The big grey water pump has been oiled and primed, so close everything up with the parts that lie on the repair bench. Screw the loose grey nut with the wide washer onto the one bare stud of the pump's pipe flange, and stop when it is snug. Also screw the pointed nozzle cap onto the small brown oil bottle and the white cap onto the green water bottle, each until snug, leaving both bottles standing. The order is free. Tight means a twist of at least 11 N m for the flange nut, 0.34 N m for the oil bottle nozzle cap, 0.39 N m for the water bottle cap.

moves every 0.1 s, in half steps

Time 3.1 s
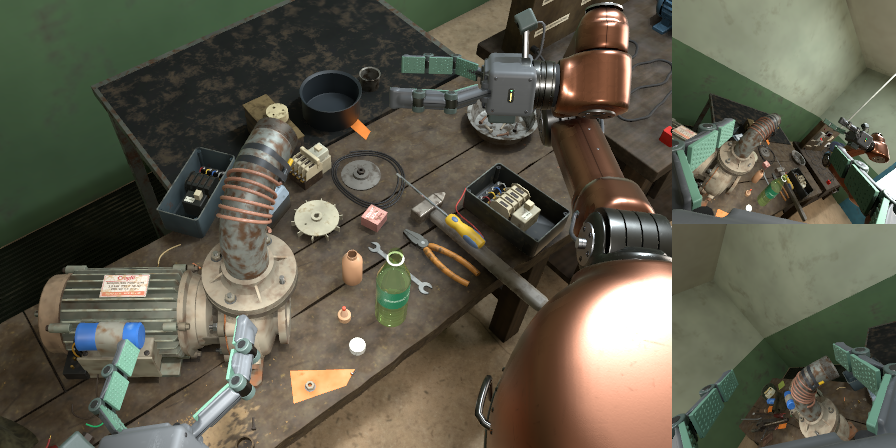C553 R519651429402507516517538591138e602712473 L459658336506511599593462499138e493716226

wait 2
L505500507
L511502518500502500500e496496503
L520504533502504500500e495494507
L528506548502508500500e493492509
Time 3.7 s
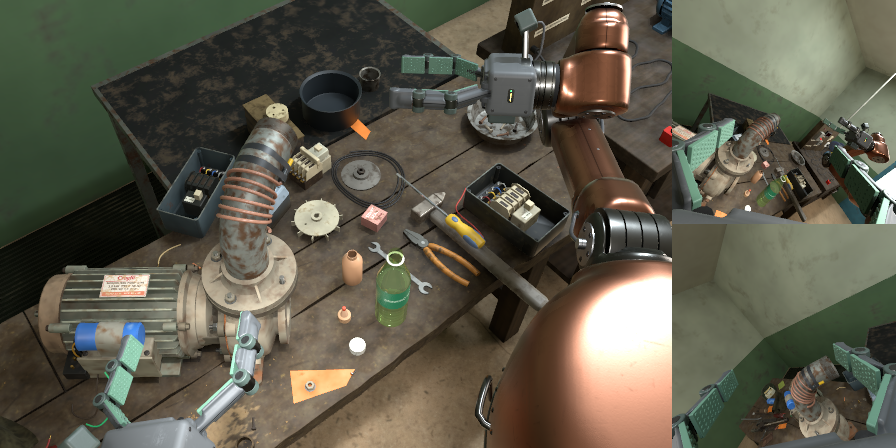C553 R519651429402507516517538591138e602712473 L460658338507510599593462498138e493715226

L539510562502510500500e492490512
L549514575502512500500e490486514
L559522587502512500500e489484516
L569528596502514498500e487482518
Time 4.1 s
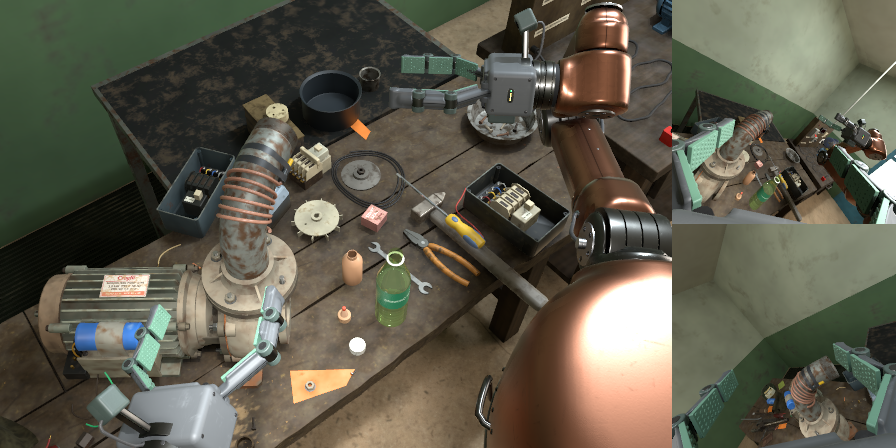C553 R519651429402507516517538591138e602712473 L466660349512509599592462492138e491713229

L579536604503514495500e485482521
L587546607503514493500e486480523
L594558610501514492500e484478525
L599570607498512488500e484476525
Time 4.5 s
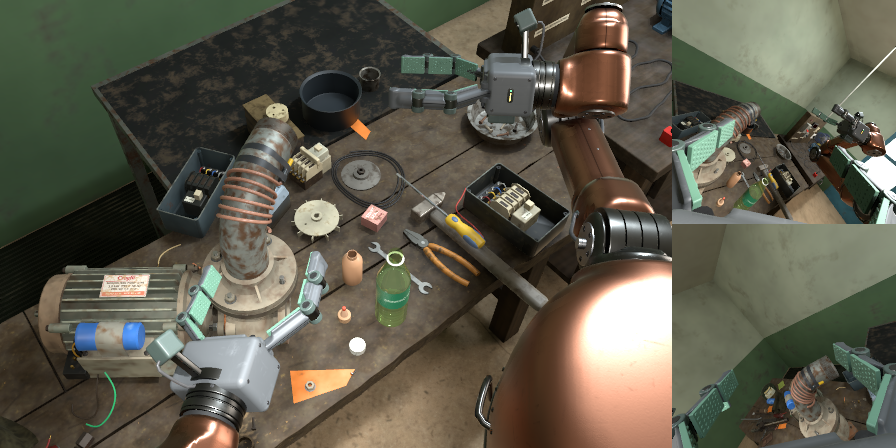C553 R519651429402507516517538591138e602712473 L479667365520508598590459485138e489710232

L603582604496512487500e484474527
L604596598495508485500e484470527
L602610588491506483500e486470525
L600624576489502482500e486468523
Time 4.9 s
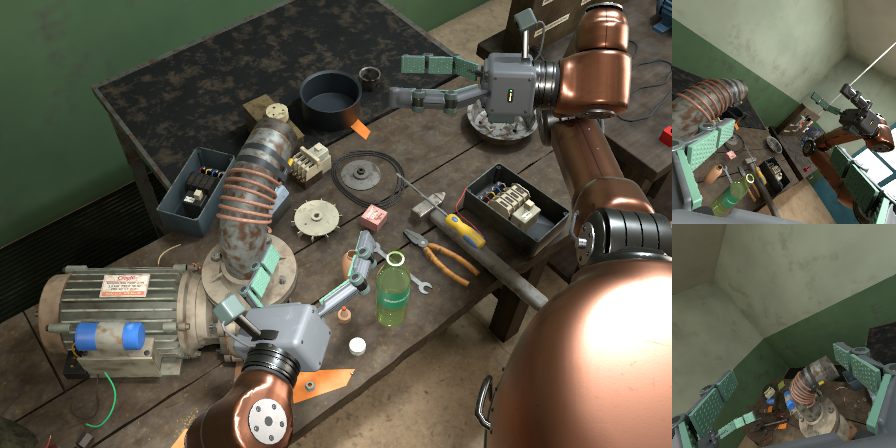C553 R519651429402507516517538591138e602712473 L495680381526509596586453481138e487706236

L594638563484498480500e486466525
L586652550481494481500e486464525
L575662536477490482500e488464522
L562672520473486486500e488462522
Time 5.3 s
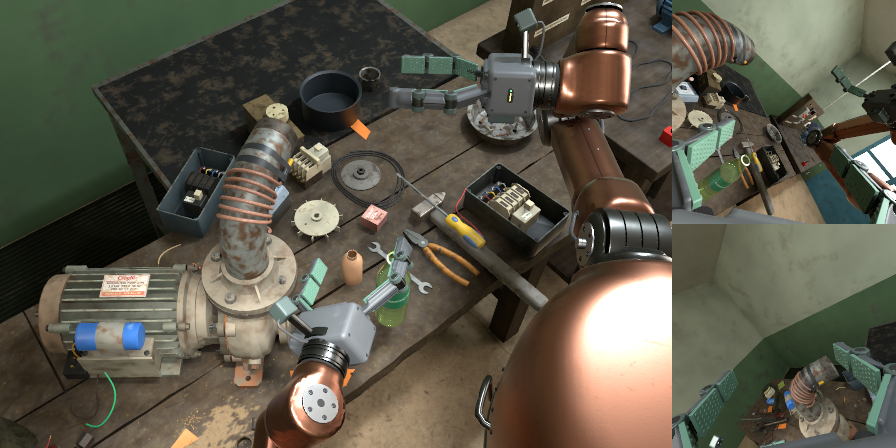C553 R519652429402507516517538591138e602712473 L508702390526514596581442487138e485702240

L548676506473482495500
L531678493472478503500
L515676481472476513500e487456533
L501670469471474523500e488452535
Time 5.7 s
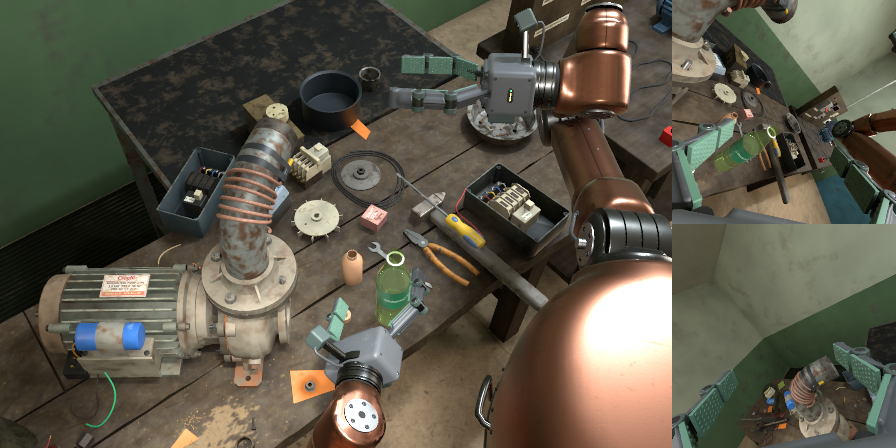C553 R519652429402507516517538591138e602712473 L515729391516527595580441503138e483697244

L485662458469476534500e488452539
L474652446469476542500
L465640435469480546500
L458624430472482547500
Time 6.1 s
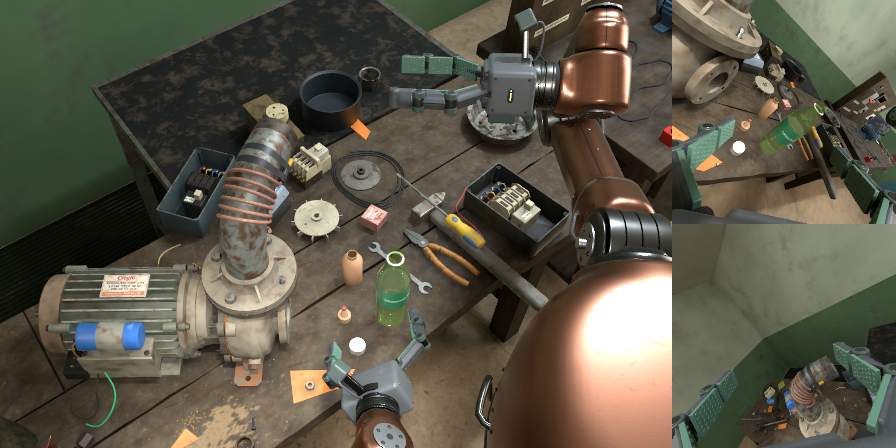C553 R519652429402507516517538591138e602712473 L512753384498542591588458521138e481692249

L455606427471484545500
R502498498 L455588428473486543500
L458572432474488539500
L461556438477490534500
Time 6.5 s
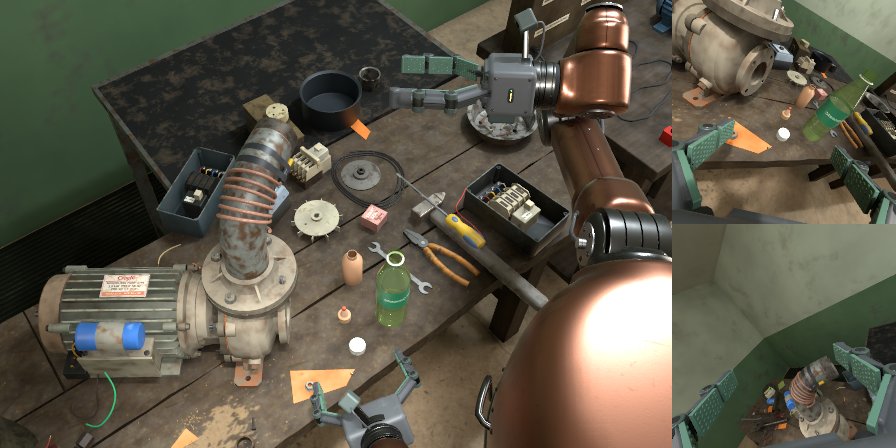C553 R519651429402507516517538591138e602712473 L505768373480551584593484532138e481687254

L469542447482494527500
L477530457487496520500
L483520472490496514500
Le498488513
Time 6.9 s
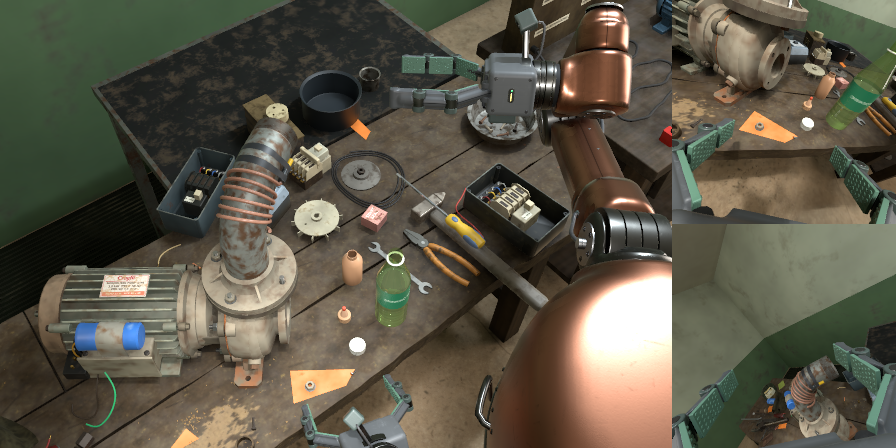C553 R519651429402507516517538591138e602712473 L501773366471554579594498535138e481685255

hold
L499502496
hold
hold
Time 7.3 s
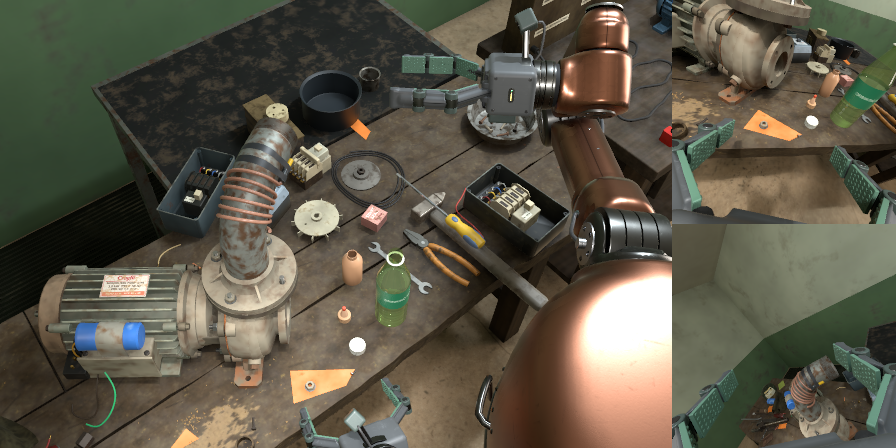C553 R519651429402507516517538591138e602712473 L500774365470555578593500536138e480684256

hold
L496500503502498500460
L493504505502496500460
L485508509504492501460
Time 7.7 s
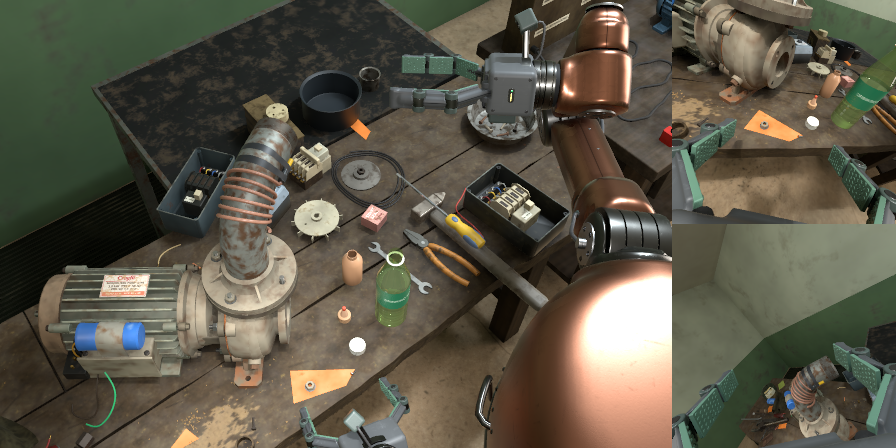C553 R519651429402507516517538591138e602712473 L499774365469555578593500537132e480685256

L480512512505486503460
L470518517507482505460
L467520522509478507460
L461524523511474506460
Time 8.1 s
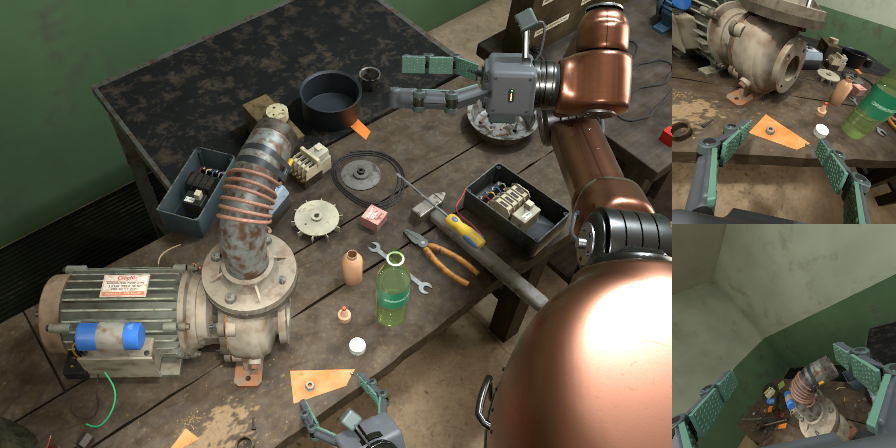C553 R519651429402507516517538591138e602712473 L495777368461551576589501546097e481690259

L461524523511474506460
L463522522511476506460
L467520520509478505463
L474514515507482505500
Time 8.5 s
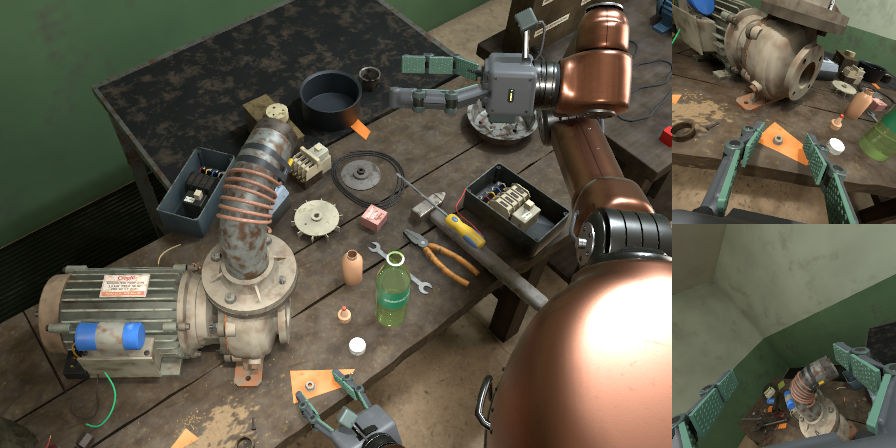C553 R519651429402507516517538591138e602712473 L490781372450546573583500556060e482700263

L481510509505488503500
hold
hold
hold
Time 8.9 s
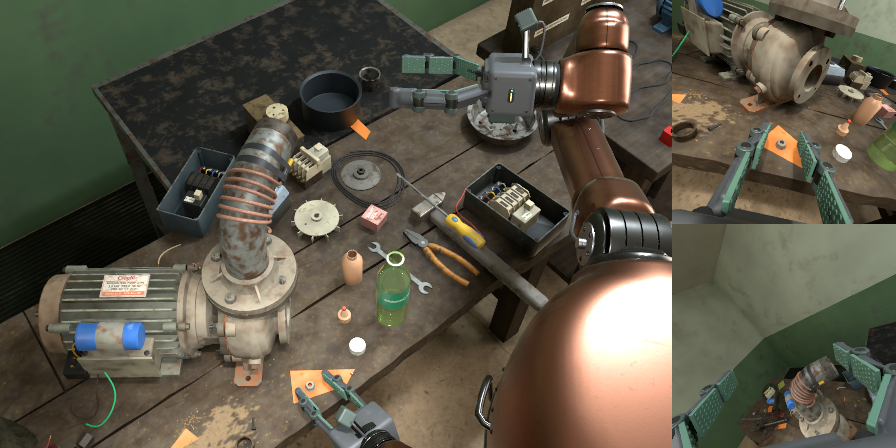C553 R519651429402507516517538591138e602712473 L488781372446544572580500560046e482703264

hold
L499504504500500500482
L497510509
L492520515e503512518
L489528520500498500500e506518521
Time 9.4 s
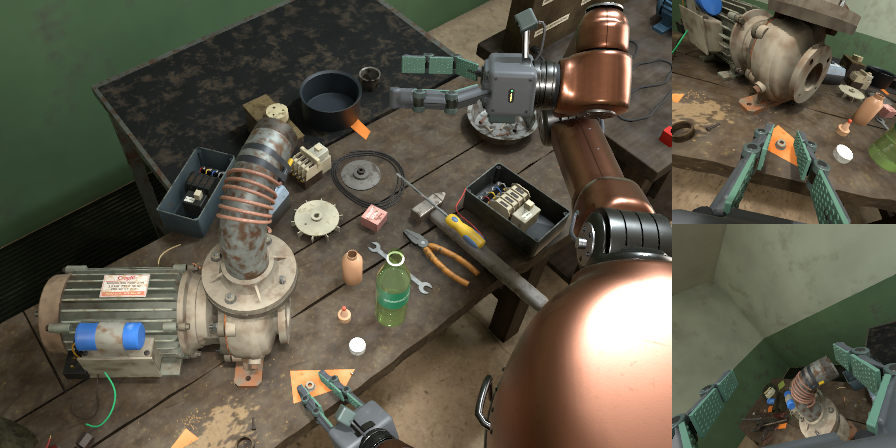C553 R519651429402507516517538591138e602712473 L487783374446544572580500560031e483704265

L488532522e506520523
L490532522e508522521
L491528518e507520517
L492524514e506520511
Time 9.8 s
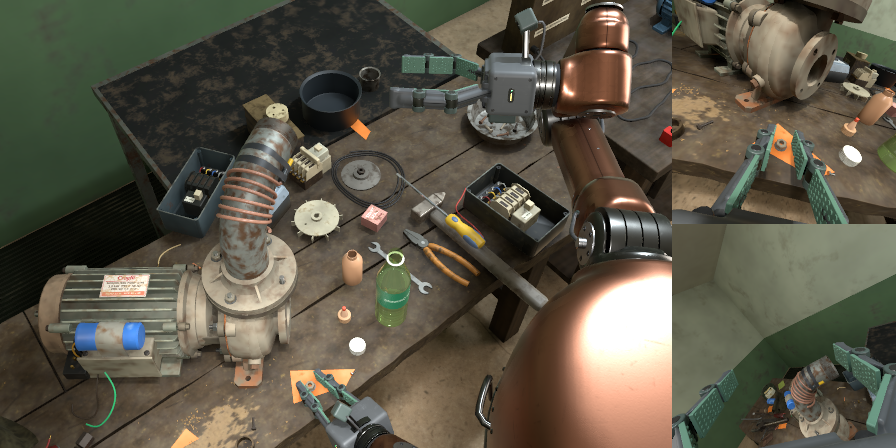C553 R519651429402507516517538591138e602712473 L485788377446544572580500560028e484708269

L493518509e503512508
L495512505500500500472e501508506
hold
hold
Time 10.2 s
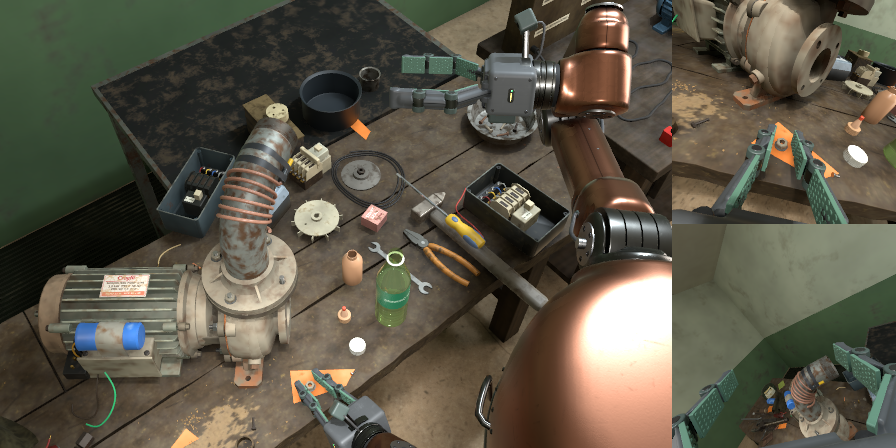C553 R519651429402507516517538591138e602712474 L485790378446544572580500560025e484709270

hold
L500500500
hold
hold
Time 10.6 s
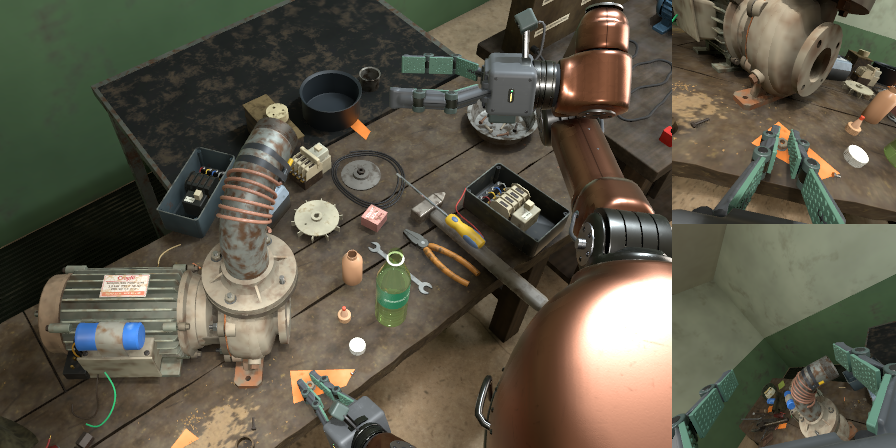C553 R519651429402507516517538591138e602712474 L484790378446544572580500560015e484709270

hold
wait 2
L500490500
L500476500
L499448506497494496500
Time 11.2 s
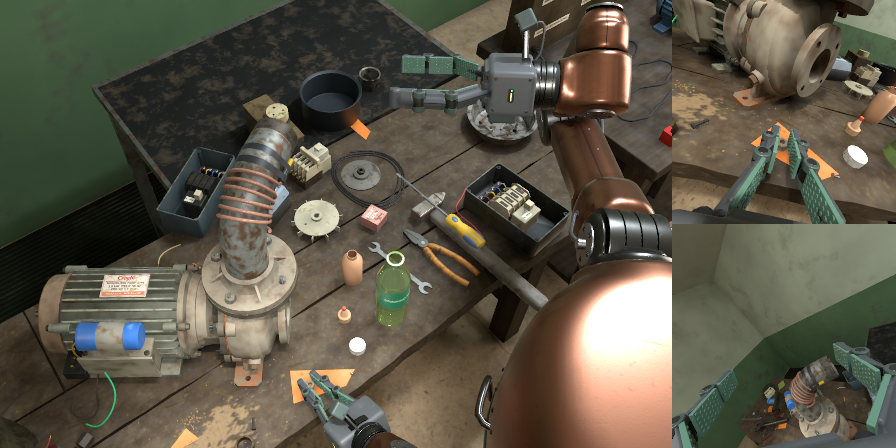C553 R519651429402507516517538591138e602712474 L484789378446544572580500560015e484709270

L500420512495486493500
L502390526490470488500e490420550
L504368538485458482500e496404582
L508354549482446479500e507398610
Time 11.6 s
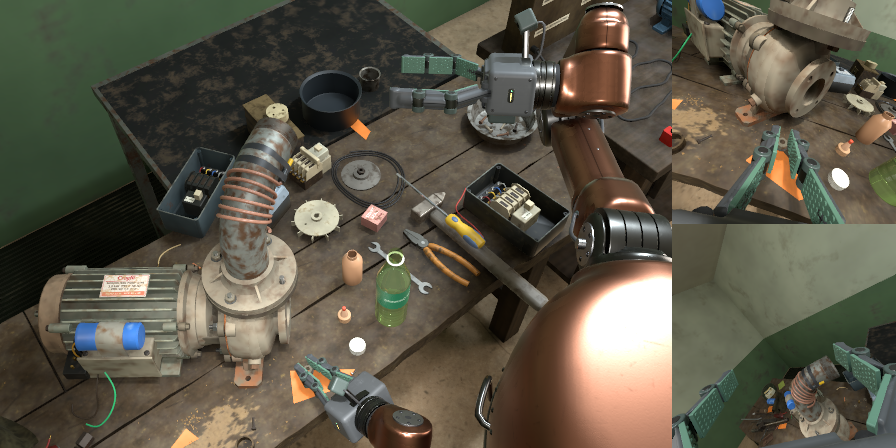C553 R519651429402507516517538591138e602712473 L484775381441549564572498569015e482698275

L509350555480440479500e520400630
L510348561484436487500
L511348565489434498500
L506352572498434513500
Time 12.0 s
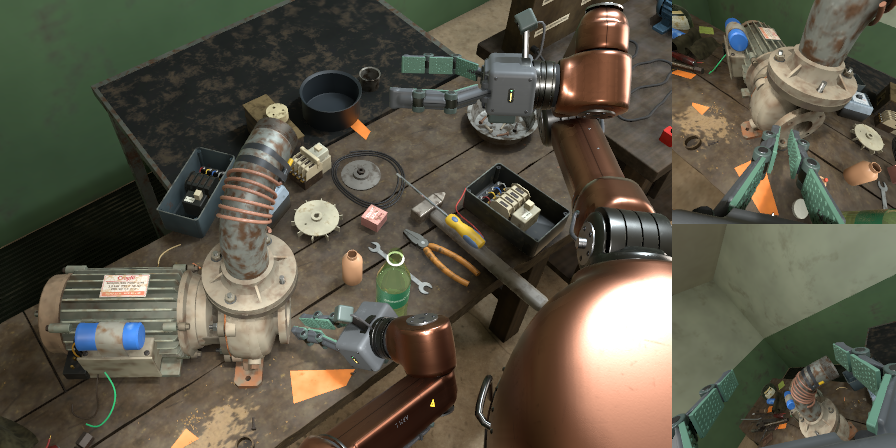C553 R519651429402507516517538591138e602712473 L484752391429559538547499588015e486684294

L501358575504434524500
L488380571507436529500e593446655
L476404561507440527500e599438641
L463440547506446521500e592442614
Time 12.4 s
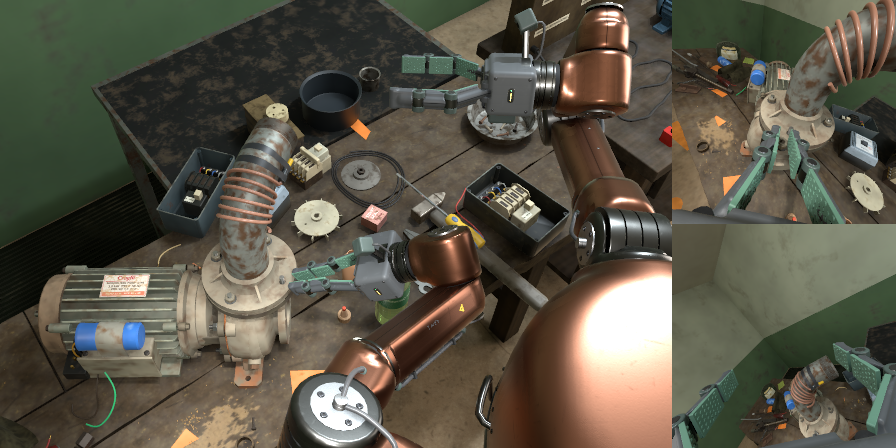C553 R519651429402507516518538591138e602712474 L483733402414549512515501599015e499676318

L455470532504452513500e580462588
L456492518503464508500e562476565
L463500510503474504500e544486541
L478502504e524490522
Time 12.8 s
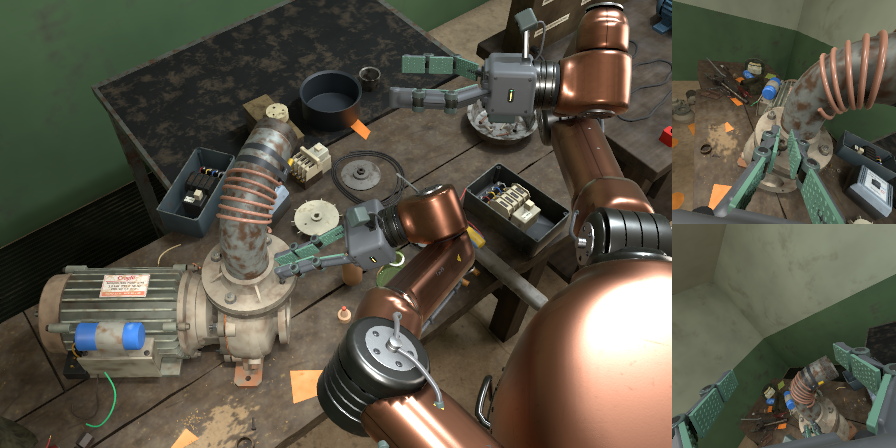C553 R519651429402507516517538591138e602712474 L476729406410544493492500600015e510671330

hold
hold
hold
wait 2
L500502500
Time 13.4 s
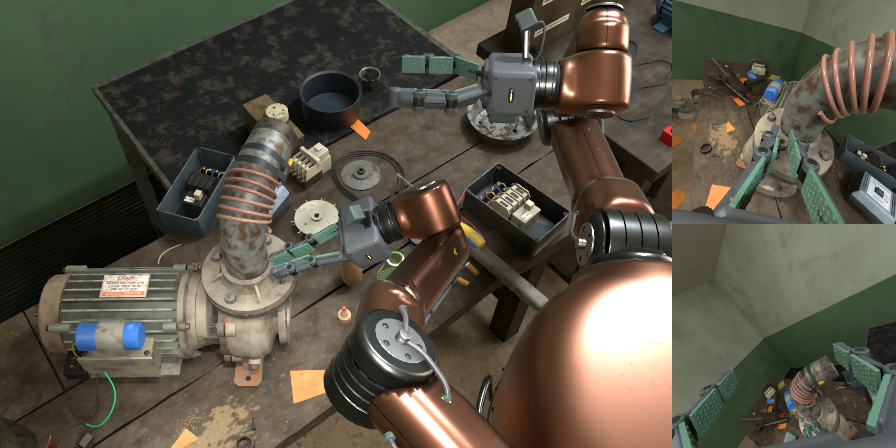C553 R519651429402507516517538591138e602712474 L475730406411544491489500599015e511671331

L500506498
L500510498
L500512498
L502514498
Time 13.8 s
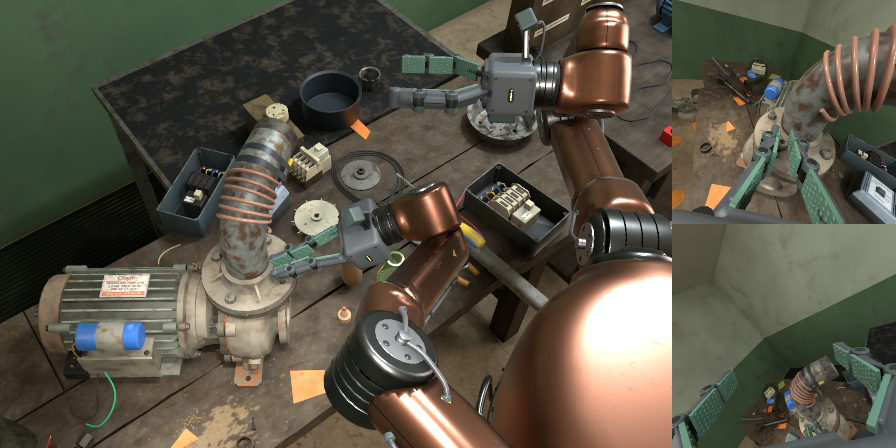C553 R519651429402507516517538591138e602712474 L475731406411544491489500599015e511671331

L502514498
L501514496
L500514498
L500512498
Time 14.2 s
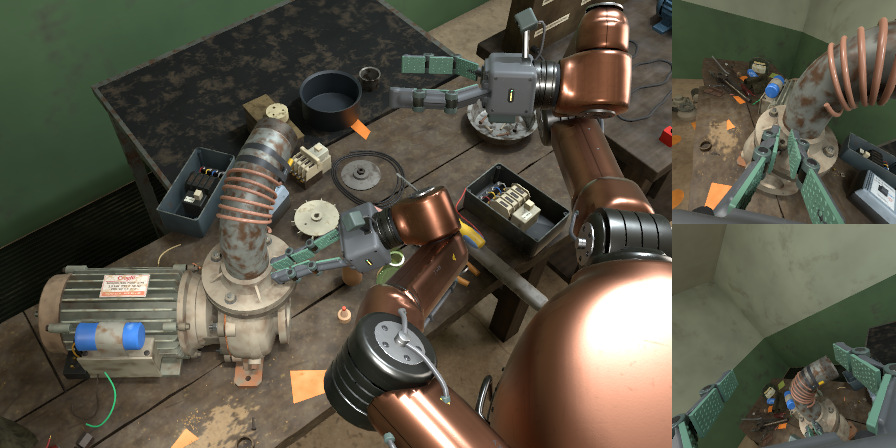C553 R519651429402507516517538591138e602712474 L475733406411544491489500599015e511673331

L500512498
L502512498
L502512498
L502516498
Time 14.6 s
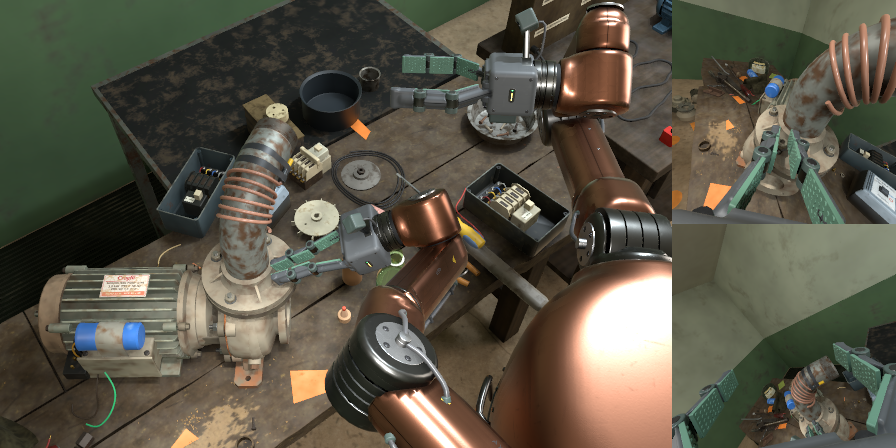C553 R519651429401507516517538591138e602712474 L475734406410543491489499599015e511674332

L500500500
hold
hold
hold
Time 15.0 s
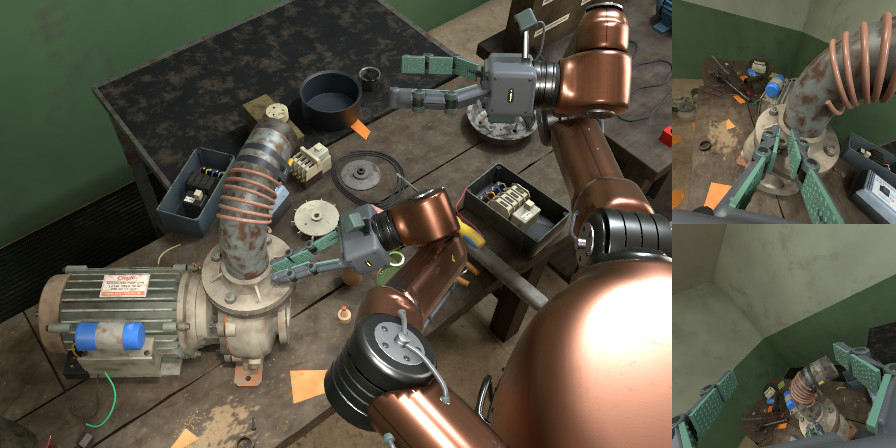C553 R519651429402507516517538591138e602712474 L475734406411544491489500599015e511674332

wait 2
L502504498
L502510498500502500500
L499510496500520500500
L499510496500536500500
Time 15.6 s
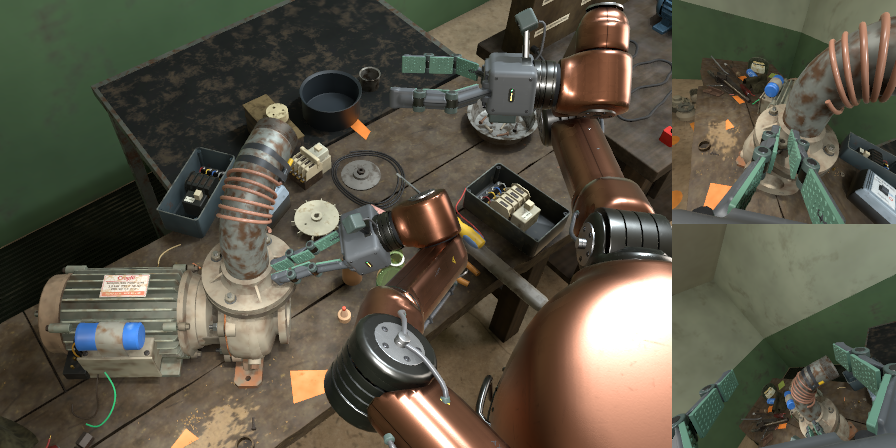C553 R519651429401507516517538591138e602712474 L475734406410543492491500600015e510673331

L499510494500546498500
L499510494500542498500
L499510496497514496500
L500510498497484496500
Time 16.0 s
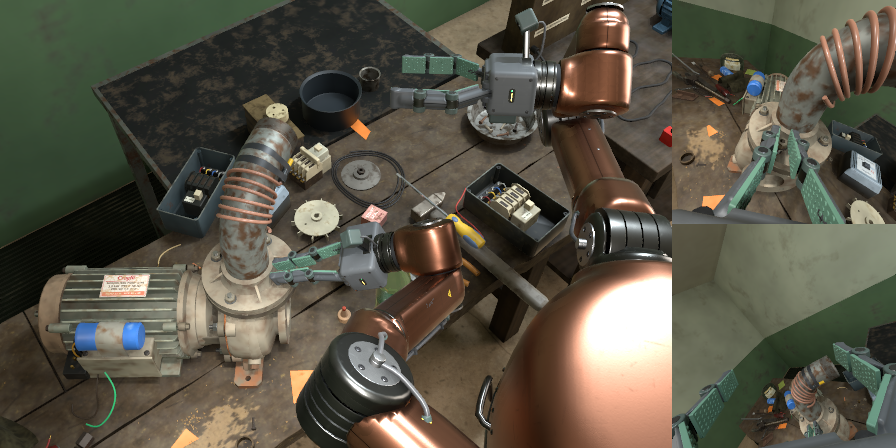C553 R519651429401507516517538591138e602712473 L475734405410543512512499599015e503669323

L500510502497462496500
L500510502500456498500
L502508502500468500500
L502508502502482500500
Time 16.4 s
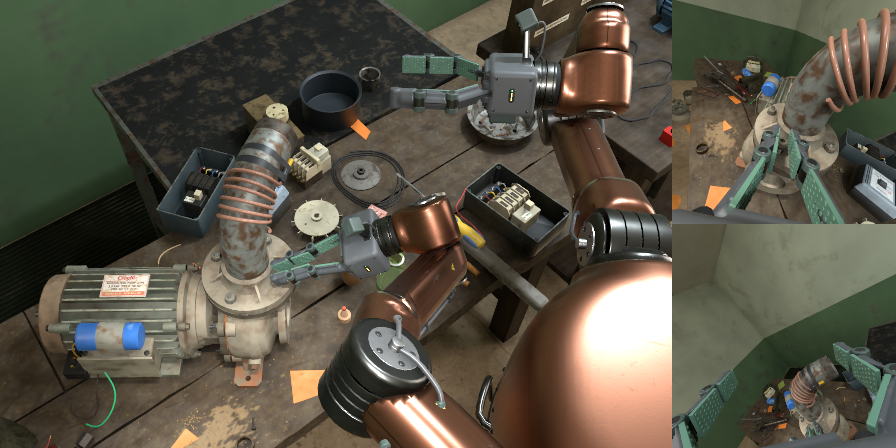C553 R519651429402507516517538591138e602712474 L475735406410543493492500600015e510673330

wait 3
L502506500500500498500
hold
L502508500
hold
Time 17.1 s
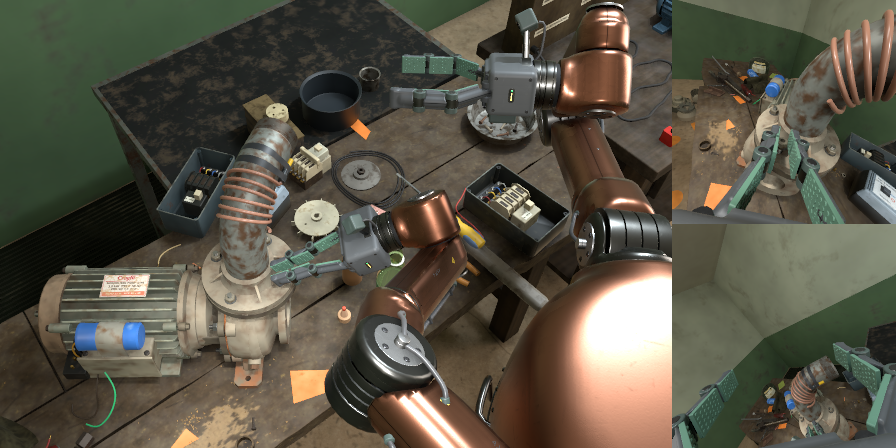C553 R519651429402507516517538591138e602712474 L475735406410543490489500599015e511674332

L502506500
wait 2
L500504500
L500506502
L502504502
hold
L504506501
hold
L504504499
L506504499
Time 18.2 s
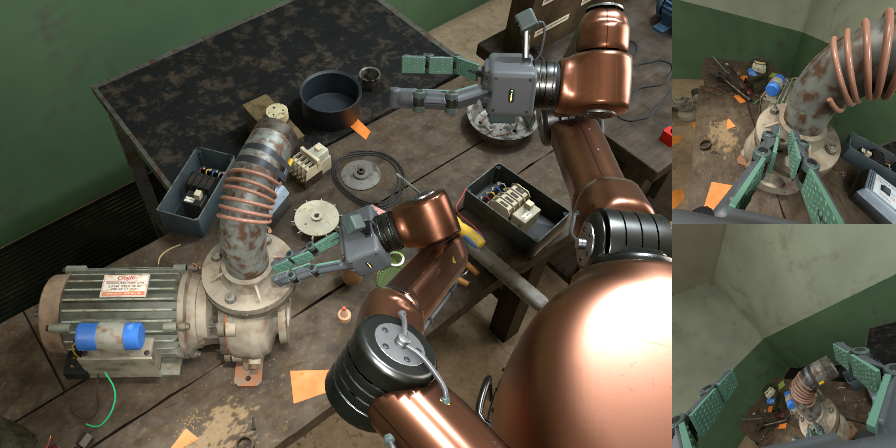C553 R519651429401507516517538591138e602712474 L475735406410543490489500599015e511674332

L502502498
L500502500
L500502500
L500504500
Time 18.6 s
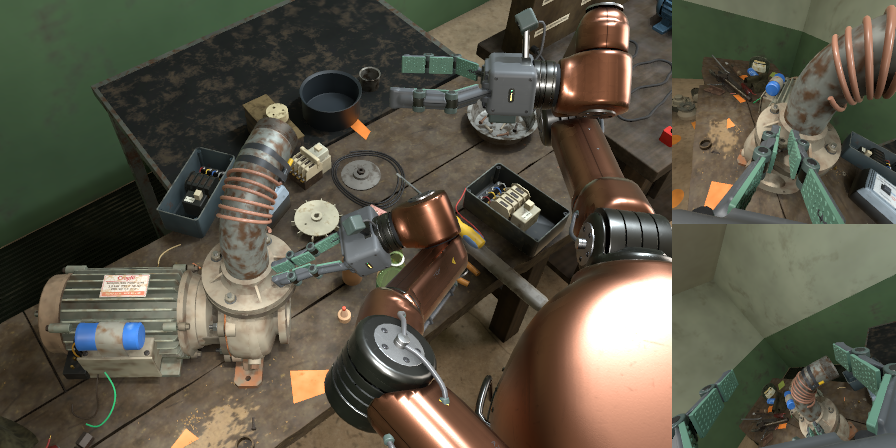C553 R519651429402507516517538591138e602712474 L475735406410544490489500599015e511675332

L500506500
L500506500
L500506500502500498500
L500506498
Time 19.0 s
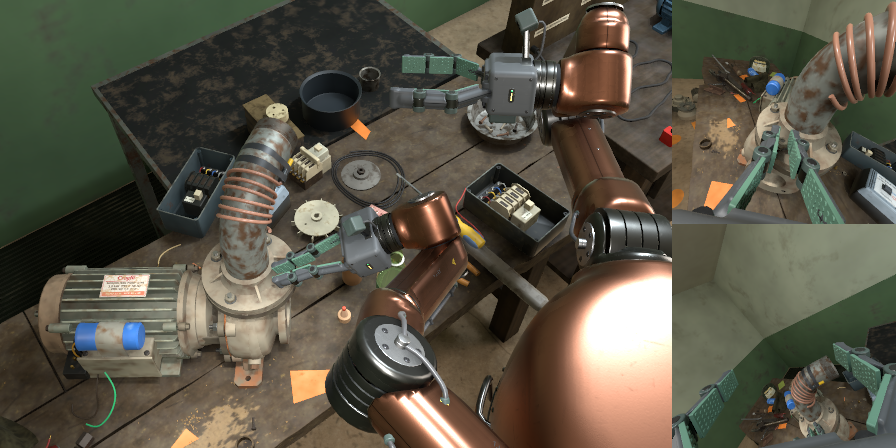C553 R519651429401507516517538591138e602712474 L475736406411544490489500599015e511675332

L500506498
L500508498
hold
hold
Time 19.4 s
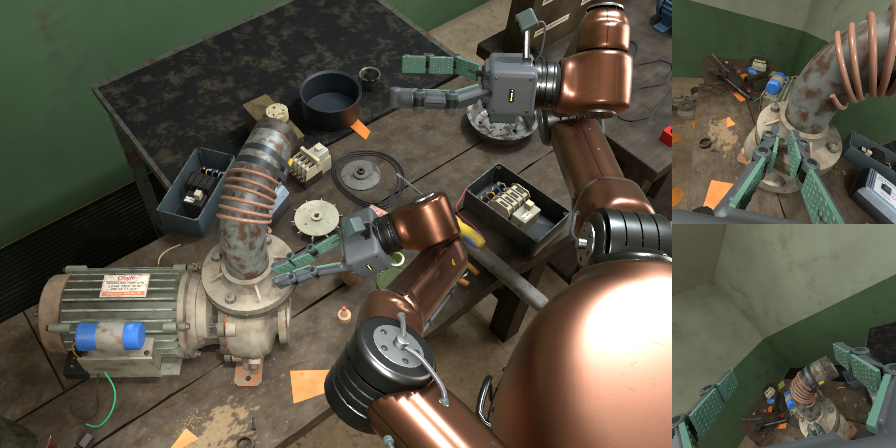C553 R519651429401507516517538591138e602712474 L475736406411544491489499599015e511675331

L500504500
hold
hold
L500500500500500500500
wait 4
L500500498500500500510
L500500498500500500508
hold
hold
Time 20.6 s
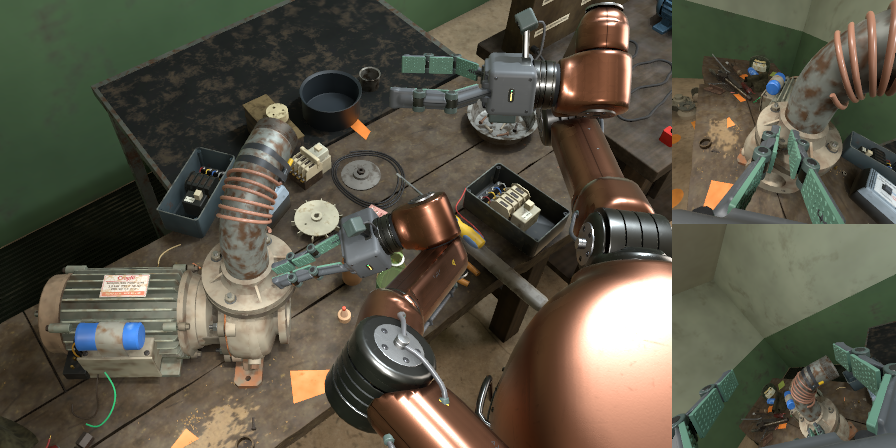C553 R519651429402507516517538591138e602712474 L475736406410543490489500599016e511675332

hold
hold
L500500500500500502500
L500500500499498506500
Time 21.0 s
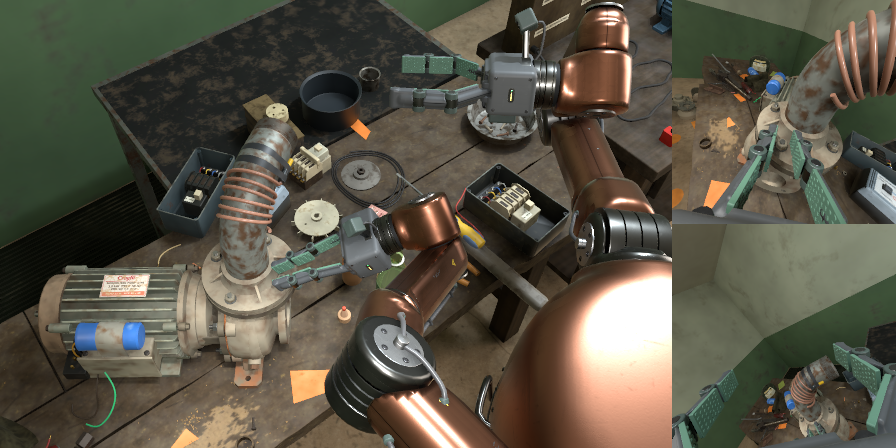C553 R519651429402507516517538591138e602712474 L475737406410543490489500599023e511675332

L500502500498496511500
L502502500498494514500
L502502500498494514500
L500502500
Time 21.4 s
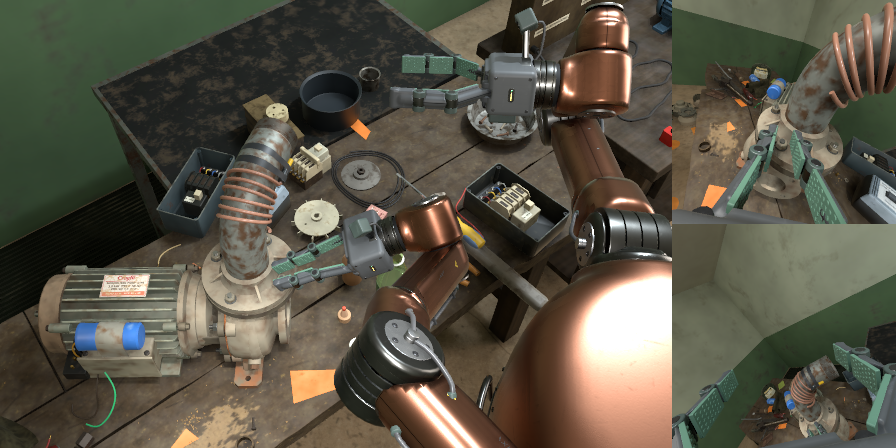C553 R519651429402507516517538591138e602712474 L475737406408537487486500599023e514677334

L500502500499498506500
hold
hold
hold
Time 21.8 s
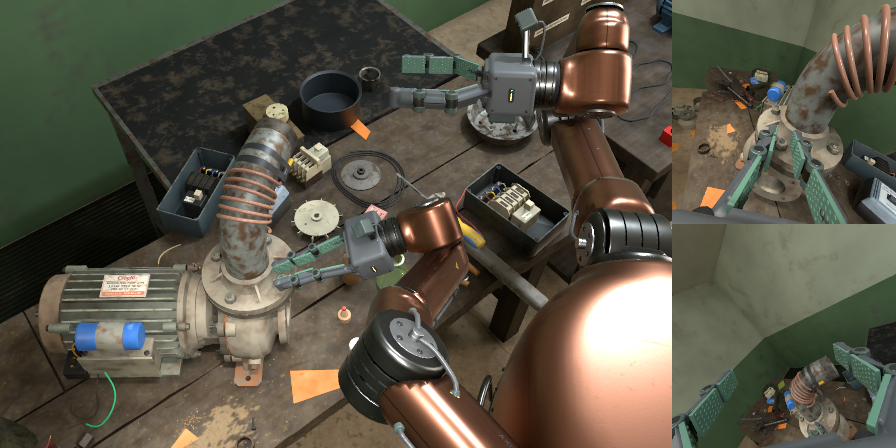C553 R519651429402507516517538591138e602712474 L475737406407535487486500599023e515678335

L500500498500500500477
hold
hold
hold
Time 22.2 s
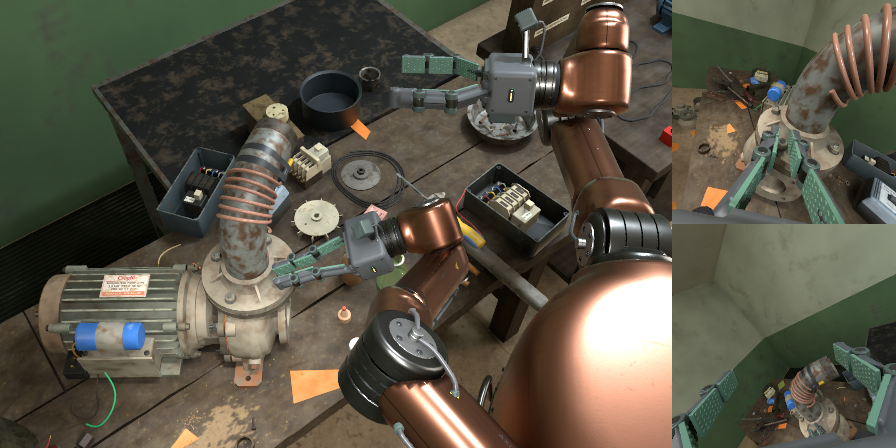C553 R519651429401507516517538591138e602712474 L475737406407535487486500599016e515678335

hold
hold
L500500500500502500500
L500498498500522500500
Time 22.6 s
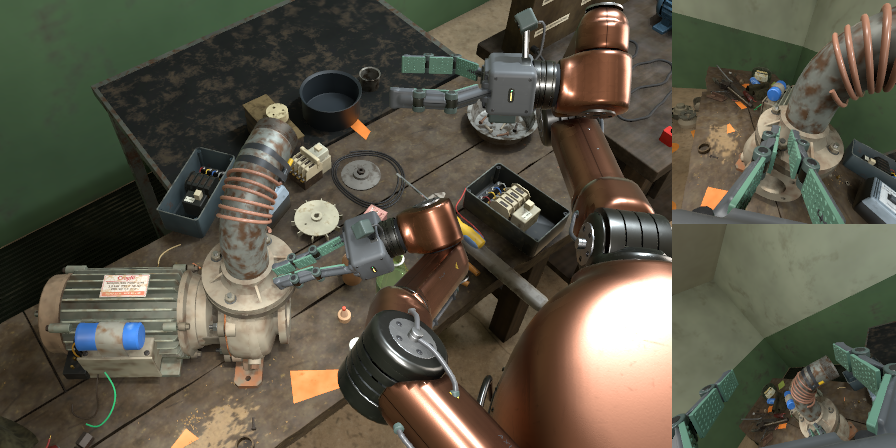C553 R519651429401507516517538591138e602712474 L475737406407535487486500599015e515678335

L497498496500550500500
L497498494500582500500
L495498493502604500500
L493498493502616500500
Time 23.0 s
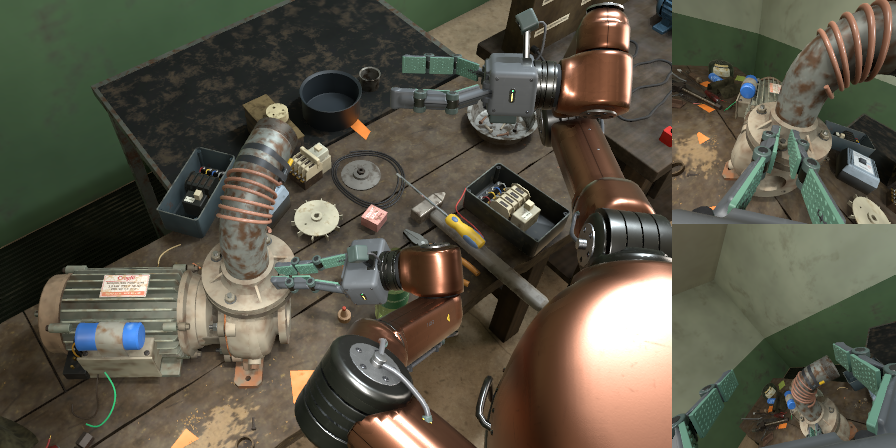C553 R520651429401507515517538591138e602712473 L475737405410535526527499596015e503670323

L493498493500620500500
L493498493498614502500e416442314
L493498495498606502500e431468319
L495500495499586504500
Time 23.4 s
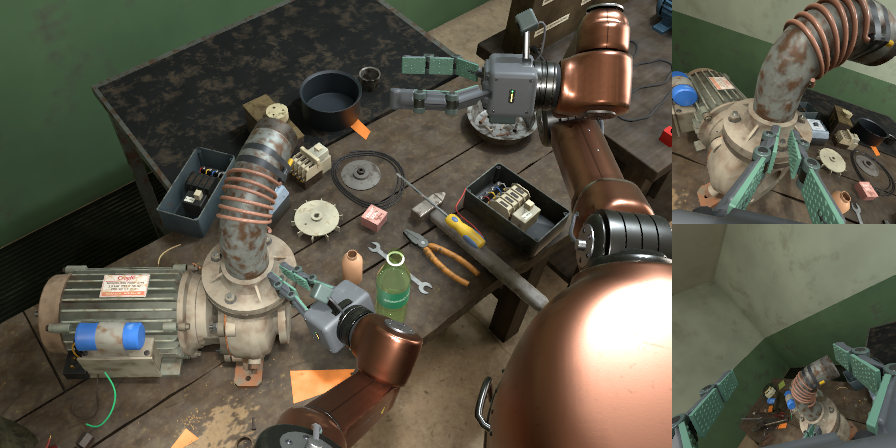C553 R519651429401507516517538591138e602712474 L474737404441535573577498564015e489660295

L495500495499564504510
L497500494497540505508
hold
hold
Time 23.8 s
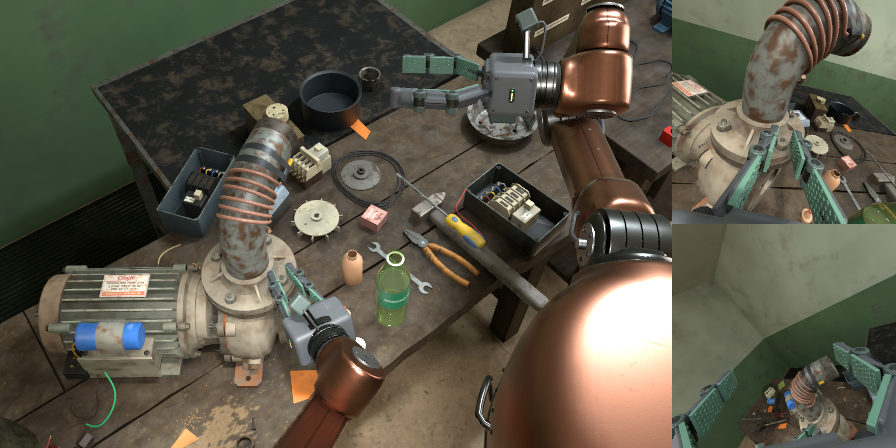C553 R519651429401507516517538591138e602712474 L474737403457534584589500545023e484662280

L498500500
L498500502500486498500
L501500504500466498500
L503500506500440500500
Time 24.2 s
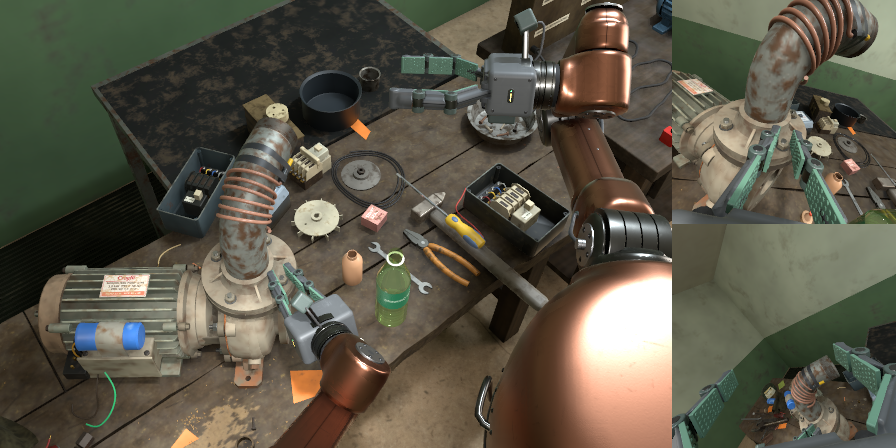C553 R519651429402507516517538591138e602712474 L474737403451535580585499552023e485660283

L505500507500422500500
L505502505498408502500
L505504503498402500500e573526668
L504504501498400500500
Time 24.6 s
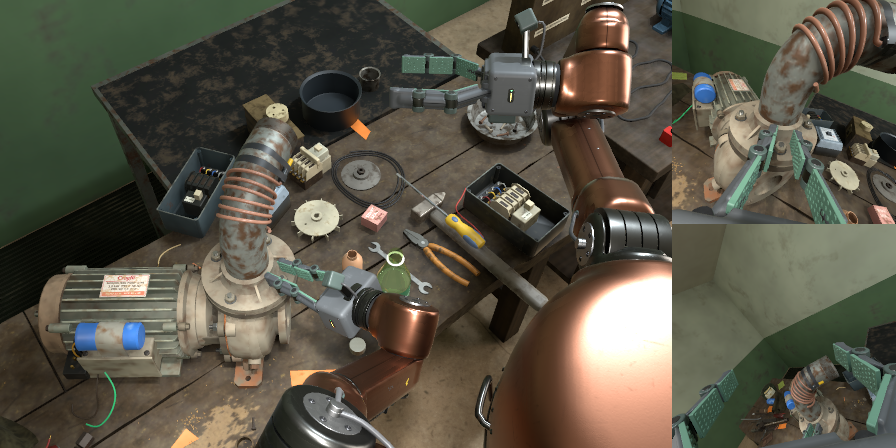C553 R519651429402507516517538591138e602712474 L474737405421535551554499584024e493660304

L508504501498400500500
L510504500498408500500
L512504500498418500500
L510502498498434500500
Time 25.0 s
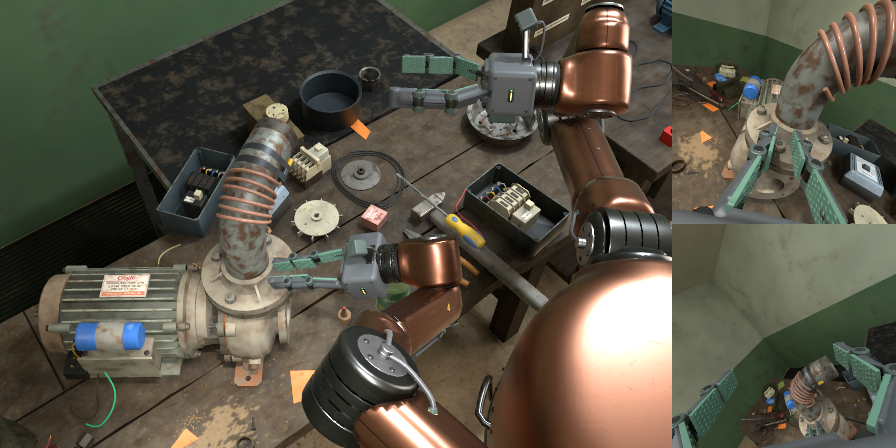C553 R519651429402507516518538591138e602711474 L475737406407535509509499600024e505670325

L508502497498450500476
L506500497500470500500
hold
hold
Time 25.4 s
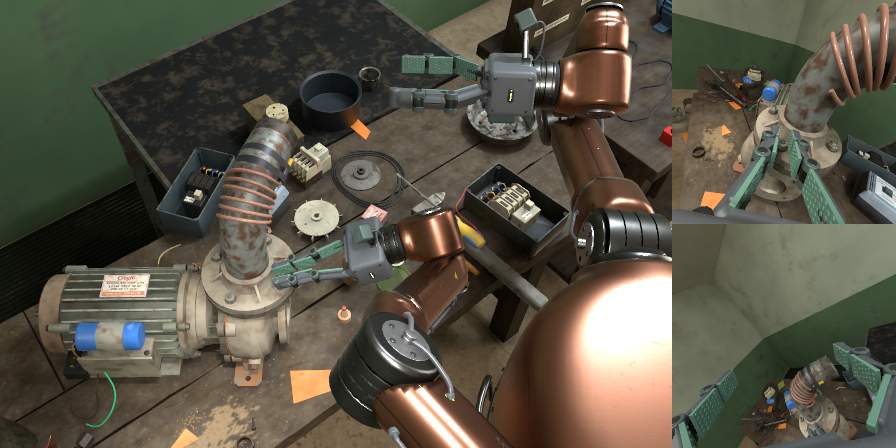C553 R519651429402507516517538591138e602712474 L475737406407535492492500600016e513676333

hold
L502500500500500500500
L502500500500502500500
L502498500500522500500
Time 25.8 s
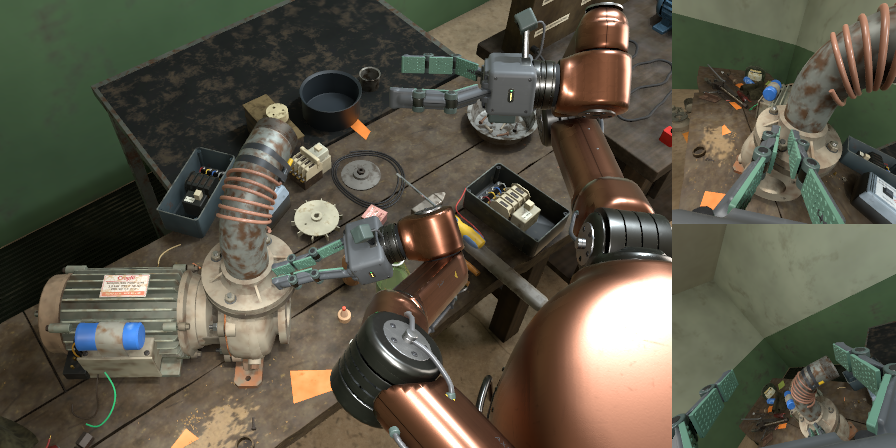C553 R519651429402507516517538591138e602712474 L475737406407535492492500600015e513676333

L502498498500548500500
L499498494500578500500
L497498492500600500500
L497498492500610500500
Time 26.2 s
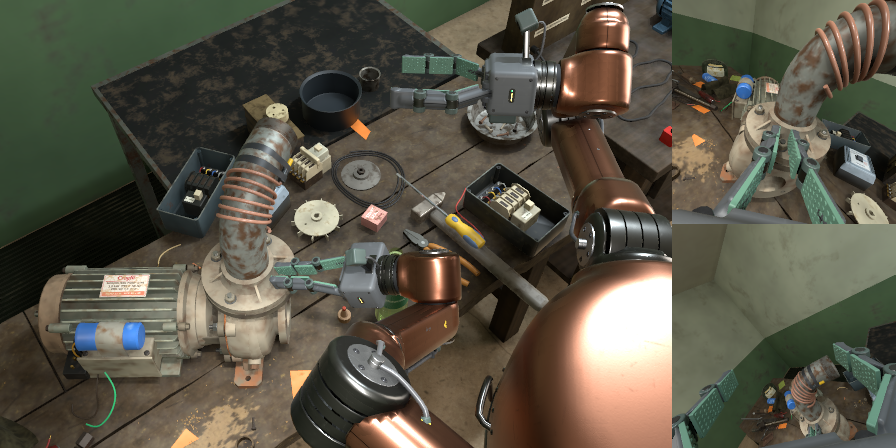C553 R519651429401507516517538591138e602712473 L475737405411534529531499595015e503668322

L495498493500614500500
L495498493498610500500e421446321
L495498493498602500500e434470325
L497498492496582503500
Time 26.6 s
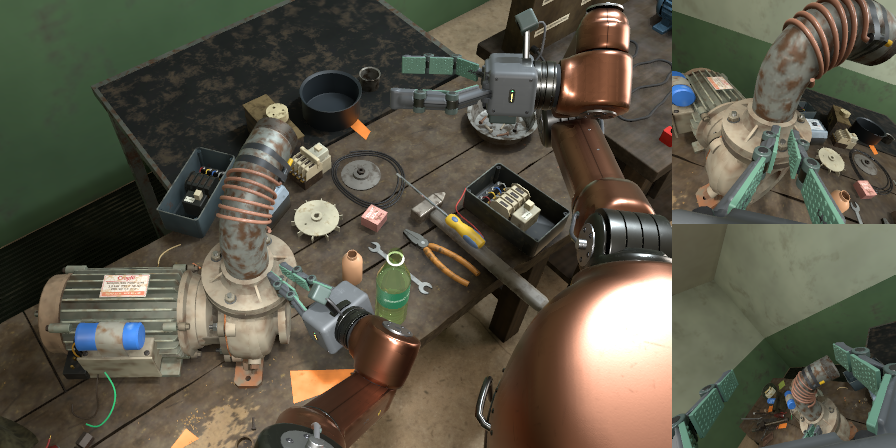C553 R519651429401507516517538591138e602712473 L474737404442535573578498563015e489659295

L497500492497560505510
L499500494497536505508
hold
L497500496498508500500
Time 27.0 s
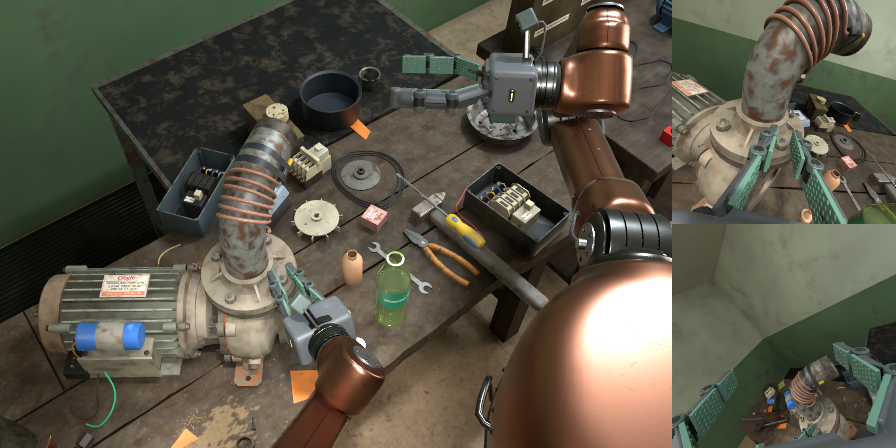C553 R519651429401507516517538591138e602712474 L475737403457534583589500546023e485660282

L496500499
L498500500500486500500
L500500502500466500500
L505498505500442500500
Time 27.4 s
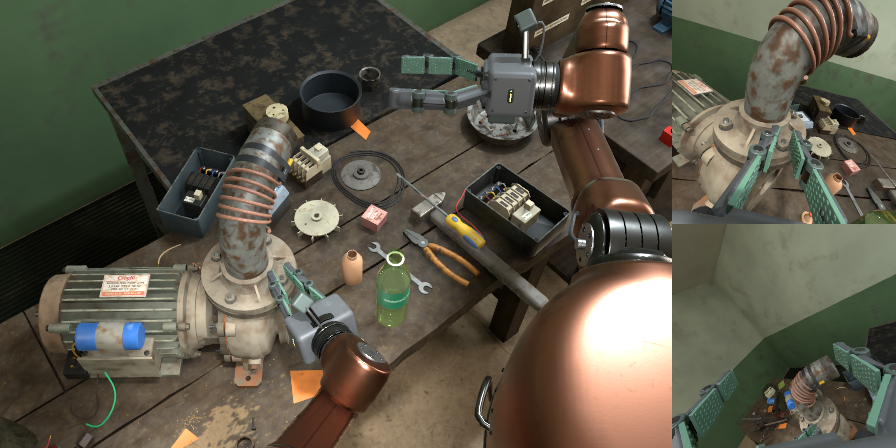C553 R519651429402507516517538591138e602712474 L474737404451535580585499553023e485660284

L505500505500422500500
L505500503498410500500
L504504501498402500500
L506504499496400501500e582542662
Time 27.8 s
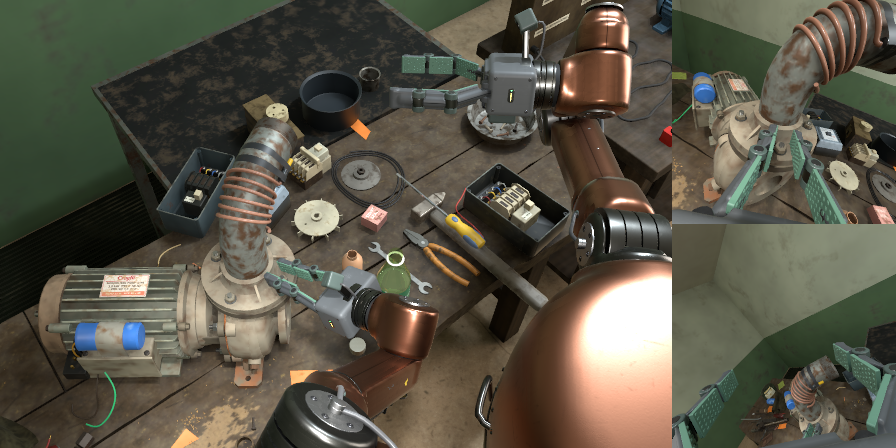C553 R519651429402507516517538591138e602712474 L474737405421535551554498584023e493660305

L510504500496400501500
L512502500498408500500
L512502500498418500500
L510502500500434500500
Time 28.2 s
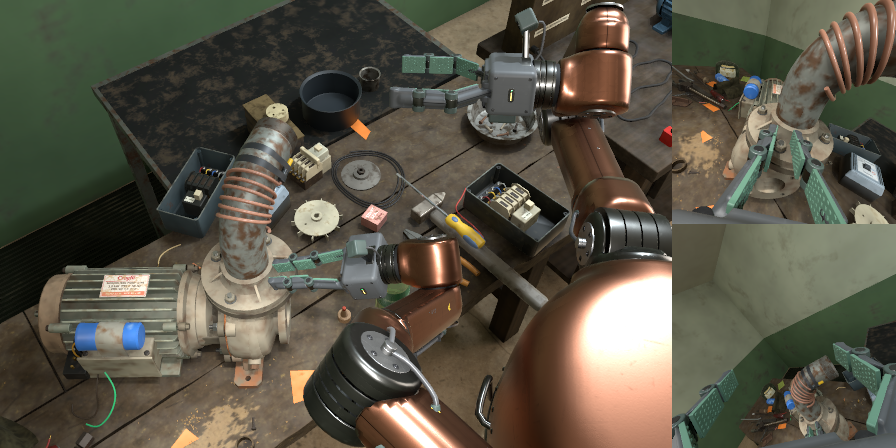C553 R519651429402507516518538591138e602711474 L475737406407535509510500600023e506668326

L508500499500450500477
L506500499500470500500
L504500497500484500500
hold
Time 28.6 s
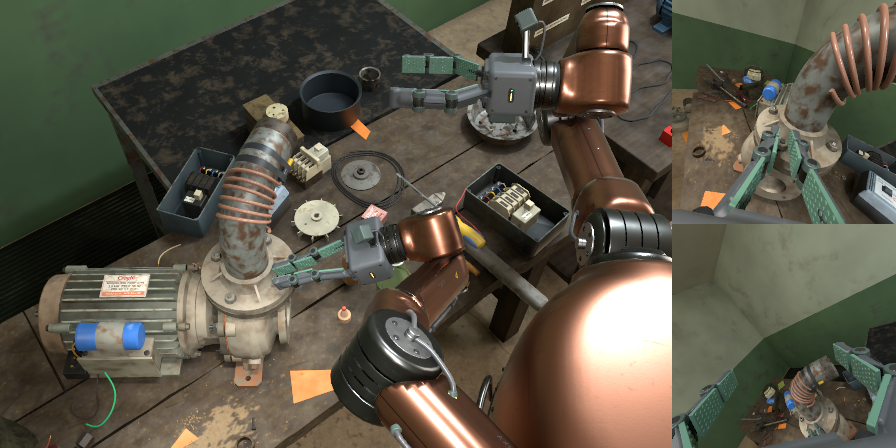C553 R519651429402507516517538591138e602712474 L475737406407535493492500600016e513675333

hold
hold
L502500500500502500500
L500500500500522500500
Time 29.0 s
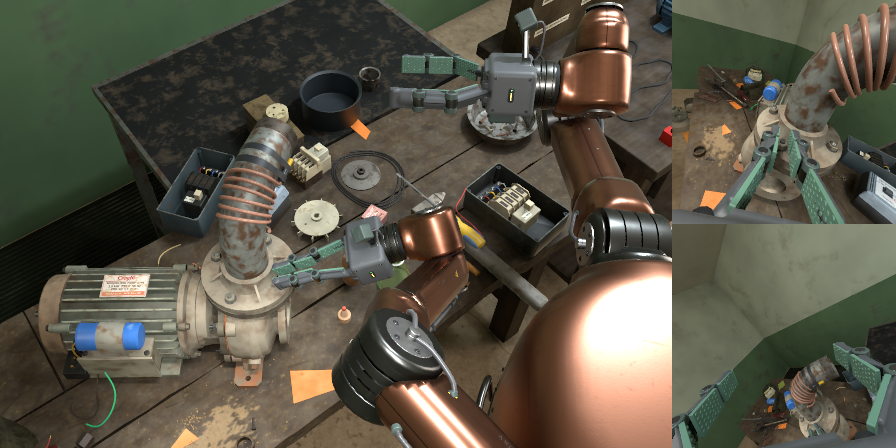C553 R519651429402507516517538591138e602712474 L475737406407535492492500600015e513675334

L500500498500548500500
L497498494500578500500
L497498492500600500500
L495498493500610500500
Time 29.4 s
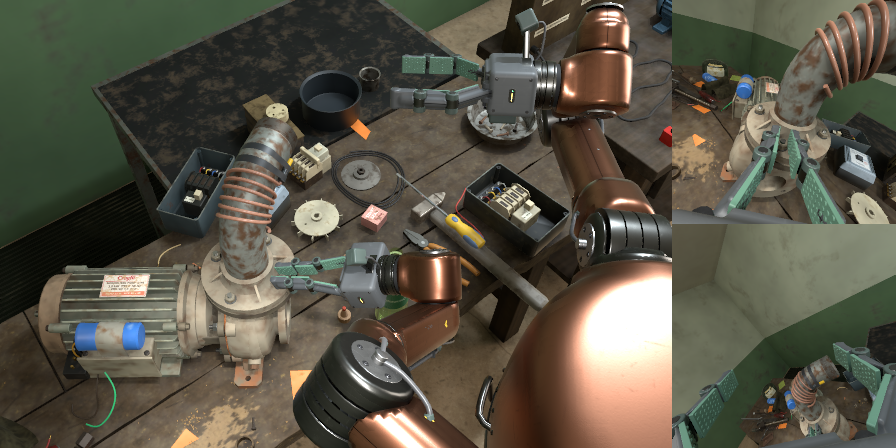C553 R519651429401507516517538591138e602712473 L475737405411535529531499595015e503667322

L495498493500614500500
L495498493500610500500e419452321
L495498493498602500500e432476325
L495500493498582502500e449496355
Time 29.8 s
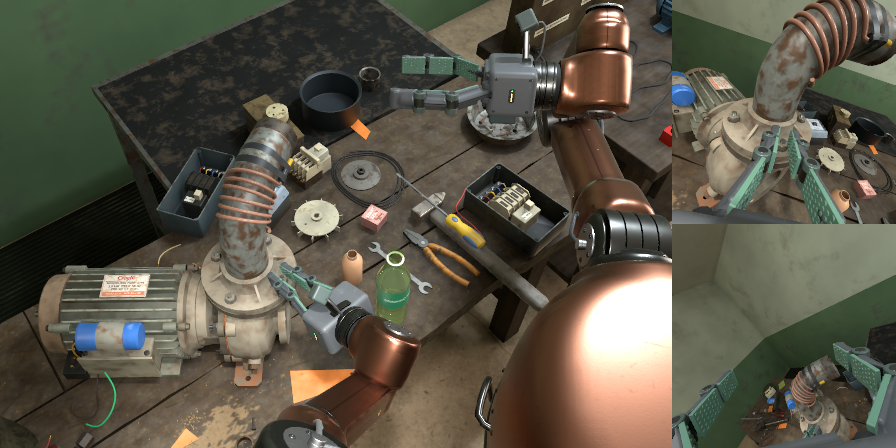C553 R519651429401507516517538591138e602712473 L474737404442535573578497563015e489658295

L497500494497560505500e465506392
L497500494497536505500
hold
L499500496
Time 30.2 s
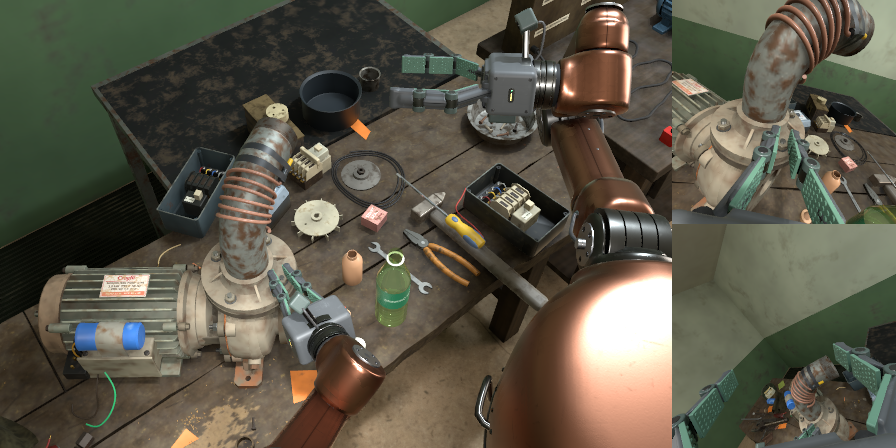C553 R519651429402507516517538591138e602712474 L474737404457535583589499546015e485659282

hold
hold
hold
L499500496500502500510
L499500496500502500508
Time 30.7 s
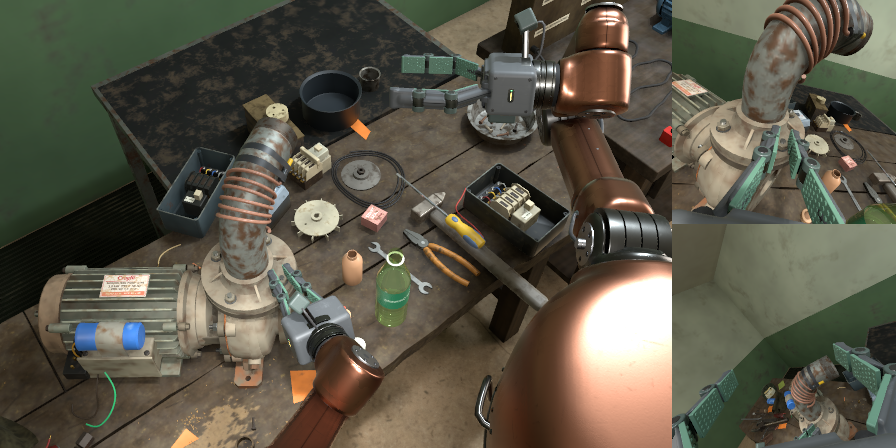C553 R519651429401507516517538591138e602712474 L474737404457535583589500546017e485659282

hold
hold
L498500498500494500500
L500498500500476500500
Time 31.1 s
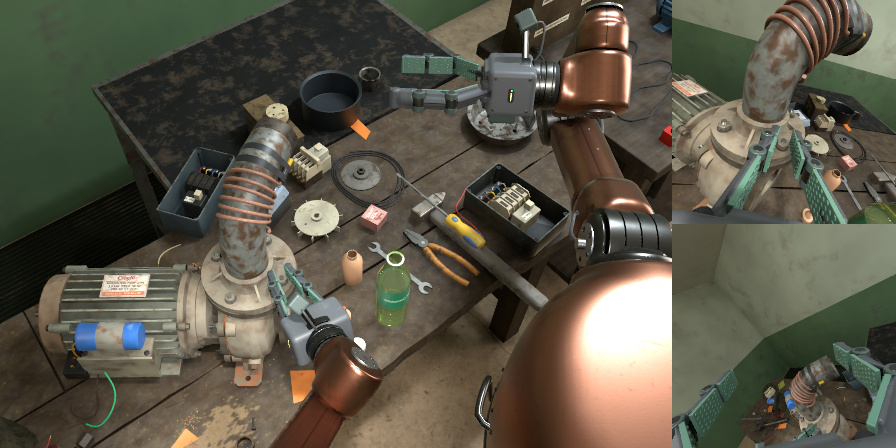C553 R519651429401507516517538591138e602712474 L474737403457534583589500546023e485659282

L503498504500454498500
L505498505500430500500
L505500505500414500500
L505502503498406500500
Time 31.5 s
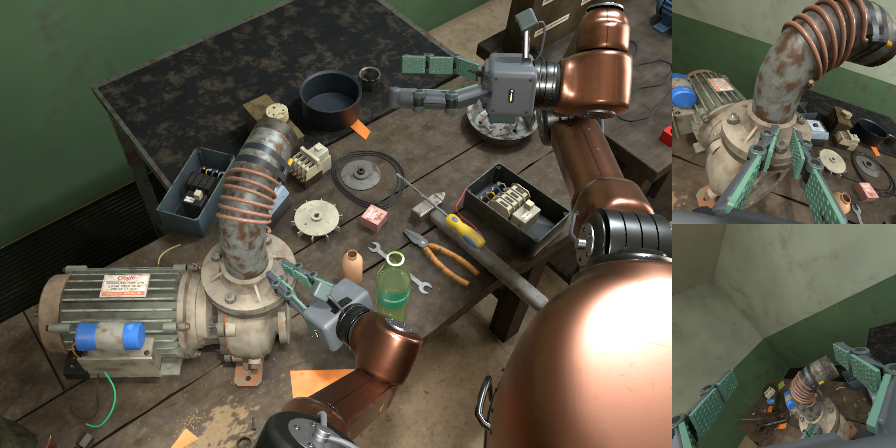C553 R519651429402507516517538591138e602712474 L474737405432534565568498573023e490657297

L506504501498402500500
L508502501496400501500
L510502500496402501500
L512502500498410500500
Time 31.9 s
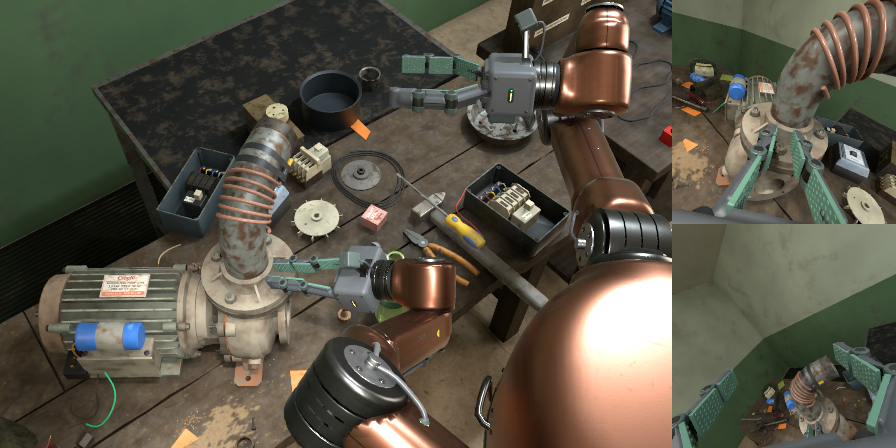C553 R519651429402507516518538591138e602711474 L474737406409535523525499597023e501664319

L512502500498424500500e582562600
L510502500500442500500e570550577
L506500499500460500477
hold
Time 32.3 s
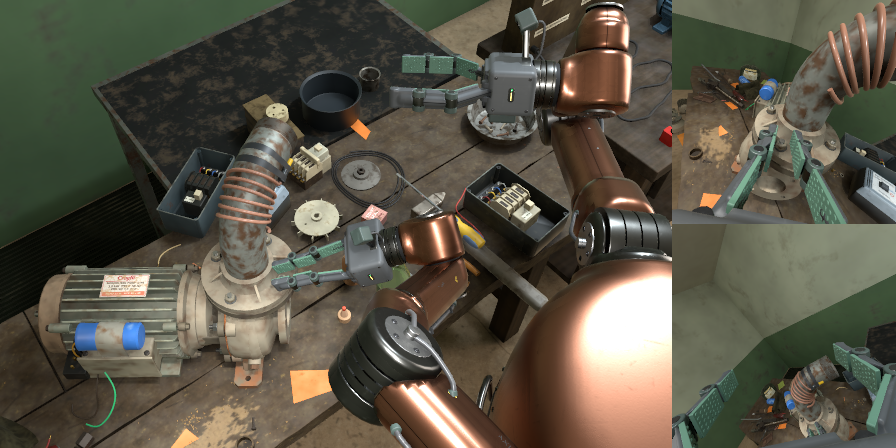C553 R519651429402507516517538591138e602712474 L475737406406535494494500600021e513673333

hold
hold
hold
hold
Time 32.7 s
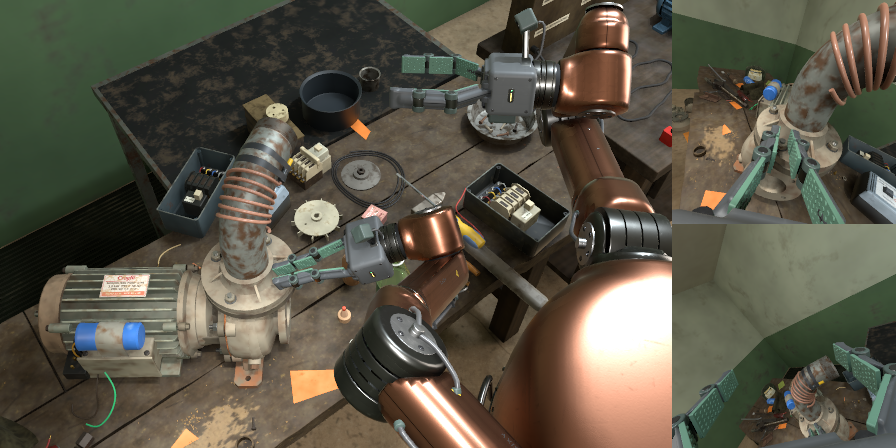C553 R519651429402507516517538591138e602712473 L475737406407535492492500600015e514674334

L500500500500510500500
L500498498500534500500
L499498496500562500500
L497498494502590500500
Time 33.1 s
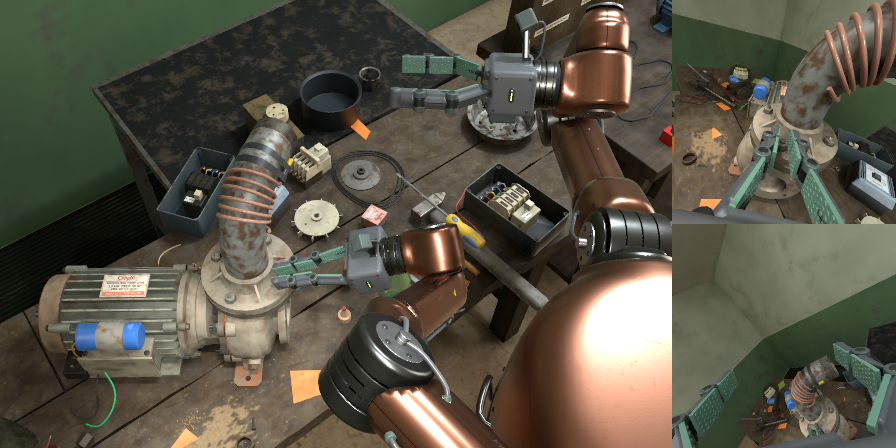C553 R519651429401507516517538591138e602712473 L475737405407535509510500600015e510670330

L497498492502606500500
L495498493500614500500
L495498493498612500500
L495498493498606500500
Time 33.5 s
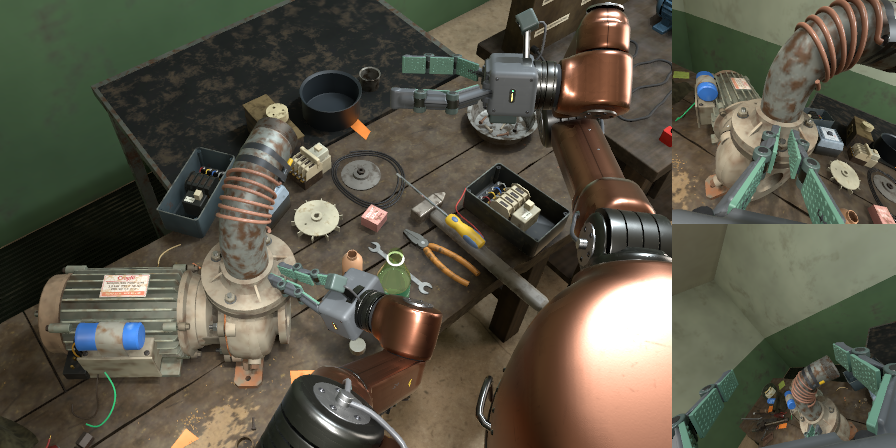C553 R519651429401507516517538591138e602712473 L475737404428535560564498577015e495658307

L495498493498592502500
L497500494498572502500
L497500494497548505510e473510415
L499500494497528505508
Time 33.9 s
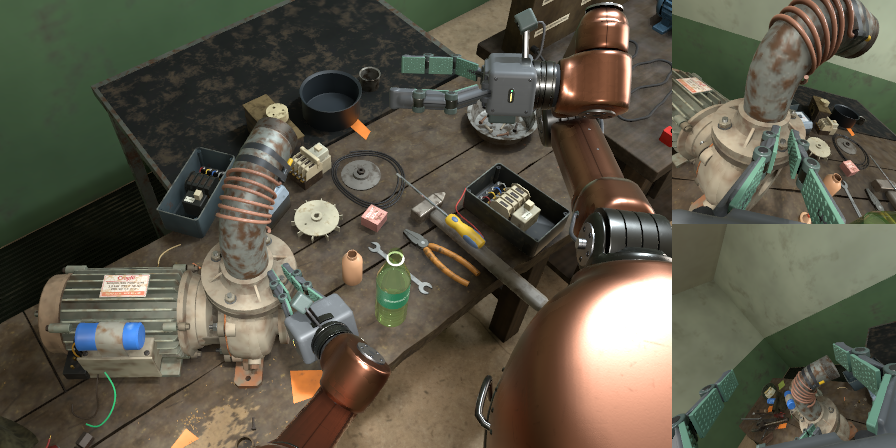C553 R519651429401507516517538591138e602712473 L474737404455534583588498548017e486659284

L499500496
hold
L498500498500494500500
L500498500500474500500
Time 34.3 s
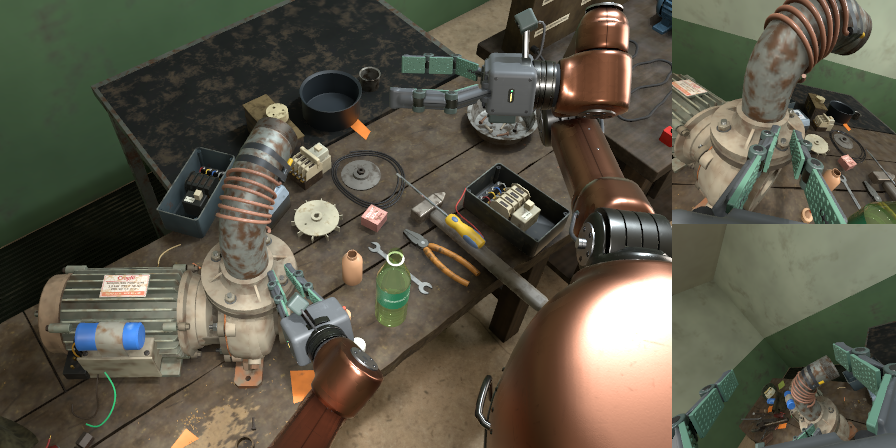C553 R519651429402507516517538591138e602712473 L474737403457535583589500546023e485659282

L503498504500452500500
L505498505500430500500e551480635
L505500505498416500500
L505502503498406500500
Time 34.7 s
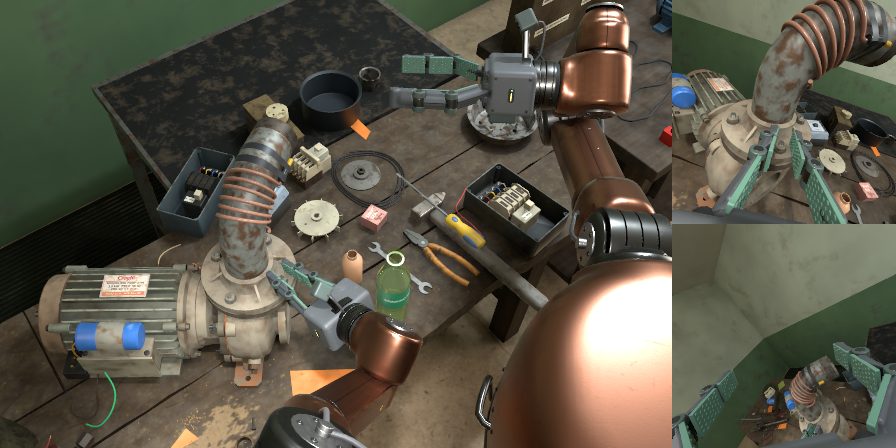C553 R519651429402507516517538591138e602712474 L474737405432535565569498573023e491656297

L504504501498402500500
L506504501498400500500
L510504500498402500500
L512502500498412500500
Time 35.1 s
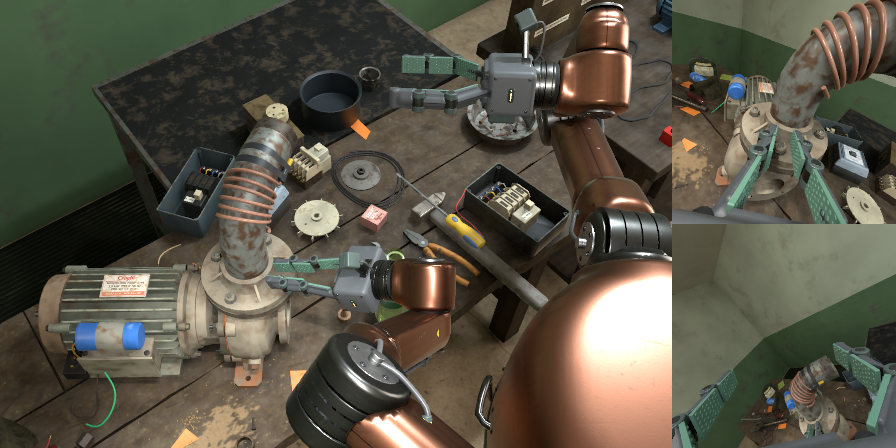C553 R519651429402507516518538591138e602712474 L474737406409535524525499597023e502663320

L512502500498426500500
L510502498498444500500
L506502499500460500477e551534552
hold
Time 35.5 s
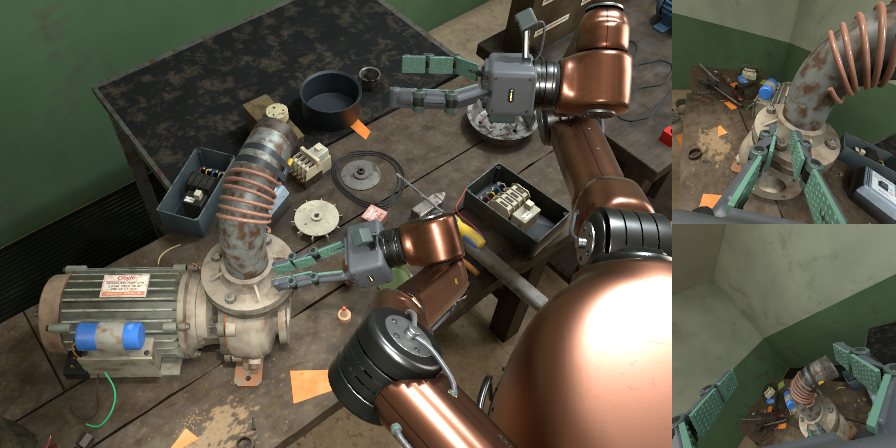C553 R519651429402507516517538591138e602712474 L475738406406535495495500600020e513672333

L502498500
L502498500500496500500
hold
hold
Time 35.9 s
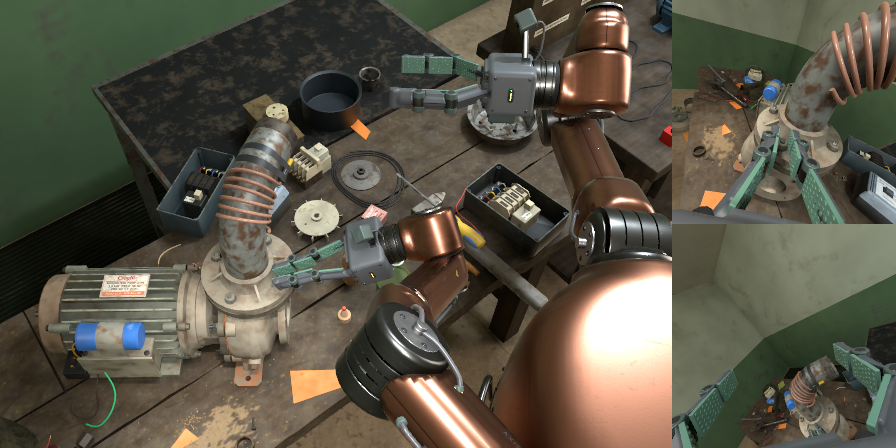C553 R519651429402507516517538591138e602712473 L475738406407535492492500600015e515673335

L502498500500510500500
L500498498500534500500
L499498496500562500500
L497496494500590500500
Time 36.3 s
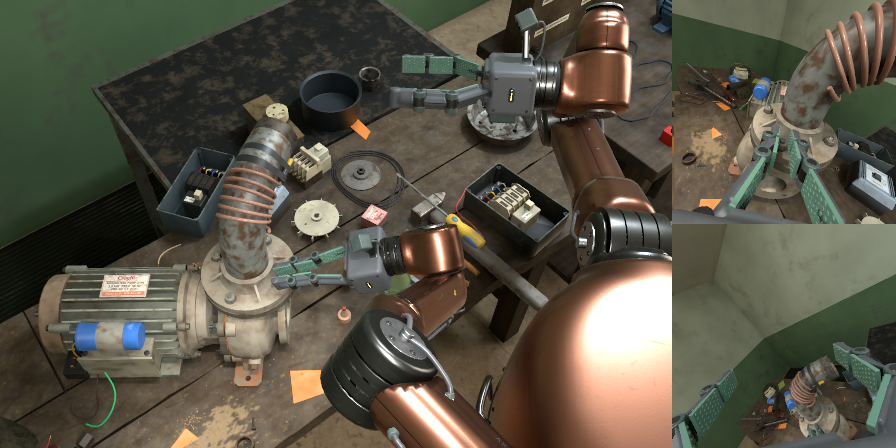C553 R519651429401507516517538591138e602712473 L475738405407535509510500600015e511669330

L497496492500606500500
L495496493500614500500
L495496493500614500500
L495496493500606500500
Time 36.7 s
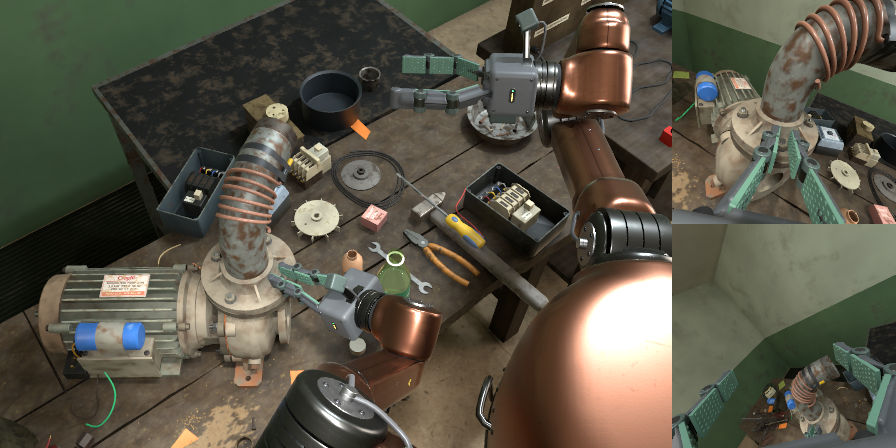C553 R519651429401507515517538591138e602712473 L475738404428535560564498577015e495657307

L497498492498592502500
L497498492497570505500
L497498494497548505510
L499498494496528503508
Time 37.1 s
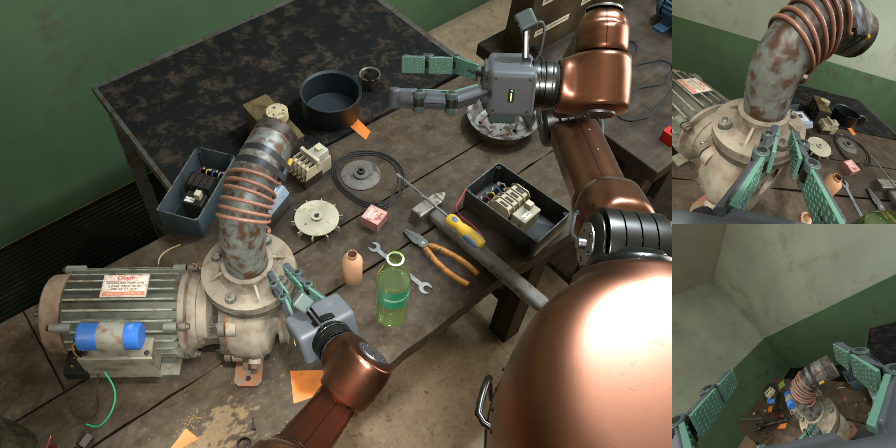C553 R519651429401507516517538591138e602712473 L475737404455535582588499548020e486658286

hold
hold
L498500500500494500500
L500500502500476500500
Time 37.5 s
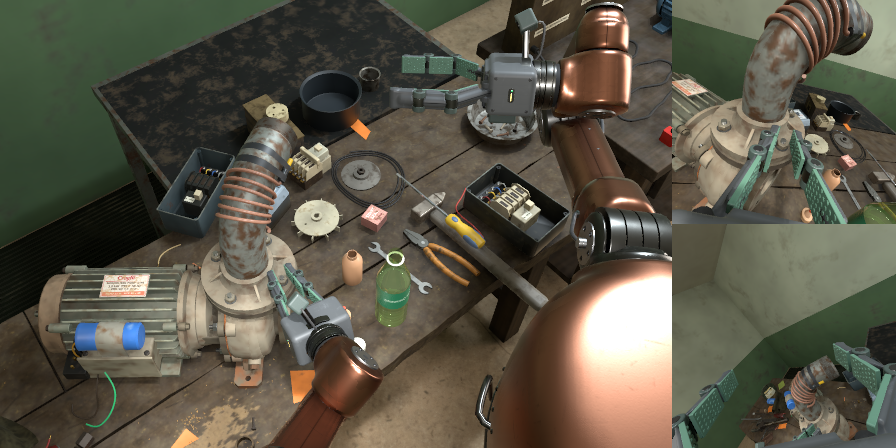C553 R519651429402507516517538591138e602712473 L474737403457535583589500546023e486658283

L503500504500454500500e534474592
L505500505500432500500
L505502503500416502500
L504502501498406502500
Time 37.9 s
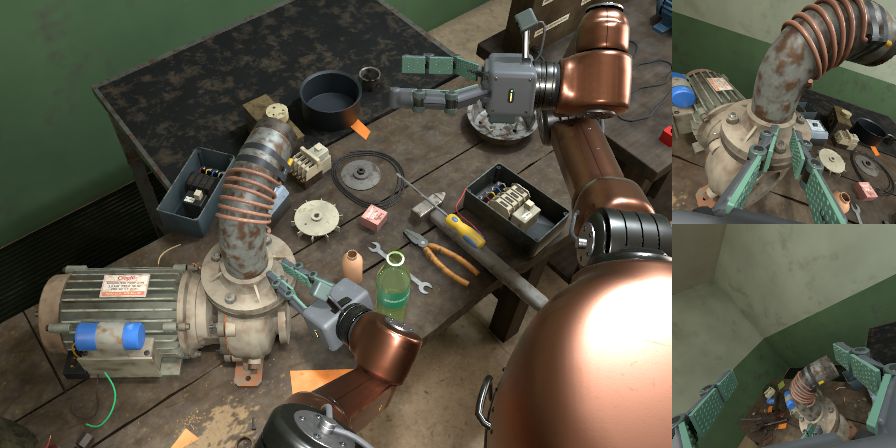C553 R519651429402507516517538591138e602712474 L474737405432535565569498572023e491655298

L504504499496400503500
L506504501496400501500e587552652
L510504500498402500500
L512504500498412500500
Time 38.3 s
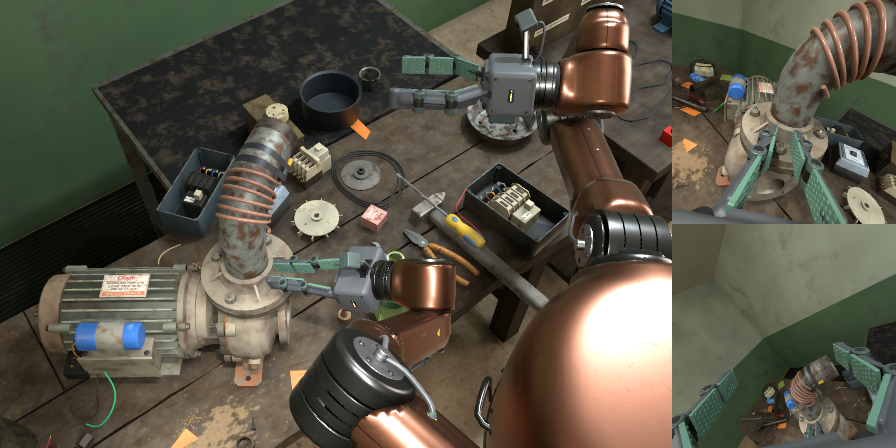C553 R519652429402507516517538591138e602711474 L474737406409535524525499597023e503662321

L512502500498426500500
L510500498500442498500
L508500499500460498477
hold
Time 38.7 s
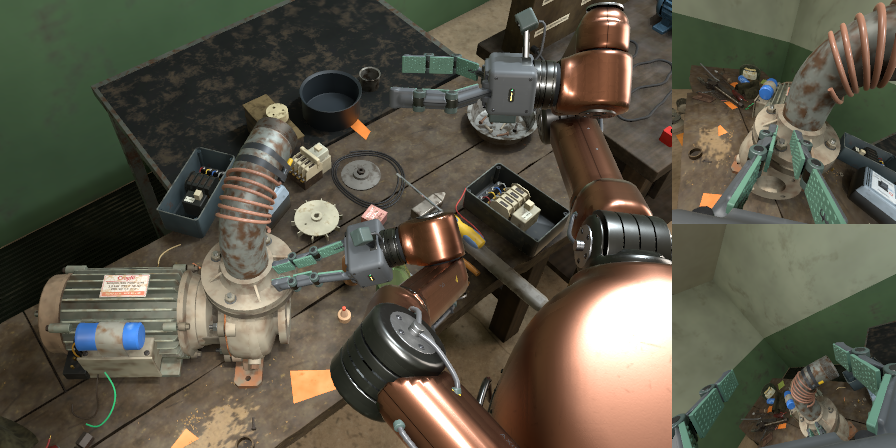C553 R519651429402507516517538591138e601711474 L475737406407535495495500600022e513671333

L502500500500490500500
hold
hold
hold
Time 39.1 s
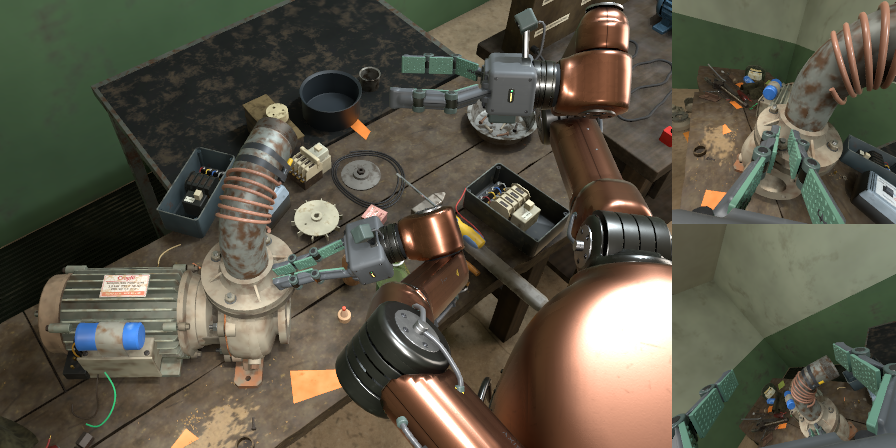C553 R519651429402507516517538591138e601711474 L475738406407535492492500600015e515672335

hold
hold
L500498500500510502500
L500498498500534502500
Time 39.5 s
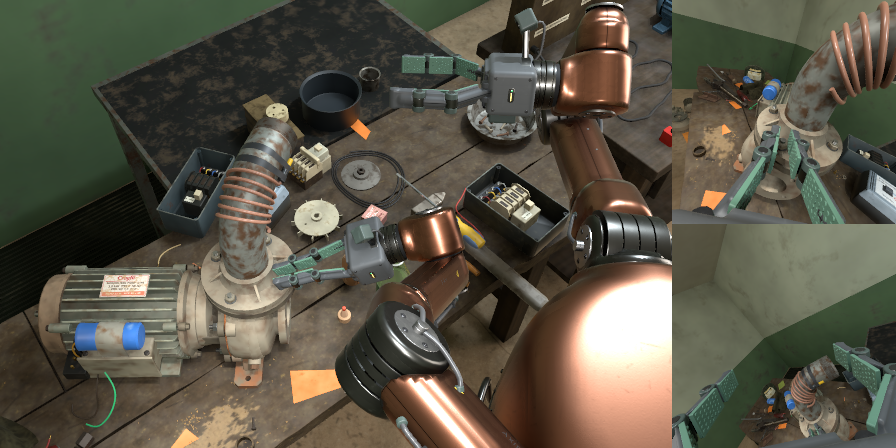C553 R519651429401507516517538591138e601711474 L475738406407535494493500600015e515672335

L497498496500562502500
L495498495502590500500
L495498493502606500500e405408360
L493498493500614500500
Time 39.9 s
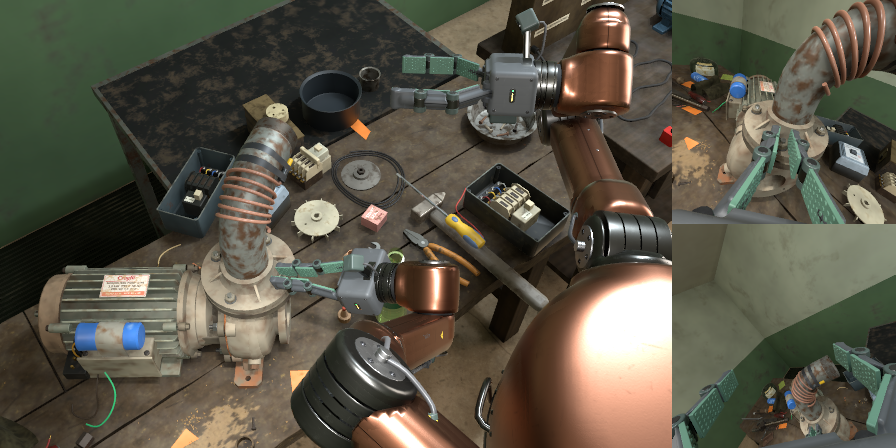C553 R520651429401507516517538591138e601712474 L475738405413534536538499593015e503662321

L493498493500614500500
L493498493498606500500
L495498493498592502500
L497500494496570503500
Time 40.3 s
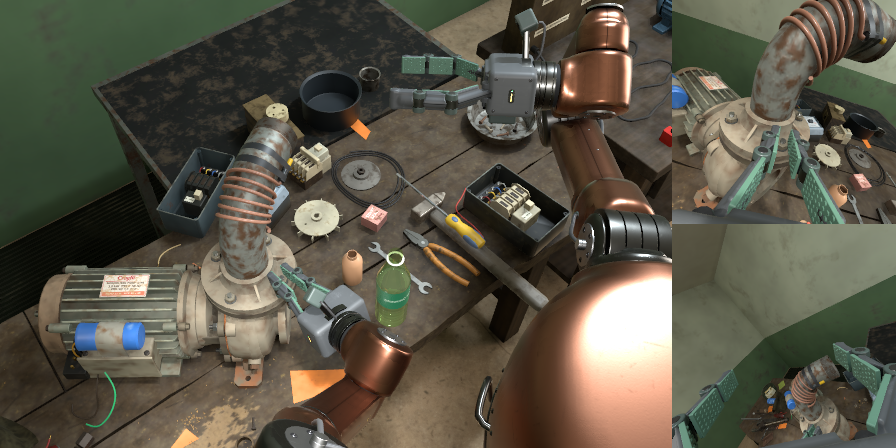C553 R519651429401507516517538591138e602712473 L474738404446535576581498559015e490655294

L497500494497548505500
hold
hold
hold
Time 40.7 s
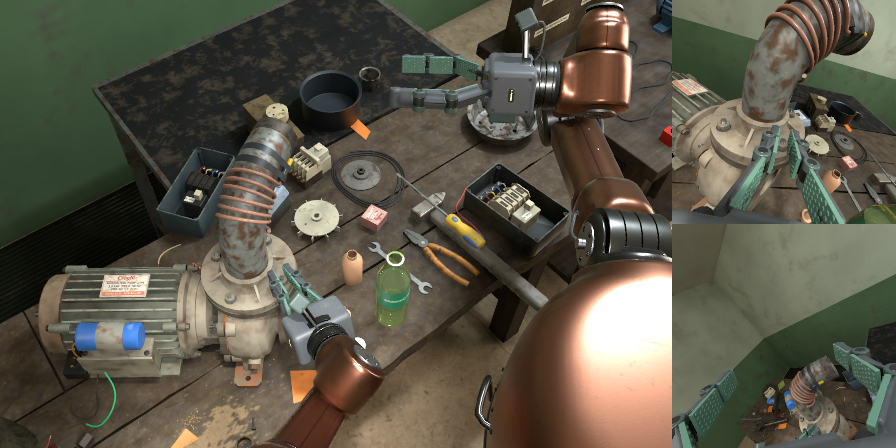C553 R519651429402507516517538591138e602712474 L474738404457535583589500546015e486657284

hold
hold
L499500496500502500510
L499500496500502500508
hold
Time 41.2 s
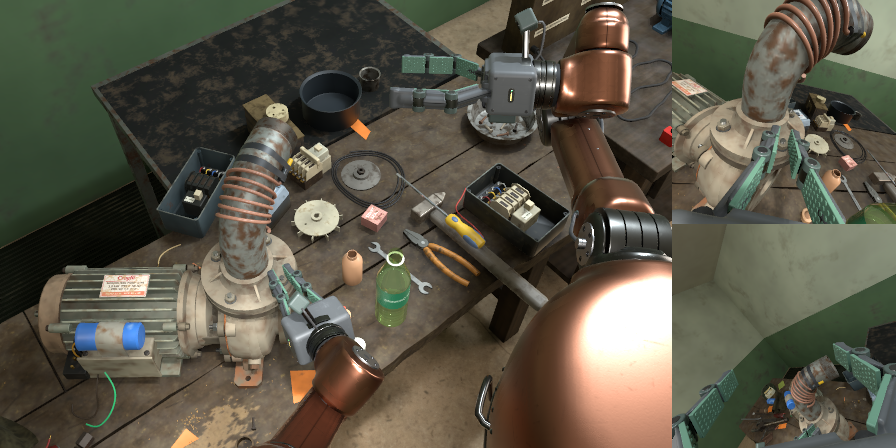C553 R519651429402507516517538591138e602712474 L474738404457535584589500545018e486657283

hold
hold
L500498500500486500500
L503498504500466500500e529476574
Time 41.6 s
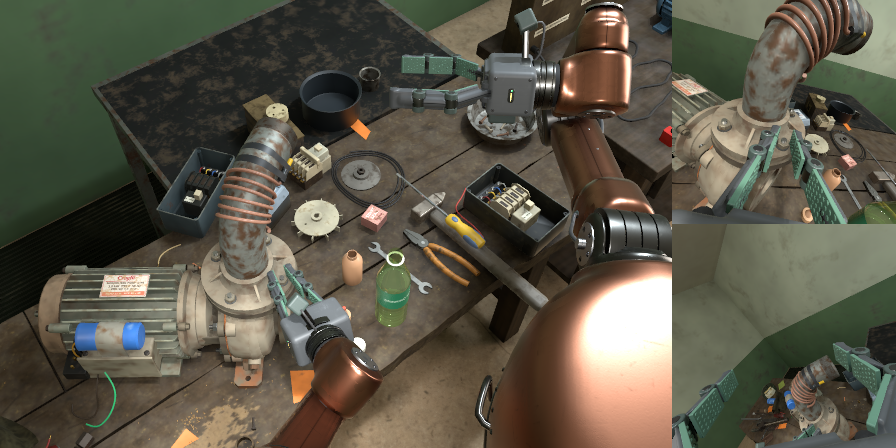C553 R519651429401507516517538591138e602712474 L474738403457535583589500546023e486657283

L505498505500440500500
L505500505500422500500
L505502503498408500500
L504504501498402500500
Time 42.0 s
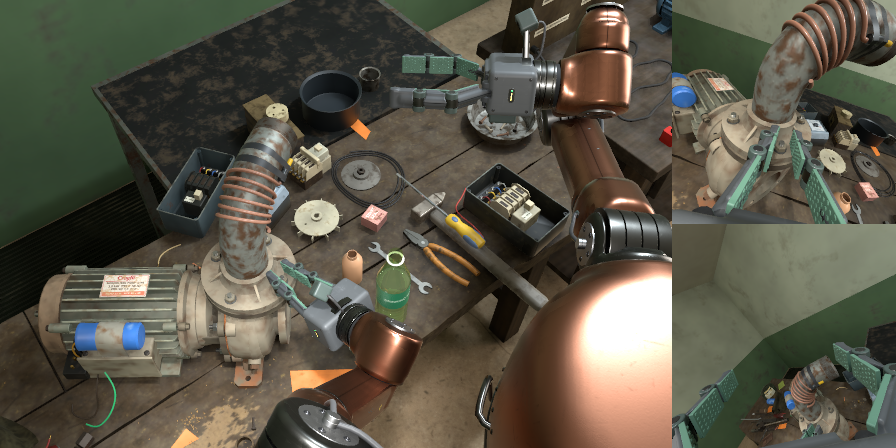C553 R519651429402507516517538591138e602712474 L474737405432535565569498573023e493654302

L506504501496400501500
L510504500496400501500
L512502500498406500500
L512502500498416500500
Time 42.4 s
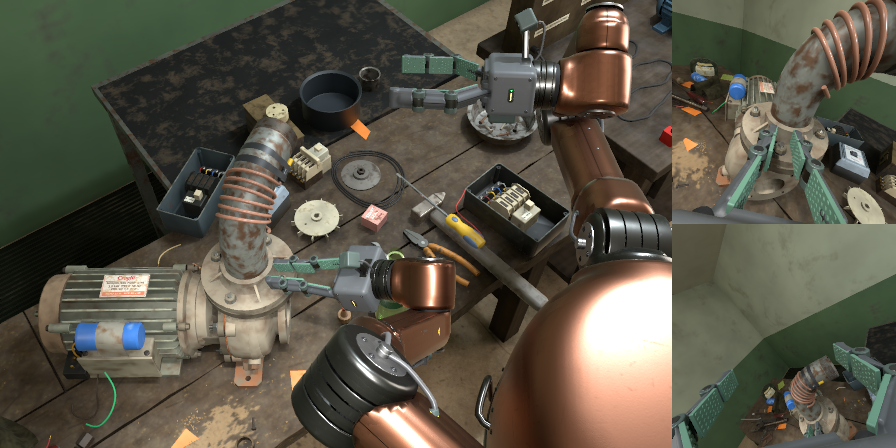C553 R519651429402507516518538591138e602711474 L474737406409535523524499597023e505662323

L510502500498434500500
L508502501500452500477
L506502499500470500500
hold
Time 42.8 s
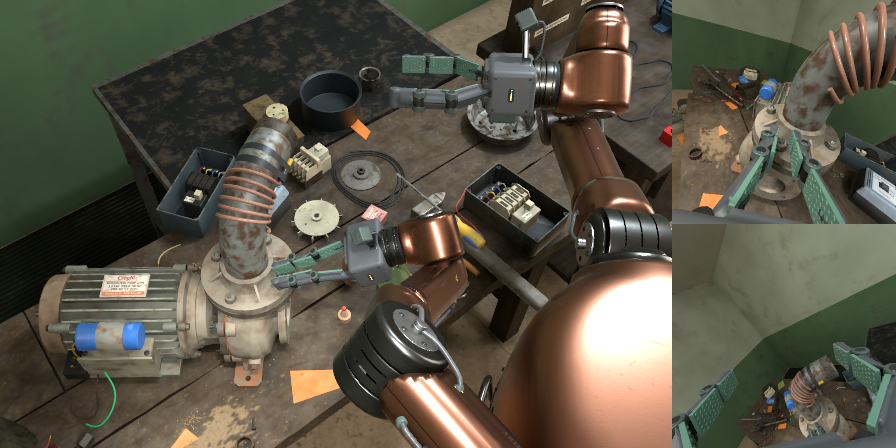C553 R519651429402507516517538591138e602712474 L475738406406535494494500600016e515671334

hold
hold
hold
hold
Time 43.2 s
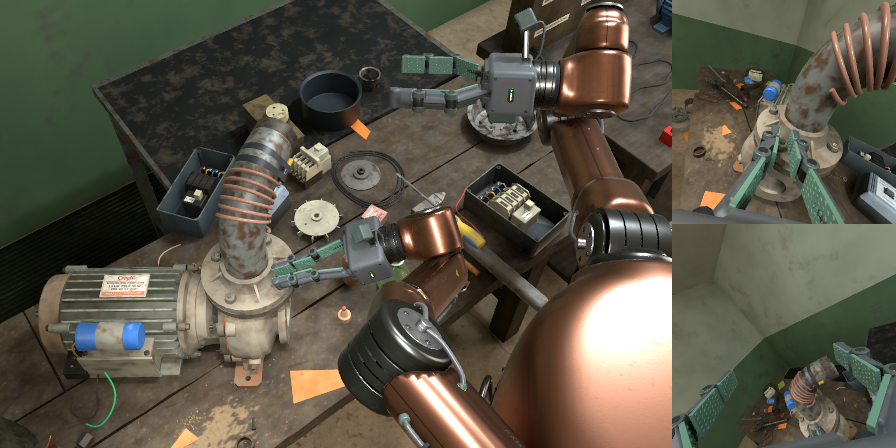C553 R519651429402507516517538591138e602712474 L475738406407535492491500600015e515672335

L502500500500520500500e482470479
L502498498500548500500
L499498496500578500500
L499498492502600498500
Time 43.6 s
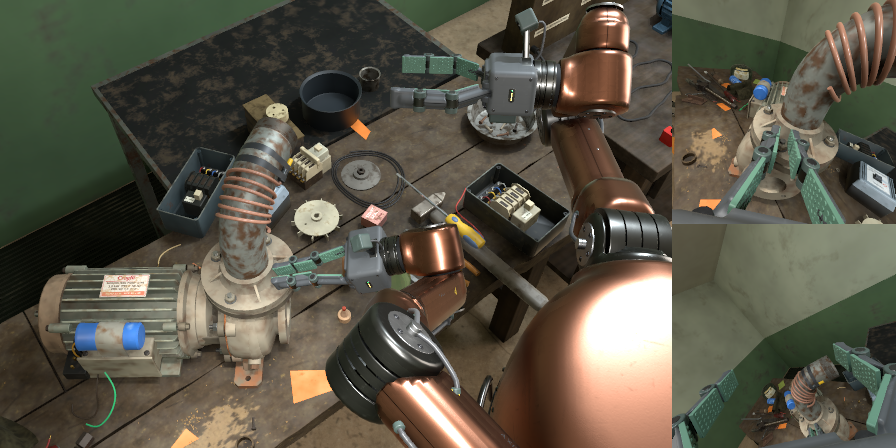C553 R519651429401507516517538591138e602712474 L475738405406534509509500600015e510666330

L497498492500612498500
L497498492500616500500
L497498492498610500500
L497498492498602502500
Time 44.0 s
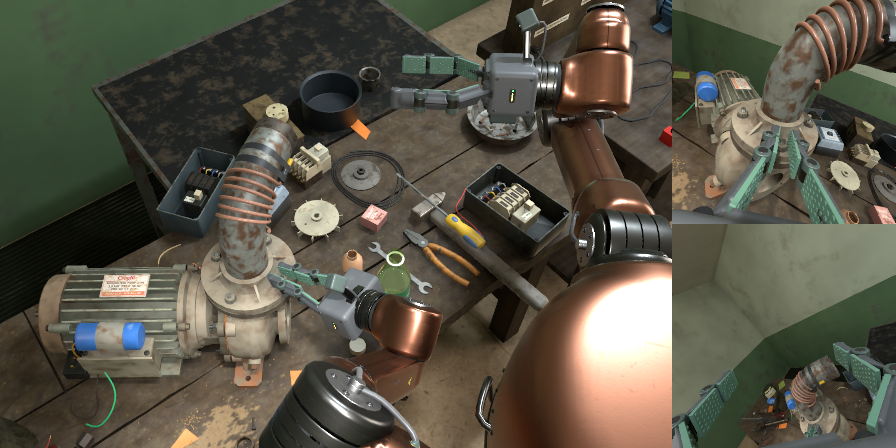C553 R519651429401507516517538591138e602712474 L475738404428534560564498577015e495655305

L497500492496582503500
L497500492496560503510
L499500494496538503508
hold
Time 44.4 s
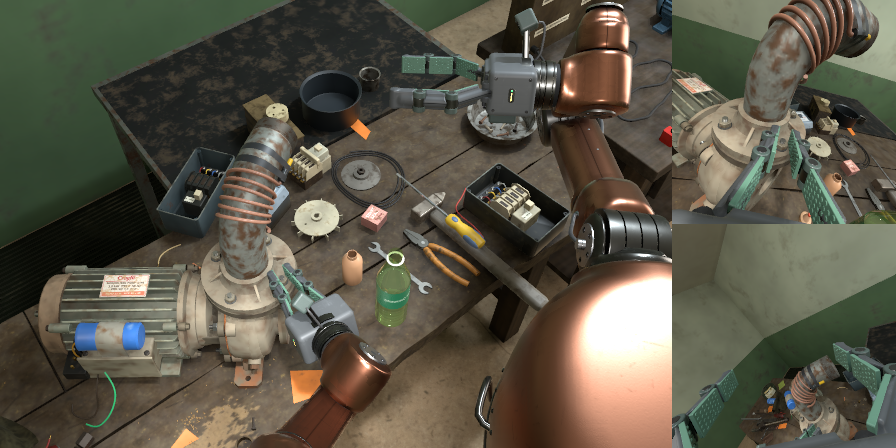C553 R519651429401507516517538591138e602712474 L474738404455535582588499548021e487656286

hold
L498500498500502502500
L500500500500486500500e514484534
L502500502500466500500
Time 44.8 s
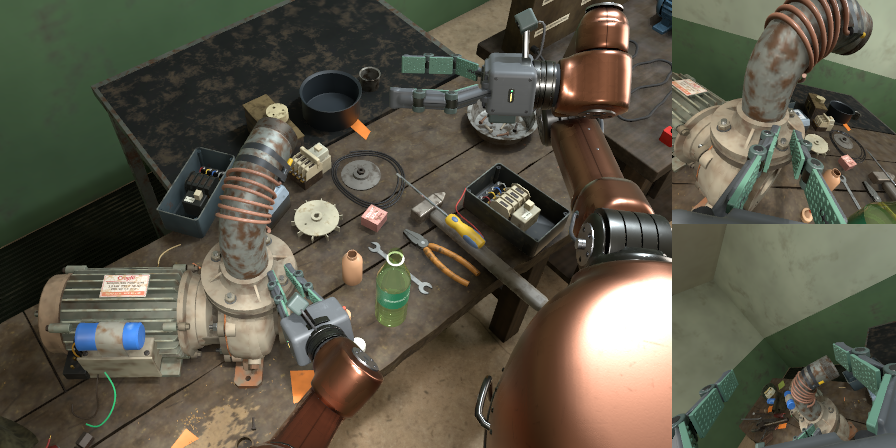C553 R519651429402507516517538591138e602712474 L474738403457535583589500546022e486656284

L505498505500442500500
L505500505500422500500
L505502503498408502500
L504504501496402501500
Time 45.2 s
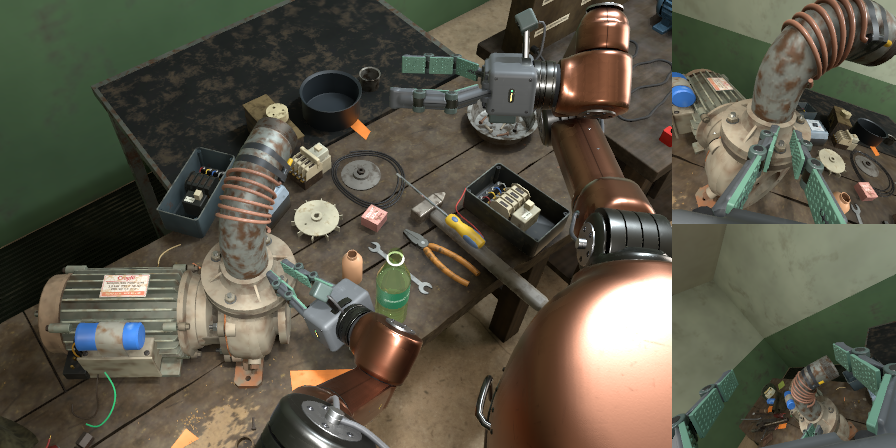C553 R519651429402507516517538591138e602712474 L474737405432534565569498573023e494654302

L504504501496400501500
L510502500496400501500
L512502498498408500500
L512502500498418500500
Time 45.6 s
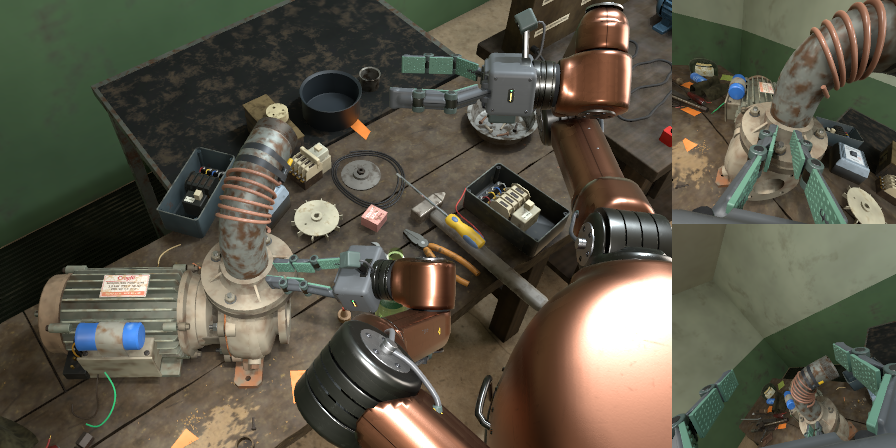C553 R519651429402507516518538591138e602712474 L474737406409535523525499597023e506661324

L510502498500434500500
L508502499500452500477
L506502497500470500500
hold
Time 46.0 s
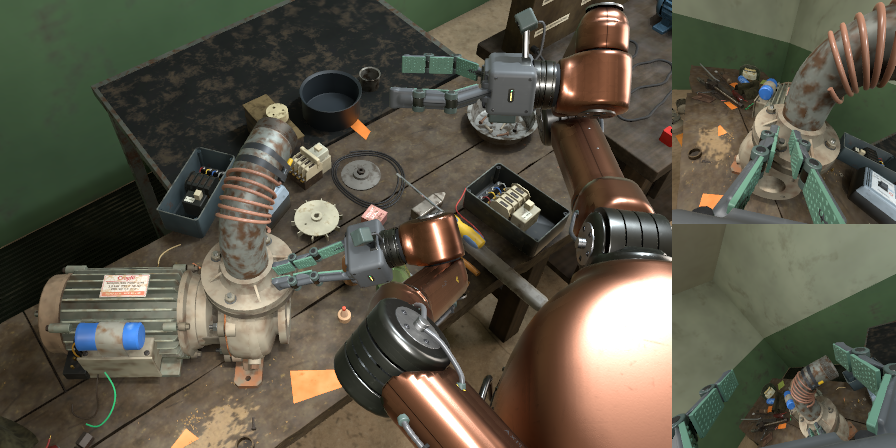C553 R519651429402507516517538591138e602712474 L475738406406535495494500600017e515670334

hold
hold
hold
hold
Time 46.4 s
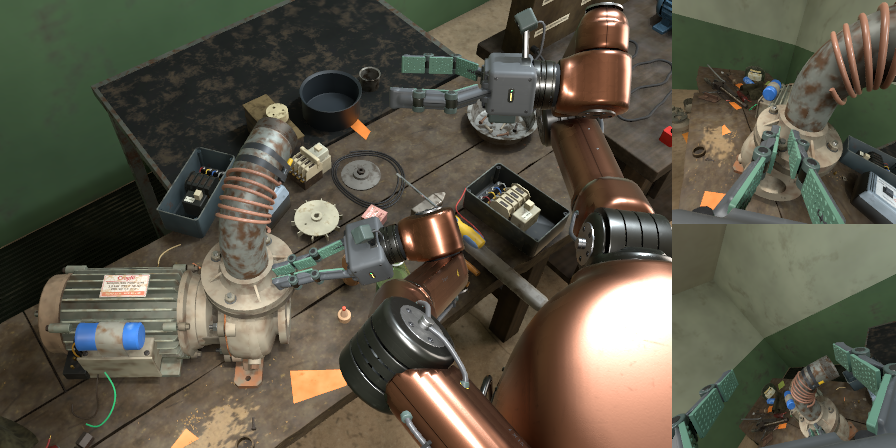C553 R519651429402507516517538591138e602712474 L475738406406535492492500600015e516671335

L500500500500520500500e482470477
L500500498500548500500
L497498496500578500500
L497498492500600498500
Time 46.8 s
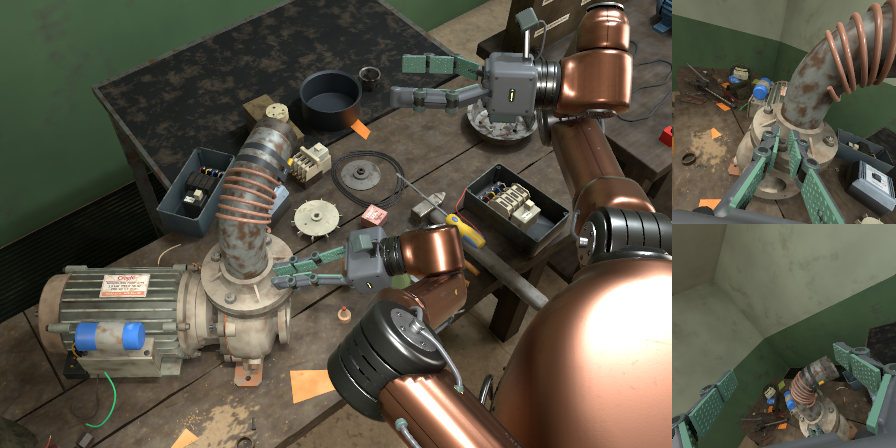C553 R520651429401507516517538591138e602712473 L475738405406534509510500600015e511665330

L495498493500610498500
L495498493500614498500
L495498493498610500500
L495498493498602502500
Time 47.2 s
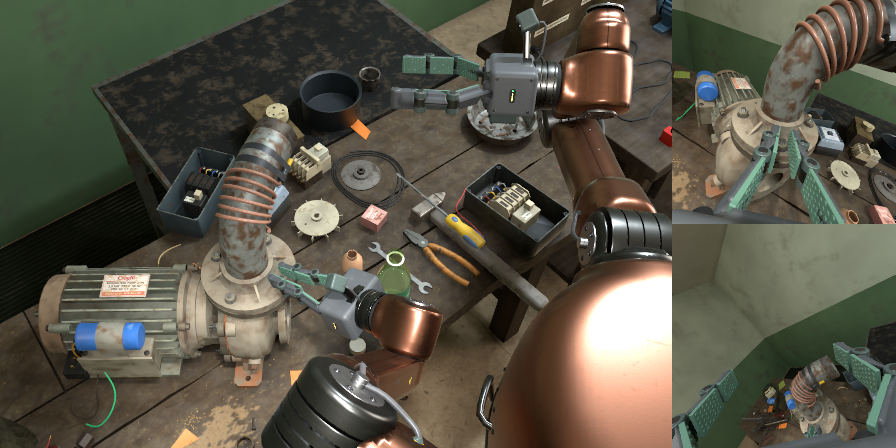C553 R520651429401507516517538591138e602712473 L475738404428535560564498577015e496654306

L497500492498582502500
L497500494497560505510
L497500494497536505508
hold
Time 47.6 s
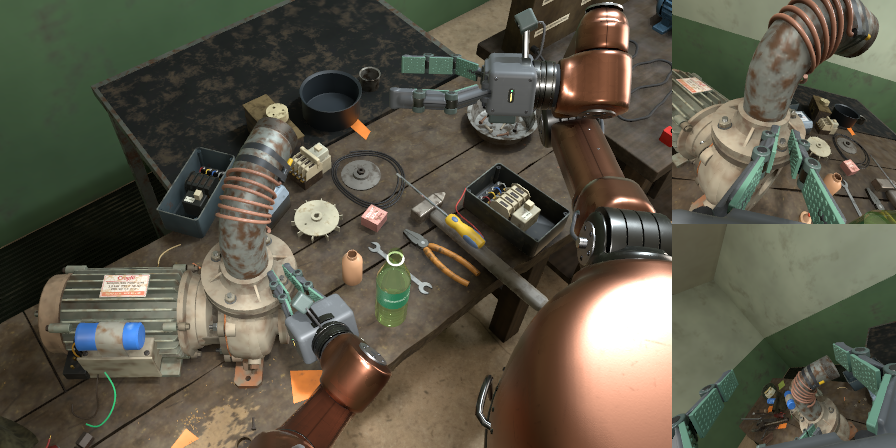C553 R519651429401507516517538591138e602712473 L474738404455535582588499548020e487655287

L497500496498508502500
hold
L500500500500486500500e513484530
L503500504500466500500
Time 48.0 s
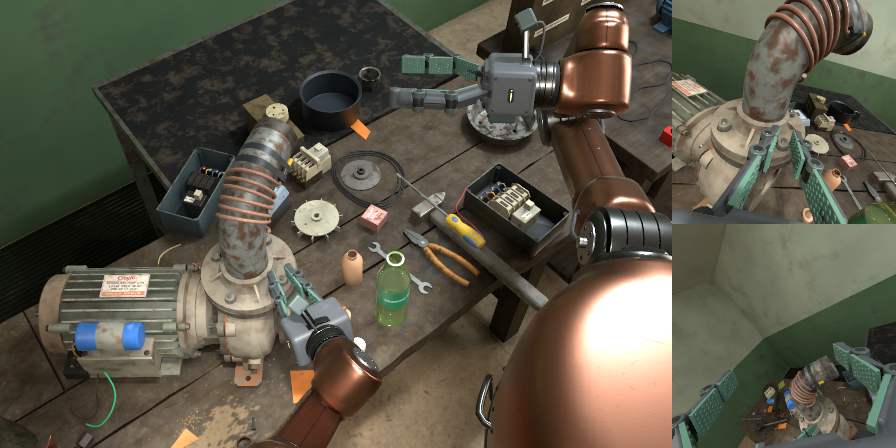C553 R519651429402507516517538591138e602712473 L474738403457535583589500546022e487655285

L505500505500442500500
L503500506500422500500
L503500504498410500500
L504502501498402500500
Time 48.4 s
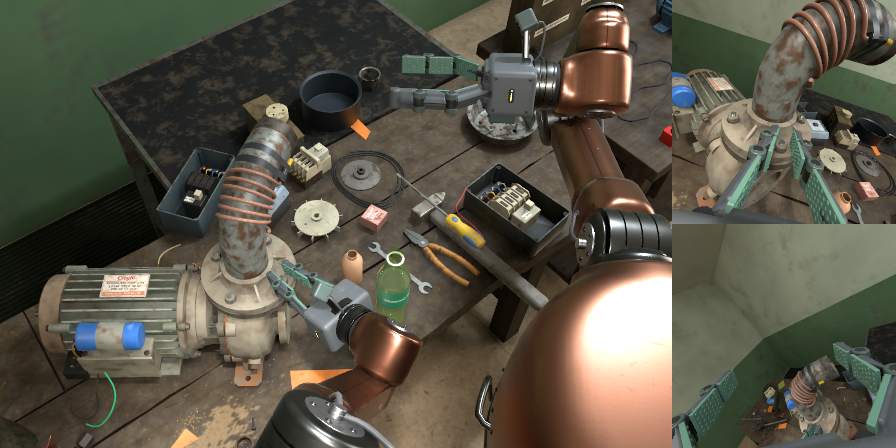C553 R519651429402507516517538591138e602712474 L474737405432535565569498573023e494653303

L506502501498400500500e587540652
L510504500498400500500
L510502500498408500500
L510502500498418500500
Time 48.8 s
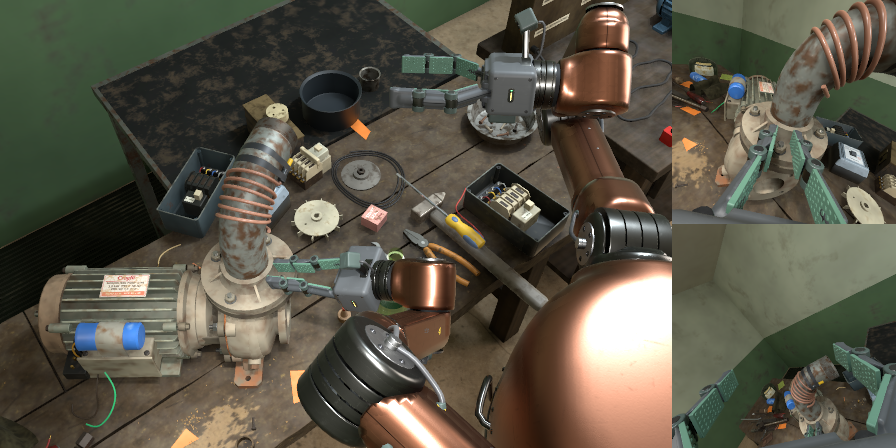C553 R519651429402507516518538591138e602711474 L474737406409535524525499597023e507660325

L510502498498434500500
L508502499498450500477
L506502497500470500500
L504500497500484500500
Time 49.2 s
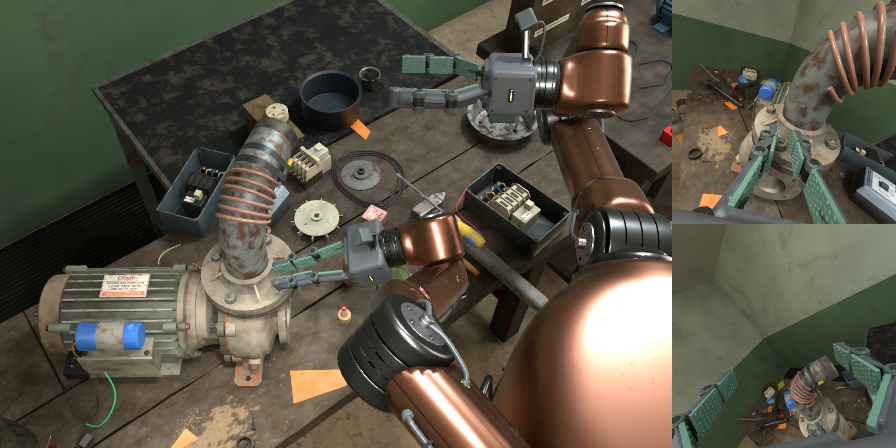C553 R519651429402507516517538591138e602712474 L475738406406535495494500600018e516669335

hold
hold
hold
L502498500500502500500
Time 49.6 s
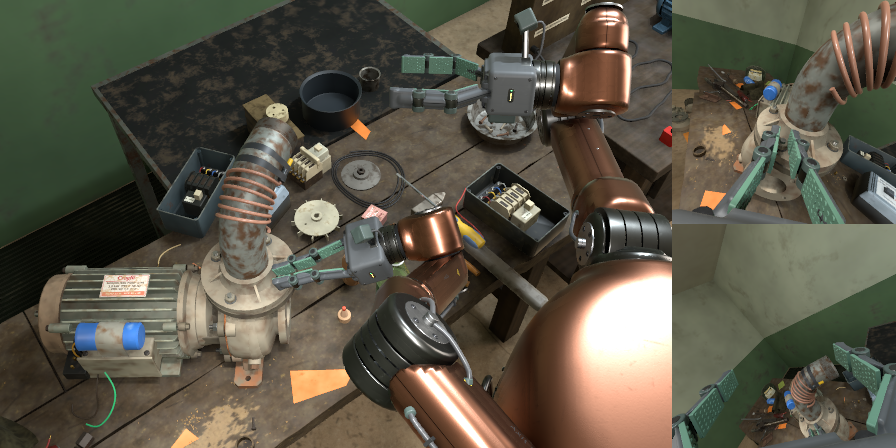C553 R519651429402507516517538591138e602712474 L475738406407535492491500600015e517670336

L502498500500522500500
L500498498500548500500
L499498496502578500500
L497498494502600500500e412402379
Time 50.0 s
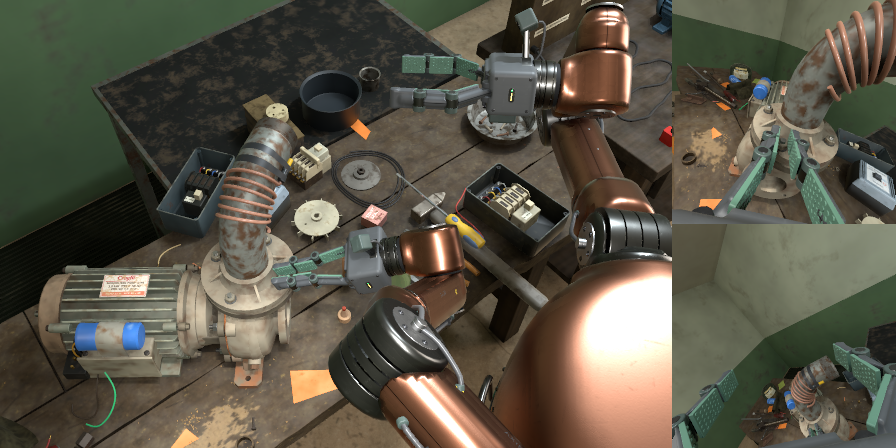C553 R519651429401507516517538591138e602712473 L475738405407534509510500600015e511664330

L495498493500610500500
L495498493500614500500
L495498493498610500500
L495498493498602500500
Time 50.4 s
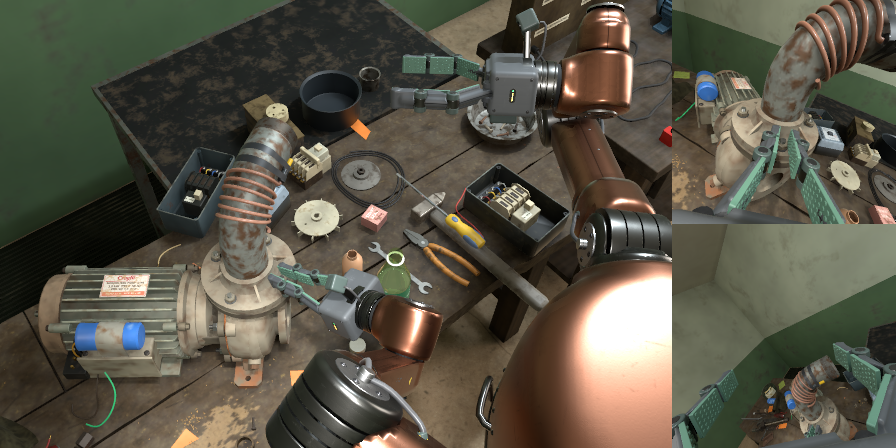C553 R520651429401507516517538591138e602712473 L475738404428534560564498577015e497653307

L497498492496582503500
L497498494497560505500
L499500494497536505500
hold
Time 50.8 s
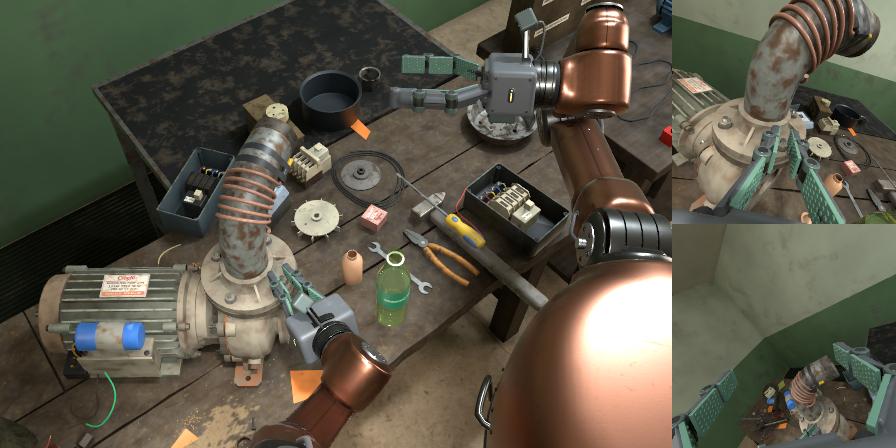C553 R519651429401507516517538591138e602712473 L474738404454534582587499549015e488654288

hold
L499500496498506500500
hold
hold
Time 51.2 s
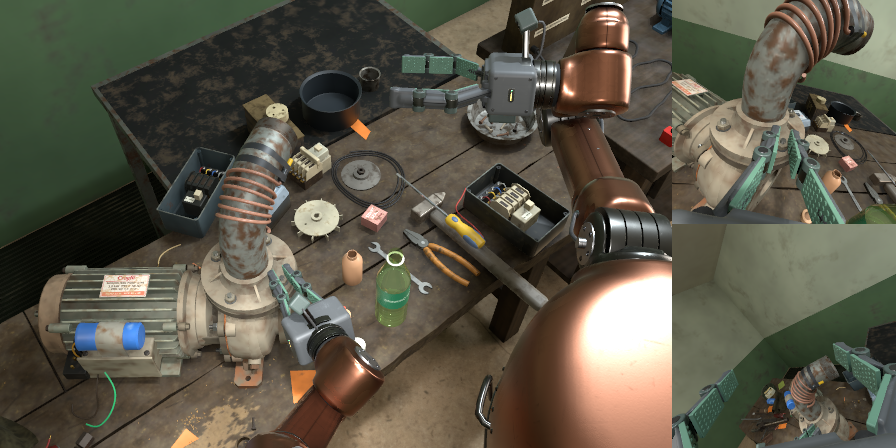C553 R519651429402507516517538591138e602712473 L474738404457534583589500546015e487655286

hold
L499500496500502500510
L499500496500502500508
hold
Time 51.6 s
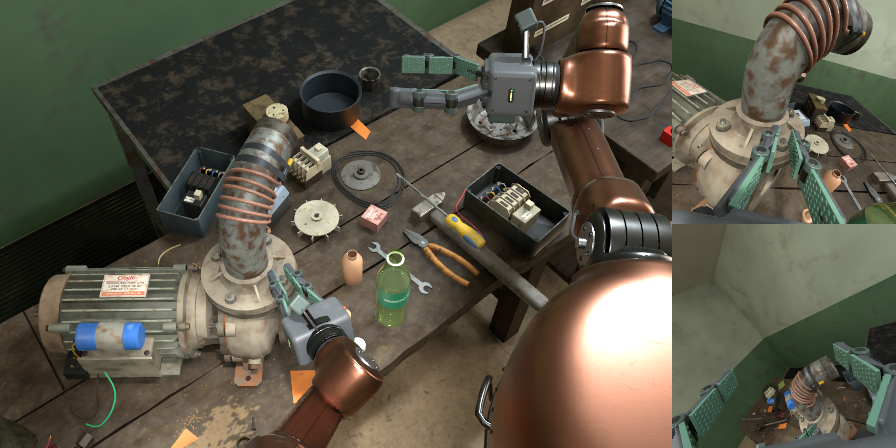C553 R519651429401507516517538591138e602712473 L474738404457534584589500545021e487655286

hold
hold
L502498498500484498500
L502498500500466498500
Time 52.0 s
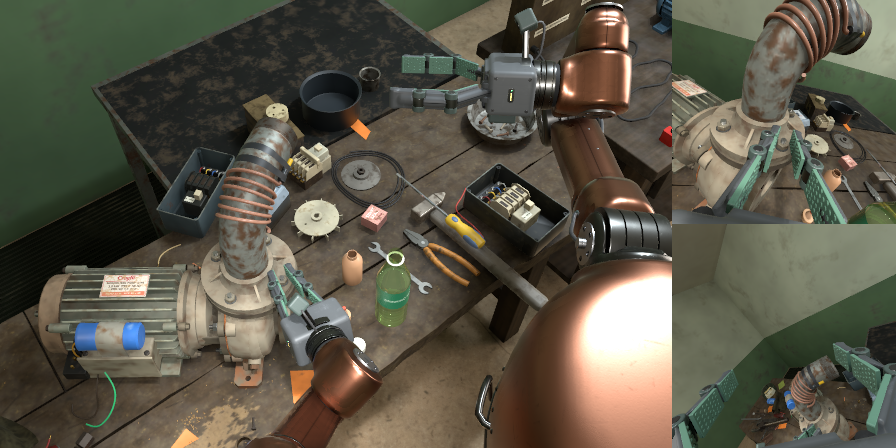C553 R519651429401507516517538591138e602712473 L474738403457534584589500546022e487655286

L505498503500442498500e549472611
L505498505500424498500
L505500505498410500500
L504502501498404500500
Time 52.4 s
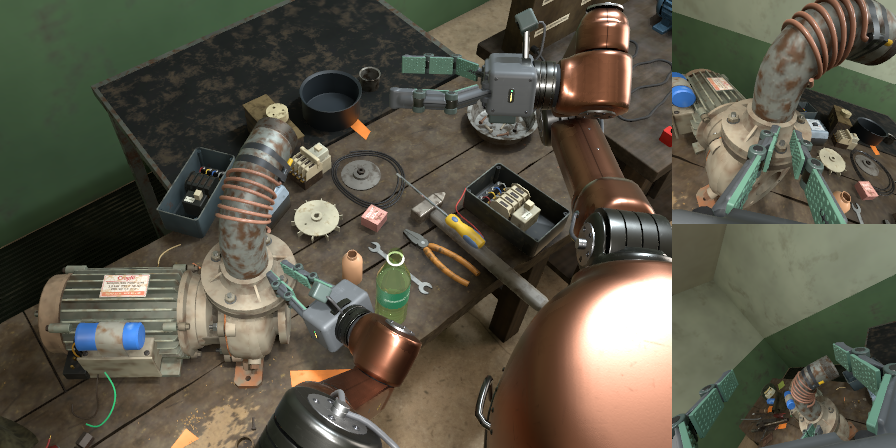C553 R519651429402507516517538591138e602712474 L474737405433535565569498572023e495652303

L506502501498402502500
L510504500498402500500
L510504500498408500500e586564623
L512504500498418498500
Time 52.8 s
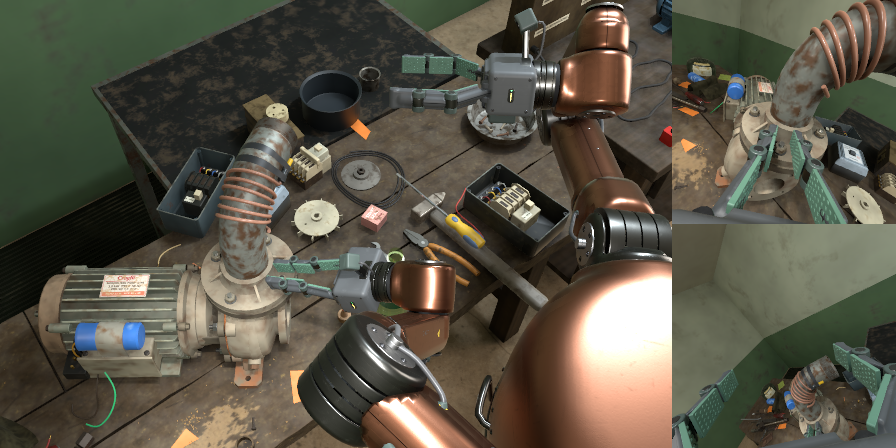C553 R519651429402507516518538591138e602712474 L474737406410535525526499597023e507659324

L510502500498436500500
L510502500498452500477
L506500499500470500500
hold
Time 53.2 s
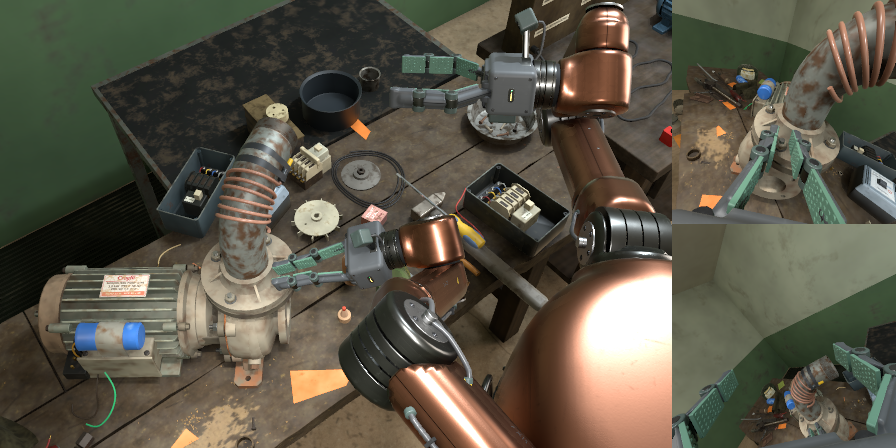C553 R519651429402507516517538591138e602712473 L475738406406535496496500600017e516667335

hold
hold
hold
L502500500500502500500
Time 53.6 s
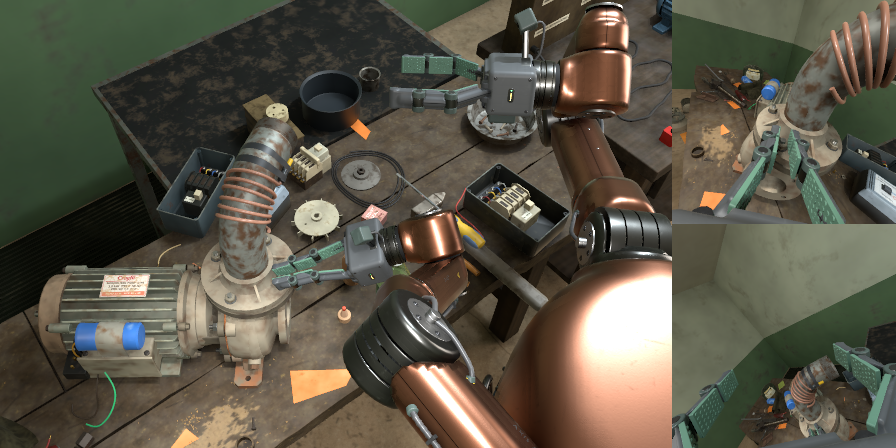C553 R519651429402507516517538591138e602712473 L475738406407535494494500600015e517668336

L502498500500520500500
L500498498500546500500
L499498494500576500500
L497498494502598500500
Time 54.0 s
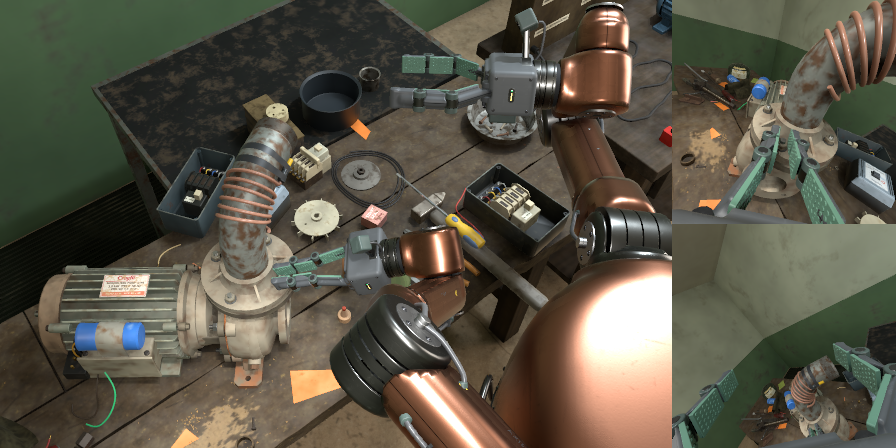C553 R519651429401507516517538591138e602712473 L475738405407535511511500599015e512662330

L497498492500610500500
L495498493500614500500
L495498493498608500500
L495498493498598500500
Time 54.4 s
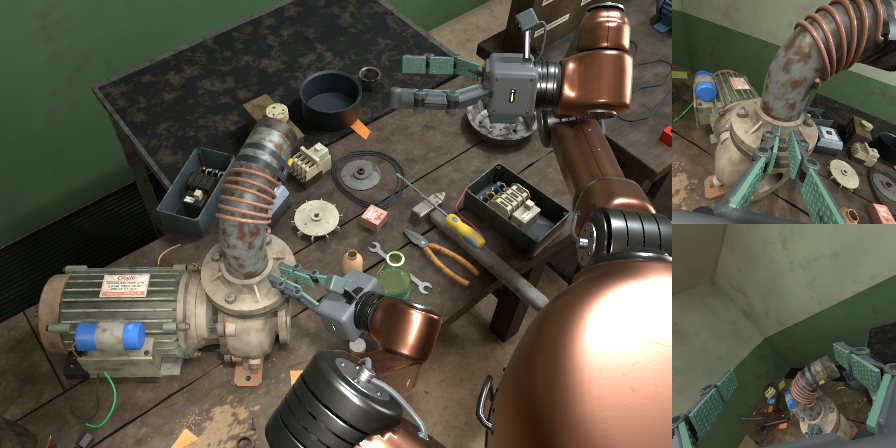C553 R519651429401507516517538591138e602712473 L475738404429534561565498576015e497652307

L497498492496580503500
L497500494497560505510e458512396
L499500494497536505508
hold
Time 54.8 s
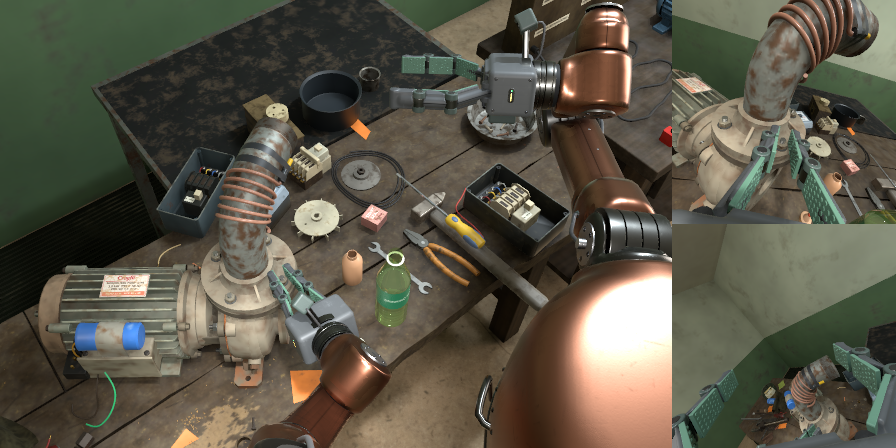C553 R519651429401507516517538591138e602712473 L475738404455534583588499548020e488653288

hold
hold
L498498500500486500500
L500498502500466500500
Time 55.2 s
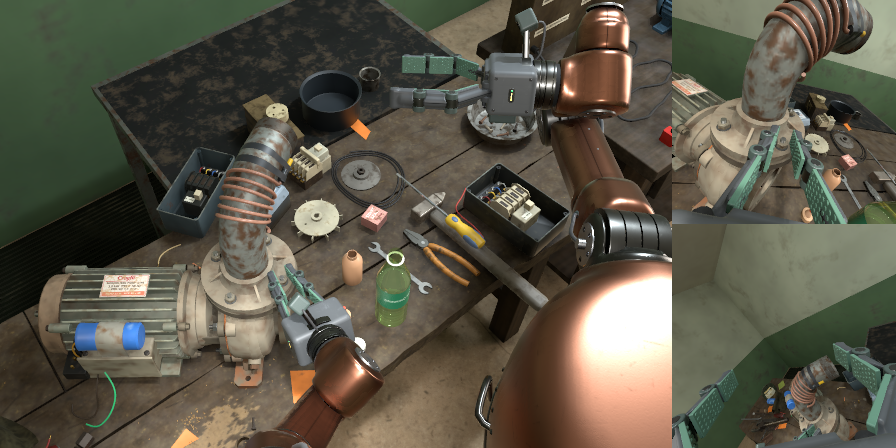C553 R519651429402507516517538591138e602712474 L474738403457535583589500546023e488653288

L503498506500442500500
L505500505500422500500
L505502503498410500500
L504504501498404500500
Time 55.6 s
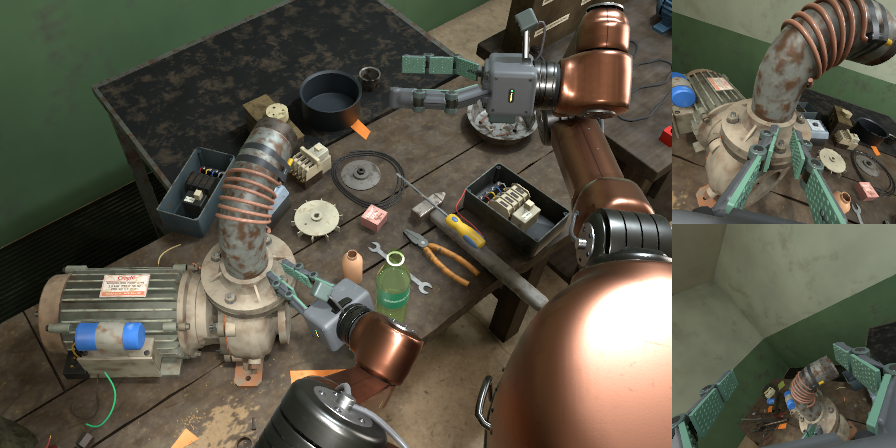C553 R519651429402507516517538591138e602712474 L475737405432535565569498573023e496651305

L504504499498400502500
L508504501498400500500e591560641
L510504500498406500500
L512502500498418500500
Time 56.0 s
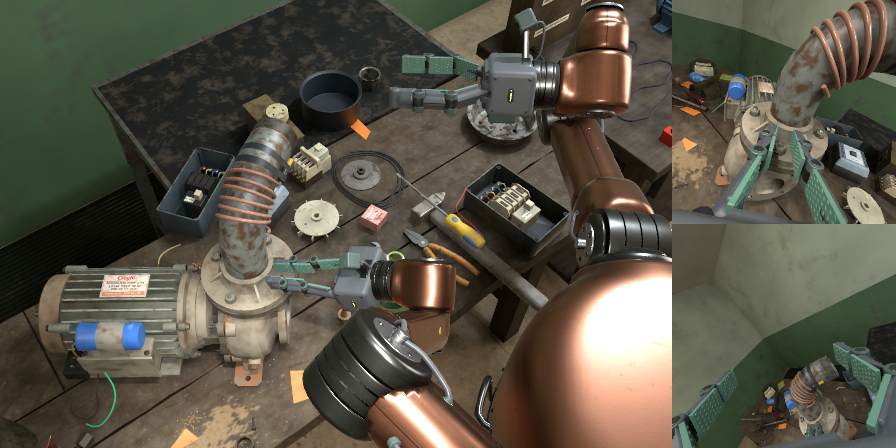C553 R519651429402507516518538591138e602711474 L474737406409535524525499597023e509658326

L510502498498434500500
L508502497500452500477
L506502497500470498500
L504500497500484500500
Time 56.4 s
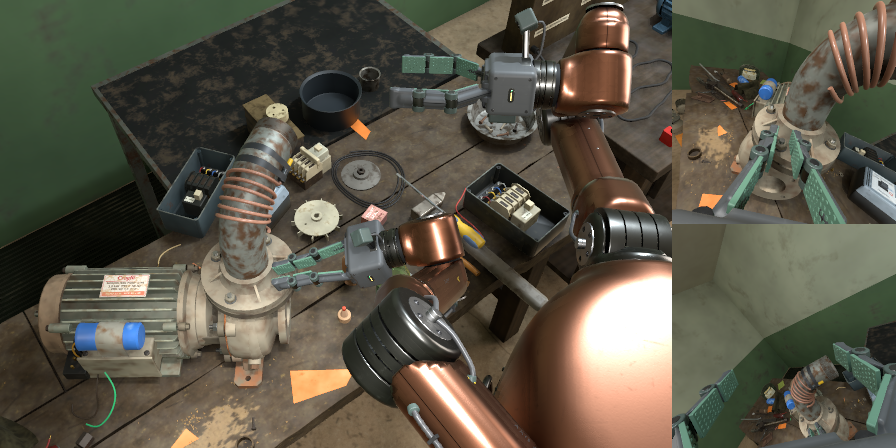C553 R519651429402507516517538591138e602712474 L475738406406535495495500600017e517667336

hold
L502500502500498500500
hold
L502500500500502500500
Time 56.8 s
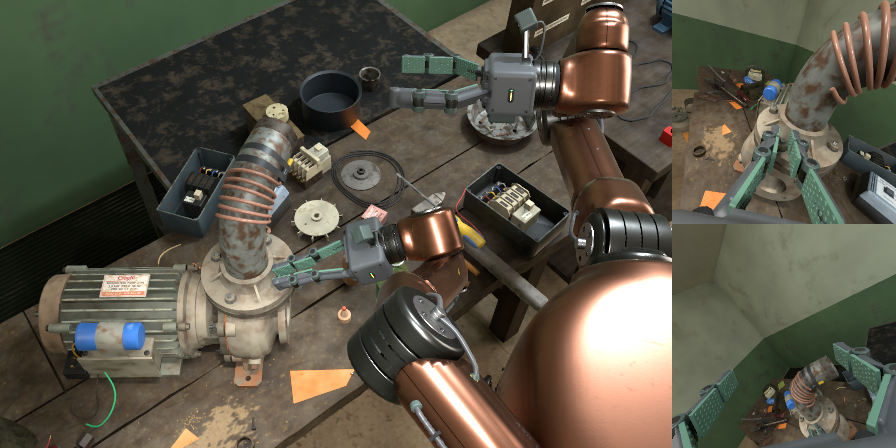C553 R519651429402507516517538591138e602712474 L475738406407535492492500600015e518668337

L502498500500522500500
L500498498500548500500
L499498496502578500500
L497498494502600500500
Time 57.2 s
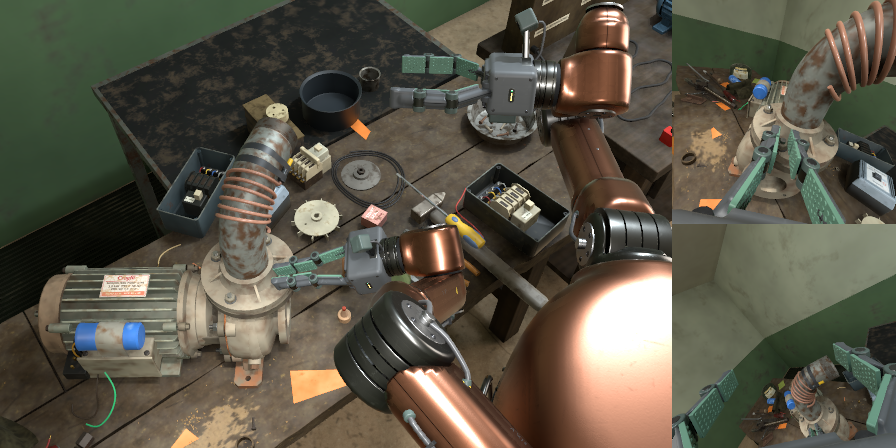C553 R519651429401507516517538591138e602712474 L475738405407534509510500599015e513662331

L497498492500610500500
L495498493498612500500e409430345
L495498493498606500500e414456340
L495498493498600500500e420484337
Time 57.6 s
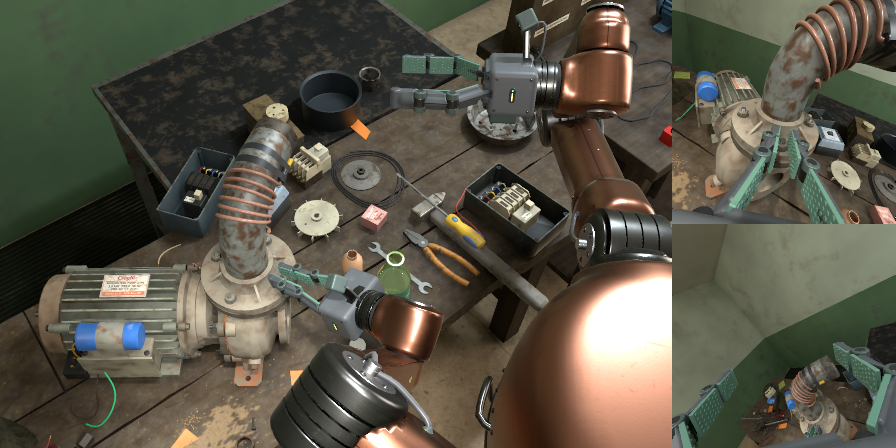C553 R519651429401507516517538591138e602712473 L475738404428534560563498577015e498651309

L497500492498582502500e436500361
L497500494496562503500e453512390
L497500494497538505500
hold
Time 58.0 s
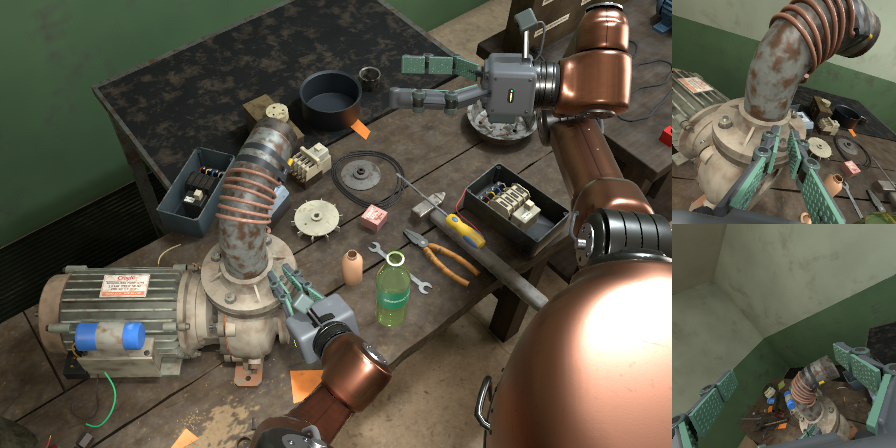C553 R519651429401507516517538591138e602712474 L474738404454534582587499549015e489652290

L499500496
L499500496498506500500
hold
hold
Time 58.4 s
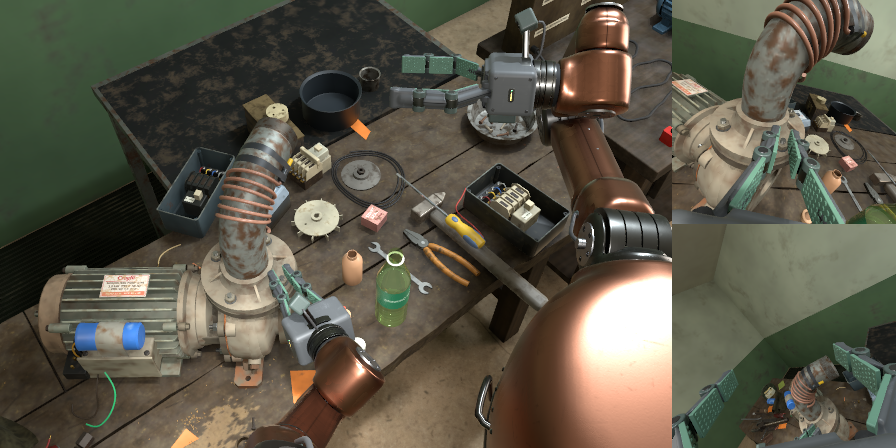C553 R519651429401507516517538591138e602712474 L474738404457534583589500546015e489653288

hold
L499500496500502500510
L499500496500502500508
hold
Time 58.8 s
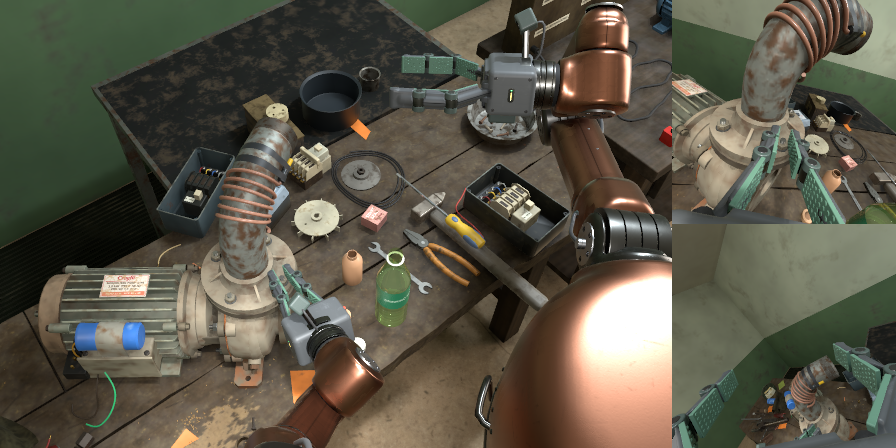C553 R519651429401507516517538591138e602712474 L474738404457534584589500545018e488653288

hold
hold
L500498498500486498500
L502498500500468498500
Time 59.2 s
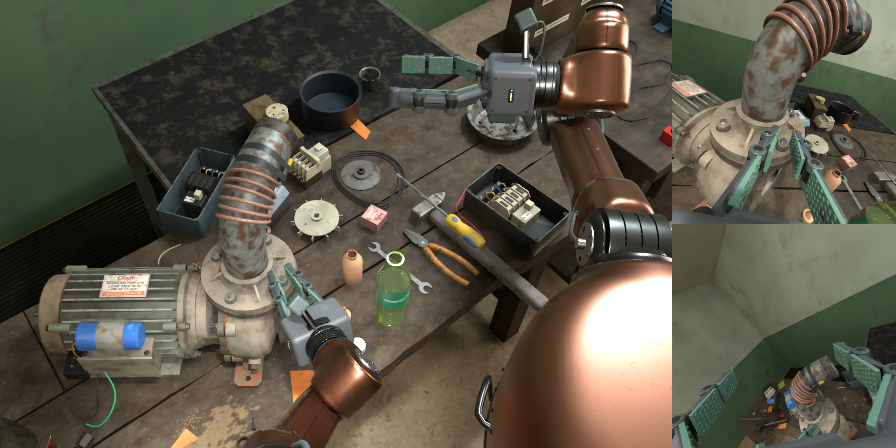C553 R519651429401507516517538591138e602712474 L474738403457534584589500546022e488653288

L505498503500444498500
L505498503500424498500e571480640
L505500505500410500500
L504502501498402500500
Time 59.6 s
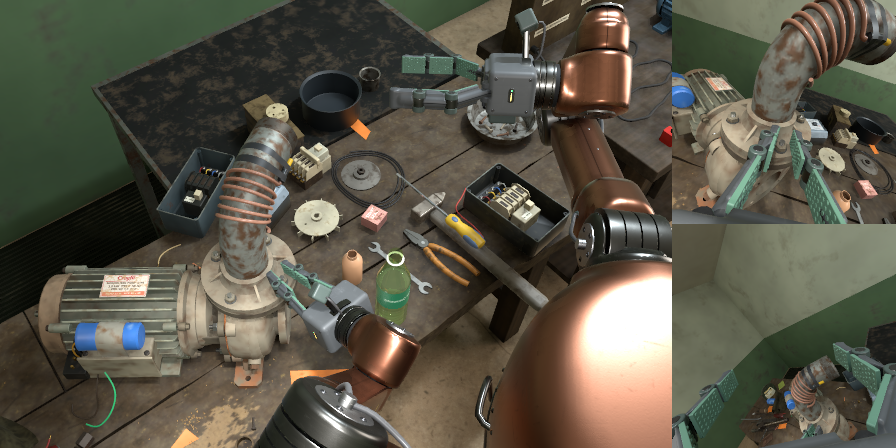C553 R519651429402507516517538591138e602712474 L474737405433535566570498572023e497650305

L504504501496400501500
L508504499496400501500
L510504498498406500500
L512504500498416500500
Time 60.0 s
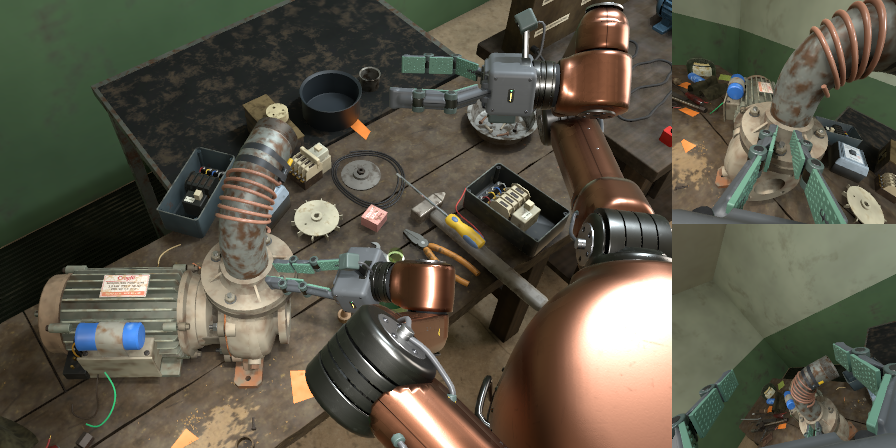C553 R519651429402507516518538591138e602711474 L474737405409535525526499597023e509656326

L512504500500434500500
L510502500500450498477
L506500499500468500500
hold
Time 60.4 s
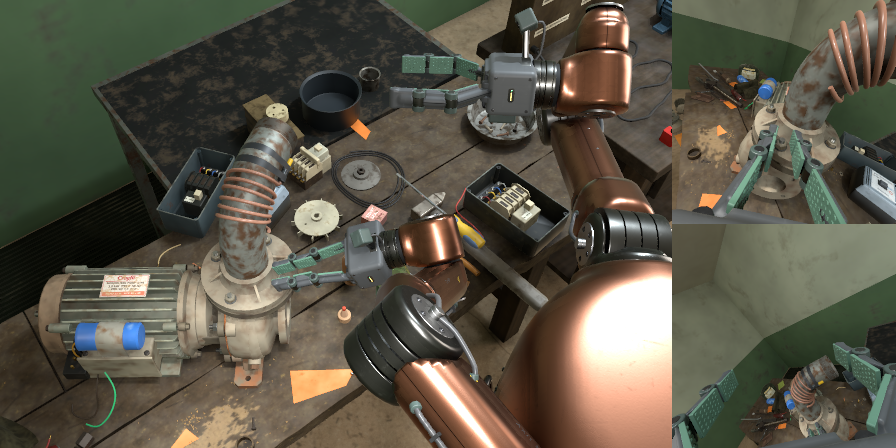C553 R519651429402507516517538591138e602712474 L475738406406535496495500600020e518666336

hold
hold
L502500500
hold
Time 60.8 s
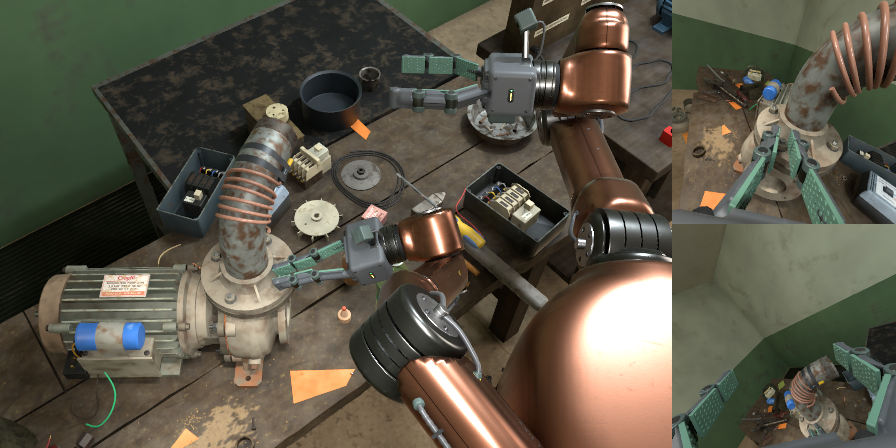C553 R519651429402507516517538591138e602712474 L475738406406535493492500600015e519667337

L502500500500510500500
L502500498500522500500
L502500498500538500500
L501500496500552498500e454440445
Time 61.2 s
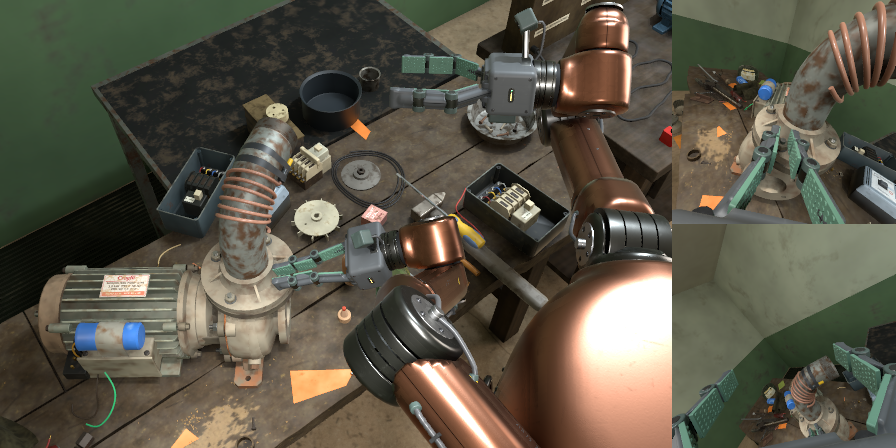C553 R519651429401507516517538591138e602712474 L475738405406534500500500600015e516664335

L499500496500562498500
L499500494500566498500
L499500494500564498500
L499500494500560498500
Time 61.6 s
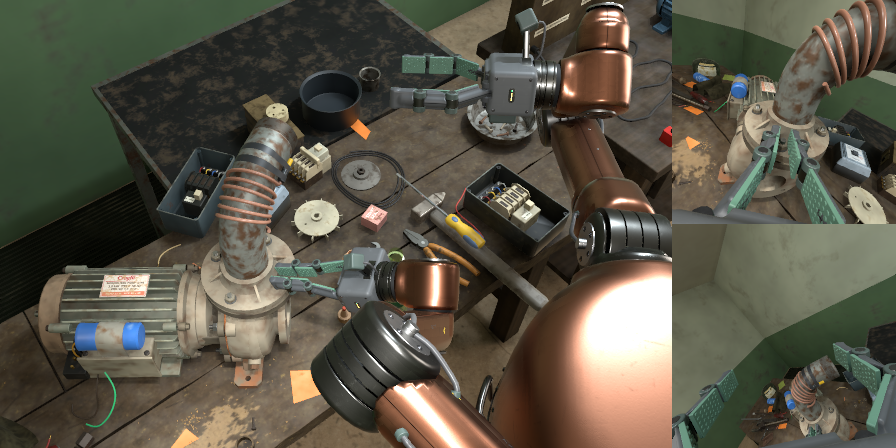C553 R519651429401507516517538591138e602712473 L475738405412534531533499594015e508655324

L499500494498554500500
L499500494498550500500
L499500496498544500500
L499500496498540500500
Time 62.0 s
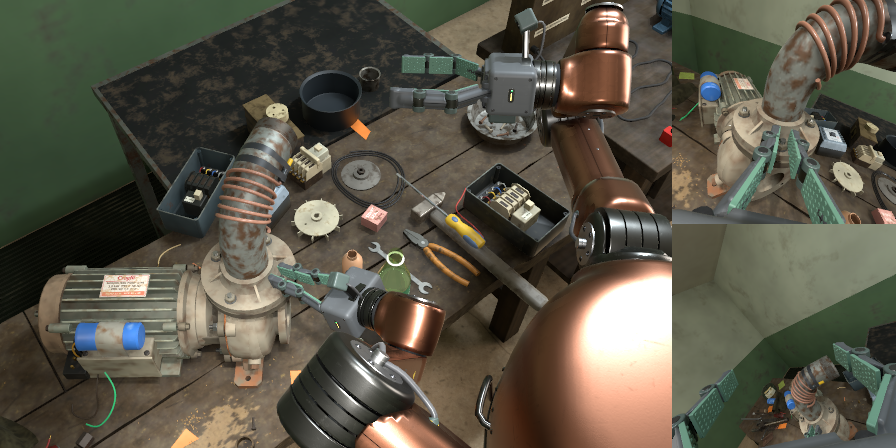C553 R519651429401507516517538591138e602712473 L475738404424535555558499581015e501650312

L499500494498534500500e475486449
L499500494498530500500
L499500496498528500500
L499500496500526500500
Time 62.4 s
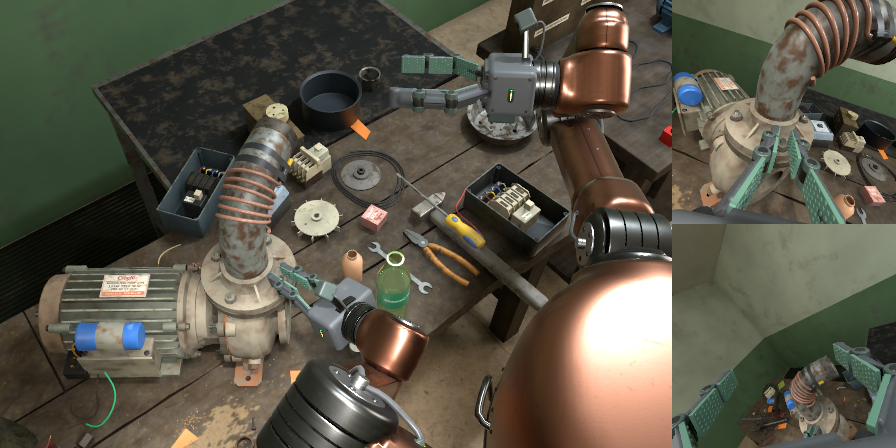C553 R519651429401507516517538591138e602712474 L475738404434535566571500571016e497649305

L501500496500520500500
hold
L499500496
hold
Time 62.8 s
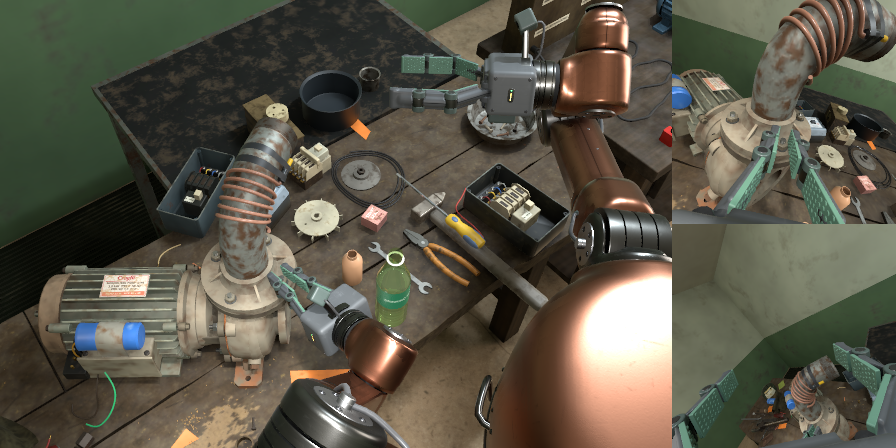C553 R519651429401507516517538591138e602712474 L475738404439535572576500565016e495649301

hold
hold
L499500496498502500510
L499500496498502500507
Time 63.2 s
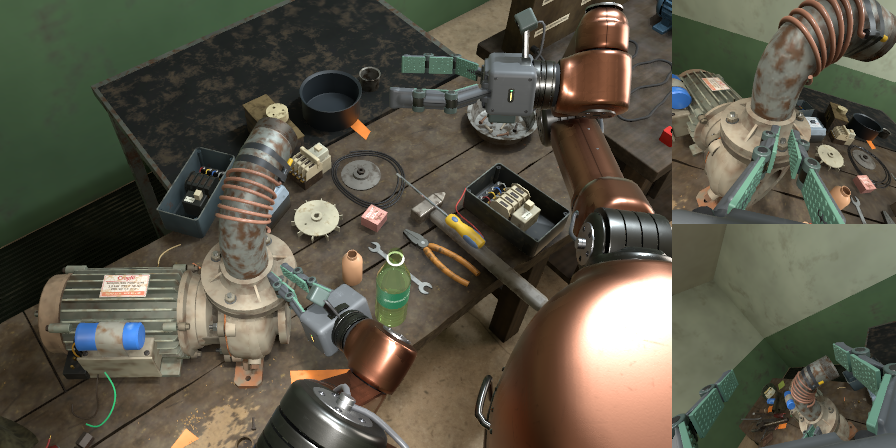C553 R519651429401507516517538591138e602712474 L475738404440535572576500564017e495649301

hold
L500498500500500500500
R500502500500500498460 L502498500
R499512506503496495460 L505496495
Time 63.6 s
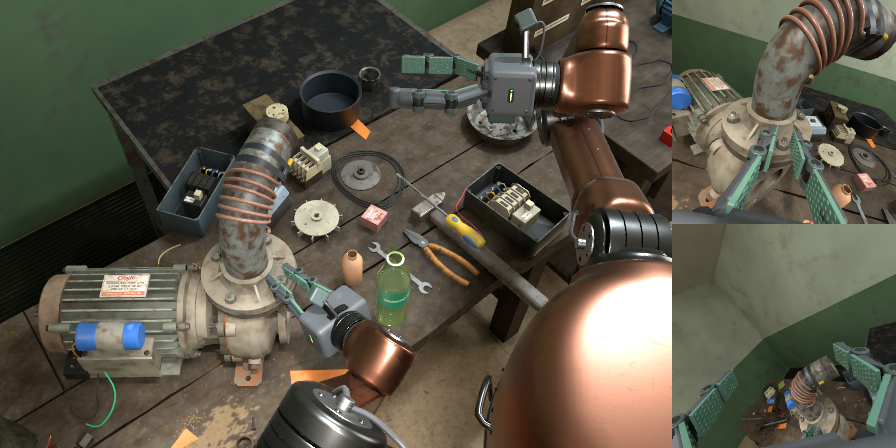C553 R519651429402507516517538591137e602712474 L474738403440535572577500564023e495649300

R496528513506492489460 L510494488
R490554526510484478460 L518490477
R486580539513476467500 L531492468500498500531
R482608552517468455500 L548500459500494498500
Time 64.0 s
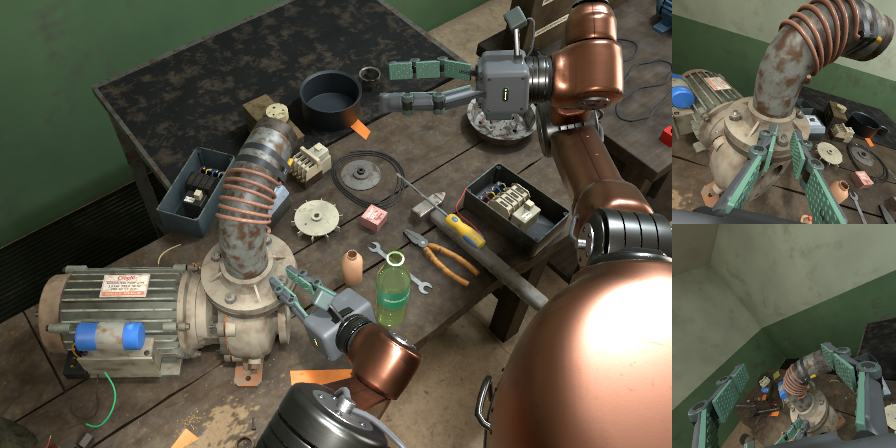C553 R518658432402516510515533593107e603719471 L477737401440535572577500564024e495647299

R482626560522462448500 L564516457499486496500e512496524
R482638564523458445500 L576538461499478492500e519516552
R486644563523454447500 L582562470494470489500
R493648556520450452500 L579582485489462482500
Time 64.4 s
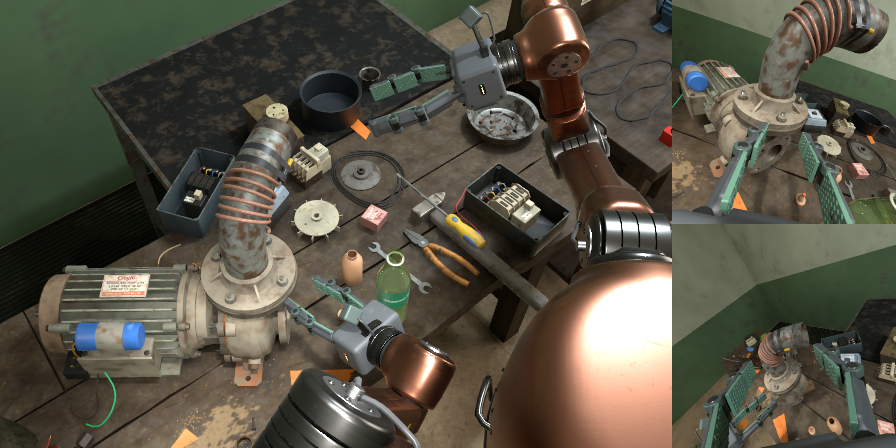C553 R515678442409542493501520598093e608727467 L487741395435538566571498571054e497648305

R502650548515446459500 L569598500483458474500
R512652536513442467500 L555606513478456467500
R519654527508438474500 L550608520473458460500
R527654518505436483500e543540466 L552604522470464452500
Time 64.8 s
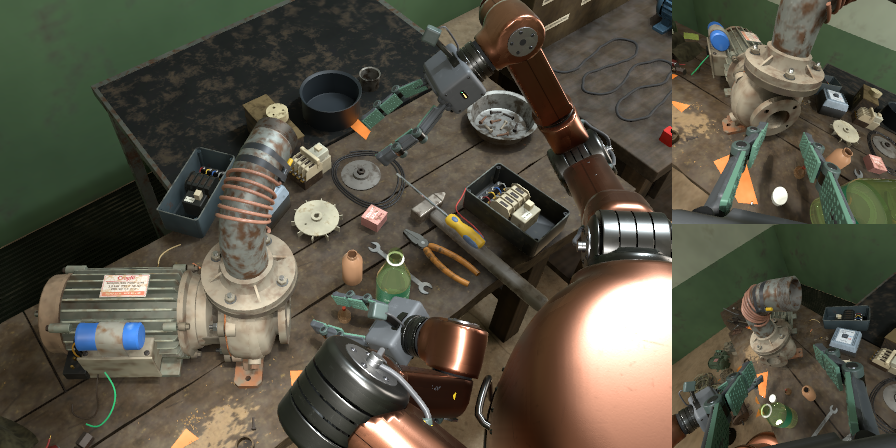C553 R516701449425560472475514596093e613734463 L496756396429553546553496585054e501658317

R532654509500434488500e553532469 L560596516469472447500
R538654500497434496500e566524469 L563584510469482448500
R545652492494436503500e559526466 L561568504472490452500
R548652484492438512500e558528462 L549550500479496463500
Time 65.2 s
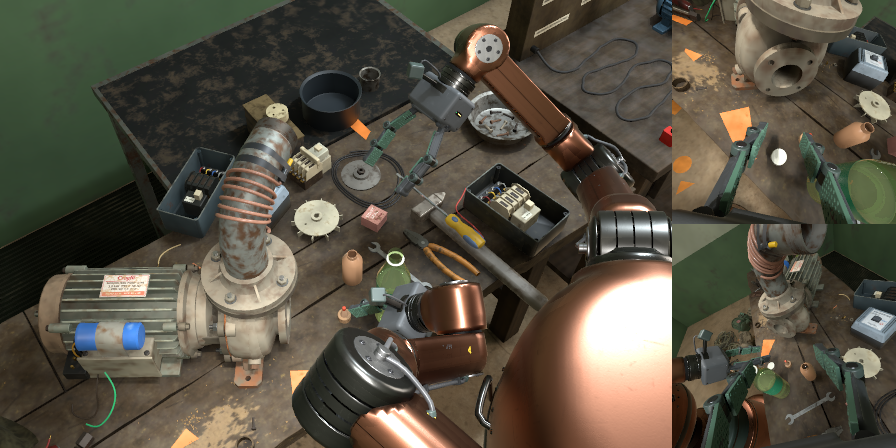C553 R521725450442562448444517581093e621739458 L505770398442577527541499591054e504664322

R548648474489442518500e548534457 L536532500487498472500
R546644462486444527500e545534456 L522518498493500483500
R543638454487450531500e530546450
R536624449490456534500e525542455
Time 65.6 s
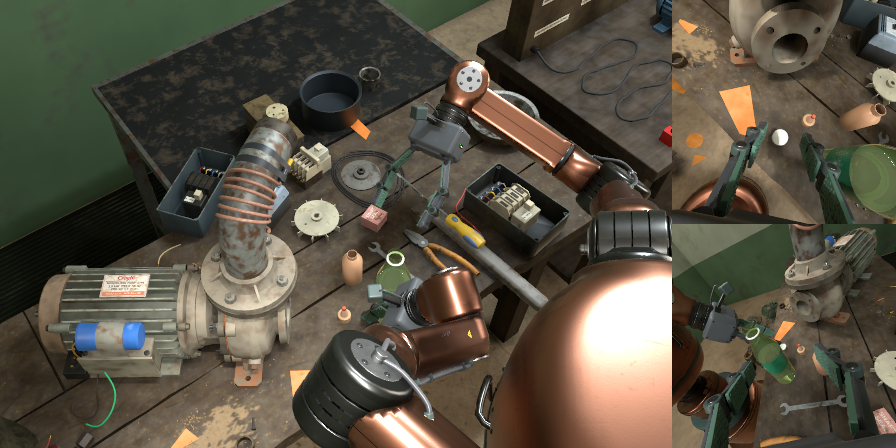C553 R528747445454552428421513559093e628745451 L509774398451585522540500592054e503666322

R528606451491464532500e520532462
R517578457495472527500e512522474
R511554468495482521500
R505530481498490513500
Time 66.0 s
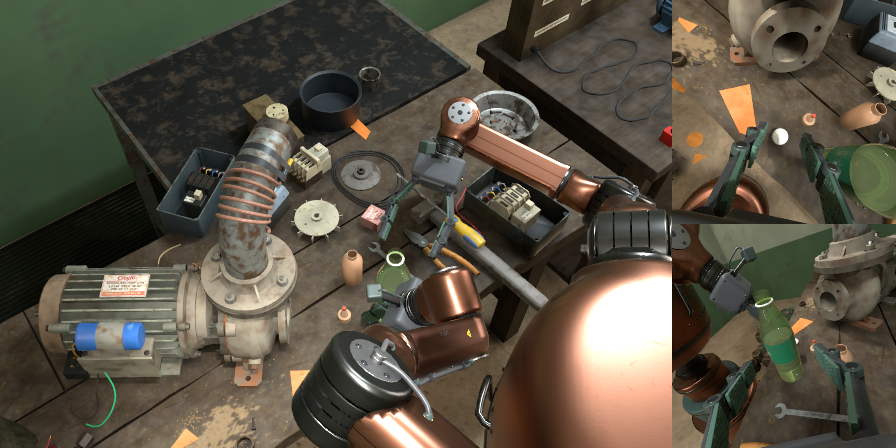C553 R532761438460542418411502545093e630750446 L509774398452585522540499592054e503666322

R502514489
hold
hold
hold
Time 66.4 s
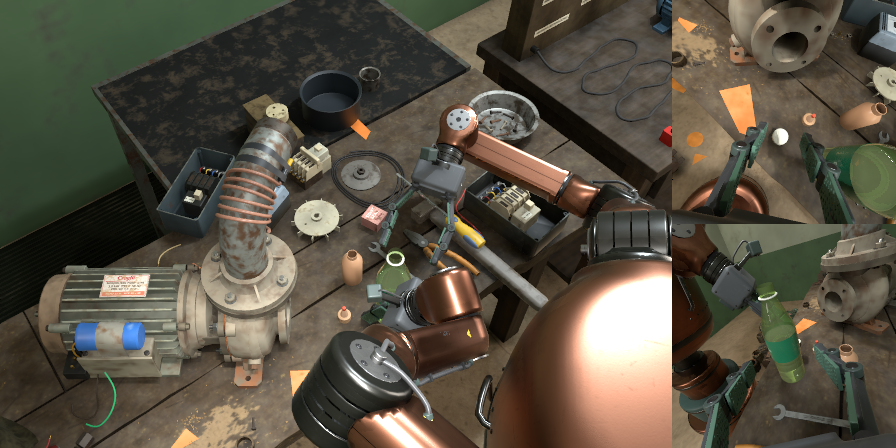C553 R532763437461540417410500543093e630750445 L509775398452585522540500592054e503666322

R494504491500500500486 L498506500500500500490
R488510478 L498516500
R478520457 L494534501
R470528440 L492548501
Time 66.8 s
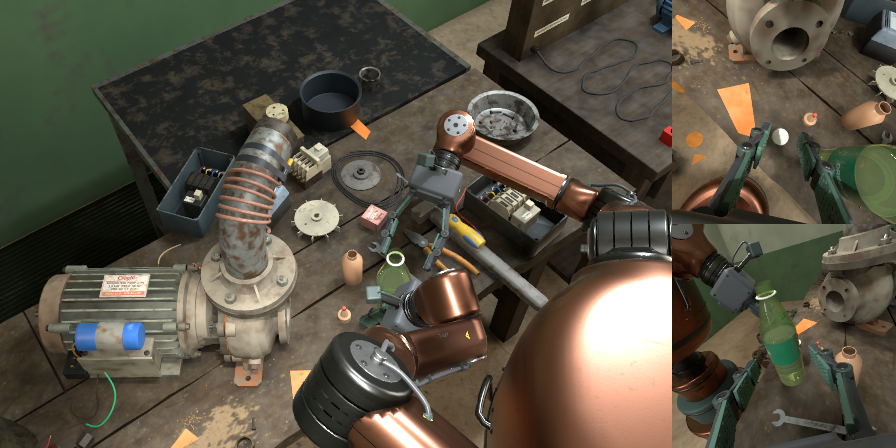C553 R530765434461540417410500543079e629752444 L509777399452585522540500592044e503667322

R466532431 L492556501
R466534429 L492556501
R471528438 L494548501
R477524449 L496540501
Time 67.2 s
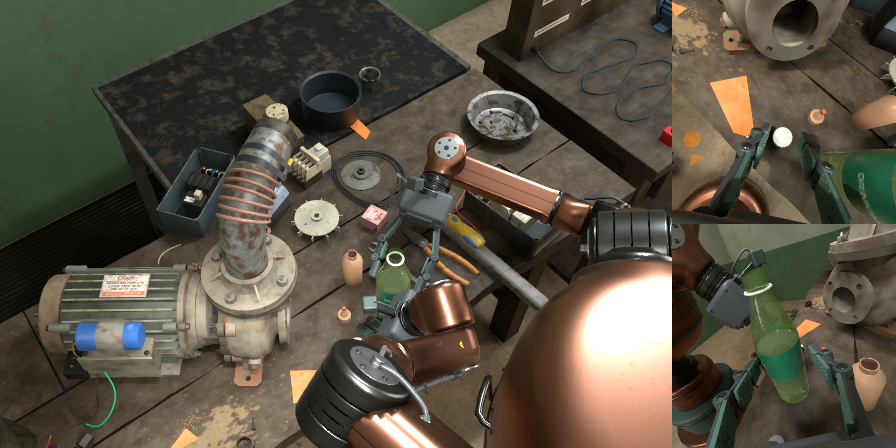C553 R525770423461540417410500543079e628756440 L508786399452585521540500592044e503674324

R483516462 L496528501
R488510476500500500477 L500520500500500500460
R493506485 L500510500500500500460
L500504500500500500460
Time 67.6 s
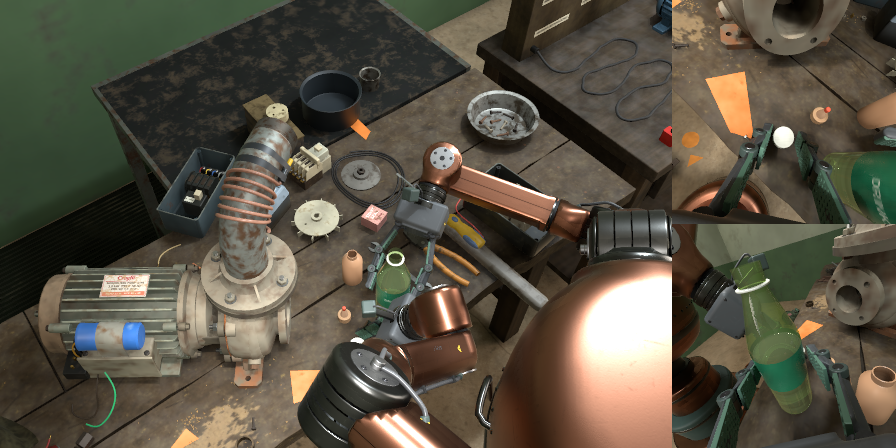C553 R523772420461540417410500543069e627758438 L507789399452585521540500592036e504677324

L500502498500500500461
L500500498
hold
hold
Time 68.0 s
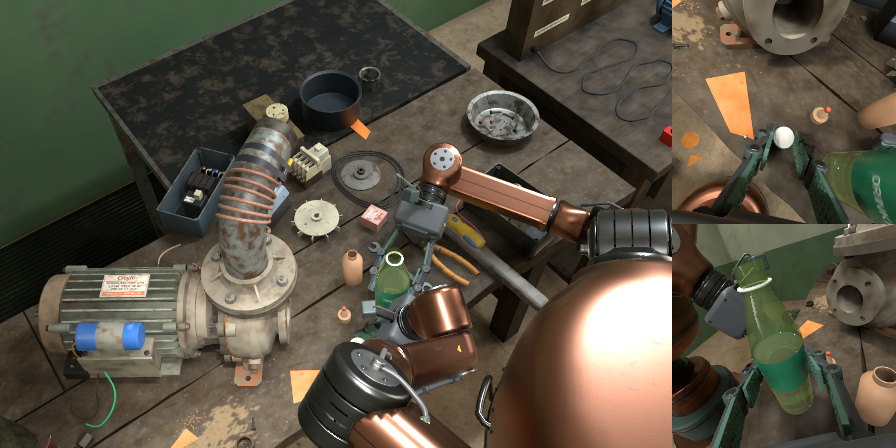C553 R523772419461540417410500543062e627758438 L507789399452585522540500592031e504677324

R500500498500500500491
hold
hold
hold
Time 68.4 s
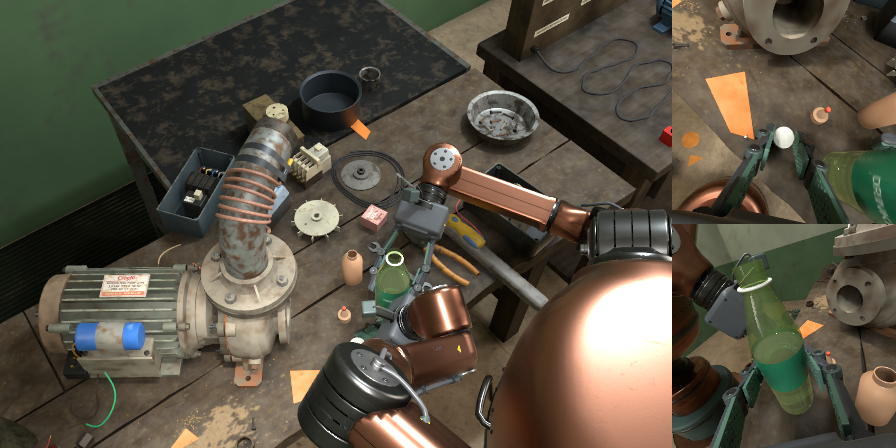C553 R523772419461540417410500543062e627758438 L507789399452585521540500592030e504677324

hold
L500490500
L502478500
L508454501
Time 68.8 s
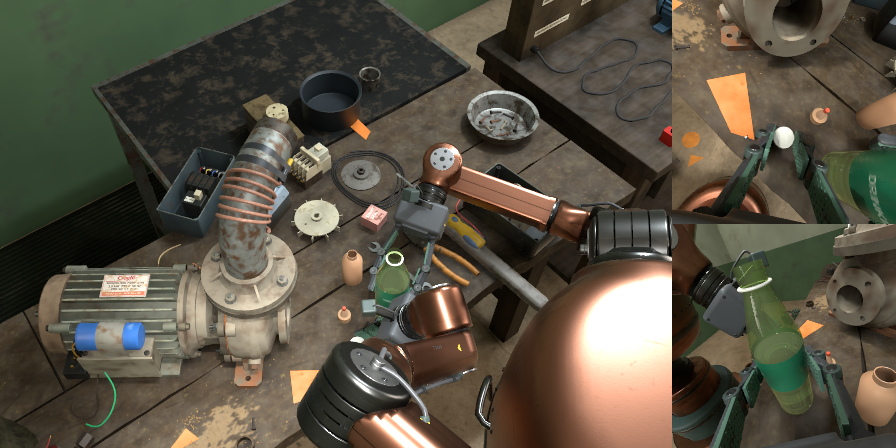C553 R523772419461540417410500543062e627758438 L508787399452585521540500592030e504676324

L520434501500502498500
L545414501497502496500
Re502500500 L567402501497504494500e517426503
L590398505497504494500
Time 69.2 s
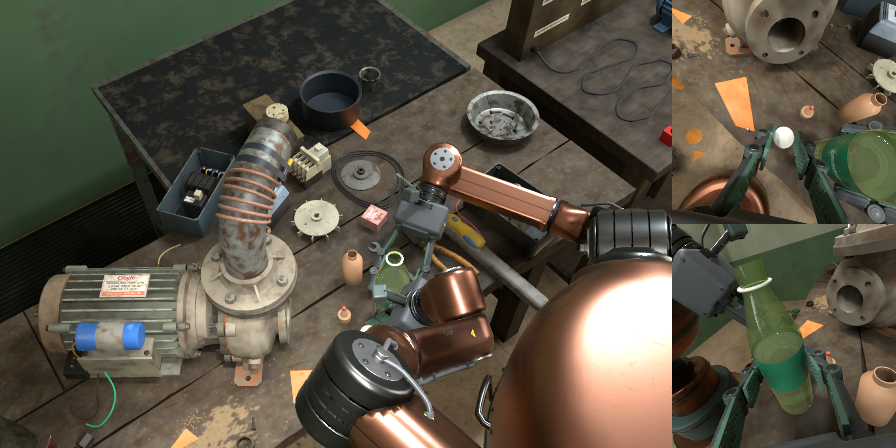C553 R523772419461540417410500543062e627758438 L514775399454586522542499591032e504668323

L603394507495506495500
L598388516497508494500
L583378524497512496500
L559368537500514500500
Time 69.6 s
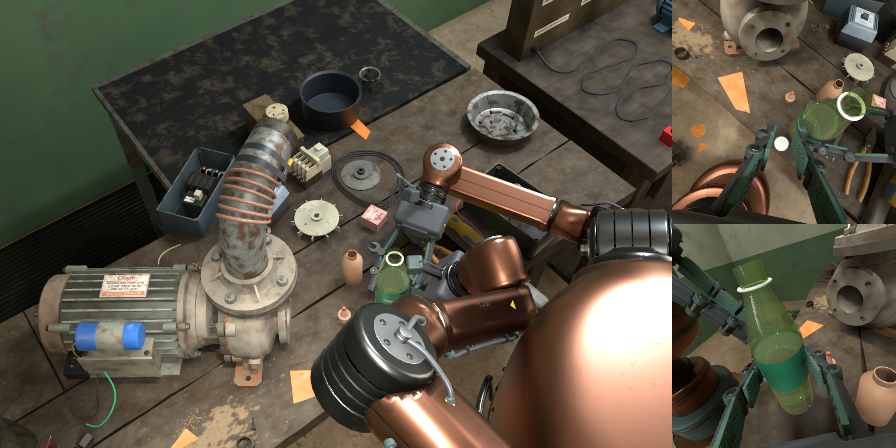C553 R523772419461540417410500543062e627758438 L528757402457587523546500589026e509657325

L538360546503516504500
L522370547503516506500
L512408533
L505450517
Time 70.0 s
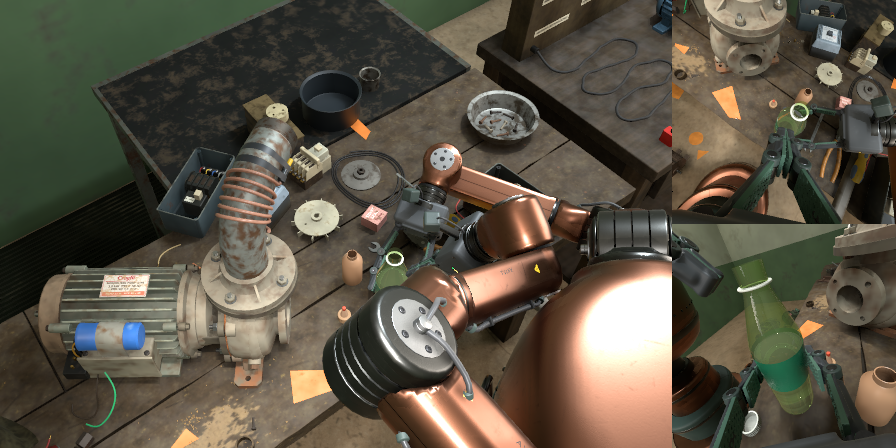C553 R523772419461540417410500543062e627758438 L532739408457586527552500585000e512647324

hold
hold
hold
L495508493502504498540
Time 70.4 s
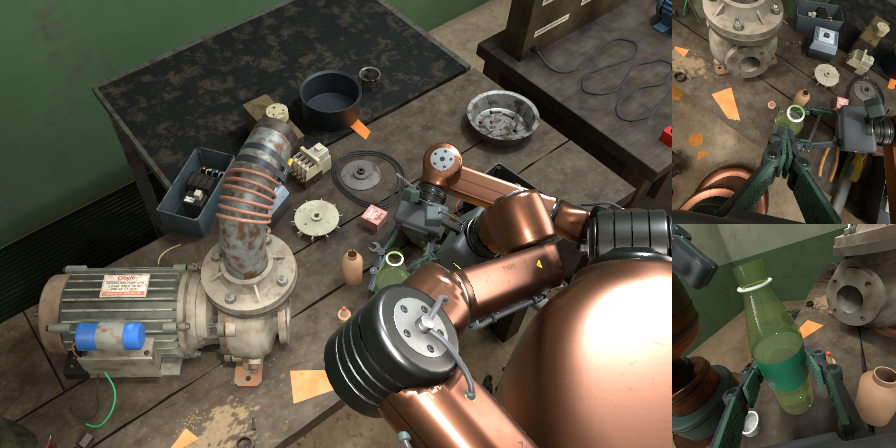C553 R523772419461540417410500543062e627758438 L532738409457586527553500585000e513646324

L489520484501510496540
L476544466503522491540
L466564453506532489540
L458580442510542490535
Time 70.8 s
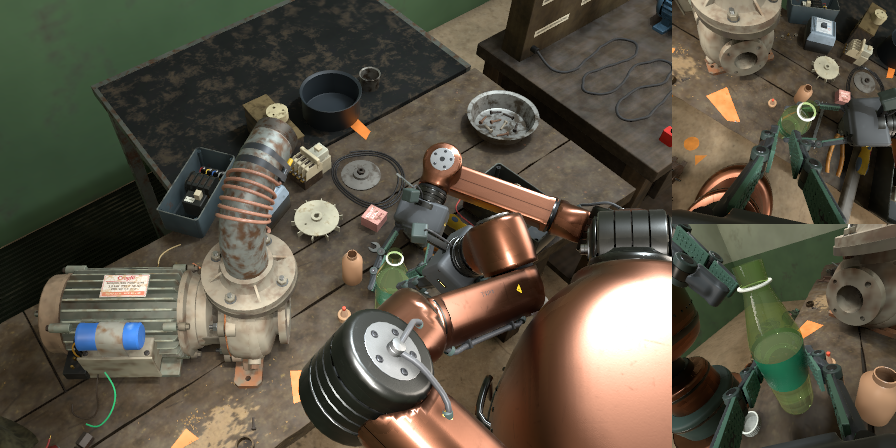C553 R523772419461540417410500543062e627758438 L529744404463587533562496579024e506648318

L457590440517546491500
L469588448524548500500
L481582461534544506500
L493574473541542513500
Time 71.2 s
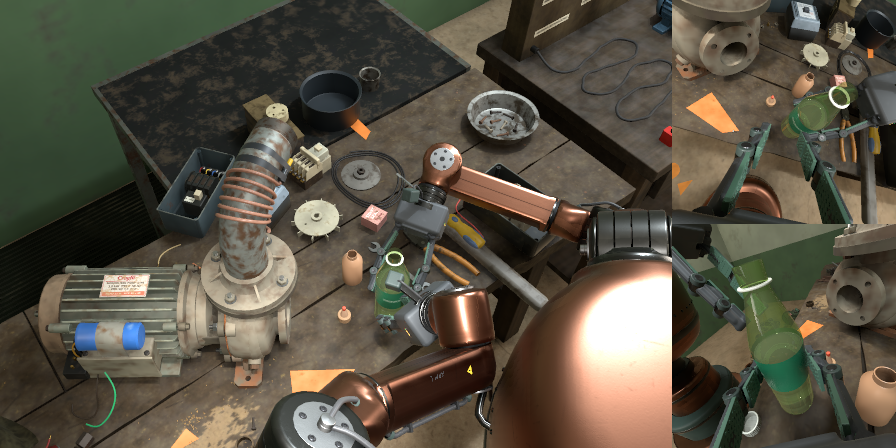C553 R523772419461540417410500543062e627758438 L523758397473581552579487560046e492661303

L503566483548538518500
L509560490552536522500
L509558494555534523500
L509556494555534525500
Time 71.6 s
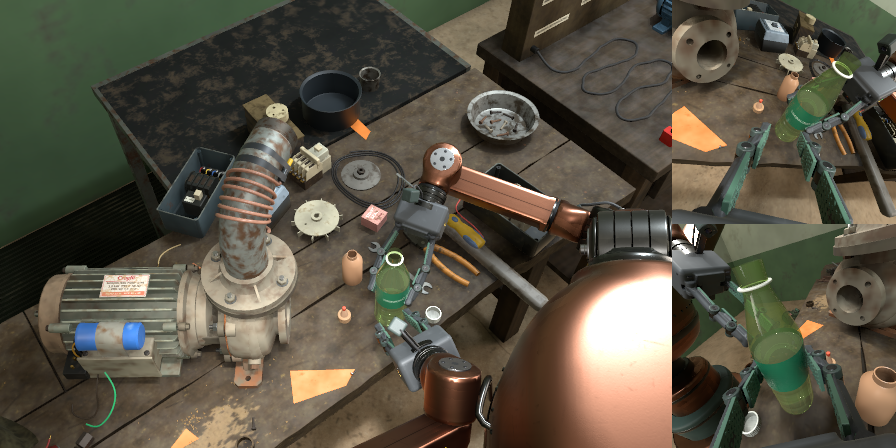C553 R523772419461540417410500543062e627758438 L524767396478562575590483540046e484686289

L511556494555534525500
L513556494555536525500
L520558497555536525500
L536560506551540526500
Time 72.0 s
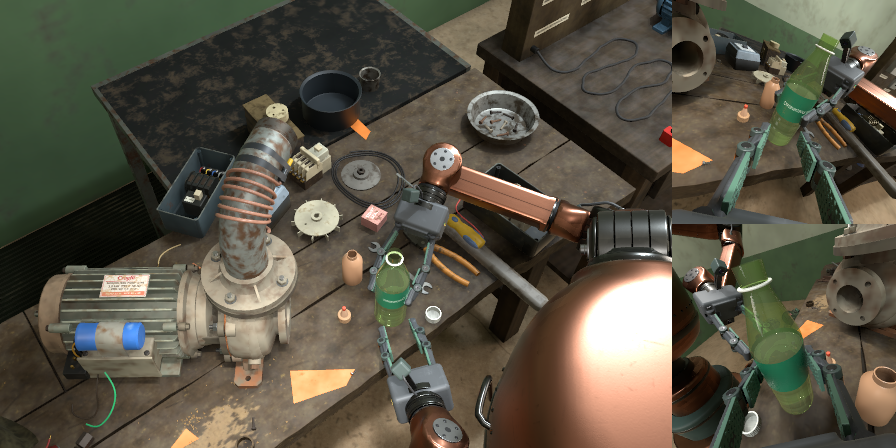C553 R523772419461540417410500543062e627758438 L526775396487535593597486519046e486713273

L554562517549542524500e555638452
L570558531540542522500
R500500500 L577554538534540519500
L569542537525532514500
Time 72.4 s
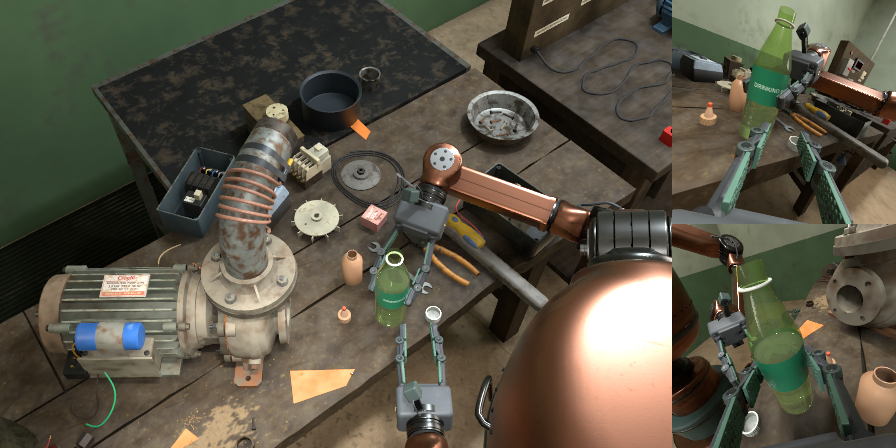C553 R523772419461540417410500543062e627758438 L536783400504513599600496496046e493732268

L556528531518526509500
L536516518
hold
L507502503500504502500
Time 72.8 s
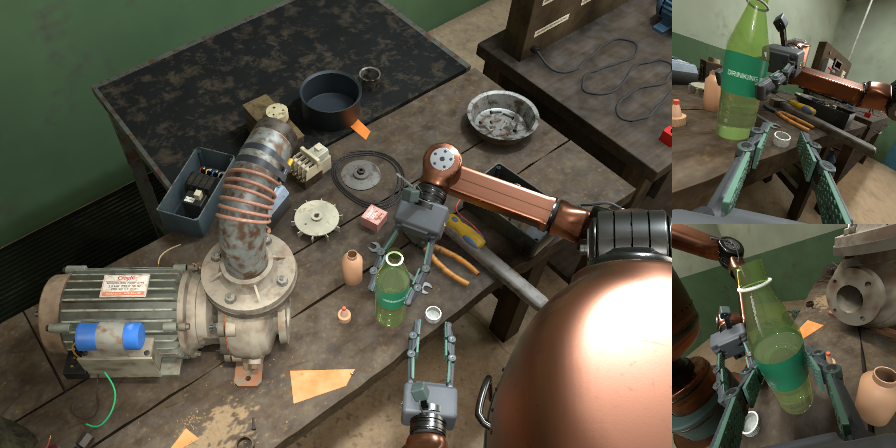C553 R523772419461540417410500543062e627758438 L542786403513507599599499487046e496734275

hold
hold
hold
hold
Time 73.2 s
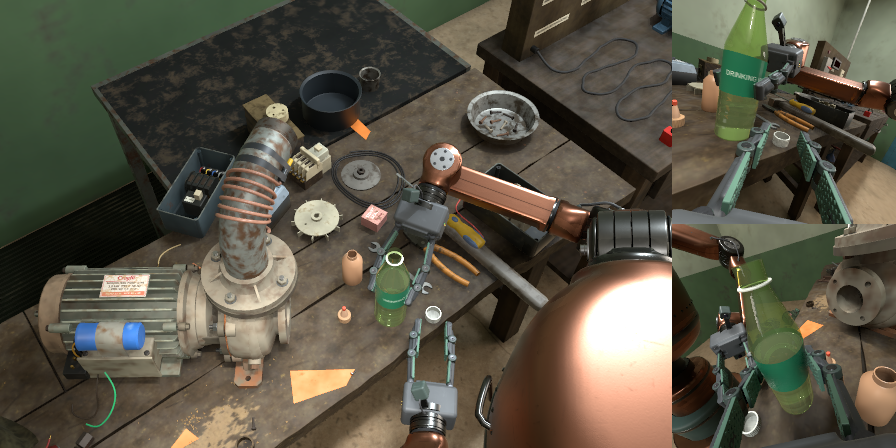C553 R523772419461540417410500543062e627758438 L542786403513507599599500487046e495733276

L501502506
L502506514
L504514526
L506520535
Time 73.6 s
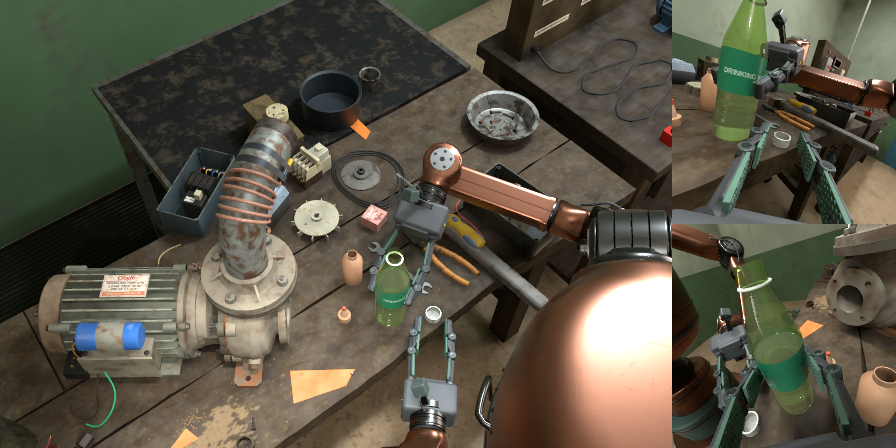C553 R523772419461540417410500543062e627758438 L542787405513507599599500487046e496734277

L509522541
L507522541
L506518535
L505514530
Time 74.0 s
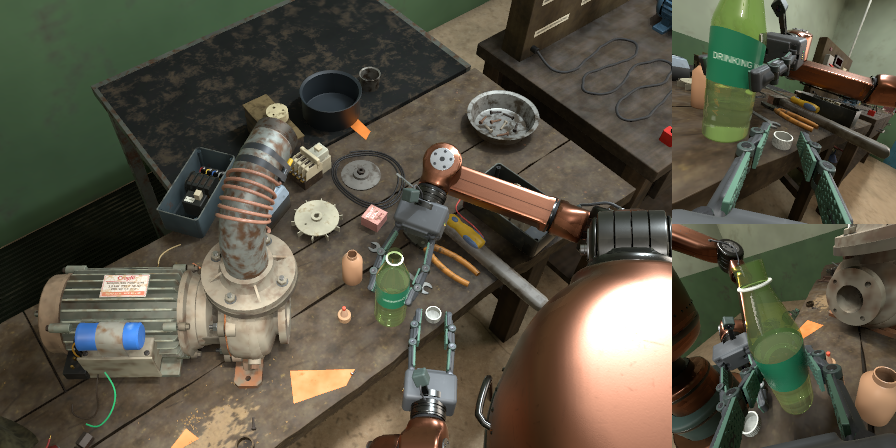C553 R523772419461540417410500543062e627758438 L544791411513507599599500487046e499736283

L504510522
L502508514500498500460
L501504508500500500460
L501502504500500500460
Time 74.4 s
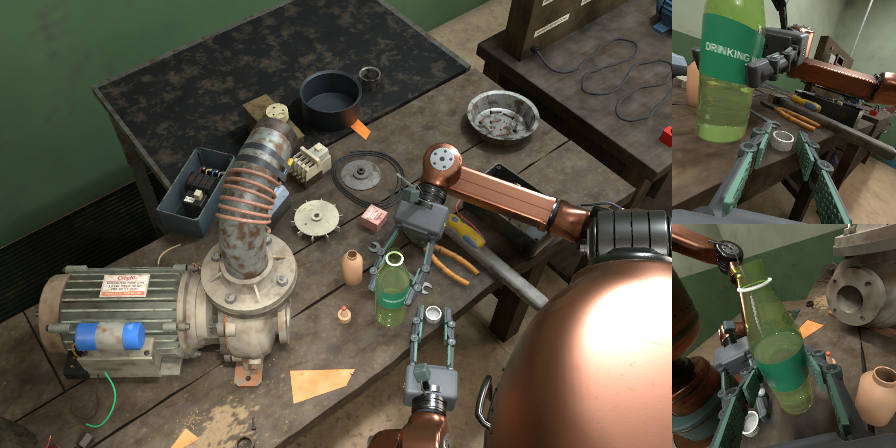C553 R523772419461540417410500543062e627758438 L544792414513507599599500487038e501738286

L500500502500500500460
L500500500
hold
hold
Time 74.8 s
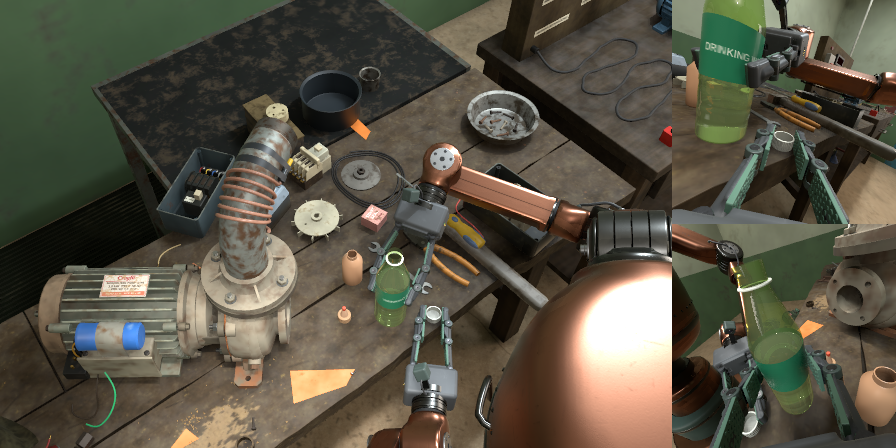C553 R523772419461540417410500543062e627758438 L544792414513507599599500487030e501738286

hold
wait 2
L499492496
L499480492e491488493
L497464484499500494500e483480483
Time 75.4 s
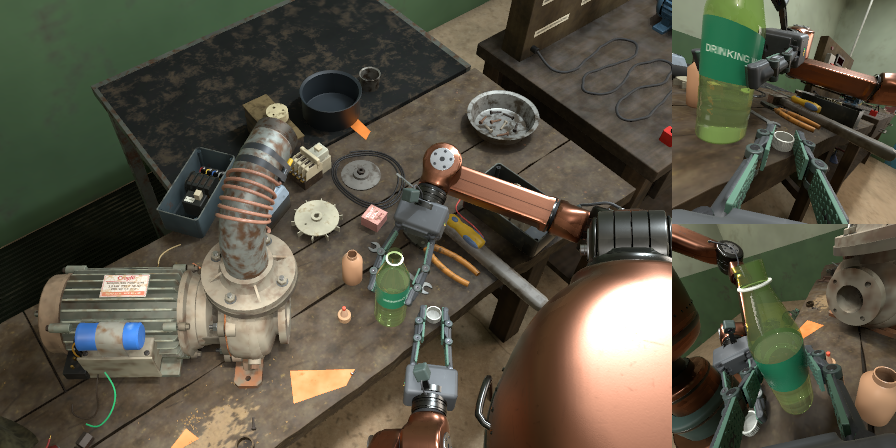C553 R523772419461540417410500543062e627758438 L544791414513507599599500487030e500737285

L494452477499498484500e477476471
L490448467498496466500
L485450458499494445500
L479458451499492423500
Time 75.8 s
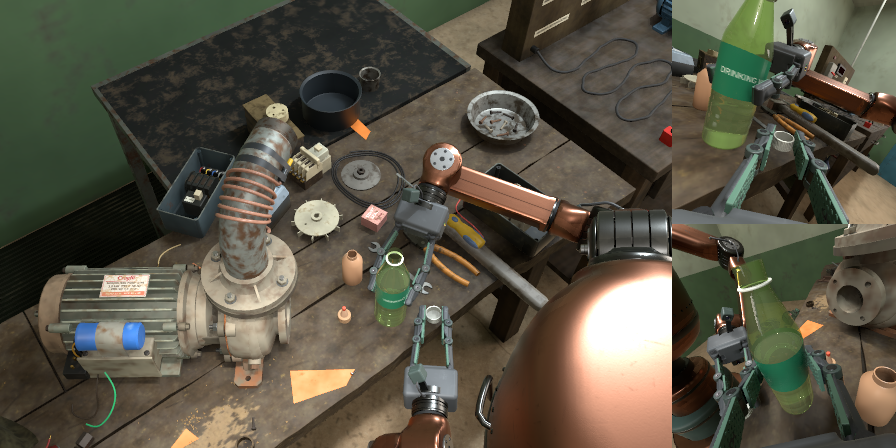C553 R523772419461540417410500543062e627758438 L543784409512507599598486489030e497734280

L474466446499490409500
L472474444497490399500e484490444
L472476444496488395500e486490443
L471470450496490393500
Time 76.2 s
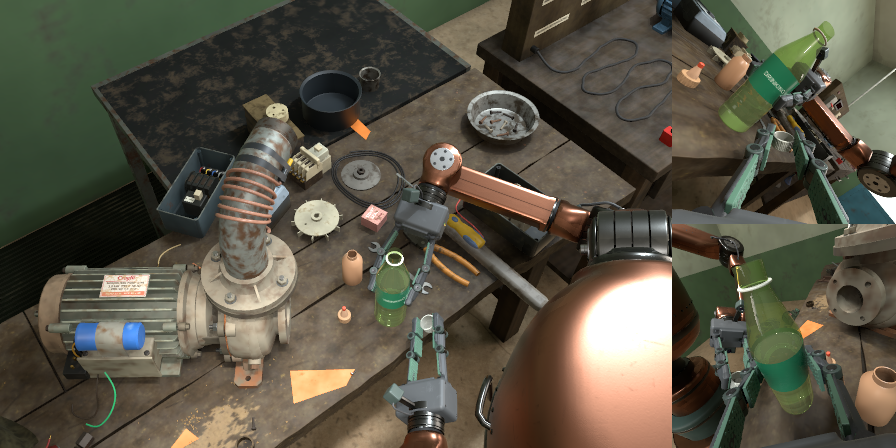C553 R523772419461540417410500543062e627758438 L539779401509503600580440495030e494733271

L473460460498490391500
L472446476500492391500
L472432489500492391500e486480468
L472420501502492392500e487478474
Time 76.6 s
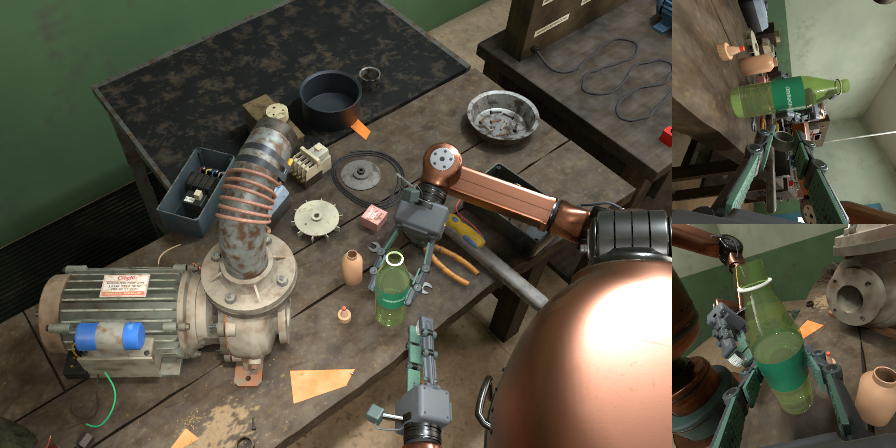C553 R523772419461540417410500543062e627758438 L534772396505501600534406499030e492730264

L471412509502492392500e488478478
L474410513504494392500e492484479
L474410513504494392500e496492478
L476414514506494391500e501502480
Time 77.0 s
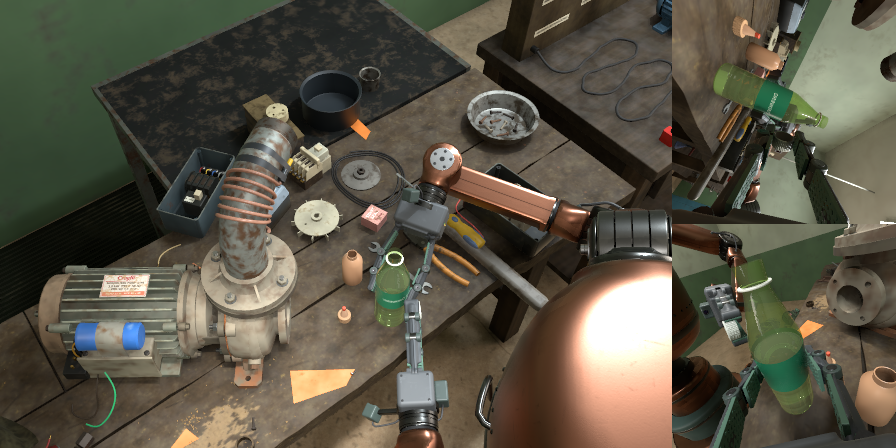C553 R523772419461540417410500543062e627758438 L530759398501498600478402499030e491727261

L476422516506496391500
L481428519508496393500
L483436521510498393500e518534489
L486440523510498393500e523542494
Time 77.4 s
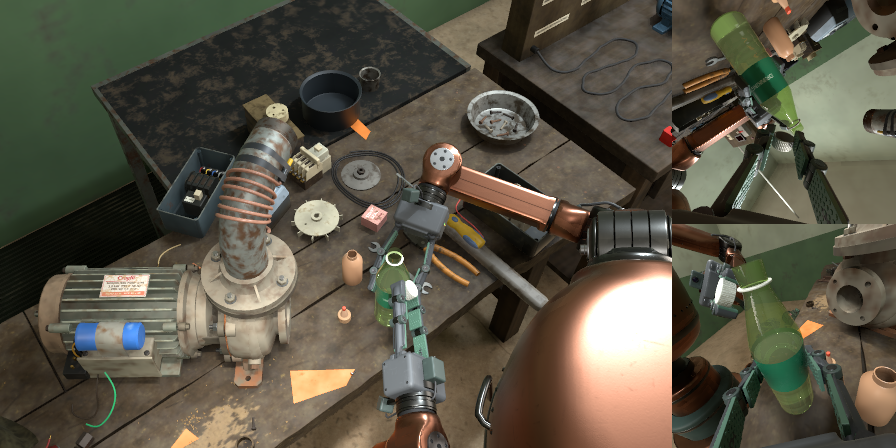C553 R523772419461540417410500543062e627758438 L527747401497496600429430495030e492730258

L486444523510498395500e526544498
L487448520510498401500e528546499
L487454518509498409500e529544501
L490464514508498430500e525536502
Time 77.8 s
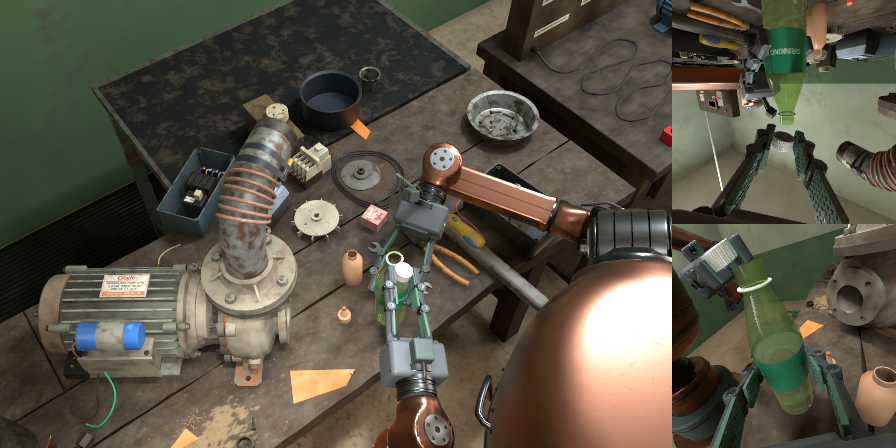C553 R523772419461540417410500543062e627758438 L525739404493494600403477492030e496736258

L494474511505500448500
L497484507505500469500
hold
hold
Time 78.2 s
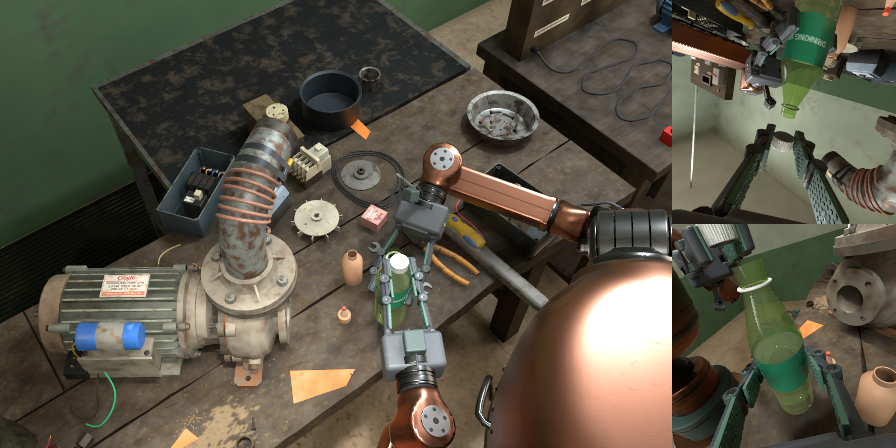C553 R523772419461540417410500543062e627758438 L524736406492493599400500492030e499740258

hold
hold
L499500508
L497502519
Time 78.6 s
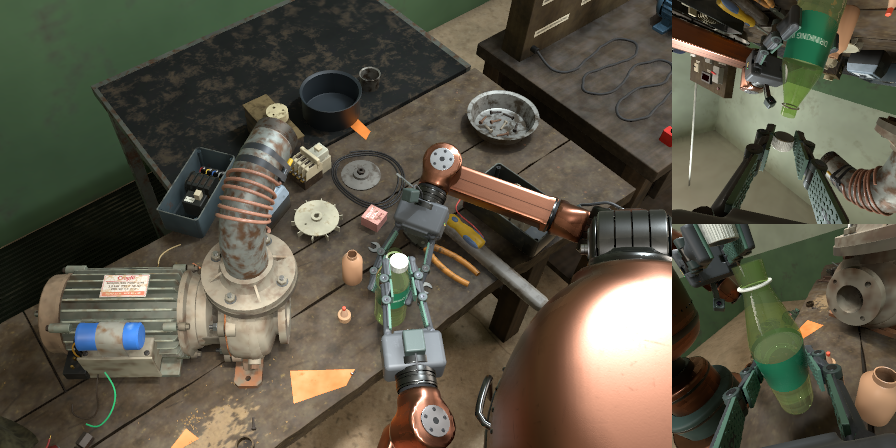C553 R523772419461540417410500543062e627758438 L524736406492493599400501492030e499740258

L496504537
L496506549e500502549
L496508549e502502548
L495512541e503502542
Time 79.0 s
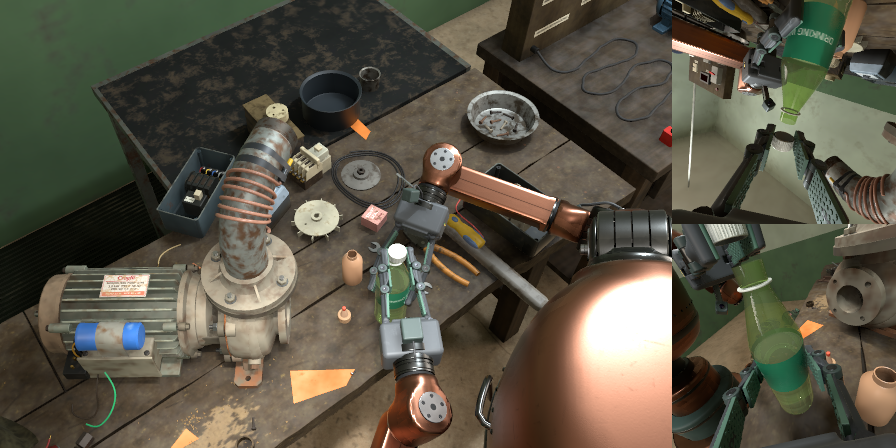C553 R523772419461540417410500543062e627758438 L523737412492493599400500492030e499741264

L498514527e506508525
L498516514e508512513
L499516506e509512505
L500514502e508510501
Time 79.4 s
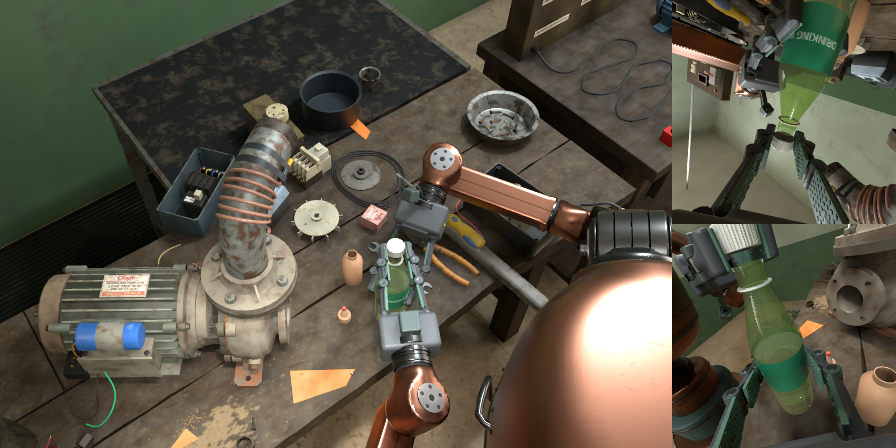C553 R523772419461540417410500543062e627758438 L523739416492493599400500492030e501743267

Le506506499
hold
L500502498
hold
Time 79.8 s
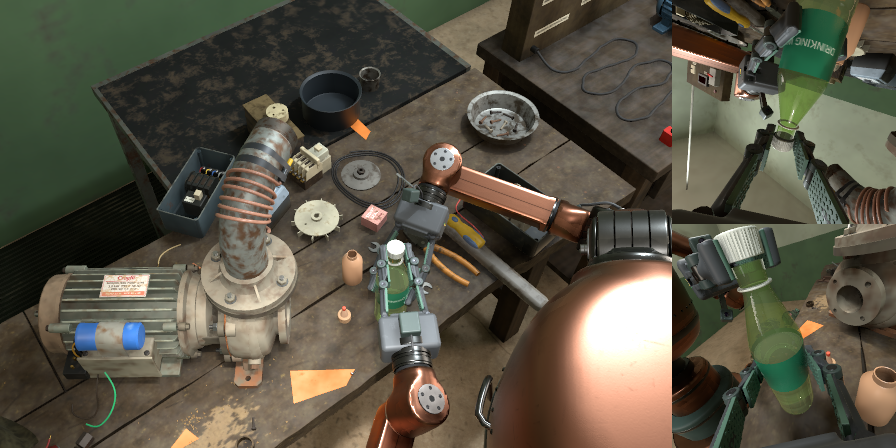C553 R523772419461540417410500543062e627758438 L523740416492493599400500492030e501743267

hold
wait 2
L500502500
L500506500
L500508500
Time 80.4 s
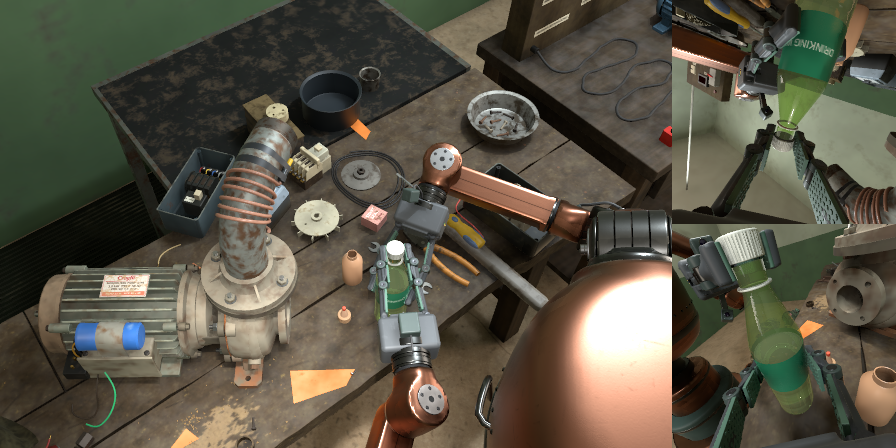C553 R523772419461540417410500543062e627758438 L523741416492493599400500492030e501744267

L500510500
L500510498
L500510498
L500508498
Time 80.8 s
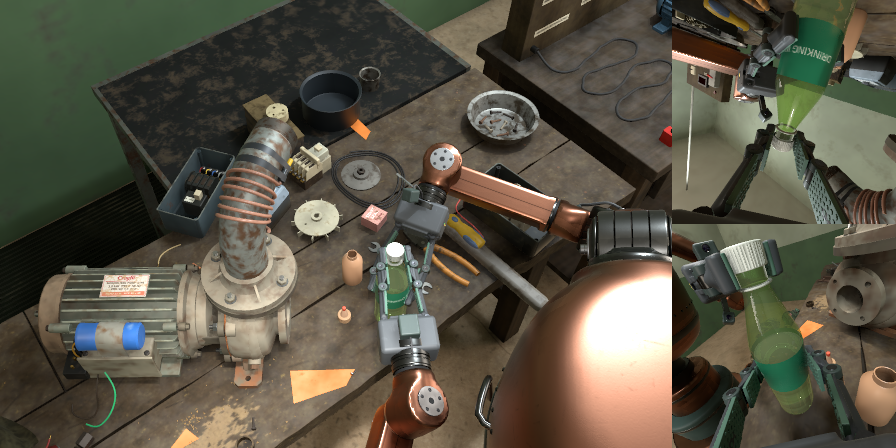C553 R523772419461540417410500543062e627758438 L523742416492493599400500492030e503745267

L500508500
L500508500
L500508500
L500508500
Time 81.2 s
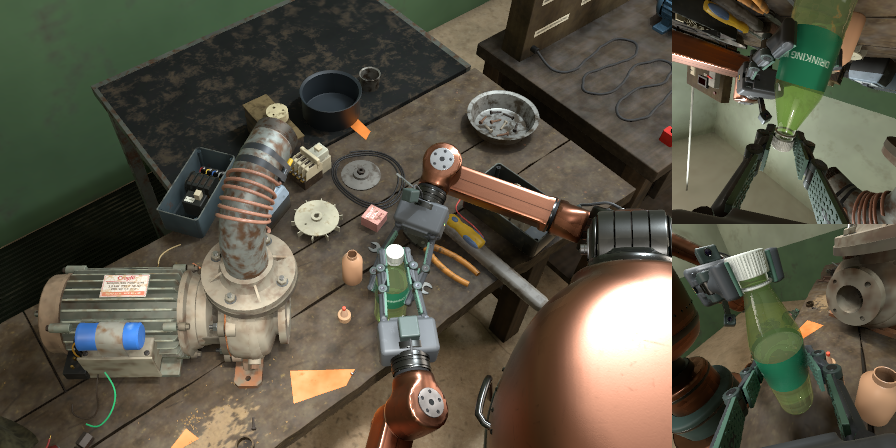C553 R523772419461540417410500543062e627758438 L523743416492493599400500492030e503746267

L500510500
hold
L500500500
hold
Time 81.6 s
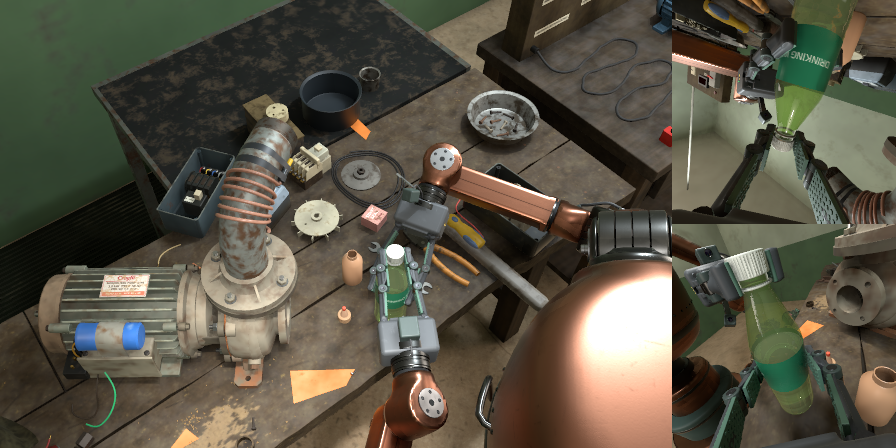C553 R523772419461540417410500543062e627758438 L523743416492492599400500492030e504746266

hold
hold
hold
hold
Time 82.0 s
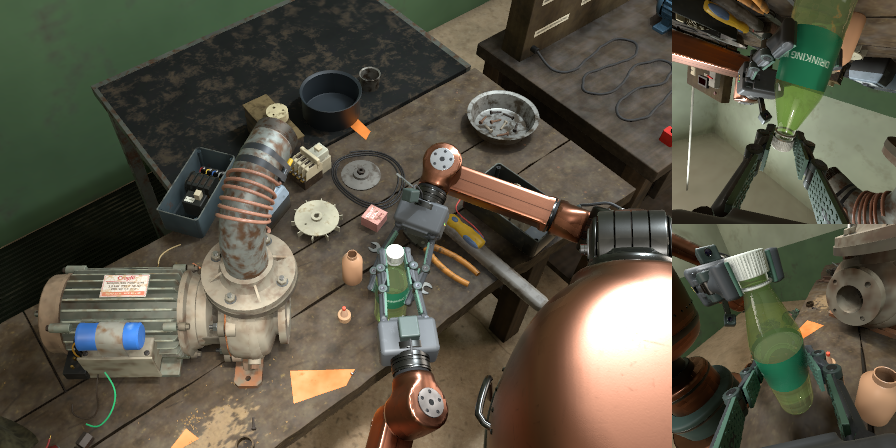C553 R523772419461540417410500543062e627758438 L523743416492493599400500492030e503746266

L500500500500500500517
hold
hold
hold
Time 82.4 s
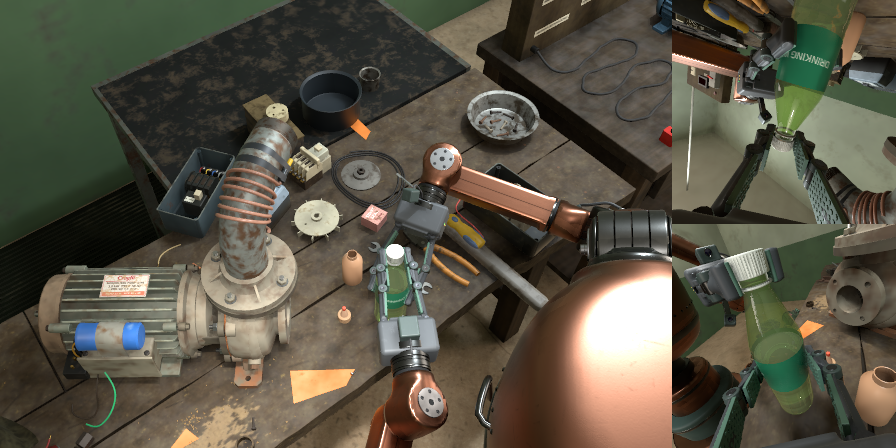C553 R523772419461540417410500543062e627758438 L523743416492493599400500492030e504746266

hold
hold
hold
hold
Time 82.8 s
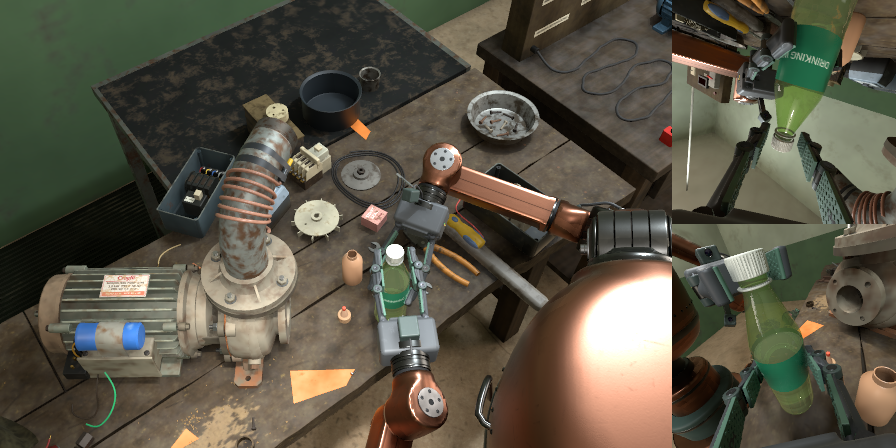C553 R523772419461540417410500543062e627758438 L523744416492493599400500492047e504746266

L500498498498500500500
L500498498492510499500
L498498498486522500500
L496496499478536502500
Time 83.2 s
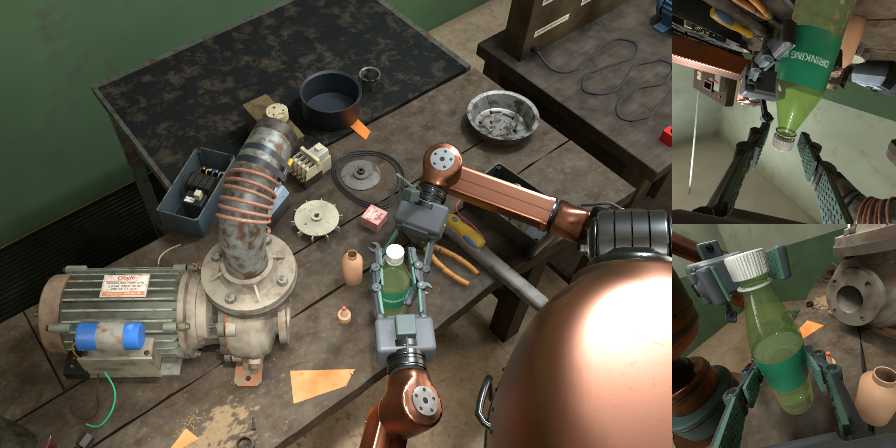C553 R523772419461540417410500543062e627758438 L523743416498497600400500498047e502744266

L494496499470546503500
L492496499462554504500
L491498497457562507500
L489494498452568514500
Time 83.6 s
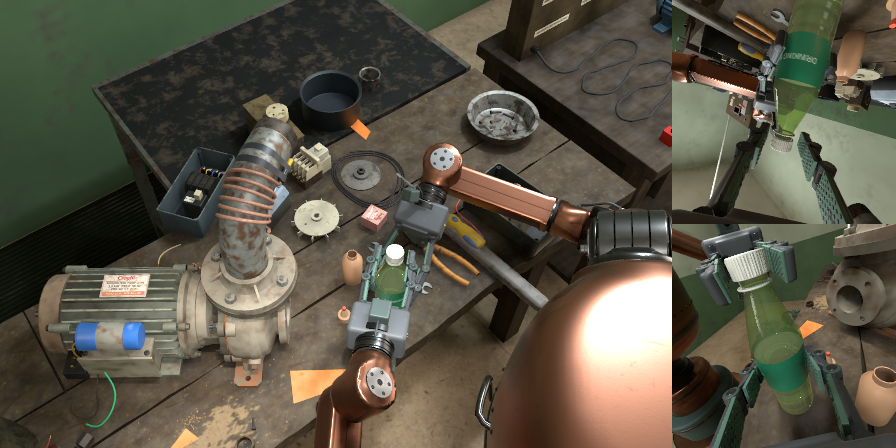C553 R523772419461540417410500543062e627758438 L521743416525516595403500525047e498740266

L491490497448574519500
L494486499446576527500
R500500500 L496486501443574534500
L496484501442568542500
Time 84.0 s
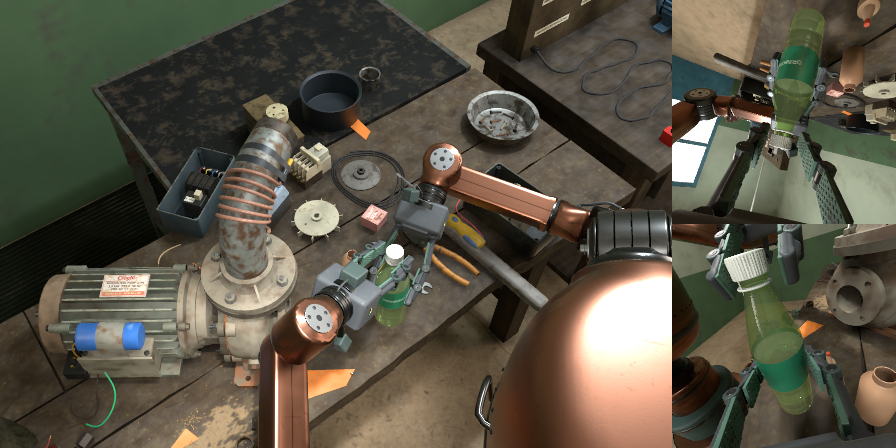C553 R523772419461540417410500543062e627758438 L520742417554546571421499561047e490721280

L498484502443558548500
L498484502444544554500
L502486502447530558500
L505486503447514560500
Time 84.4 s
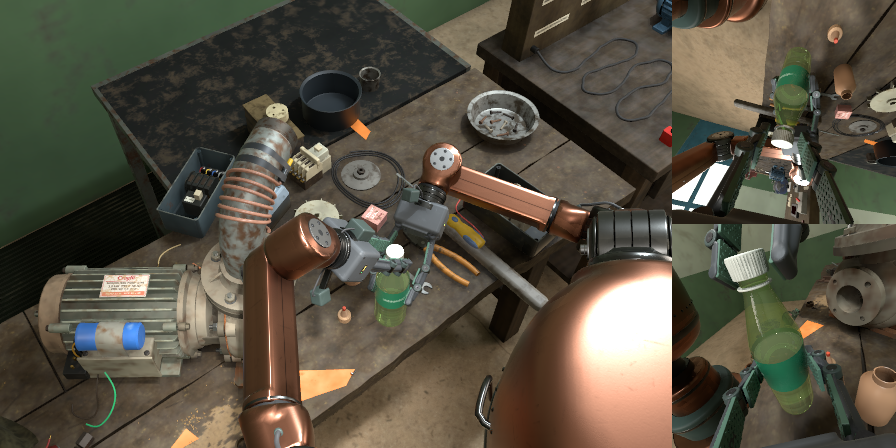C553 R523772419461540417410500543062e627758438 L520740417550576540438500578047e489694301

L505488503450502561500
L505488505449488559500
L507490505451480557500
L507490505454474552500
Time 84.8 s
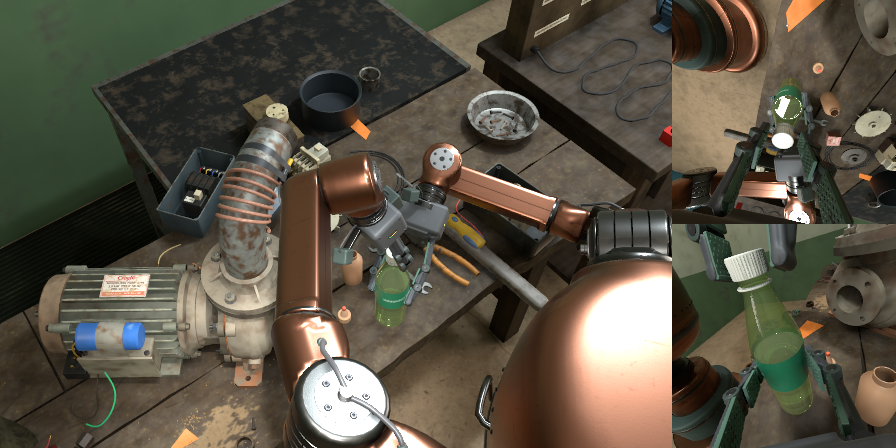C553 R523772419461540417410500543062e627758438 L521738418522596518434501575047e499671317

L507492505459472546500
L505494503468476536500
L505496503474480527460
L502496502485488517460
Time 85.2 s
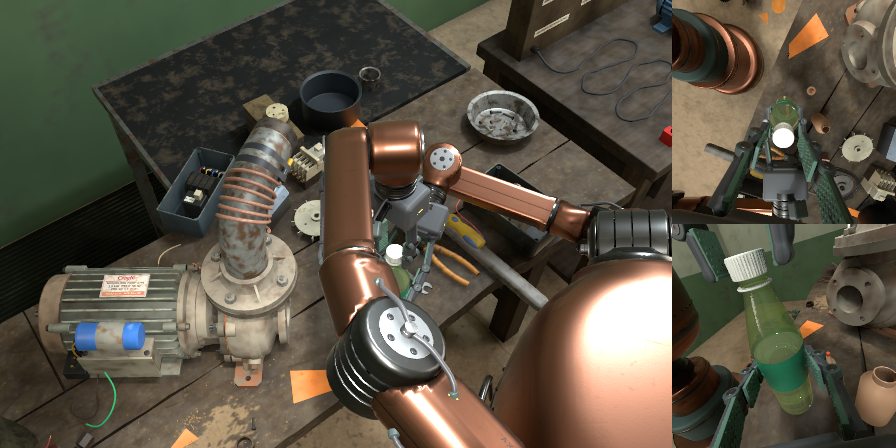C553 R523772419461540417410500543062e627758438 L522737419503600502425500566046e512661330

L502498502491492510460
L500498500496498503460
L500500500500498500464
L500500498500500500500
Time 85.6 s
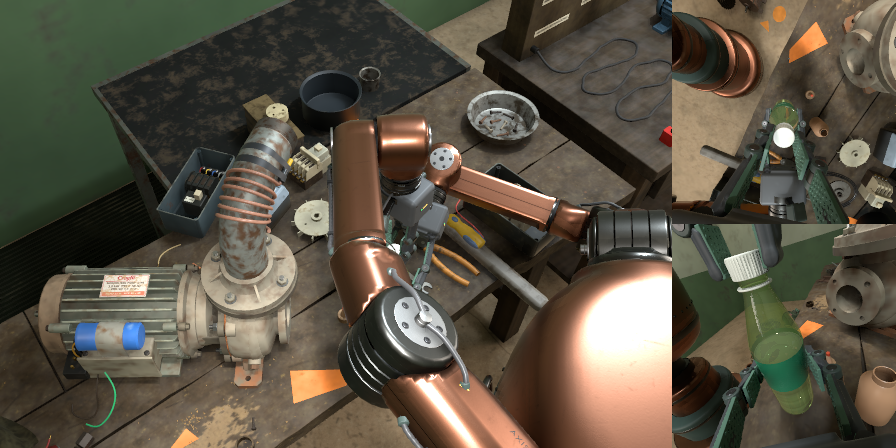C553 R523772419461540417410500543062e627758438 L522737419500600500423500564031e515661333

hold
hold
hold
hold
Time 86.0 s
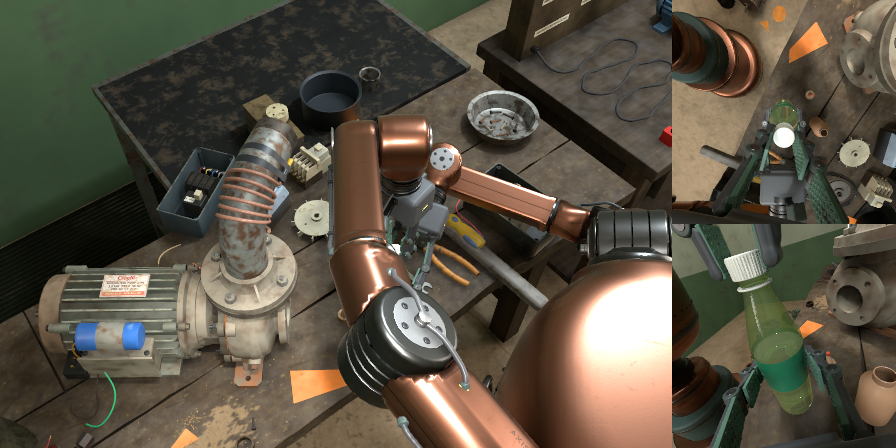C553 R523772419461540417410500543062e627758438 L523737419500600500423500564030e515660333

L500500500500524500500
L500500500500550500500
L500500500500584500500
L500500500500612500500
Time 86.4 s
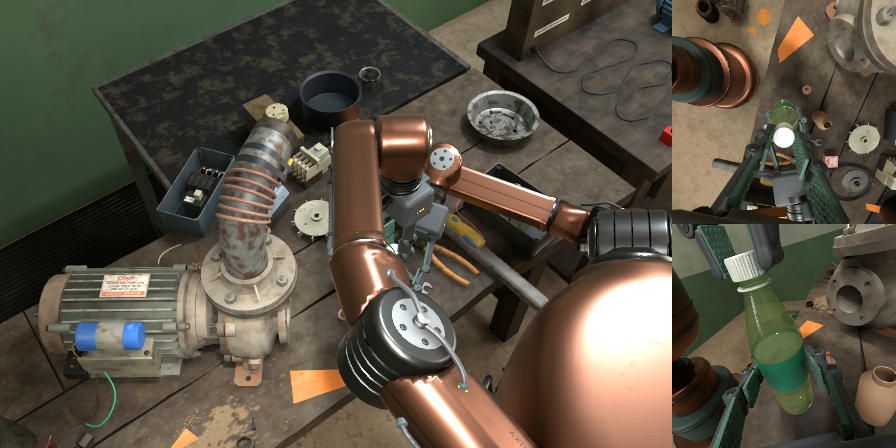C553 R523772419461540417410500543062e627758438 L523737419500600500443500582030e515661333

L500500500500630500500
L500500498500638500500
L500500498500642500500
L500500498500642500500
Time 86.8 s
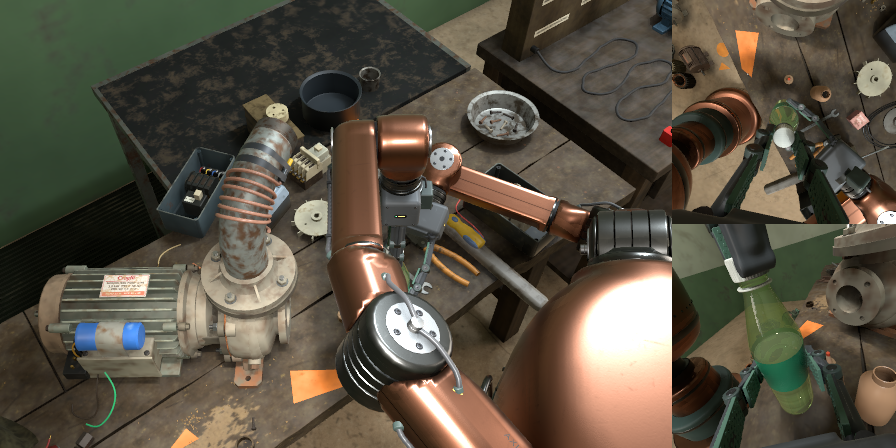C553 R523772419461540417410500543062e627758438 L523737419500600500512500599030e514663333

L500500498500642500500
L500500500500642500500
L500500500500644500500
L500500500500644500500
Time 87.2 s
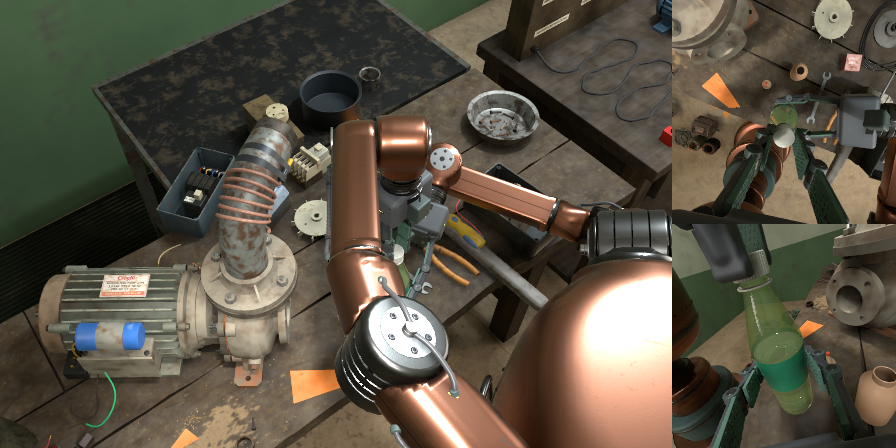C553 R523772419461540417410500543062e627758438 L523738419500600500576500565030e514665333

L500500500500644500500
L500500498500644500500
L500500498502644500500
L500500498502644500500
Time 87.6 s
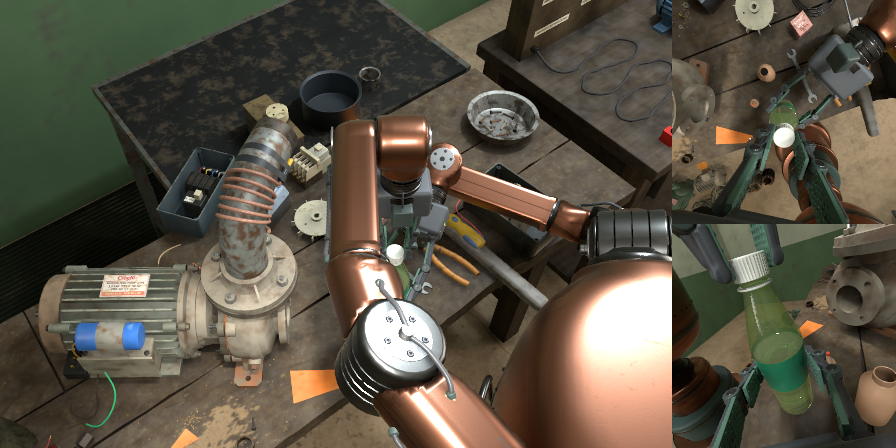C553 R523772419461540417410500543062e627758438 L523738419500600500600500494030e513667333

L500500500500642500500
L500500500500642500500
L500500500500642500500
L500500500502644500500
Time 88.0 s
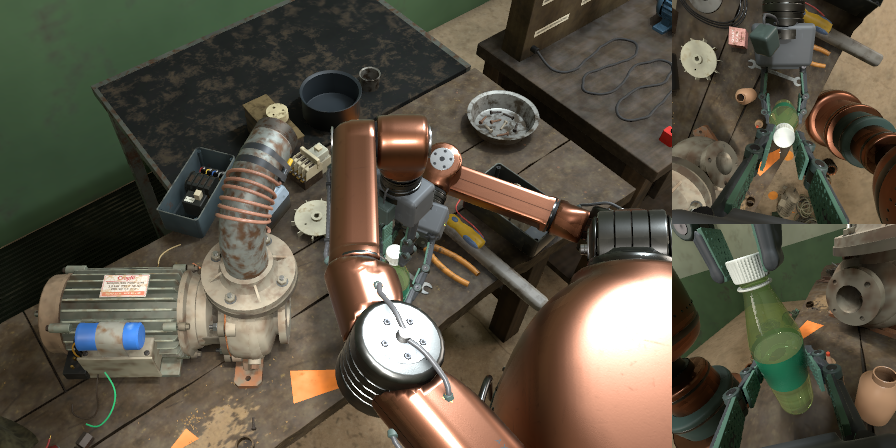C553 R523772419461540417410500543062e627758438 L523738419500600499569499428030e513668333

L500500498502644500500
L500500500502644500500
L500500500500644500500
L500500500500642500500
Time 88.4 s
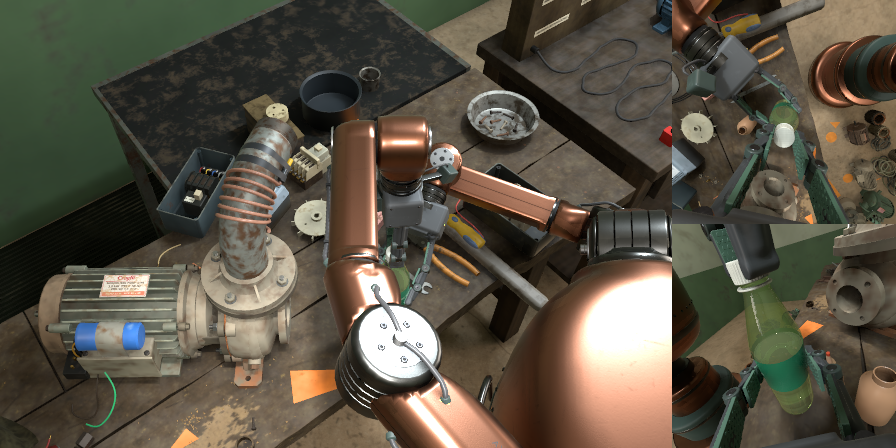C553 R523772419461540417410500543062e627758438 L523738419500600500501500400030e513669333

L500500500500630500500
L500500500502616500500
L500500500502598500500
L500500500502584500500
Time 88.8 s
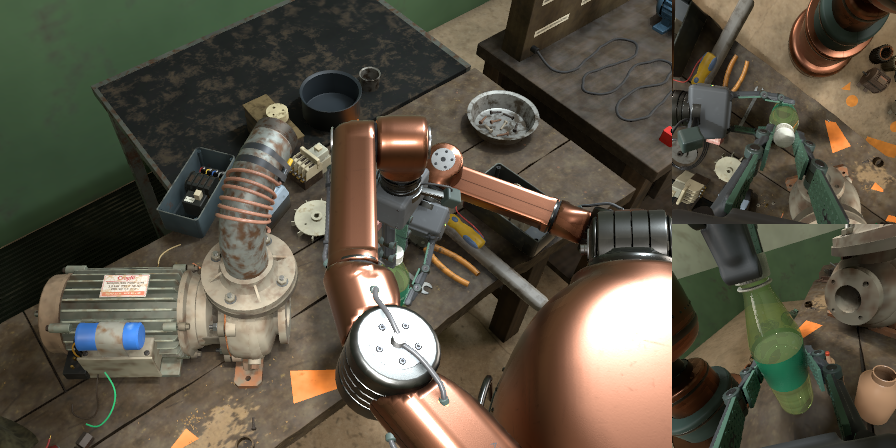C553 R523772419460540418410500544062e628758438 L522738419500600500445500417030e513670333

L500500500500570500500
L502500500500560500500
L500500498500544500500
L502500498500530500500
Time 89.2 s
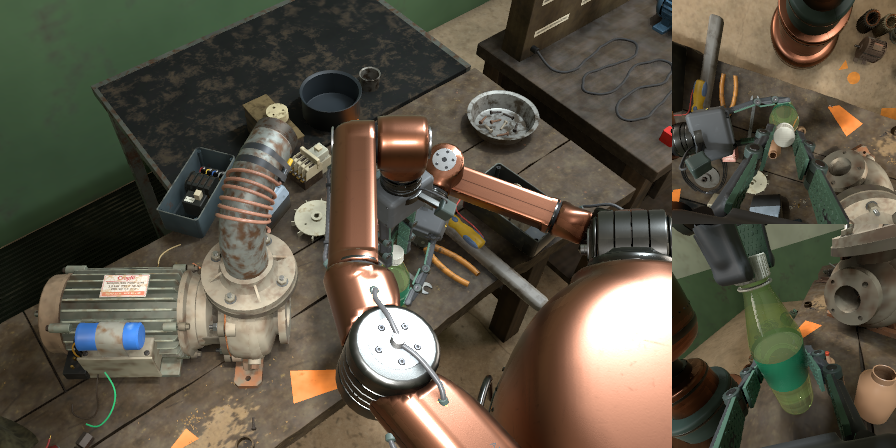C553 R523772420460540418410500544062e628758438 L523738419500600500423500436031e513670333

L500500498500520500500
L500500498500514500500
L500500500500514500500
L500500500500514500500
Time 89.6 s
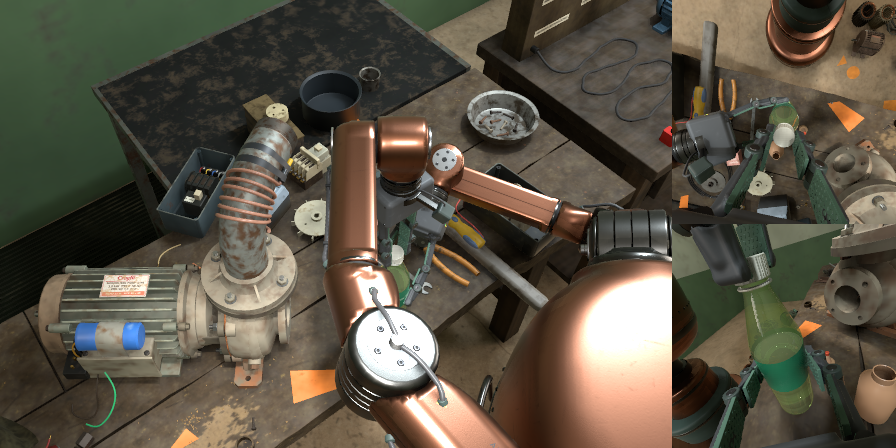C553 R523772419459540418410500545062e628758438 L522738419500600500419500441030e512671332

hold
hold
L502500498
hold
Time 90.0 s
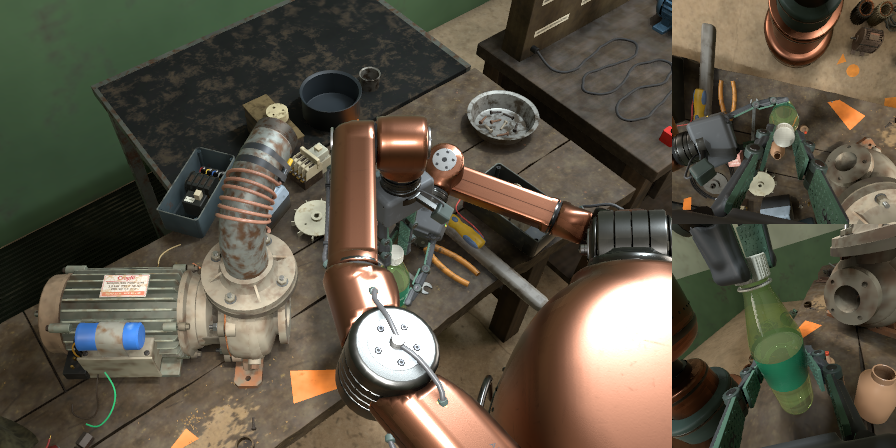C553 R523772420459540418411500545062e628758438 L522738419500600500418500442030e513671333

hold
hold
hold
hold
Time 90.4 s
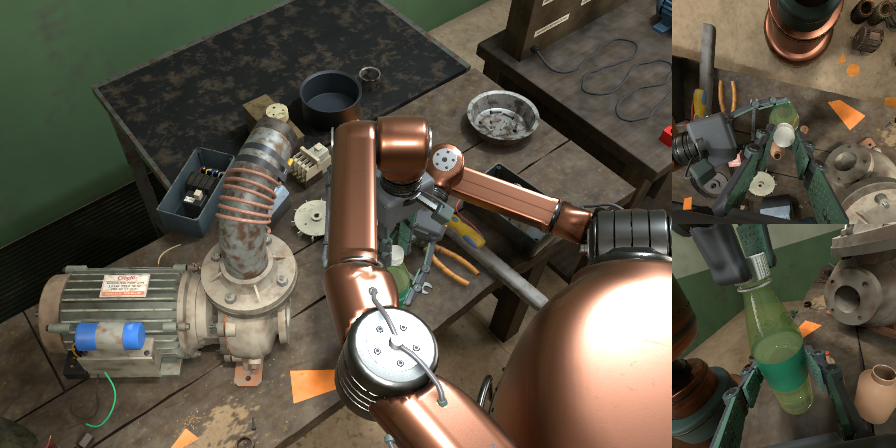C553 R523772419459540418410500545062e628758438 L523738419500600500418500442030e512671332

hold
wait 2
R500500498500496500518 L502500498500504500514
hold
hold
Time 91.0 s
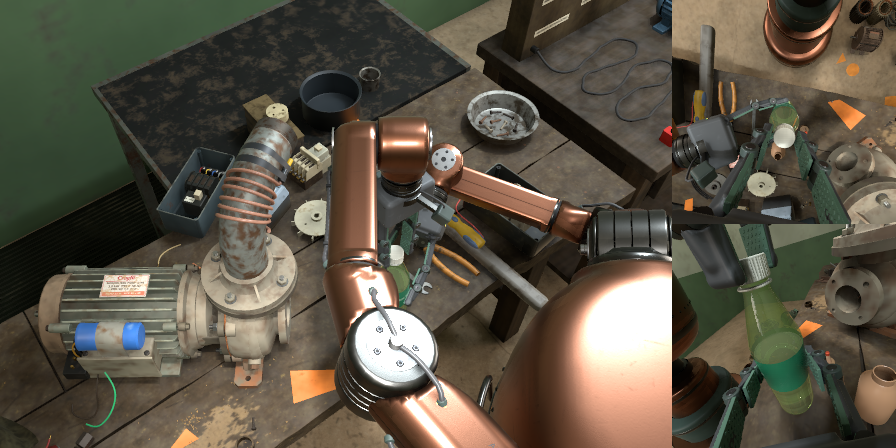C553 R523772419460540418410500544062e628758438 L523738419500600500418500443042e512671332

hold
L500498498
hold
R500498500
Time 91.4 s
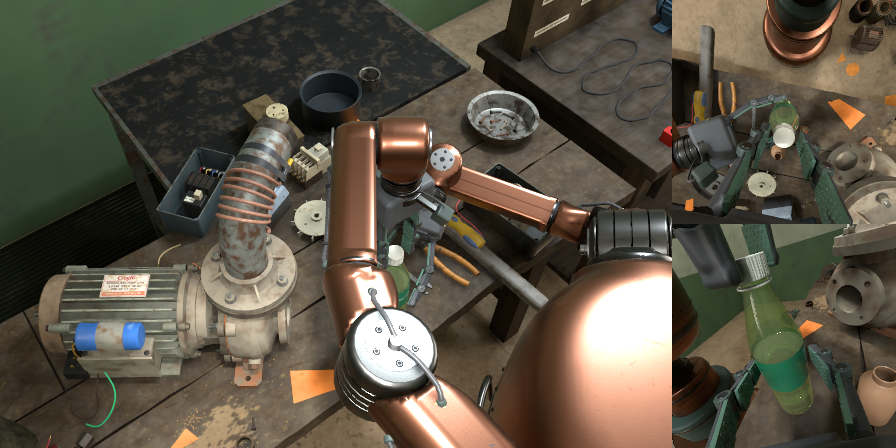C553 R523772419461540417410500543080e627758438 L523738419500600500417500444044e512671332

hold
L500494498
L500486498
L498474498502498498500
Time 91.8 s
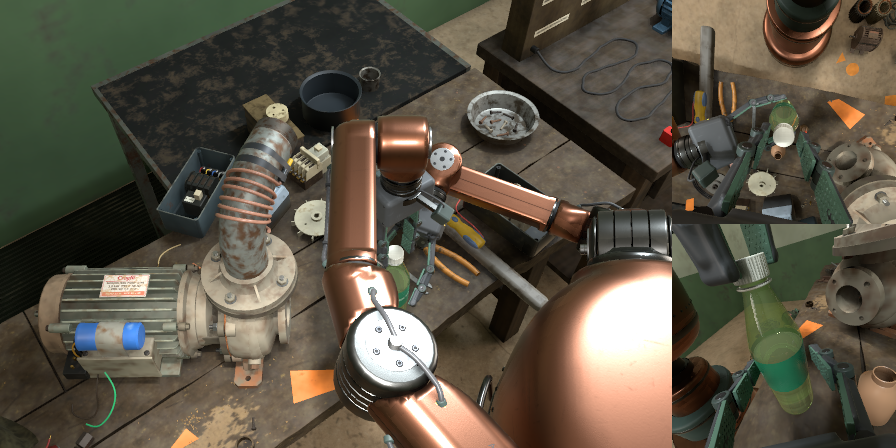C553 R523772420461540417410500543080e627758438 L523737419500600500417500444044e512670332

L496460499503494495500
L491454495507486491510
L485456492513476484500
R502498502 L480466489518464475500
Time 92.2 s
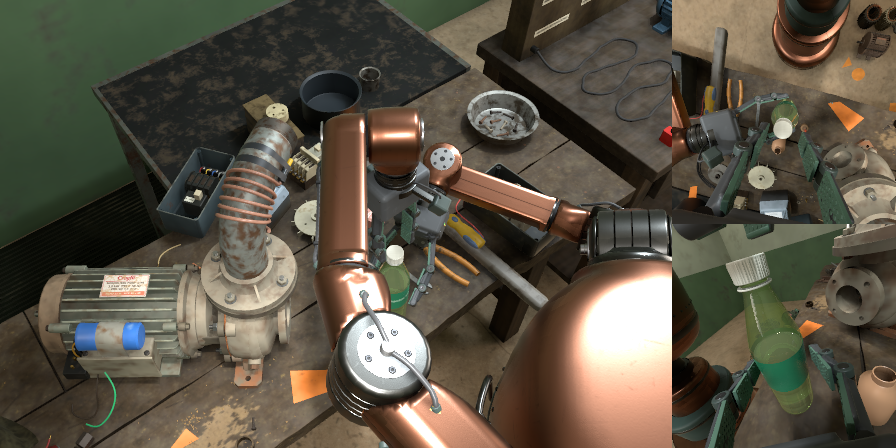C553 R523772420461540417410500543080e627758438 L521731418505600505422507438053e510668330

R506494509 L474478488525454467500
R512486524 L469490485528446463500
R522478543 L467496485529442458500
R525468563502500498500 L464500482527440457500
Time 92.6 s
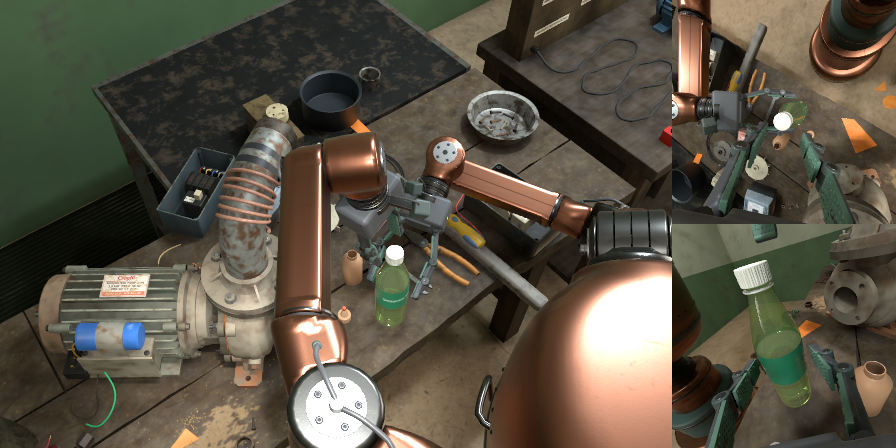C553 R525770424461540417410500543080e628756439 L517729416520595522445530422054e498673317

R520460582503500495500 L464500480525440455500
R502452593509500492468 L463502476523440454500
R474448600516500487500 L463504472520440452500
R440448589526496483500 L460504468518440450500
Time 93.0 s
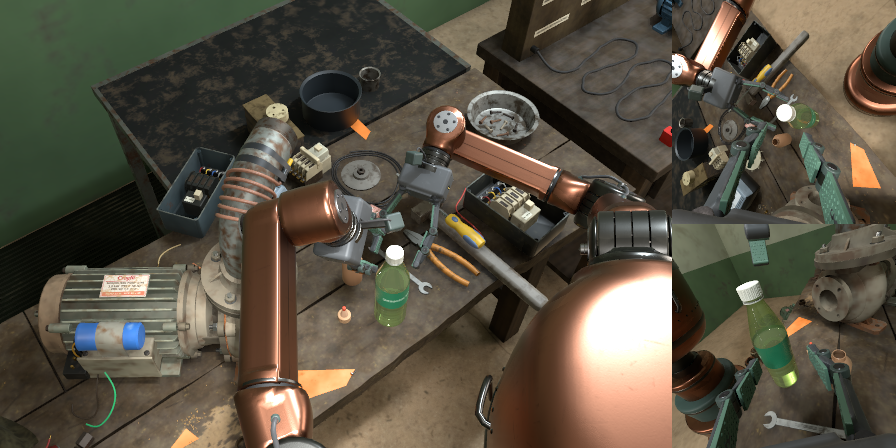C553 R525763438462546419410502543070e626750448 L511729413532585542482549415054e489684301

R409452570535492480500 L460508466516442449500
R392468535541484481500e368424585 L460512466516442449500
R389488492548474484500e361434566 L461518464513442447500
R402516448553466487500e369452543 L463526462511442445500
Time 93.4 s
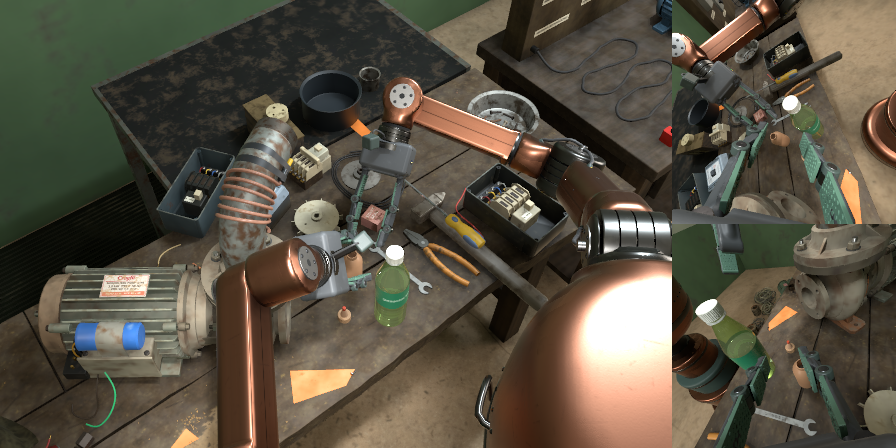C553 R509759443475565428406503534048e608738461 L505731408537572559522555419054e484697285

R422542414553462491500 L463532462511444445500
R446562396552462493500 L465540461509444444500
R465574392548462496500 L467548461507446444500
R480570406540468497500 L473560462506446442500
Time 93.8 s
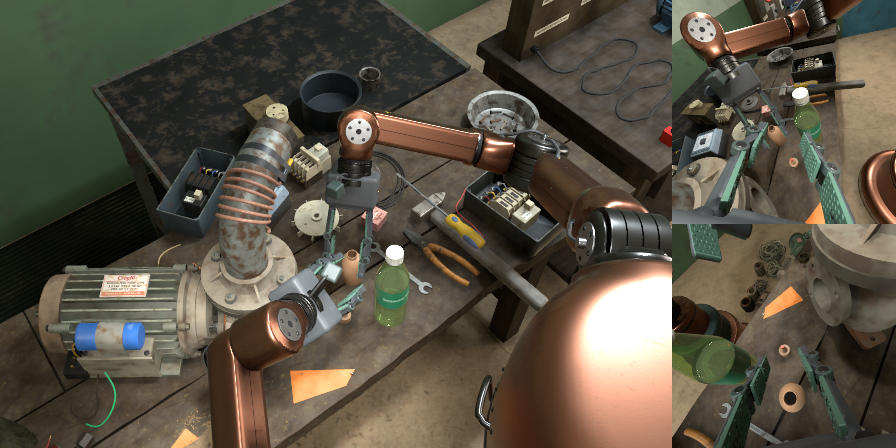C553 R500768428492583445401501515048e591734464 L500737402537558573560546434054e485711270

R492558426528476499500 L476572464504448442500
R498540450518484499500 L482586465504448442500
L488598466502450443500
L495608468501452445500
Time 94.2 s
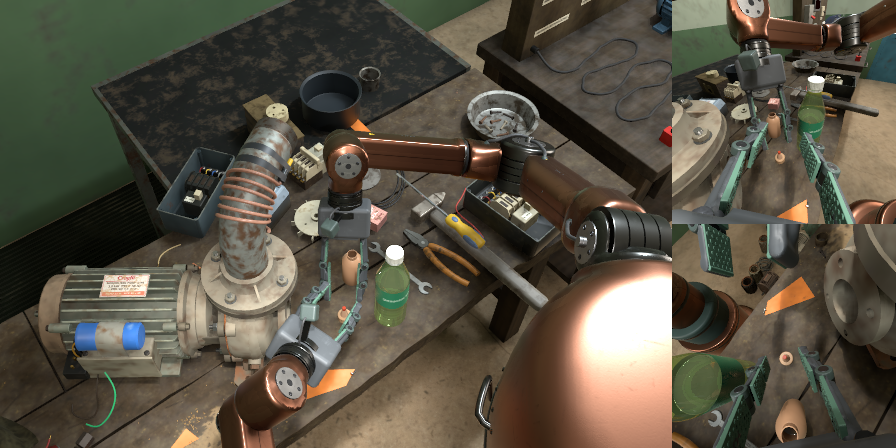C553 R499774420497588453400500506048e585735463 L497750397531546583586524455054e490727258

L499610472501456449500
L502598477501464457500
L505578483501472467500
L504552489500482478500
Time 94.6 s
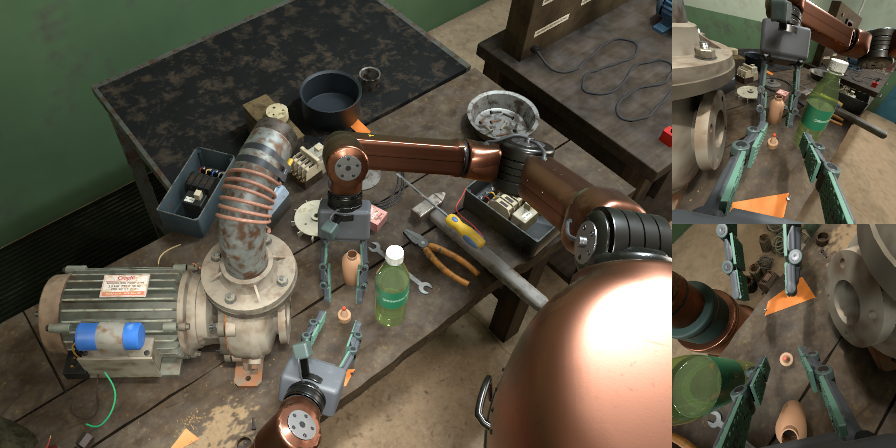C553 R499774420497588453400500506048e585735463 L497765394524539589596503472054e499740251

hold
hold
hold
hold
hold
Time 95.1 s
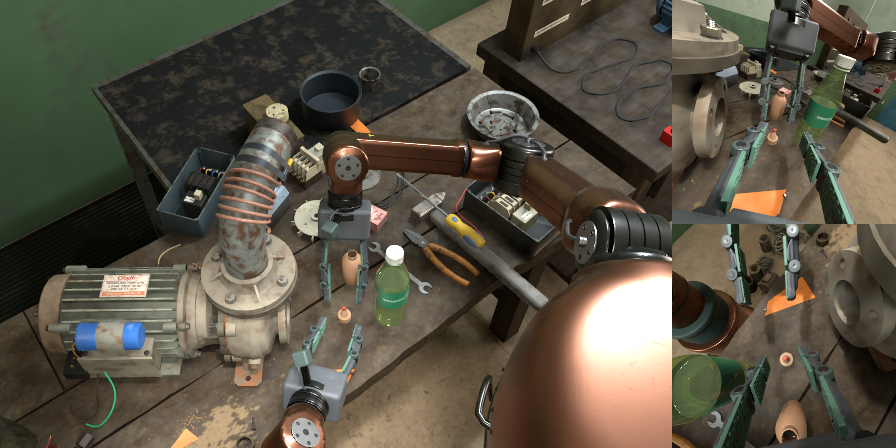C553 R499774420497588453400500506048e585735463 L497767393523539589597500475054e501743249

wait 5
R500506498500500502490
R500516498
R499534496
R501548494500500500500e504524485
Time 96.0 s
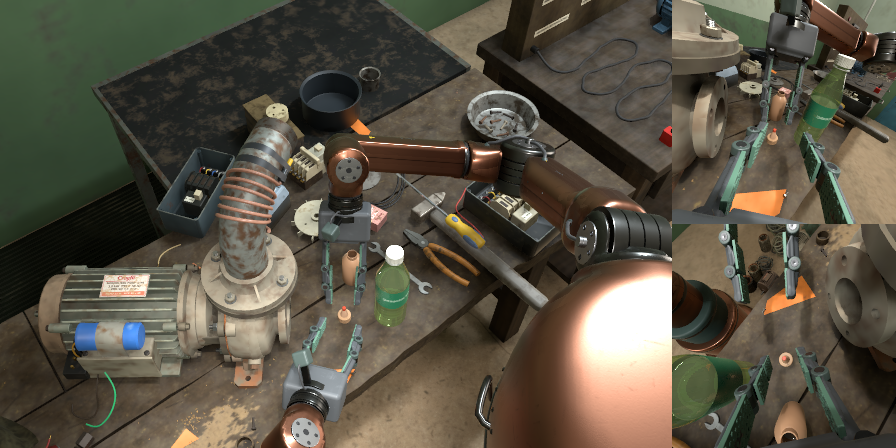C553 R499776420497588453400499506038e586736463 L497767393523539589597500475054e501743249

R501556494
R501556494
R499550496
R499540494
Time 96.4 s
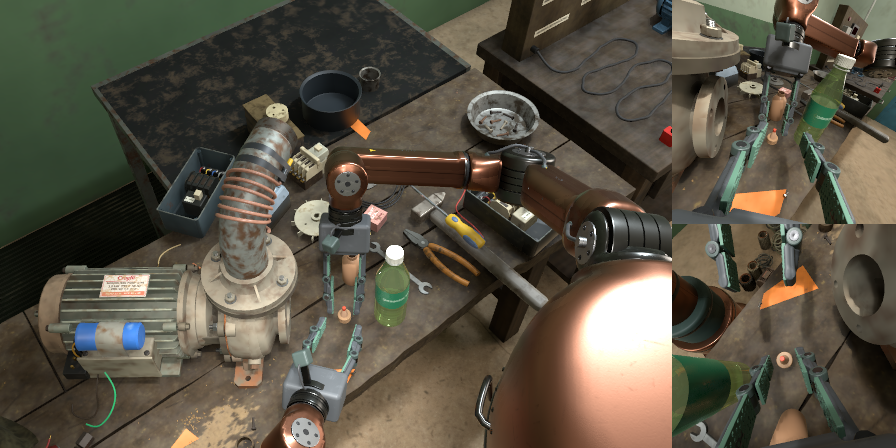C553 R499785419497588453400500506038e586740460 L497767393523539589597500475054e501743249

R499530496
R500520498500500500461
hold
hold
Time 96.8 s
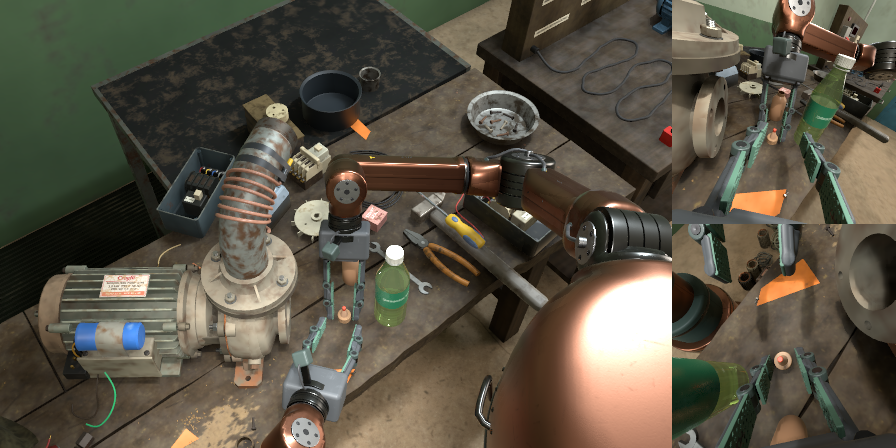C553 R499789418497588453400500506035e587741460 L497767393523539589597500475054e501743249

hold
hold
hold
hold
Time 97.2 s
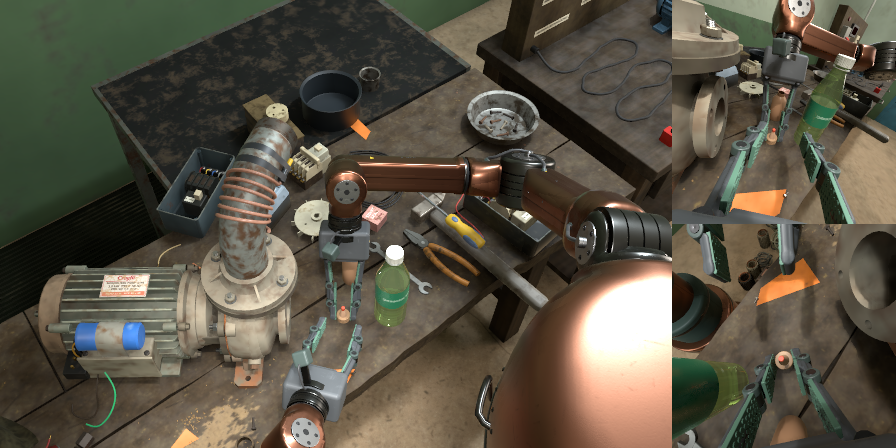C553 R499789419497588453400500506026e587741459 L497767393523539589597500475054e501743249

hold
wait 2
R502490500
R502480500
R502458502
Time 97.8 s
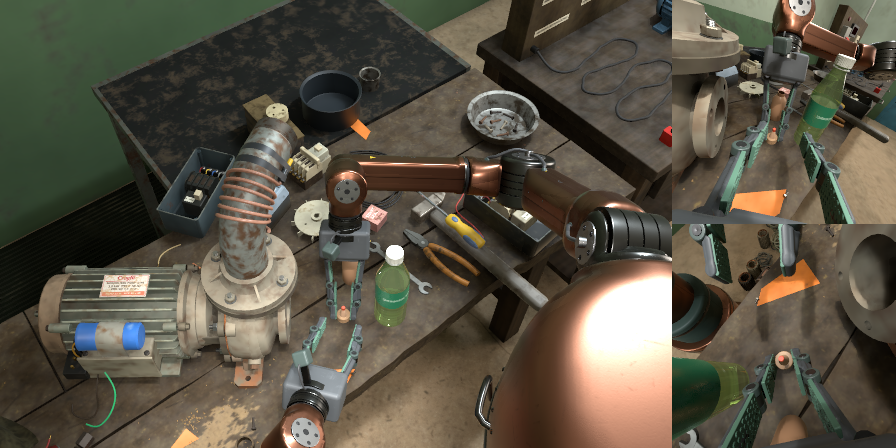C553 R499788418497588453400500506025e587741460 L497767393523539589597500475054e501743249

R501438504
R502418514502502500500e493470519
R504406524502504500500e498464523
R507404541500508500500e504460526
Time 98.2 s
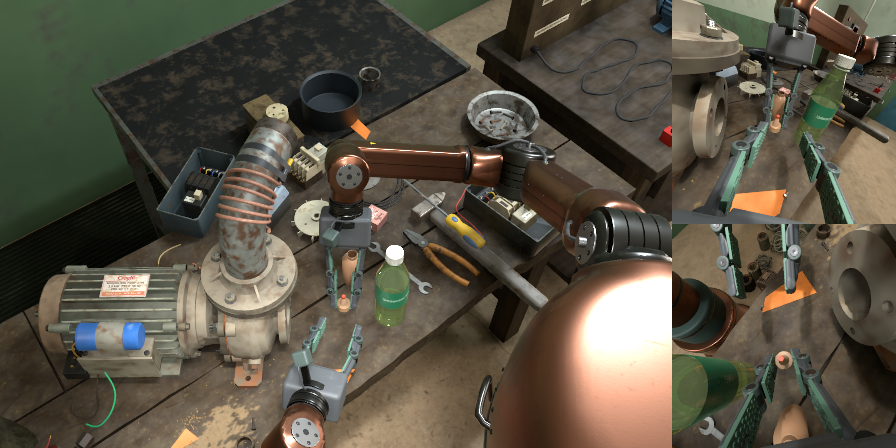C553 R499778420496589454400500507025e586737462 L497767393523539589597500475054e501743249

R511408555500510498500e513454528 L500500502
R514422571500512498500e521454527 L502502512500498500500
R516438582500510498500e530442531 L503506528
R518460596500508500500e536434532 L505514552500494500500
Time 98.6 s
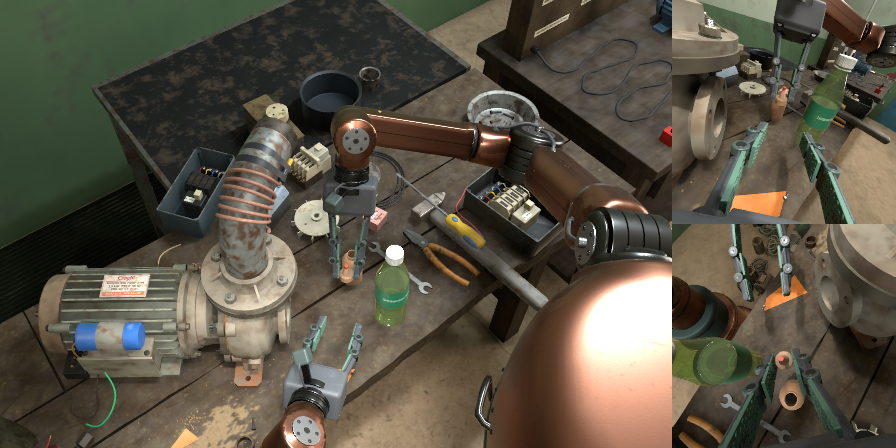C553 R501765430494588454401500513025e589729467 L497768395523538589597500475054e501743251

R520478604500506500500 L506520574500490500500
R517490603 L510526592500488500500
R516496595500504500500 L511530600500488500500
R513500575 L513534599
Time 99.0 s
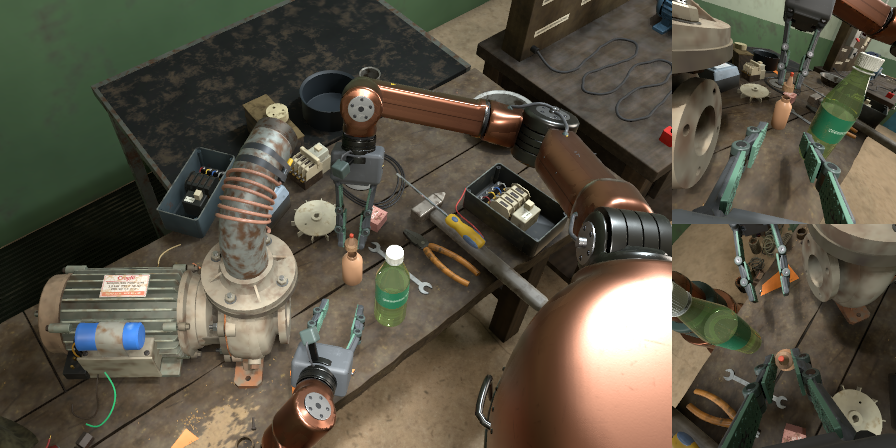C553 R504762445493588453401500515025e594722470 L498771407519538590598499480054e502744262

R509500553 L514536597498494500500
R505500532 L516536593498496502500
L515536589
L514534583
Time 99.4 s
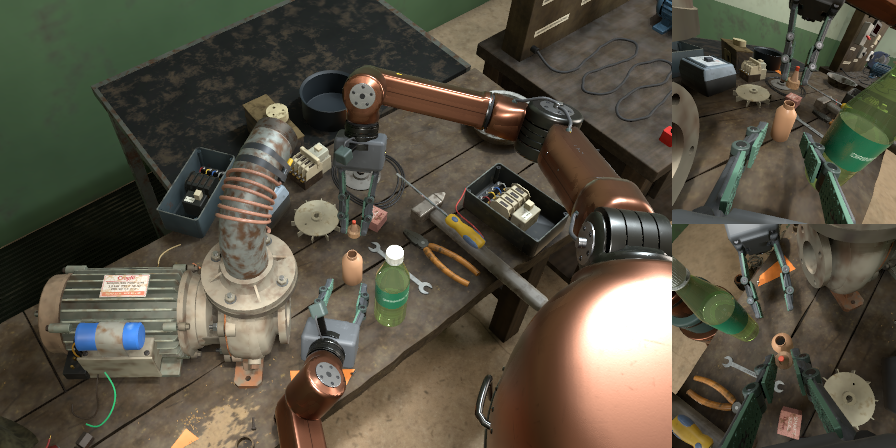C553 R505762452493588454401500516025e595720471 L500777422517539591598500482054e505746276

L513532579
L512530571
L511528563
L509524553500498500500
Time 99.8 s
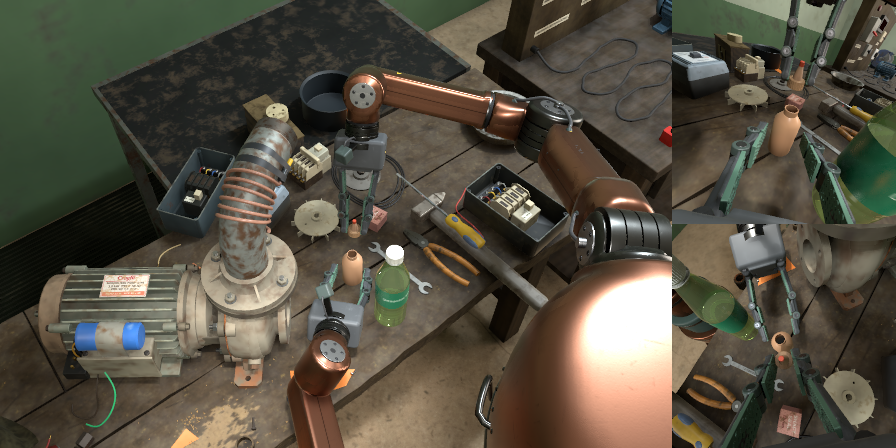C553 R505762452493588454401500516025e595719471 L502782433517539591598500482054e511748289

R502498498 L507518543
L505512532
L506508521500498500460
L504504511500500500460
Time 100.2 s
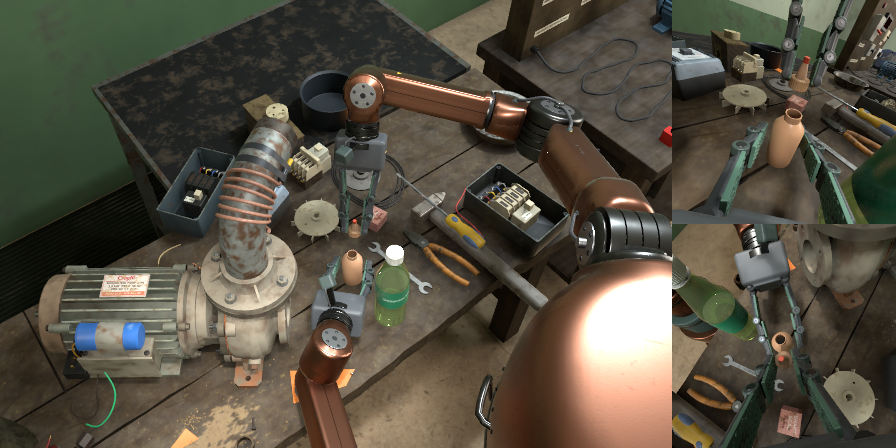C553 R505762452493588454401500516025e595719471 L503784439516539591598500483053e515748296

L501504504500500500460
L500500500500500500460
L500500500500500500490
L500500500500500500490
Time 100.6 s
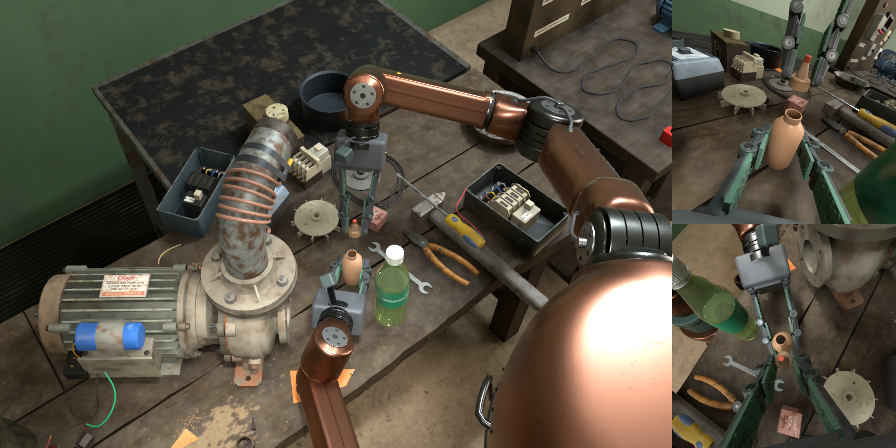C553 R505762452493588454401500516025e595719471 L503784440516539591598500483041e515748296

L500500500500500500490
hold
hold
hold
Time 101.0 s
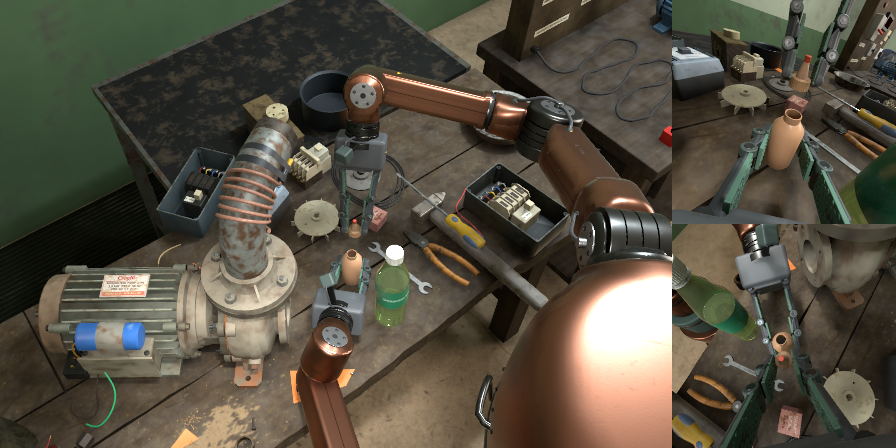C553 R505762452493588454401500516025e595719471 L503784440516539591598500483040e515748296

hold
R498500488500496500500
R496502474500490500500
R492504455500482500500
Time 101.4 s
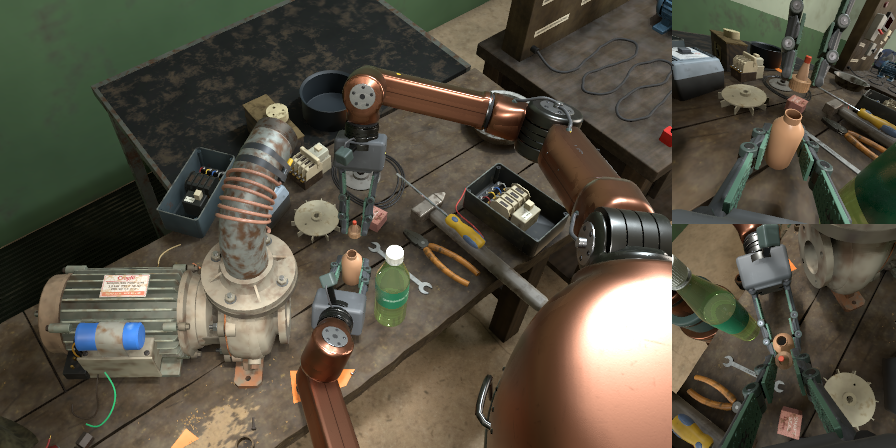C553 R505762451493588454401500514025e594720471 L503784440516539591598500483040e515748296

R490506443500478500500
R491510449500480500500
R494514463500486500500
R496514478
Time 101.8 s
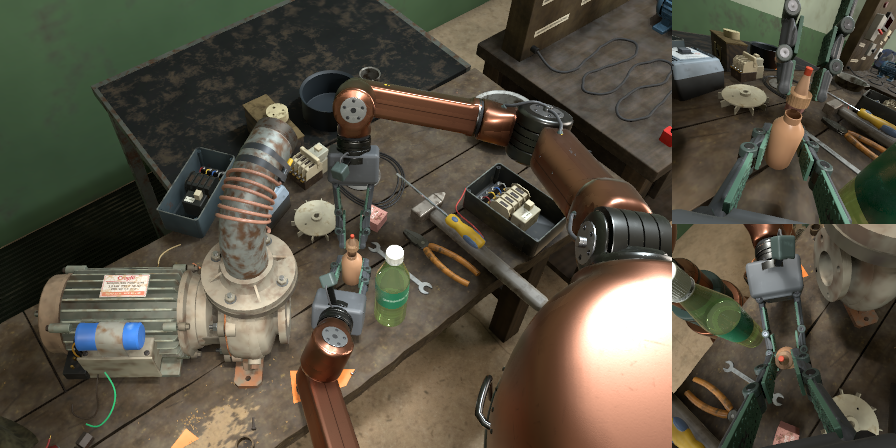C553 R504764444498589454400500504025e590721470 L503784440516539591598500483040e515748296

R498512490
R499508496
hold
hold
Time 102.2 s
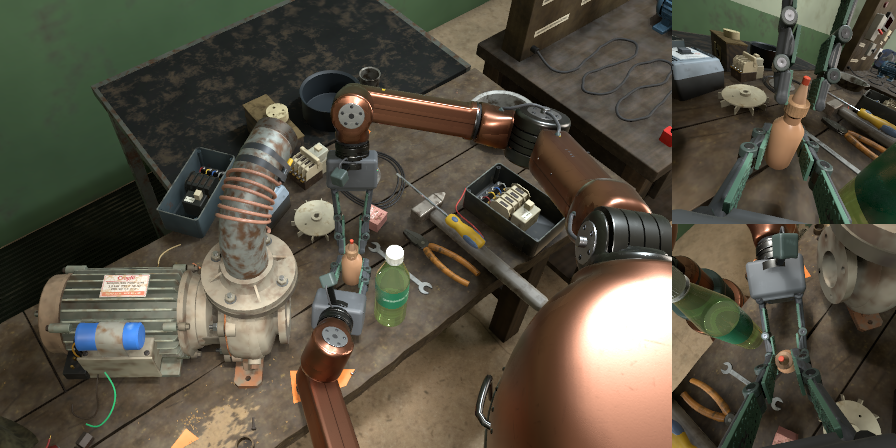C553 R504765442499588453400500503025e590722470 L503784440516539591598500483040e515748296

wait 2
R500502498
R500504498
R500508498500498500500
R500510498
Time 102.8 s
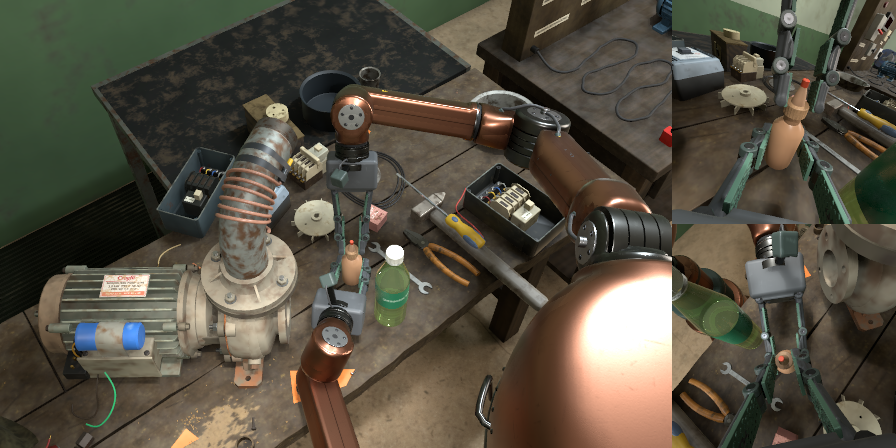C553 R504766442499588453400500503025e590722470 L503784440516539591598500483040e515748296

R500510498
R500510500
R500508500
R502508500
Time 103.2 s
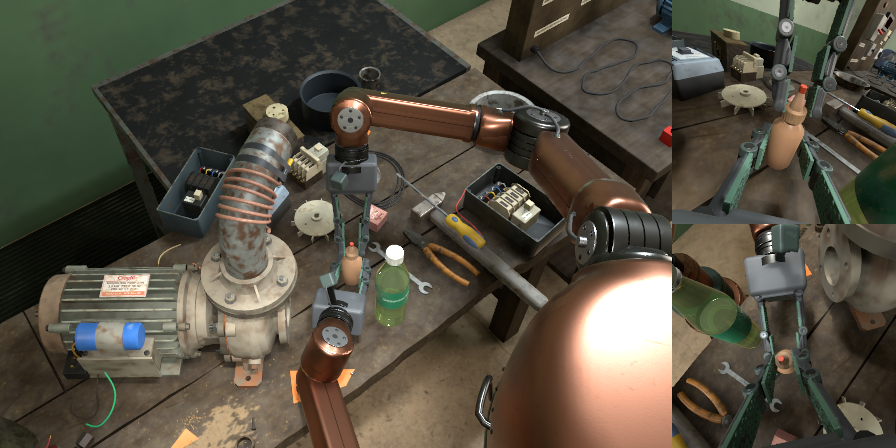C553 R504768442499588453400500502025e590723469 L503784440516539591598500483040e515748296

R500508498
R500508498
R500510498
R500500500
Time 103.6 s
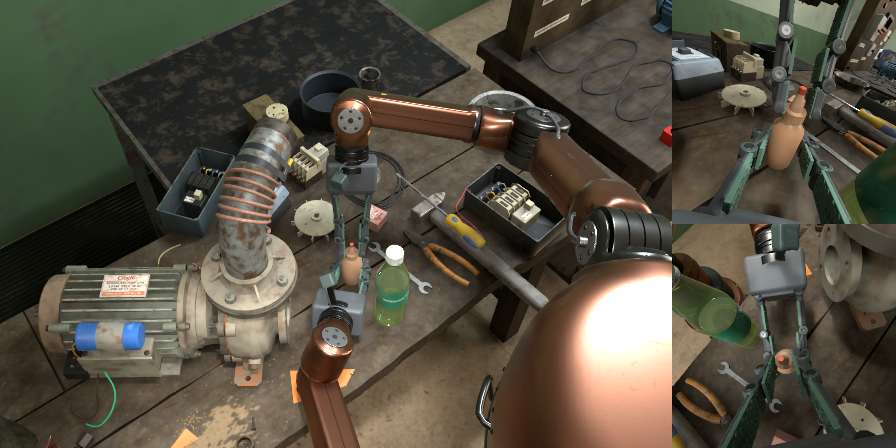C553 R504768442499588453400500502025e590723469 L503784440516539591598500483040e515749296

hold
hold
hold
hold
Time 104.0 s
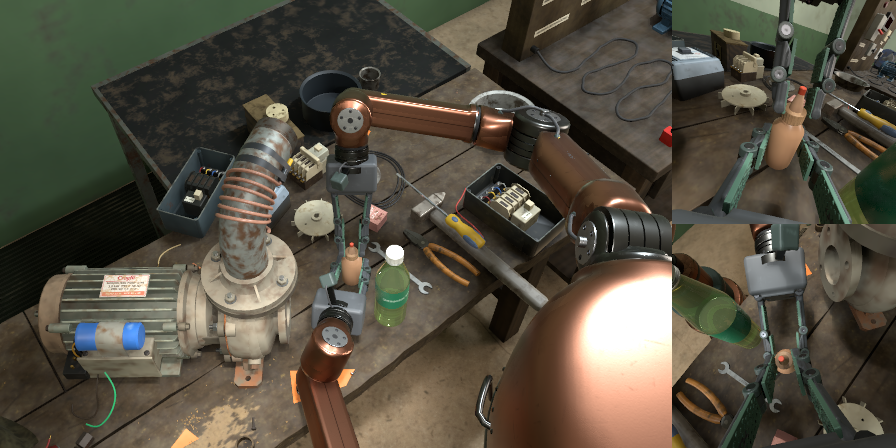C553 R504768442499588453400500502025e590723469 L503784440516539591598500483040e515748296

hold
R500500498500502500500
R502500498500514500500
R502500498500528500500
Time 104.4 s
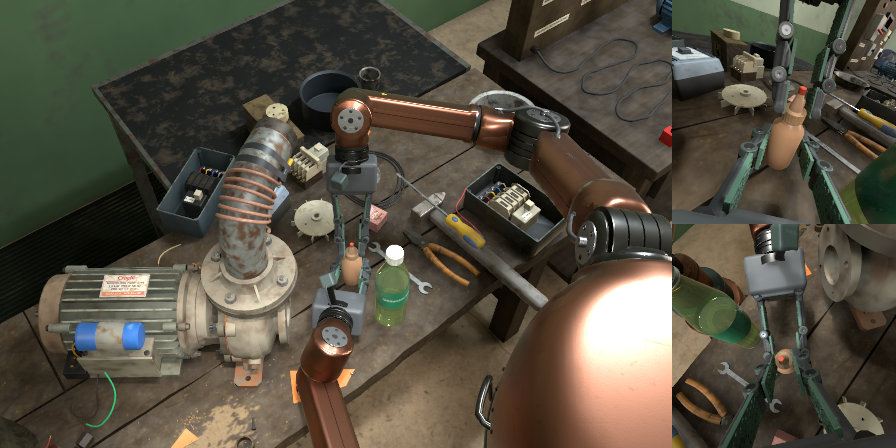C553 R504768442499588453400500503025e590723469 L503784440516539591598500483040e515748296

R504500497500548500500
R504500497500560500500 L500500500
R504500497500570500500
R504500497500574500500e574510492
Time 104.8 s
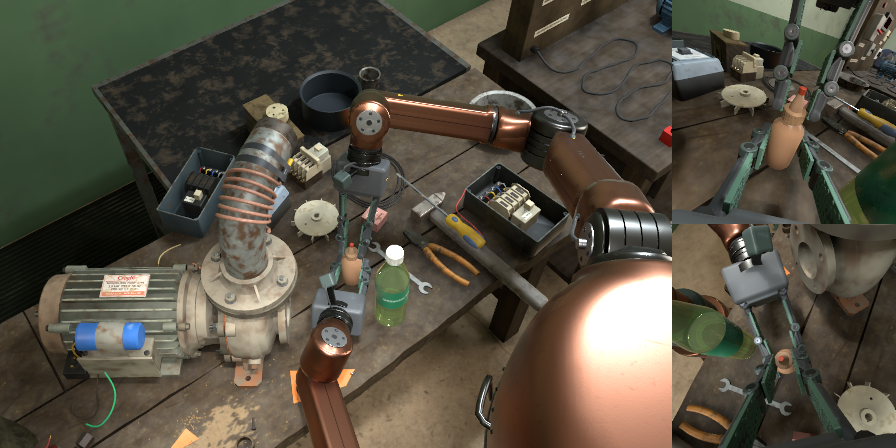C553 R504768442486588456405500531025e599724469 L503784440516539591598500482040e515749296

R502500498500576500500
R501500496500574500500
R501500496500568500500
R501500496500560500500
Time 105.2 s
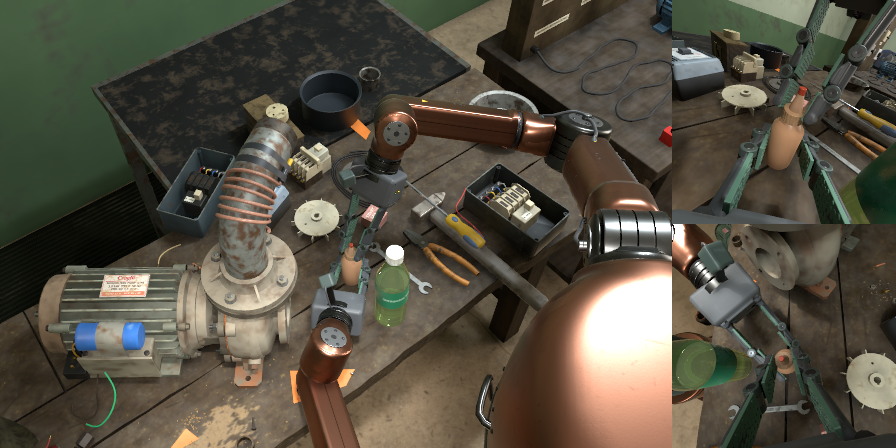C553 R504768442470589465424500565025e610725468 L503784440516538591598500482040e516749297

R500500498498546500500
R500500498498534500510
hold
R500500498500510500500
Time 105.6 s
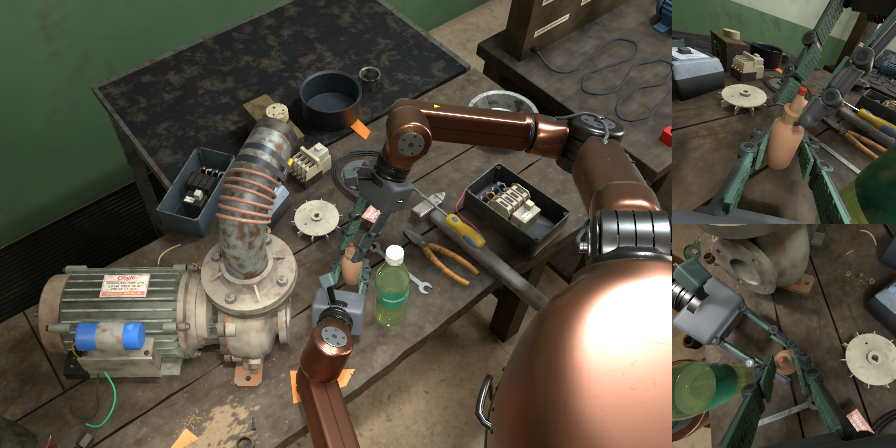C553 R504768441463588472440500580032e614725467 L503784440516539591598500482040e515748297

hold
R500498500502498498500
R498500500505478495500
R496500501510452488500e440480518
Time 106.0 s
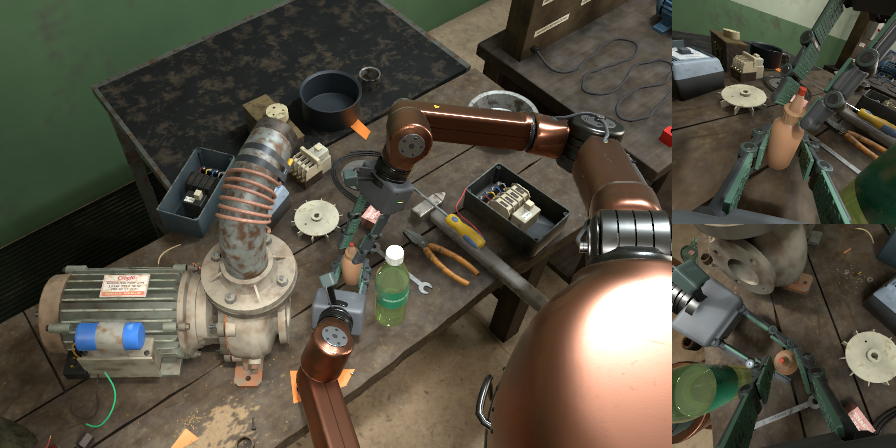C553 R504768441463589472439500579036e614725467 L503784440516539591598500483040e515748297

R494502501519418483500
R492500499529392481500
R494498499537374481500e368450522
R496498499544368486500
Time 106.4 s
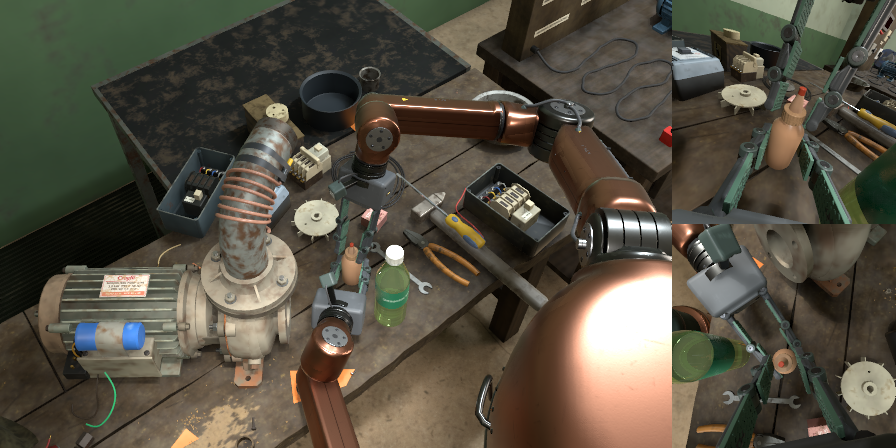C553 R503769441486595471409499541036e598719471 L503784440516539591598500483040e515748296

R500498498548364494500
R500500498547368500500
R502500498539384505500e456470503
R502500498530410507464
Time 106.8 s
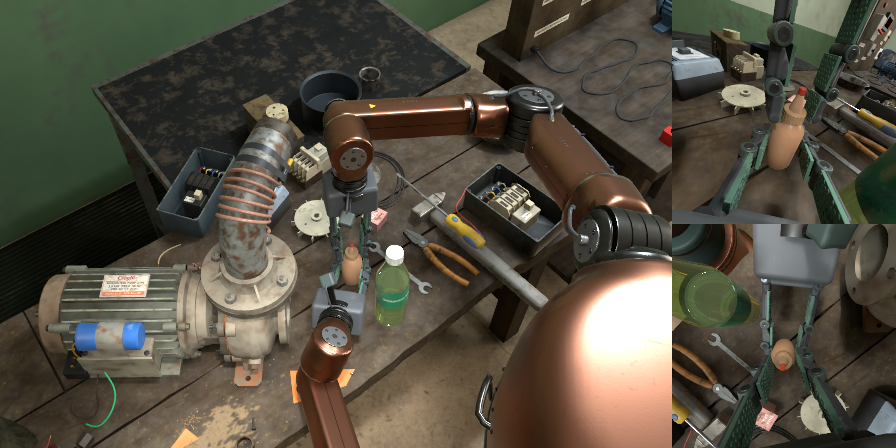C553 R503769441501600492404499473036e585712473 L503784440516539591598500483040e515748297

R500500500517442505500
R500498500
hold
hold
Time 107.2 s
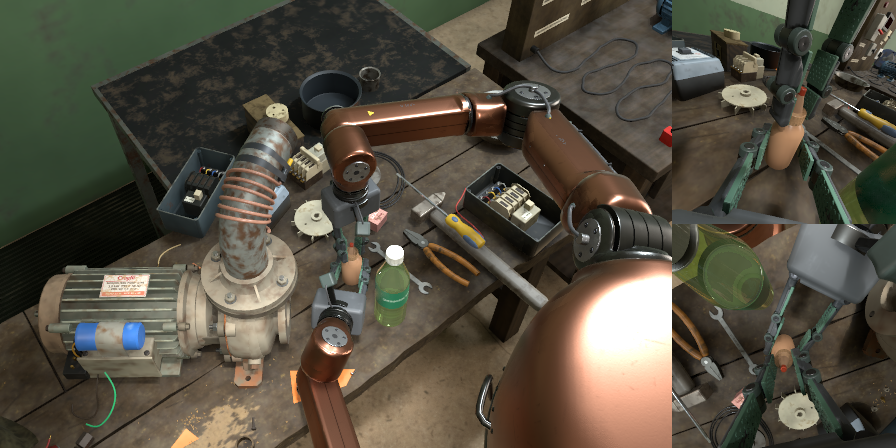C553 R503769441500600499413500450026e584711473 L503784440516539591599500483040e515748297

hold
hold
hold
hold
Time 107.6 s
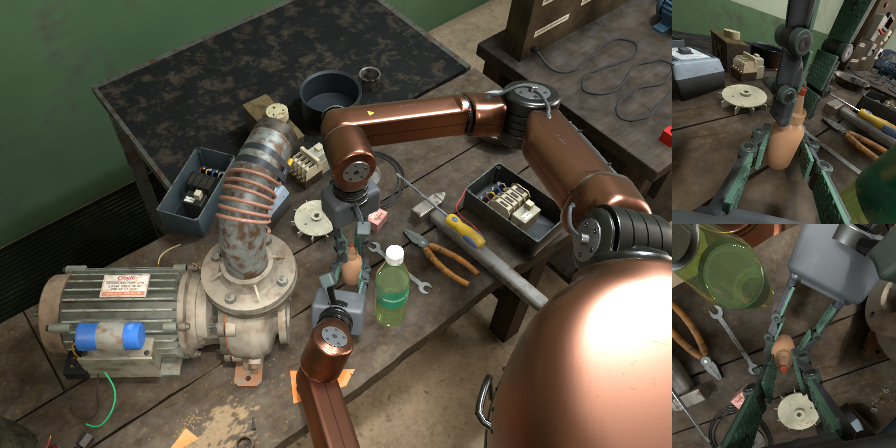C553 R503769441500600499414500450025e584711473 L503784440516539591598500483040e515748297

hold
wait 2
R502498500500524500500
R502498500500552500500
R502498500500588500500
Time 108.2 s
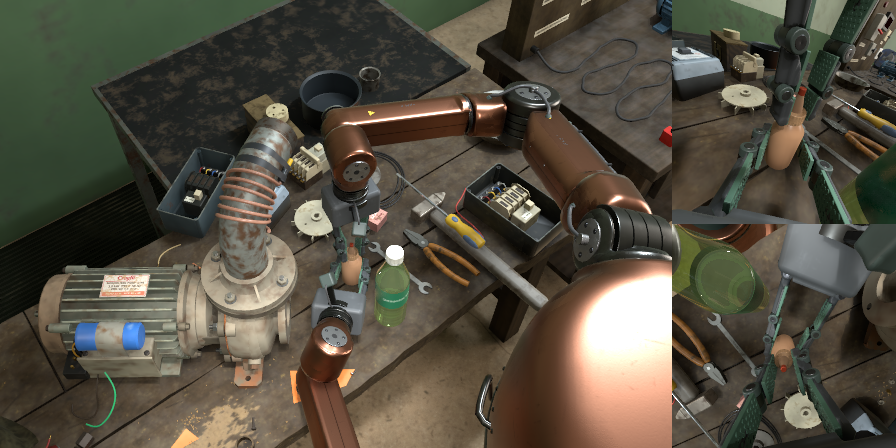C553 R503769441500600499407500463025e584711473 L503784440516539591598500483040e515748297

R500498498502616500500e499524494
R500498498502636500500
R500498498500646500500e500508498
R500498498500650500500
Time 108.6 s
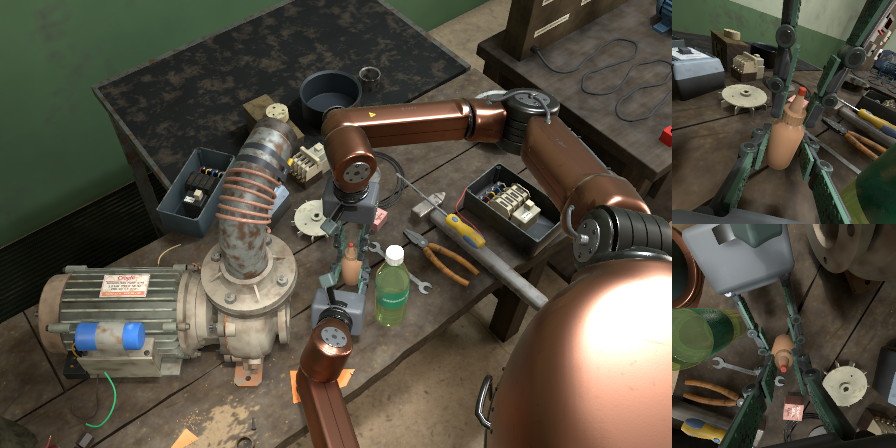C553 R503769441500600500405500531025e584714472 L503784440516539591598499483040e515749296

R500498500500650500500
R500498500500650500500
R500498500500650500500e498496500
R500498500500650500500
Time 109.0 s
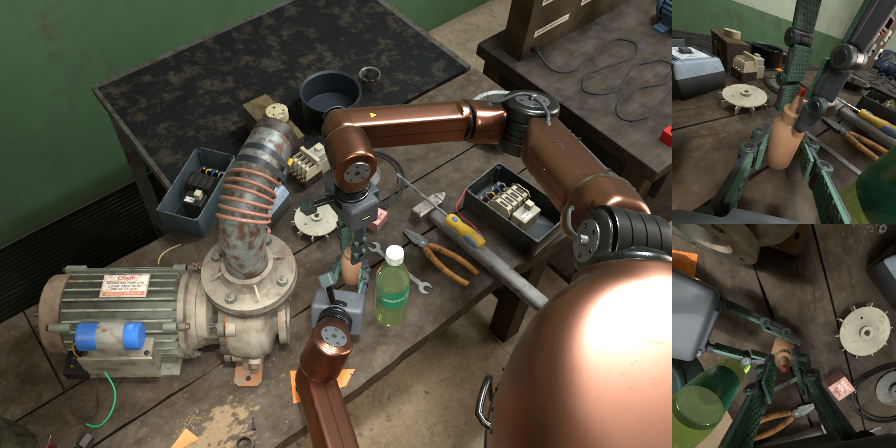C553 R503769441500600500455500589025e584715472 L503784440516539591598499483040e515748297

R500498500500652500500
R498498500500652500500e498496500
R498498500500652500500e498492502
R498498500500650500500
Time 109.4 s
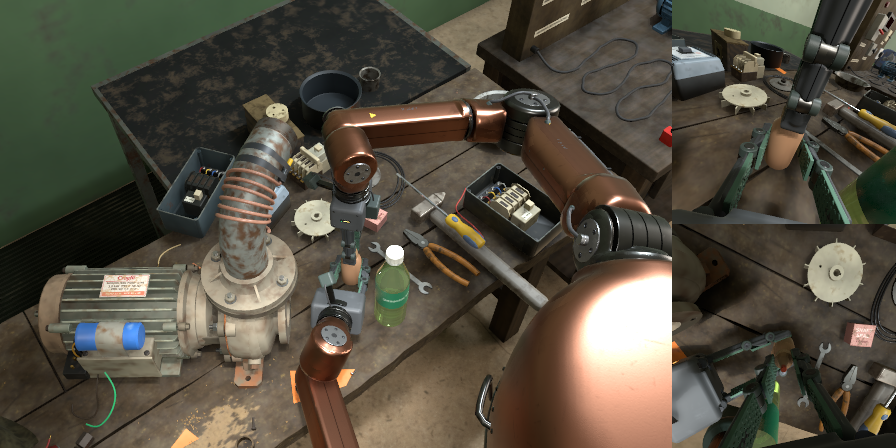C553 R503769441500600500532500595025e584714472 L503784440516539591599499483040e515748297

R498498500500650500500
R498498500500650500500e500496502
R498498502500648500500
R500498502500636500500
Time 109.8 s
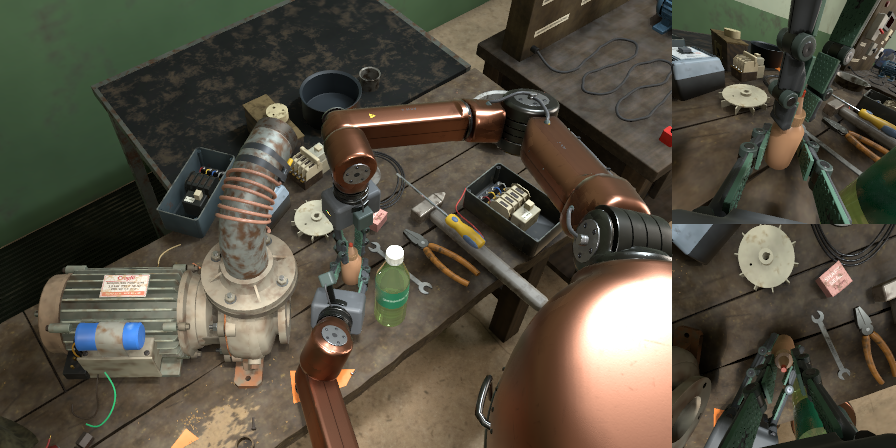C553 R503770441500600500590500544025e584715472 L503784440516539591599499483040e515748297

R500498502500620500500
R500498502500600500500
R500498502500584500500e502496502
R498498502500570500500e501480506
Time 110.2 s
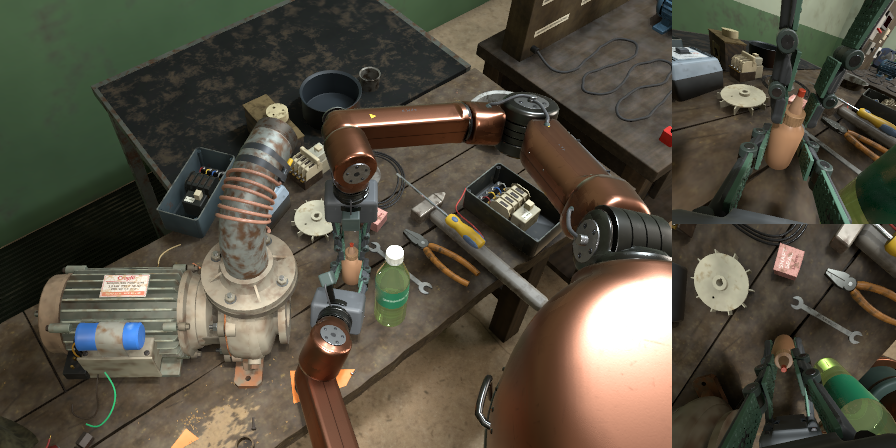C553 R504770441500600499600500494025e584716472 L503784440517539590598500481040e515748297

R498498502500560500500
R498498502500548500500
R498498502500538500500
R498498500502526502500
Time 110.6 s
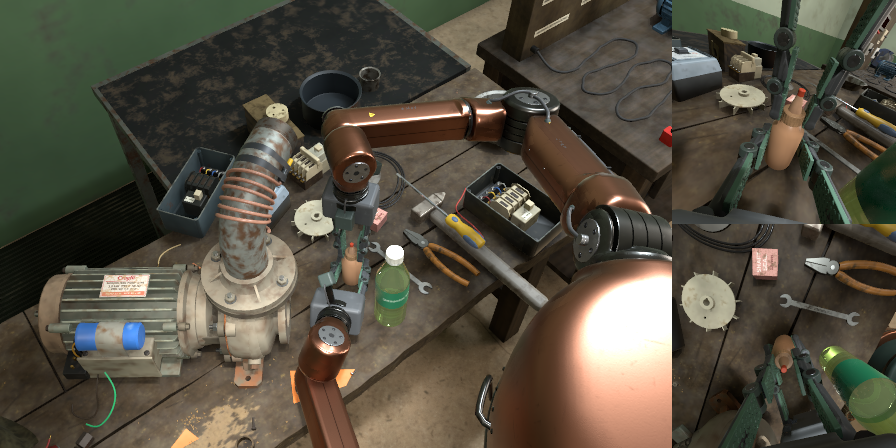C553 R503770441500600499596499471026e584714472 L503784440518539590598499481040e515748297

hold
R500498500502510502500
hold
hold
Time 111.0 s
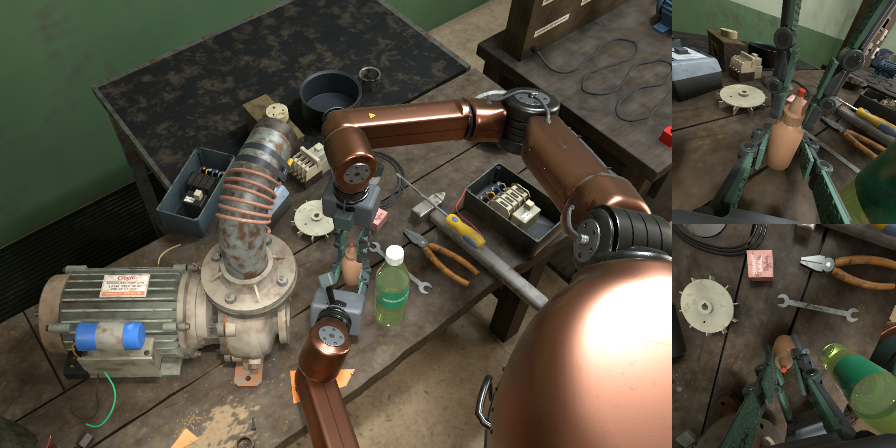C553 R504770441500600499594500467025e584714472 L503784440518539590598500481040e515748297

hold
R498498502500504500513 L500500498500496500514
hold
hold
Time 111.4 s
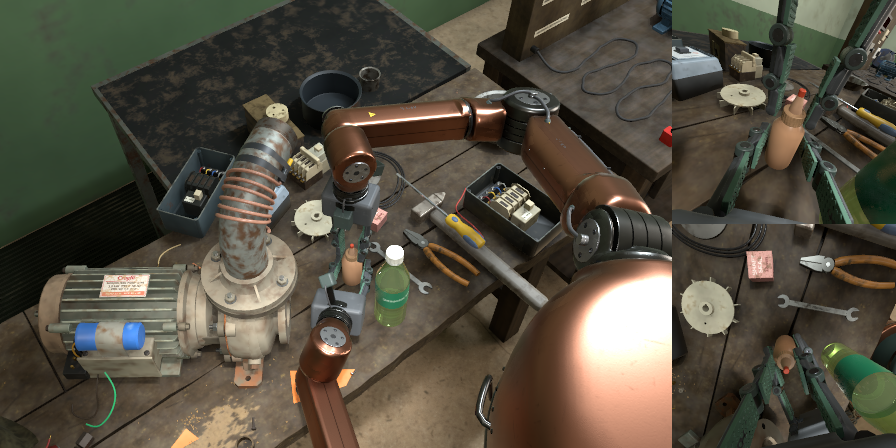C553 R503769441500600499594500466036e584714472 L503785440517539591598499482051e515748297

hold
R500498498
R502492498 L499496492
R502482498 L497490480
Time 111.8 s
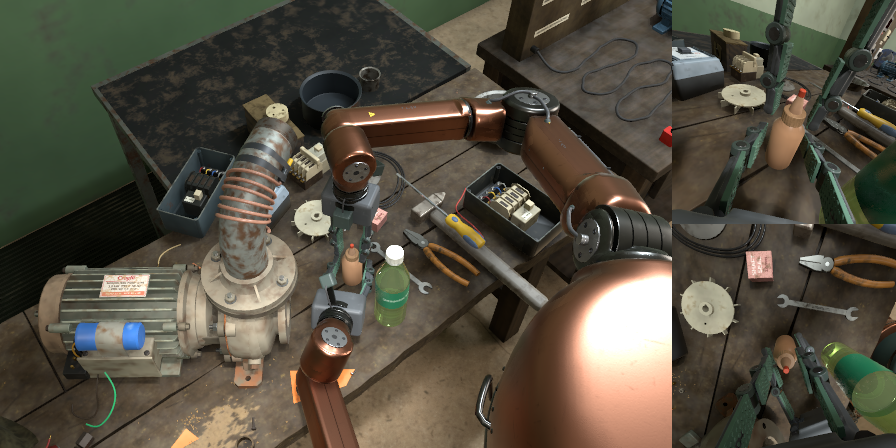C553 R503769441500600499594500465039e584714472 L503784439516539591598500482054e515748296

R502462498 L493482461
R504444497500500500520e496460511 L490474443
R509422492e496438515 L488468427
R516408489e503412520 L484464416
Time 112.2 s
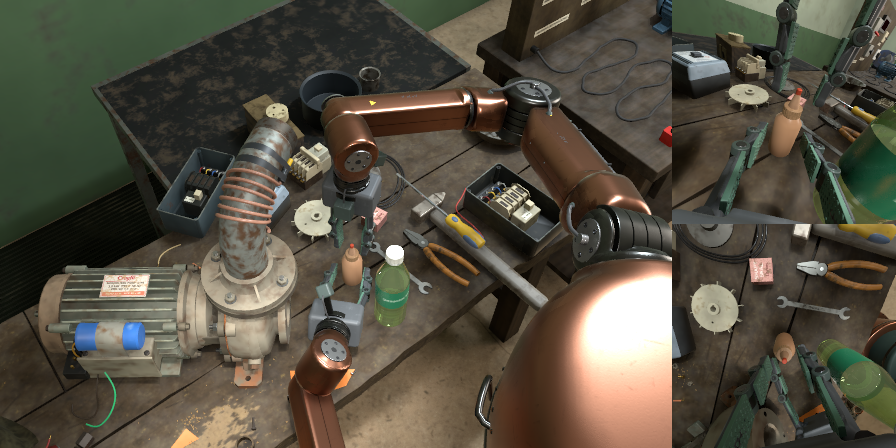C553 R504761440500600500594500465046e583709473 L502781431516539591599500483054e510748288

R526404485e509414517 L484458405
R530410483e517414515 L485456397
R530428483e518426511 L484454391
R524448486e515438508 L485456389
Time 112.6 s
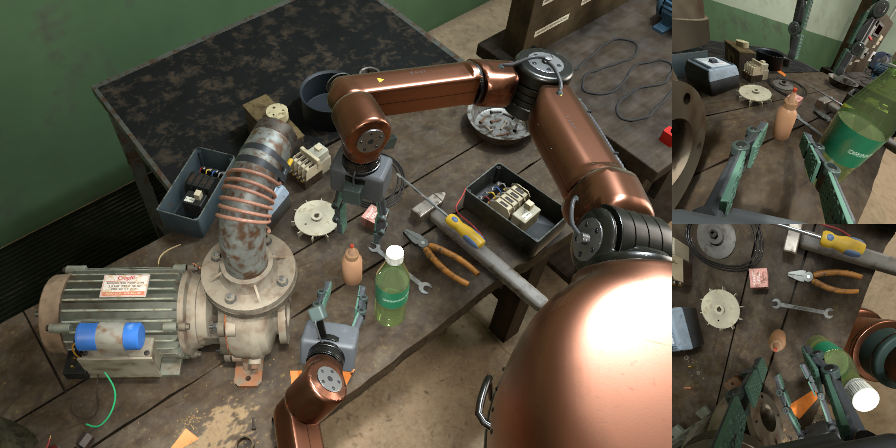C553 R508747438499600500594500465059e585696476 L499774416515539591599500483054e503745272

R517470491 L487458391
L490460396
L493468414
L495476436
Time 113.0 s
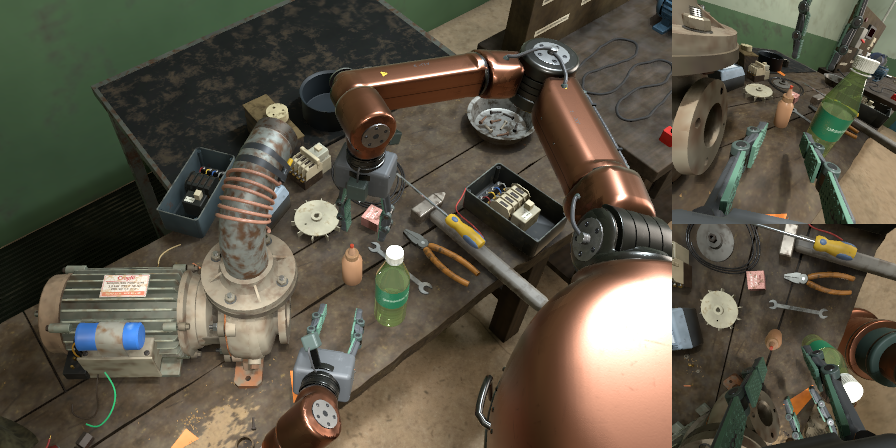C553 R510745437500600499594500465059e586691476 L497769401516539591599500483054e500741256

R500498500 L498484462
L499492480
hold
hold
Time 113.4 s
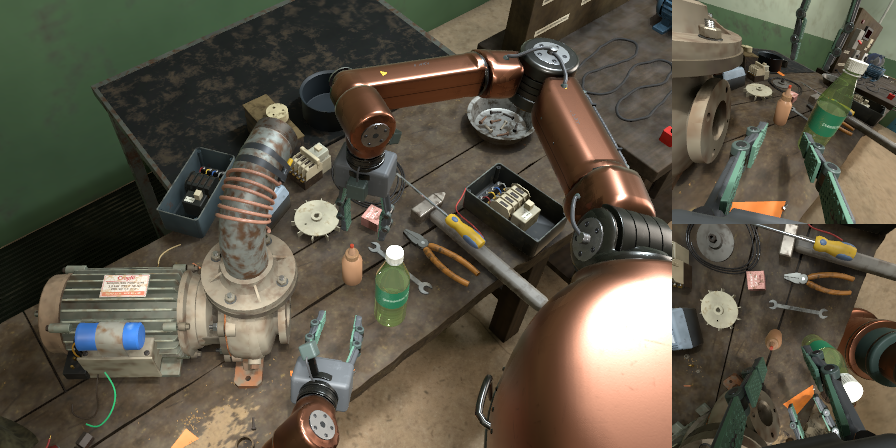C553 R509745437500600499594500465059e586691476 L497767397516539591598500483054e500740251

hold
hold
hold
hold
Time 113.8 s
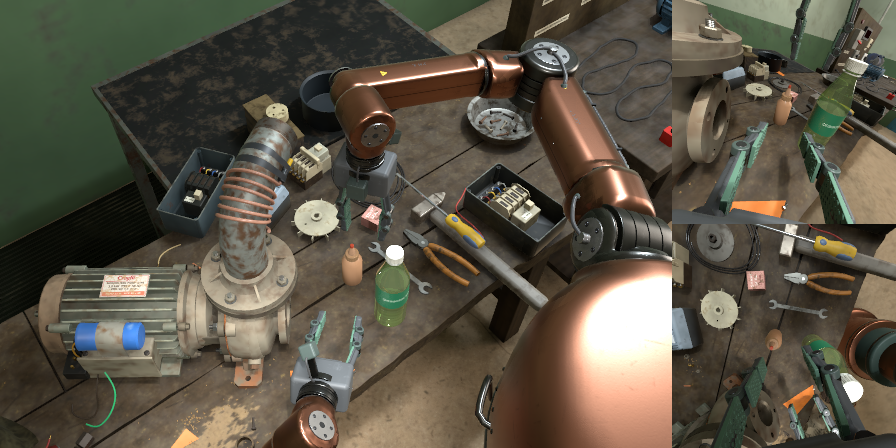C553 R509745437500600499594500465059e586691476 L497767397516539591598500482054e500741251

hold
hold
hold
hold
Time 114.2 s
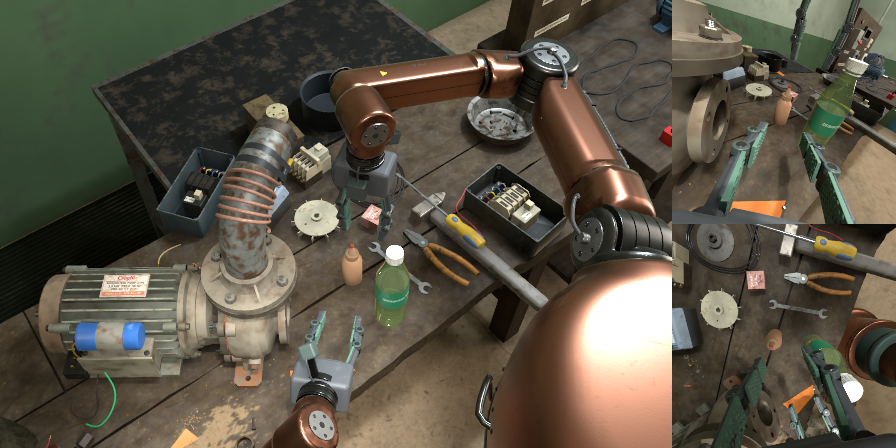C553 R509745437500600499594500465059e586691476 L497767397516539591598500482054e500741251

done
